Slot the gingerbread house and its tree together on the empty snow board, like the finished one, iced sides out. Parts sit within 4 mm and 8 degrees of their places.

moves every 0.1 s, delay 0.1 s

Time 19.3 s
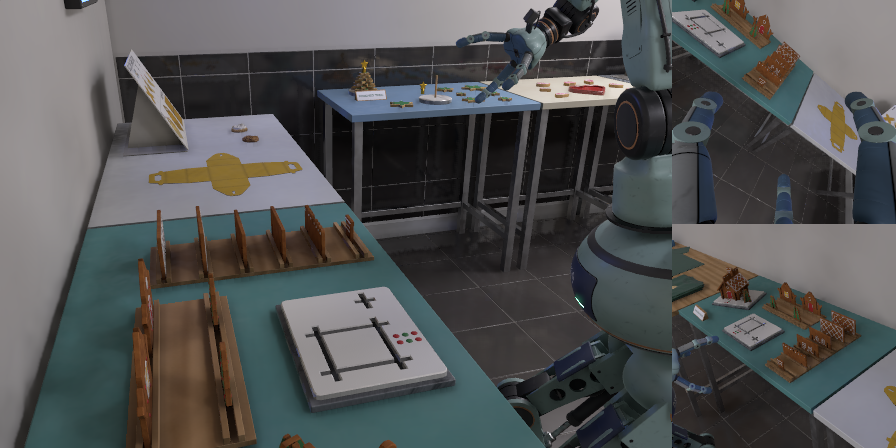C523 R579547565419549467459493591142t500418647i571541647m429541647e622465517

hold
B504499504
B513495516
B526491531
B538487545
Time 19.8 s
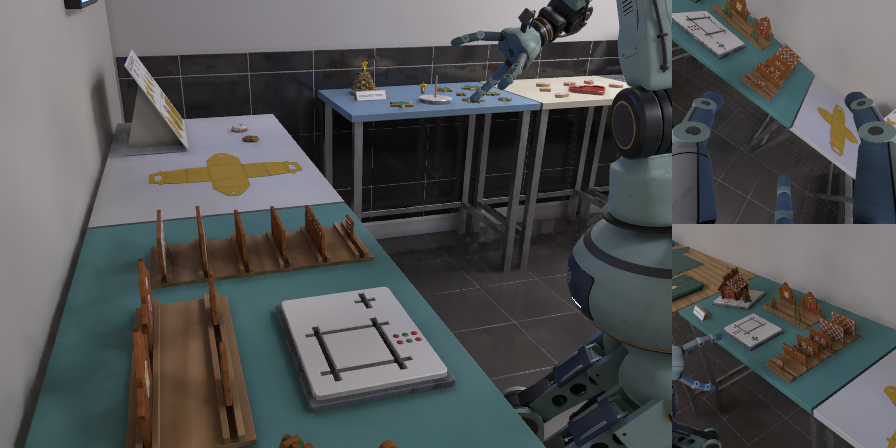C523 R572547565420548464455492589142t500418647i571541647m429541647e616465519

B548484556
B555483564
B558483567
B558482568
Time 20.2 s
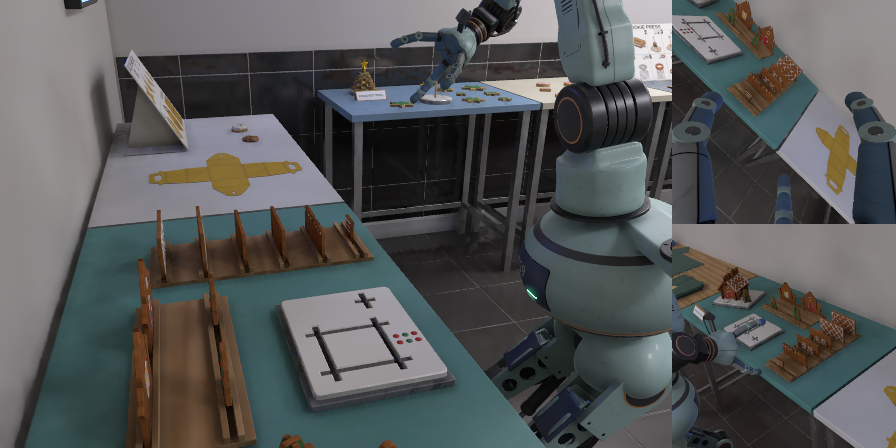C523 R535547564429548449439493579142t500418647i571541647m429541647e588465526

B554483564
B546485555
B537488545
B525492531
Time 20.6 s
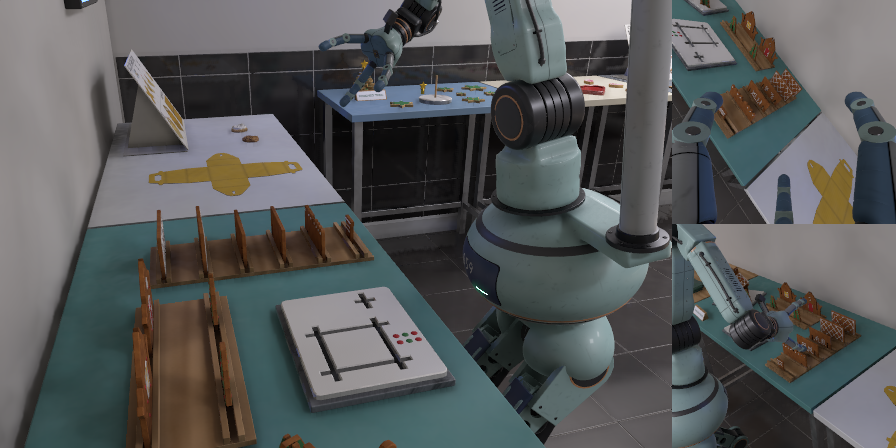C523 R505548557438549439427493568142t500418647i571541647m429541647e567465528

B513496516
hold
hold
hold
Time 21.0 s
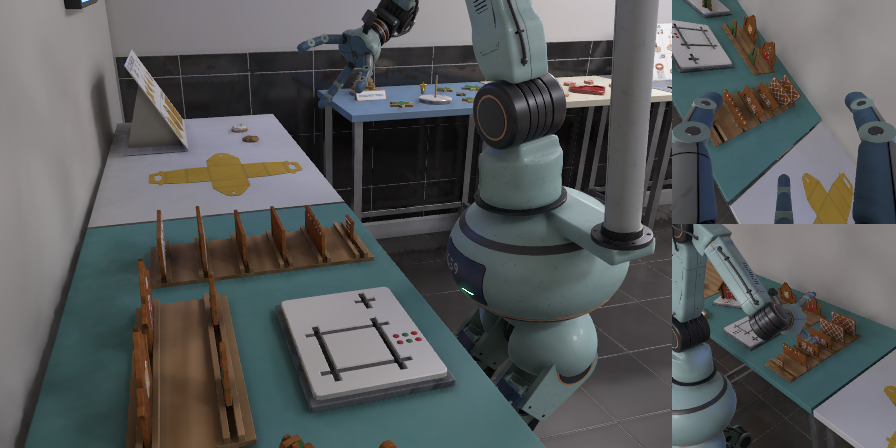C523 R499547554440549436424493565142t500418647i571541647m429541647e558465528

hold
hold
hold
hold
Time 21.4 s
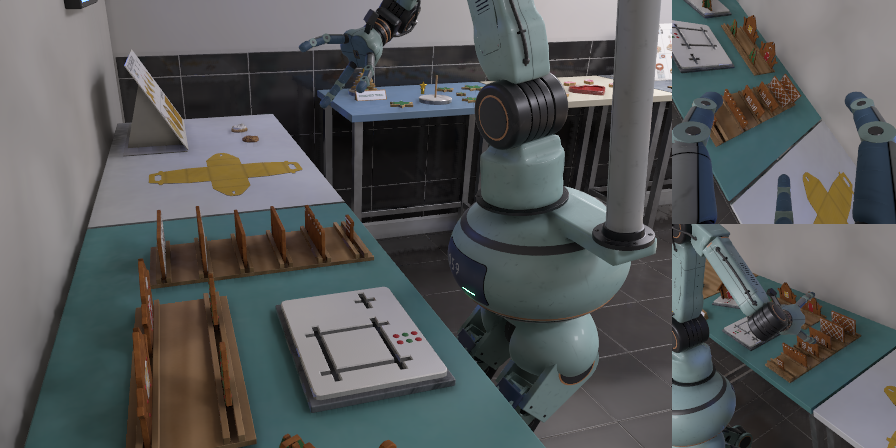C523 R499547554440549436424493565142t500418647i571541647m429541647e558465528

R497502492500498498500t500507500i494497500m506497500
R492506483501495496500t500512500i490494500m510494500
R487509472501491494500t500511500i490494500m510494500
R483512464502488492500t500509499i491495499m509495499
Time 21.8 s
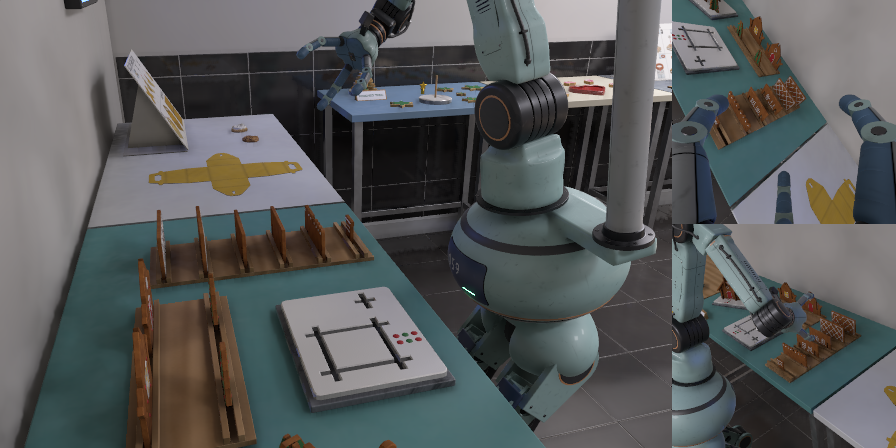C523 R497549549446551433421495561130t500427647i563537647m437537647e557464527

R480514456503485491500t500506500i491495500m509495500
R478516450504482491500t500505500i490495500m510495500
R476517448505481492500t500506500i490494500m510494500
R475518447506481492500t500507500i490494500m510494500
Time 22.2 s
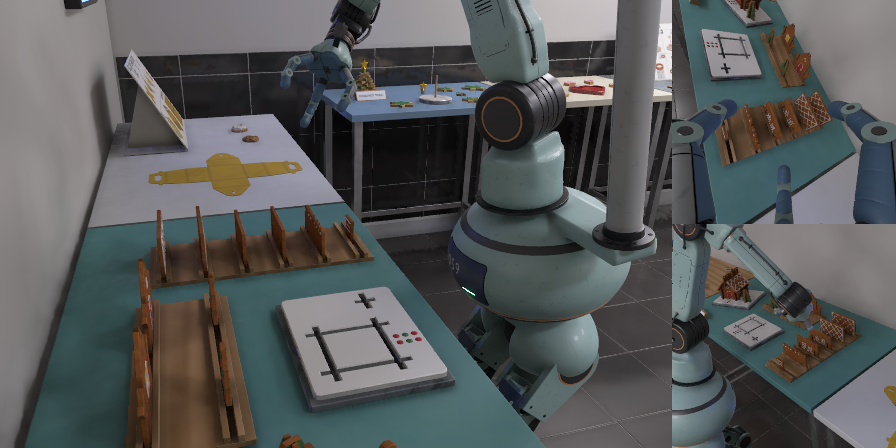C523 R489556528471561426408504539108t500435647i552531647m448531647e552465522

R476518446507482493500t500508500i490494500m510494500
R476517446507482495500t500508500i490494500m510494500
R476518445507483497500t500508500i490494500m510494500
R477519446508484498500t500508500i490494500m510494500
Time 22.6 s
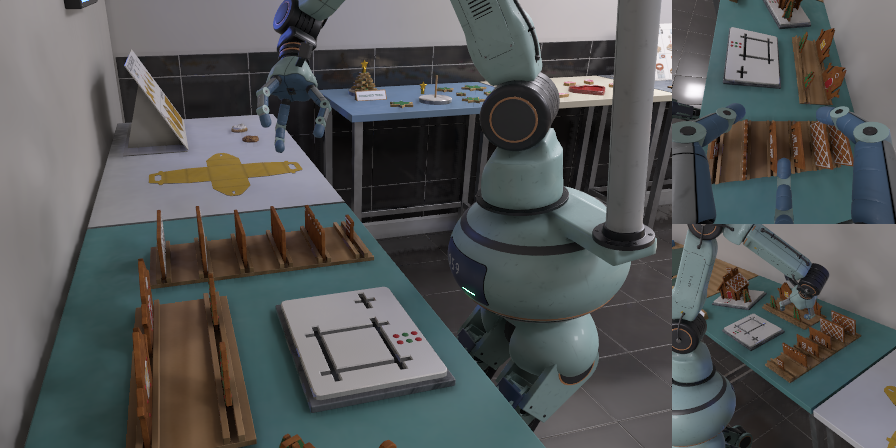C523 R478565502501571430401511510081t500446647i539523647m461523647e540469515

R477519445508485499500t500508500i489494500m511494500
R477519445507486500500t500511500i489494500m511494500
R477520446507487502500t500512500i489494500m511494500
R477520447507489503500t500512500i495497500m505497500
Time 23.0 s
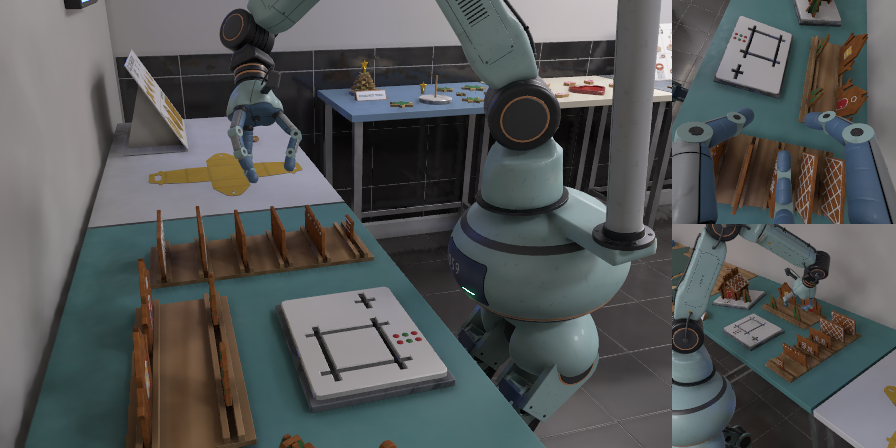C523 R469574478516579441401512489054t500458647i527516647m473516647e529475507

R477520446507490504500t500512500i495497500m505497500
R478521446507491504500t500512500i497498500m503498500
R479522448506493505500t500503499i494497498m506497498
R480522452505494505500t500511495i483490492m518490492
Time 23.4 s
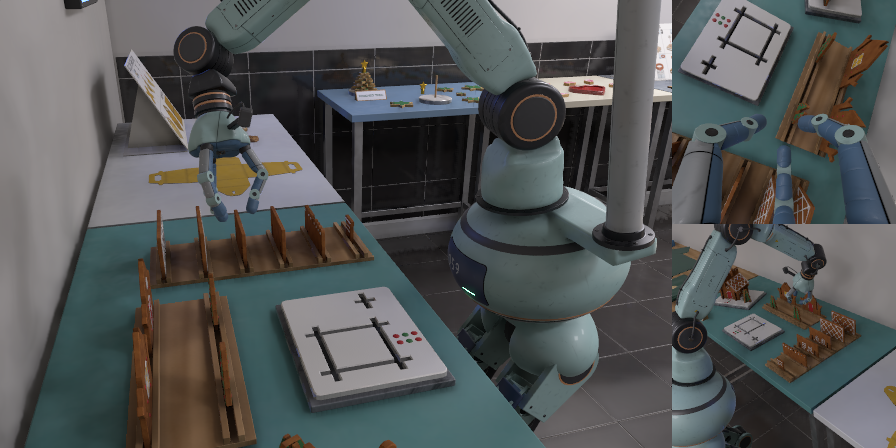C523 R459584455519586453403508476038t500471647i522513647m478513647e520484495

R483521459504495505500t500504499i495497498m505497498
R486520468502497504500t500513496i488493494m512493494
R492517483501499502500t500498503i509505504m491505504
R498514495t500498502
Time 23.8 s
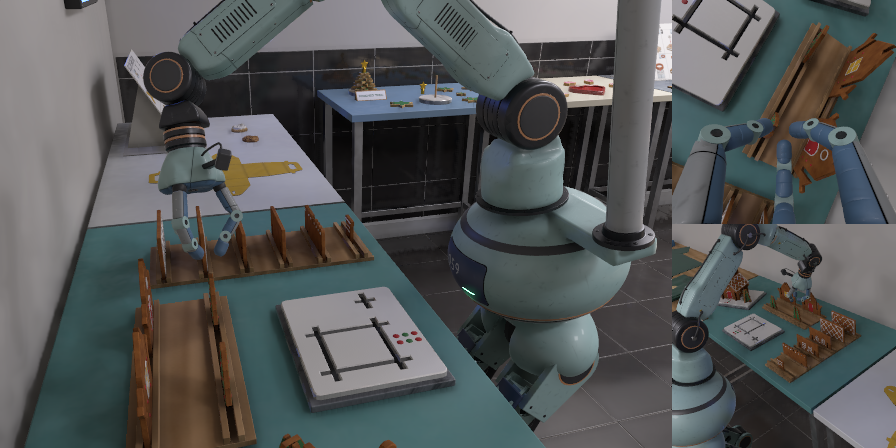C523 R454593441518589458405505470015t500480644i512507642m489507642e514492487

R500508500
hold
hold
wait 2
R500505503
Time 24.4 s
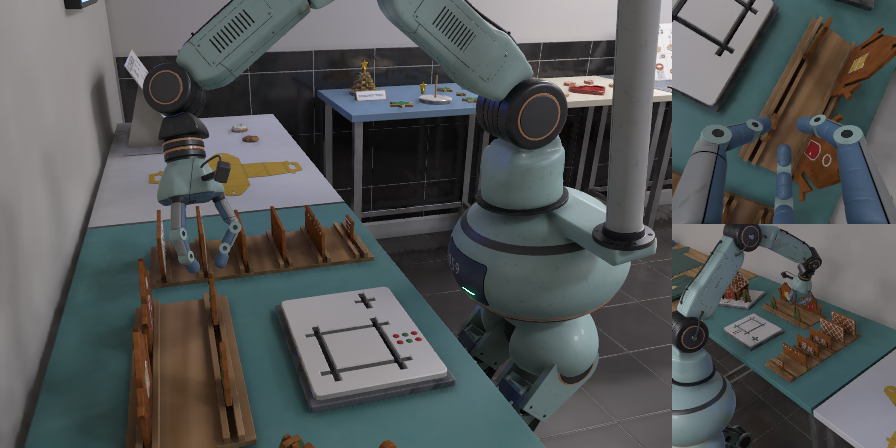C523 R454595441517589458405505471034t500475646i521513646m479512646e513492487

R501509505
R502511506
R502511505
R501516503
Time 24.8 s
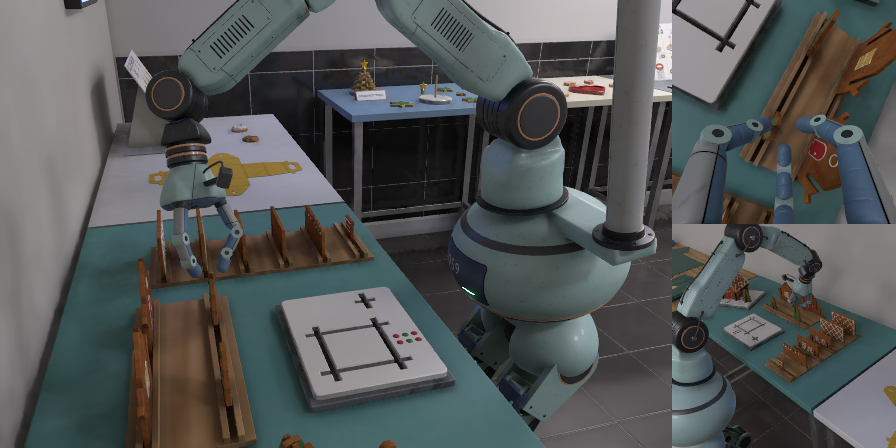C523 R454598442517589458405505471034t500475646i521513646m479512646e513493488

R500521501
R499524500
R500524500t500504500i496498500m504497500
R501519501
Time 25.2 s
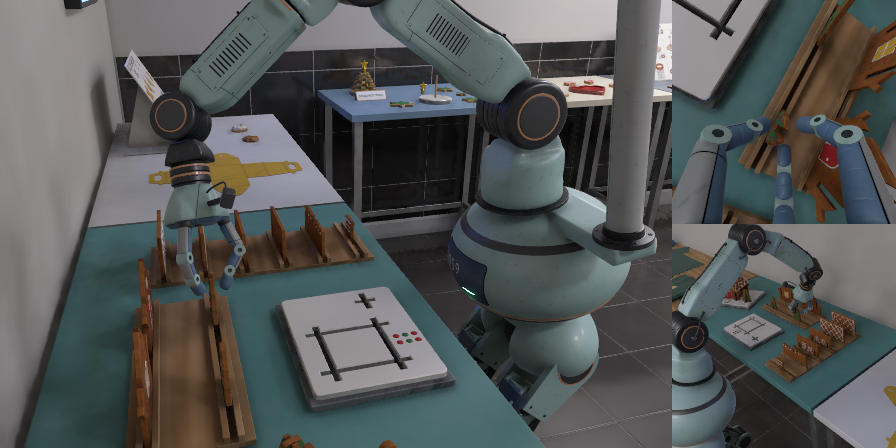C523 R454608443518589458405505470034t500475646i521513646m479512646e509498487

R501514501t500504500i496498500
R501508501t500504500i496497500m504498500
Rt500504500i496497500m504498500
Rt500504500i496497500m504498500
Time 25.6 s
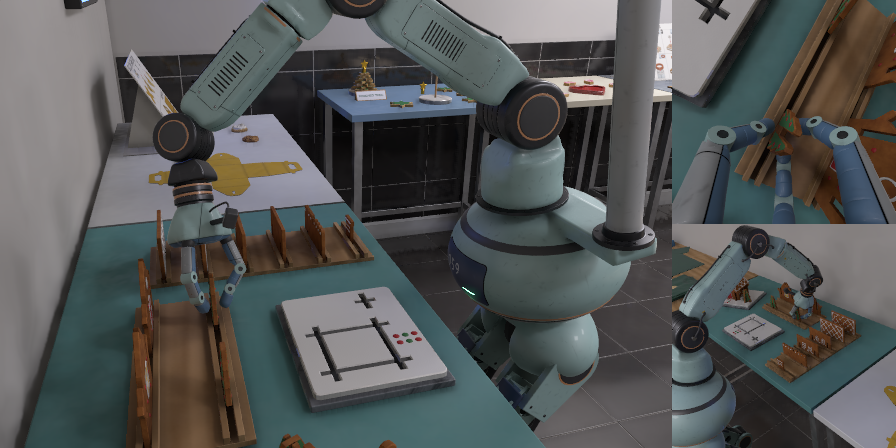C523 R455613443518589458405505471023t500481646i517510647m483509647e507500487

Rt500504500i496498500m504498500
Rt500504500i496498500m504498500
Rt500504500i496498500m504498500
Rt500504500i496498500m504497500
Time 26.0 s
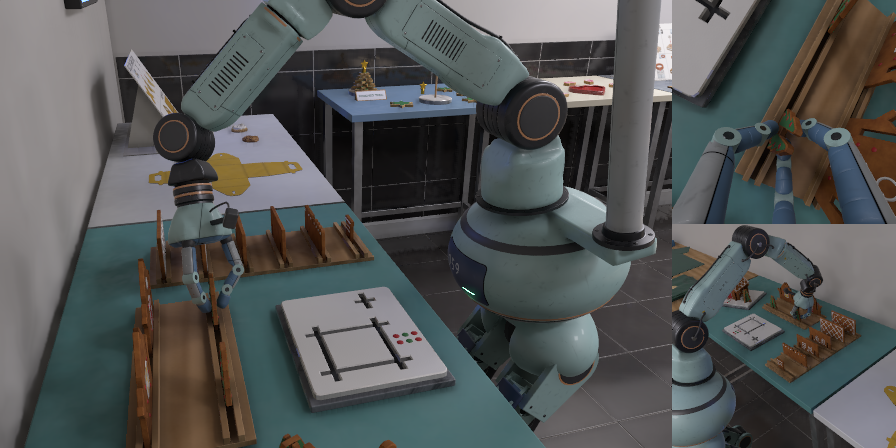C523 R455613444517589458405505471013t500485646i513507647m488507647e507500487

Rt500499500i495497500m505497500
Rt500499500i495497500m500499500
Rt500501499i499499499m502499499
Rt500508497i495497496m506496496
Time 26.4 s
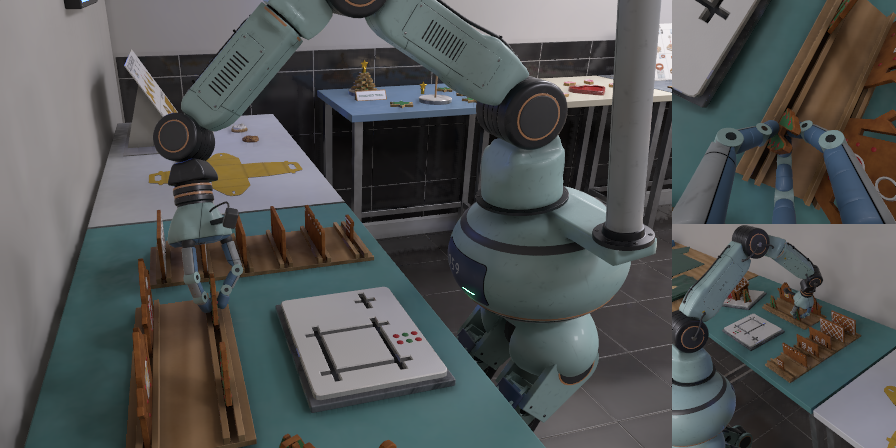C523 R455613444517589458405505471009t500484647i509506647m491506647e507500487

Rt500513494i490493493m513492492
Rt500515492i486490490m516489489
Rt500514493i486490490m514490490
R500498500
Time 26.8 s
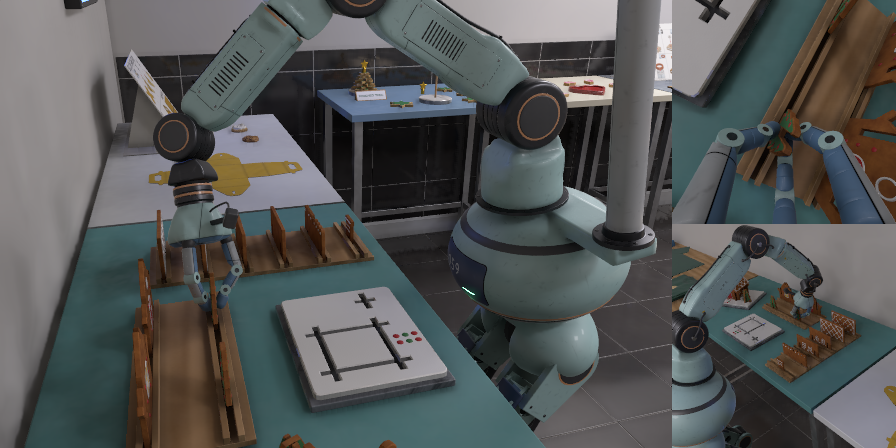C523 R455613444517589458405505471003t500487646i506505645m494505645e507500487

R500492500t500513494i487491491
R502484500
R510479502499500500500
R520478504498499500500
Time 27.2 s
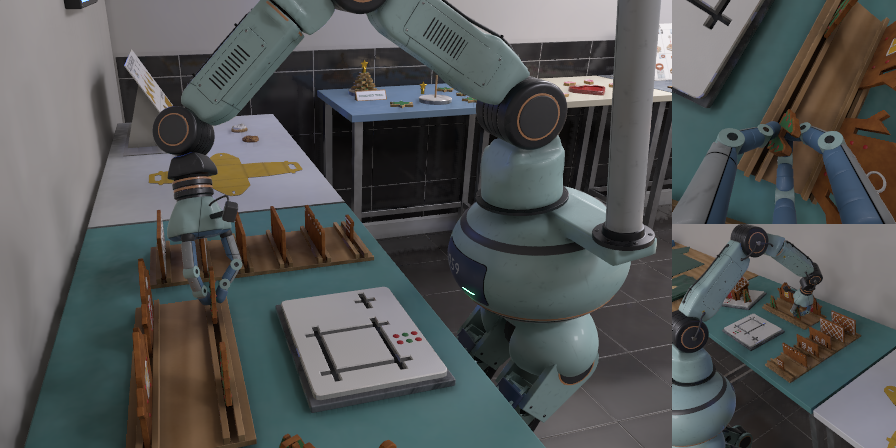C523 R456608444517589457404505471003t500488646i506505645m494505645e511496488

R533480507496499500500
R544484510495499499500
R551489511495499498500
R554492511495499498500
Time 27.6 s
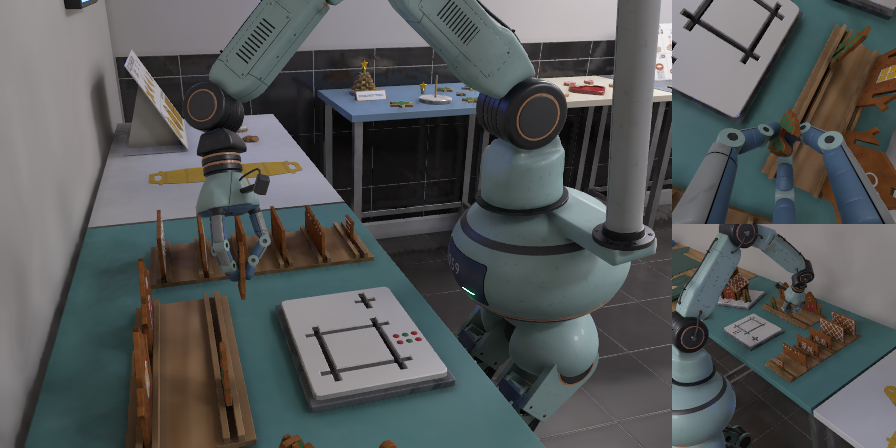C523 R471600447518586452405503469003t500488646i506505645m494505645e521483492

R555494512495499499500
R554496512495500499500
R553499511496500498500
R550502510498500498500
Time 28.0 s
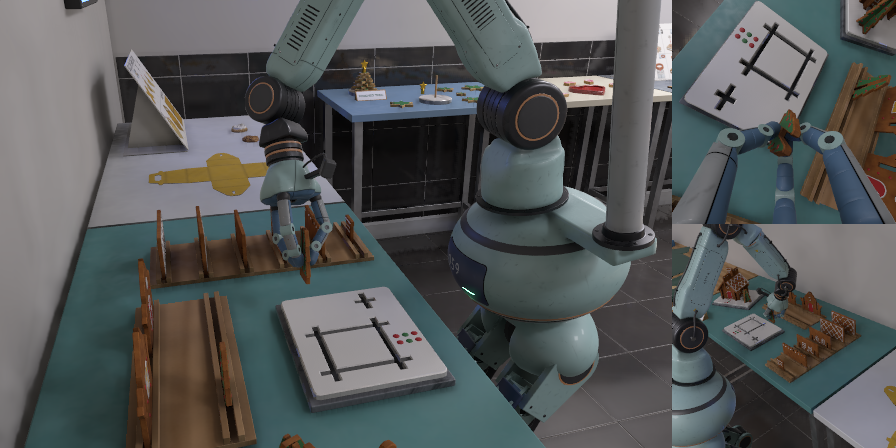C523 R492597451519582446405502469003t500488646i506505645m494505645e531475495

R540506508499500498500
R529510506499500497500
R516512504
R505512501
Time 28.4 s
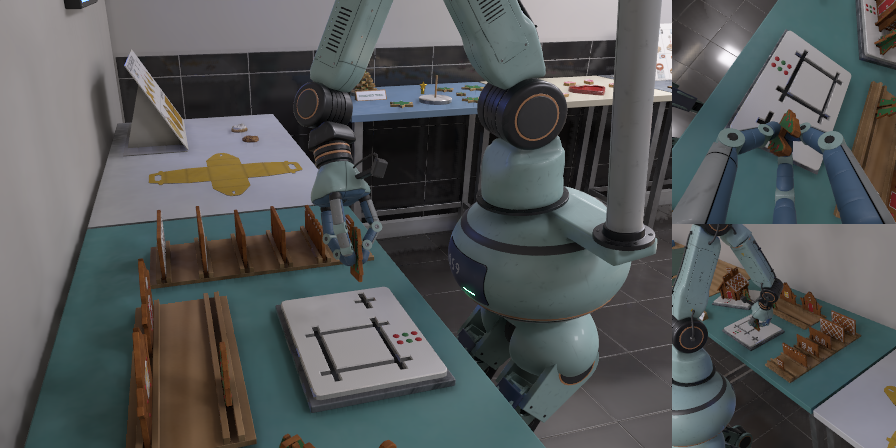C523 R512600455521580444405504470003t500488646i506505645m494505645e535472497

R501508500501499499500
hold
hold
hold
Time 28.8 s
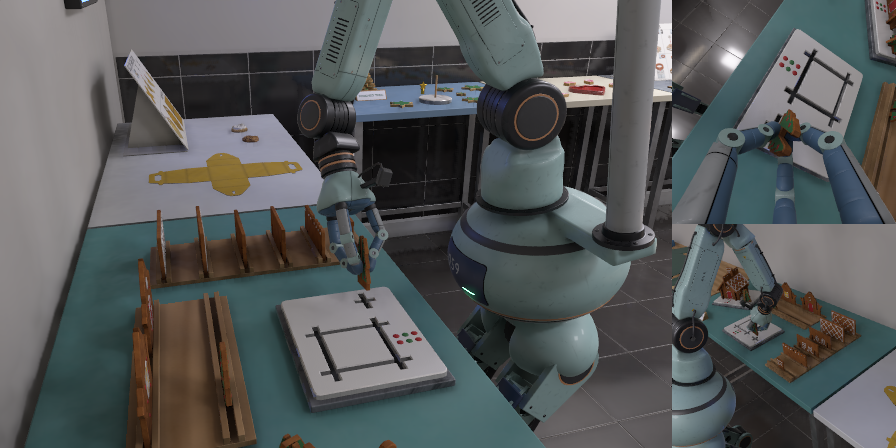C523 R512603455522580445405505469003t500488646i506505645m494505645e533473496

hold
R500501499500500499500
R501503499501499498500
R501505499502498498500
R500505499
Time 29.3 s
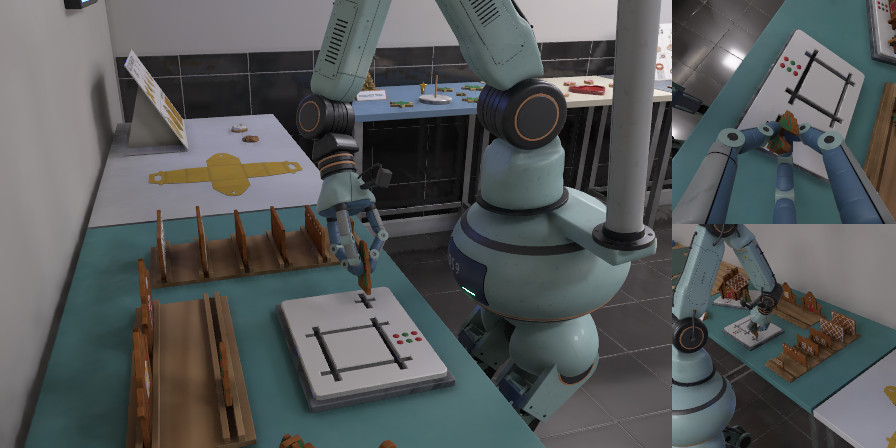C523 R512604455524580446405507468000t500489646i505504644m494504645e532474495

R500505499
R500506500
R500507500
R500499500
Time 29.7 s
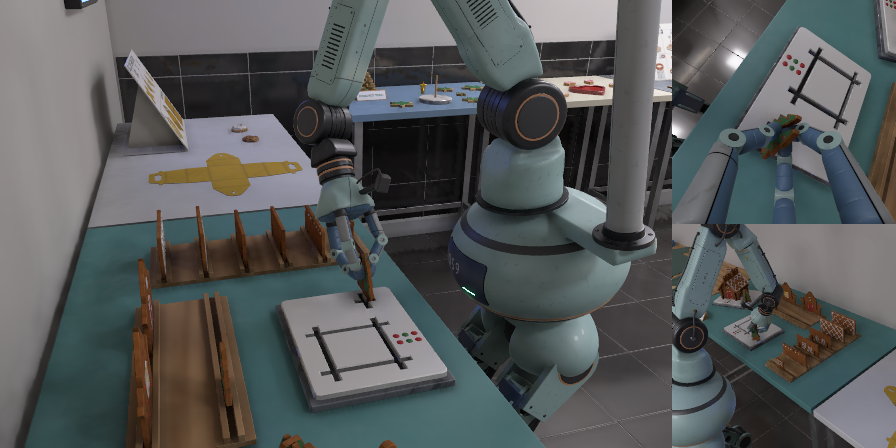C523 R512606455525581446406508467000t500489645i505504644m494505645e530475495

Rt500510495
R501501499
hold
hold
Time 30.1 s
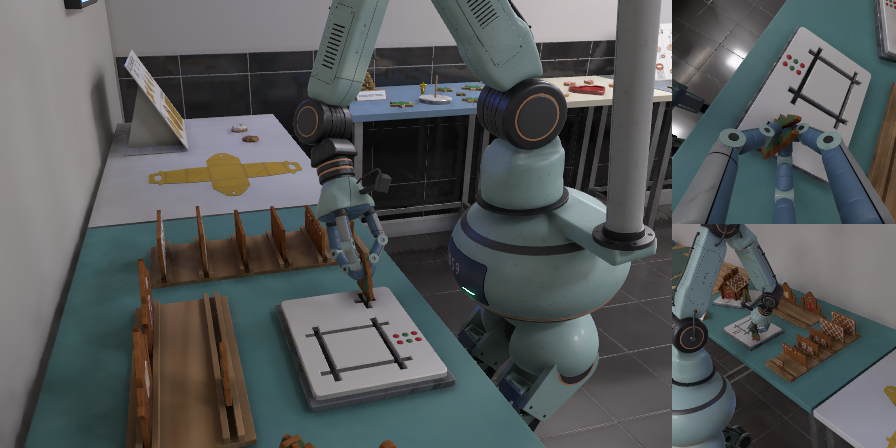C523 R513605455525581446406508468000t500489646i505504644m494505645e531475495

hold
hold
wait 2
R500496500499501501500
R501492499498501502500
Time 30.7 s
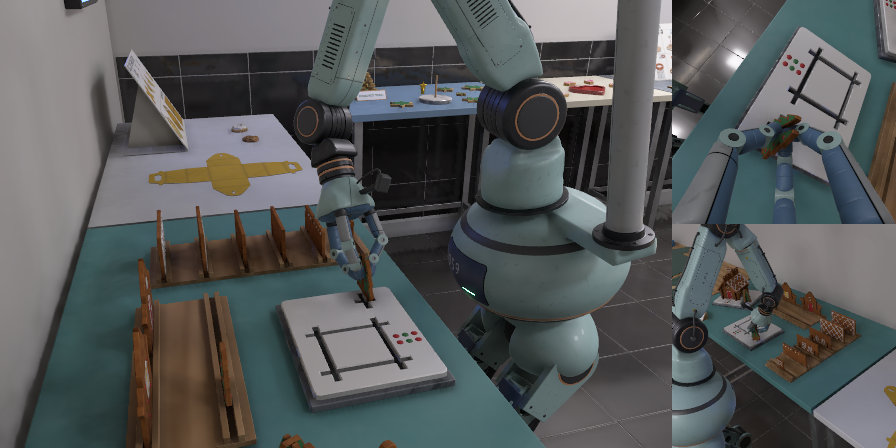C523 R513605455525581446406508468000t500489646i505504644m494505645e532475495

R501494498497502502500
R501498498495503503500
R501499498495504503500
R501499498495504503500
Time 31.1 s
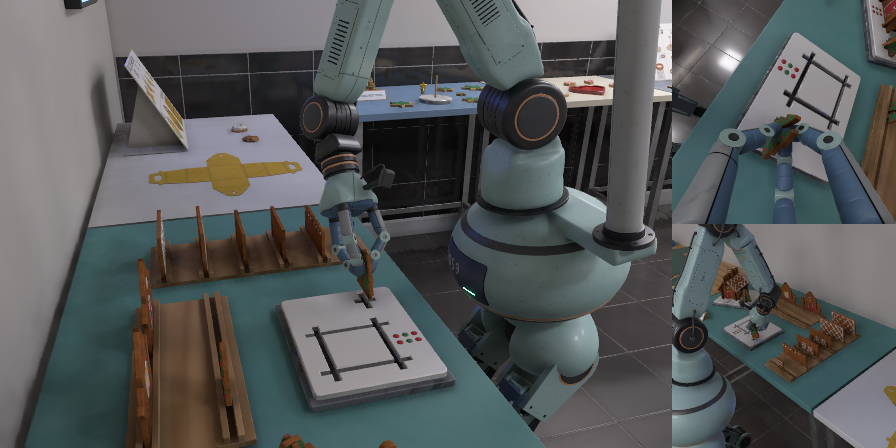C523 R513603454520578441404502471000t500489646i505504644m494505645e533473496

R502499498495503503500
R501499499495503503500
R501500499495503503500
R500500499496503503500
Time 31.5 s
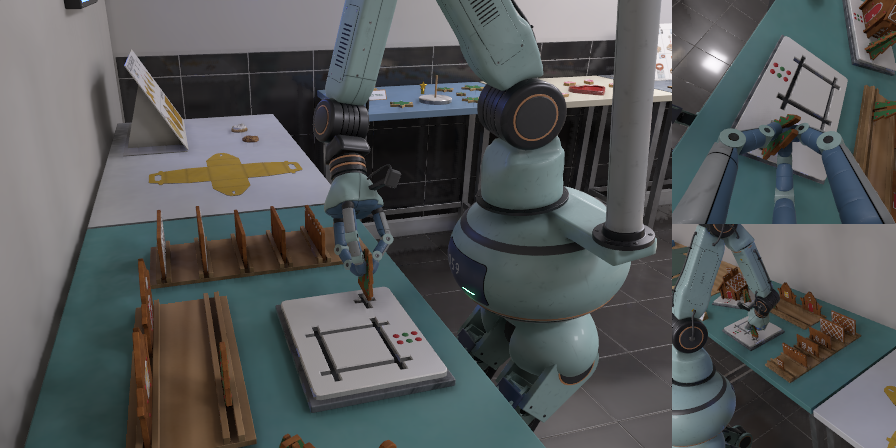C523 R513603453513574434403496476000t500489646i505504644m494505645e533474497

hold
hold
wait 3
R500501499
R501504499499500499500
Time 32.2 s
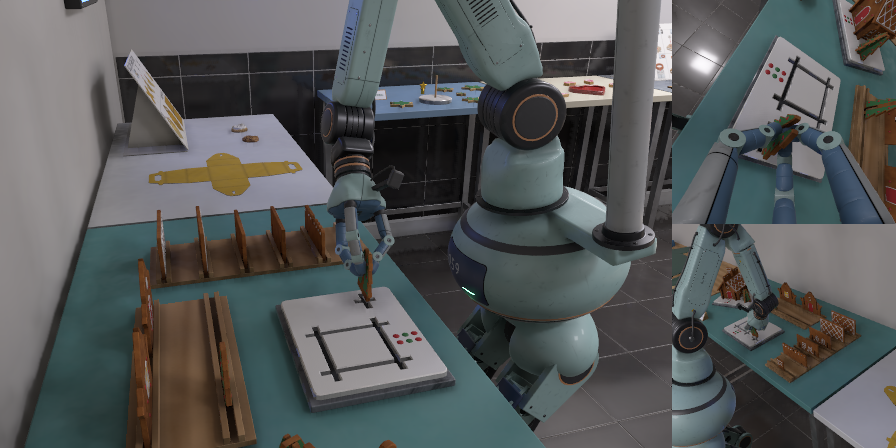C523 R513603453510573432403493478000t500489646i505504644m494505645e532474497

R501505500499499498500
R500505500
R499504500
R500503500
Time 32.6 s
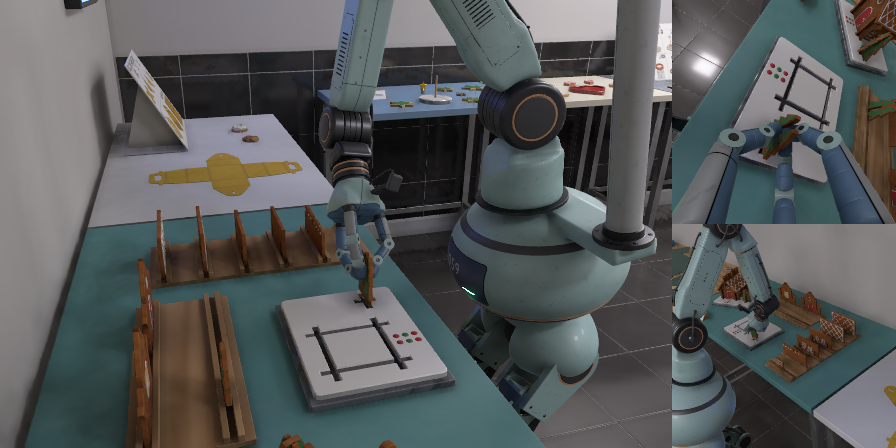C523 R513605452512572432403495477000t500489646i505504644m494505645e529476497

R501504499
R501504498
R500504499498500500500
R499504502494500499500
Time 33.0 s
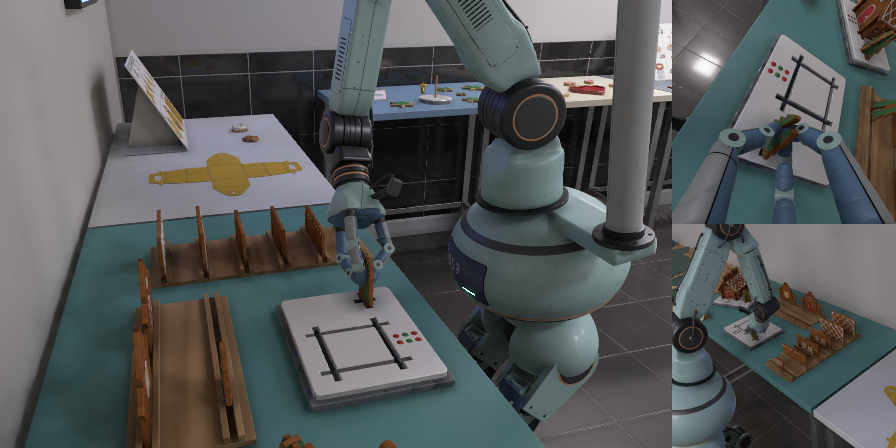C523 R513606452512572431403495477000t500489646i505504644m494505645e527477497

R499504505492501498500
R499504506491500497500
R499504505491500497500
R499504504493500498500
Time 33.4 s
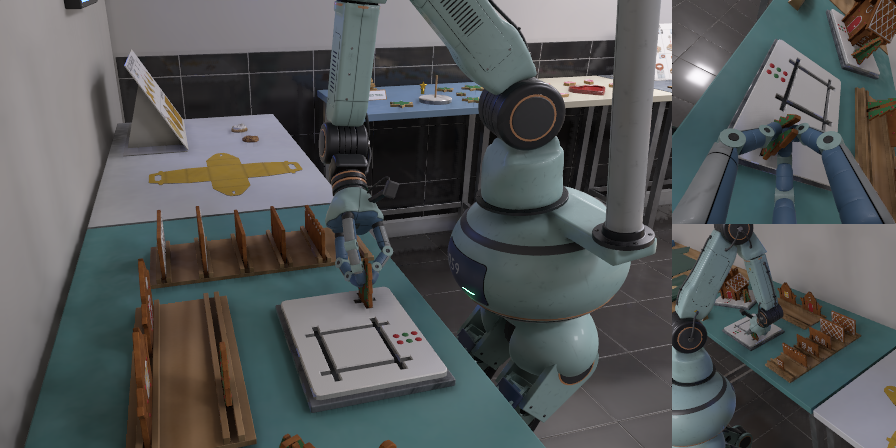C523 R513607453514564424402495478000t500489646i505504644m494505645e521482500

R499505502
R500504500
R500500500
hold
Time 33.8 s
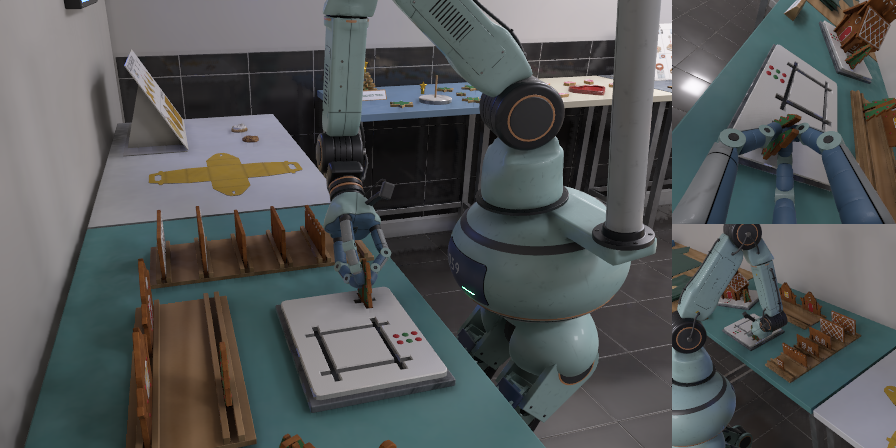C523 R513608454515558420402495479000t500489646i505504644m494505645e517486502

Rt500511494
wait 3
R500500500t500509496i491494494m511493493
R500499499t500503499i496498498m504497498
Rt500499500i501500500m499500500
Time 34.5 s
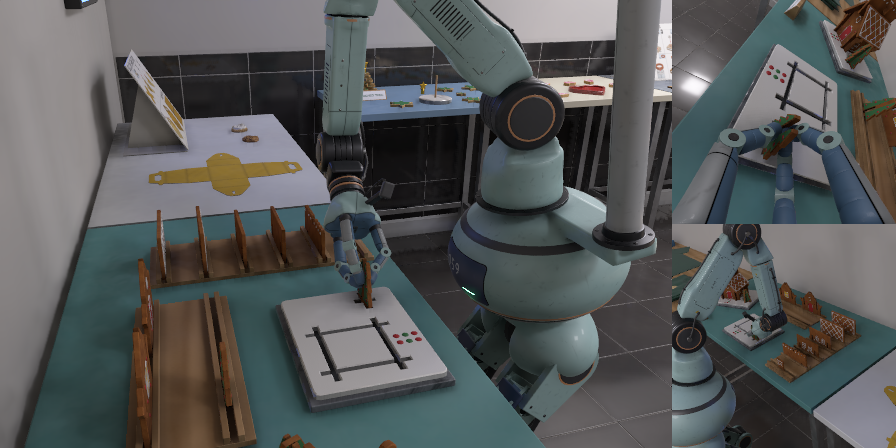C523 R513608454515559420402496479001t500489646i505504644m494505645e517485501

R500500500t500497500i503502500m497502500
R499500500t500495500i504502500m496502500
Rt500491500i509505501m492504501
R499500500t500491500i510505502m492504501
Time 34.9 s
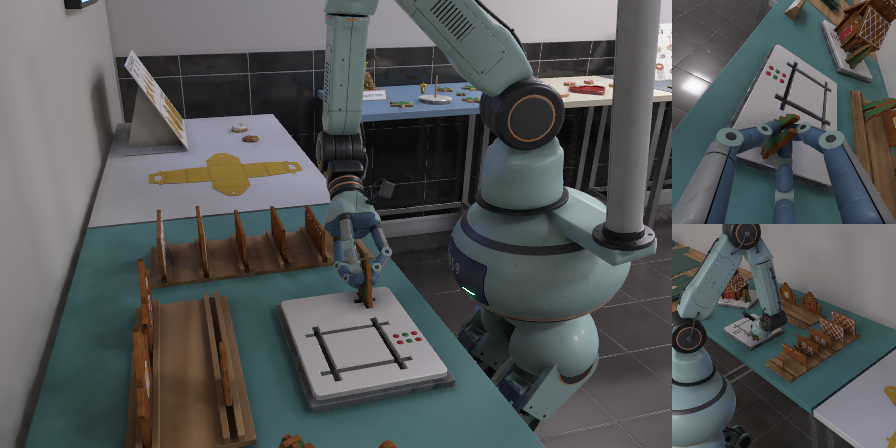C523 R513608454515559420402496479007t500486646i507505644m491506645e517485501

Rt500496500m493503501
Ri505502501
hold
R500499500
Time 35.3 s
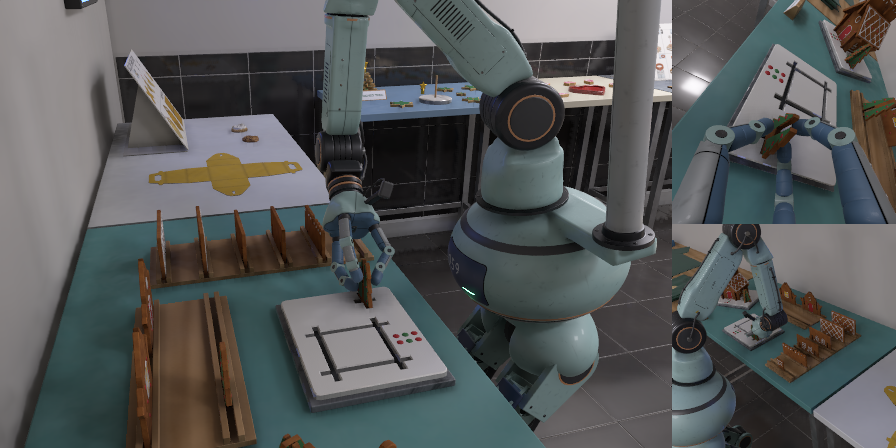C523 R512608454515559420402496479025t500479646i517510646m483510647e517485501

R500491500
R500483500
R500475500
R500471499i501501500m499501500
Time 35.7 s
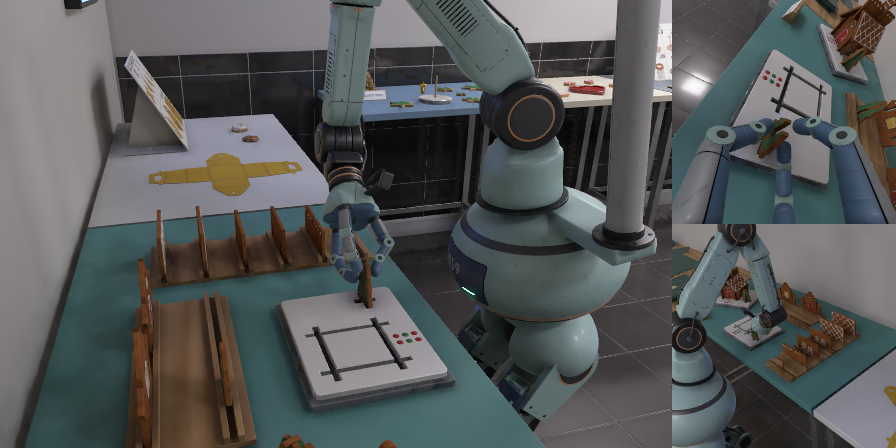C523 R512601454515559421402495479025t500479646i517510646m483510647e524480502

R498470497500499501500
R494472493499499502500
R483478481498497501500
R472486469497496500500
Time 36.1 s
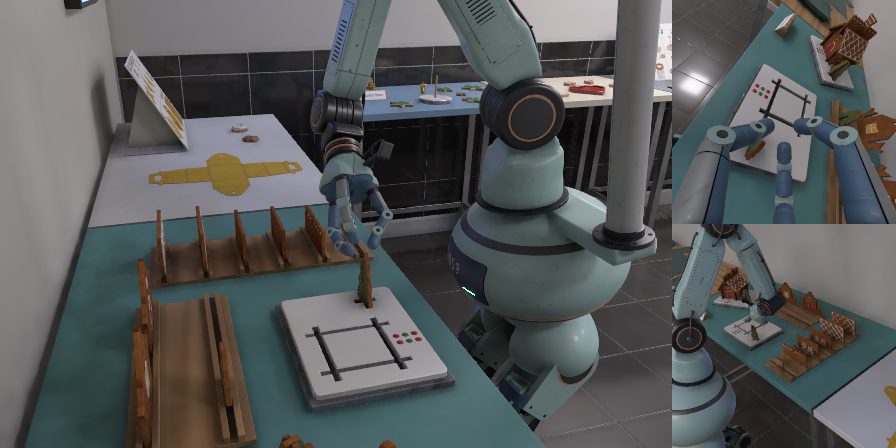C523 R510590452514559420403494478027t500479646i518511646m482511647e533473501

R464492461497496499500
R461496458497496498500
R461499457497497497500
R461501457497498497500
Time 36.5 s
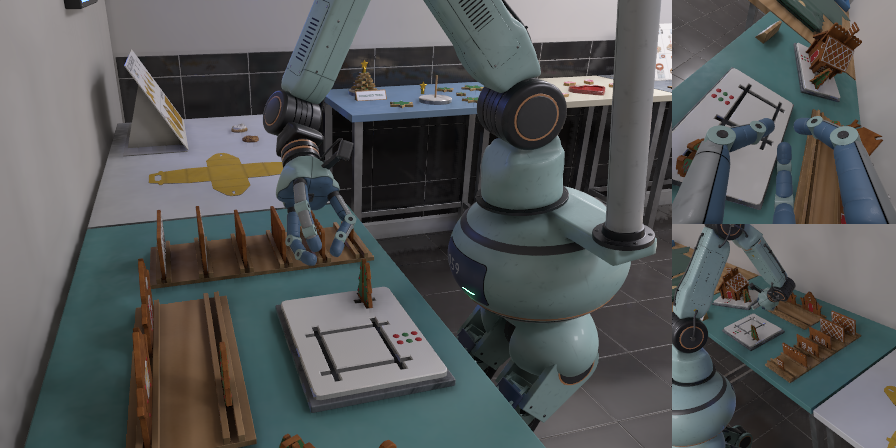C523 R495587435522556420404495471027t500479646i518511646m482511647e528477495

R460503457498499497500
R461505457498500497500
R462507458498501497500
R464509460498501497500
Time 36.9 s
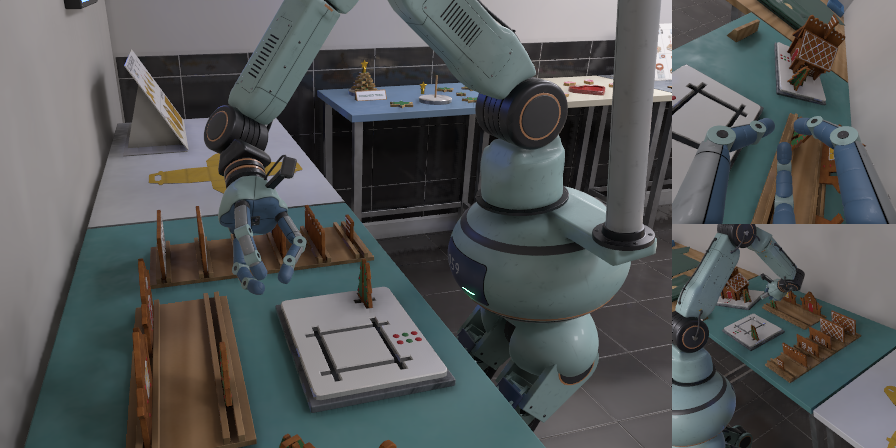C523 R478588416526553419405500469027t500479646i518511646m482511647e517488486

R470512468498501497500
R478515477498501498500
R487515487499501499500
R496514496
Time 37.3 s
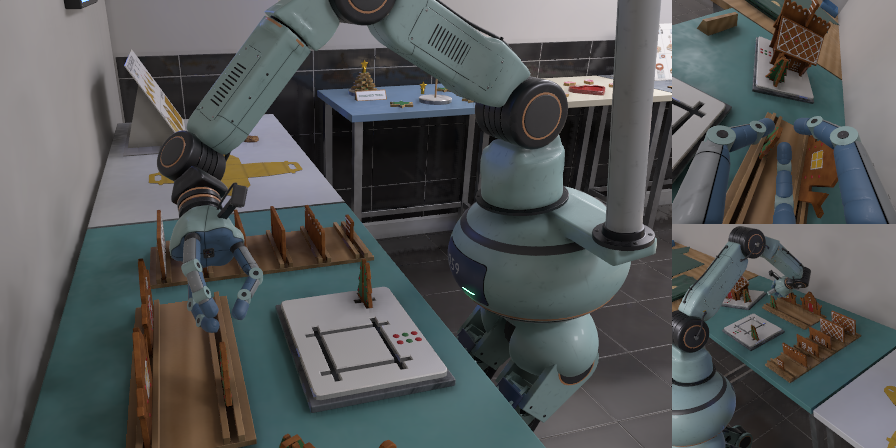C523 R466594403529550418405503469027t500479646i518511646m482511647e508504478

R499508500
hold
R500501500
hold
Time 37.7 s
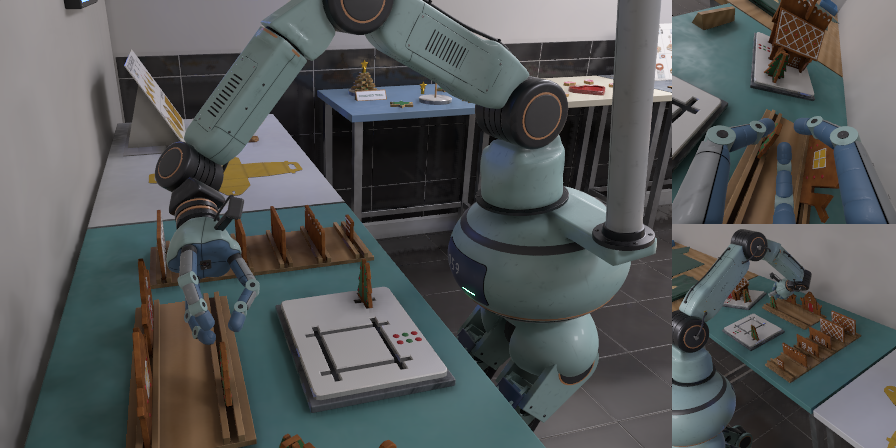C523 R466597403528550418405503470027t500479646i518511646m482511647e507505478

R500500500
hold
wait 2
R499505501500500499500
R499509501501500499500
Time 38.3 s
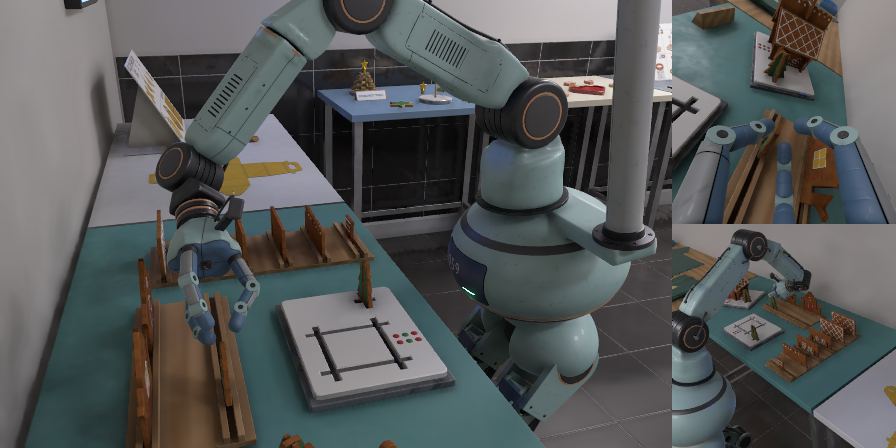C523 R466597403528550418405503470027t500479646i518511646m482511647e507505478

R499513501
R500517500
R500520500
R500520500t500504500i496497500m504497500
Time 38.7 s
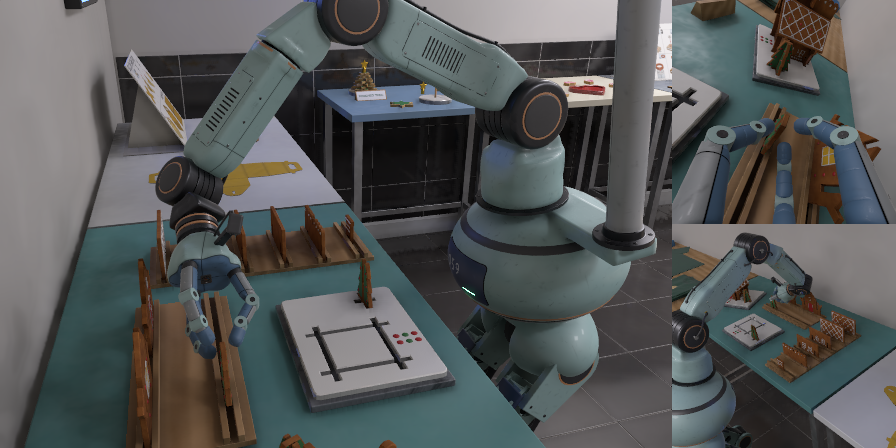C523 R466603403528550418405504470027t500479646i518511646m482511647e505509477

R501516501
R502512501t500504500m504497500
R501506500t500504500i496497500m505497500
Rt500504500i496498500m505497500
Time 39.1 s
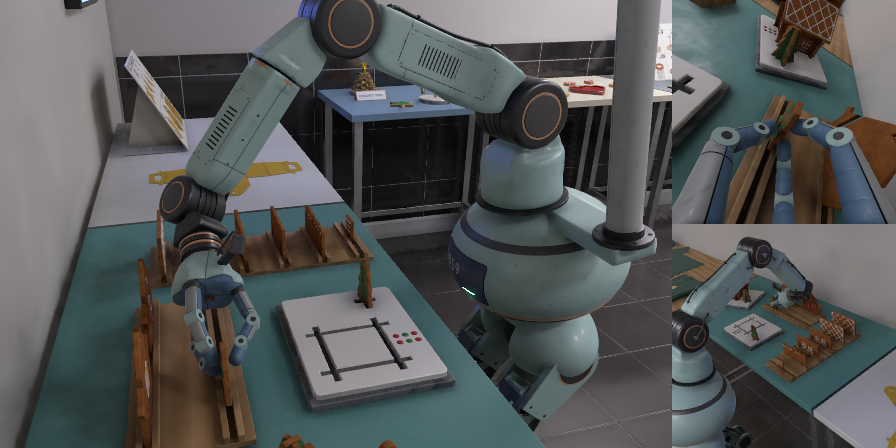C523 R466610403528550418405504470017t500484646i514508647m486508647e503514476

Rt500504500i496498500m505497500
Rt500504500i495498500m505497500
Rt500499500i495497500m505497500
Rt500501500i499499500m502499499
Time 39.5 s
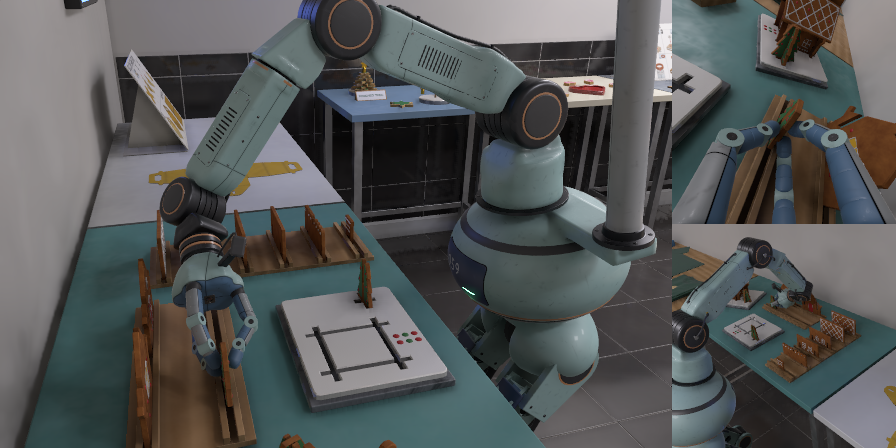C523 R466610403528550418405504470010t500486647i510507647m490506648e503514476

Rt500506497i495496496m507495495
Rt500513494i489493492m512492492
Rt500515492i485491489m515490489
Ri488491492m513490491
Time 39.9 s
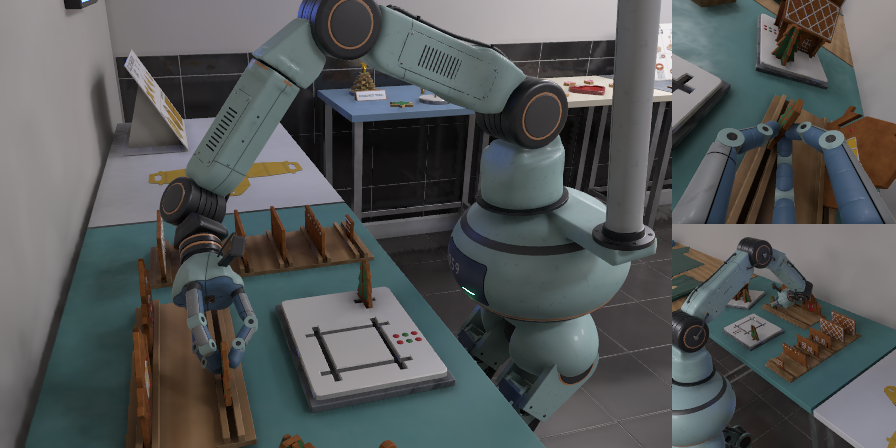C523 R466610403528550418405504470004t500487646i506505645m494505646e503514476

Rt500514493
Ri490491493m511490492
hold
hold
R500490500
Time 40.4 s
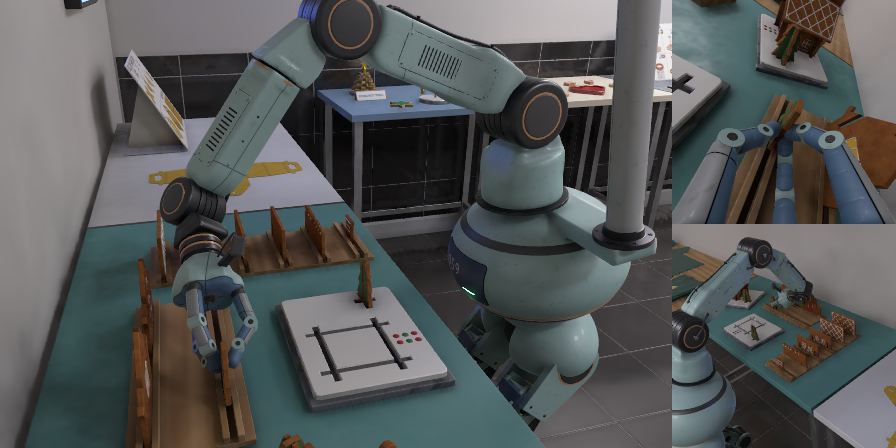C523 R466610403528550418405504470003t500487646i506505645m494505645e503514476

R501481501500498500500
R507475508500492503500
R515473517499485507500i491490493m510489492
R525472528499475509500
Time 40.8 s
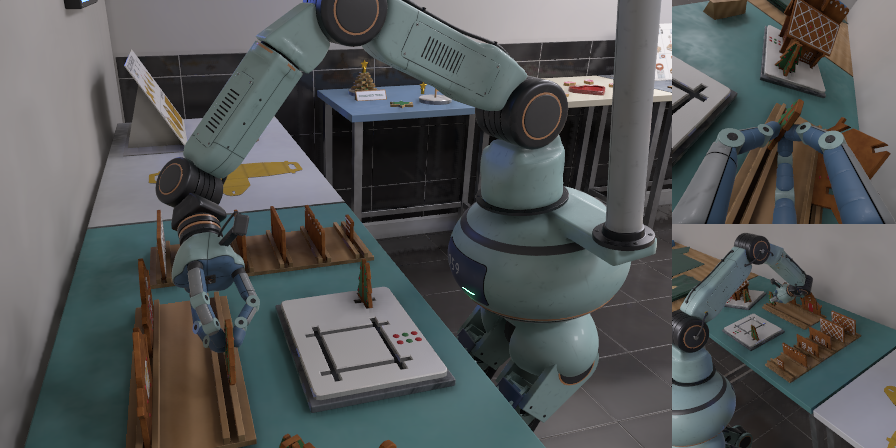C523 R470600407535551422409499459003t500487646i506505645m494505645e506507478

R532474535500466510500
R535476539500461509500
R537479540501459507500
R539482540503457504500t500514492i492490493m510488492
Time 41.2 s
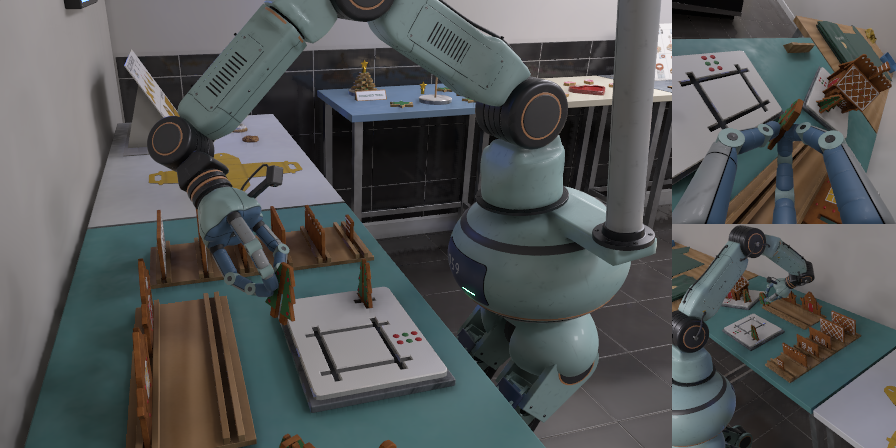C523 R485589424564558449444488418003t500487646i506505645m494505645e510500480

R539483540504455500500
R538487539506455495500
R537491537508457491500
R532497532509464488500i493490494m509489493
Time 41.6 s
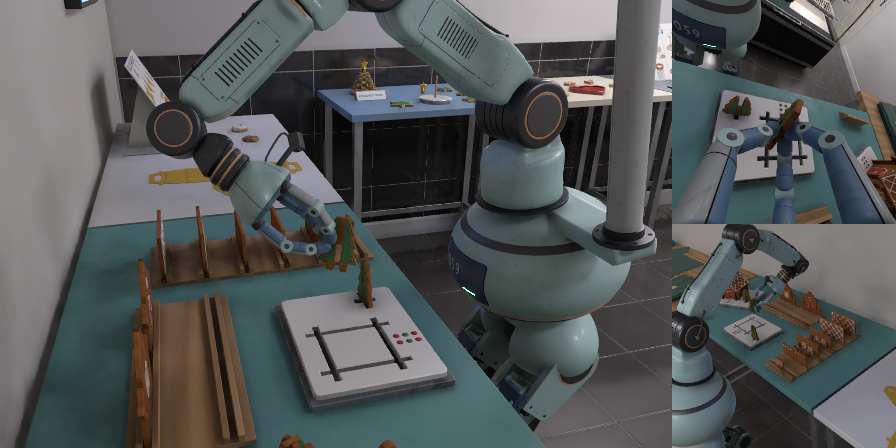C523 R503583443583555503506496400003t500487646i506504645m494505645e513498474

R524503524509472488500
R514510514506483492500
R506512505503493496500
R501508501
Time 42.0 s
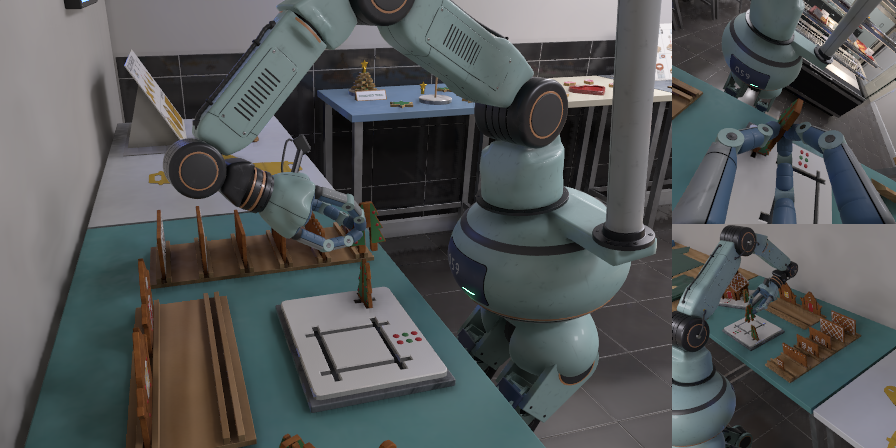C523 R509586451585544530532502405003t500487646i507504645m494505645e513503468

R500503500t501515492i493490495m508488493
hold
hold
hold
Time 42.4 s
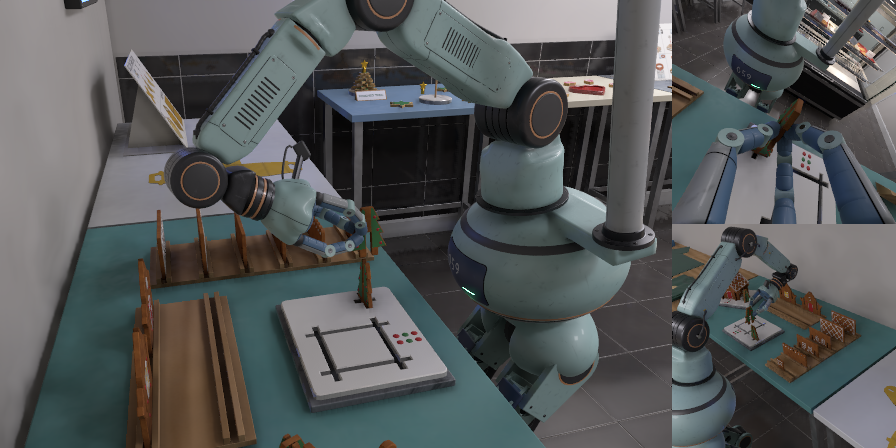C523 R509586451585544530532502405003t500487646i506504645m494504646e513504468

R499501500500499502500
R499502500501499503500
R500503500501500504500t501516491i494490494m507488493
R500504501500500504500
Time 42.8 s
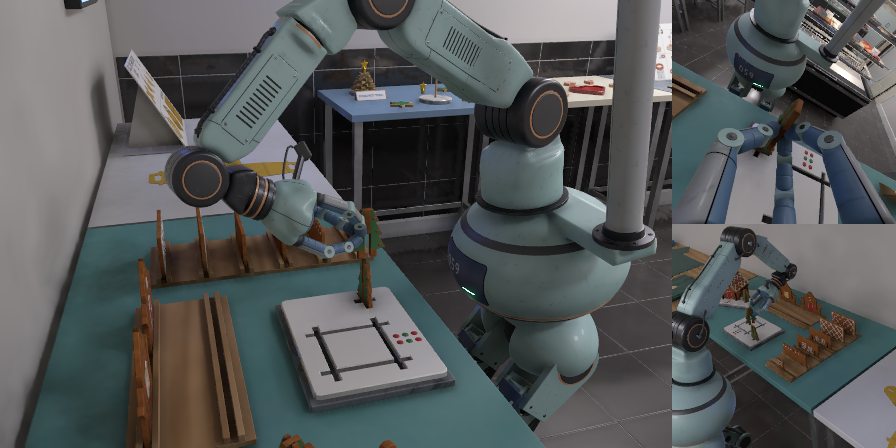C523 R509587451583547531533505406003t500487646i506504645m494504646e513503467

R499508501
R499514500500499501500
R499518499
R500518500
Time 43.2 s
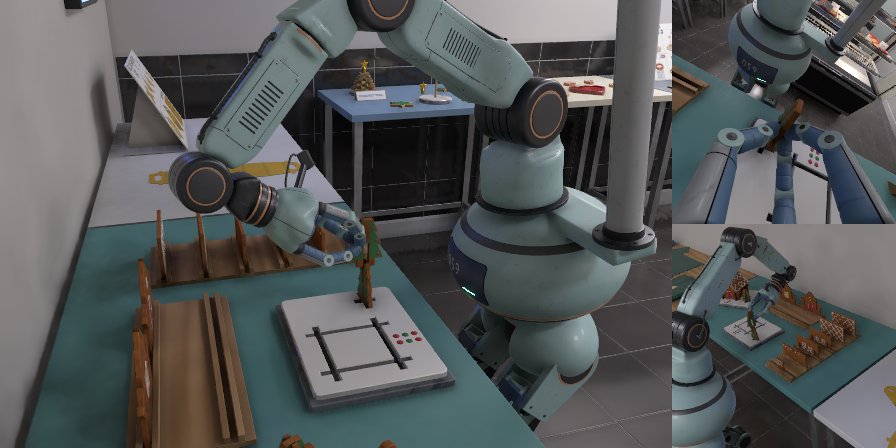C523 R509592451582548532534505406003t500487646i506504645m494504646e513504467

R500513500
R500509500t501516491i495490495m506488494
R500505500
hold
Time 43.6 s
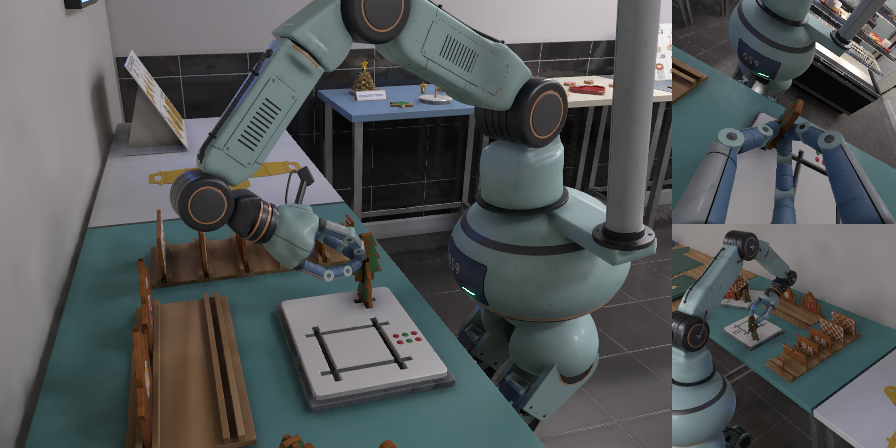C523 R509597451581548532534505406003t500487646i506504645m493504646e511508466

hold
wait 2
R500501500
R500503500499500500500
R500505500498500499500
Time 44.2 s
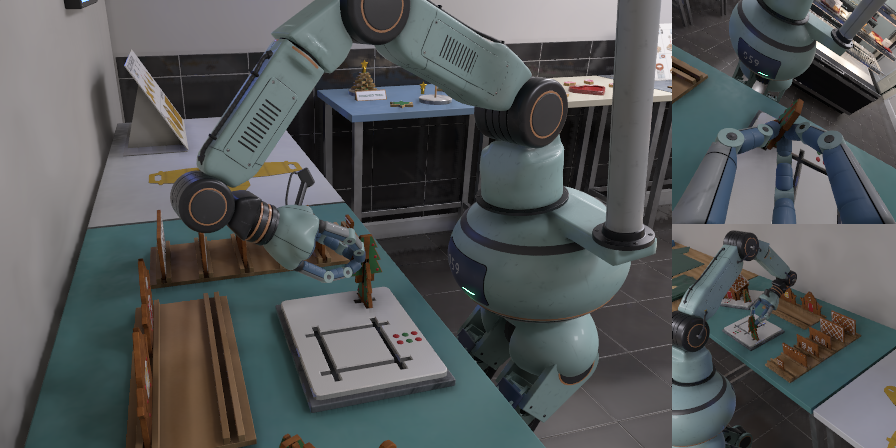C523 R509598451581549532534505406003t500487646i506504645m493504646e511508466

R500506500
R500506500500500500500
R500505500
R500505500
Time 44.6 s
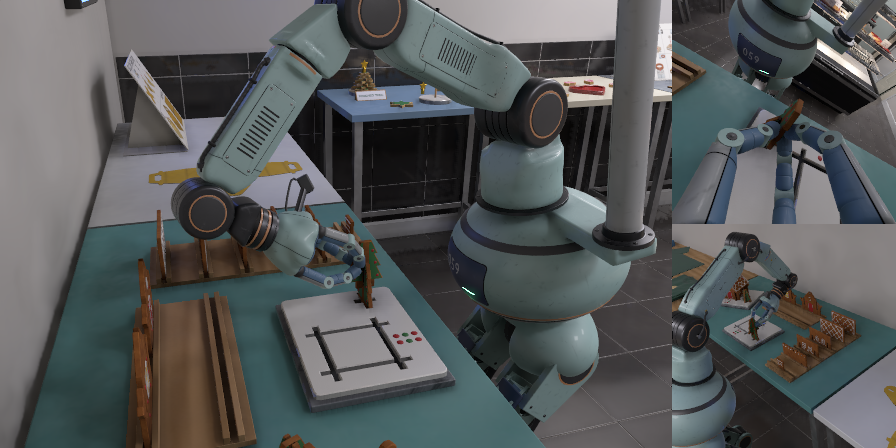C523 R509601451582548531534504406003t500487646i506504645m493504646e510510465

R500505500
R500505500
R500506500
R500506500
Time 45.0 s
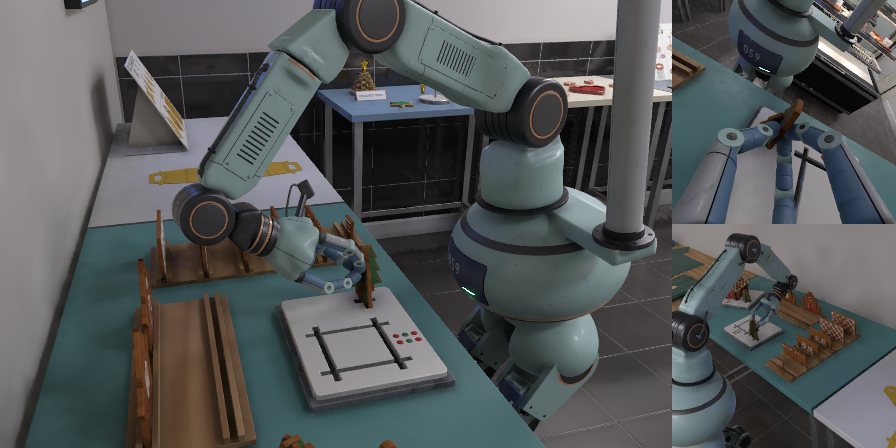C523 R509603451582549531534504406003t500487646i506504645m493504646e509511465

R500505500
R500505500
R500505500
R500505500
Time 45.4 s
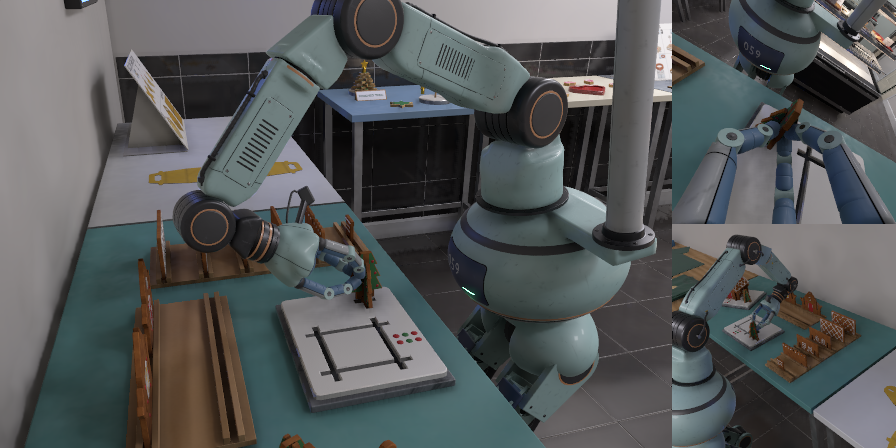C523 R509605451582548531534504406003t500487646i506504645m493504646e509512465

R500506500
R500506500
R500505500
R500505500
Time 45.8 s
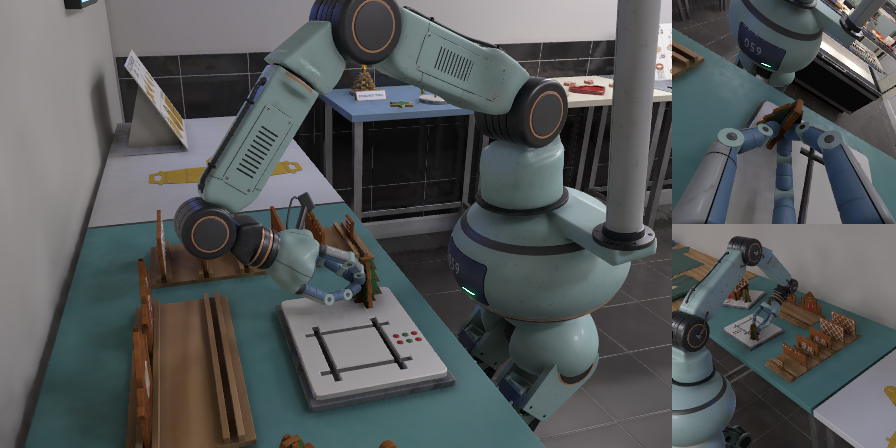C523 R509608451582548531534504406003t500487646i506504645m493504646e508514464

R500506500
R500504500
R500502500
R500500500
hold
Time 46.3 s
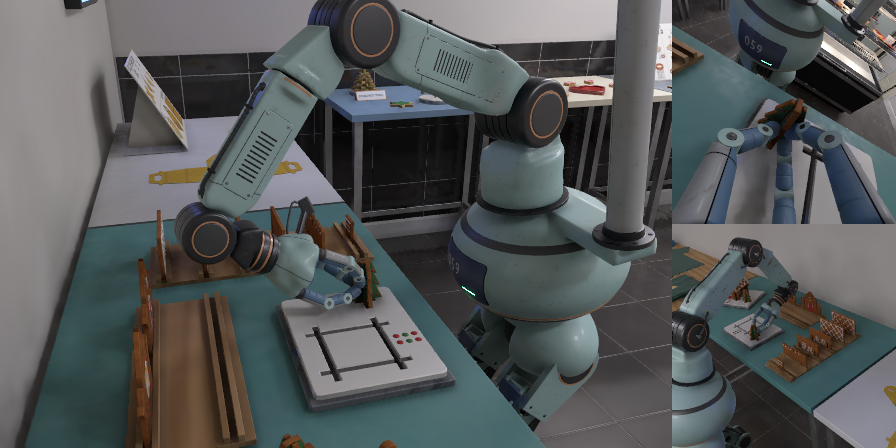C523 R509609451582548531534504406003t500487646i507504645m494504646e508515464

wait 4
R500500500t500509495i497495497m504494497
R500499500t500501500i500499500m500499500
Rt500498500i502501500m498501500
Rt500498500i503501500m497501500
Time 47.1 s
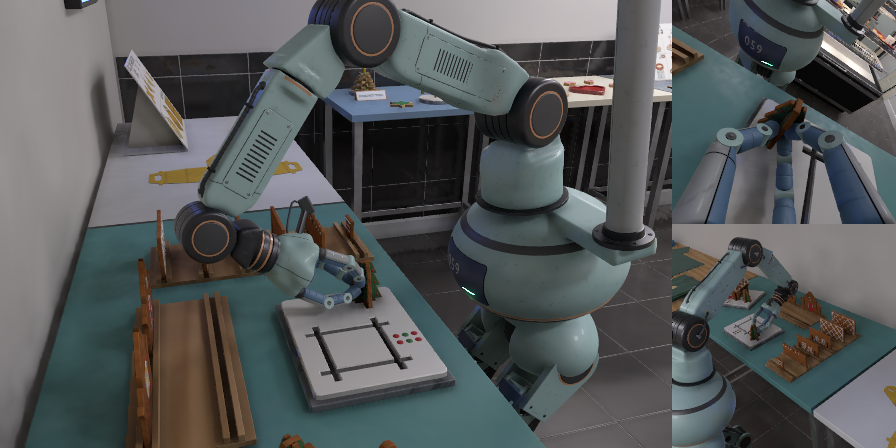C523 R509609451582549531534504406006t500485647i507505645m493505646e508515464

Ri502501500
hold
hold
R493496498t500497499i504502500m495503500
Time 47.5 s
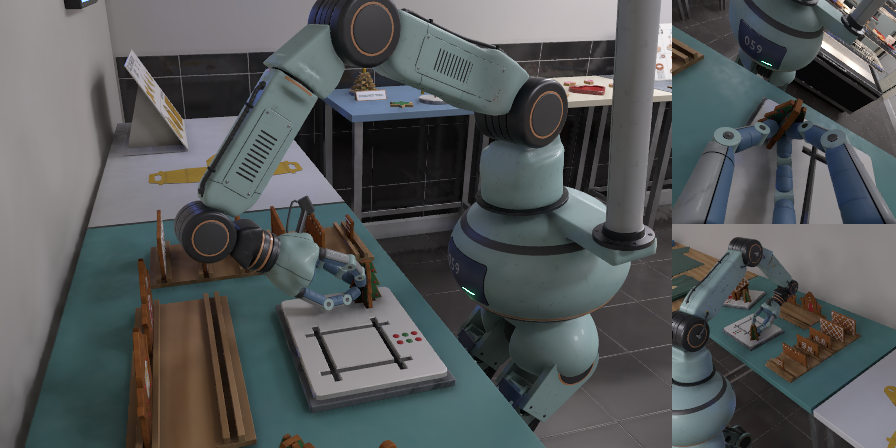C523 R509609451582549531534504406009t500483647i509506645m491506646e508515464

R486491496t500495500i507504501m493504500
R480487493500501502500t500494500i508504501m492504500
R476483490500504505500t500498500
R472481483501510511500i504502501m496502501
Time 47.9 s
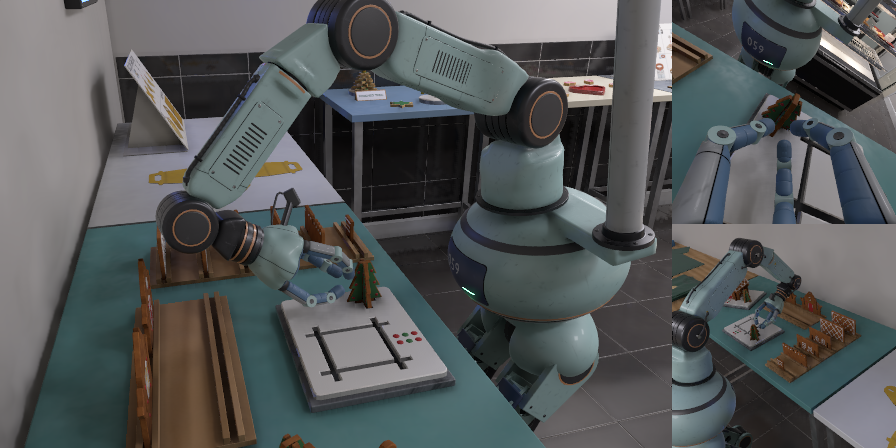C523 R500603448581552529531505405024t500478646i516509646m484509646e507516465

R468479476502516518500
R465478469502521521500
R463479466503526520500
R462481464503529518500
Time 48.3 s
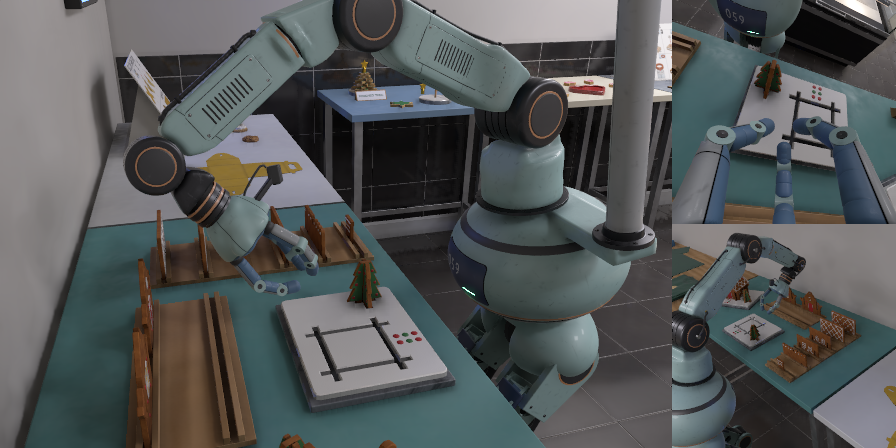C523 R485595434568573508498513401026t500479646i518510647m482511647e509509468

R462482463502531516500
R462483463501532513500
R461483462500534511500
R461485461499535508500
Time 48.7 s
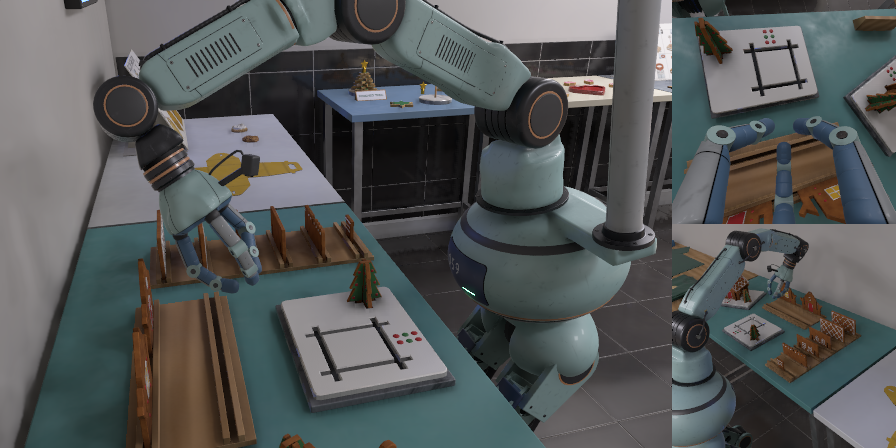C523 R468587417549585483450511414026t500479646i518510647m482511647e509508468

R461486461497535505500
R463489462496535503500
R465492463495533501500
R470498468495528499500
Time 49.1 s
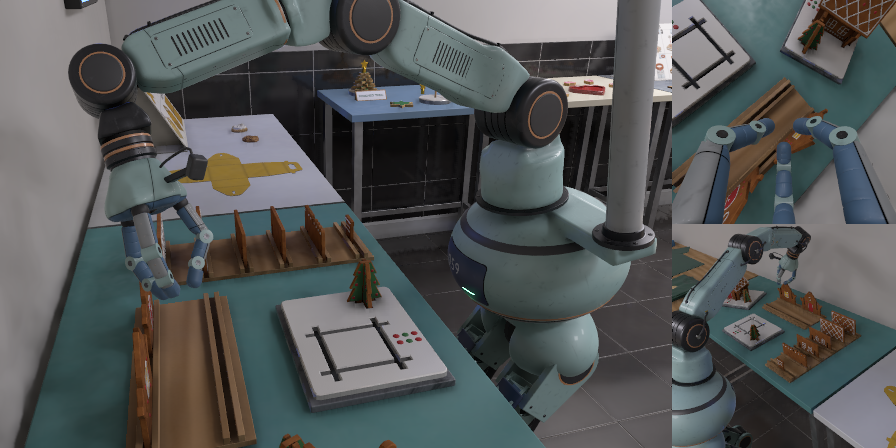C523 R453582401531587461417505445026t500479646i518510647m482511647e508511467

R476504475495522498500
R486509486497513498500
R495512495
R499509499
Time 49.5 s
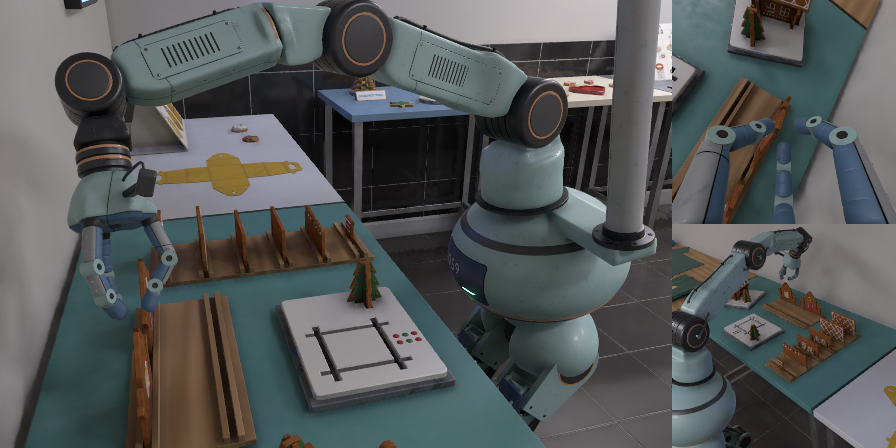C523 R444585392522584450405506469026t500479646i518510647m482511647e505519465

hold
hold
hold
hold
R500505501
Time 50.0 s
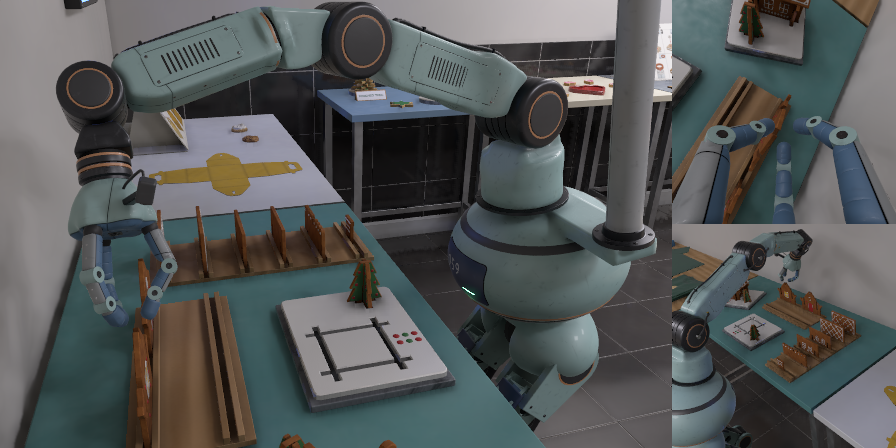C523 R444586392522584450405506469026t500479646i518510647m482511647e505519465

R500509502500501501500
R499512502
R499514501
R500518500
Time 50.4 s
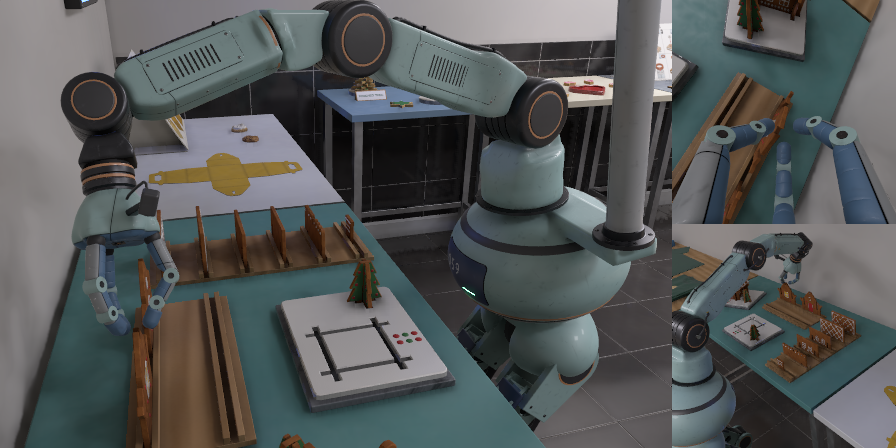C523 R444591393521584450405505469026t500479646i518510647m482511647e505519465

R500519500t500504500i495497500m504497500
R501516500
R501511501m505497500
R501506501t500504501i495497500m505498500
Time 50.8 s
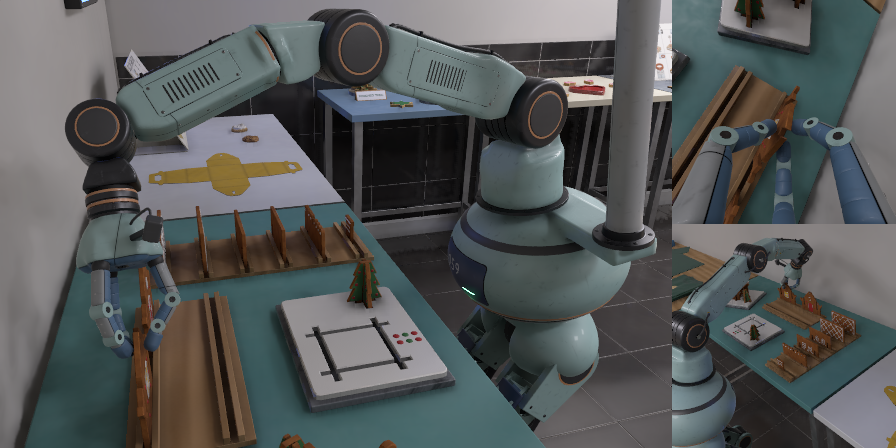C523 R444597393521584450405505469018t500483646i514508647m485508647e504522465

Rt500504501i495497500m505498500
Rt500504500i495497500m505497500
Rt500506500i495497500m505497500
Rt500501499i499499499m505497499
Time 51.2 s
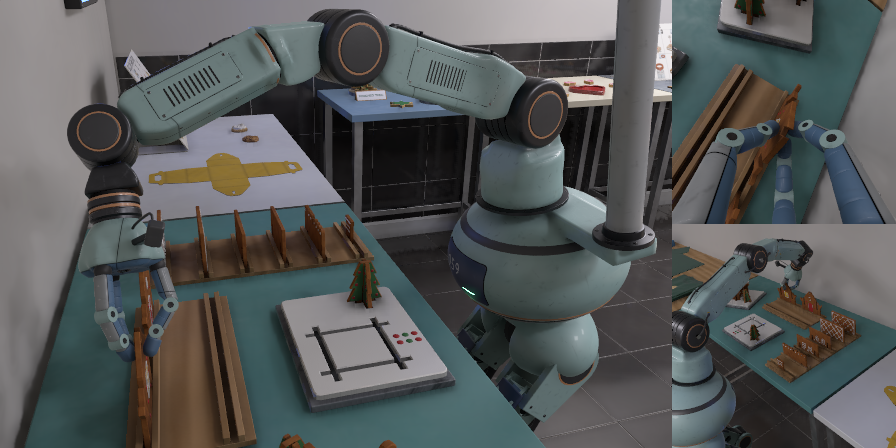C523 R444598393520584450405505470009t500486647i510506648m490506647e504522465

Rm506496499
Rt500504498i497497498m503497498
Rt500510497i491494496m506495496
Rt500514494i485491492m513492491
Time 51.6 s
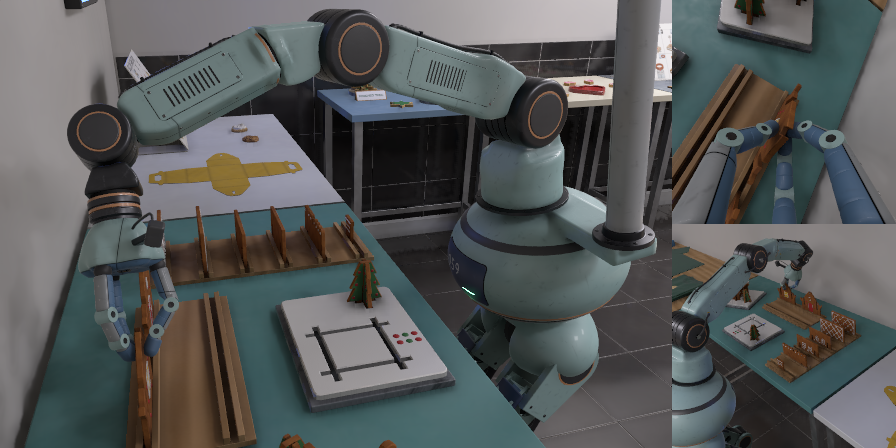C523 R444598393520584450405505470006t500486647i508505647m493505647e504522465

Rt500517492i483489489m516489488
hold
hold
R500491500t500515492
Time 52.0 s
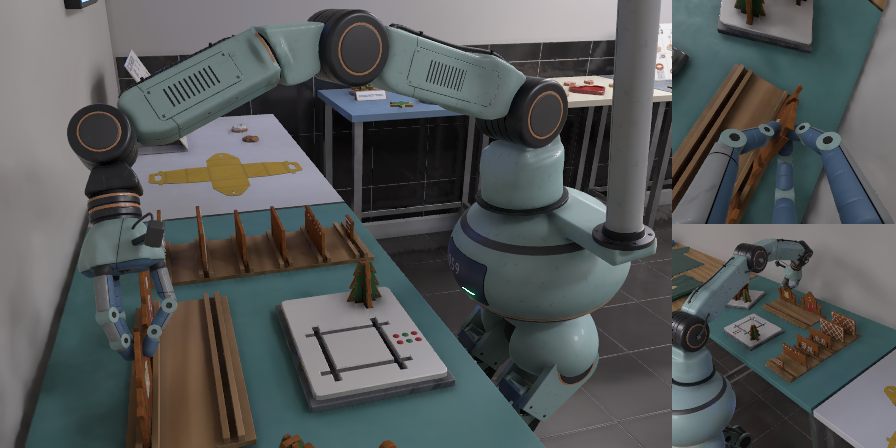C523 R444598393520584450405505470003t500488647i506505646m494505646e504522465

R502482500500498501500i486489490
R508478503501490505500
R515479506503480510500
R522483508506470514500
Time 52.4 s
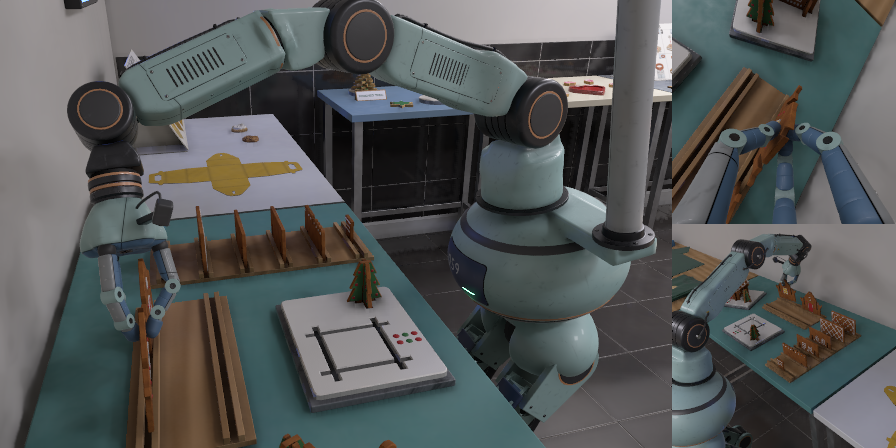C523 R447590394521587455411498455003t500488647i506505646m494505646e507515465

R528489509508462516500
R529492510508458516500
R530493511508456515500
R530494511509456512500i486488490m514489490
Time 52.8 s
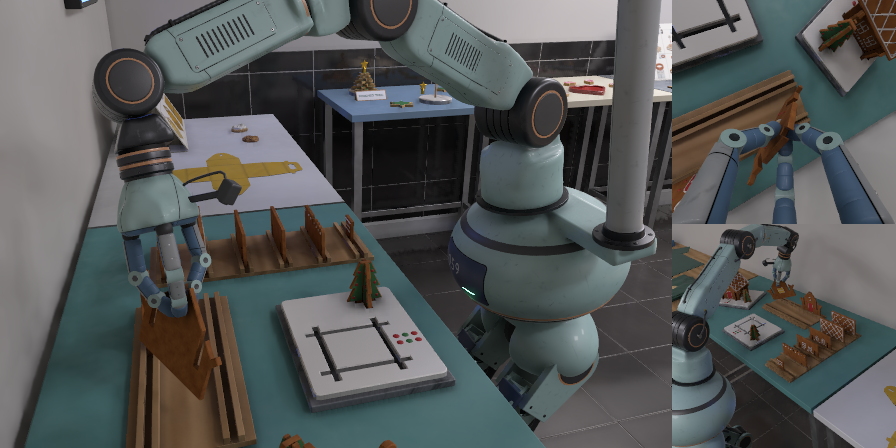C523 R458586399520594474447489416003t500488647i506505646m494505646e513506463

R531495511510454510500
R530497510510454507500
R529498510511455505500
R529499511512454503500
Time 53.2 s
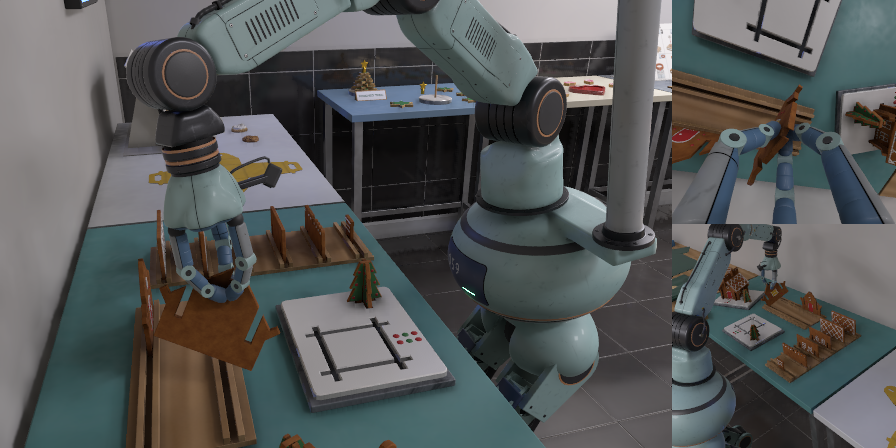C523 R471584405516599500515498401003t500488647i506505646m494505646e522498460

R530499510512454502500
R529500510512455500500
R528500510513456498500
R528502510515456496500
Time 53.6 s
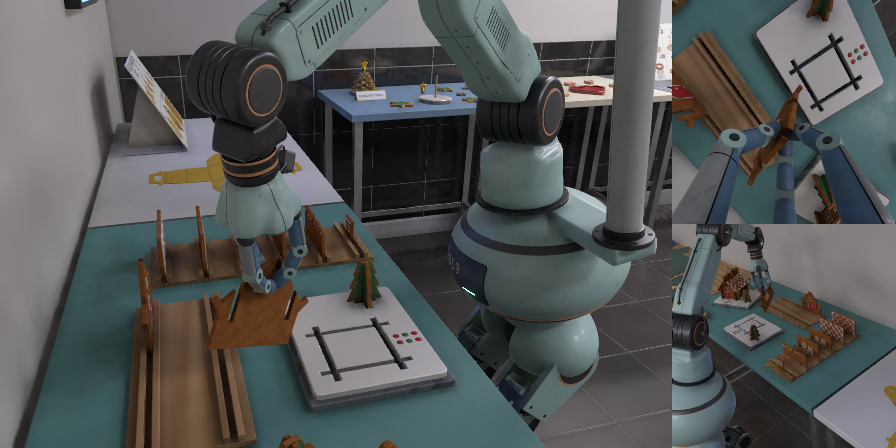C523 R485584411503596528580515441003t500488647i506505646m494505646e533491456

R528503510516456494500
R526504509516458493500
R524505509516461493500
R522507508516466493500i487487490m513489491
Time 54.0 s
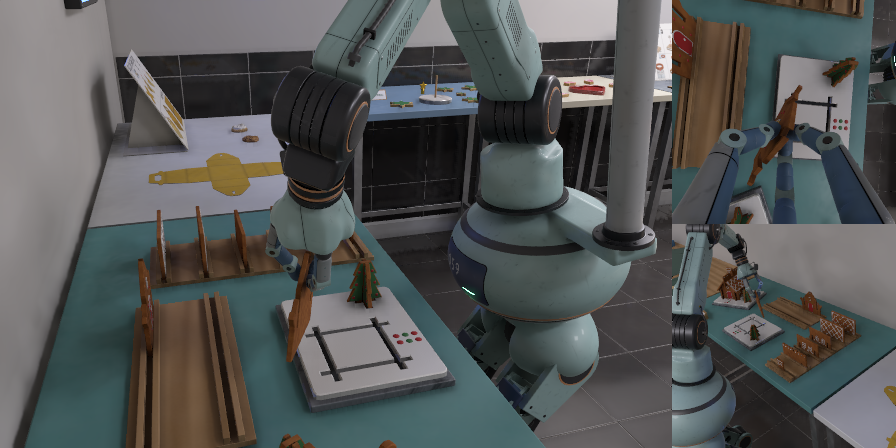C523 R496585416487587548599512506003t500488647i506505646m494505646e541489452

R517509505513475493500
R509512503508486496500
R503513501503495498500i485490489m515490489
R500508500
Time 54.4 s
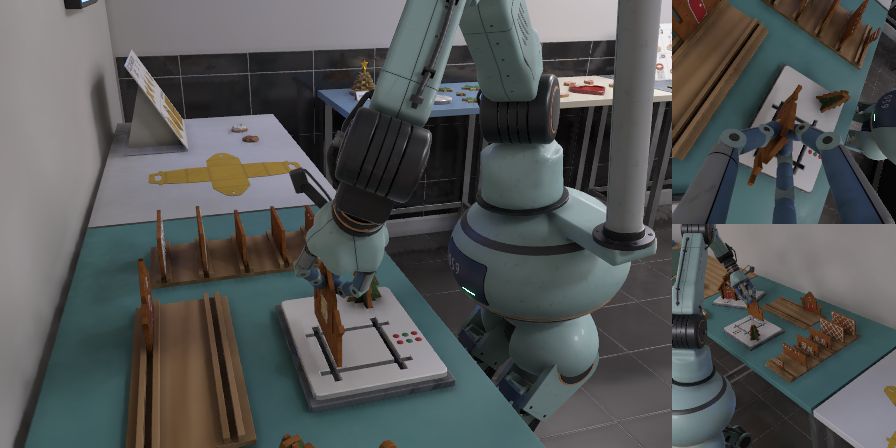C523 R500590418479581555595503531003t500488647i506505646m494505646e543490449

R500502500500500500500
hold
hold
hold
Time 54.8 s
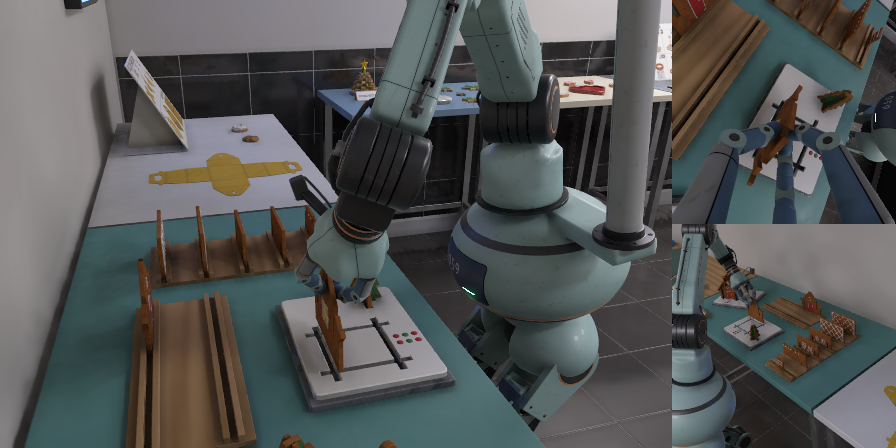C523 R500591418479581555595503532003t500488647i506505646m494505646e543491449

R499501500501500501500
R499502501502499503500
R500503501502499503500
R501504500
R500505500
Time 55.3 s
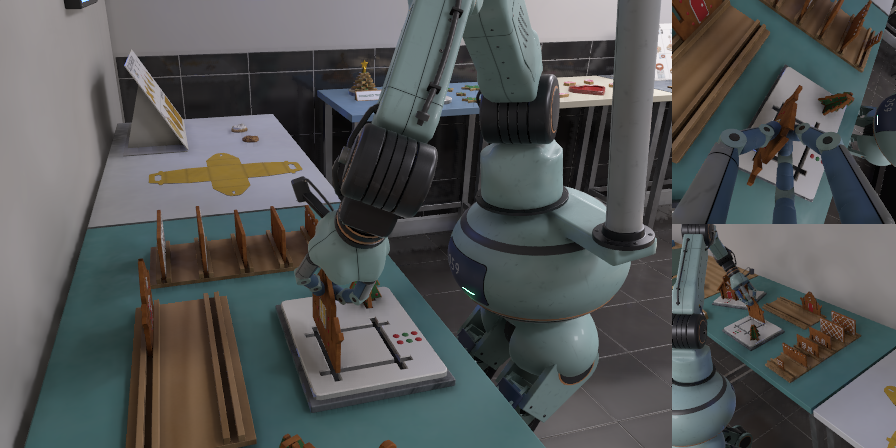C523 R500591418476579556594505532003t500488647i506505646m494505646e543491448

R500505500
R500504500
R500504500
R500504500
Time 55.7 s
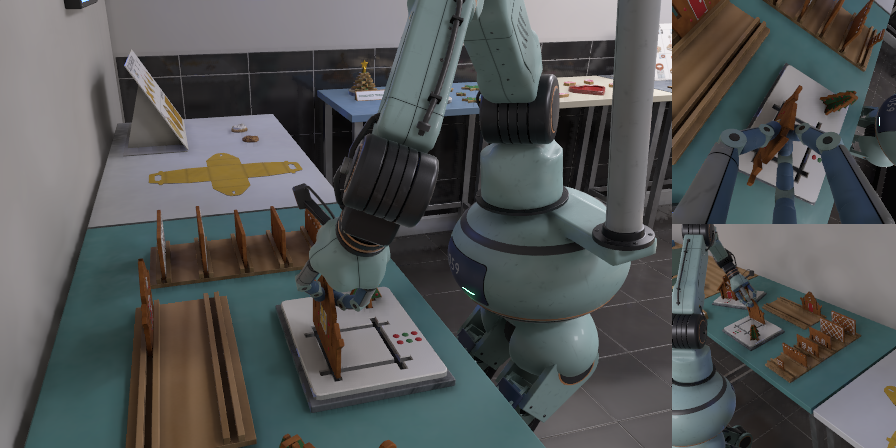C523 R500594418476579556594505532003t500488647i506505646m494505646e543493447

R501504498
R500504499
R500504501498500500500
R499504504496500499500
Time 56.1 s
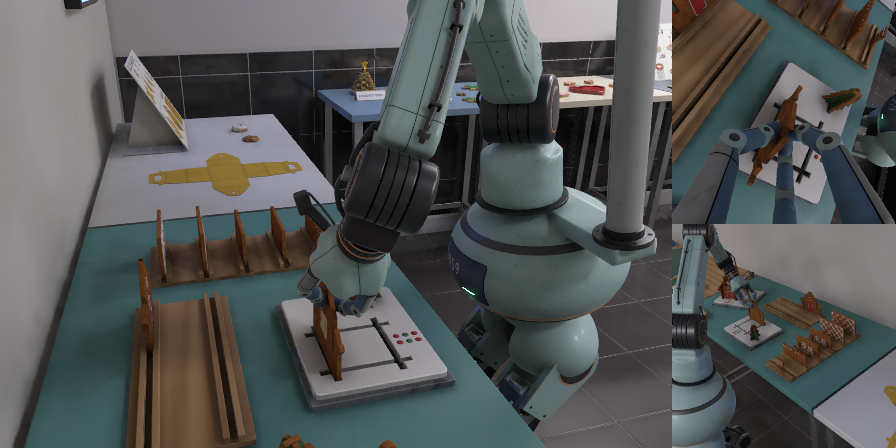C523 R500595418476579556594505532003t500488647i506505646m494505646e543493446

R499503504496500499500
R499502503497500499500
R499503501
R500503500
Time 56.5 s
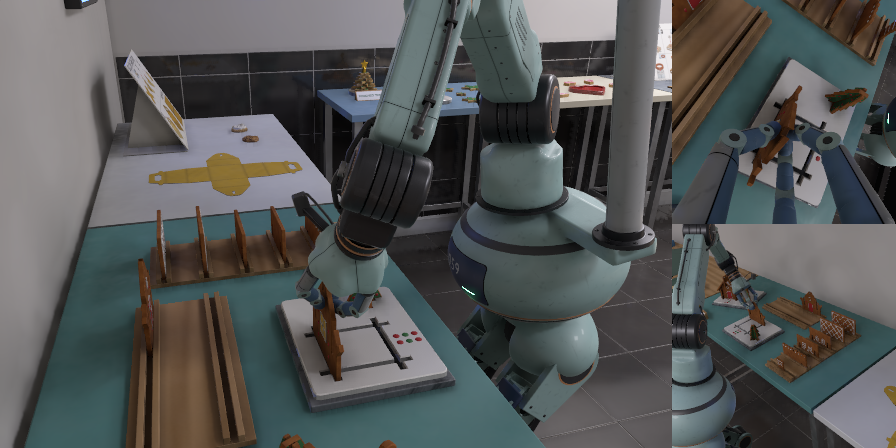C523 R500597419477582552595506532003t500488647i506505646m494505646e542491448

hold
R500500500
hold
hold
Ri486489489
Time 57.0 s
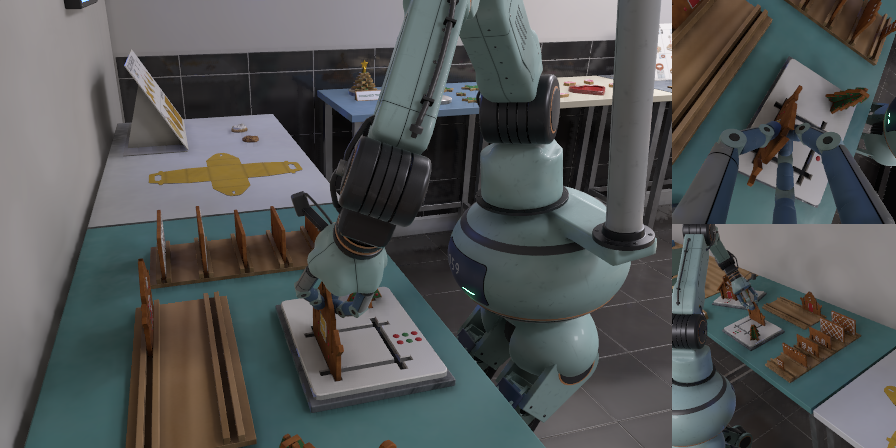C523 R500597419477582552595506532004t500487647i506505646m494505646e542491448

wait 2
R500500500t500513493i487490491m513491491
Rt500506497i494495496m506496496
Rt500499500i501500500m499500500
Rt500498500i502501500m498501500
R501500501t500496500i504502500m496502500
Rt500491499i510505500m491505500
Rt500491499i511505500m490504500
Rt500496499i508503500
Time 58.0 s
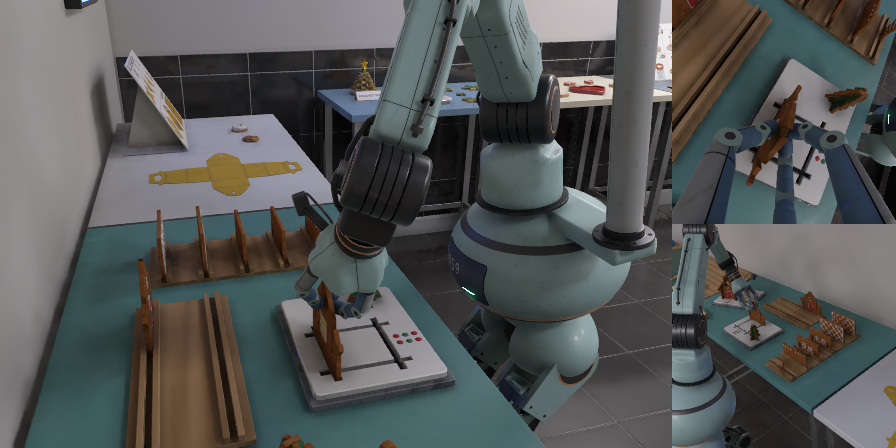C523 R500597419477582552595506532017t500480647i512508646m488509646e542491448

Rt500501500
Ri501500501
hold
hold
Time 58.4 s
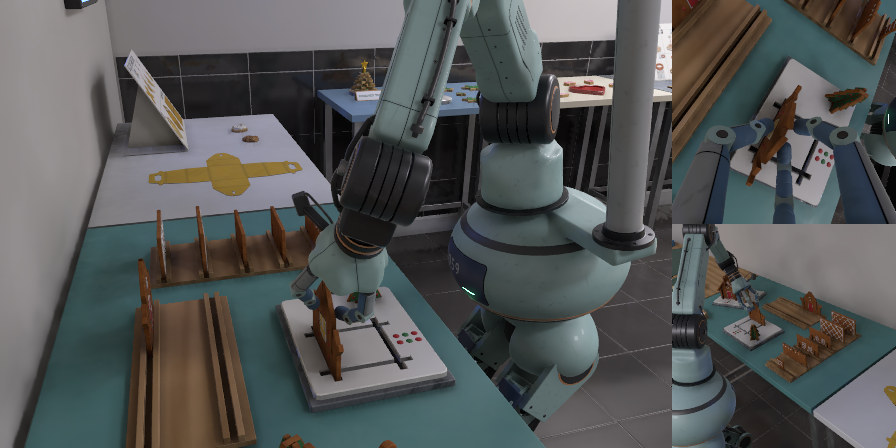C523 R500597419477582552595506532025t500479647i518511646m482510646e542491449

R501490500
R501480500t500499500i501500500
R500473500499500500500
R499468501498501501500
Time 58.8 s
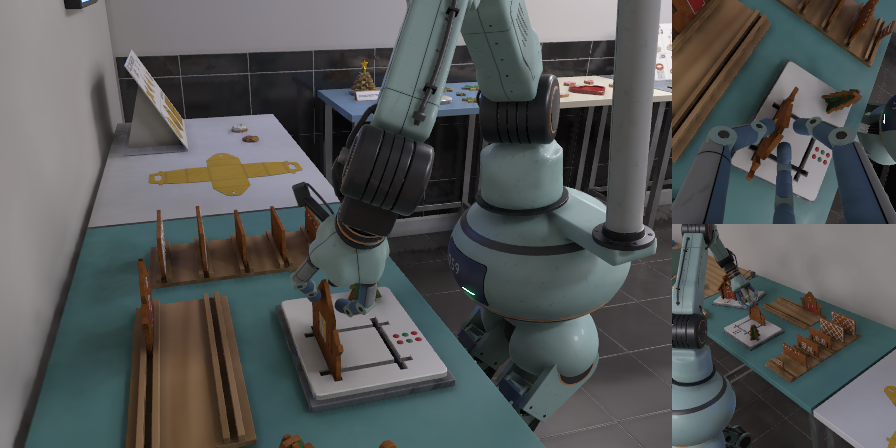C523 R500593419477582552595506532025t500479647i518511647m482511646e543489450

R496461501495504503500
R492456503490510505500
R483456506484523506500
R474460508481536507500
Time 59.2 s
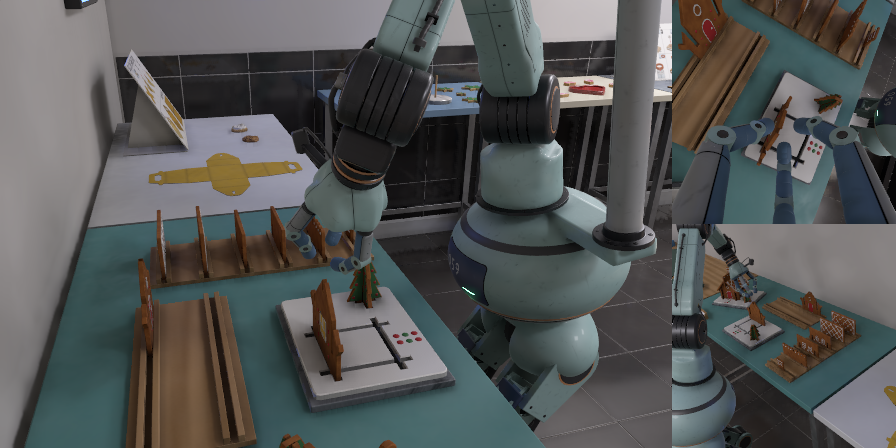C523 R498574420479587544597514519027t500479647i518511647m482511646e546478463

R469471509482542506500
R467482509483544504500
R466490510485545502500
R465495510486546500500
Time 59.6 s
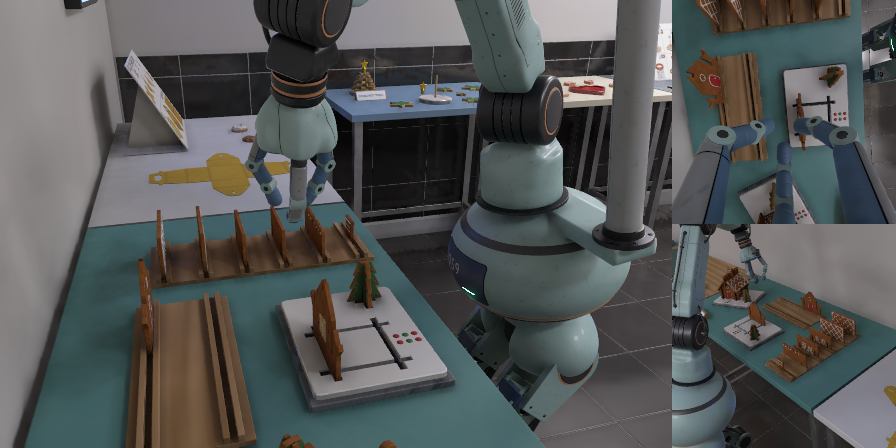C523 R485563423495596527586518453027t500478647i518511647m482511646e540477470

R464500510487547499500
R464504511488547498500
R463507511489547496500
R463508511490546494500
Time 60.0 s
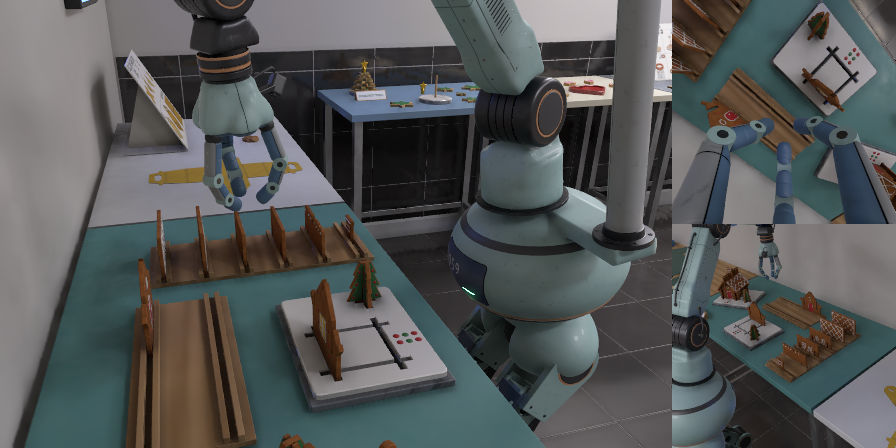C523 R469563427509599507533503406027t500478647i518511647m482511646e530482474

R462511512491546492500
R463514512491545490500
R462517512491546488500
R462518512491545487500
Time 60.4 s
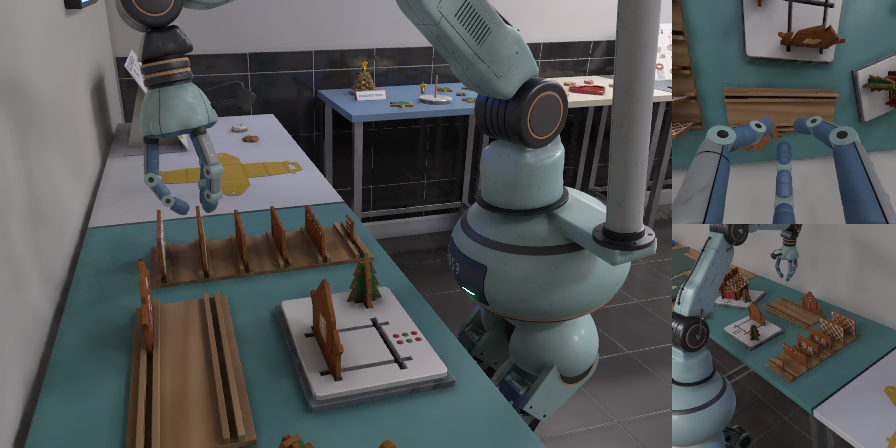C523 R455567431519597486471492405027t500478647i518511647m482511646e520489478

R462521511491544485500
R464523511492541484500
R469525510493535485500
R475525508494528487500
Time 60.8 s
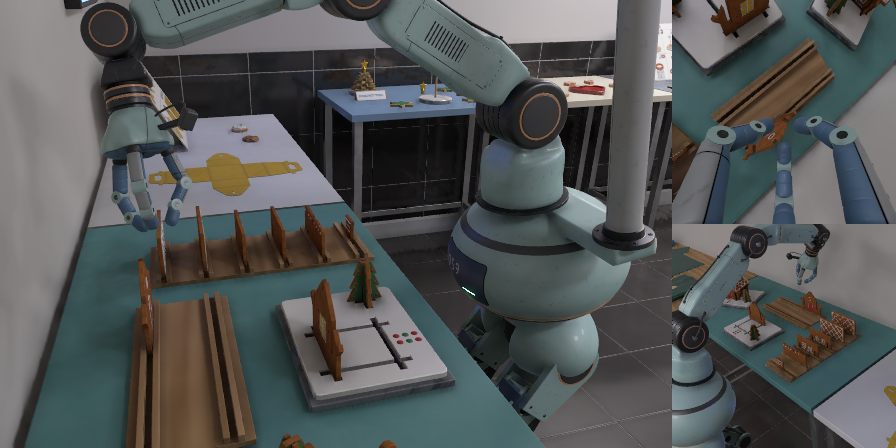C523 R437577435522588458413498451027t500478647i518511647m482511646e504506485

R486520504496516492500
R495516501
R499509500500501500500
hold
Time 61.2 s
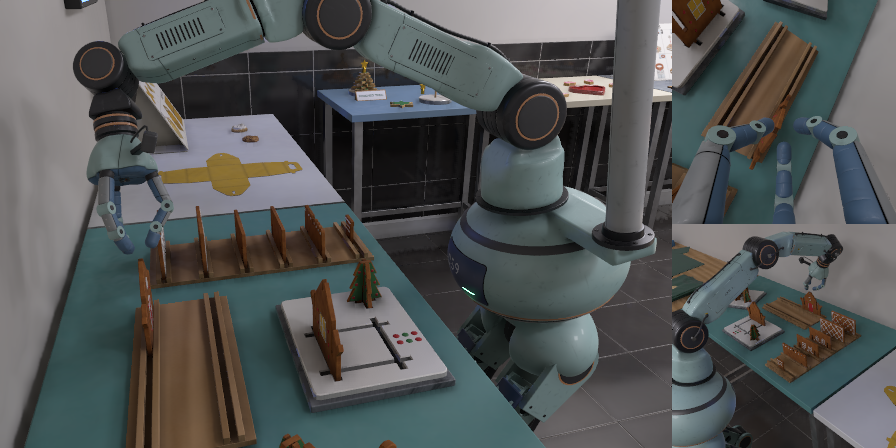C523 R431586436521584450405506469027t500478647i518511647m482511646e500512487

hold
hold
hold
R500506500
R500512501500501500500
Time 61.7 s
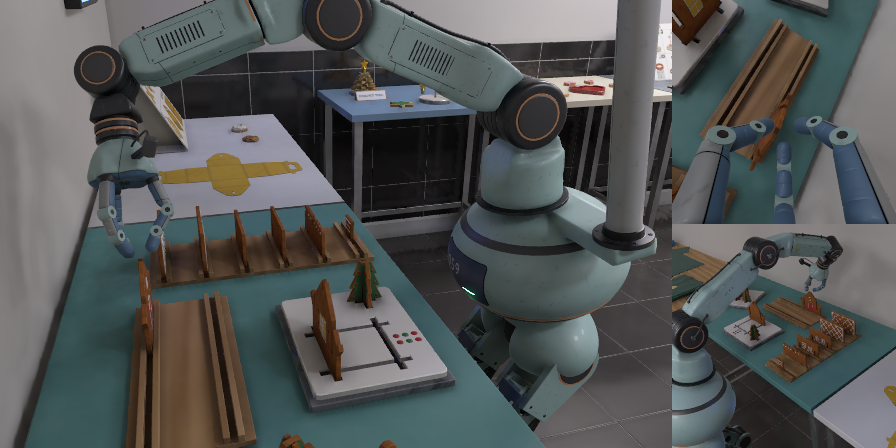C523 R431586437521584450405505469027t500478647i518511647m482511646e500512487

R500519501
R500522501t500506500i495497500m503498501
R501520500
R502516500i495497500m504498500
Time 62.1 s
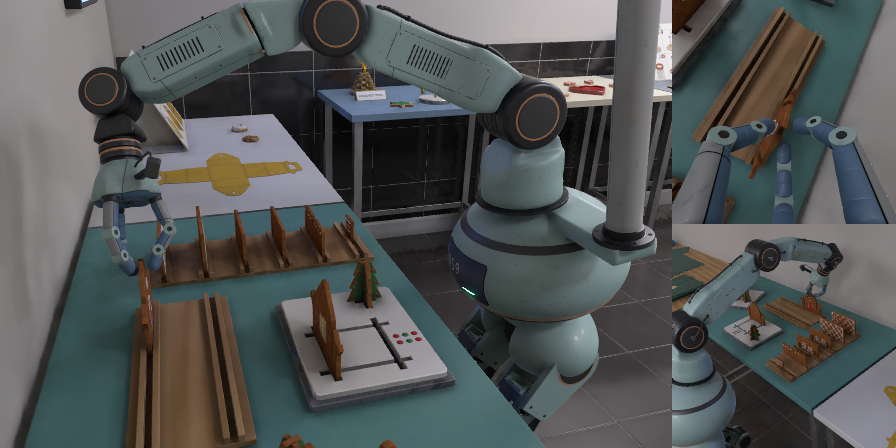C523 R432595437521584449405505470021t500483647i516509647m484510647e499515487

R501509500t500506500i495497500m505497500
Rt500505500i495497500m505497500
Rt500505500i495497500m505497500
Rt500500499i499499499m506497499
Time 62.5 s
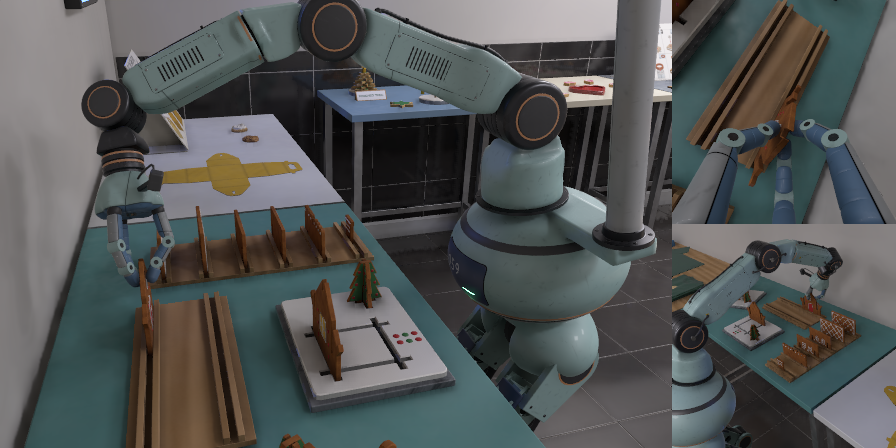C523 R432598437521584449405505470012t500487647i512507648m488508647e499516487

Rm506496499
Rm506496499
Rm505496499
Rt500504498i496498498m504497497
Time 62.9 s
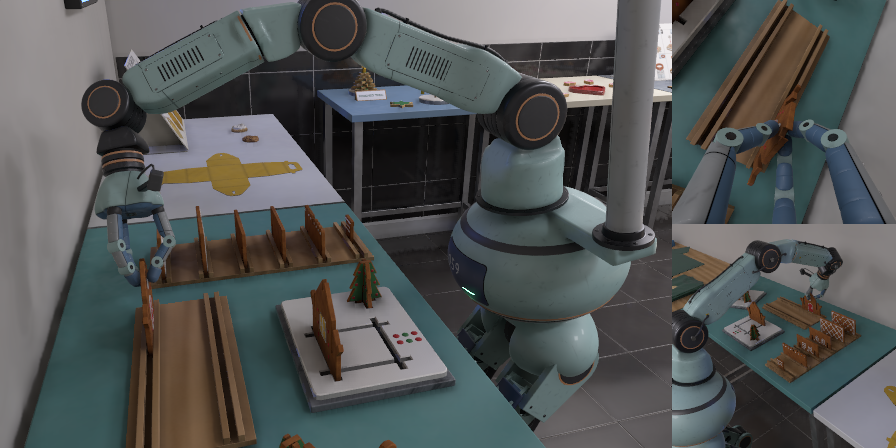C523 R432598437521584450405505470009t500485647i511506647m493505648e499516487

Rt500509496i490494495m509493493
Rt500514493i485491491m514490489
Rt500514493i486491491m515490489
Ri488492492m514490490
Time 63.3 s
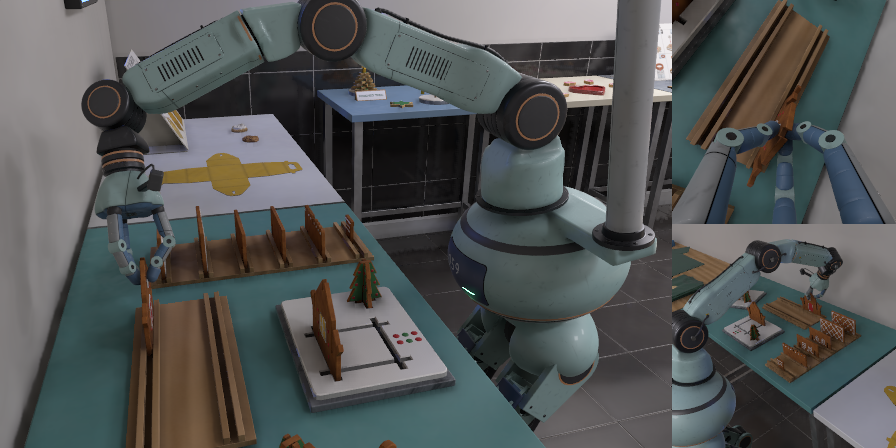C523 R432598437521584449405505470003t500486646i507505645m495505646e499516487

hold
hold
R500492500
R501482500
R504471500499500502500
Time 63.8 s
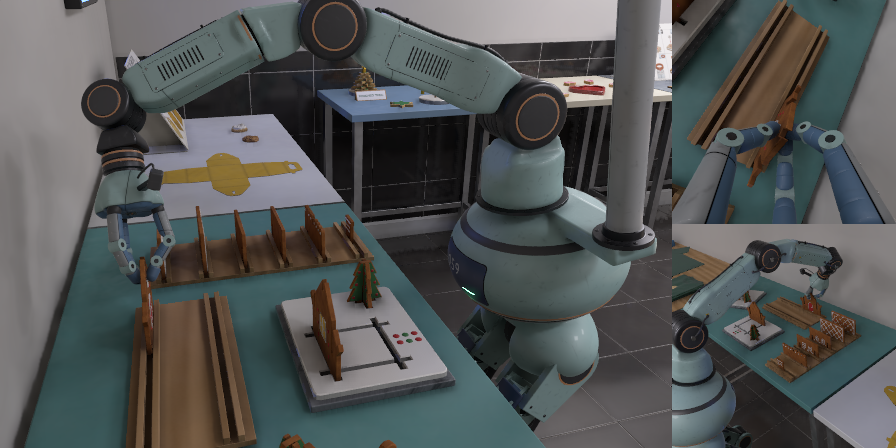C523 R432596437521584449405505470003t500487646i507505645m495505646e499515487

R509465500498500503500
R520460498498500503500
R531459497497501502500
R541461495496502502500
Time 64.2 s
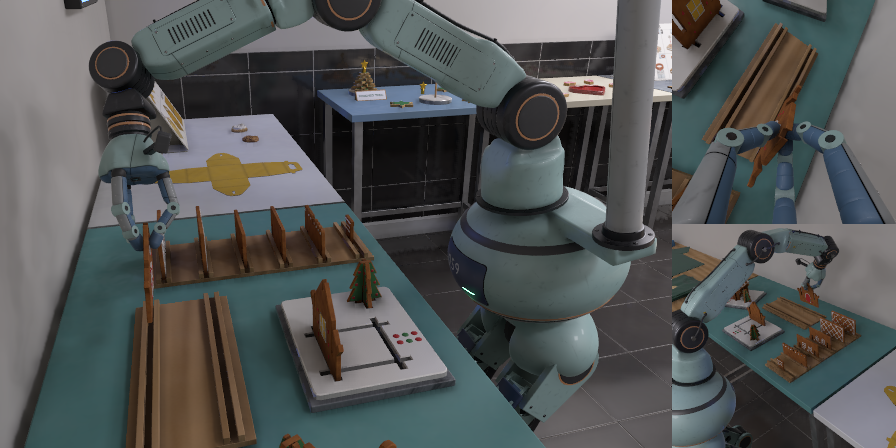C523 R438580436517583447404500471003t500487646i507505645m495505646e510496489

R547467494496501502500
R550473494496501501500m512490490
R552478494496501501500
R555483493496501502500
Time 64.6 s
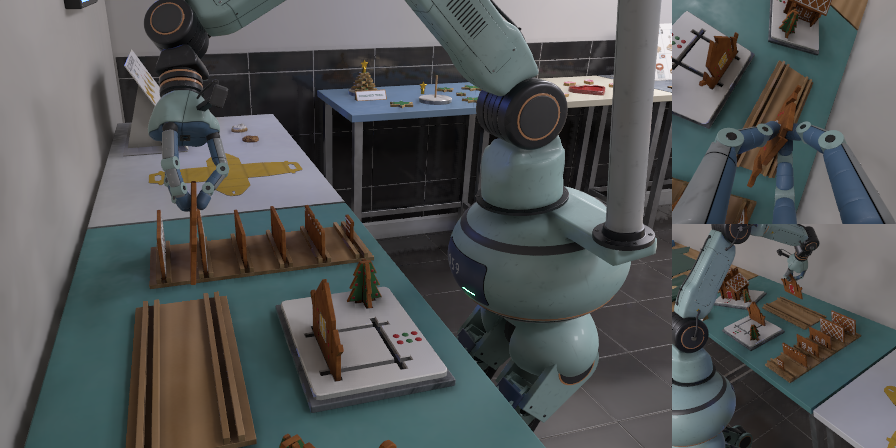C523 R459566434512580441404495474003t500487646i507505645m495504645e530477492

R557487493497501503500
R557492493498500503500
R557497493498499502500
R557503493498499501500
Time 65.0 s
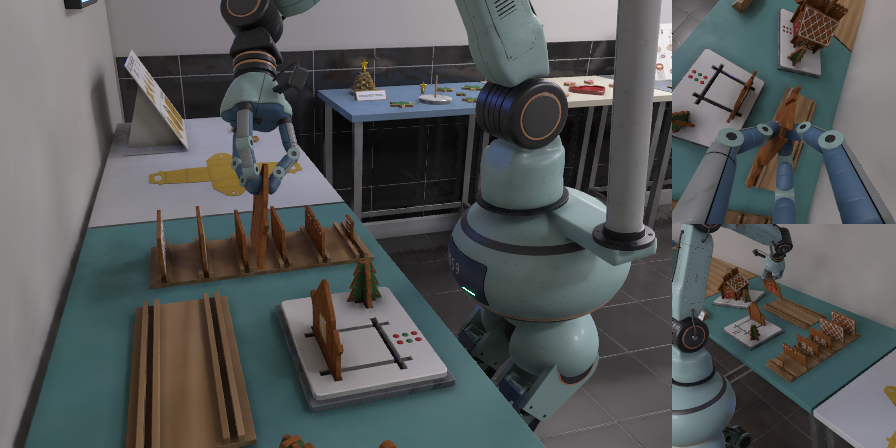C523 R484561430507578438404489475003t500487646i507505645m495504645e551465496

R555510493499498500500t500514493m512489491
R552520493501497499500
R547528493503497497500
R537537494504497494500t500513494i487492492m514491491
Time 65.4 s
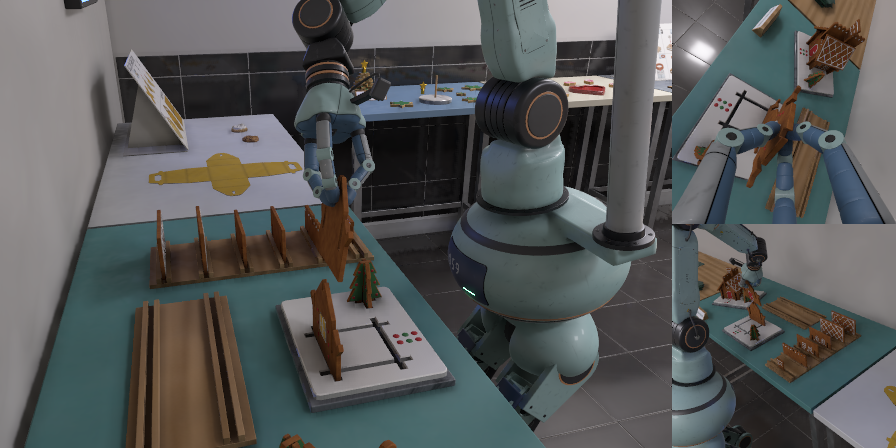C523 R508567428509578438405489472003t500487646i507505645m495504645e560462498

R526542496505497491500
R515541498505498491500
R507536499505499492500
R502526500
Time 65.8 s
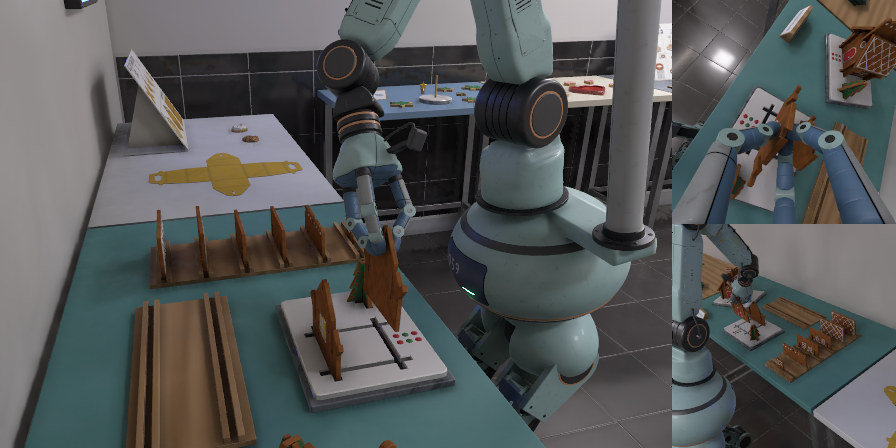C523 R518585426520580444405502469003t500487646i507505645m495505646e549467491

R501517500501500498500
R500507500
R500502500
hold
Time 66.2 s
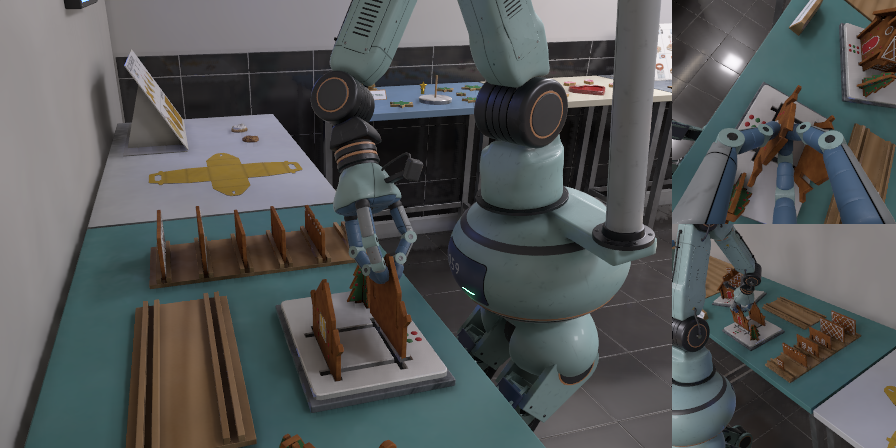C523 R519591426523581445405506469003t500487646i507505645m495505646e545469488

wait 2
R500501501
R500503501500500499500
R500504501
R500505501
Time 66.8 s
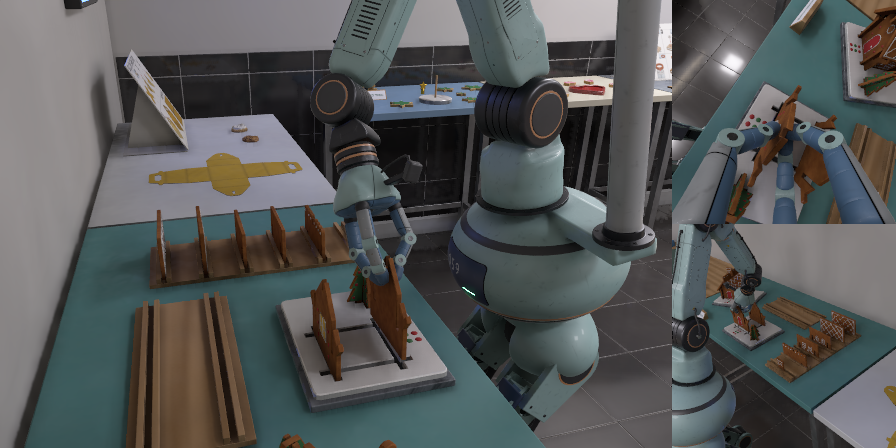C523 R519592427523580445405507469003t500487646i507505645m495505646e544469488

R500505501
R500505500
R500505501m514490489
R500505502
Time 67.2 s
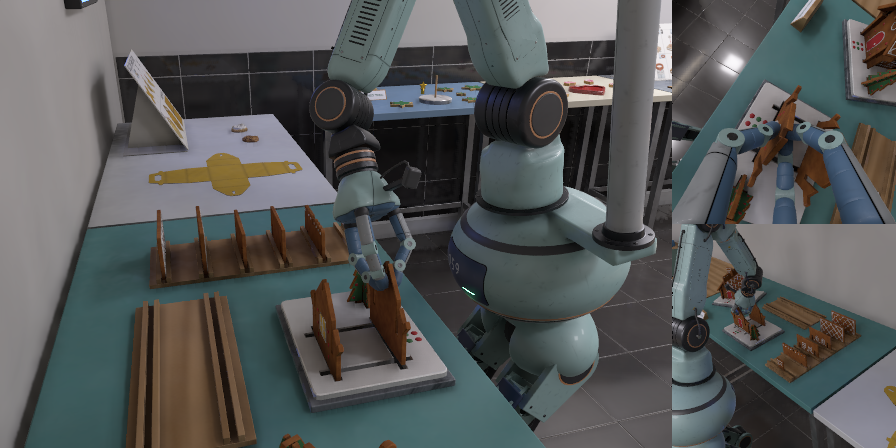C523 R519594427523580445405507469003t500487646i507505645m495505646e542470487

R499504501
R500504499502500500500
R501503497504500501500
R501503495504500501500
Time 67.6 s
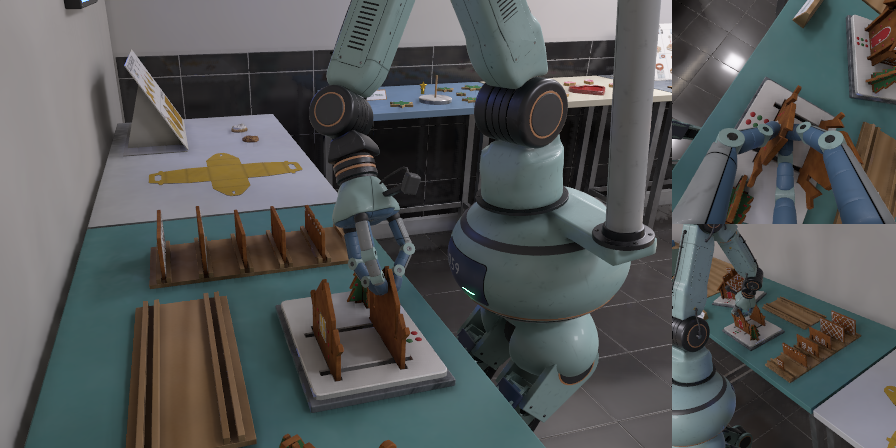C523 R519596427523582448405507469003t500487646i507505645m495505646e542471486

R501503496503500501500
R500503498
R500502500
Rm513490490
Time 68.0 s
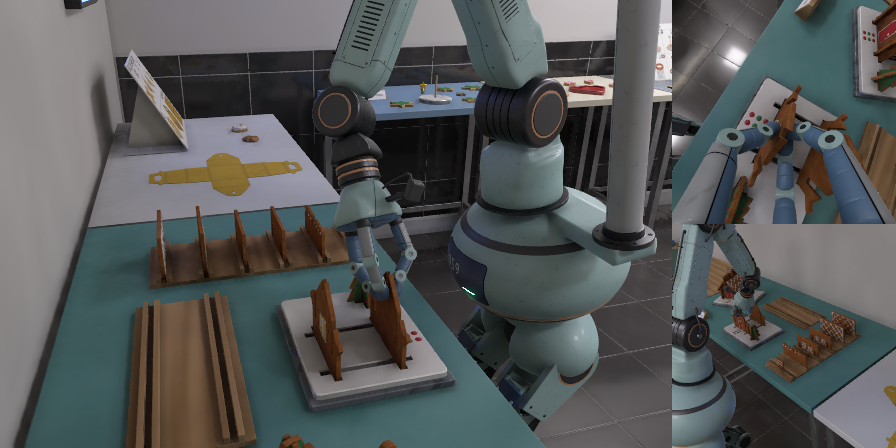C523 R519597426522584450405507469003t500487646i507505645m495505645e542471485

R501502500
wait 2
R500501500t500507496i493495495m507494495
Rt500501500i499499500m501499500
Rt500498500i502501500m498501500
Rt500496500i503502500m497502500
R499501500t500492499i508504500m490505500
R499500499t500492500i508504501m489505501
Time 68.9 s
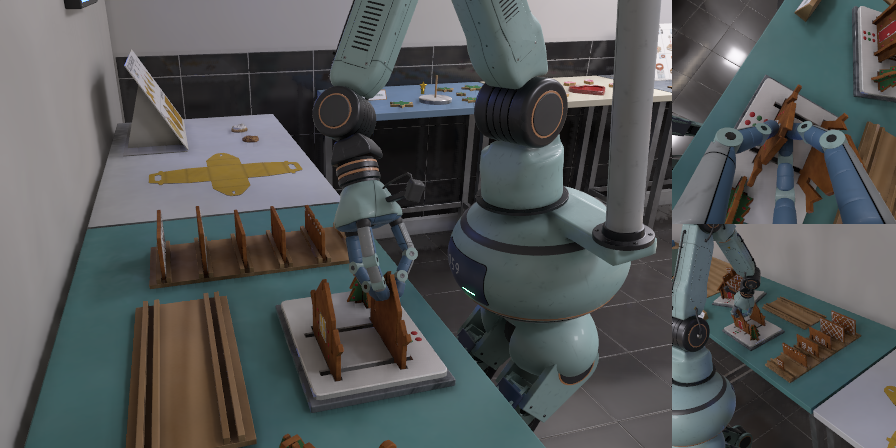C523 R519597426522584450405507469009t500484647i509506645m493506646e542471485

Rt500496500
Rt500501500i504502501m495502501
Rt500502500
Rm499500500
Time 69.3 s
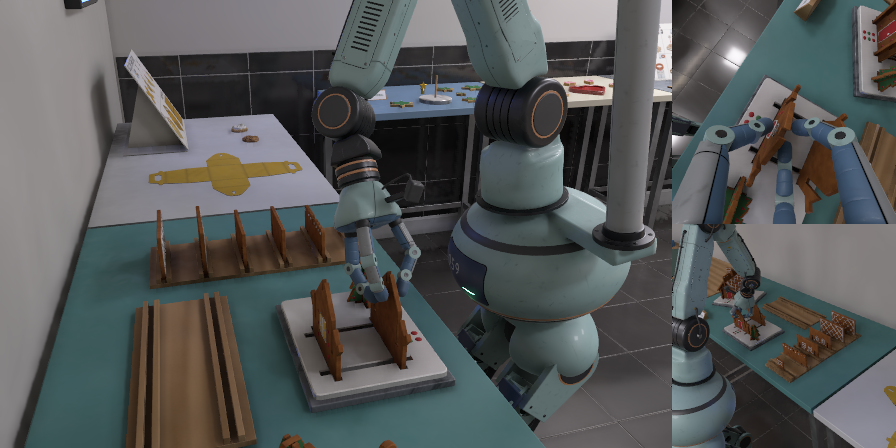C523 R519597426522584450405507469024t500479646i516510646m483511647e542471485

Ri501500500
R500498500
R500490500
R500481500t500499500i501501500m499500500
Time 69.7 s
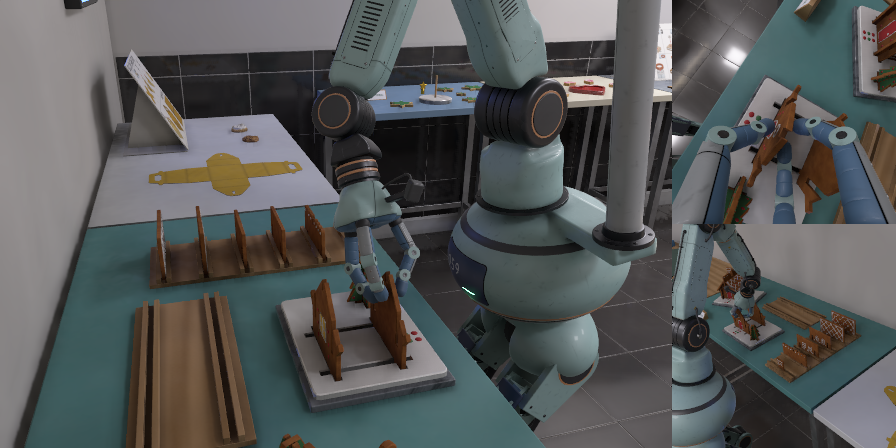C523 R519597426522584450405507469025t500479647i517510646m483511647e543470486

R500473501
R498471504501503499500
R492476516504515495500
R485486529508528491500
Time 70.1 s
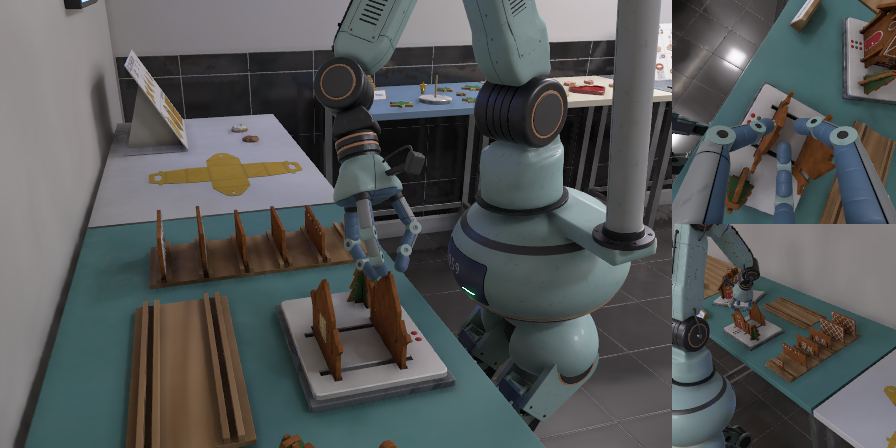C523 R518585427521584450404509474026t500479647i518511646m482511647e552465492

R480493538512538487500
R478497542513543485500
R478500542512545485500
R477502543512546486500
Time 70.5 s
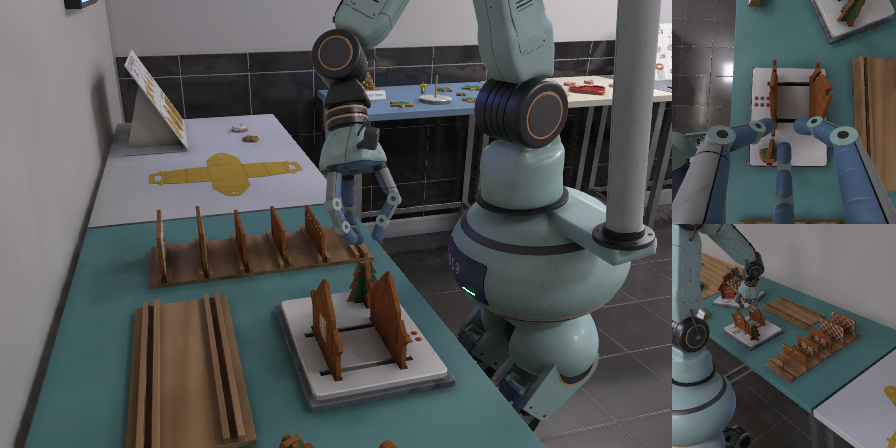C523 R509582444510589456410527534027t500479647i518511646m482511647e557463498

R477503543511547486500
R477503543511547487500
R477504542510547489500
R477506543509547490500
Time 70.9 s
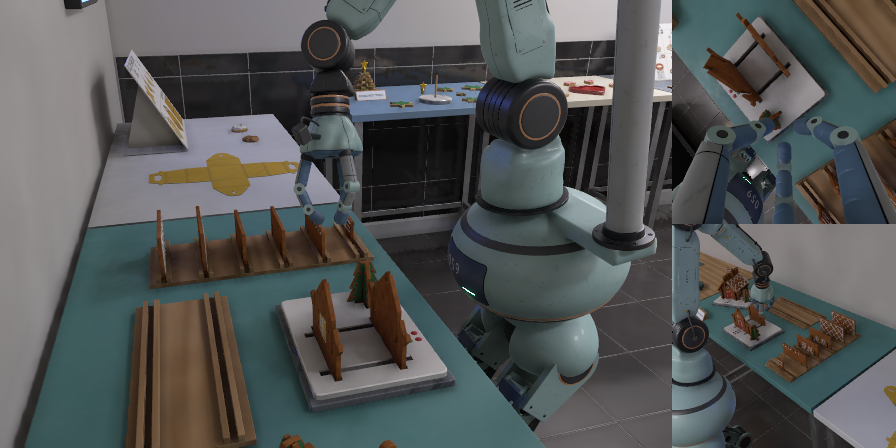C523 R499584463502594467461531587027t500479647i518511646m482511647e557463500

R477506543509548490500
R476507543508548491500
R476508543508549493500
R476509544508549494500
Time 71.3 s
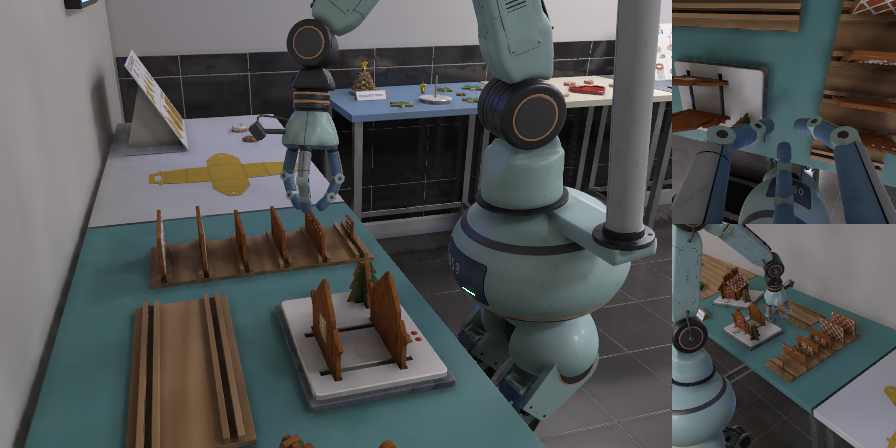C523 R488586482496598480533520592027t500479647i518511646m482511647e552464501

R476510543507548495500
R477512541507546496500
R480514536506540497500
R484515529505532498500
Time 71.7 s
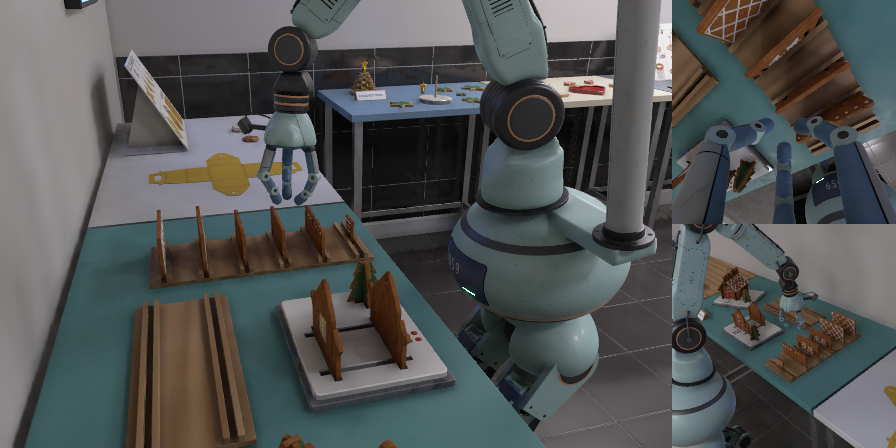C523 R480590499495600493583509555027t500479647i518511646m482511647e545467503

R490515517503519499500
R496514506502507500500
R499509501
R500503500500500500500
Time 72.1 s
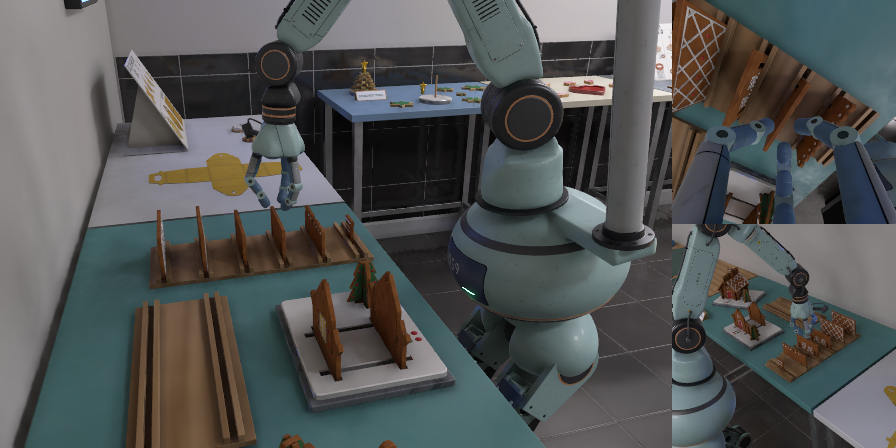C523 R475596507495600499596505527027t500479647i518511646m482511647e537470504

hold
hold
hold
R502504499
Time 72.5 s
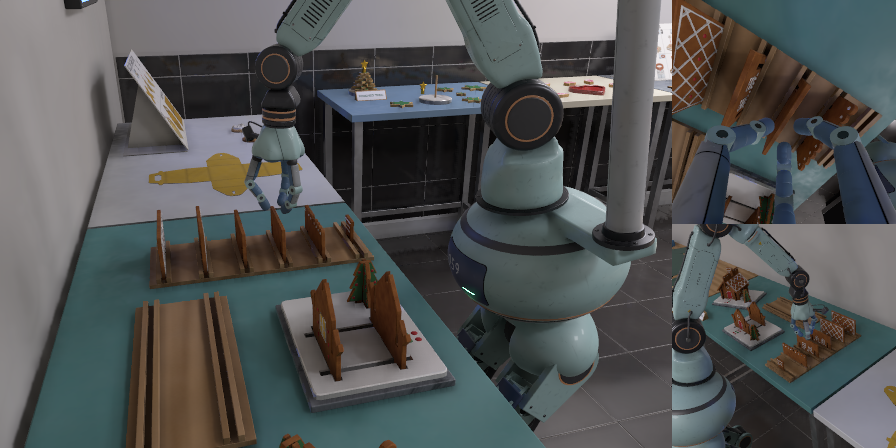C523 R475597507495600499596505527027t500479647i518511646m482511647e537471504

R504509498
R503513498
R501515499t500505500i496497500m505497500
R500514500
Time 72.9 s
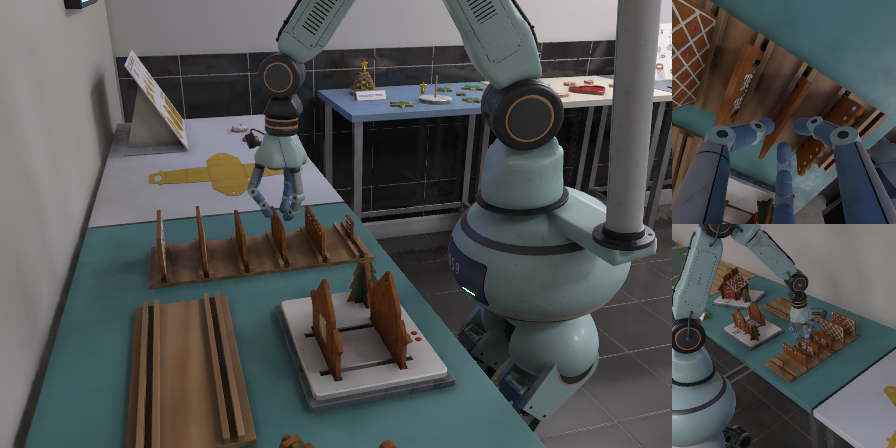C523 R476602507495600499596505527025t500479647i518511646m482510647e534472504

R499511500t500505500
R499506500t500505500i496498500m505497500
R499502499t500505500i496498500m505497500
Rt500505500i496498500m505497500
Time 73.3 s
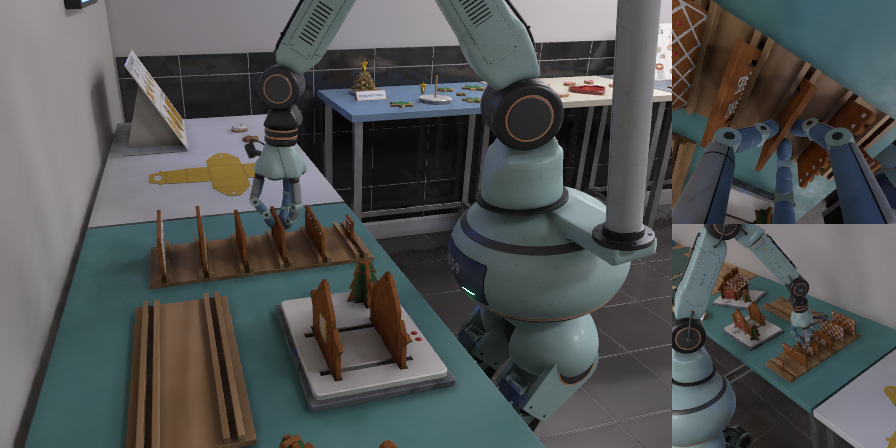C523 R476605507495600499596505527013t500486647i513508647m488507647e532474504

R500500500t500500499i496497500m501499499
Rt500499500i496497500
Ri495497499
Ri495497500
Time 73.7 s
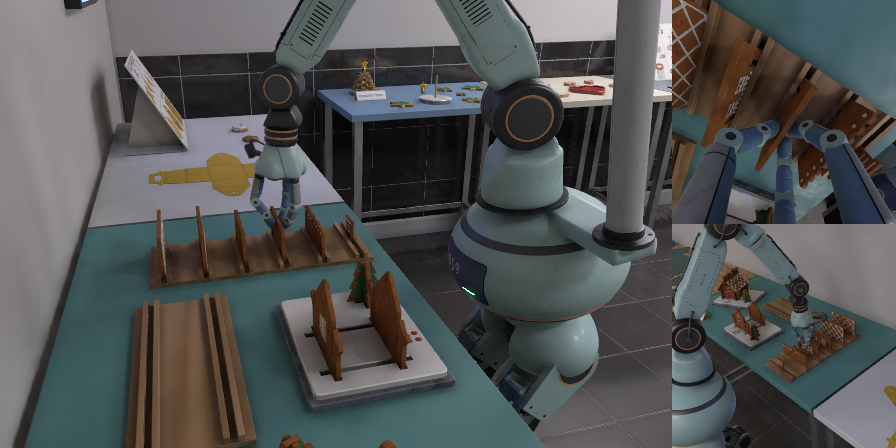C523 R476605507495600499596505527010t500485647i509506647m489507646e532474504

Rt500504498i496497498m504497498
Rt500510495i492494494m510494495
Rt500515493i487491490m515491491
Rt500514493
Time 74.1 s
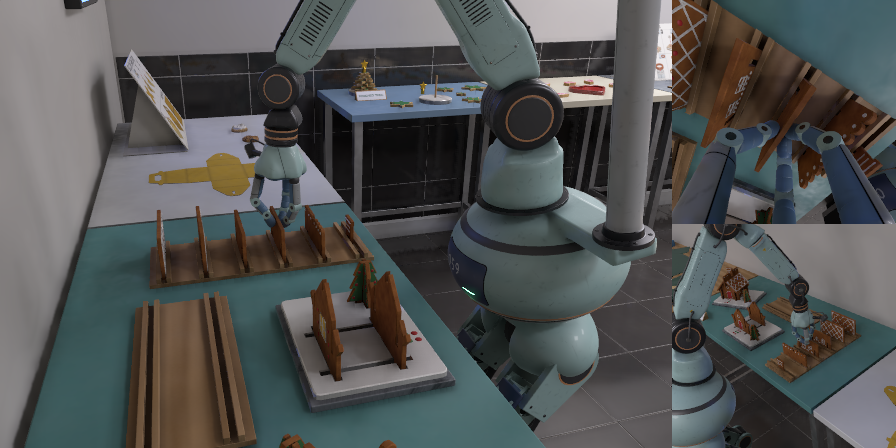C523 R476605507495600499596505527004t500486646i506505646m493505645e532474504

Ri486491490m513492491
Rm512491492
hold
R500499500
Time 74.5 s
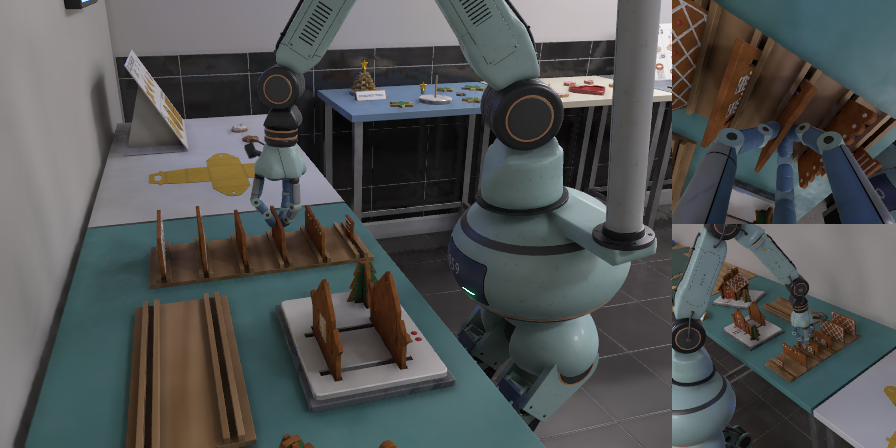C523 R476605507495600499596505527003t500487646i506505645m494505645e531474504

R500491500
R501482498
R505475489500494501500
R510474477500486501500
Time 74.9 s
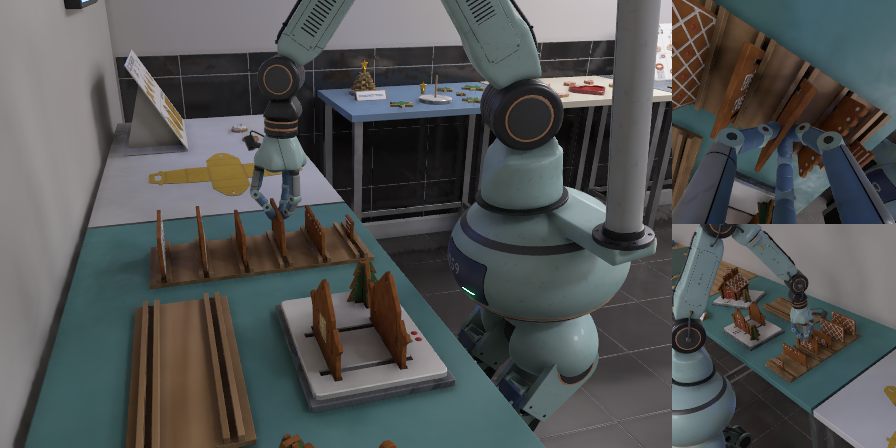C523 R476600506495600499596505528003t500487646i506505645m494505645e534472504

R515475463500478501500
R519477452499472500500
R522480449499469500500
R522481447500466500500
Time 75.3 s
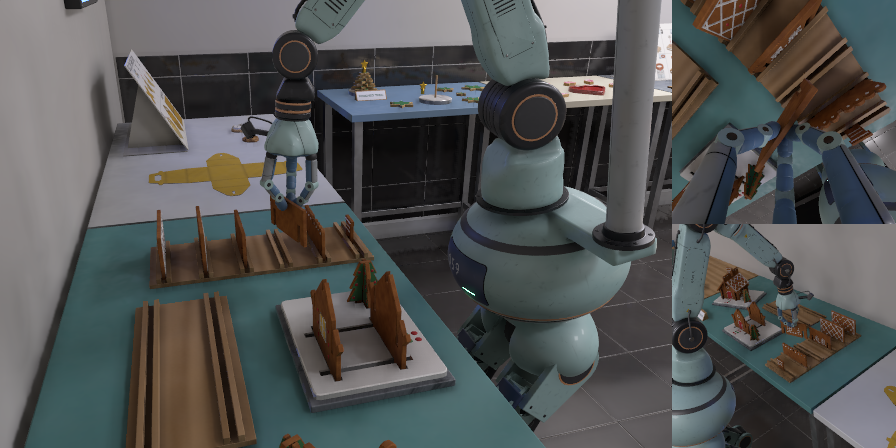C523 R483589488494600497580506560003t500487646i506505645m494505645e546466500

R523483445500465499500
R523484444499465499500
R522486445499465500500
R523488444499464500500
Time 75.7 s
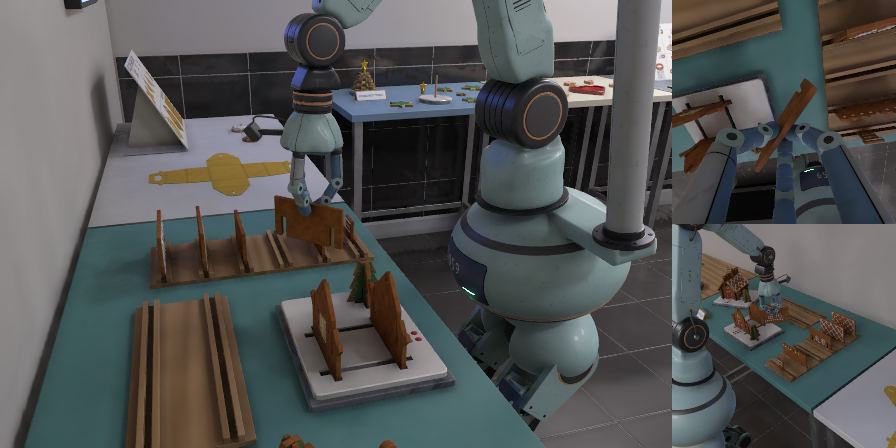C523 R494581462497600495532506595003t500487646i506505645m494505645e556463496

R522490445499465499500
R521492446499467499500
R518497454500472499500
R515503463501477499500
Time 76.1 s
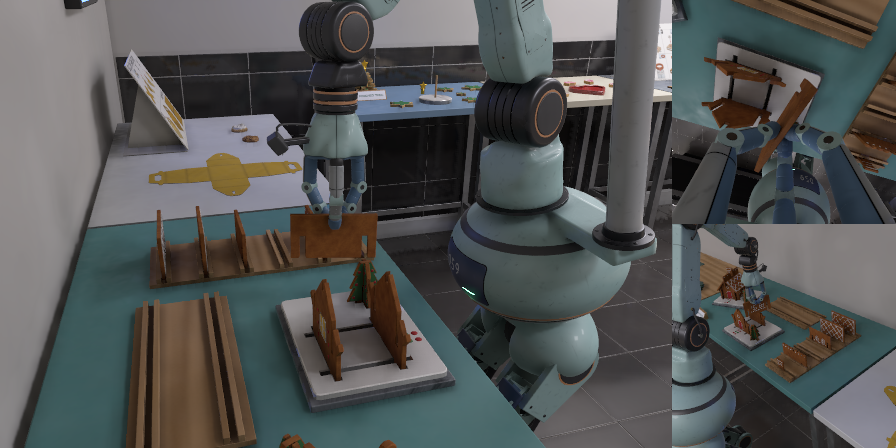C523 R504578440500600495484505599003t500487646i506505645m494505645e555464491

R509509478500487498500
R503512492500496498500
R500508499
R500503500499500500500
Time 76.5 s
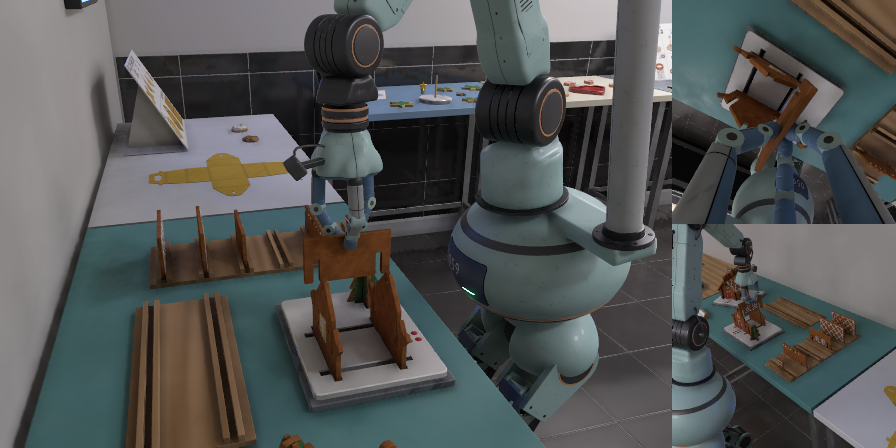C523 R506582434503600496472505596003t500487646i506505645m494505645e552466486

hold
hold
hold
R500503501498499500500
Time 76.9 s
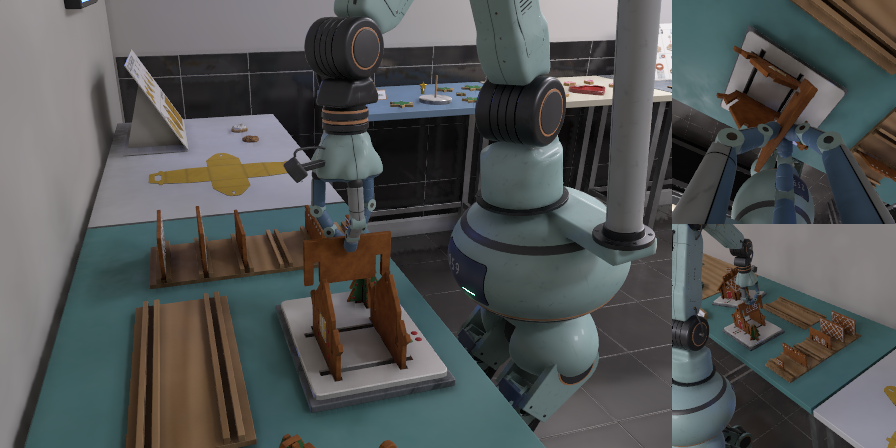C523 R506582434503600495472505596003t500487646i506505645m494505645e552466487

R500507502497499500500
R501511502
R501514501
R500515500
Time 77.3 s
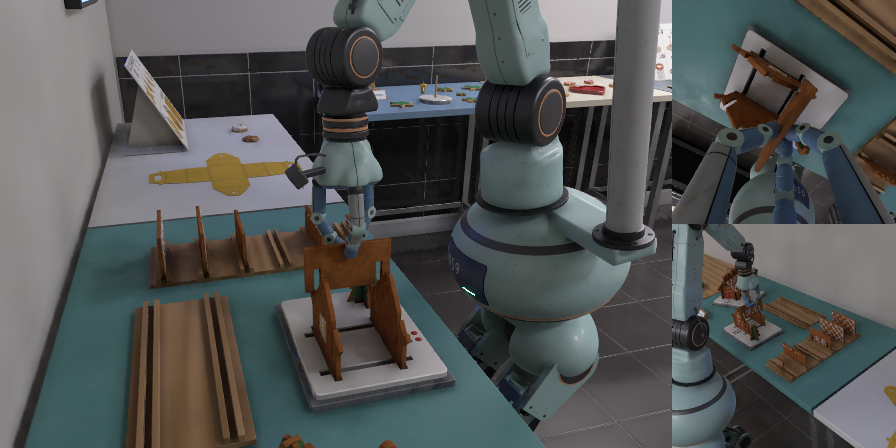C523 R506586434503600492472508596003t500487646i506505645m494505645e551467486

R500515500
R500512500
R500508500
R500504500
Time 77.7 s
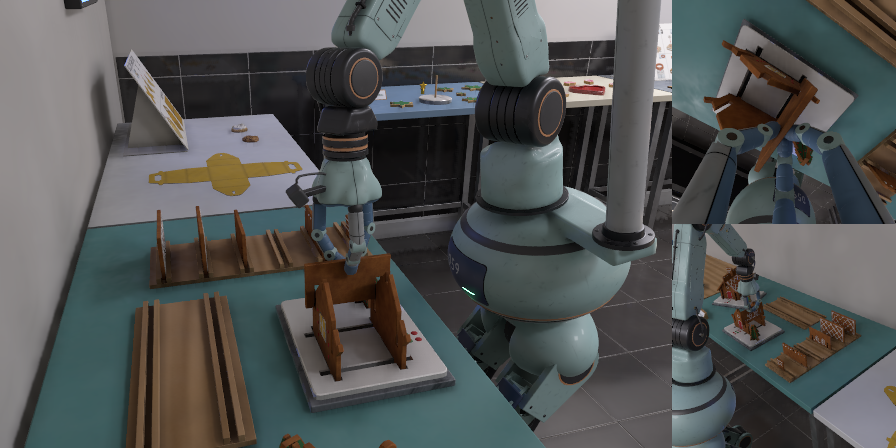C523 R506592434503600493472508596003t500487646i506505645m494505645e548468484

R500501500
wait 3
R500501500
R500503500
R500505501
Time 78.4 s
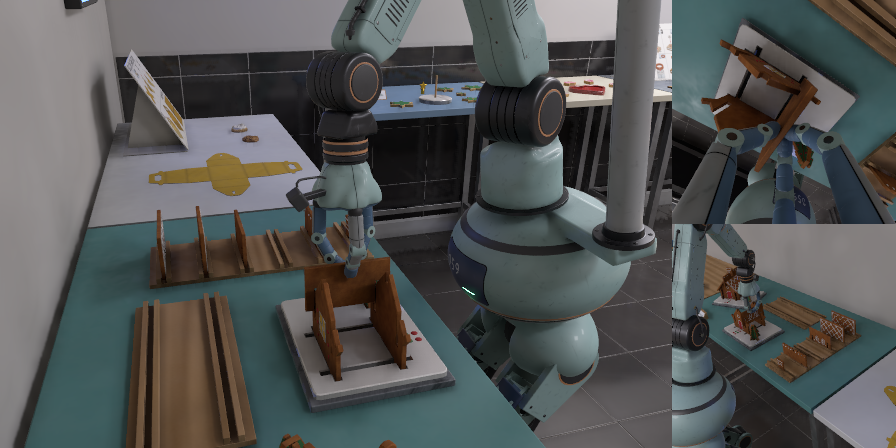C523 R506592434503600493472508596003t500487646i506505645m494505645e548469483

R500505501
R500505500
R500506500
R500506500
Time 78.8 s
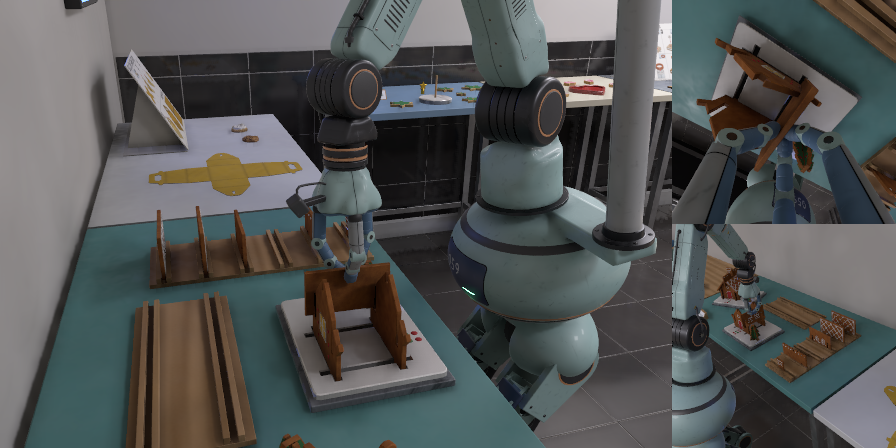C523 R506595435503600493472508596003t500487646i505505645m494505645e547470482

R500505500
R500505500
R500505500
R500505500
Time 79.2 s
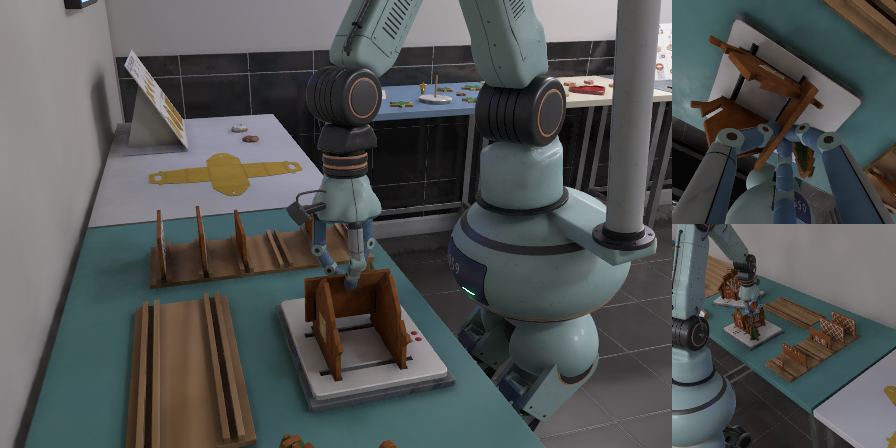C523 R506597435503600493472508596003t500487646i505505645m494505645e545470481

R500505500
R500505500
R500505500i488490491m512492492
R500505500
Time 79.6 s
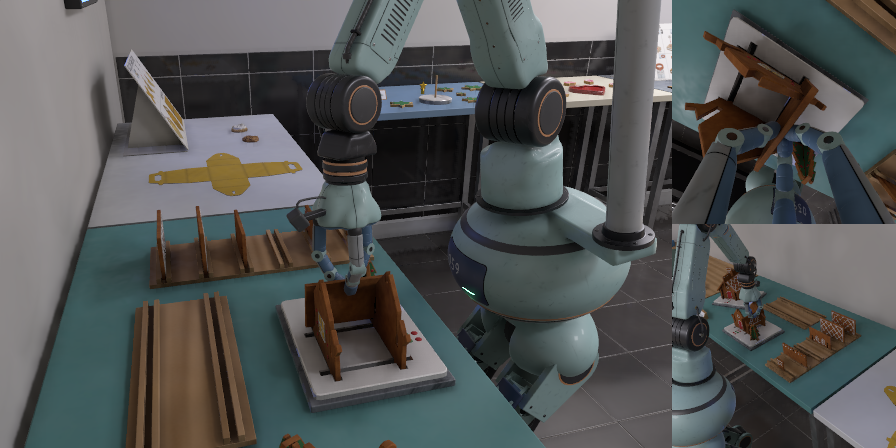C523 R506600435503600493472508596003t500487646i505505645m494505645e544471480

R500505500
R500505500
R500505500
R500505500
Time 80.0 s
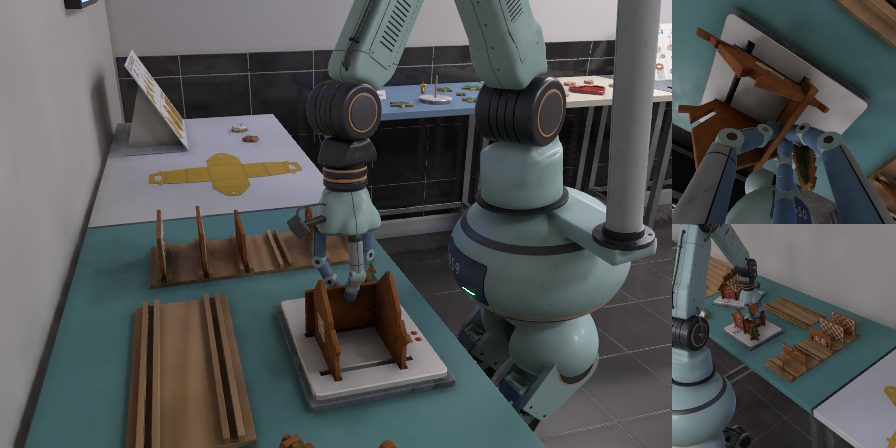C523 R506602435503600493472508596003t500487646i506505645m494505645e543472479

R500505500
R500505500
R500505500
R500505500
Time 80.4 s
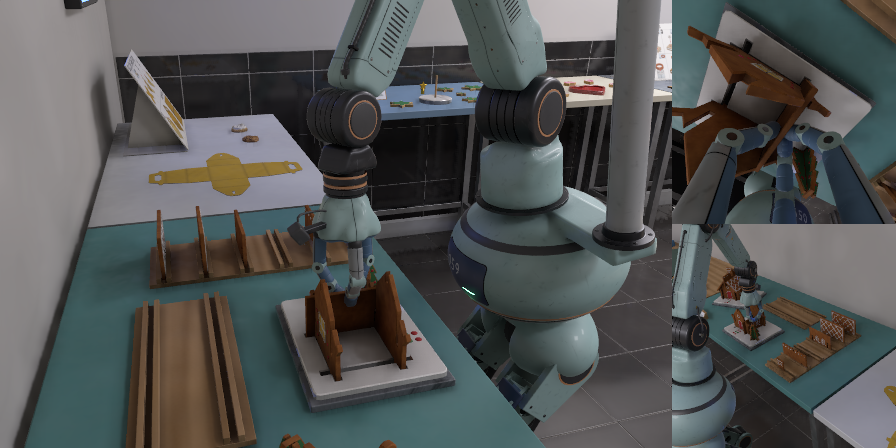C523 R506604435503600493472508596003t500487646i506505645m494505645e542473478

R500505500
R500504500
hold
R500500500
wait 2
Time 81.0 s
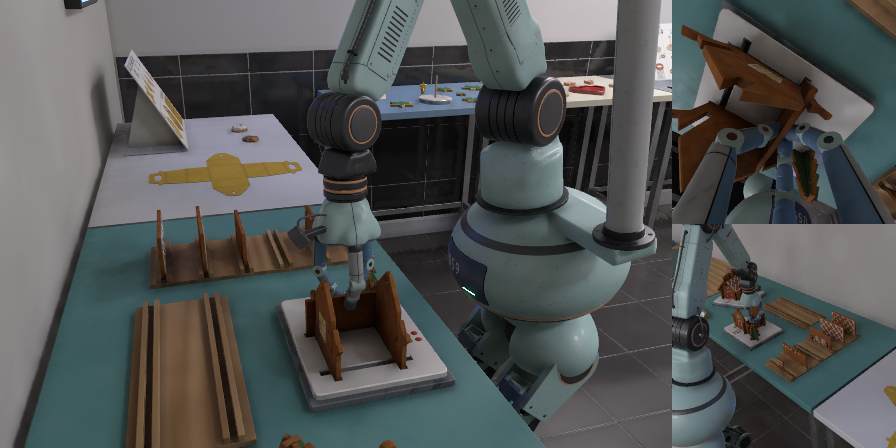C523 R506605435503600493472508596004t500487646i506505645m494505645e541474478

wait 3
Rt500512494i488491492
Rt500506497i494496496m506496496
R500500500t500499500i501500500m499500500
Rt500498500i502501500m498501500
Rt500496500i504502500m496502500
Rt500493500i510505500m492504501
R499500501t500492500i512505501m491504502
Rt500497500i509503501
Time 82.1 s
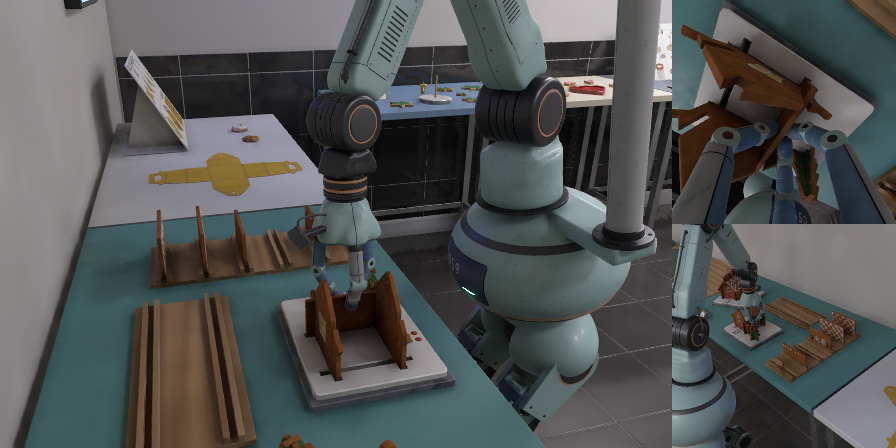C523 R506605435503600493472508596016t500481646i512508645m489508645e541474478

Ri504501501
Rm498501500
hold
Rm499500500
R500498500
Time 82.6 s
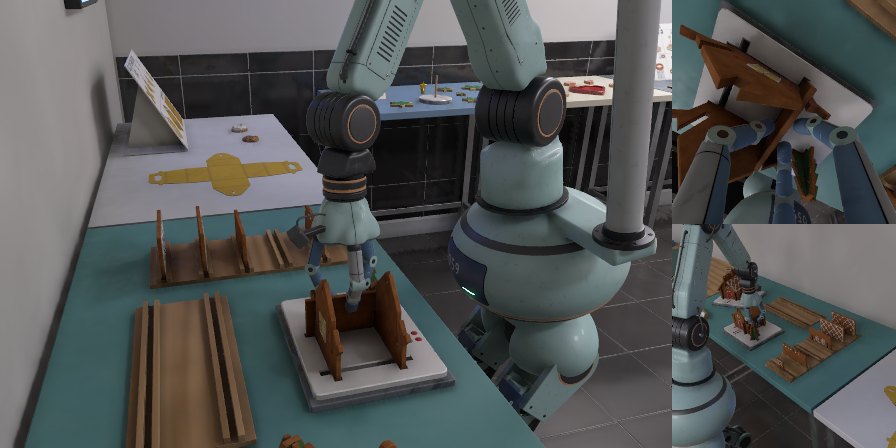C523 R506605435503600493472508596025t500479646i518510647m483510646e541474478

R500491500
R500483501i501500500m499500500
R499476503500502500500
R496474507499505500500
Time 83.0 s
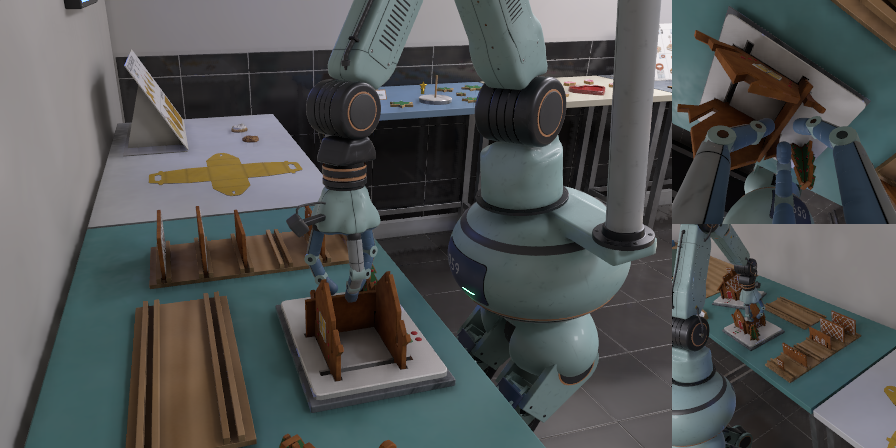C523 R506598435503600492473508596026t500479646i518510647m482510646e545471481

R486478519499513501500
R477484533500523501500
R471490542501530500500
R468494546501532499500
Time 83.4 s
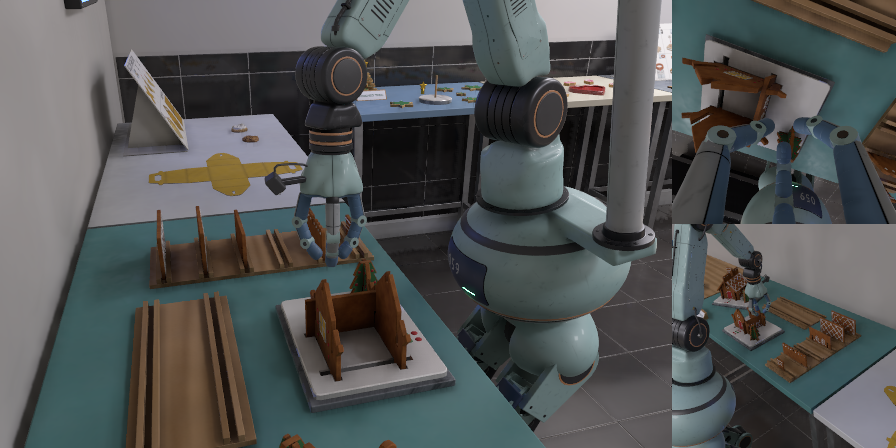C523 R497591448499600491504509600026t500479646i519510647m482510646e548467489

R467496548502533499500
R466497548502534499500
R466499548501533500500
R466501548501533500500
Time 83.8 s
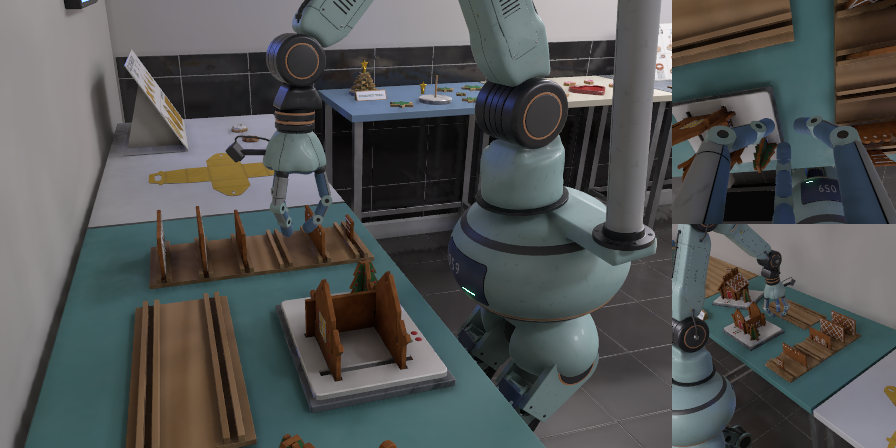C523 R482589469497600493552507585026t500479646i519510647m482510646e544468494

R467502548502532500500
R467503548502532500500
R467505547501531500500
R469508544500528500500
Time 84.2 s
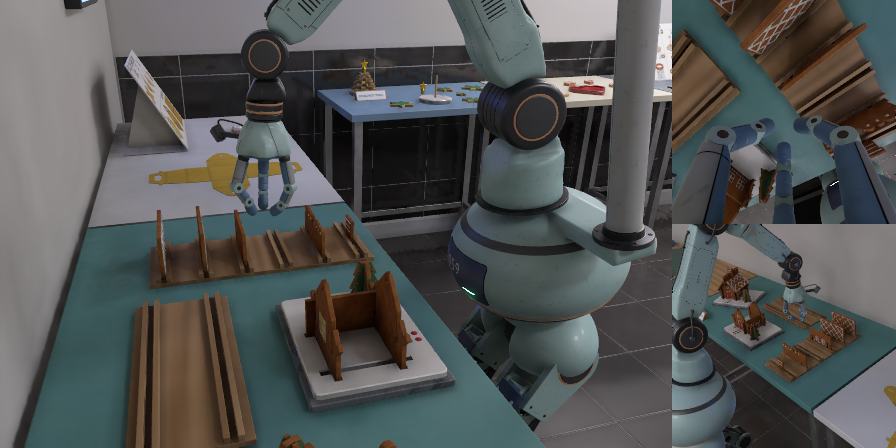C523 R468590490495600496585506552026t500479646i519510647m482510646e536471499

R474510537501523500500
R480512528501517500500
R489514515501510500500
R496513505
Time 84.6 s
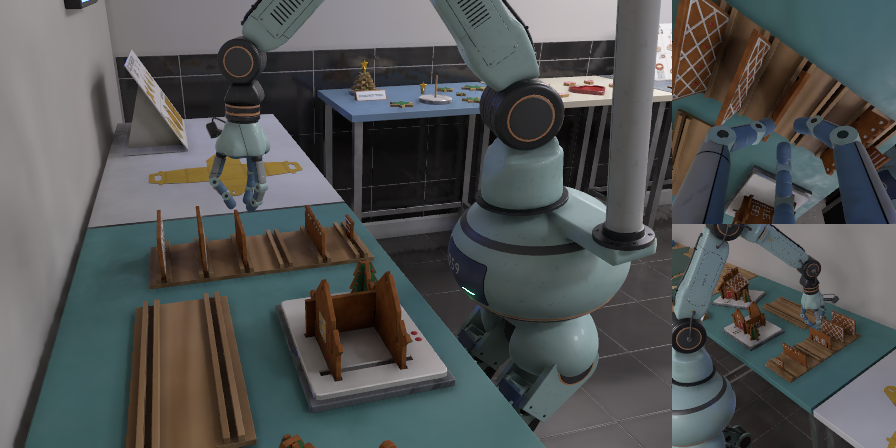C523 R459594502495600498596505528026t500479646i519510647m482510646e530475502

R499508500
hold
hold
hold
hold
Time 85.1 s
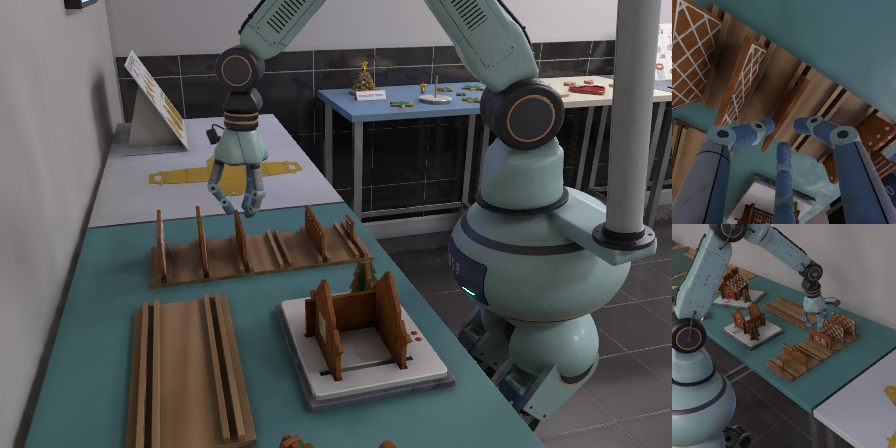C523 R459597502495600499596505527026t500479646i519510647m482510646e527477502

R500505500500500499500
R499510500
R499514500
R500515500t500505500i496498500m504498500
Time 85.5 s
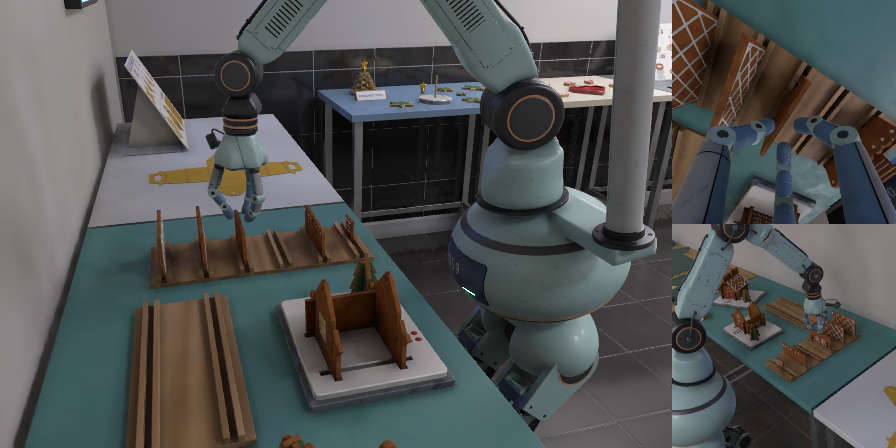C523 R458600502496600499596504527026t500479646i519510647m482510646e525478502

R499513500
R499511499t500505500i495498500
R499506499t500505500i495498500m504498500
Rt500505500i495498500m504498500
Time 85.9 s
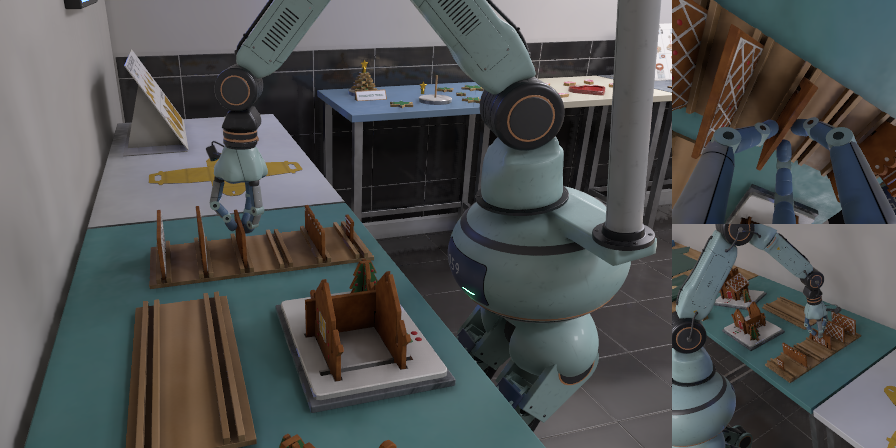C523 R458605502496600499596504527016t500485646i514508647m486508646e522481502

Rt500505500i496497500m504498500
Rt500499500i495497500m504497500
Rt500499500i500499500m505497500
Rm505496499
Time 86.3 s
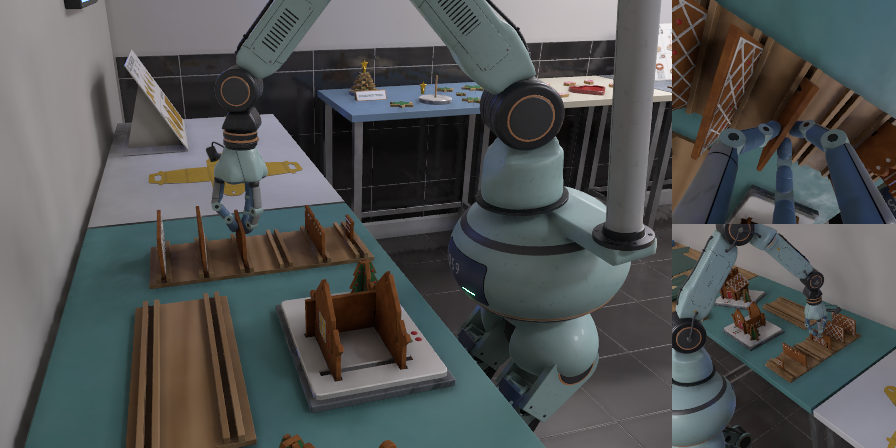C523 R458605502496600499596504527011t500485647i510507647m489507647e522481502

Rm505496499
Ri501500499m505496499
Rt500503499i497498499m502498499
Rt500508496i491495495m507495495
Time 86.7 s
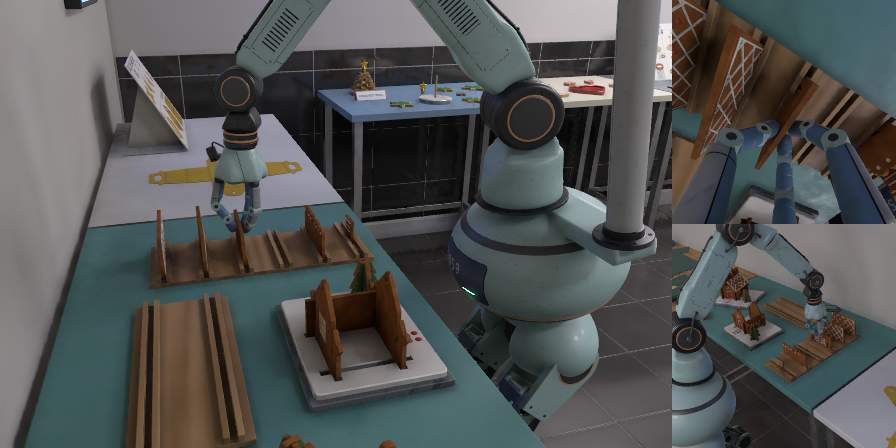C523 R458605502496600499596504527009t500485648i511506647m493505647e522481502

Rt500513493i486492492m512492491
Rt500515492i485491491m515490489
Rt500514493i487491491
Ri488492492m514490490
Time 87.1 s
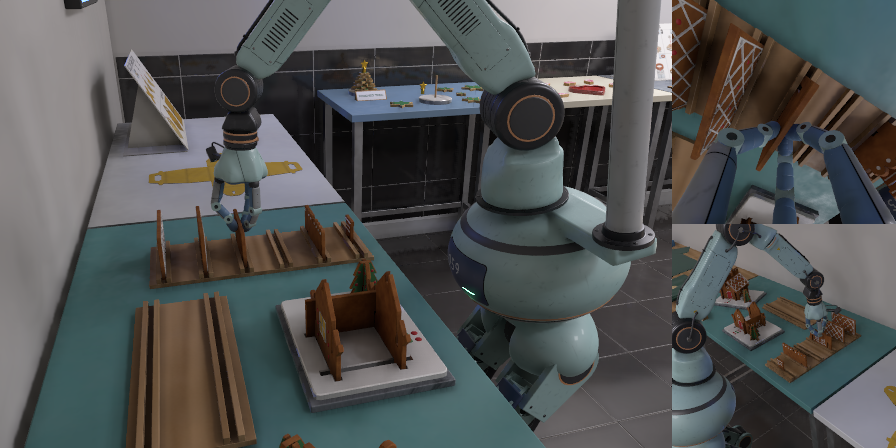C523 R458605502496600499596504527003t500487646i506505645m495505646e522481502

R500499500
R500491500
R501482499500498500500
R505477492501488501500
R510476483501476501500
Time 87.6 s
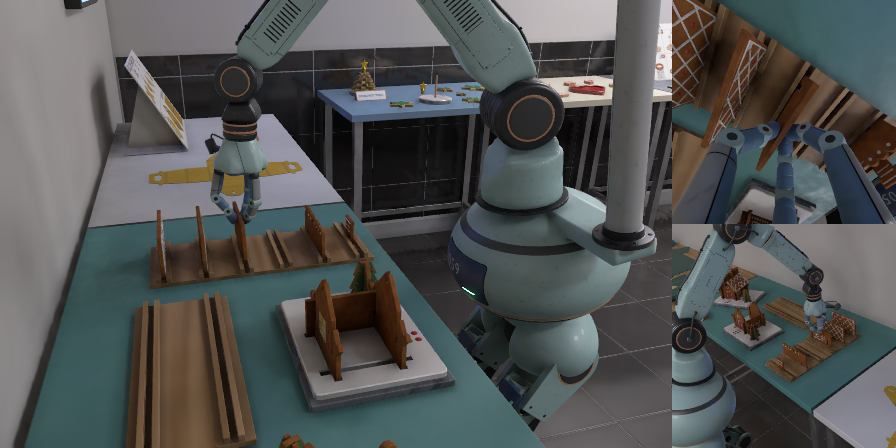C523 R459600501496600499595504531003t500487646i506505645m495505646e524479502

R514476475502465501500
R517478470502458501500
R519480468502454501500
R519482468502453500500
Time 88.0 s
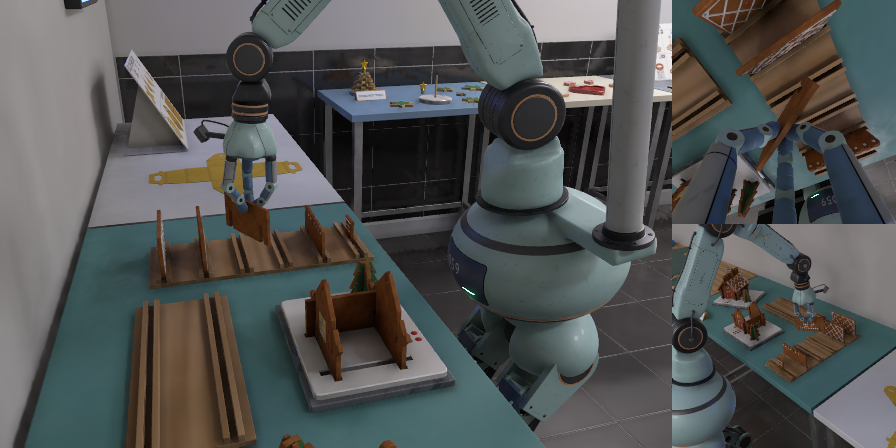C523 R466589488494600499557504582003t500487646i506505645m495505646e536471498

R519483467502452500500
R519484467502452501500
R519485468502452501500
R519486468502453500500
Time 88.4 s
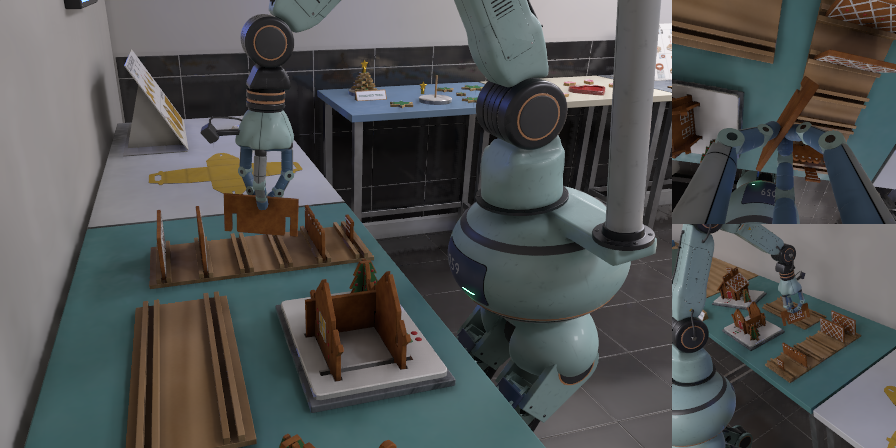C523 R475582474494600498487501599003t500487646i506505645m495505646e545467495

R518487469502454500500
R518488469502453501500
R518488469502452501500
R519488468502453501500
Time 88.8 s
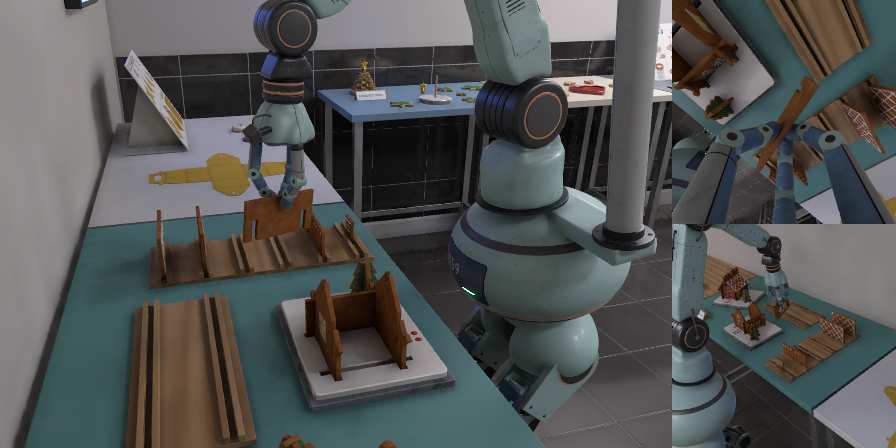C523 R482577462495600498431498572003t500487646i506505645m495505646e549466494

R519489468502453501500
R518490468502452501500
R518491468502452501500
R518492469502453501500
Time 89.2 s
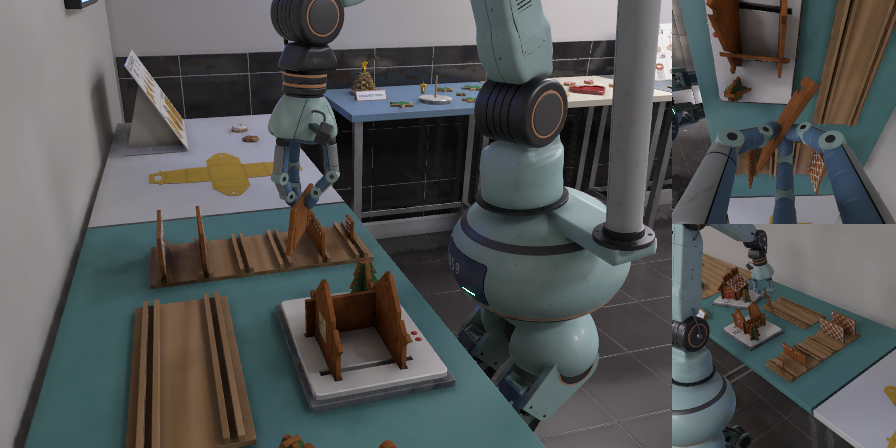C523 R491572446494600498400494498003t500487646i506505645m495505646e554464492

R518492469502453501500
R519493469502454501500
R519495469502453501500i489491492m513489490
R519497468502452501500
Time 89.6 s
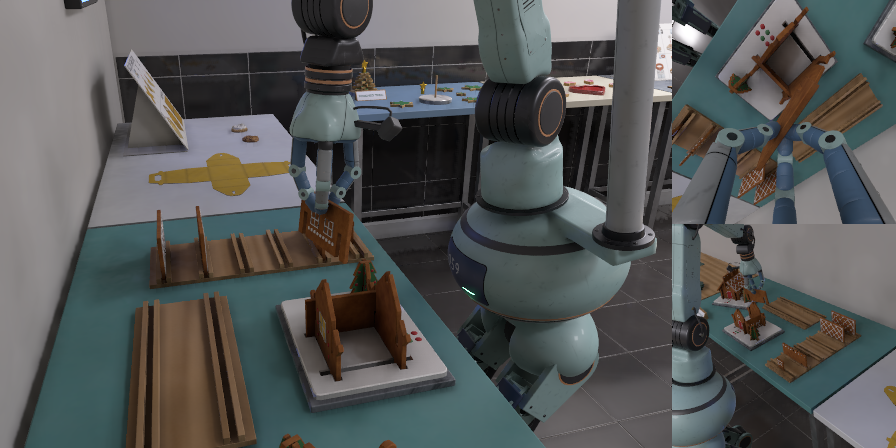C523 R500569432495600497426494433003t500487646i506505645m495505646e555465489

R519499467503452501500
R518502468504453500500
R518506468504454499500
R517512470504456499500
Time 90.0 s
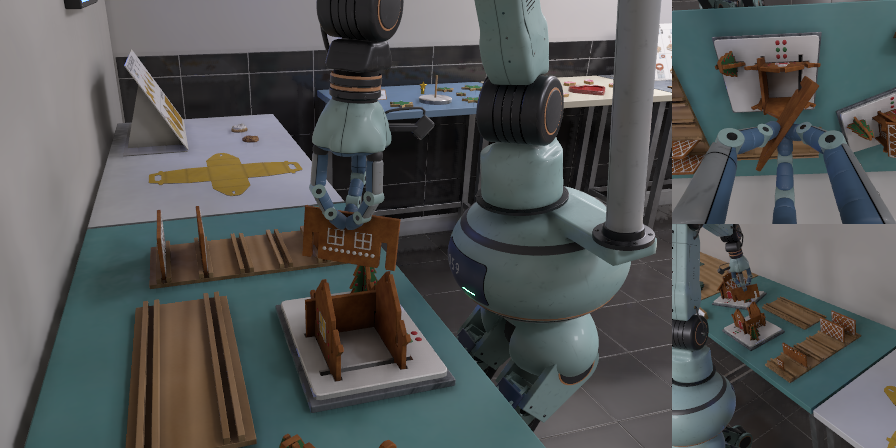C523 R508570418496600500489499401003t500487646i507505645m495505646e554467482

R514520476505465498500
R509526483505477497500
R504524491504488497500
R501517498
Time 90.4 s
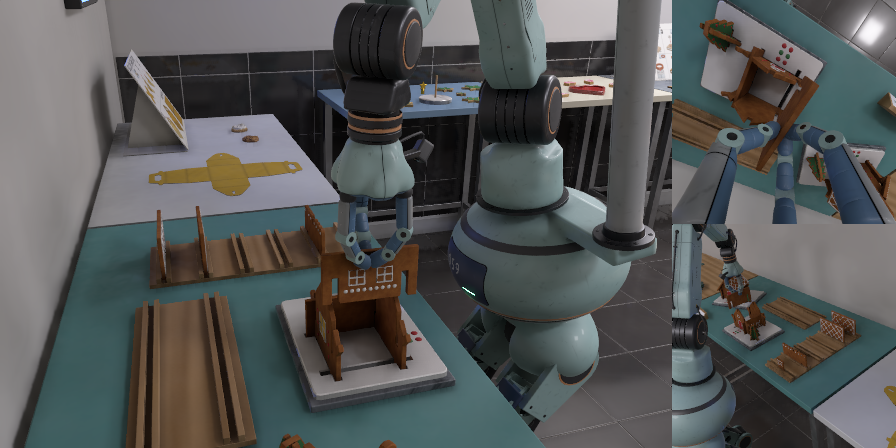C523 R512580410499600506527506404003t500487646i507505645m495505646e550472471

R501509501500499500500
hold
R500500500
hold
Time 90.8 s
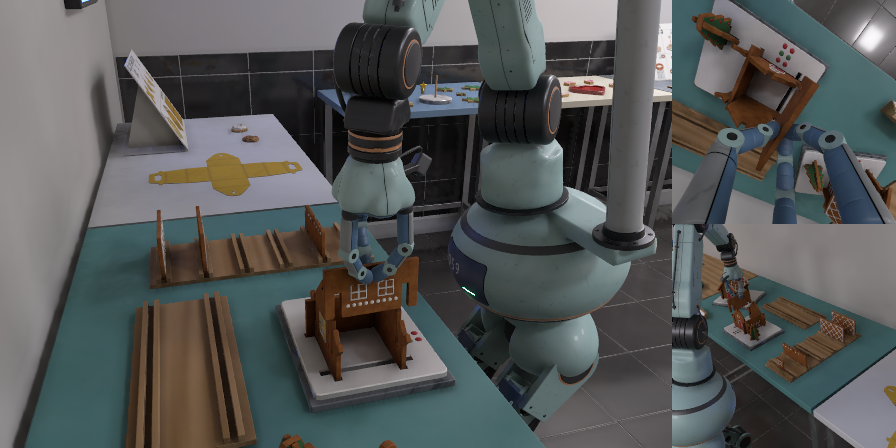C523 R512582410499600506528506404003t500487646i507505645m495505646e549473471

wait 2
R499503500501501500500
R498507500502502501500
R498511500
R499514500
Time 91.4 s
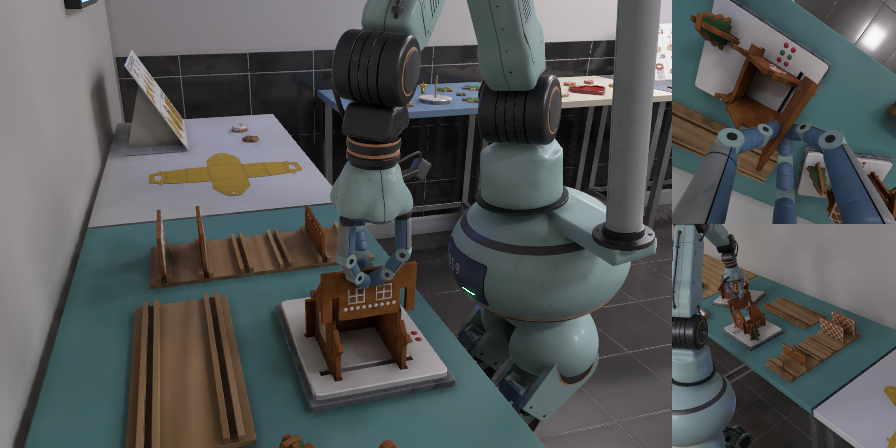C523 R512585410498600508526508404003t500487646i507505645m495505646e548474469

R500515500
R500515500
R500512500
R500508500
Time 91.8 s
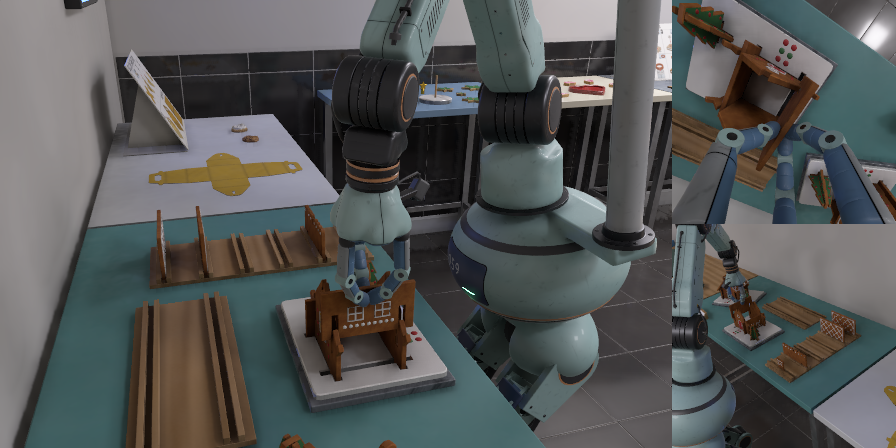C523 R512591411498600508526508404003t500487646i507505645m495505646e547476467

R500504500
hold
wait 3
R500501500m512488490
R500503500
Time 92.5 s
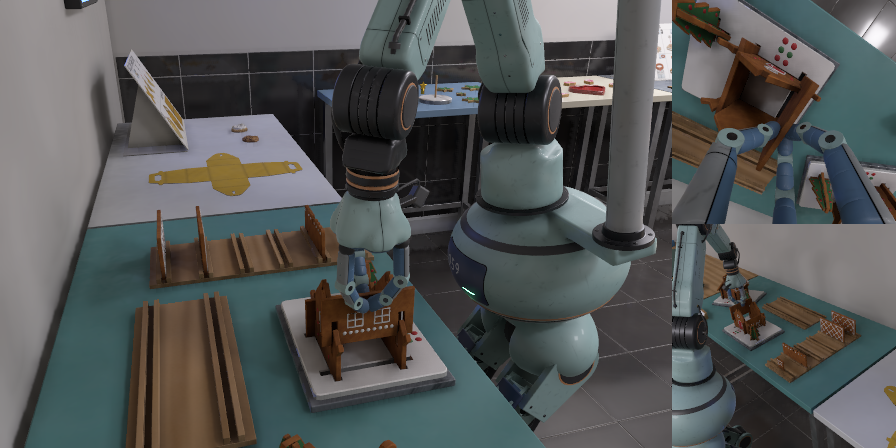C523 R512592410498600508526508404003t500487646i507505645m495505646e546476466

R500505500
R500506500i488492492m514491490
R500506500
R500505500
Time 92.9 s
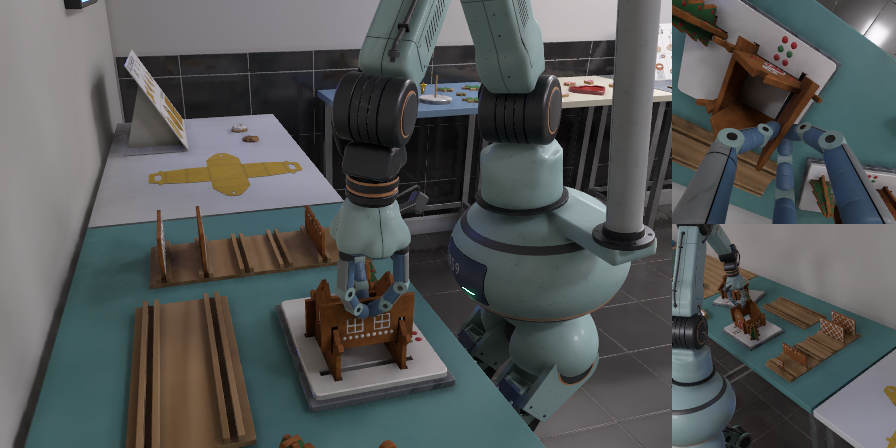C523 R512594410498600508526508404003t500487646i506505645m495505646e546477465

R500505500
R500506501
R500506500
R500505500
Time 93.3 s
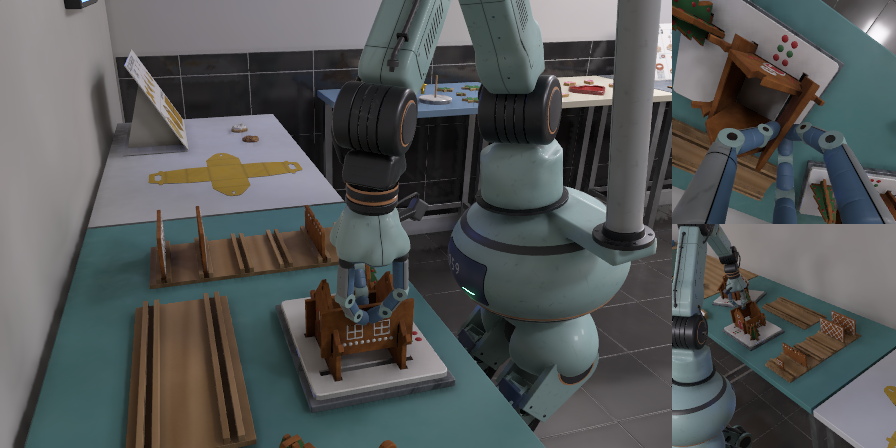C523 R512597411498600508526508404003t500487646i506505645m495505646e545478464

R500505500
R500505500
R500505500
R500506500
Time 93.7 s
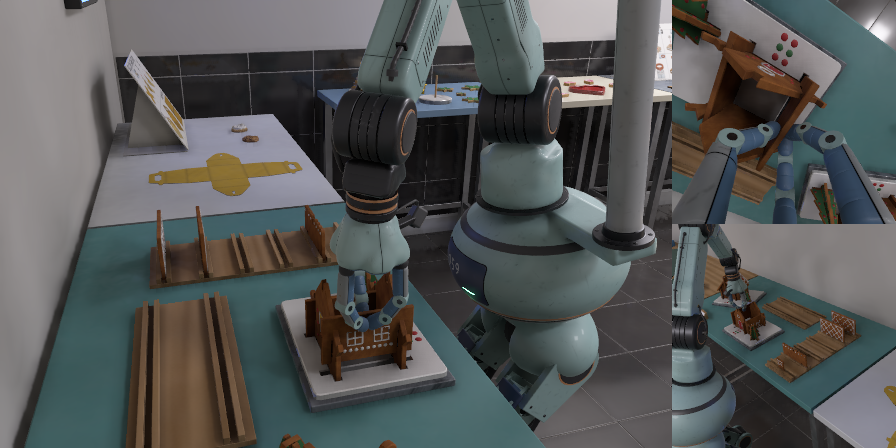C523 R512599411498600508526508404003t500487646i506505645m495505646e544479463

R500506500
R500506500
R500505500
R500505500
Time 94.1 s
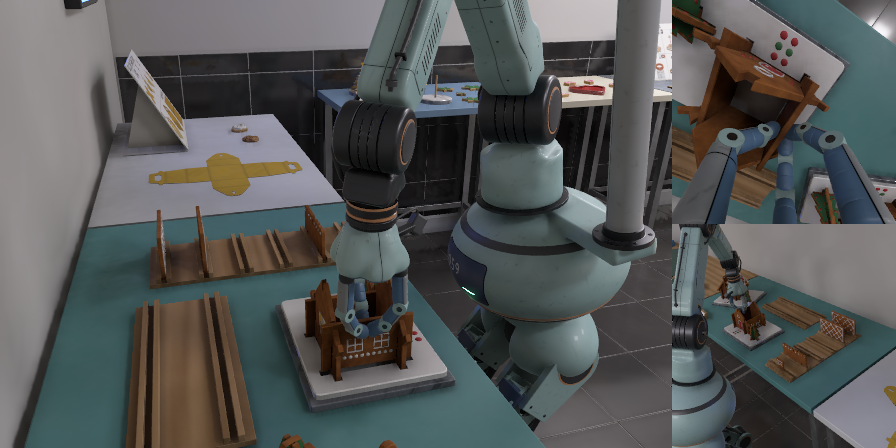C523 R512602411498600508526508404003t500487646i506505645m495505646e544480462

R500505500
R500506500
R500506500
R500505500
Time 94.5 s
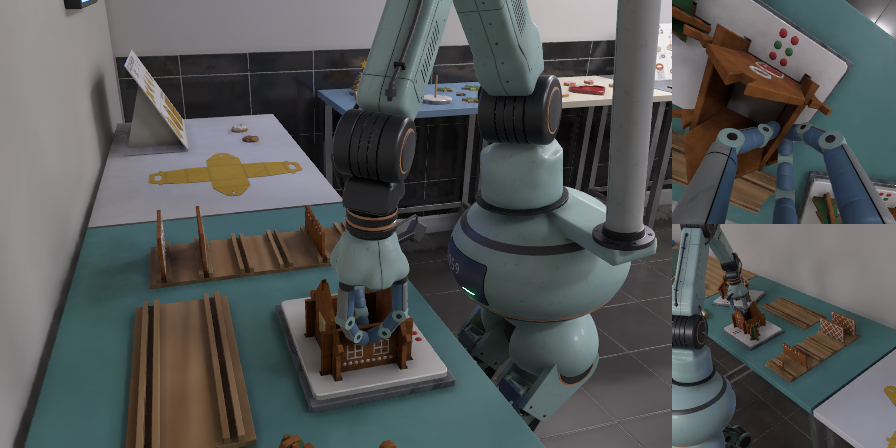C523 R512604411498600508526508404003t500487646i506505645m495505646e543481461

R500504500
hold
hold
R500501500501500500500t500507497i494496496m507495495
Rt500499500i499500500m501500500
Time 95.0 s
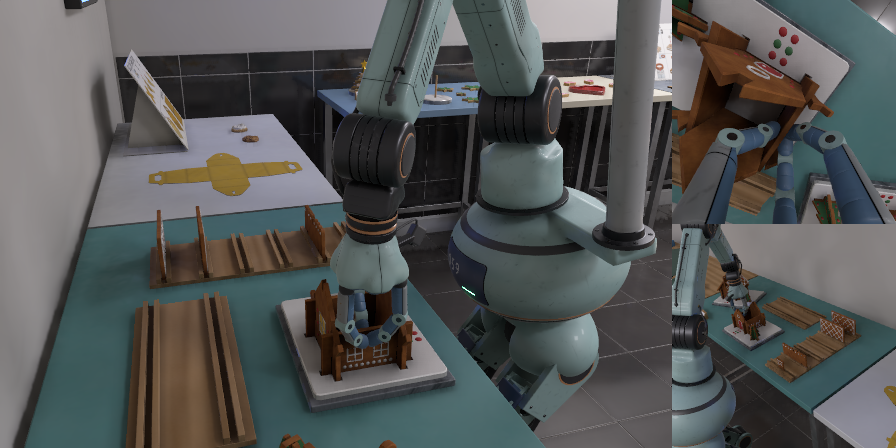C523 R512605411498600508526508404003t500487646i506505645m495505645e543482460

Rt500498500i502501500m498501500
Rt500496500i504502500m497502500
R500501500t500493500i508504501m490505500
R500500499t500492499i508504501m489505500
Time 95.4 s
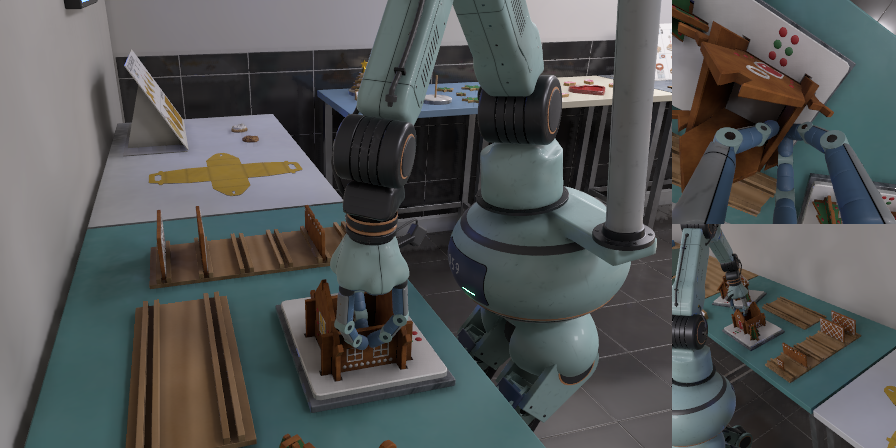C523 R512605410498600508526509404009t500484647i509507645m493507646e542482460

Rt500497500i507503502m491503501
hold
hold
Ri502500500
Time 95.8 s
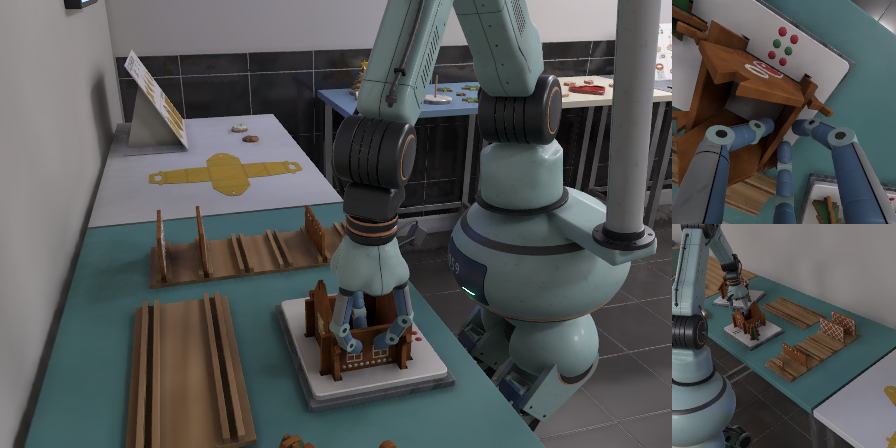C523 R512605410498600508526509404024t500479647i517510647m483510646e542482460

R500499500i501500500
R500491500m499500500
R500481500t500499500i501501500m498500500
R500473501499499501500
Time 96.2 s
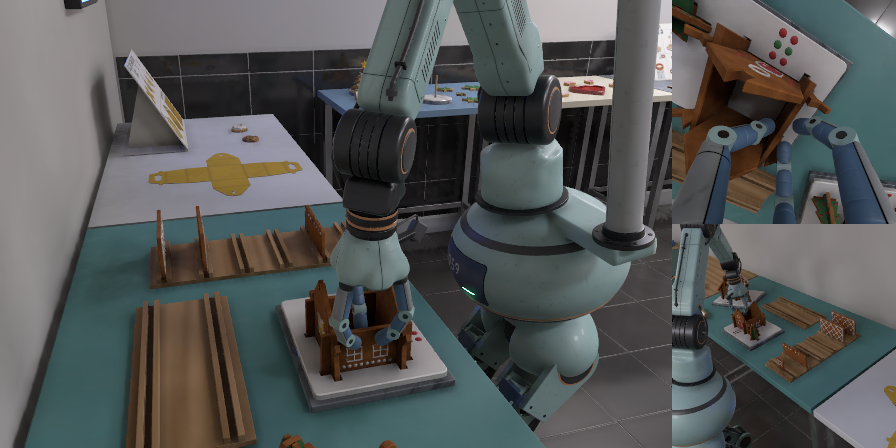C523 R512602410498600508526509404025t500479647i517510647m483510646e543481460

R498467504498498502500
R489464514498492503500
R480465526499486504500
R471472537501481504500
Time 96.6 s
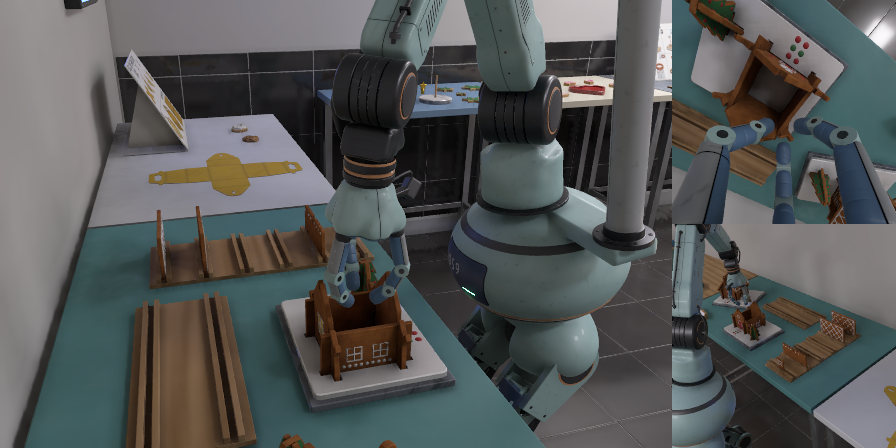C523 R507586416493600505537507408027t500479647i518511647m481510646e548472473

R465480543504478504500
R463488546507477504500
R462492547509476503500
R461496548510476501500
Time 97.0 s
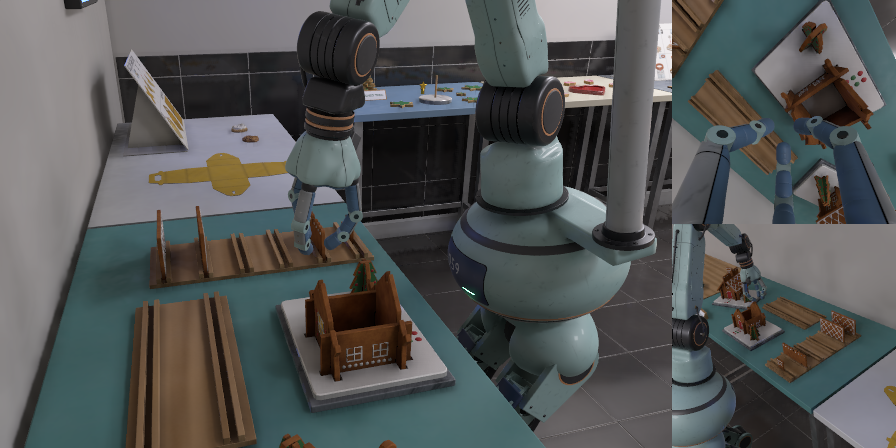C523 R491580436486599509566516427027t500478647i518511647m481510646e549469483

R460499549511476500500
R461502548512477499500
R461504547512477499500
R461506547512476497500
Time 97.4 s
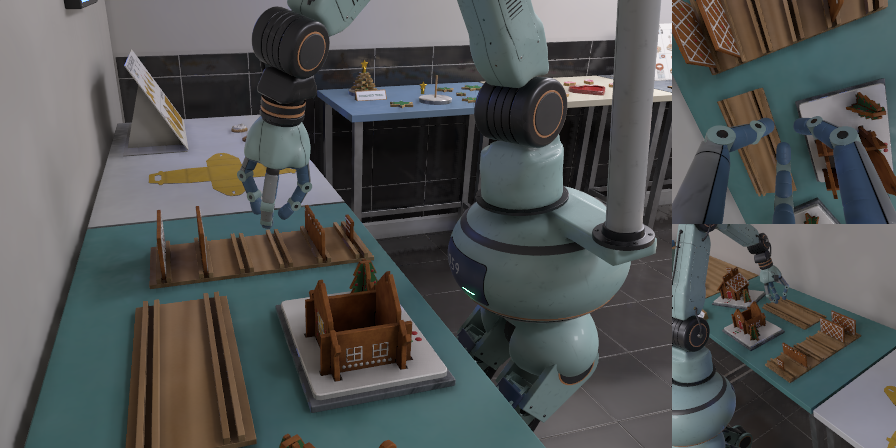C523 R476579455484597518586523454027t500478647i518511647m481510646e545469485

R461507548513476496500
R460509548513476495500
R460511547513476494500
R462512546512477493500
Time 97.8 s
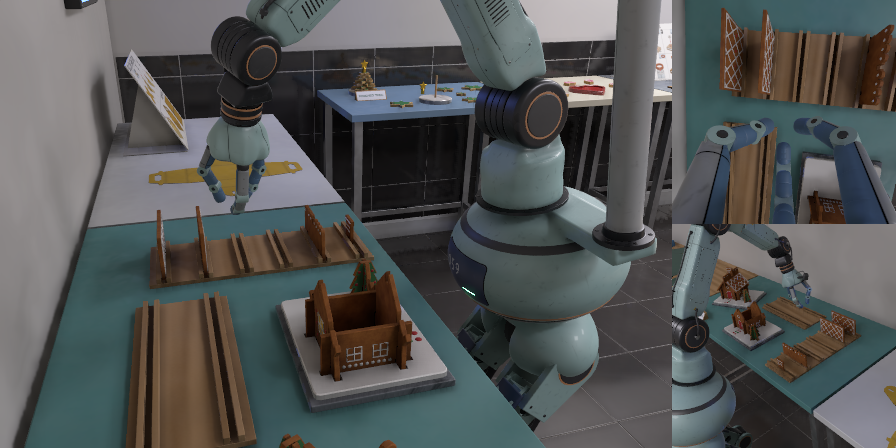C523 R456583478483594530598519497027t500478647i518511647m481510646e533475488

R464514544512478492500
R469516537510481493500
R476517529508485494500
R486516516505492496500
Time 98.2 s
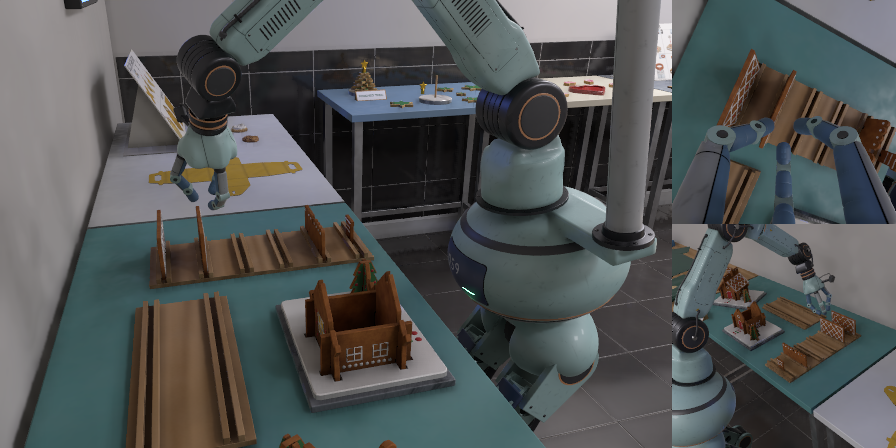C523 R443589495484591538596506527027t500478647i518511647m481510646e522483490

R495514505502497499500
R499509501
R500503500
R500501500
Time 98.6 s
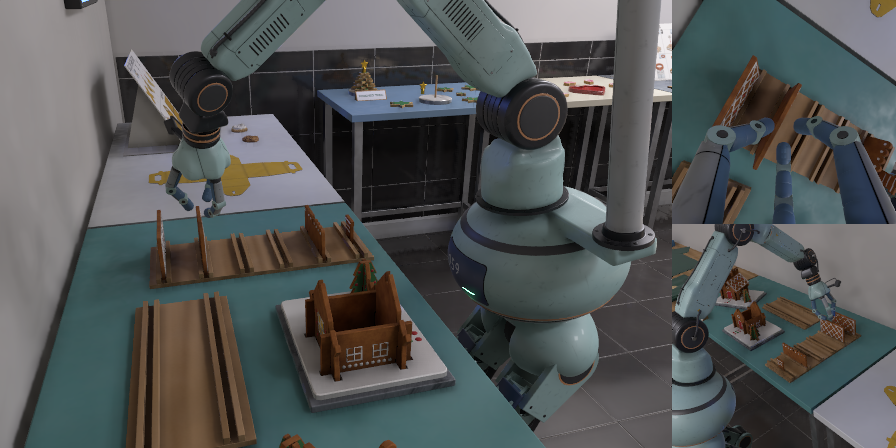C523 R442593496484591539595504529027t500478647i518511647m481510646e520485490

hold
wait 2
R499505501
R498510502
R498515502
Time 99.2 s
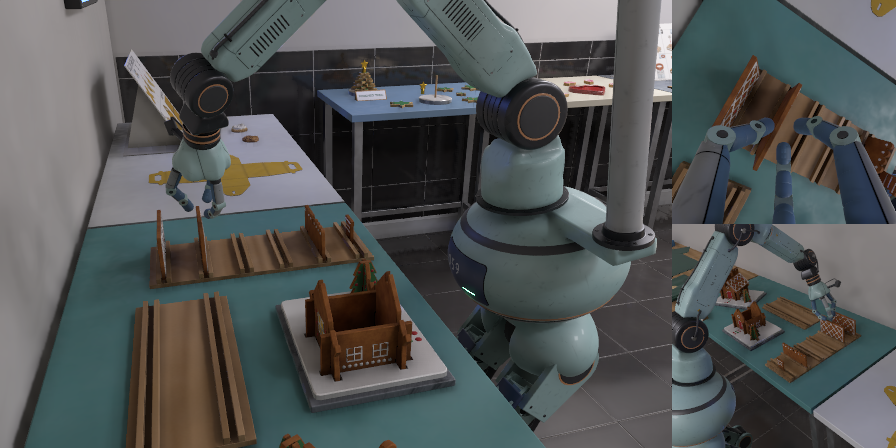C523 R441595497484591539596505529027t500478647i518511647m481510646e519486490

R499518501501500500500t500505500i496497500m504498500
R499517500
R499514499t500505500i496497500m504498500
R499507499t500505500i495497500m504498500
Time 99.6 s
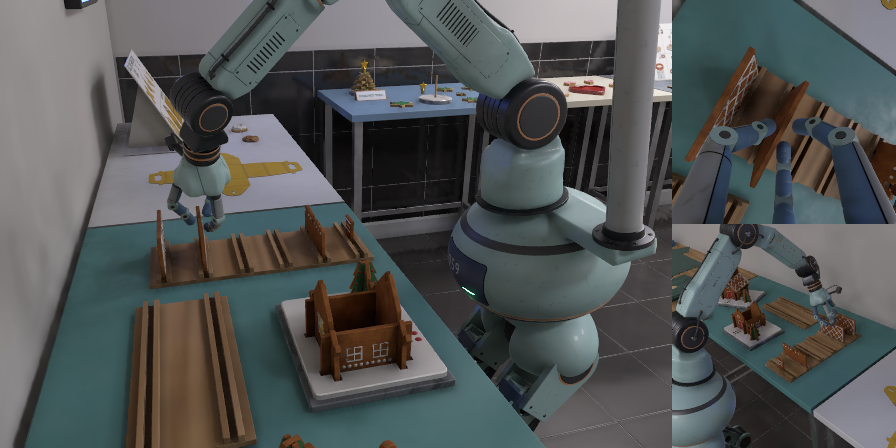C523 R441601497484590540596504529021t500482647i516509647m483509647e516489489

Rt500505500i495498500m504498500
R500500500t500505500i495497500m504498500
Rt500501500i495497500m505498500
Ri500499500m505497500
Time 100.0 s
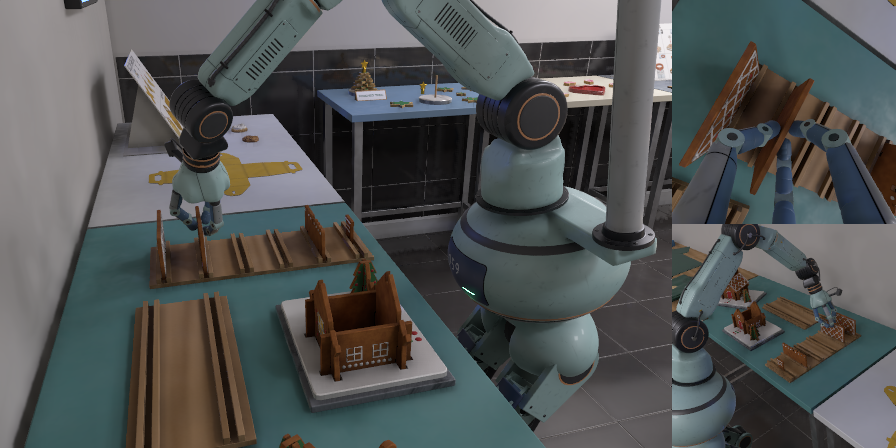C523 R440603497484590540595504529012t500487647i511507647m487507647e515490489

Rm505497499
Rt500500499i501500499m505496499
Rm506496499
hold
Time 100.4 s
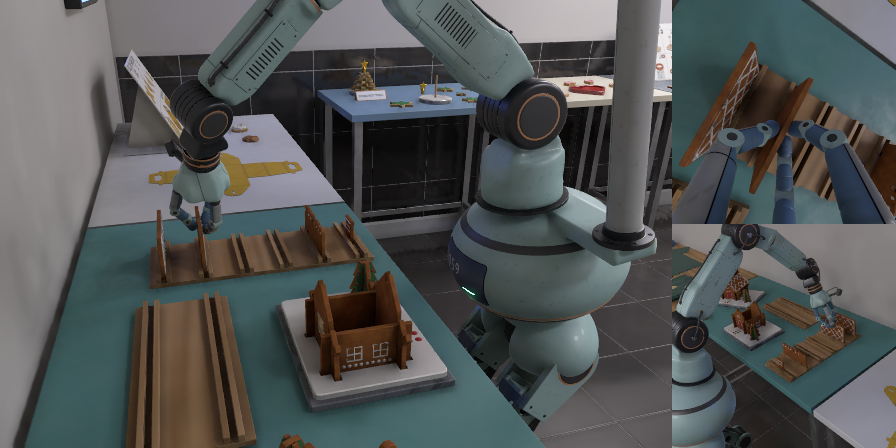C523 R441603497484590540595504529010t500485647i511507647m492506647e515490489

Rt500505498i495497498m504497497
Rt500511496i489493494m509494493
Rt500515493i484490490m514490489
Rt500514493i485491490m514490489
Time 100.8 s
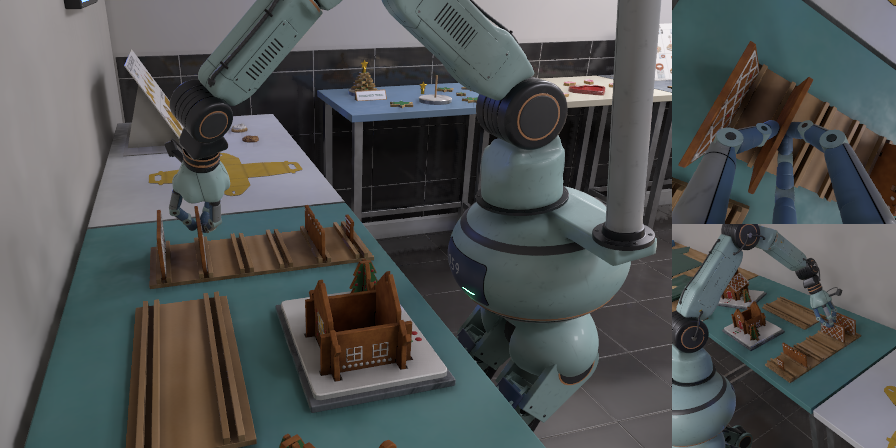C523 R441603497484590540596504529005t500486647i508505646m494505646e515490489

Rt500514493i486491491
R500499500i487492492
R500491500i487491491
R501482499499501500500
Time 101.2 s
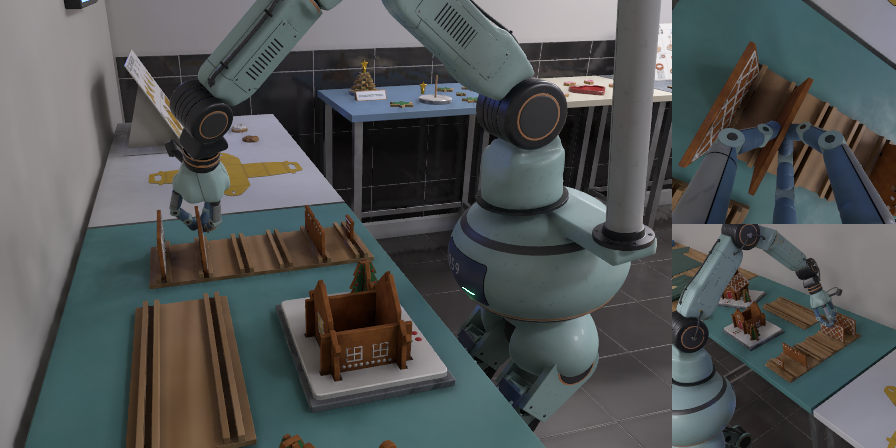C523 R440603497484590540596504529003t500487646i507505645m495505646e515490489

R508474492496504501500
R515469483493509502500
R524468473490514502500
R529469466486518501500
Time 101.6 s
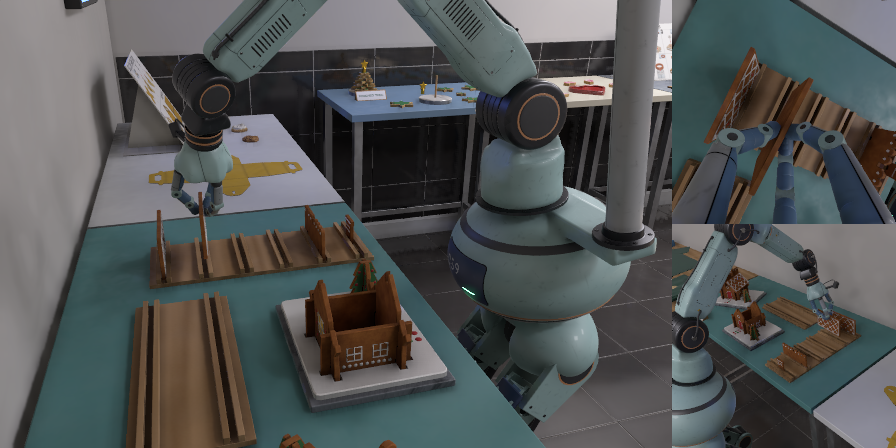C523 R445591492485593534598508519003t500487646i507505645m495505646e524481490

R533470462484520499500
R535471460483521498500
R536473460483521496500
R536475459483521494500
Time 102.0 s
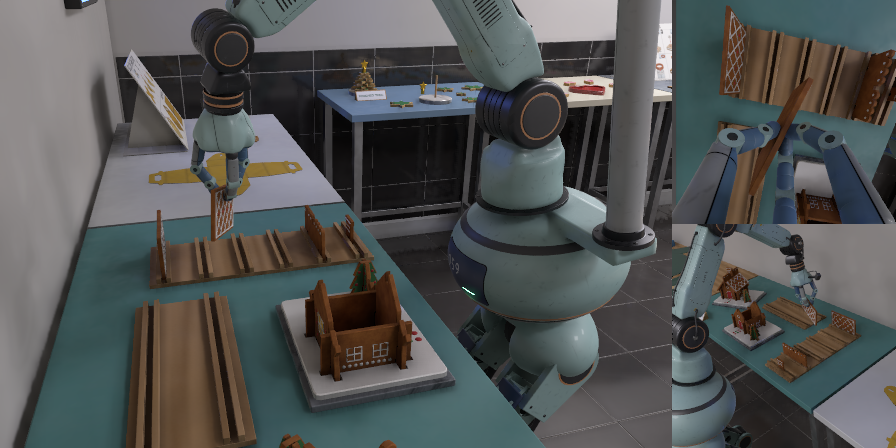C523 R460578474493599515599509487003t500487646i507505645m495505646e537472491

R536478459483521491500
R537479458483521489500
R537482458484520487500
R537485457484520485500
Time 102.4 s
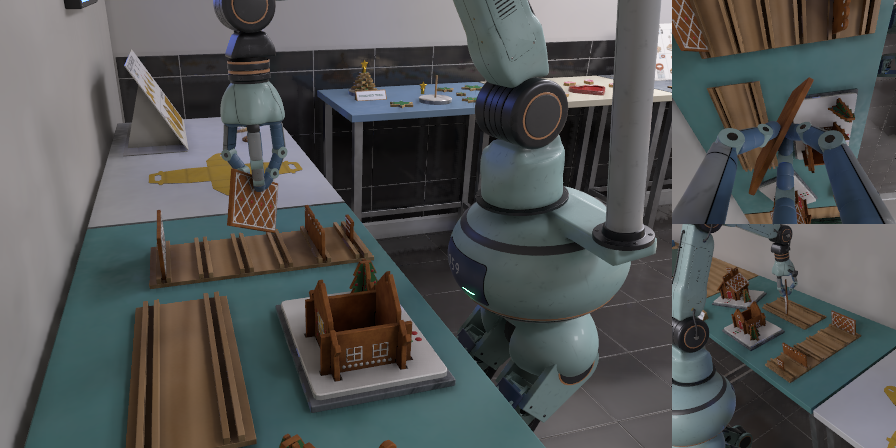C523 R475569458505600494591493460003t500487646i507505645m495505646e544468492

R538489456485520482500
R538494456486518479500
R538501455488517475500
R536510456491517472500
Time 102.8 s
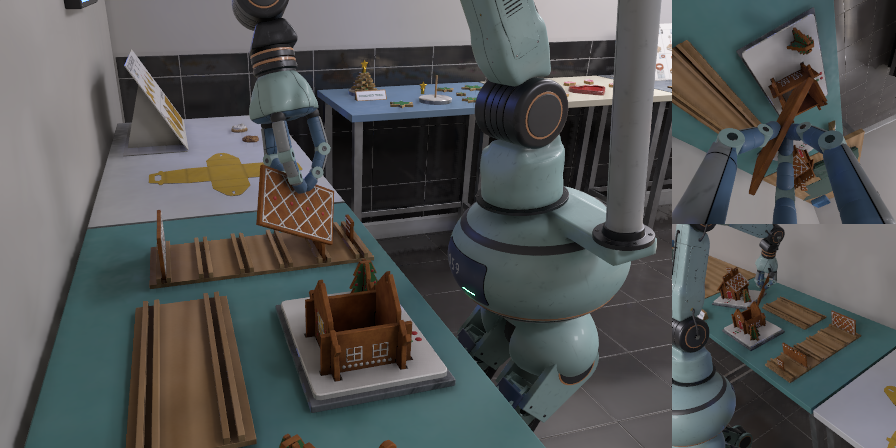C523 R492564438524592469571462440003t500487646i507505645m495505646e547467492

R532523461495515471500m513490491
R525535469498512473500
R516540479501508478500
R507537490502504486500
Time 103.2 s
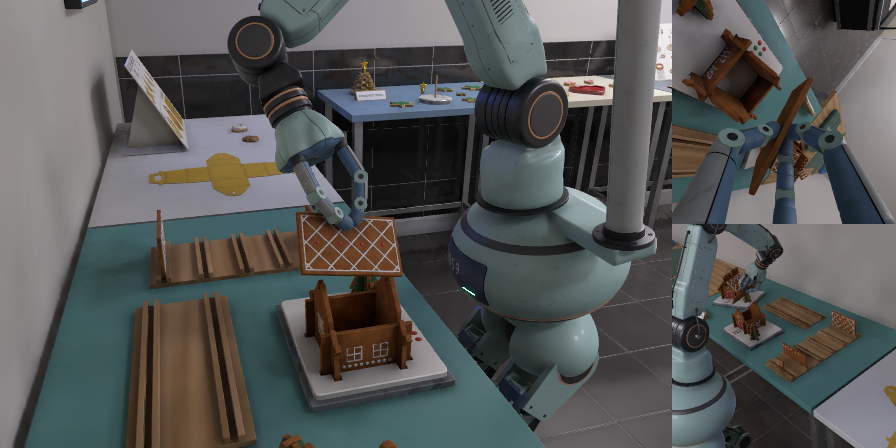C523 R507573421549574455534435432003t500487646i507505645m495505646e536474485

R503529496502501492500
R501519499
R501510500
R500503501
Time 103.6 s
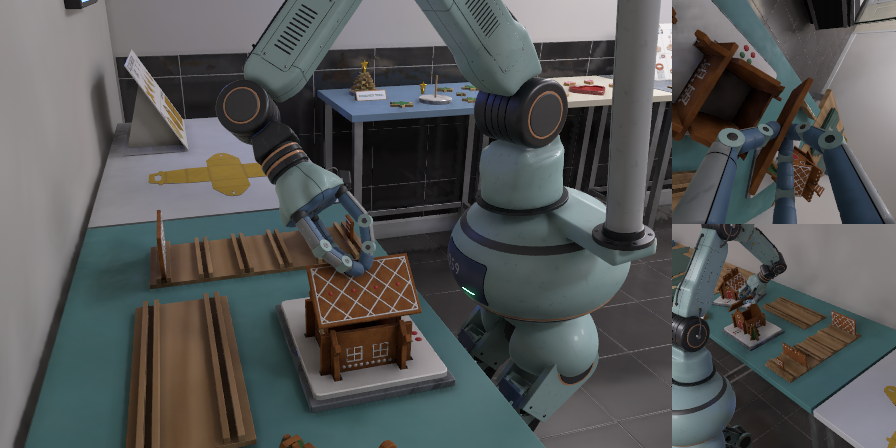C523 R509585418558568455523433429003t500487646i507505645m495505646e527483479

hold
hold
R500500500i486492491m512490491
hold
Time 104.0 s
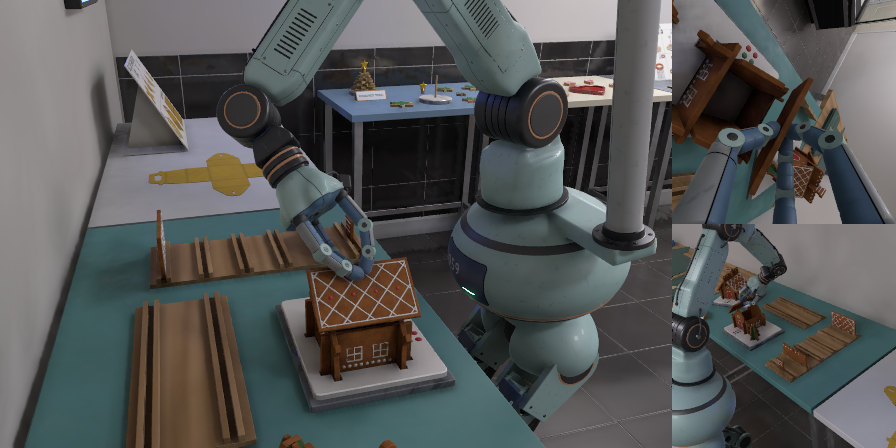C523 R509586419558568455523433429003t500487646i507505645m495505646e527483479

hold
R501501499500501500500
R502503498502502500500
R502504498
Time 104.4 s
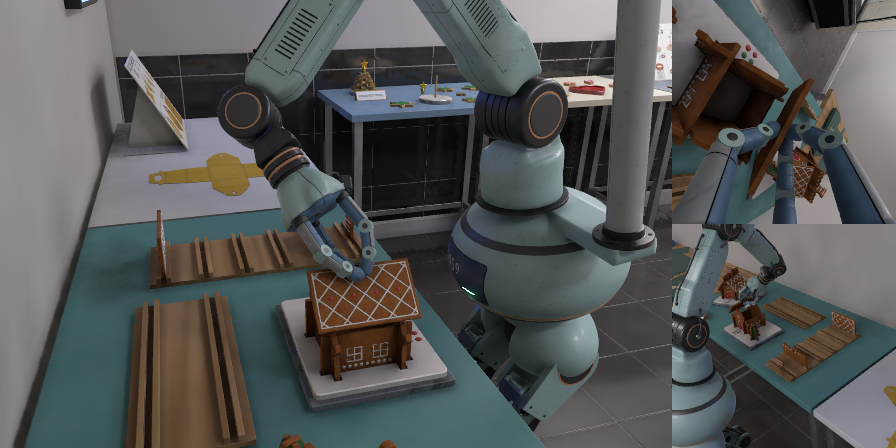C523 R510586418557569455522434428003t500487646i506505645m495505646e527482478

R501504499
R500505500
R500506500
R500506500
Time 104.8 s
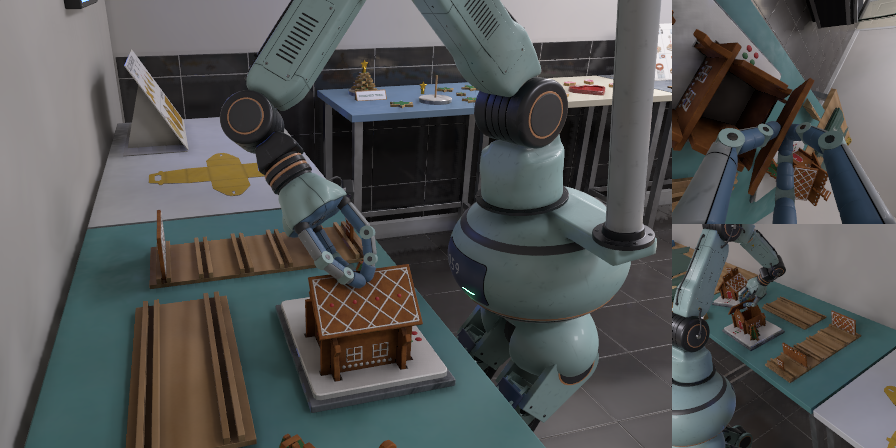C523 R510589418557569455522435427003t500487646i506505645m495505646e526483478

R500506500
R500505500
R500505500
R500504500
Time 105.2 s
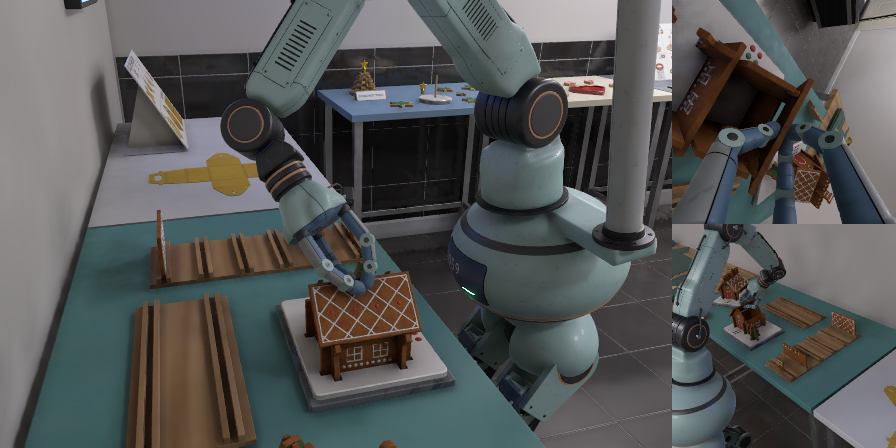C523 R510591418557569455522435427003t500487646i506505645m495505646e525484477

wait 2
Rt500511495i489492493m509492494
R500500500t500504498i496497498m504497498
Rt500499500i501500500m499500500
Rt500497500i502501500m498501500
R500500499t500495500i504502500m496502500
R501500499t500491500i509504500m488505500
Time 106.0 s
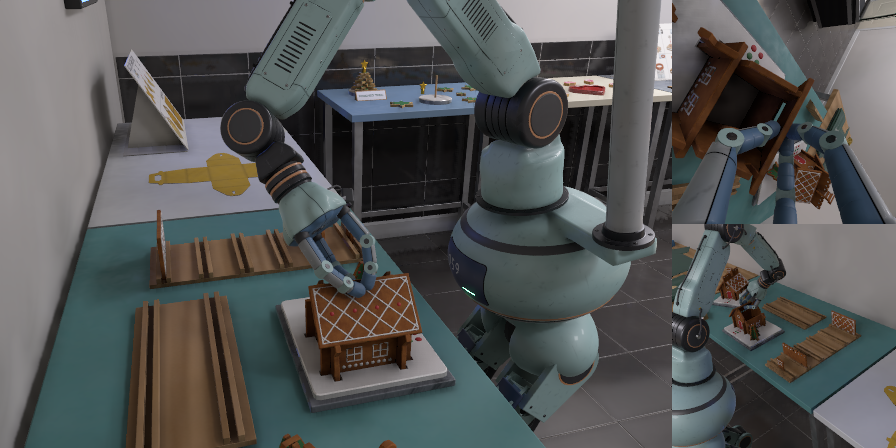C523 R510591418557569455522435427008t500485647i508507646m494507646e525485477

R501500499t500493500i511504501m487505500
Rt500497500i507503501m491503500
Rt500501500m496501500
Ri501500500
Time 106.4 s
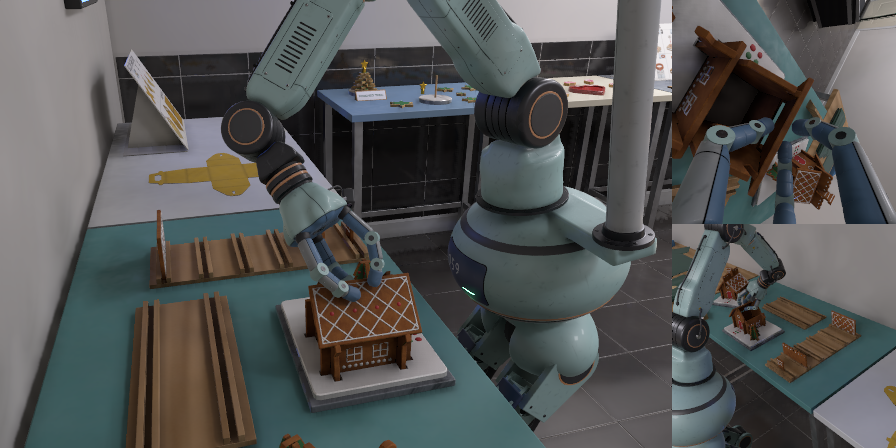C523 R510591418557569455522435427026t500479647i517511646m482511646e525485477

R499498501m500499500
R498493506
R497487511501500500500t500499500
R493483516501499502500
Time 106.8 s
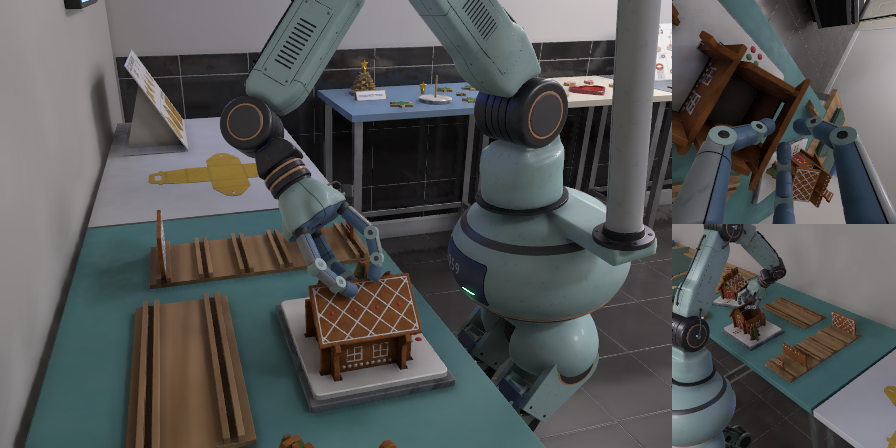C523 R509588420557569456522435427026t500480647i518510646m482510646e526483479

R488481520501496505500
R477484523503488512500
R466490526506481518500
R458495529509475521500
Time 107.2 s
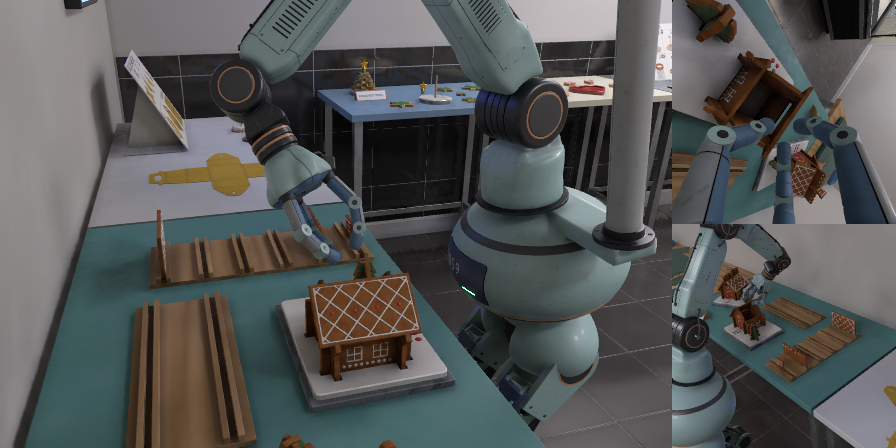C523 R501582429552578465539441429026t500479647i518510646m482510646e529480482

R454498530511472521500
R453500530514471520500
R454501529517472518500
R452503529520472516500
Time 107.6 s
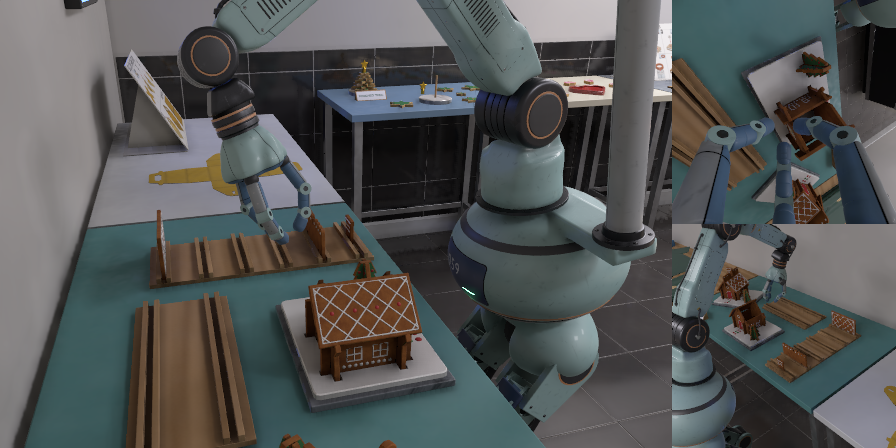C523 R481582443535594498579470446026t500479647i518510646m482510646e527481481

R452504529521472514500
R453506528522473512500
R453507529525473511500
R453508529526474508500
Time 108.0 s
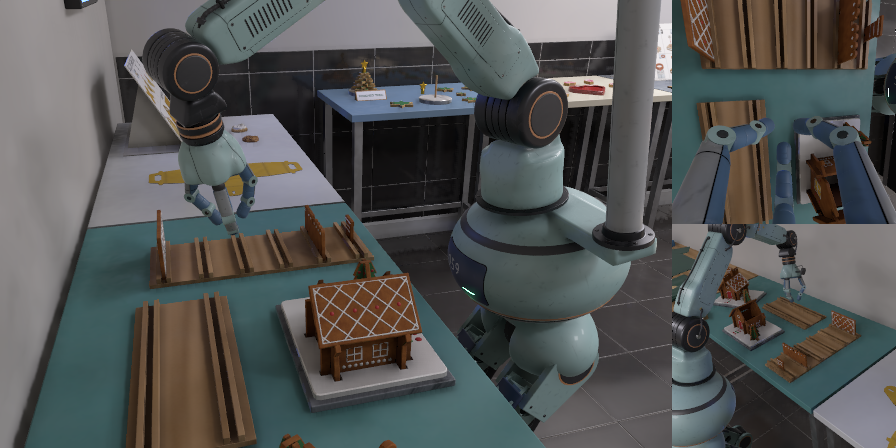C523 R457583459506591542599501484026t500479647i518510646m482510646e521490474

R453509528527476506500
R454512528528477505500
R457513526527479503500
R463515522524483502500
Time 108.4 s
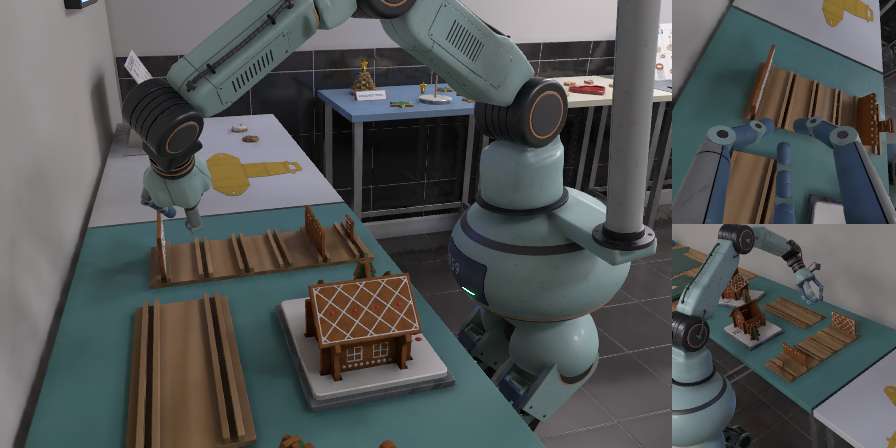C523 R436587472482568571598507519026t500479647i518510646m482510646e513503468

R472517517519487501500
R485516509511492500500
R495514503
R500509500
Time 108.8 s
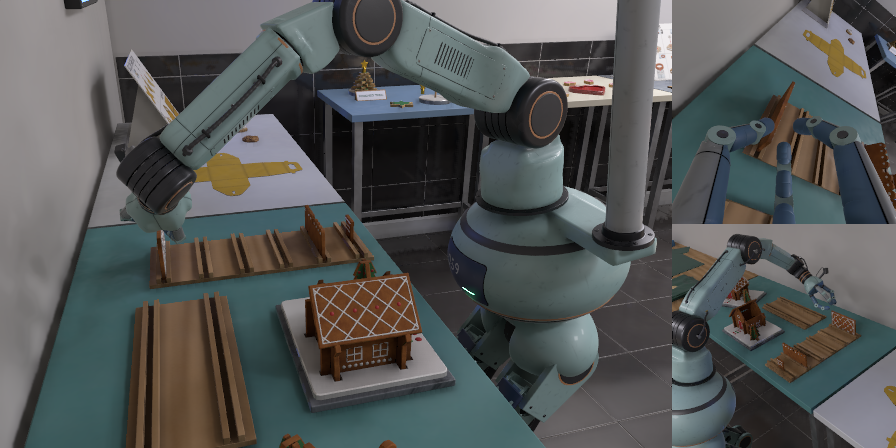C523 R428593477472554579595502532026t500479647i518510646m482510646e508513465

hold
hold
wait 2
R498504501
R497509501
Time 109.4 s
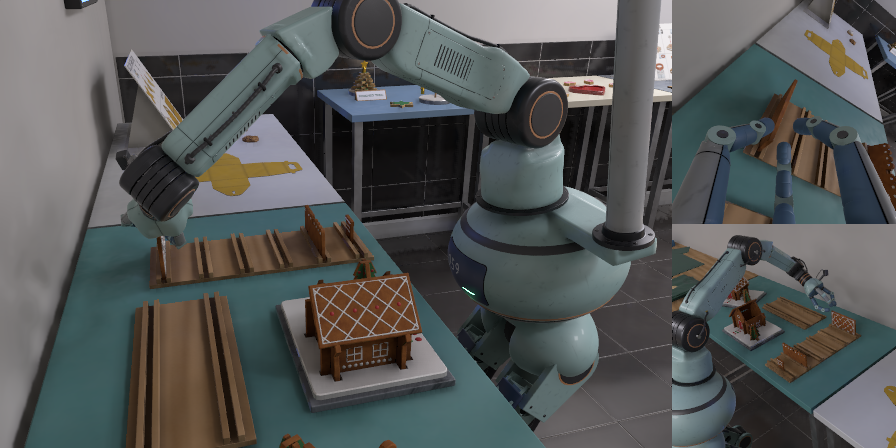C523 R428594477472554579595502532026t500479647i518510646m482510646e508513465

R498513501
R500516500
R500518500
R500520500t500505500i496498500m504498500
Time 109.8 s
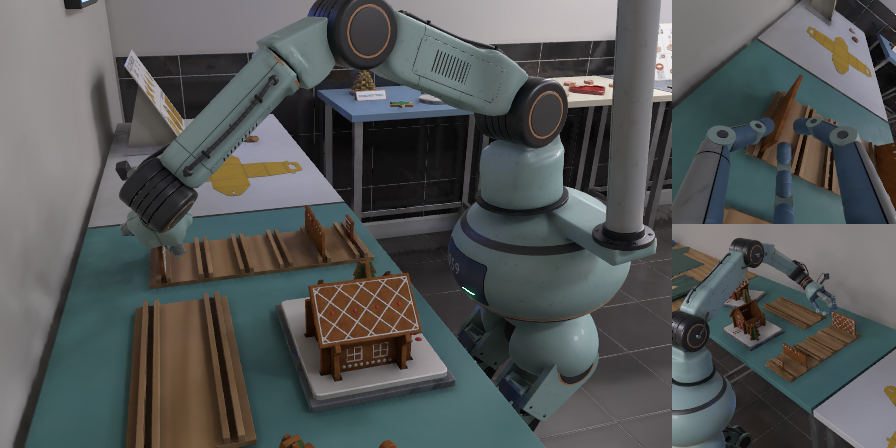C523 R427600477472554579595502532026t500479647i518510646m482510646e506518464

R499517500
R498511499t500505500
R499506499t500505500i496498500m504498500
Rt500505500i496498500m504498500
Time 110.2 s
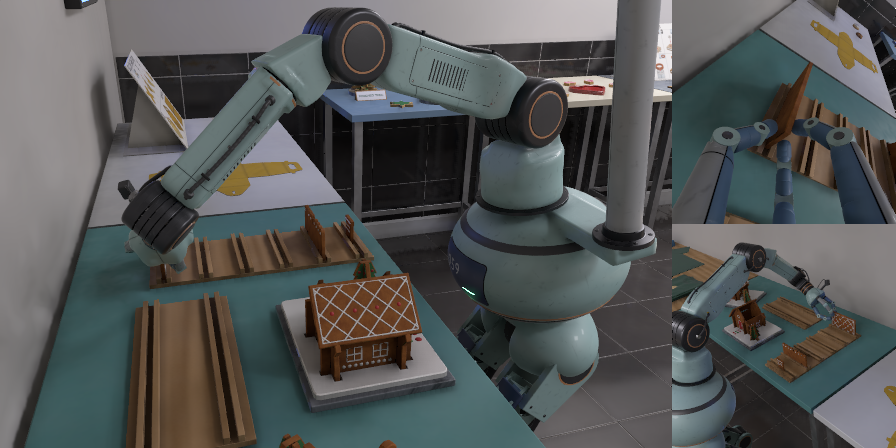C523 R427606477472554579595502532017t500484647i515508646m485508646e505522464

Rt500505500i496498500m504498500
Rt500501500i496497500m504497500
Ri496497500m499500500
Rt500505498i496497498m504497498
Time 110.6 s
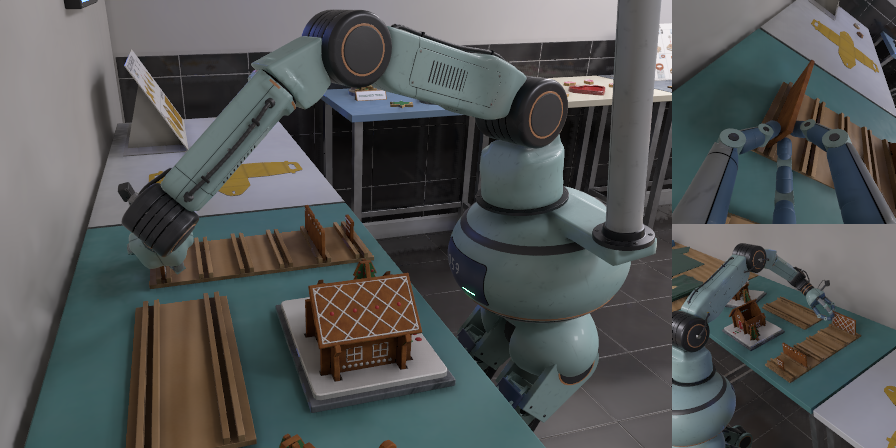C523 R427607477472554579595502532011t500486647i511507647m489507647e505522464

Rt500511495i492495494m509494494
Rt500516492i487492490m515490490
Ri486491490m515491490
Ri489491492m512491492
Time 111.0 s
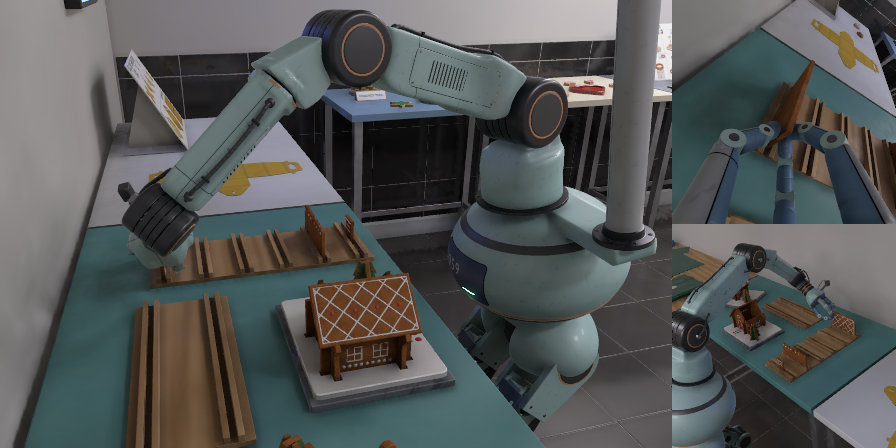C523 R427607477472554579595502532004t500489646i506507644m493506644e505522464

hold
hold
R500490500
R502481499501500500500
R513476495503496498500
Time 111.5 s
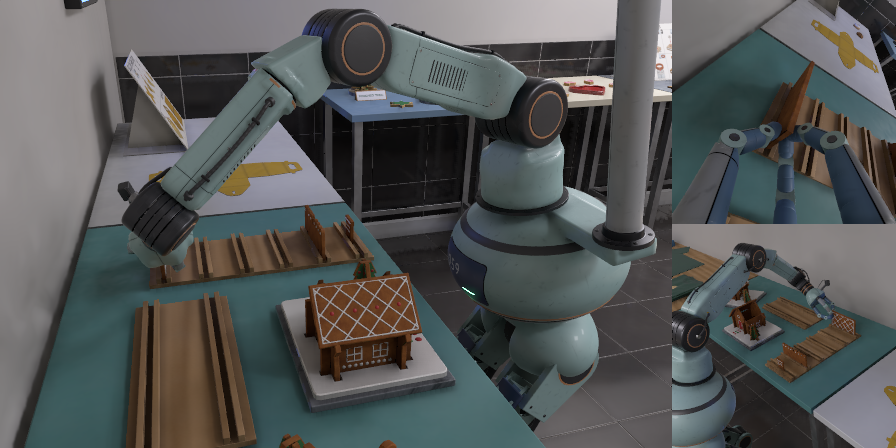C523 R427604477472554579595502532004t500489646i506507644m494507644e506519464

R525476489505492495500
R539477482507488492500
R549480478509484491500
R554482476510481490500
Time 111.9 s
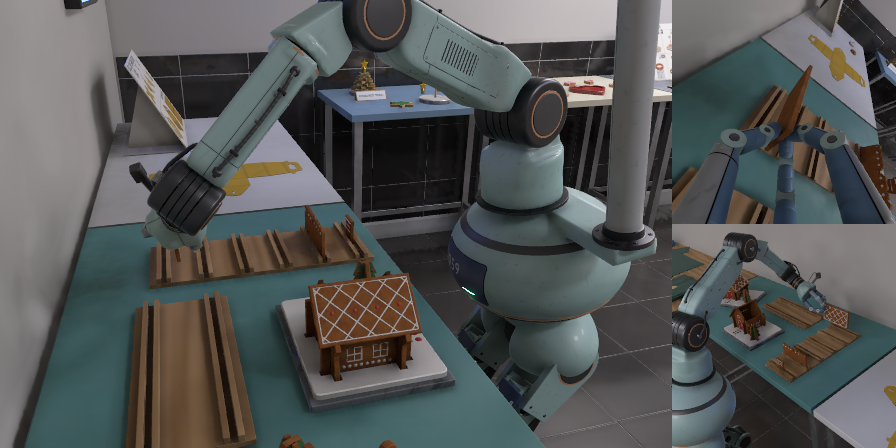C523 R440594471464550579588491546004t500489646i506507644m494507644e517503461

R555484476511480490500
R556485475511478491500
R556487475511477492500
R556489476511476492500
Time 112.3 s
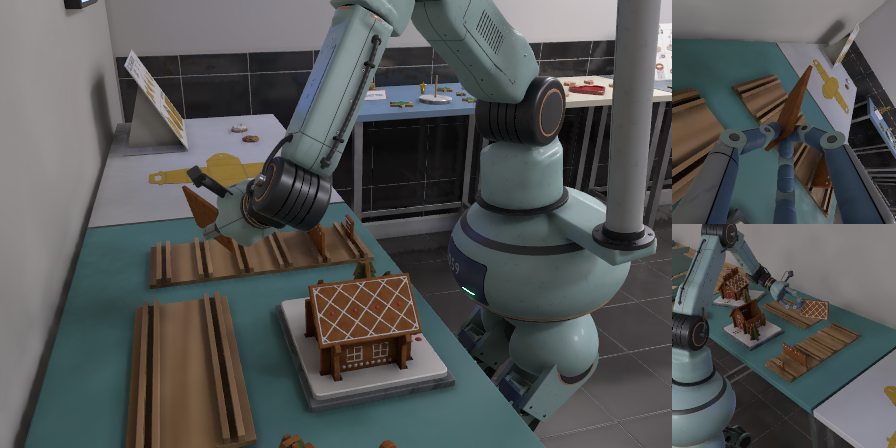C523 R464586460445544571566471569004t500489646i506507644m494507644e533489458

R557490476510475492500
R557491475510474493500
R557492476510473495500
R557494476510472496500
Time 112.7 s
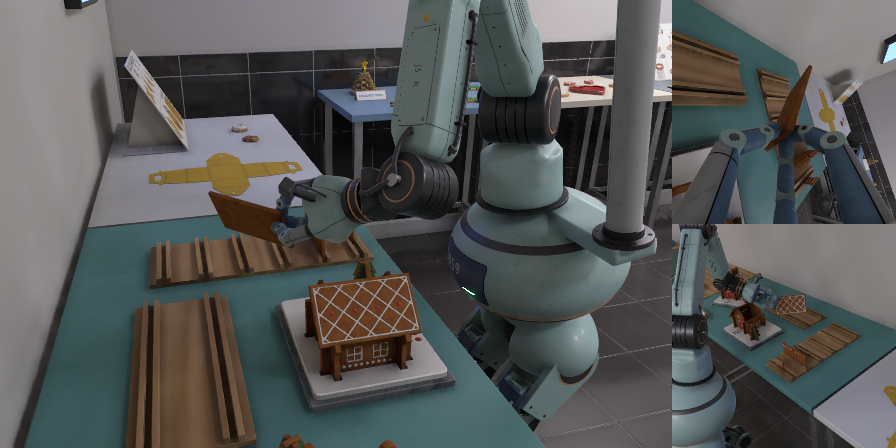C523 R488582449425541552532454583004t500489646i506507644m494507644e550480458

R556496476510471496500
R555500477510471496500
R553505478511472497500
R543512481511477498500
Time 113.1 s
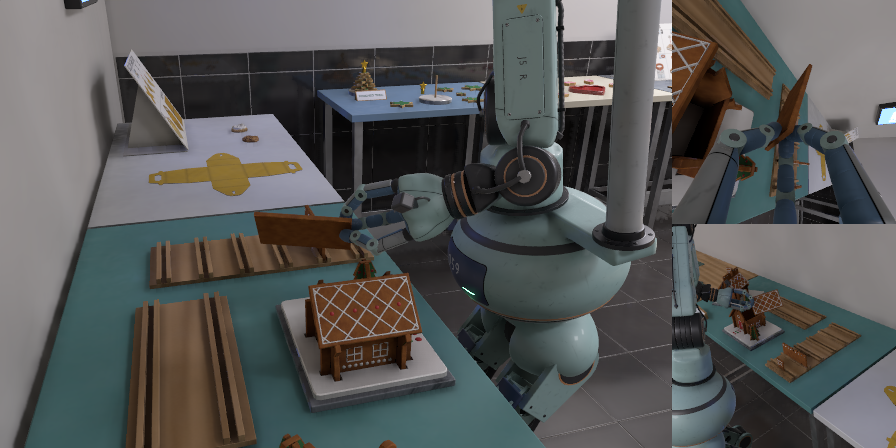C523 R512580438410539521492441580004t500489646i506507644m494507644e565475457

R531518485510483499500
R516519492506491499500
R506516497503497499500
R501509500
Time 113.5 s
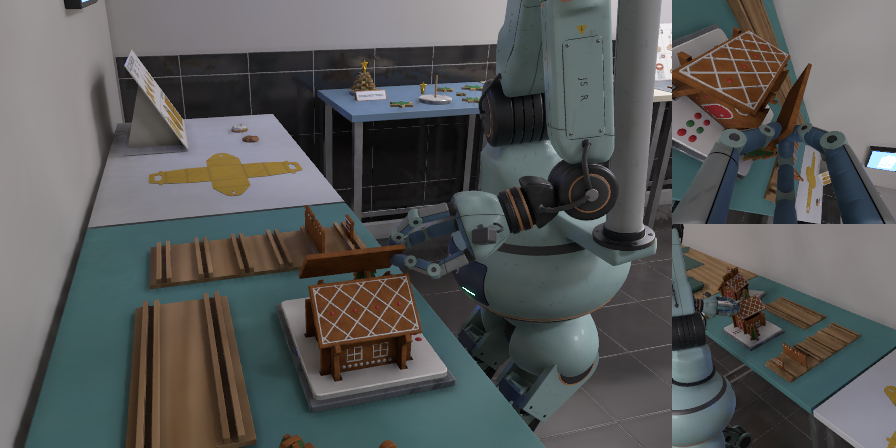C523 R524587433408539506476432569004t500489646i506507644m494507644e570479450

hold
hold
hold
hold
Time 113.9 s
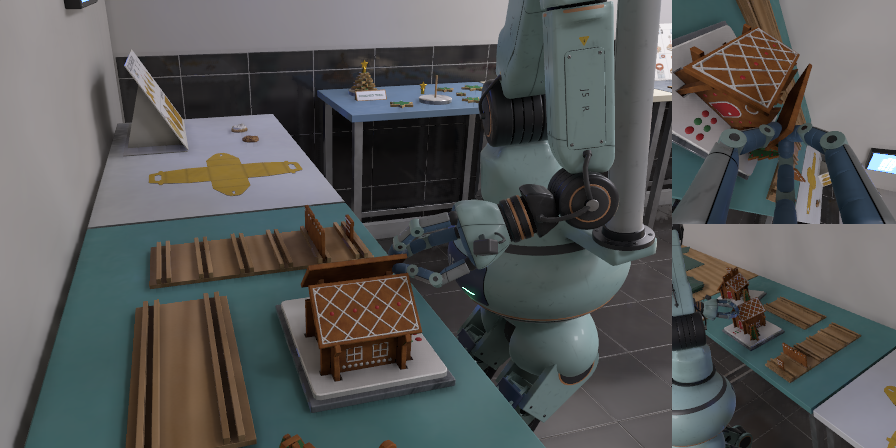C523 R524589433408539506475431568004t500489646i506507644m494507644e570480448

R499501500
R498503501499499500500
R497504502
R497504502
R499504501
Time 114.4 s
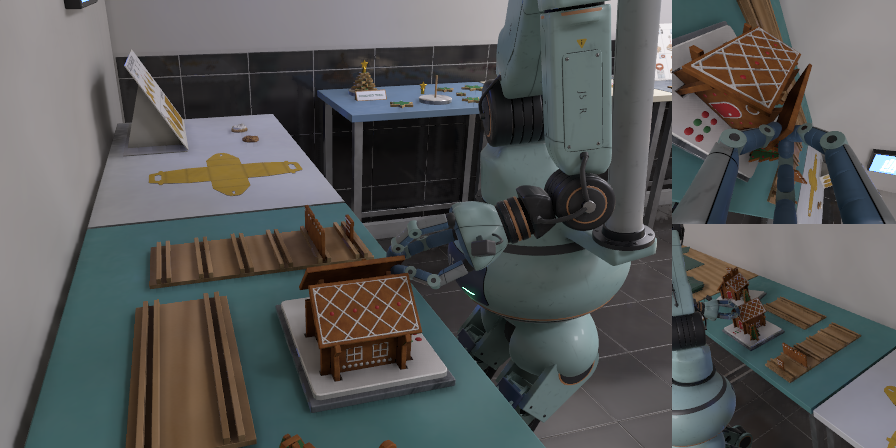C523 R523590434408540505474432569004t500489646i506507644m494507644e569481448

R500504500
R500504499
R500504500
R500505500
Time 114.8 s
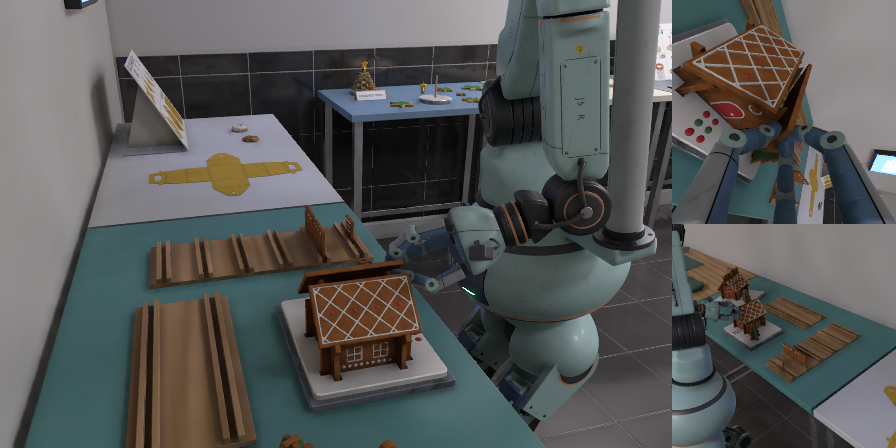C523 R523592434408540505474432569004t500489646i506507644m494507644e569482446

R500505500
R500504500
R500503500
hold
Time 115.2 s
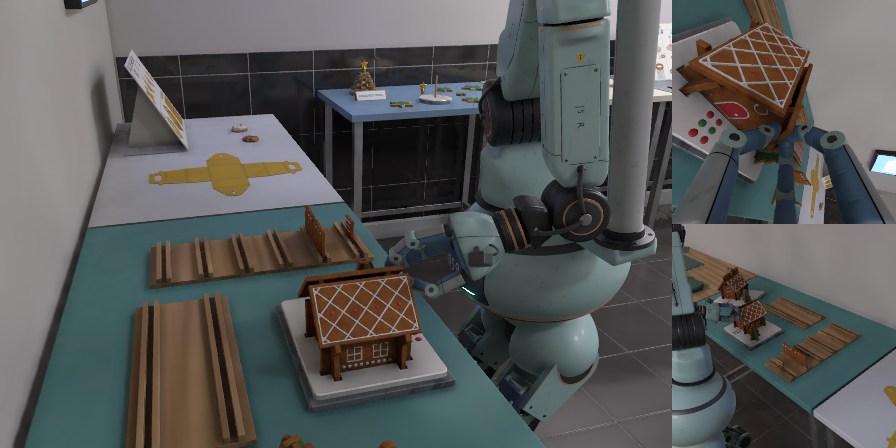C523 R523594434408539505475432569004t500489646i506507644m494507644e569484444

hold
R500500500500499500500t500512494i490491493m509491493
Rt500505497i495496497m504496497
R499500500500500500500t500499500i501500500m500501500
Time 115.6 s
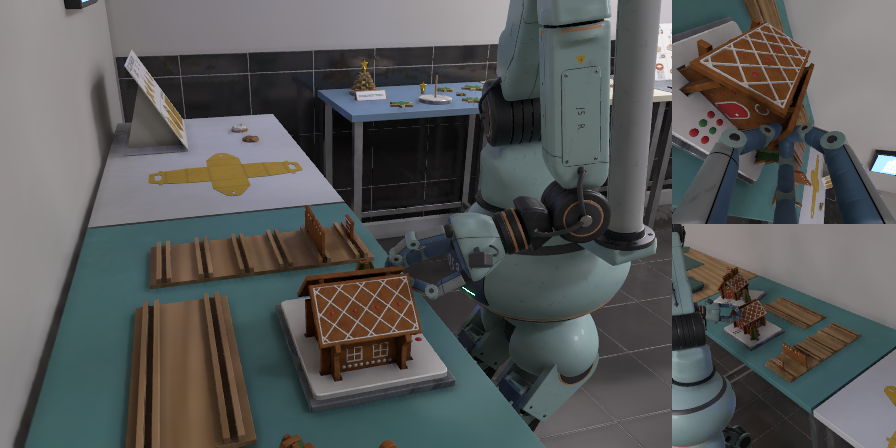C523 R523594433408539504474432569004t500489646i506507644m494507644e569484444

Rt500497500i502501500m498501500
R500500501t500496500i504502500m496502500
R500499501t500492500i508503501m491503501
Ri510503502m489503502
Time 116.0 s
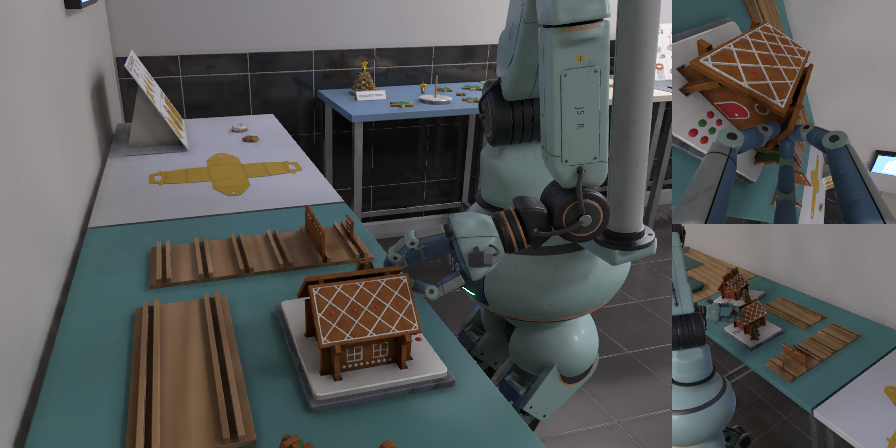C523 R523594434408539505474432569009t500486647i508508644m492508644e569484444

Ri507502502m492501502
Ri504500501m496500501
hold
R501500501
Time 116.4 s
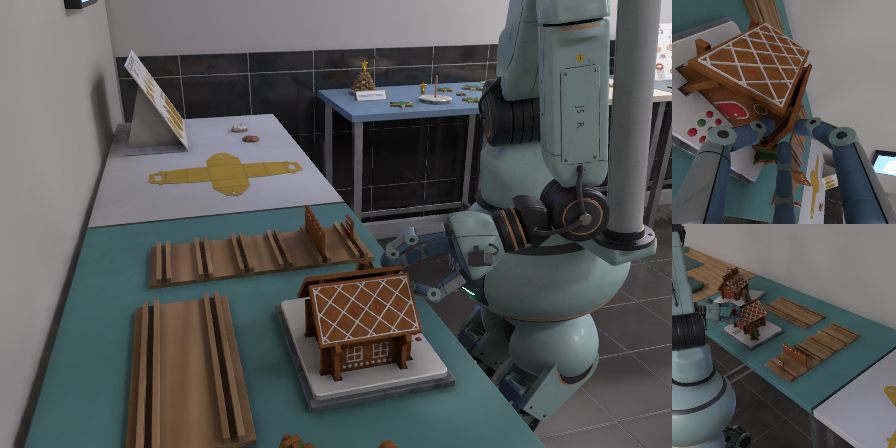C523 R523594434408539505474432569025t500479647i517510646m483510646e569484445

R509498501
R517495501i501501500m499501500
R523491501499499500500
R520486502496501499500
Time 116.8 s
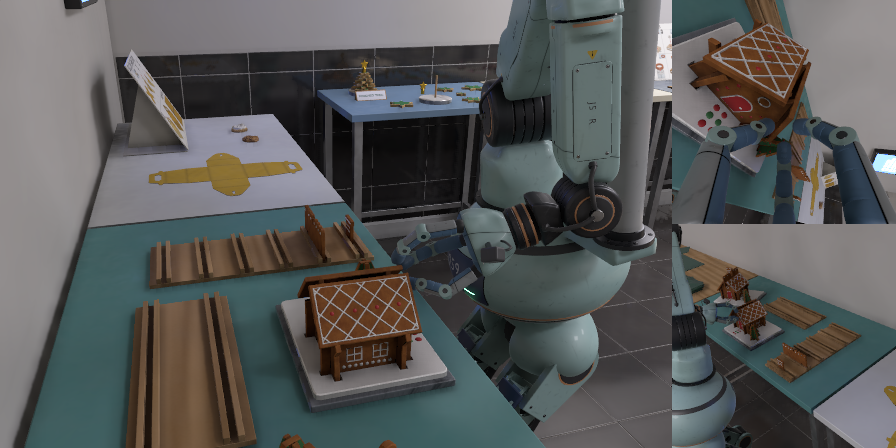C523 R529591434408539504474432569026t500479647i518511646m482511646e574482446

R500477507489508497500
R476470514482517495500
R459470520477523495500
R461476519480522497500
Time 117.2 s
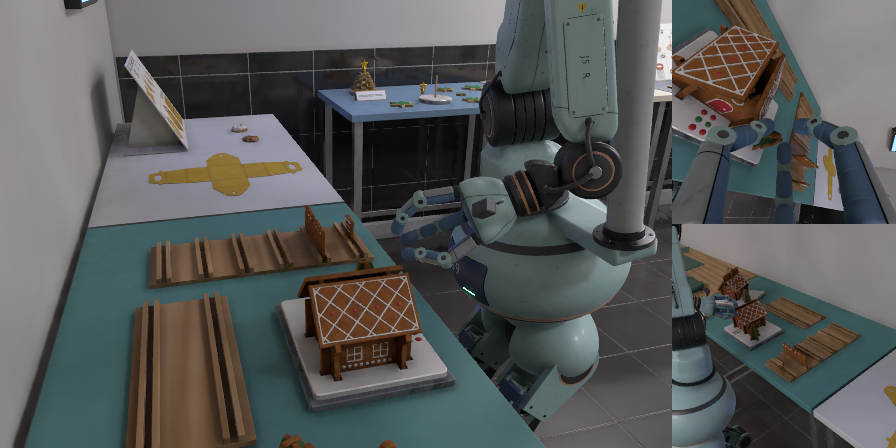C523 R521580440413547513488453588026t500479647i518511646m482511646e567470464

R481488511490512499500
R496497502497503500500
hold
hold
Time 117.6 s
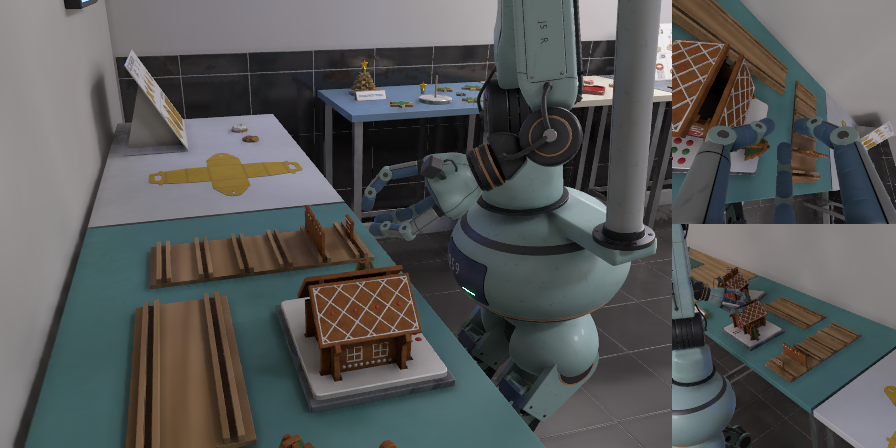C523 R517577443415550518497462593026t500479647i518511646m482511646e565468470

R494502507498505499500
R486503515496510498500
R479504525493515497500
R475505534490520497500
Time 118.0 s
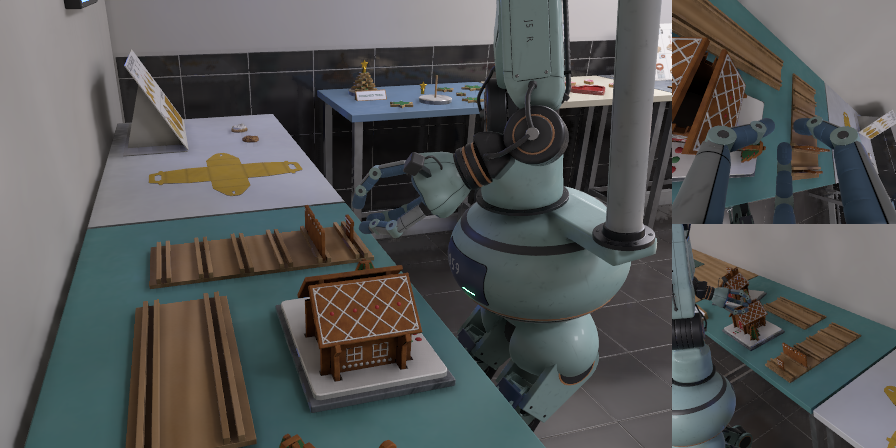C523 R511579449420554526509468594026t500479647i518511646m482511646e562468473

R471507544488525497500
R471509551487529497500
R474509555487530498500
R477510557487531499500
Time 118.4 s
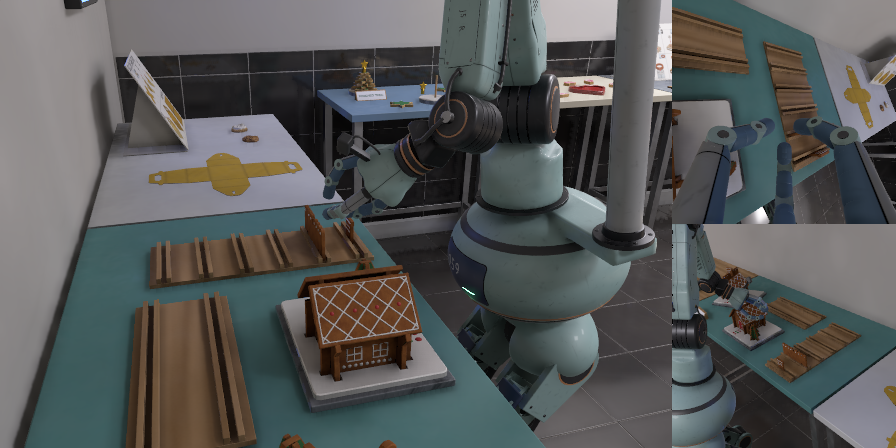C523 R501582468435562543542482589026t500479647i518511646m482511646e557467479

R481511558487531500500
R484512559488531502500
R488513560489532503500
R492514558491530502500
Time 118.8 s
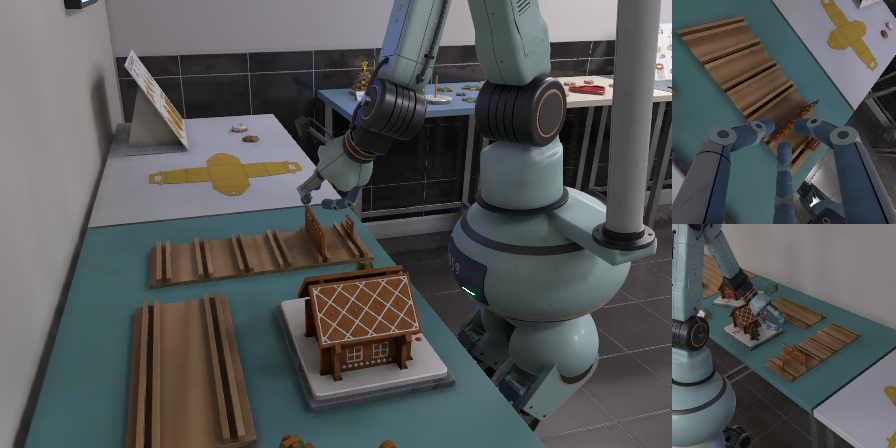C523 R493587495458572555579498562026t500479647i518511646m482511646e551466488

R496515549493525501500
R500516538496519501500
R501516521498511500500
R500515508
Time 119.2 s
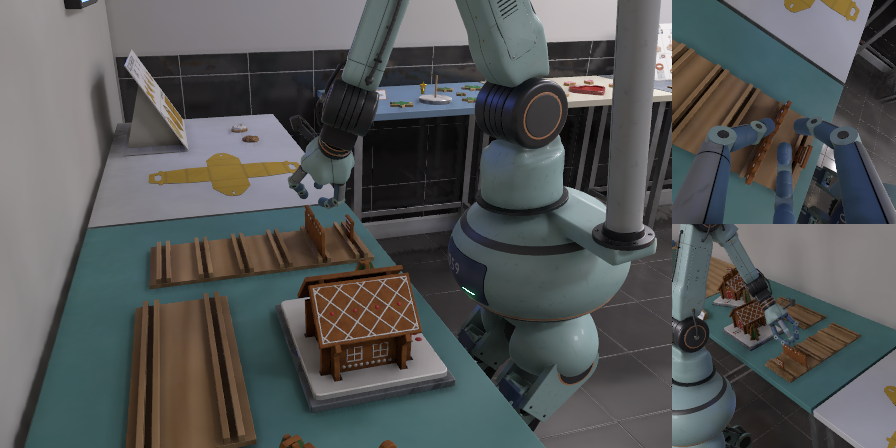C523 R492595515478577560595504530026t500479647i518511646m482511646e542469492

R500509501
R500503499501500500500
hold
R500500500
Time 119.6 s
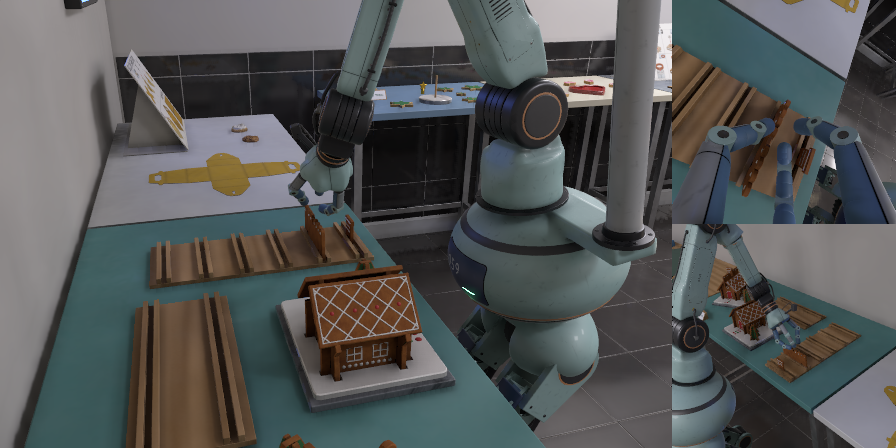C523 R492598515478577560595504530026t500479647i518511646m482511646e540471491

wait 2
R500505501
R499511501500499500500
R499516501
R499518500t500505500i497497500m503498500
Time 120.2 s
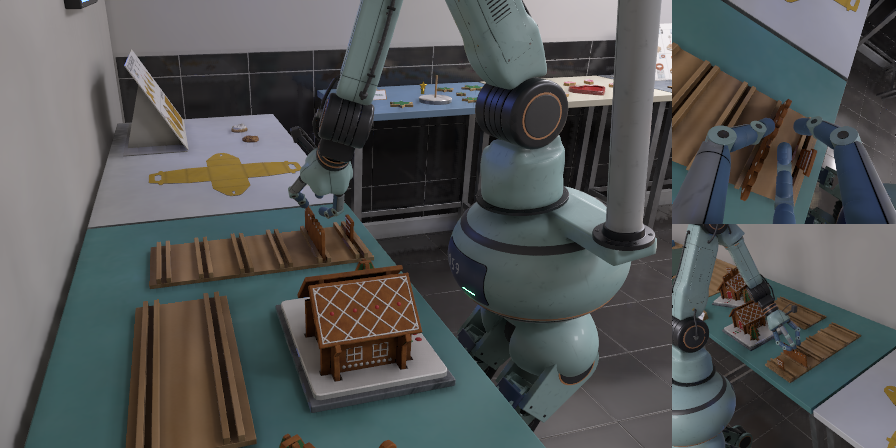C523 R492601515478577560595504530026t500479647i518511646m482511646e536473490

R499517499
R499514499t500505500i496498500m503498500
R499507500t500505500i496498500m503498500
Rt500505500i496498500m503498500
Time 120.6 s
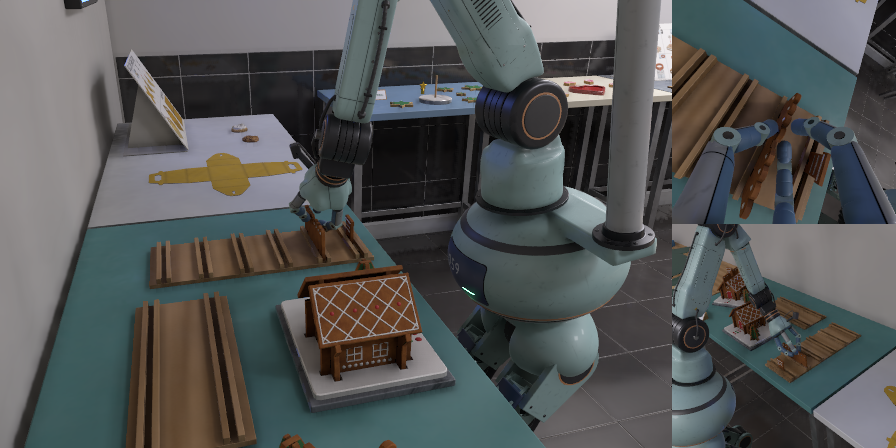C523 R492607515478577560595504530018t500484647i515509646m485509646e530477488

R500500500t500505500i496498500m503498500
Rt500501500i498499500m504498500
Ri501500500m504497500
Rm504497500
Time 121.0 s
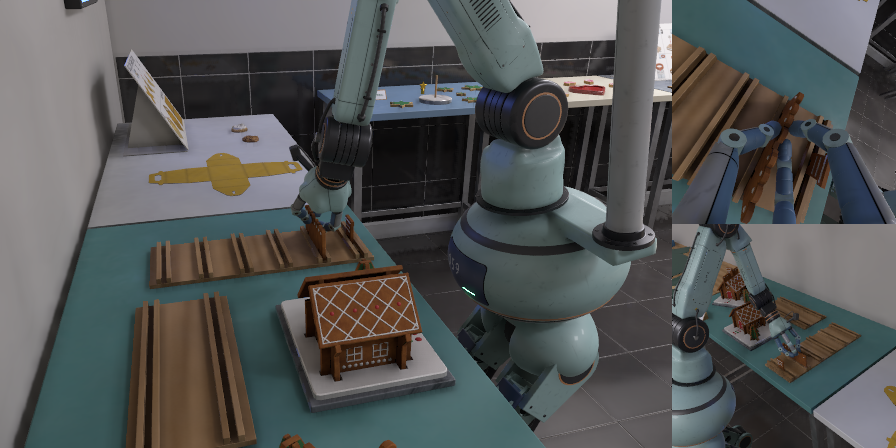C523 R492608515478577560595504531013t500487647i512508647m487508647e531477488

Rm505497500
Rm505496499
Rt500505498i495497498m504497497
Rt500511495i489493494m509493493
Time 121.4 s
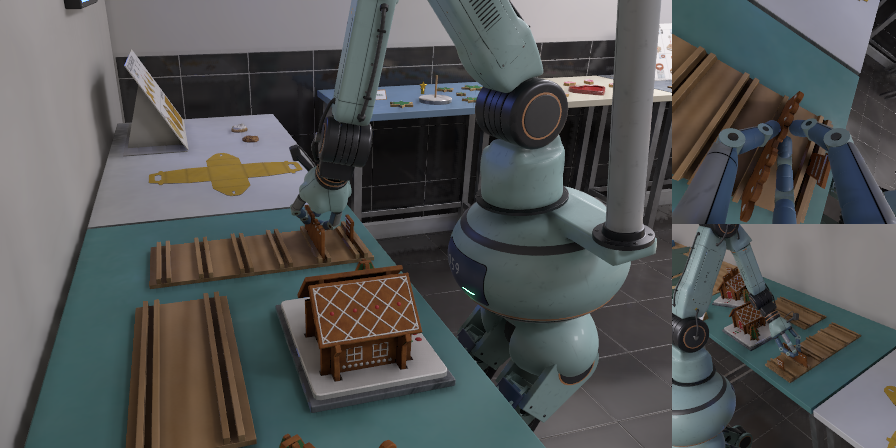C523 R492608515478577560595504531011t500486647i514508647m491506648e531477488

Rt500515492i484490490m514490489
Rt500515492i487491492
Ri489492493m512490492
hold
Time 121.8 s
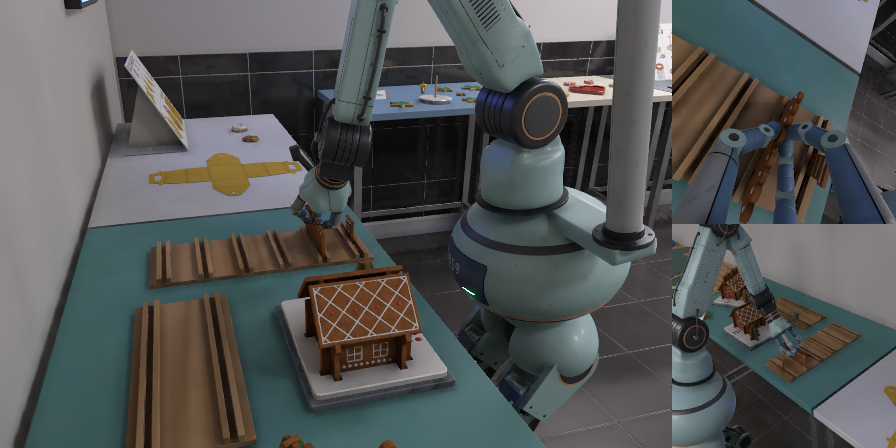C523 R492608515478577560595504531004t500488646i507506644m494506645e530477488

R500498500t500513493
R500490500
R500481498500499500500
R499476487499493501500
R498474473497487502500t500514493i491491494m511489492
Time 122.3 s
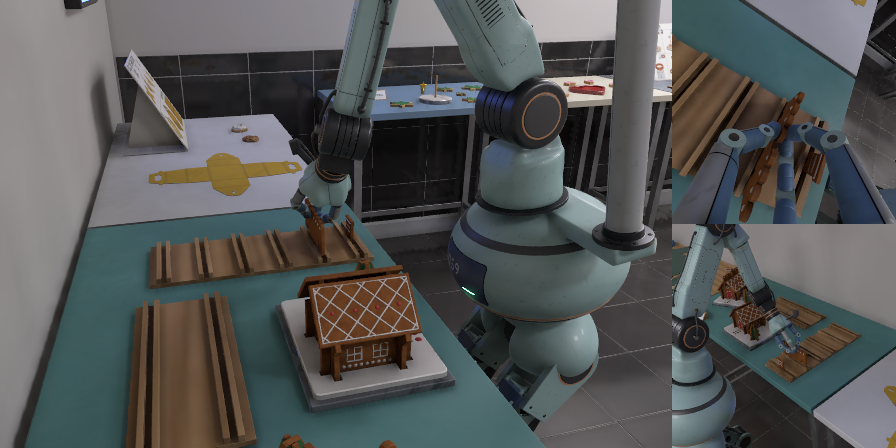C523 R491603515477577560595504531004t500488646i507506644m494506645e535474489

R497473459496480501500
R498474449496475501500
R500476444497472501500
R502478443497471500500
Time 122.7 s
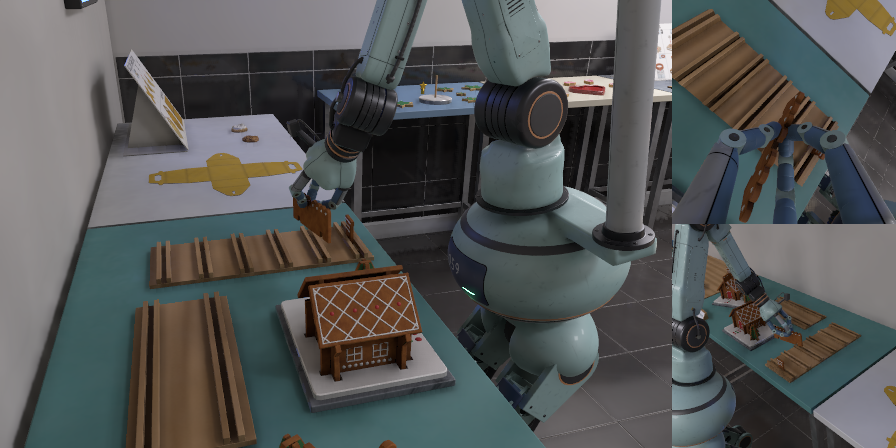C523 R490590494457579544579509561004t500488647i507506644m495506645e553465492

R504479442498471500500
R505479442498471501500
R507480441499470501500
R510481441499470501500
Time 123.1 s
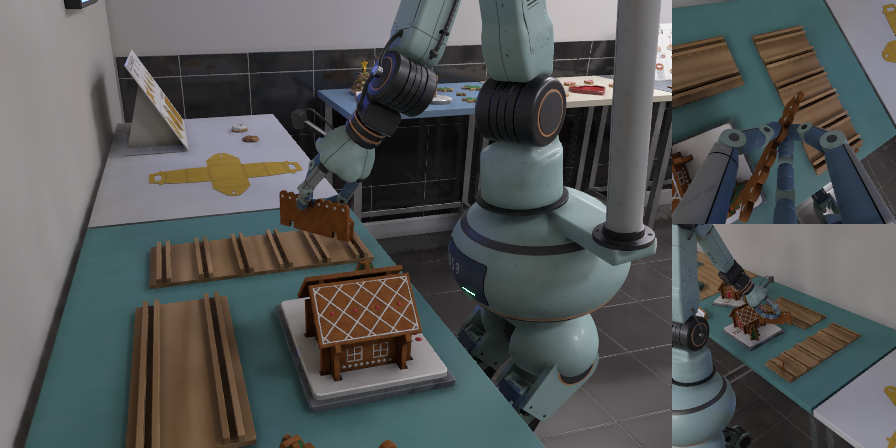C523 R492581469442579520546511588004t500488647i507506644m495506645e562462496

R513482442500471501500
R515483442501471501500i492491493m510488491
R517485444501472502500
R519487446502472502500
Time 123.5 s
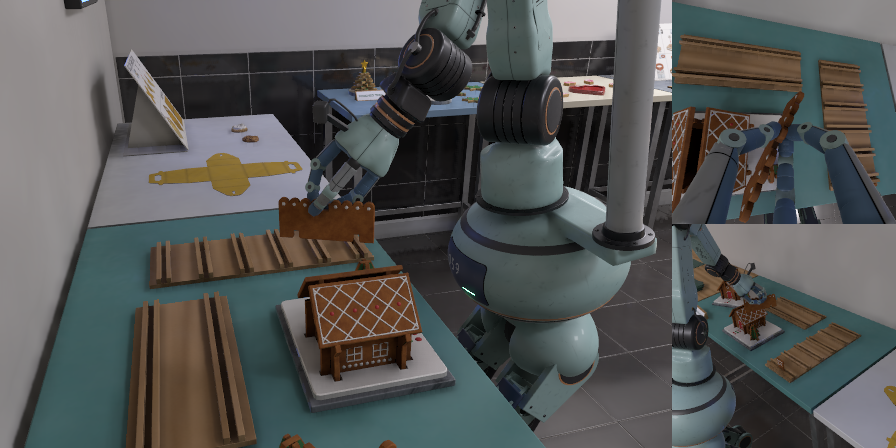C523 R497574446438578498509510599004t500488647i507506644m495506645e565461498

R519491453503475502500
R517498463503480501500
R510506478501489500500
R504511491501495500500
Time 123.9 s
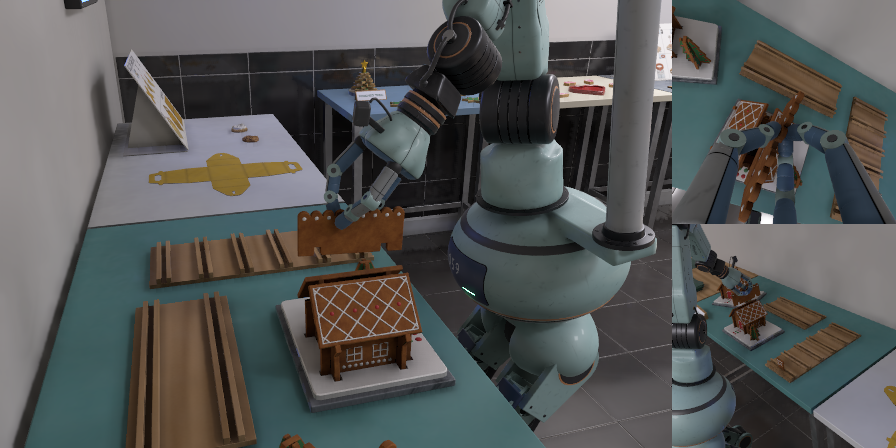C523 R505571425440577479474505596003t500488647i507506644m495506645e565461496

R501509498
Ri492490494m509488492
hold
hold
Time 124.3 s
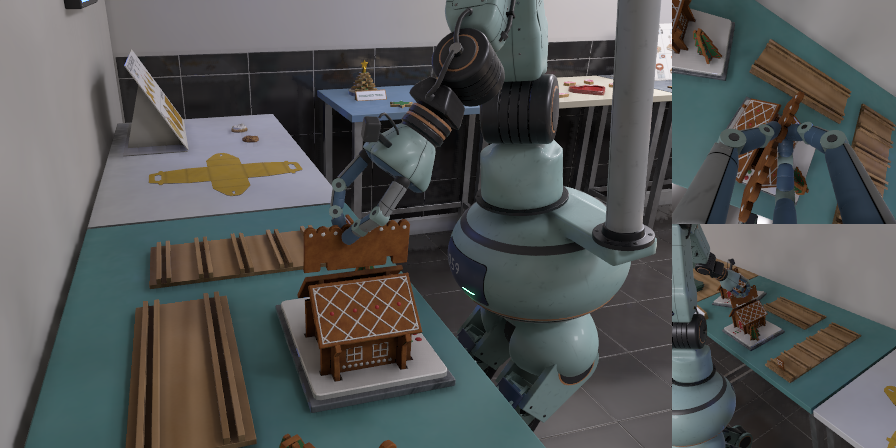C523 R506574423441577477469504595003t500488647i507505644m495506645e564462493

hold
R500501501499500499500
R500503501498500498500
R500504500498500498500
R500505500
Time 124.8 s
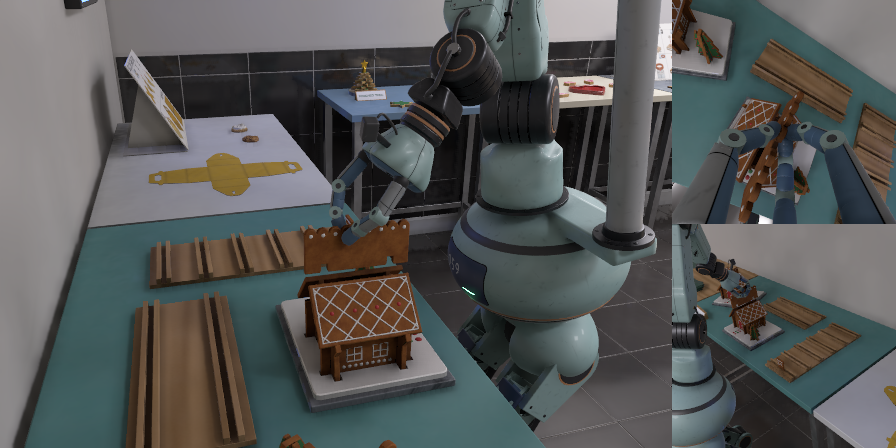C523 R506575423442578476469507595003t500488647i507505644m494505645e564462493

R499506500
R500506500t500515492i493490494
R500505500
R500505500
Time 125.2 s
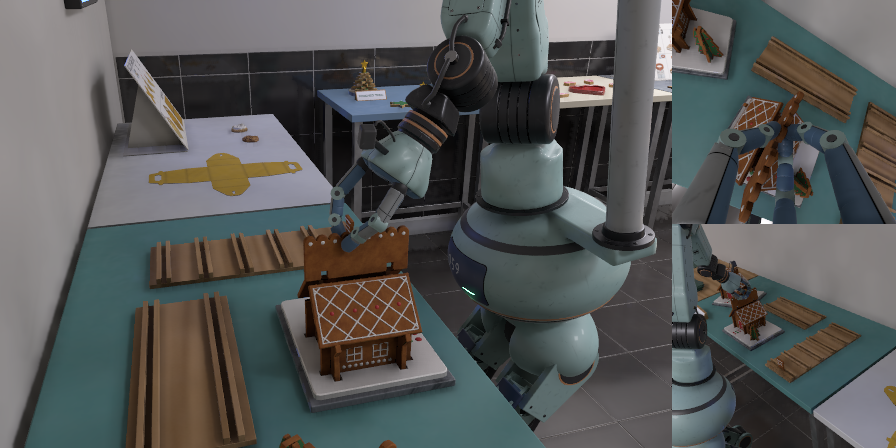C523 R506577423443578476469507595003t500488647i507505644m494505645e563462491

R500506500
R500506500
R500505500i494490495m508487493
R500505500
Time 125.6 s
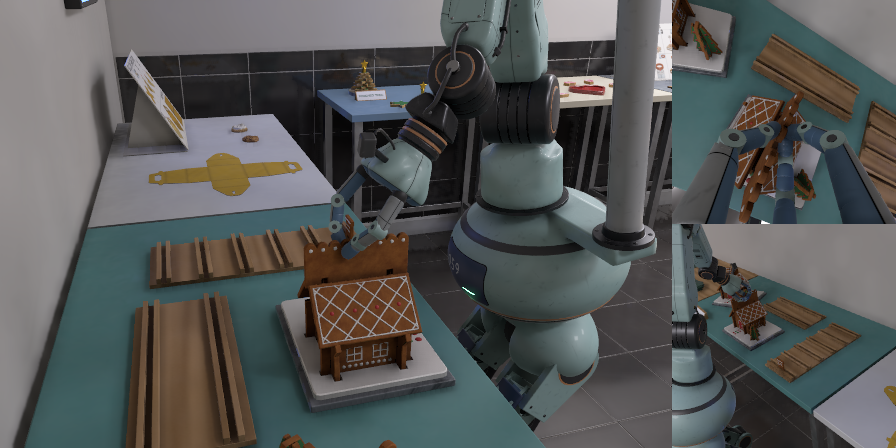C523 R506580423443578476469507595003t500488647i507505644m494505645e561463489

R500506500
R500506500
R500505500
R500505500
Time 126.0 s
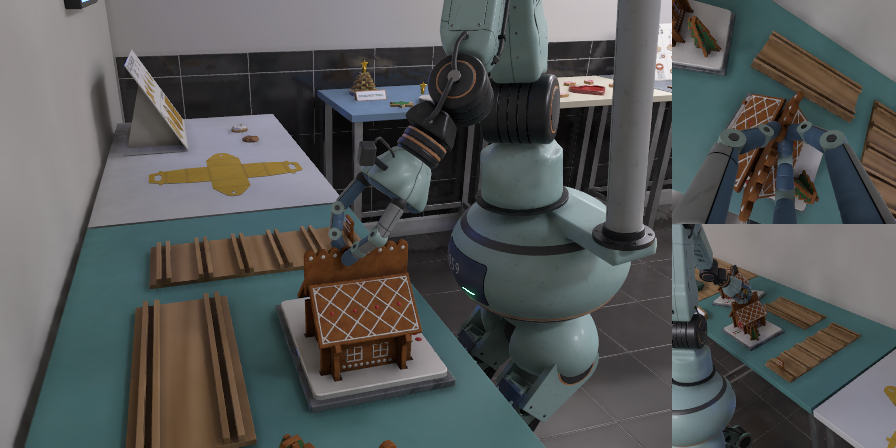C523 R506582423443578476469507595004t500488647i507505644m494505645e561464487

R500505500
R500506500
R500505500
hold
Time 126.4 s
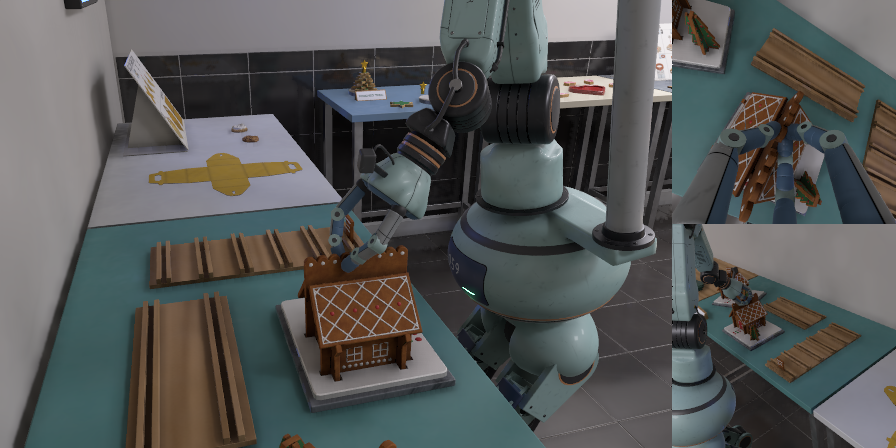C523 R506584423443578476469507595004t500488647i507505645m494505645e559464485

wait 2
R500500500t500508496i497495498m504494497
Rt500501500i499500500m501500500
Rt500498500i502501500m498501500
Rt500496500i504502500m496502500
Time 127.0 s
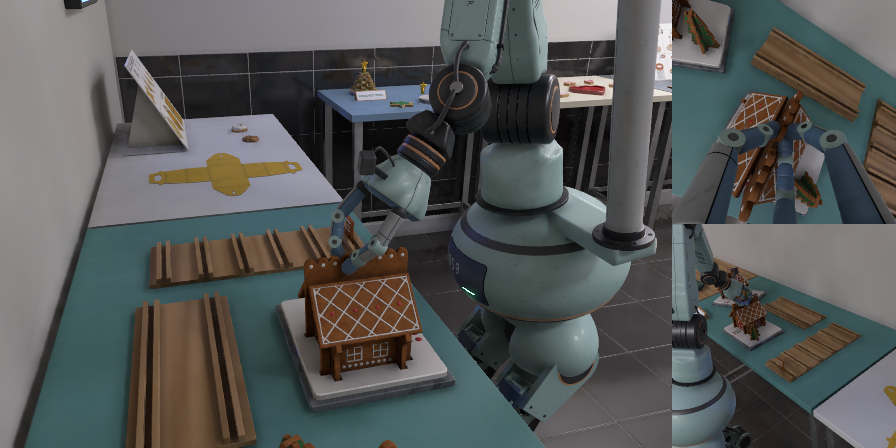C523 R506584423443578476469507595006t500486648i508506645m494506646e559464485

Rt500492499i509504500m490505500
R499500501t500493499i510505501m488505501
Rt500496499i506503501m491503501
Ri503501501
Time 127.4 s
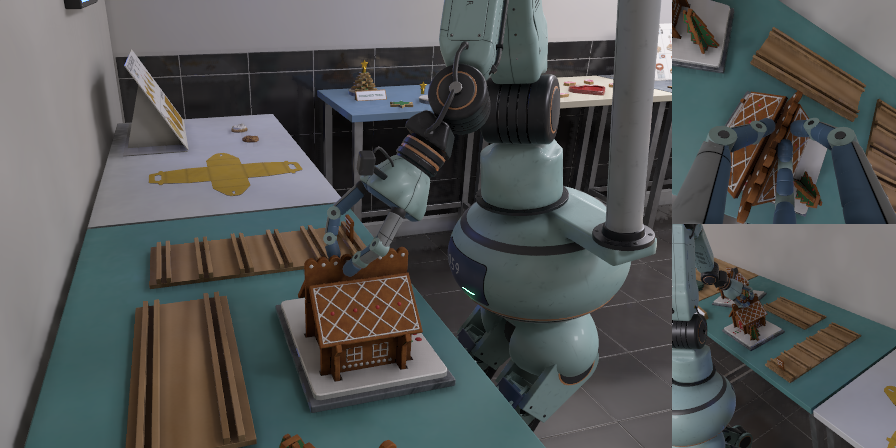C523 R506584423443578476469507595024t500478646i517510645m484510646e559464485

Rt500501500i501500501
Rm498500501
R500499500
R500491500m497500501
R500482501t500499500m497500501
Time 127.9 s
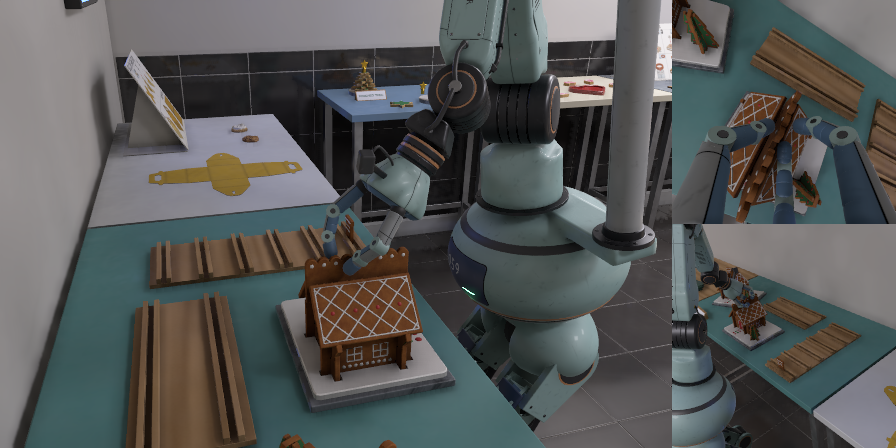C523 R506583423443578476469507595025t500479646i518510646m482510647e560464487

R501476505498504499500m499500500
R501476511495511497500
R500485521491523493500
R500495531488534490500
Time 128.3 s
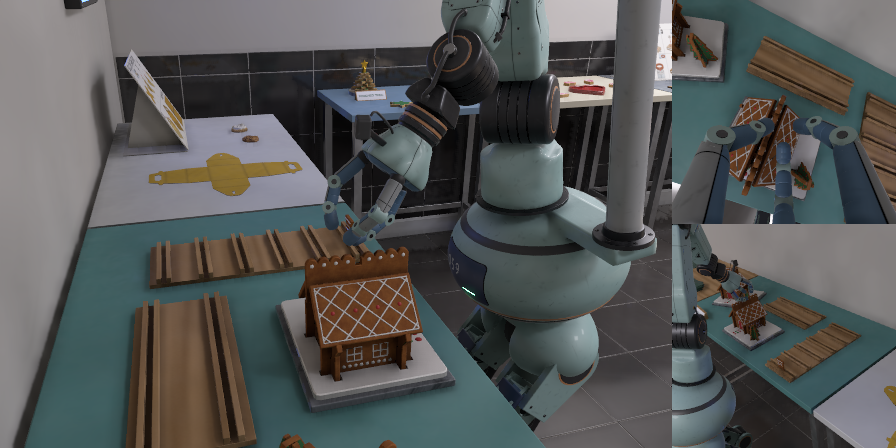C523 R506574429443580480488516598027t500478646i518510646m481510647e565461496

R500502536487540488500
R500504539487544488500
R500506538487545488500
R499506538488546489500
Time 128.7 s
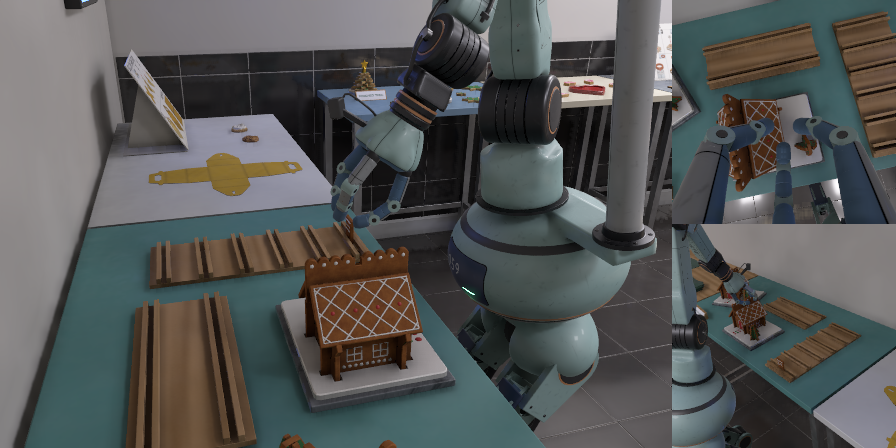C523 R506575446451587498553532579027t500478646i518510646m481510647e568460501

R499507537490547490500
R499507536491548490500
R499508534491547491500
R499508534492547491500
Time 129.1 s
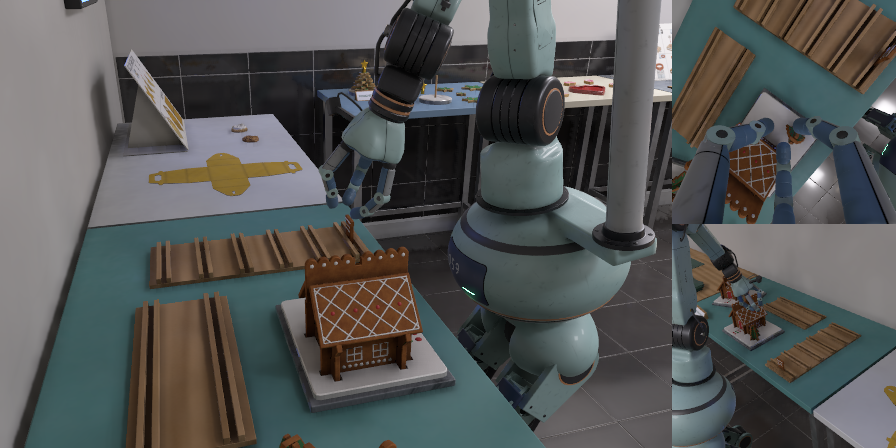C523 R506579462469594513594528518027t500478646i518510646m481510647e567460502

R499508533493547492500
R499508533494548492500
R498508532495547492500
R498508532495547492500
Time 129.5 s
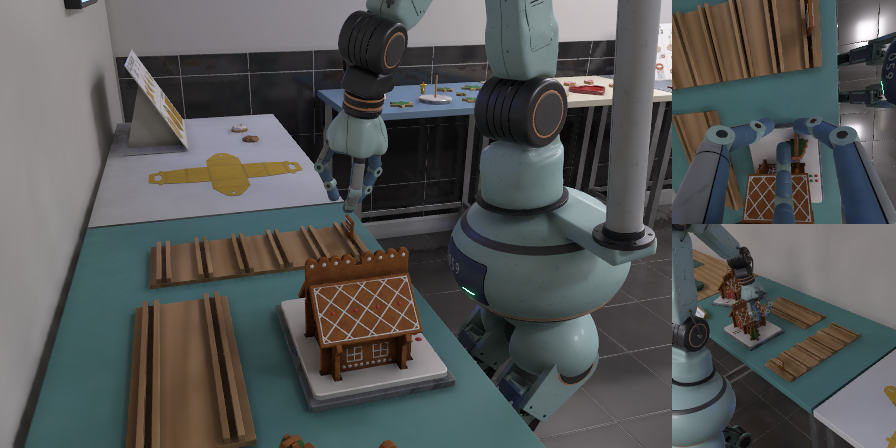C523 R507582477493598517584515447027t500478646i518510646m481510647e564461500

R499508532495547492500
R499508531496547493500
R499509531496547492500
R499509531496546492500
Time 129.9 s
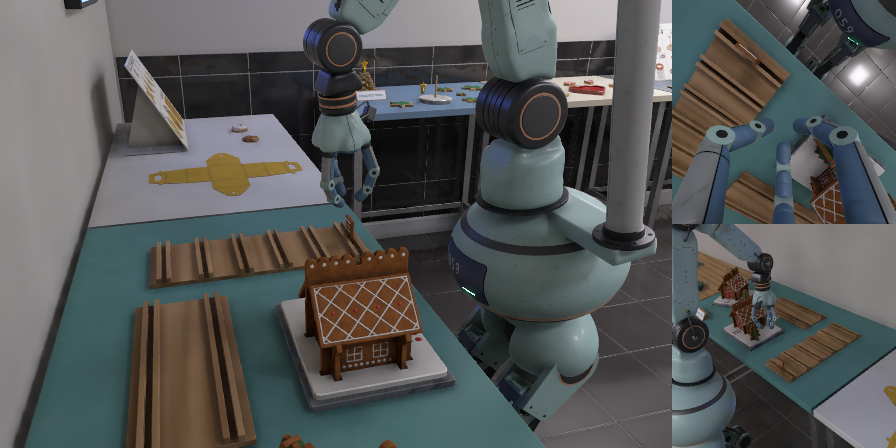C523 R507586490515599507528502404027t500478646i518510646m481510647e557462500

R499510532496548491500
R500510531496547491500
R500510531495547491500
R500511530495546490500
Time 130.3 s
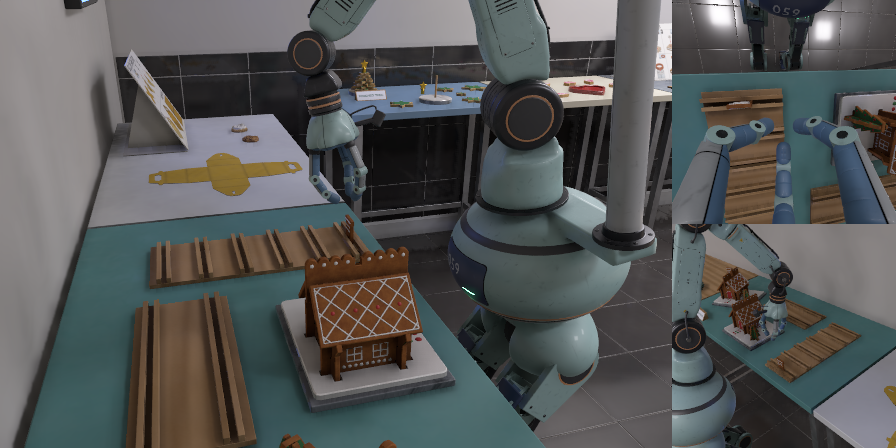C523 R507590503525595484456496410027t500478646i518510646m481510647e548465505

R501512530494545489500
R501513529494543489500
R501513525494538490500
R501513519495530492500
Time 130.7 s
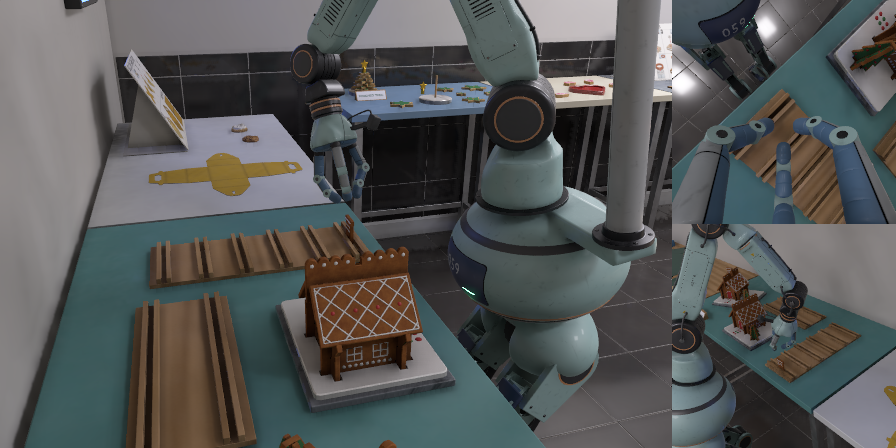C523 R507595514522589459410502456027t500478646i518510646m481510647e539470515

R501514511497518495500
R501513504499506498500
R500508501500501499500
R500503500
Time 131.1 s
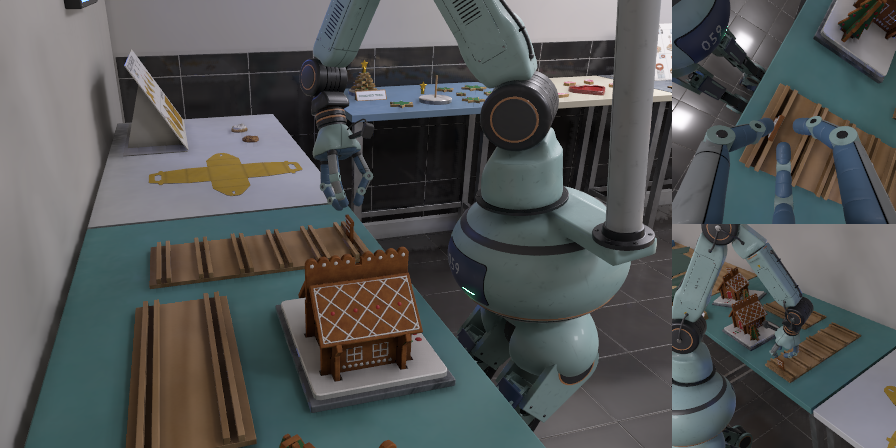C523 R507600517519586453404505471027t500478646i518510646m481510647e535473520

hold
hold
hold
R501504499
R502510499
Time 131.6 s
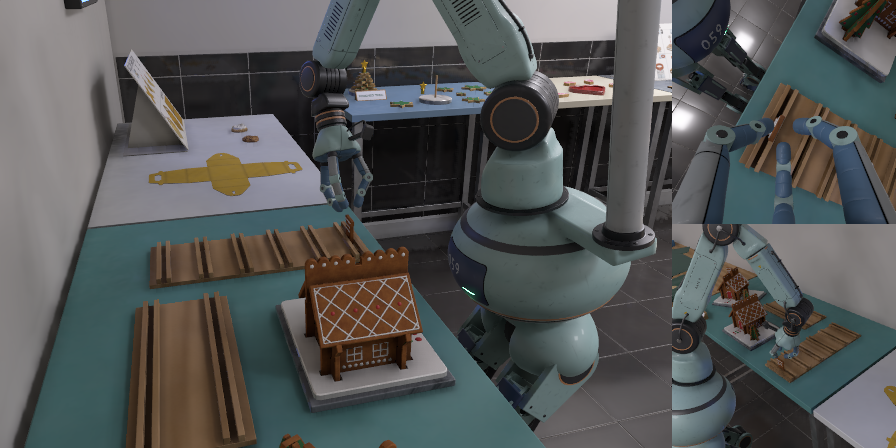C523 R508601517519586453404506471027t500478646i518510646m481510647e534474520

R501514499501499500500
R500516499t500505500i496498500m505498500
R501515500
R502512501t500505500i496498500
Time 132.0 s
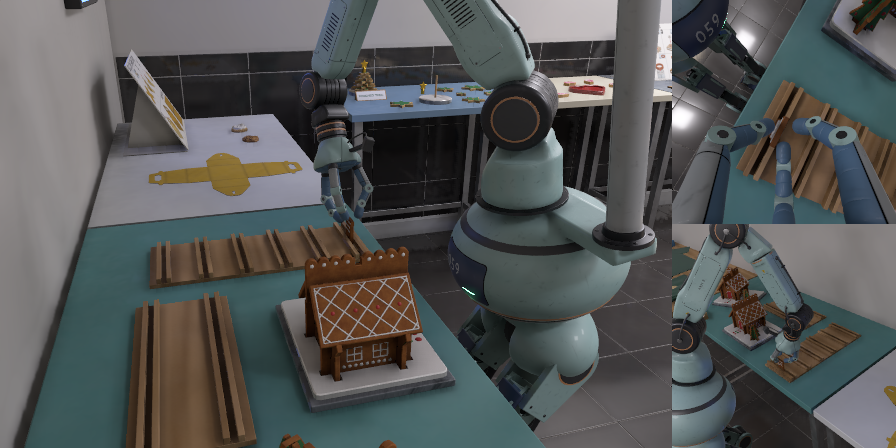C523 R508607517520587454405506470023t500481647i517509647m483510647e530476522

R502507501t500505500i496498500m505497500
Rt500505500i496498500m505497500
Rt500505500i496498500
Rt500500499i496497500m505497500
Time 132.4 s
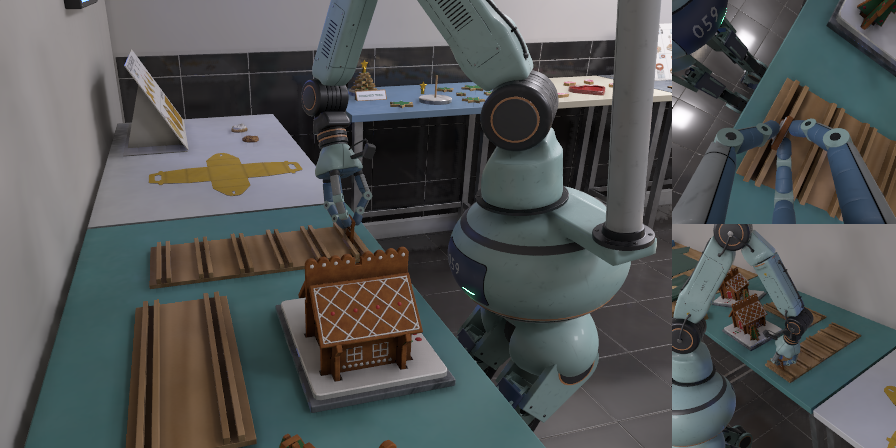C523 R508609517520587454405506470012t500486647i512507647m488507647e528478523

Rt500499500i499499500m506496500
Rm506496499
Ri499499499
Rt500506497i493496496m507495495
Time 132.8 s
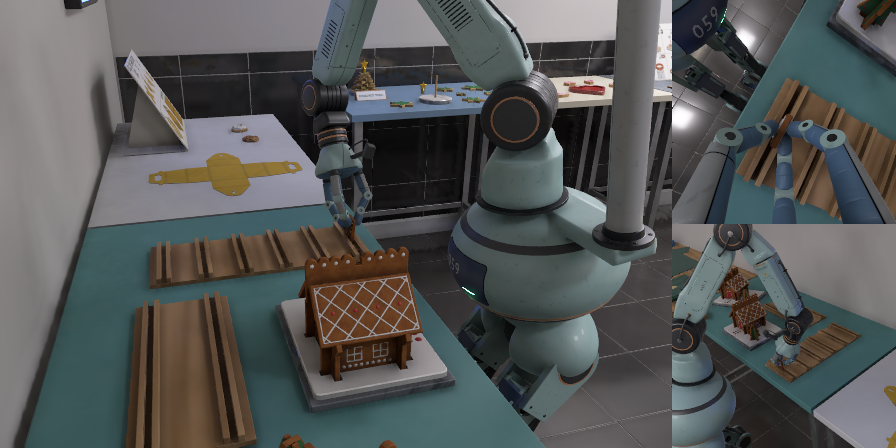C523 R508609517520587454405506470009t500484647i511506647m493505648e528478523

Rt500512494i487492492m512492491
Rt500515493i484491490m516490488
Rm514490489
Rt500513494
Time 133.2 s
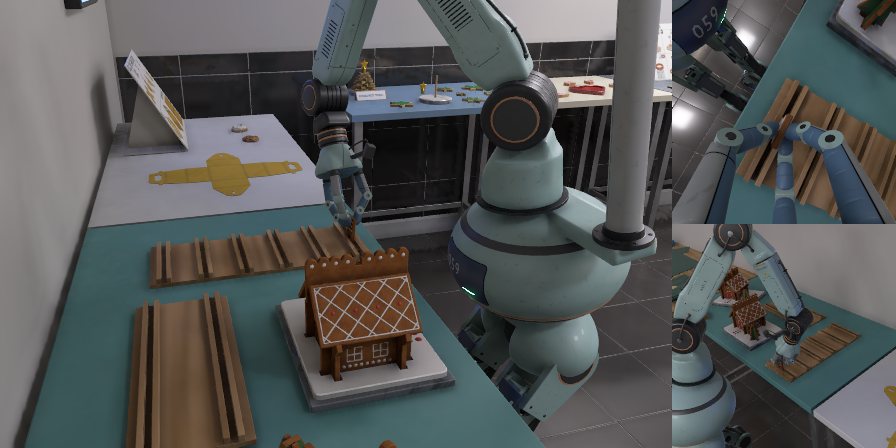C523 R508609517520587454405506470003t500486646i507505645m495505646e528478523

hold
hold
R500491500
R500482498
R500476490501500501500
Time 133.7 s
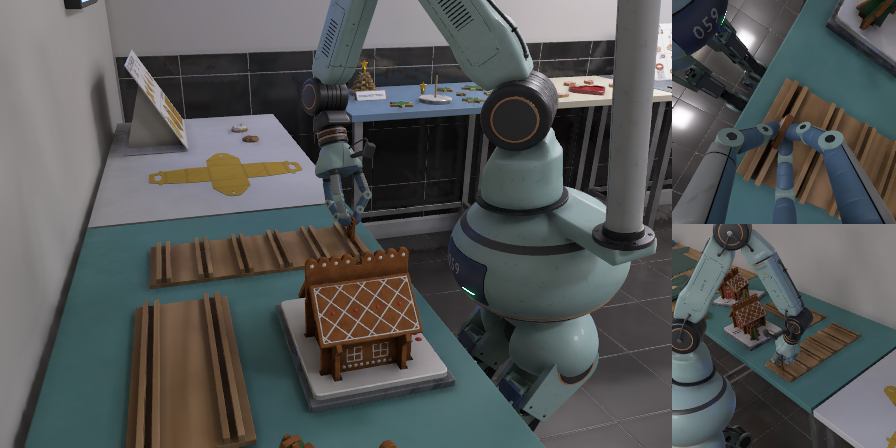C523 R508607517519587454405506470003t500487646i507505645m495505646e531475521

R500473479502500502500
R500472465502499502500
R500472455502498502500
R499473450502498502500
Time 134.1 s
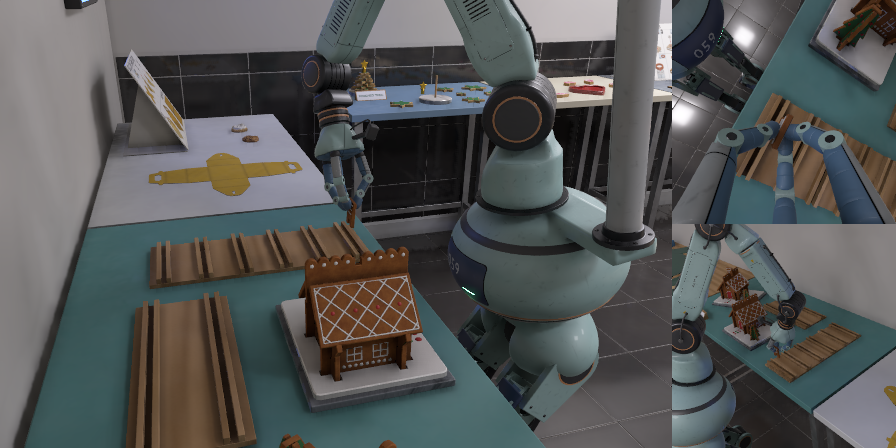C523 R508595506517589457405504470003t500487646i507505645m495505646e544467510

R499474447501498502500
R500476447500498502500
R500476446499498502500
R500477445498498502500
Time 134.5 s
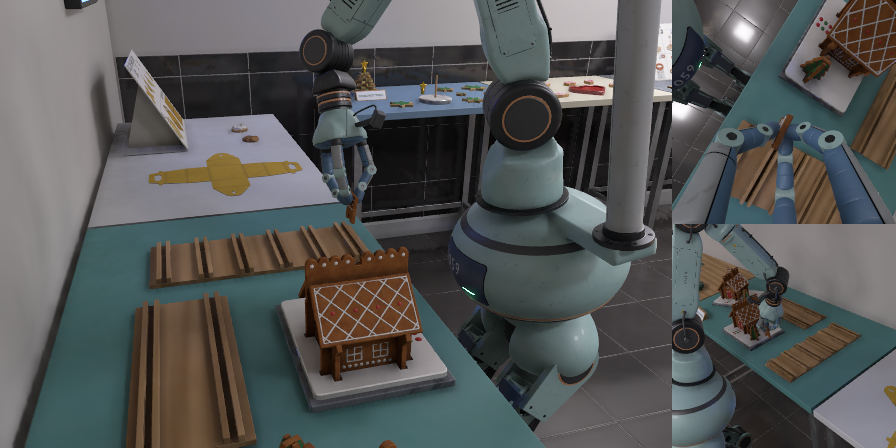C523 R508584483516590460406502466003t500487646i507505645m495505646e557462503

R499478446497498501500
R499478446497499500500
R499479445496500500500
R499481445496501499500
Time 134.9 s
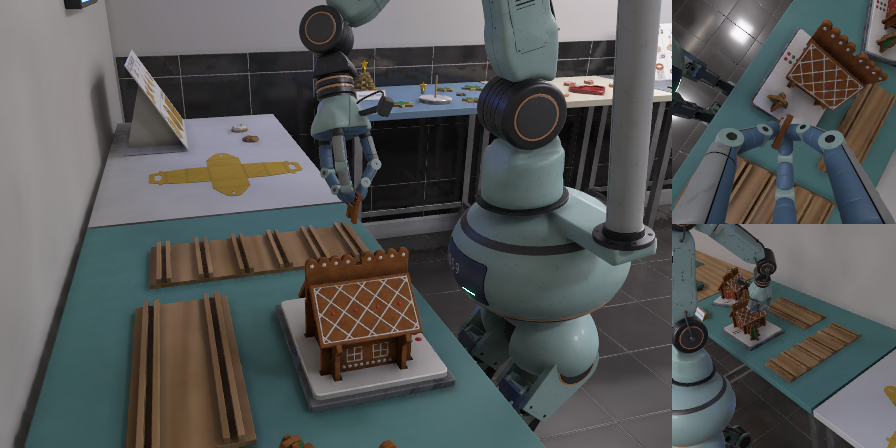C523 R508574459515590459407500464003t500487646i507505645m495505646e562461501

R499482446496502498500
R499483446496503497500
R499486449496503497500
R498492455497503496500
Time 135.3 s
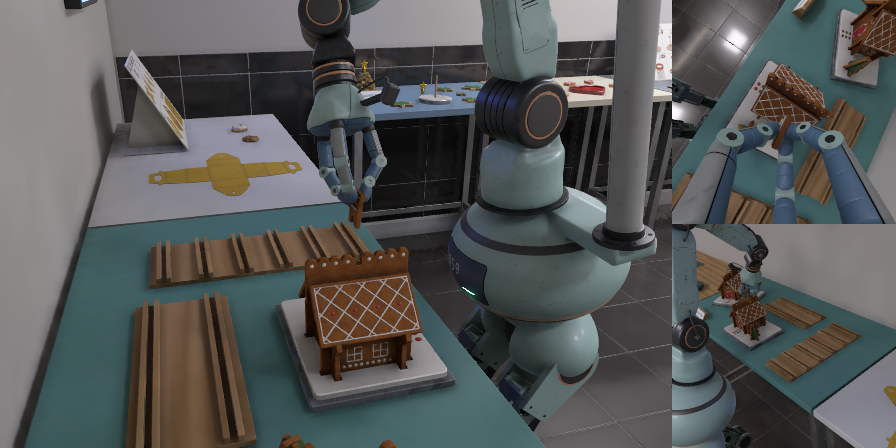C523 R508567435517588455406501467003t500487646i507505645m495505646e560462498

R499498464498503496500
R499506479499502497500
R499510493
R499507499
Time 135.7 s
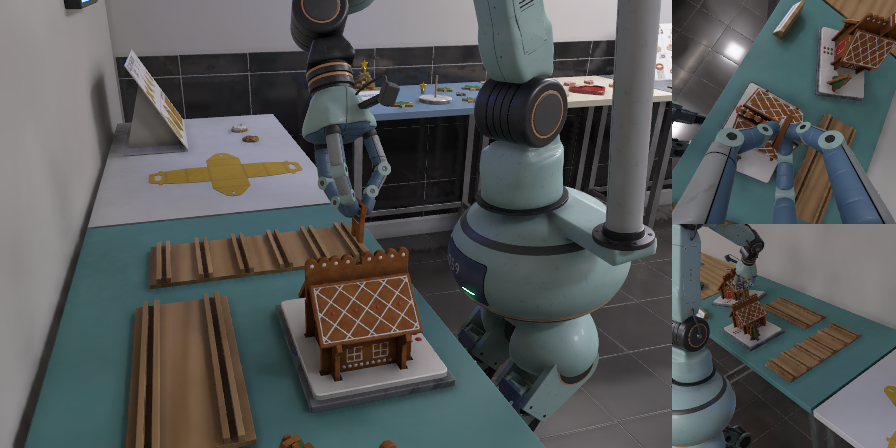C523 R508566423519586453405505470003t500487646i507505645m495505646e555464494

hold
hold
hold
hold
R500502501500499499500
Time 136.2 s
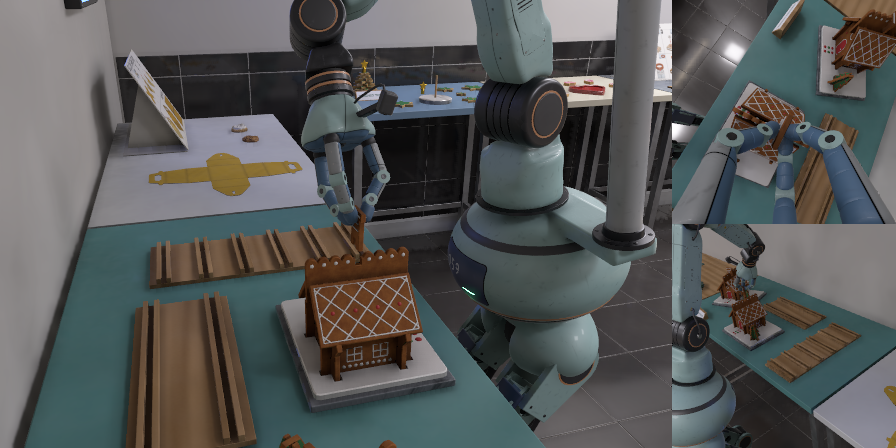C523 R508568423519586453405505470003t500487646i507505645m495505646e554464493

R500503502500498498500
R499504502
R499506501500499499500
R500506500
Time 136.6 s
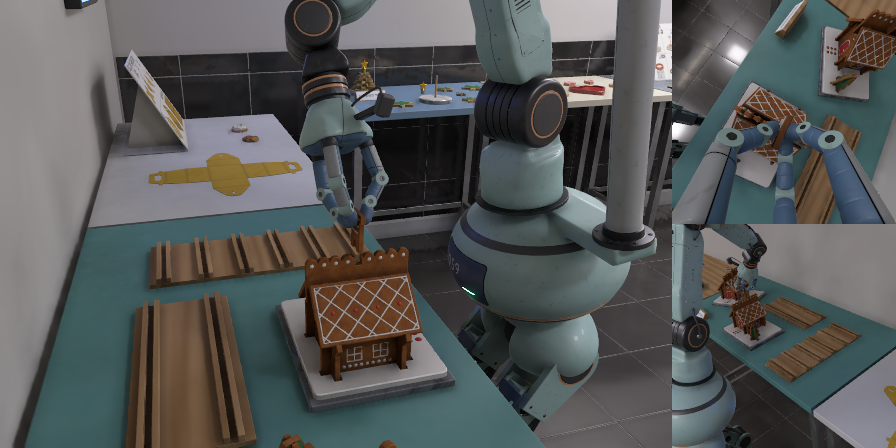C523 R508570423522585453405507468003t500487646i507505645m495505646e552465492

R500506500
R500506500
R500506500
R500505500
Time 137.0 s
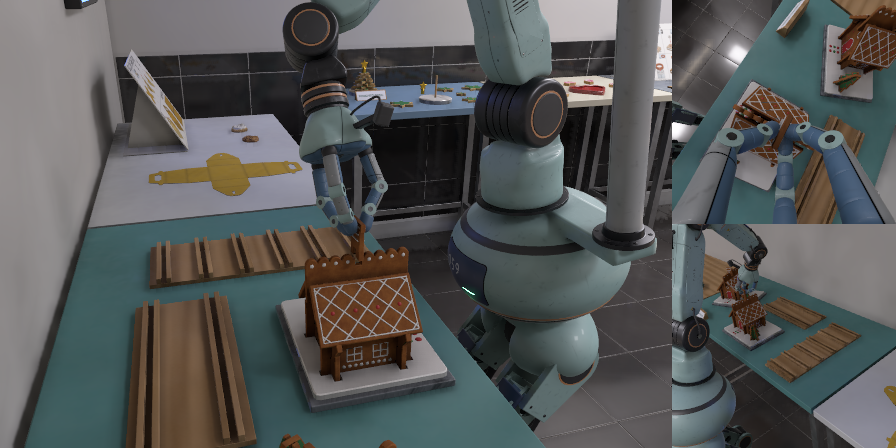C523 R508572423522585453406507468003t500487646i507505645m495505646e551466491

R500505500
R500506500
R500506500
R500505500
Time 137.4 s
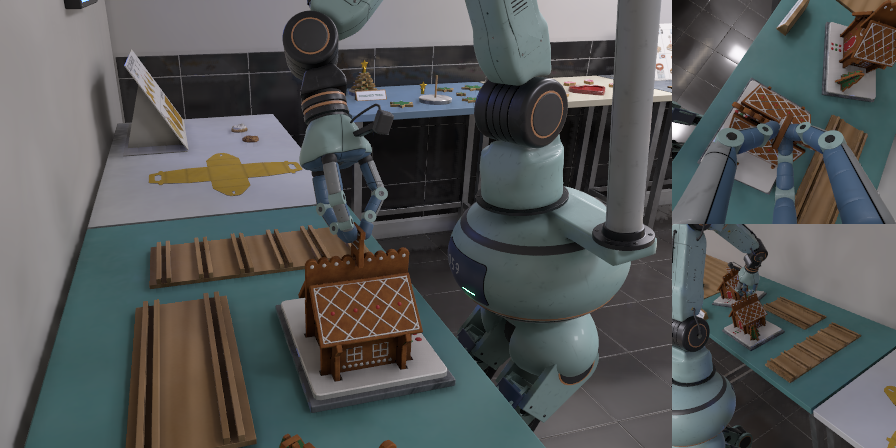C523 R508575423523585453405507468003t500487646i506505645m495505646e549466490

R500505500
R500506500
R500506500
R500504500
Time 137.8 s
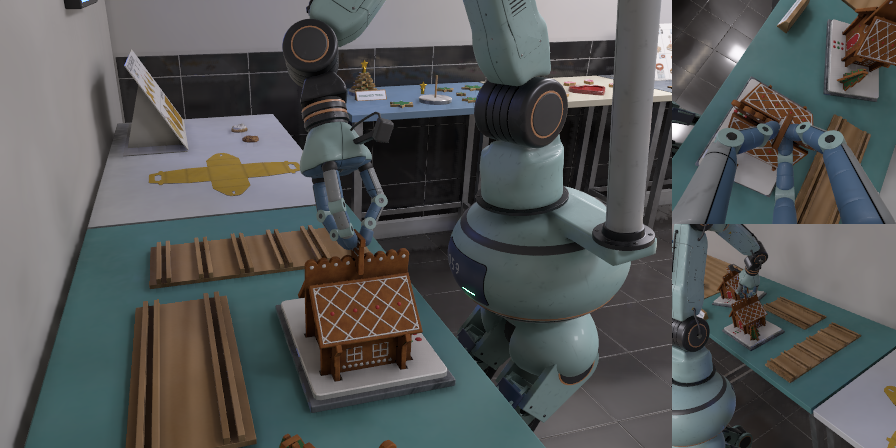C523 R508577423522585453406507468003t500487646i506505645m495505646e549467490

R500502500
hold
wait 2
R500501499
R500503499
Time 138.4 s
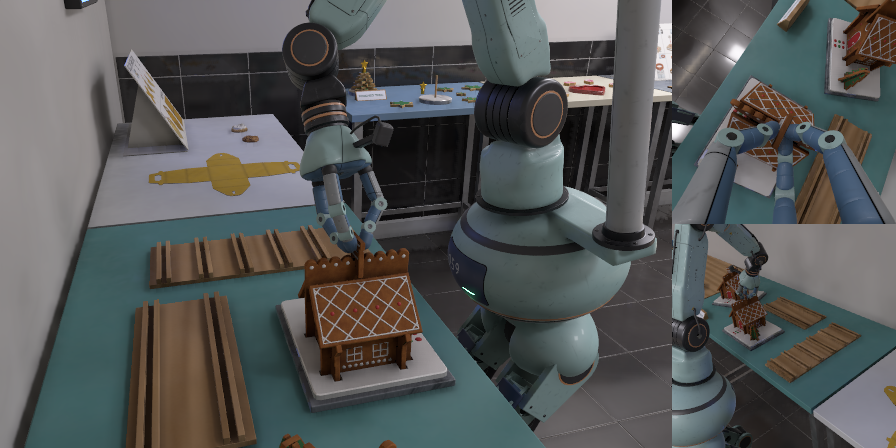C523 R508578423522585453405507468003t500487646i506505645m495505646e548467489

hold
R500500500
hold
hold
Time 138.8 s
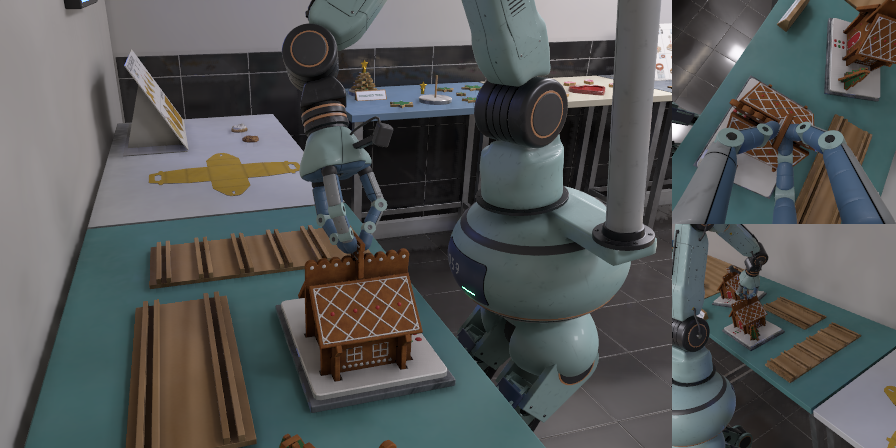C523 R508578423522585453405507468003t500487646i506505645m495505646e548467489

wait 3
R500500500t500511494i488492492m512491491
Rt500505498i495496497m506496497
Rt500499500i501500500m499500500
R500500500t500497500i502501500m498501500
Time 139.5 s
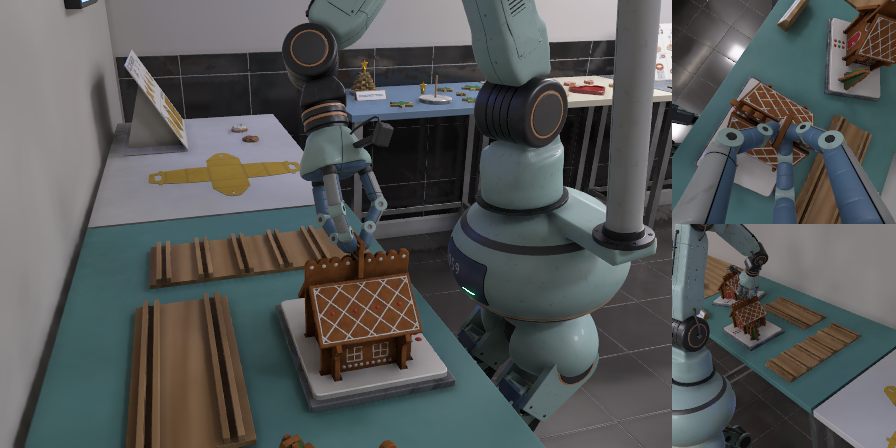C523 R508578423522585453405507468004t500486646i507505645m495505646e548467489

R499500499t500496500i504502500m496502500
Rt500493500i508504501m490505500
R499500500t500493500i508504501m490504500
Rt500498500i507503501
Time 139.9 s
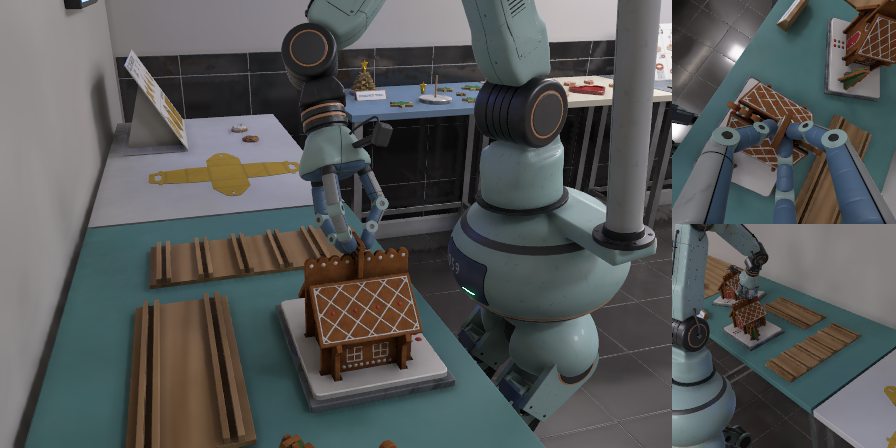C523 R508578423522585453406507468012t500482647i510507645m491507646e548467489

Ri504502501m492503502
Rm493503502
R500499499m492503502
R500493500m495502502
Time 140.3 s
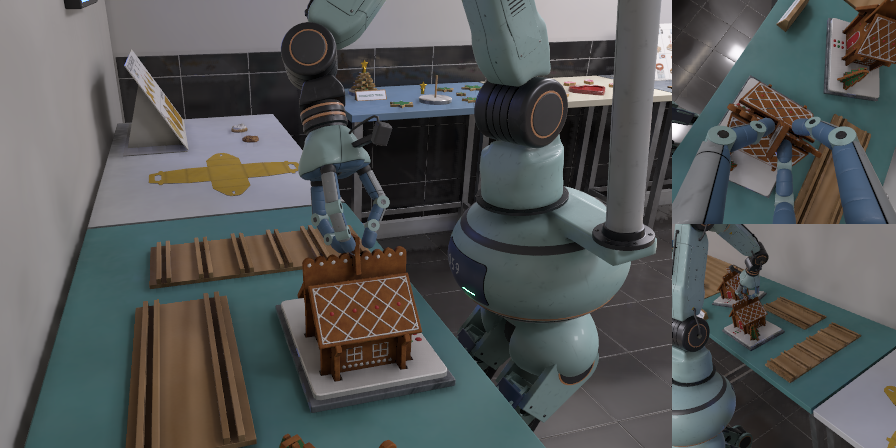C523 R508578423522585453405507468024t500479647i517510646m483510646e548467489

R500485500t500494500i506503500m495503500
R500478501t500483500i515509500m487508500
R502473504
R505474515
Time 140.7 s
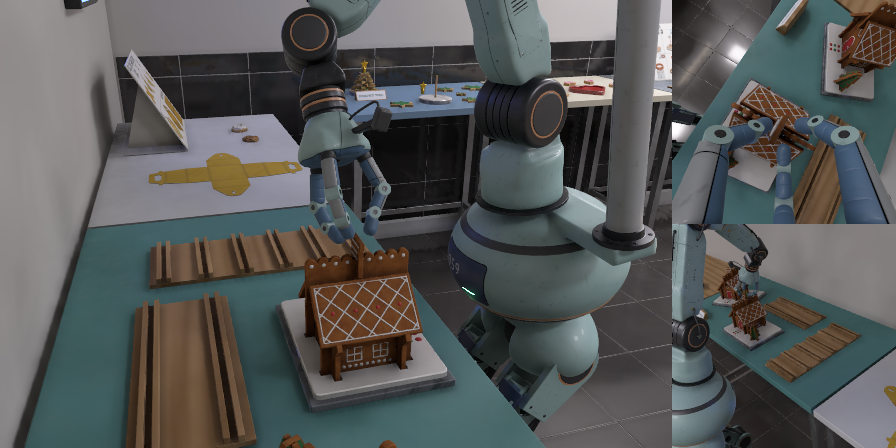C523 R508570423522585453405507468044t500470647i525514647m474515647e553465493

R509476527i505503500m496502500
R512483536
R513489539
R512493535
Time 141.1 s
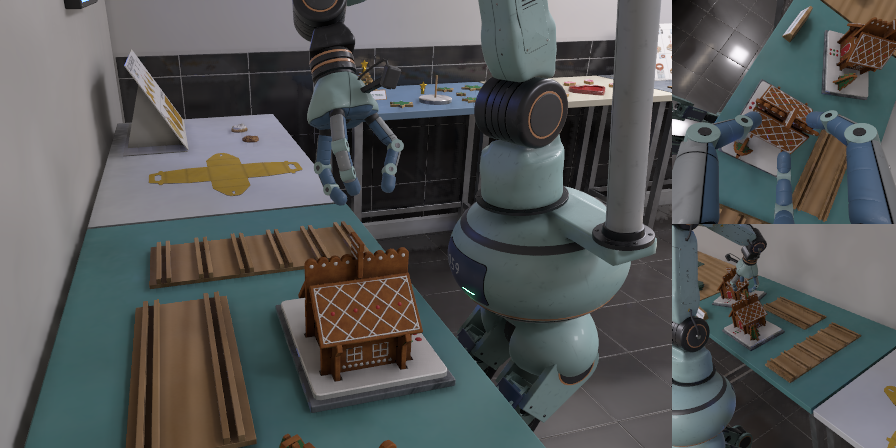C523 R512561436522585453405507468059t500463647i532519647m467519647e564461501

R509496529
R507498522
R505499515
R502500507
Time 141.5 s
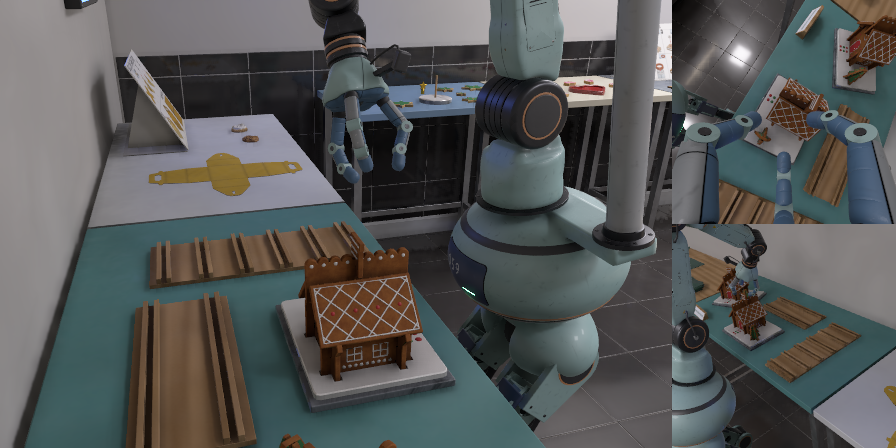C523 R516559448522585452405507468059t500463647i532519647m467519647e571460504

hold
R500500500
hold
hold
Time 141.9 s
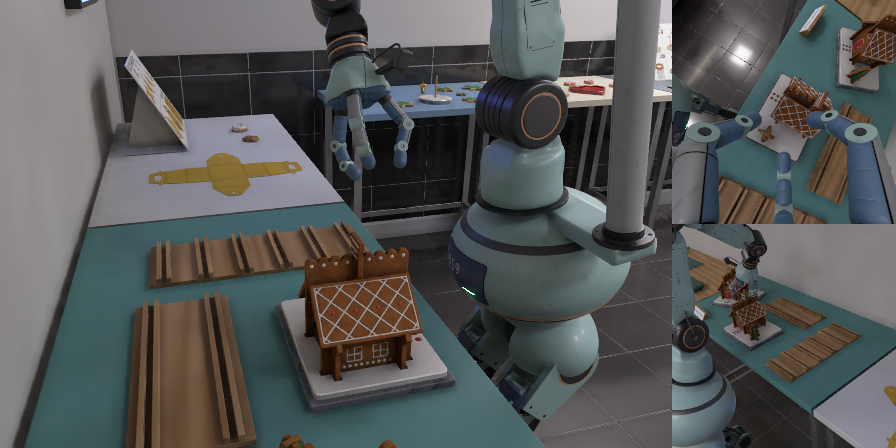C523 R516559449522585453405507468059t500463647i532519647m467519647e571460504

hold
hold
hold
hold
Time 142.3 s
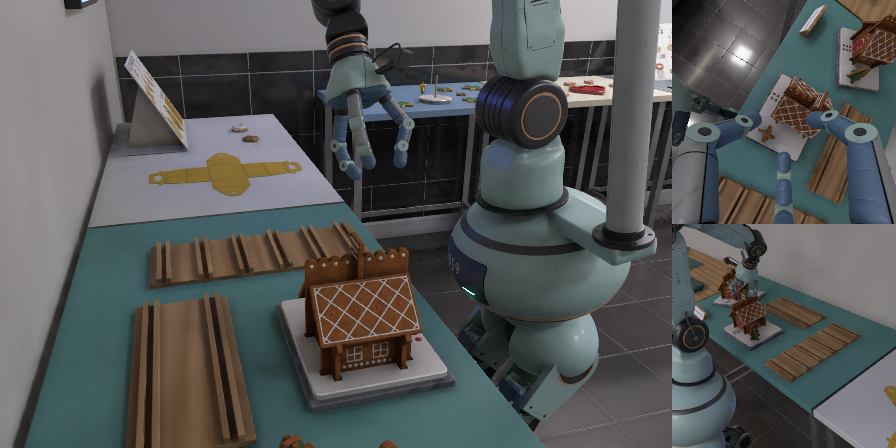C523 R516559449522585453405507468059t500463647i532519647m467519647e571460504

hold
hold
hold
hold
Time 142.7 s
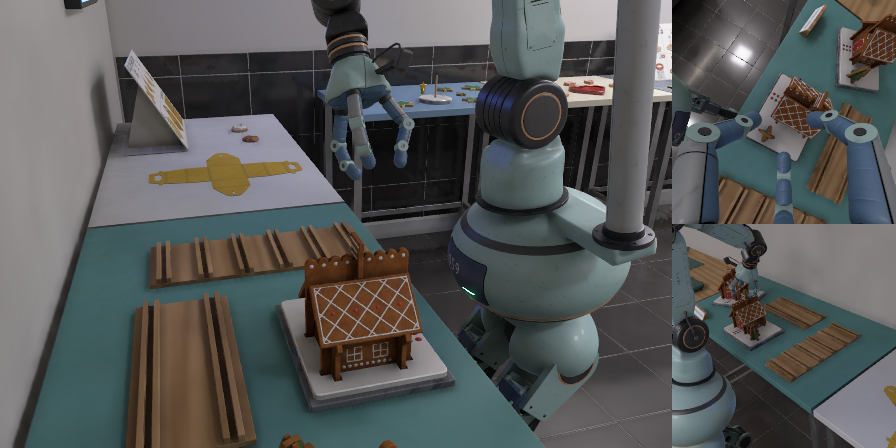C523 R516559449522585453405507468059t500463647i532519647m467519647e571460504

done
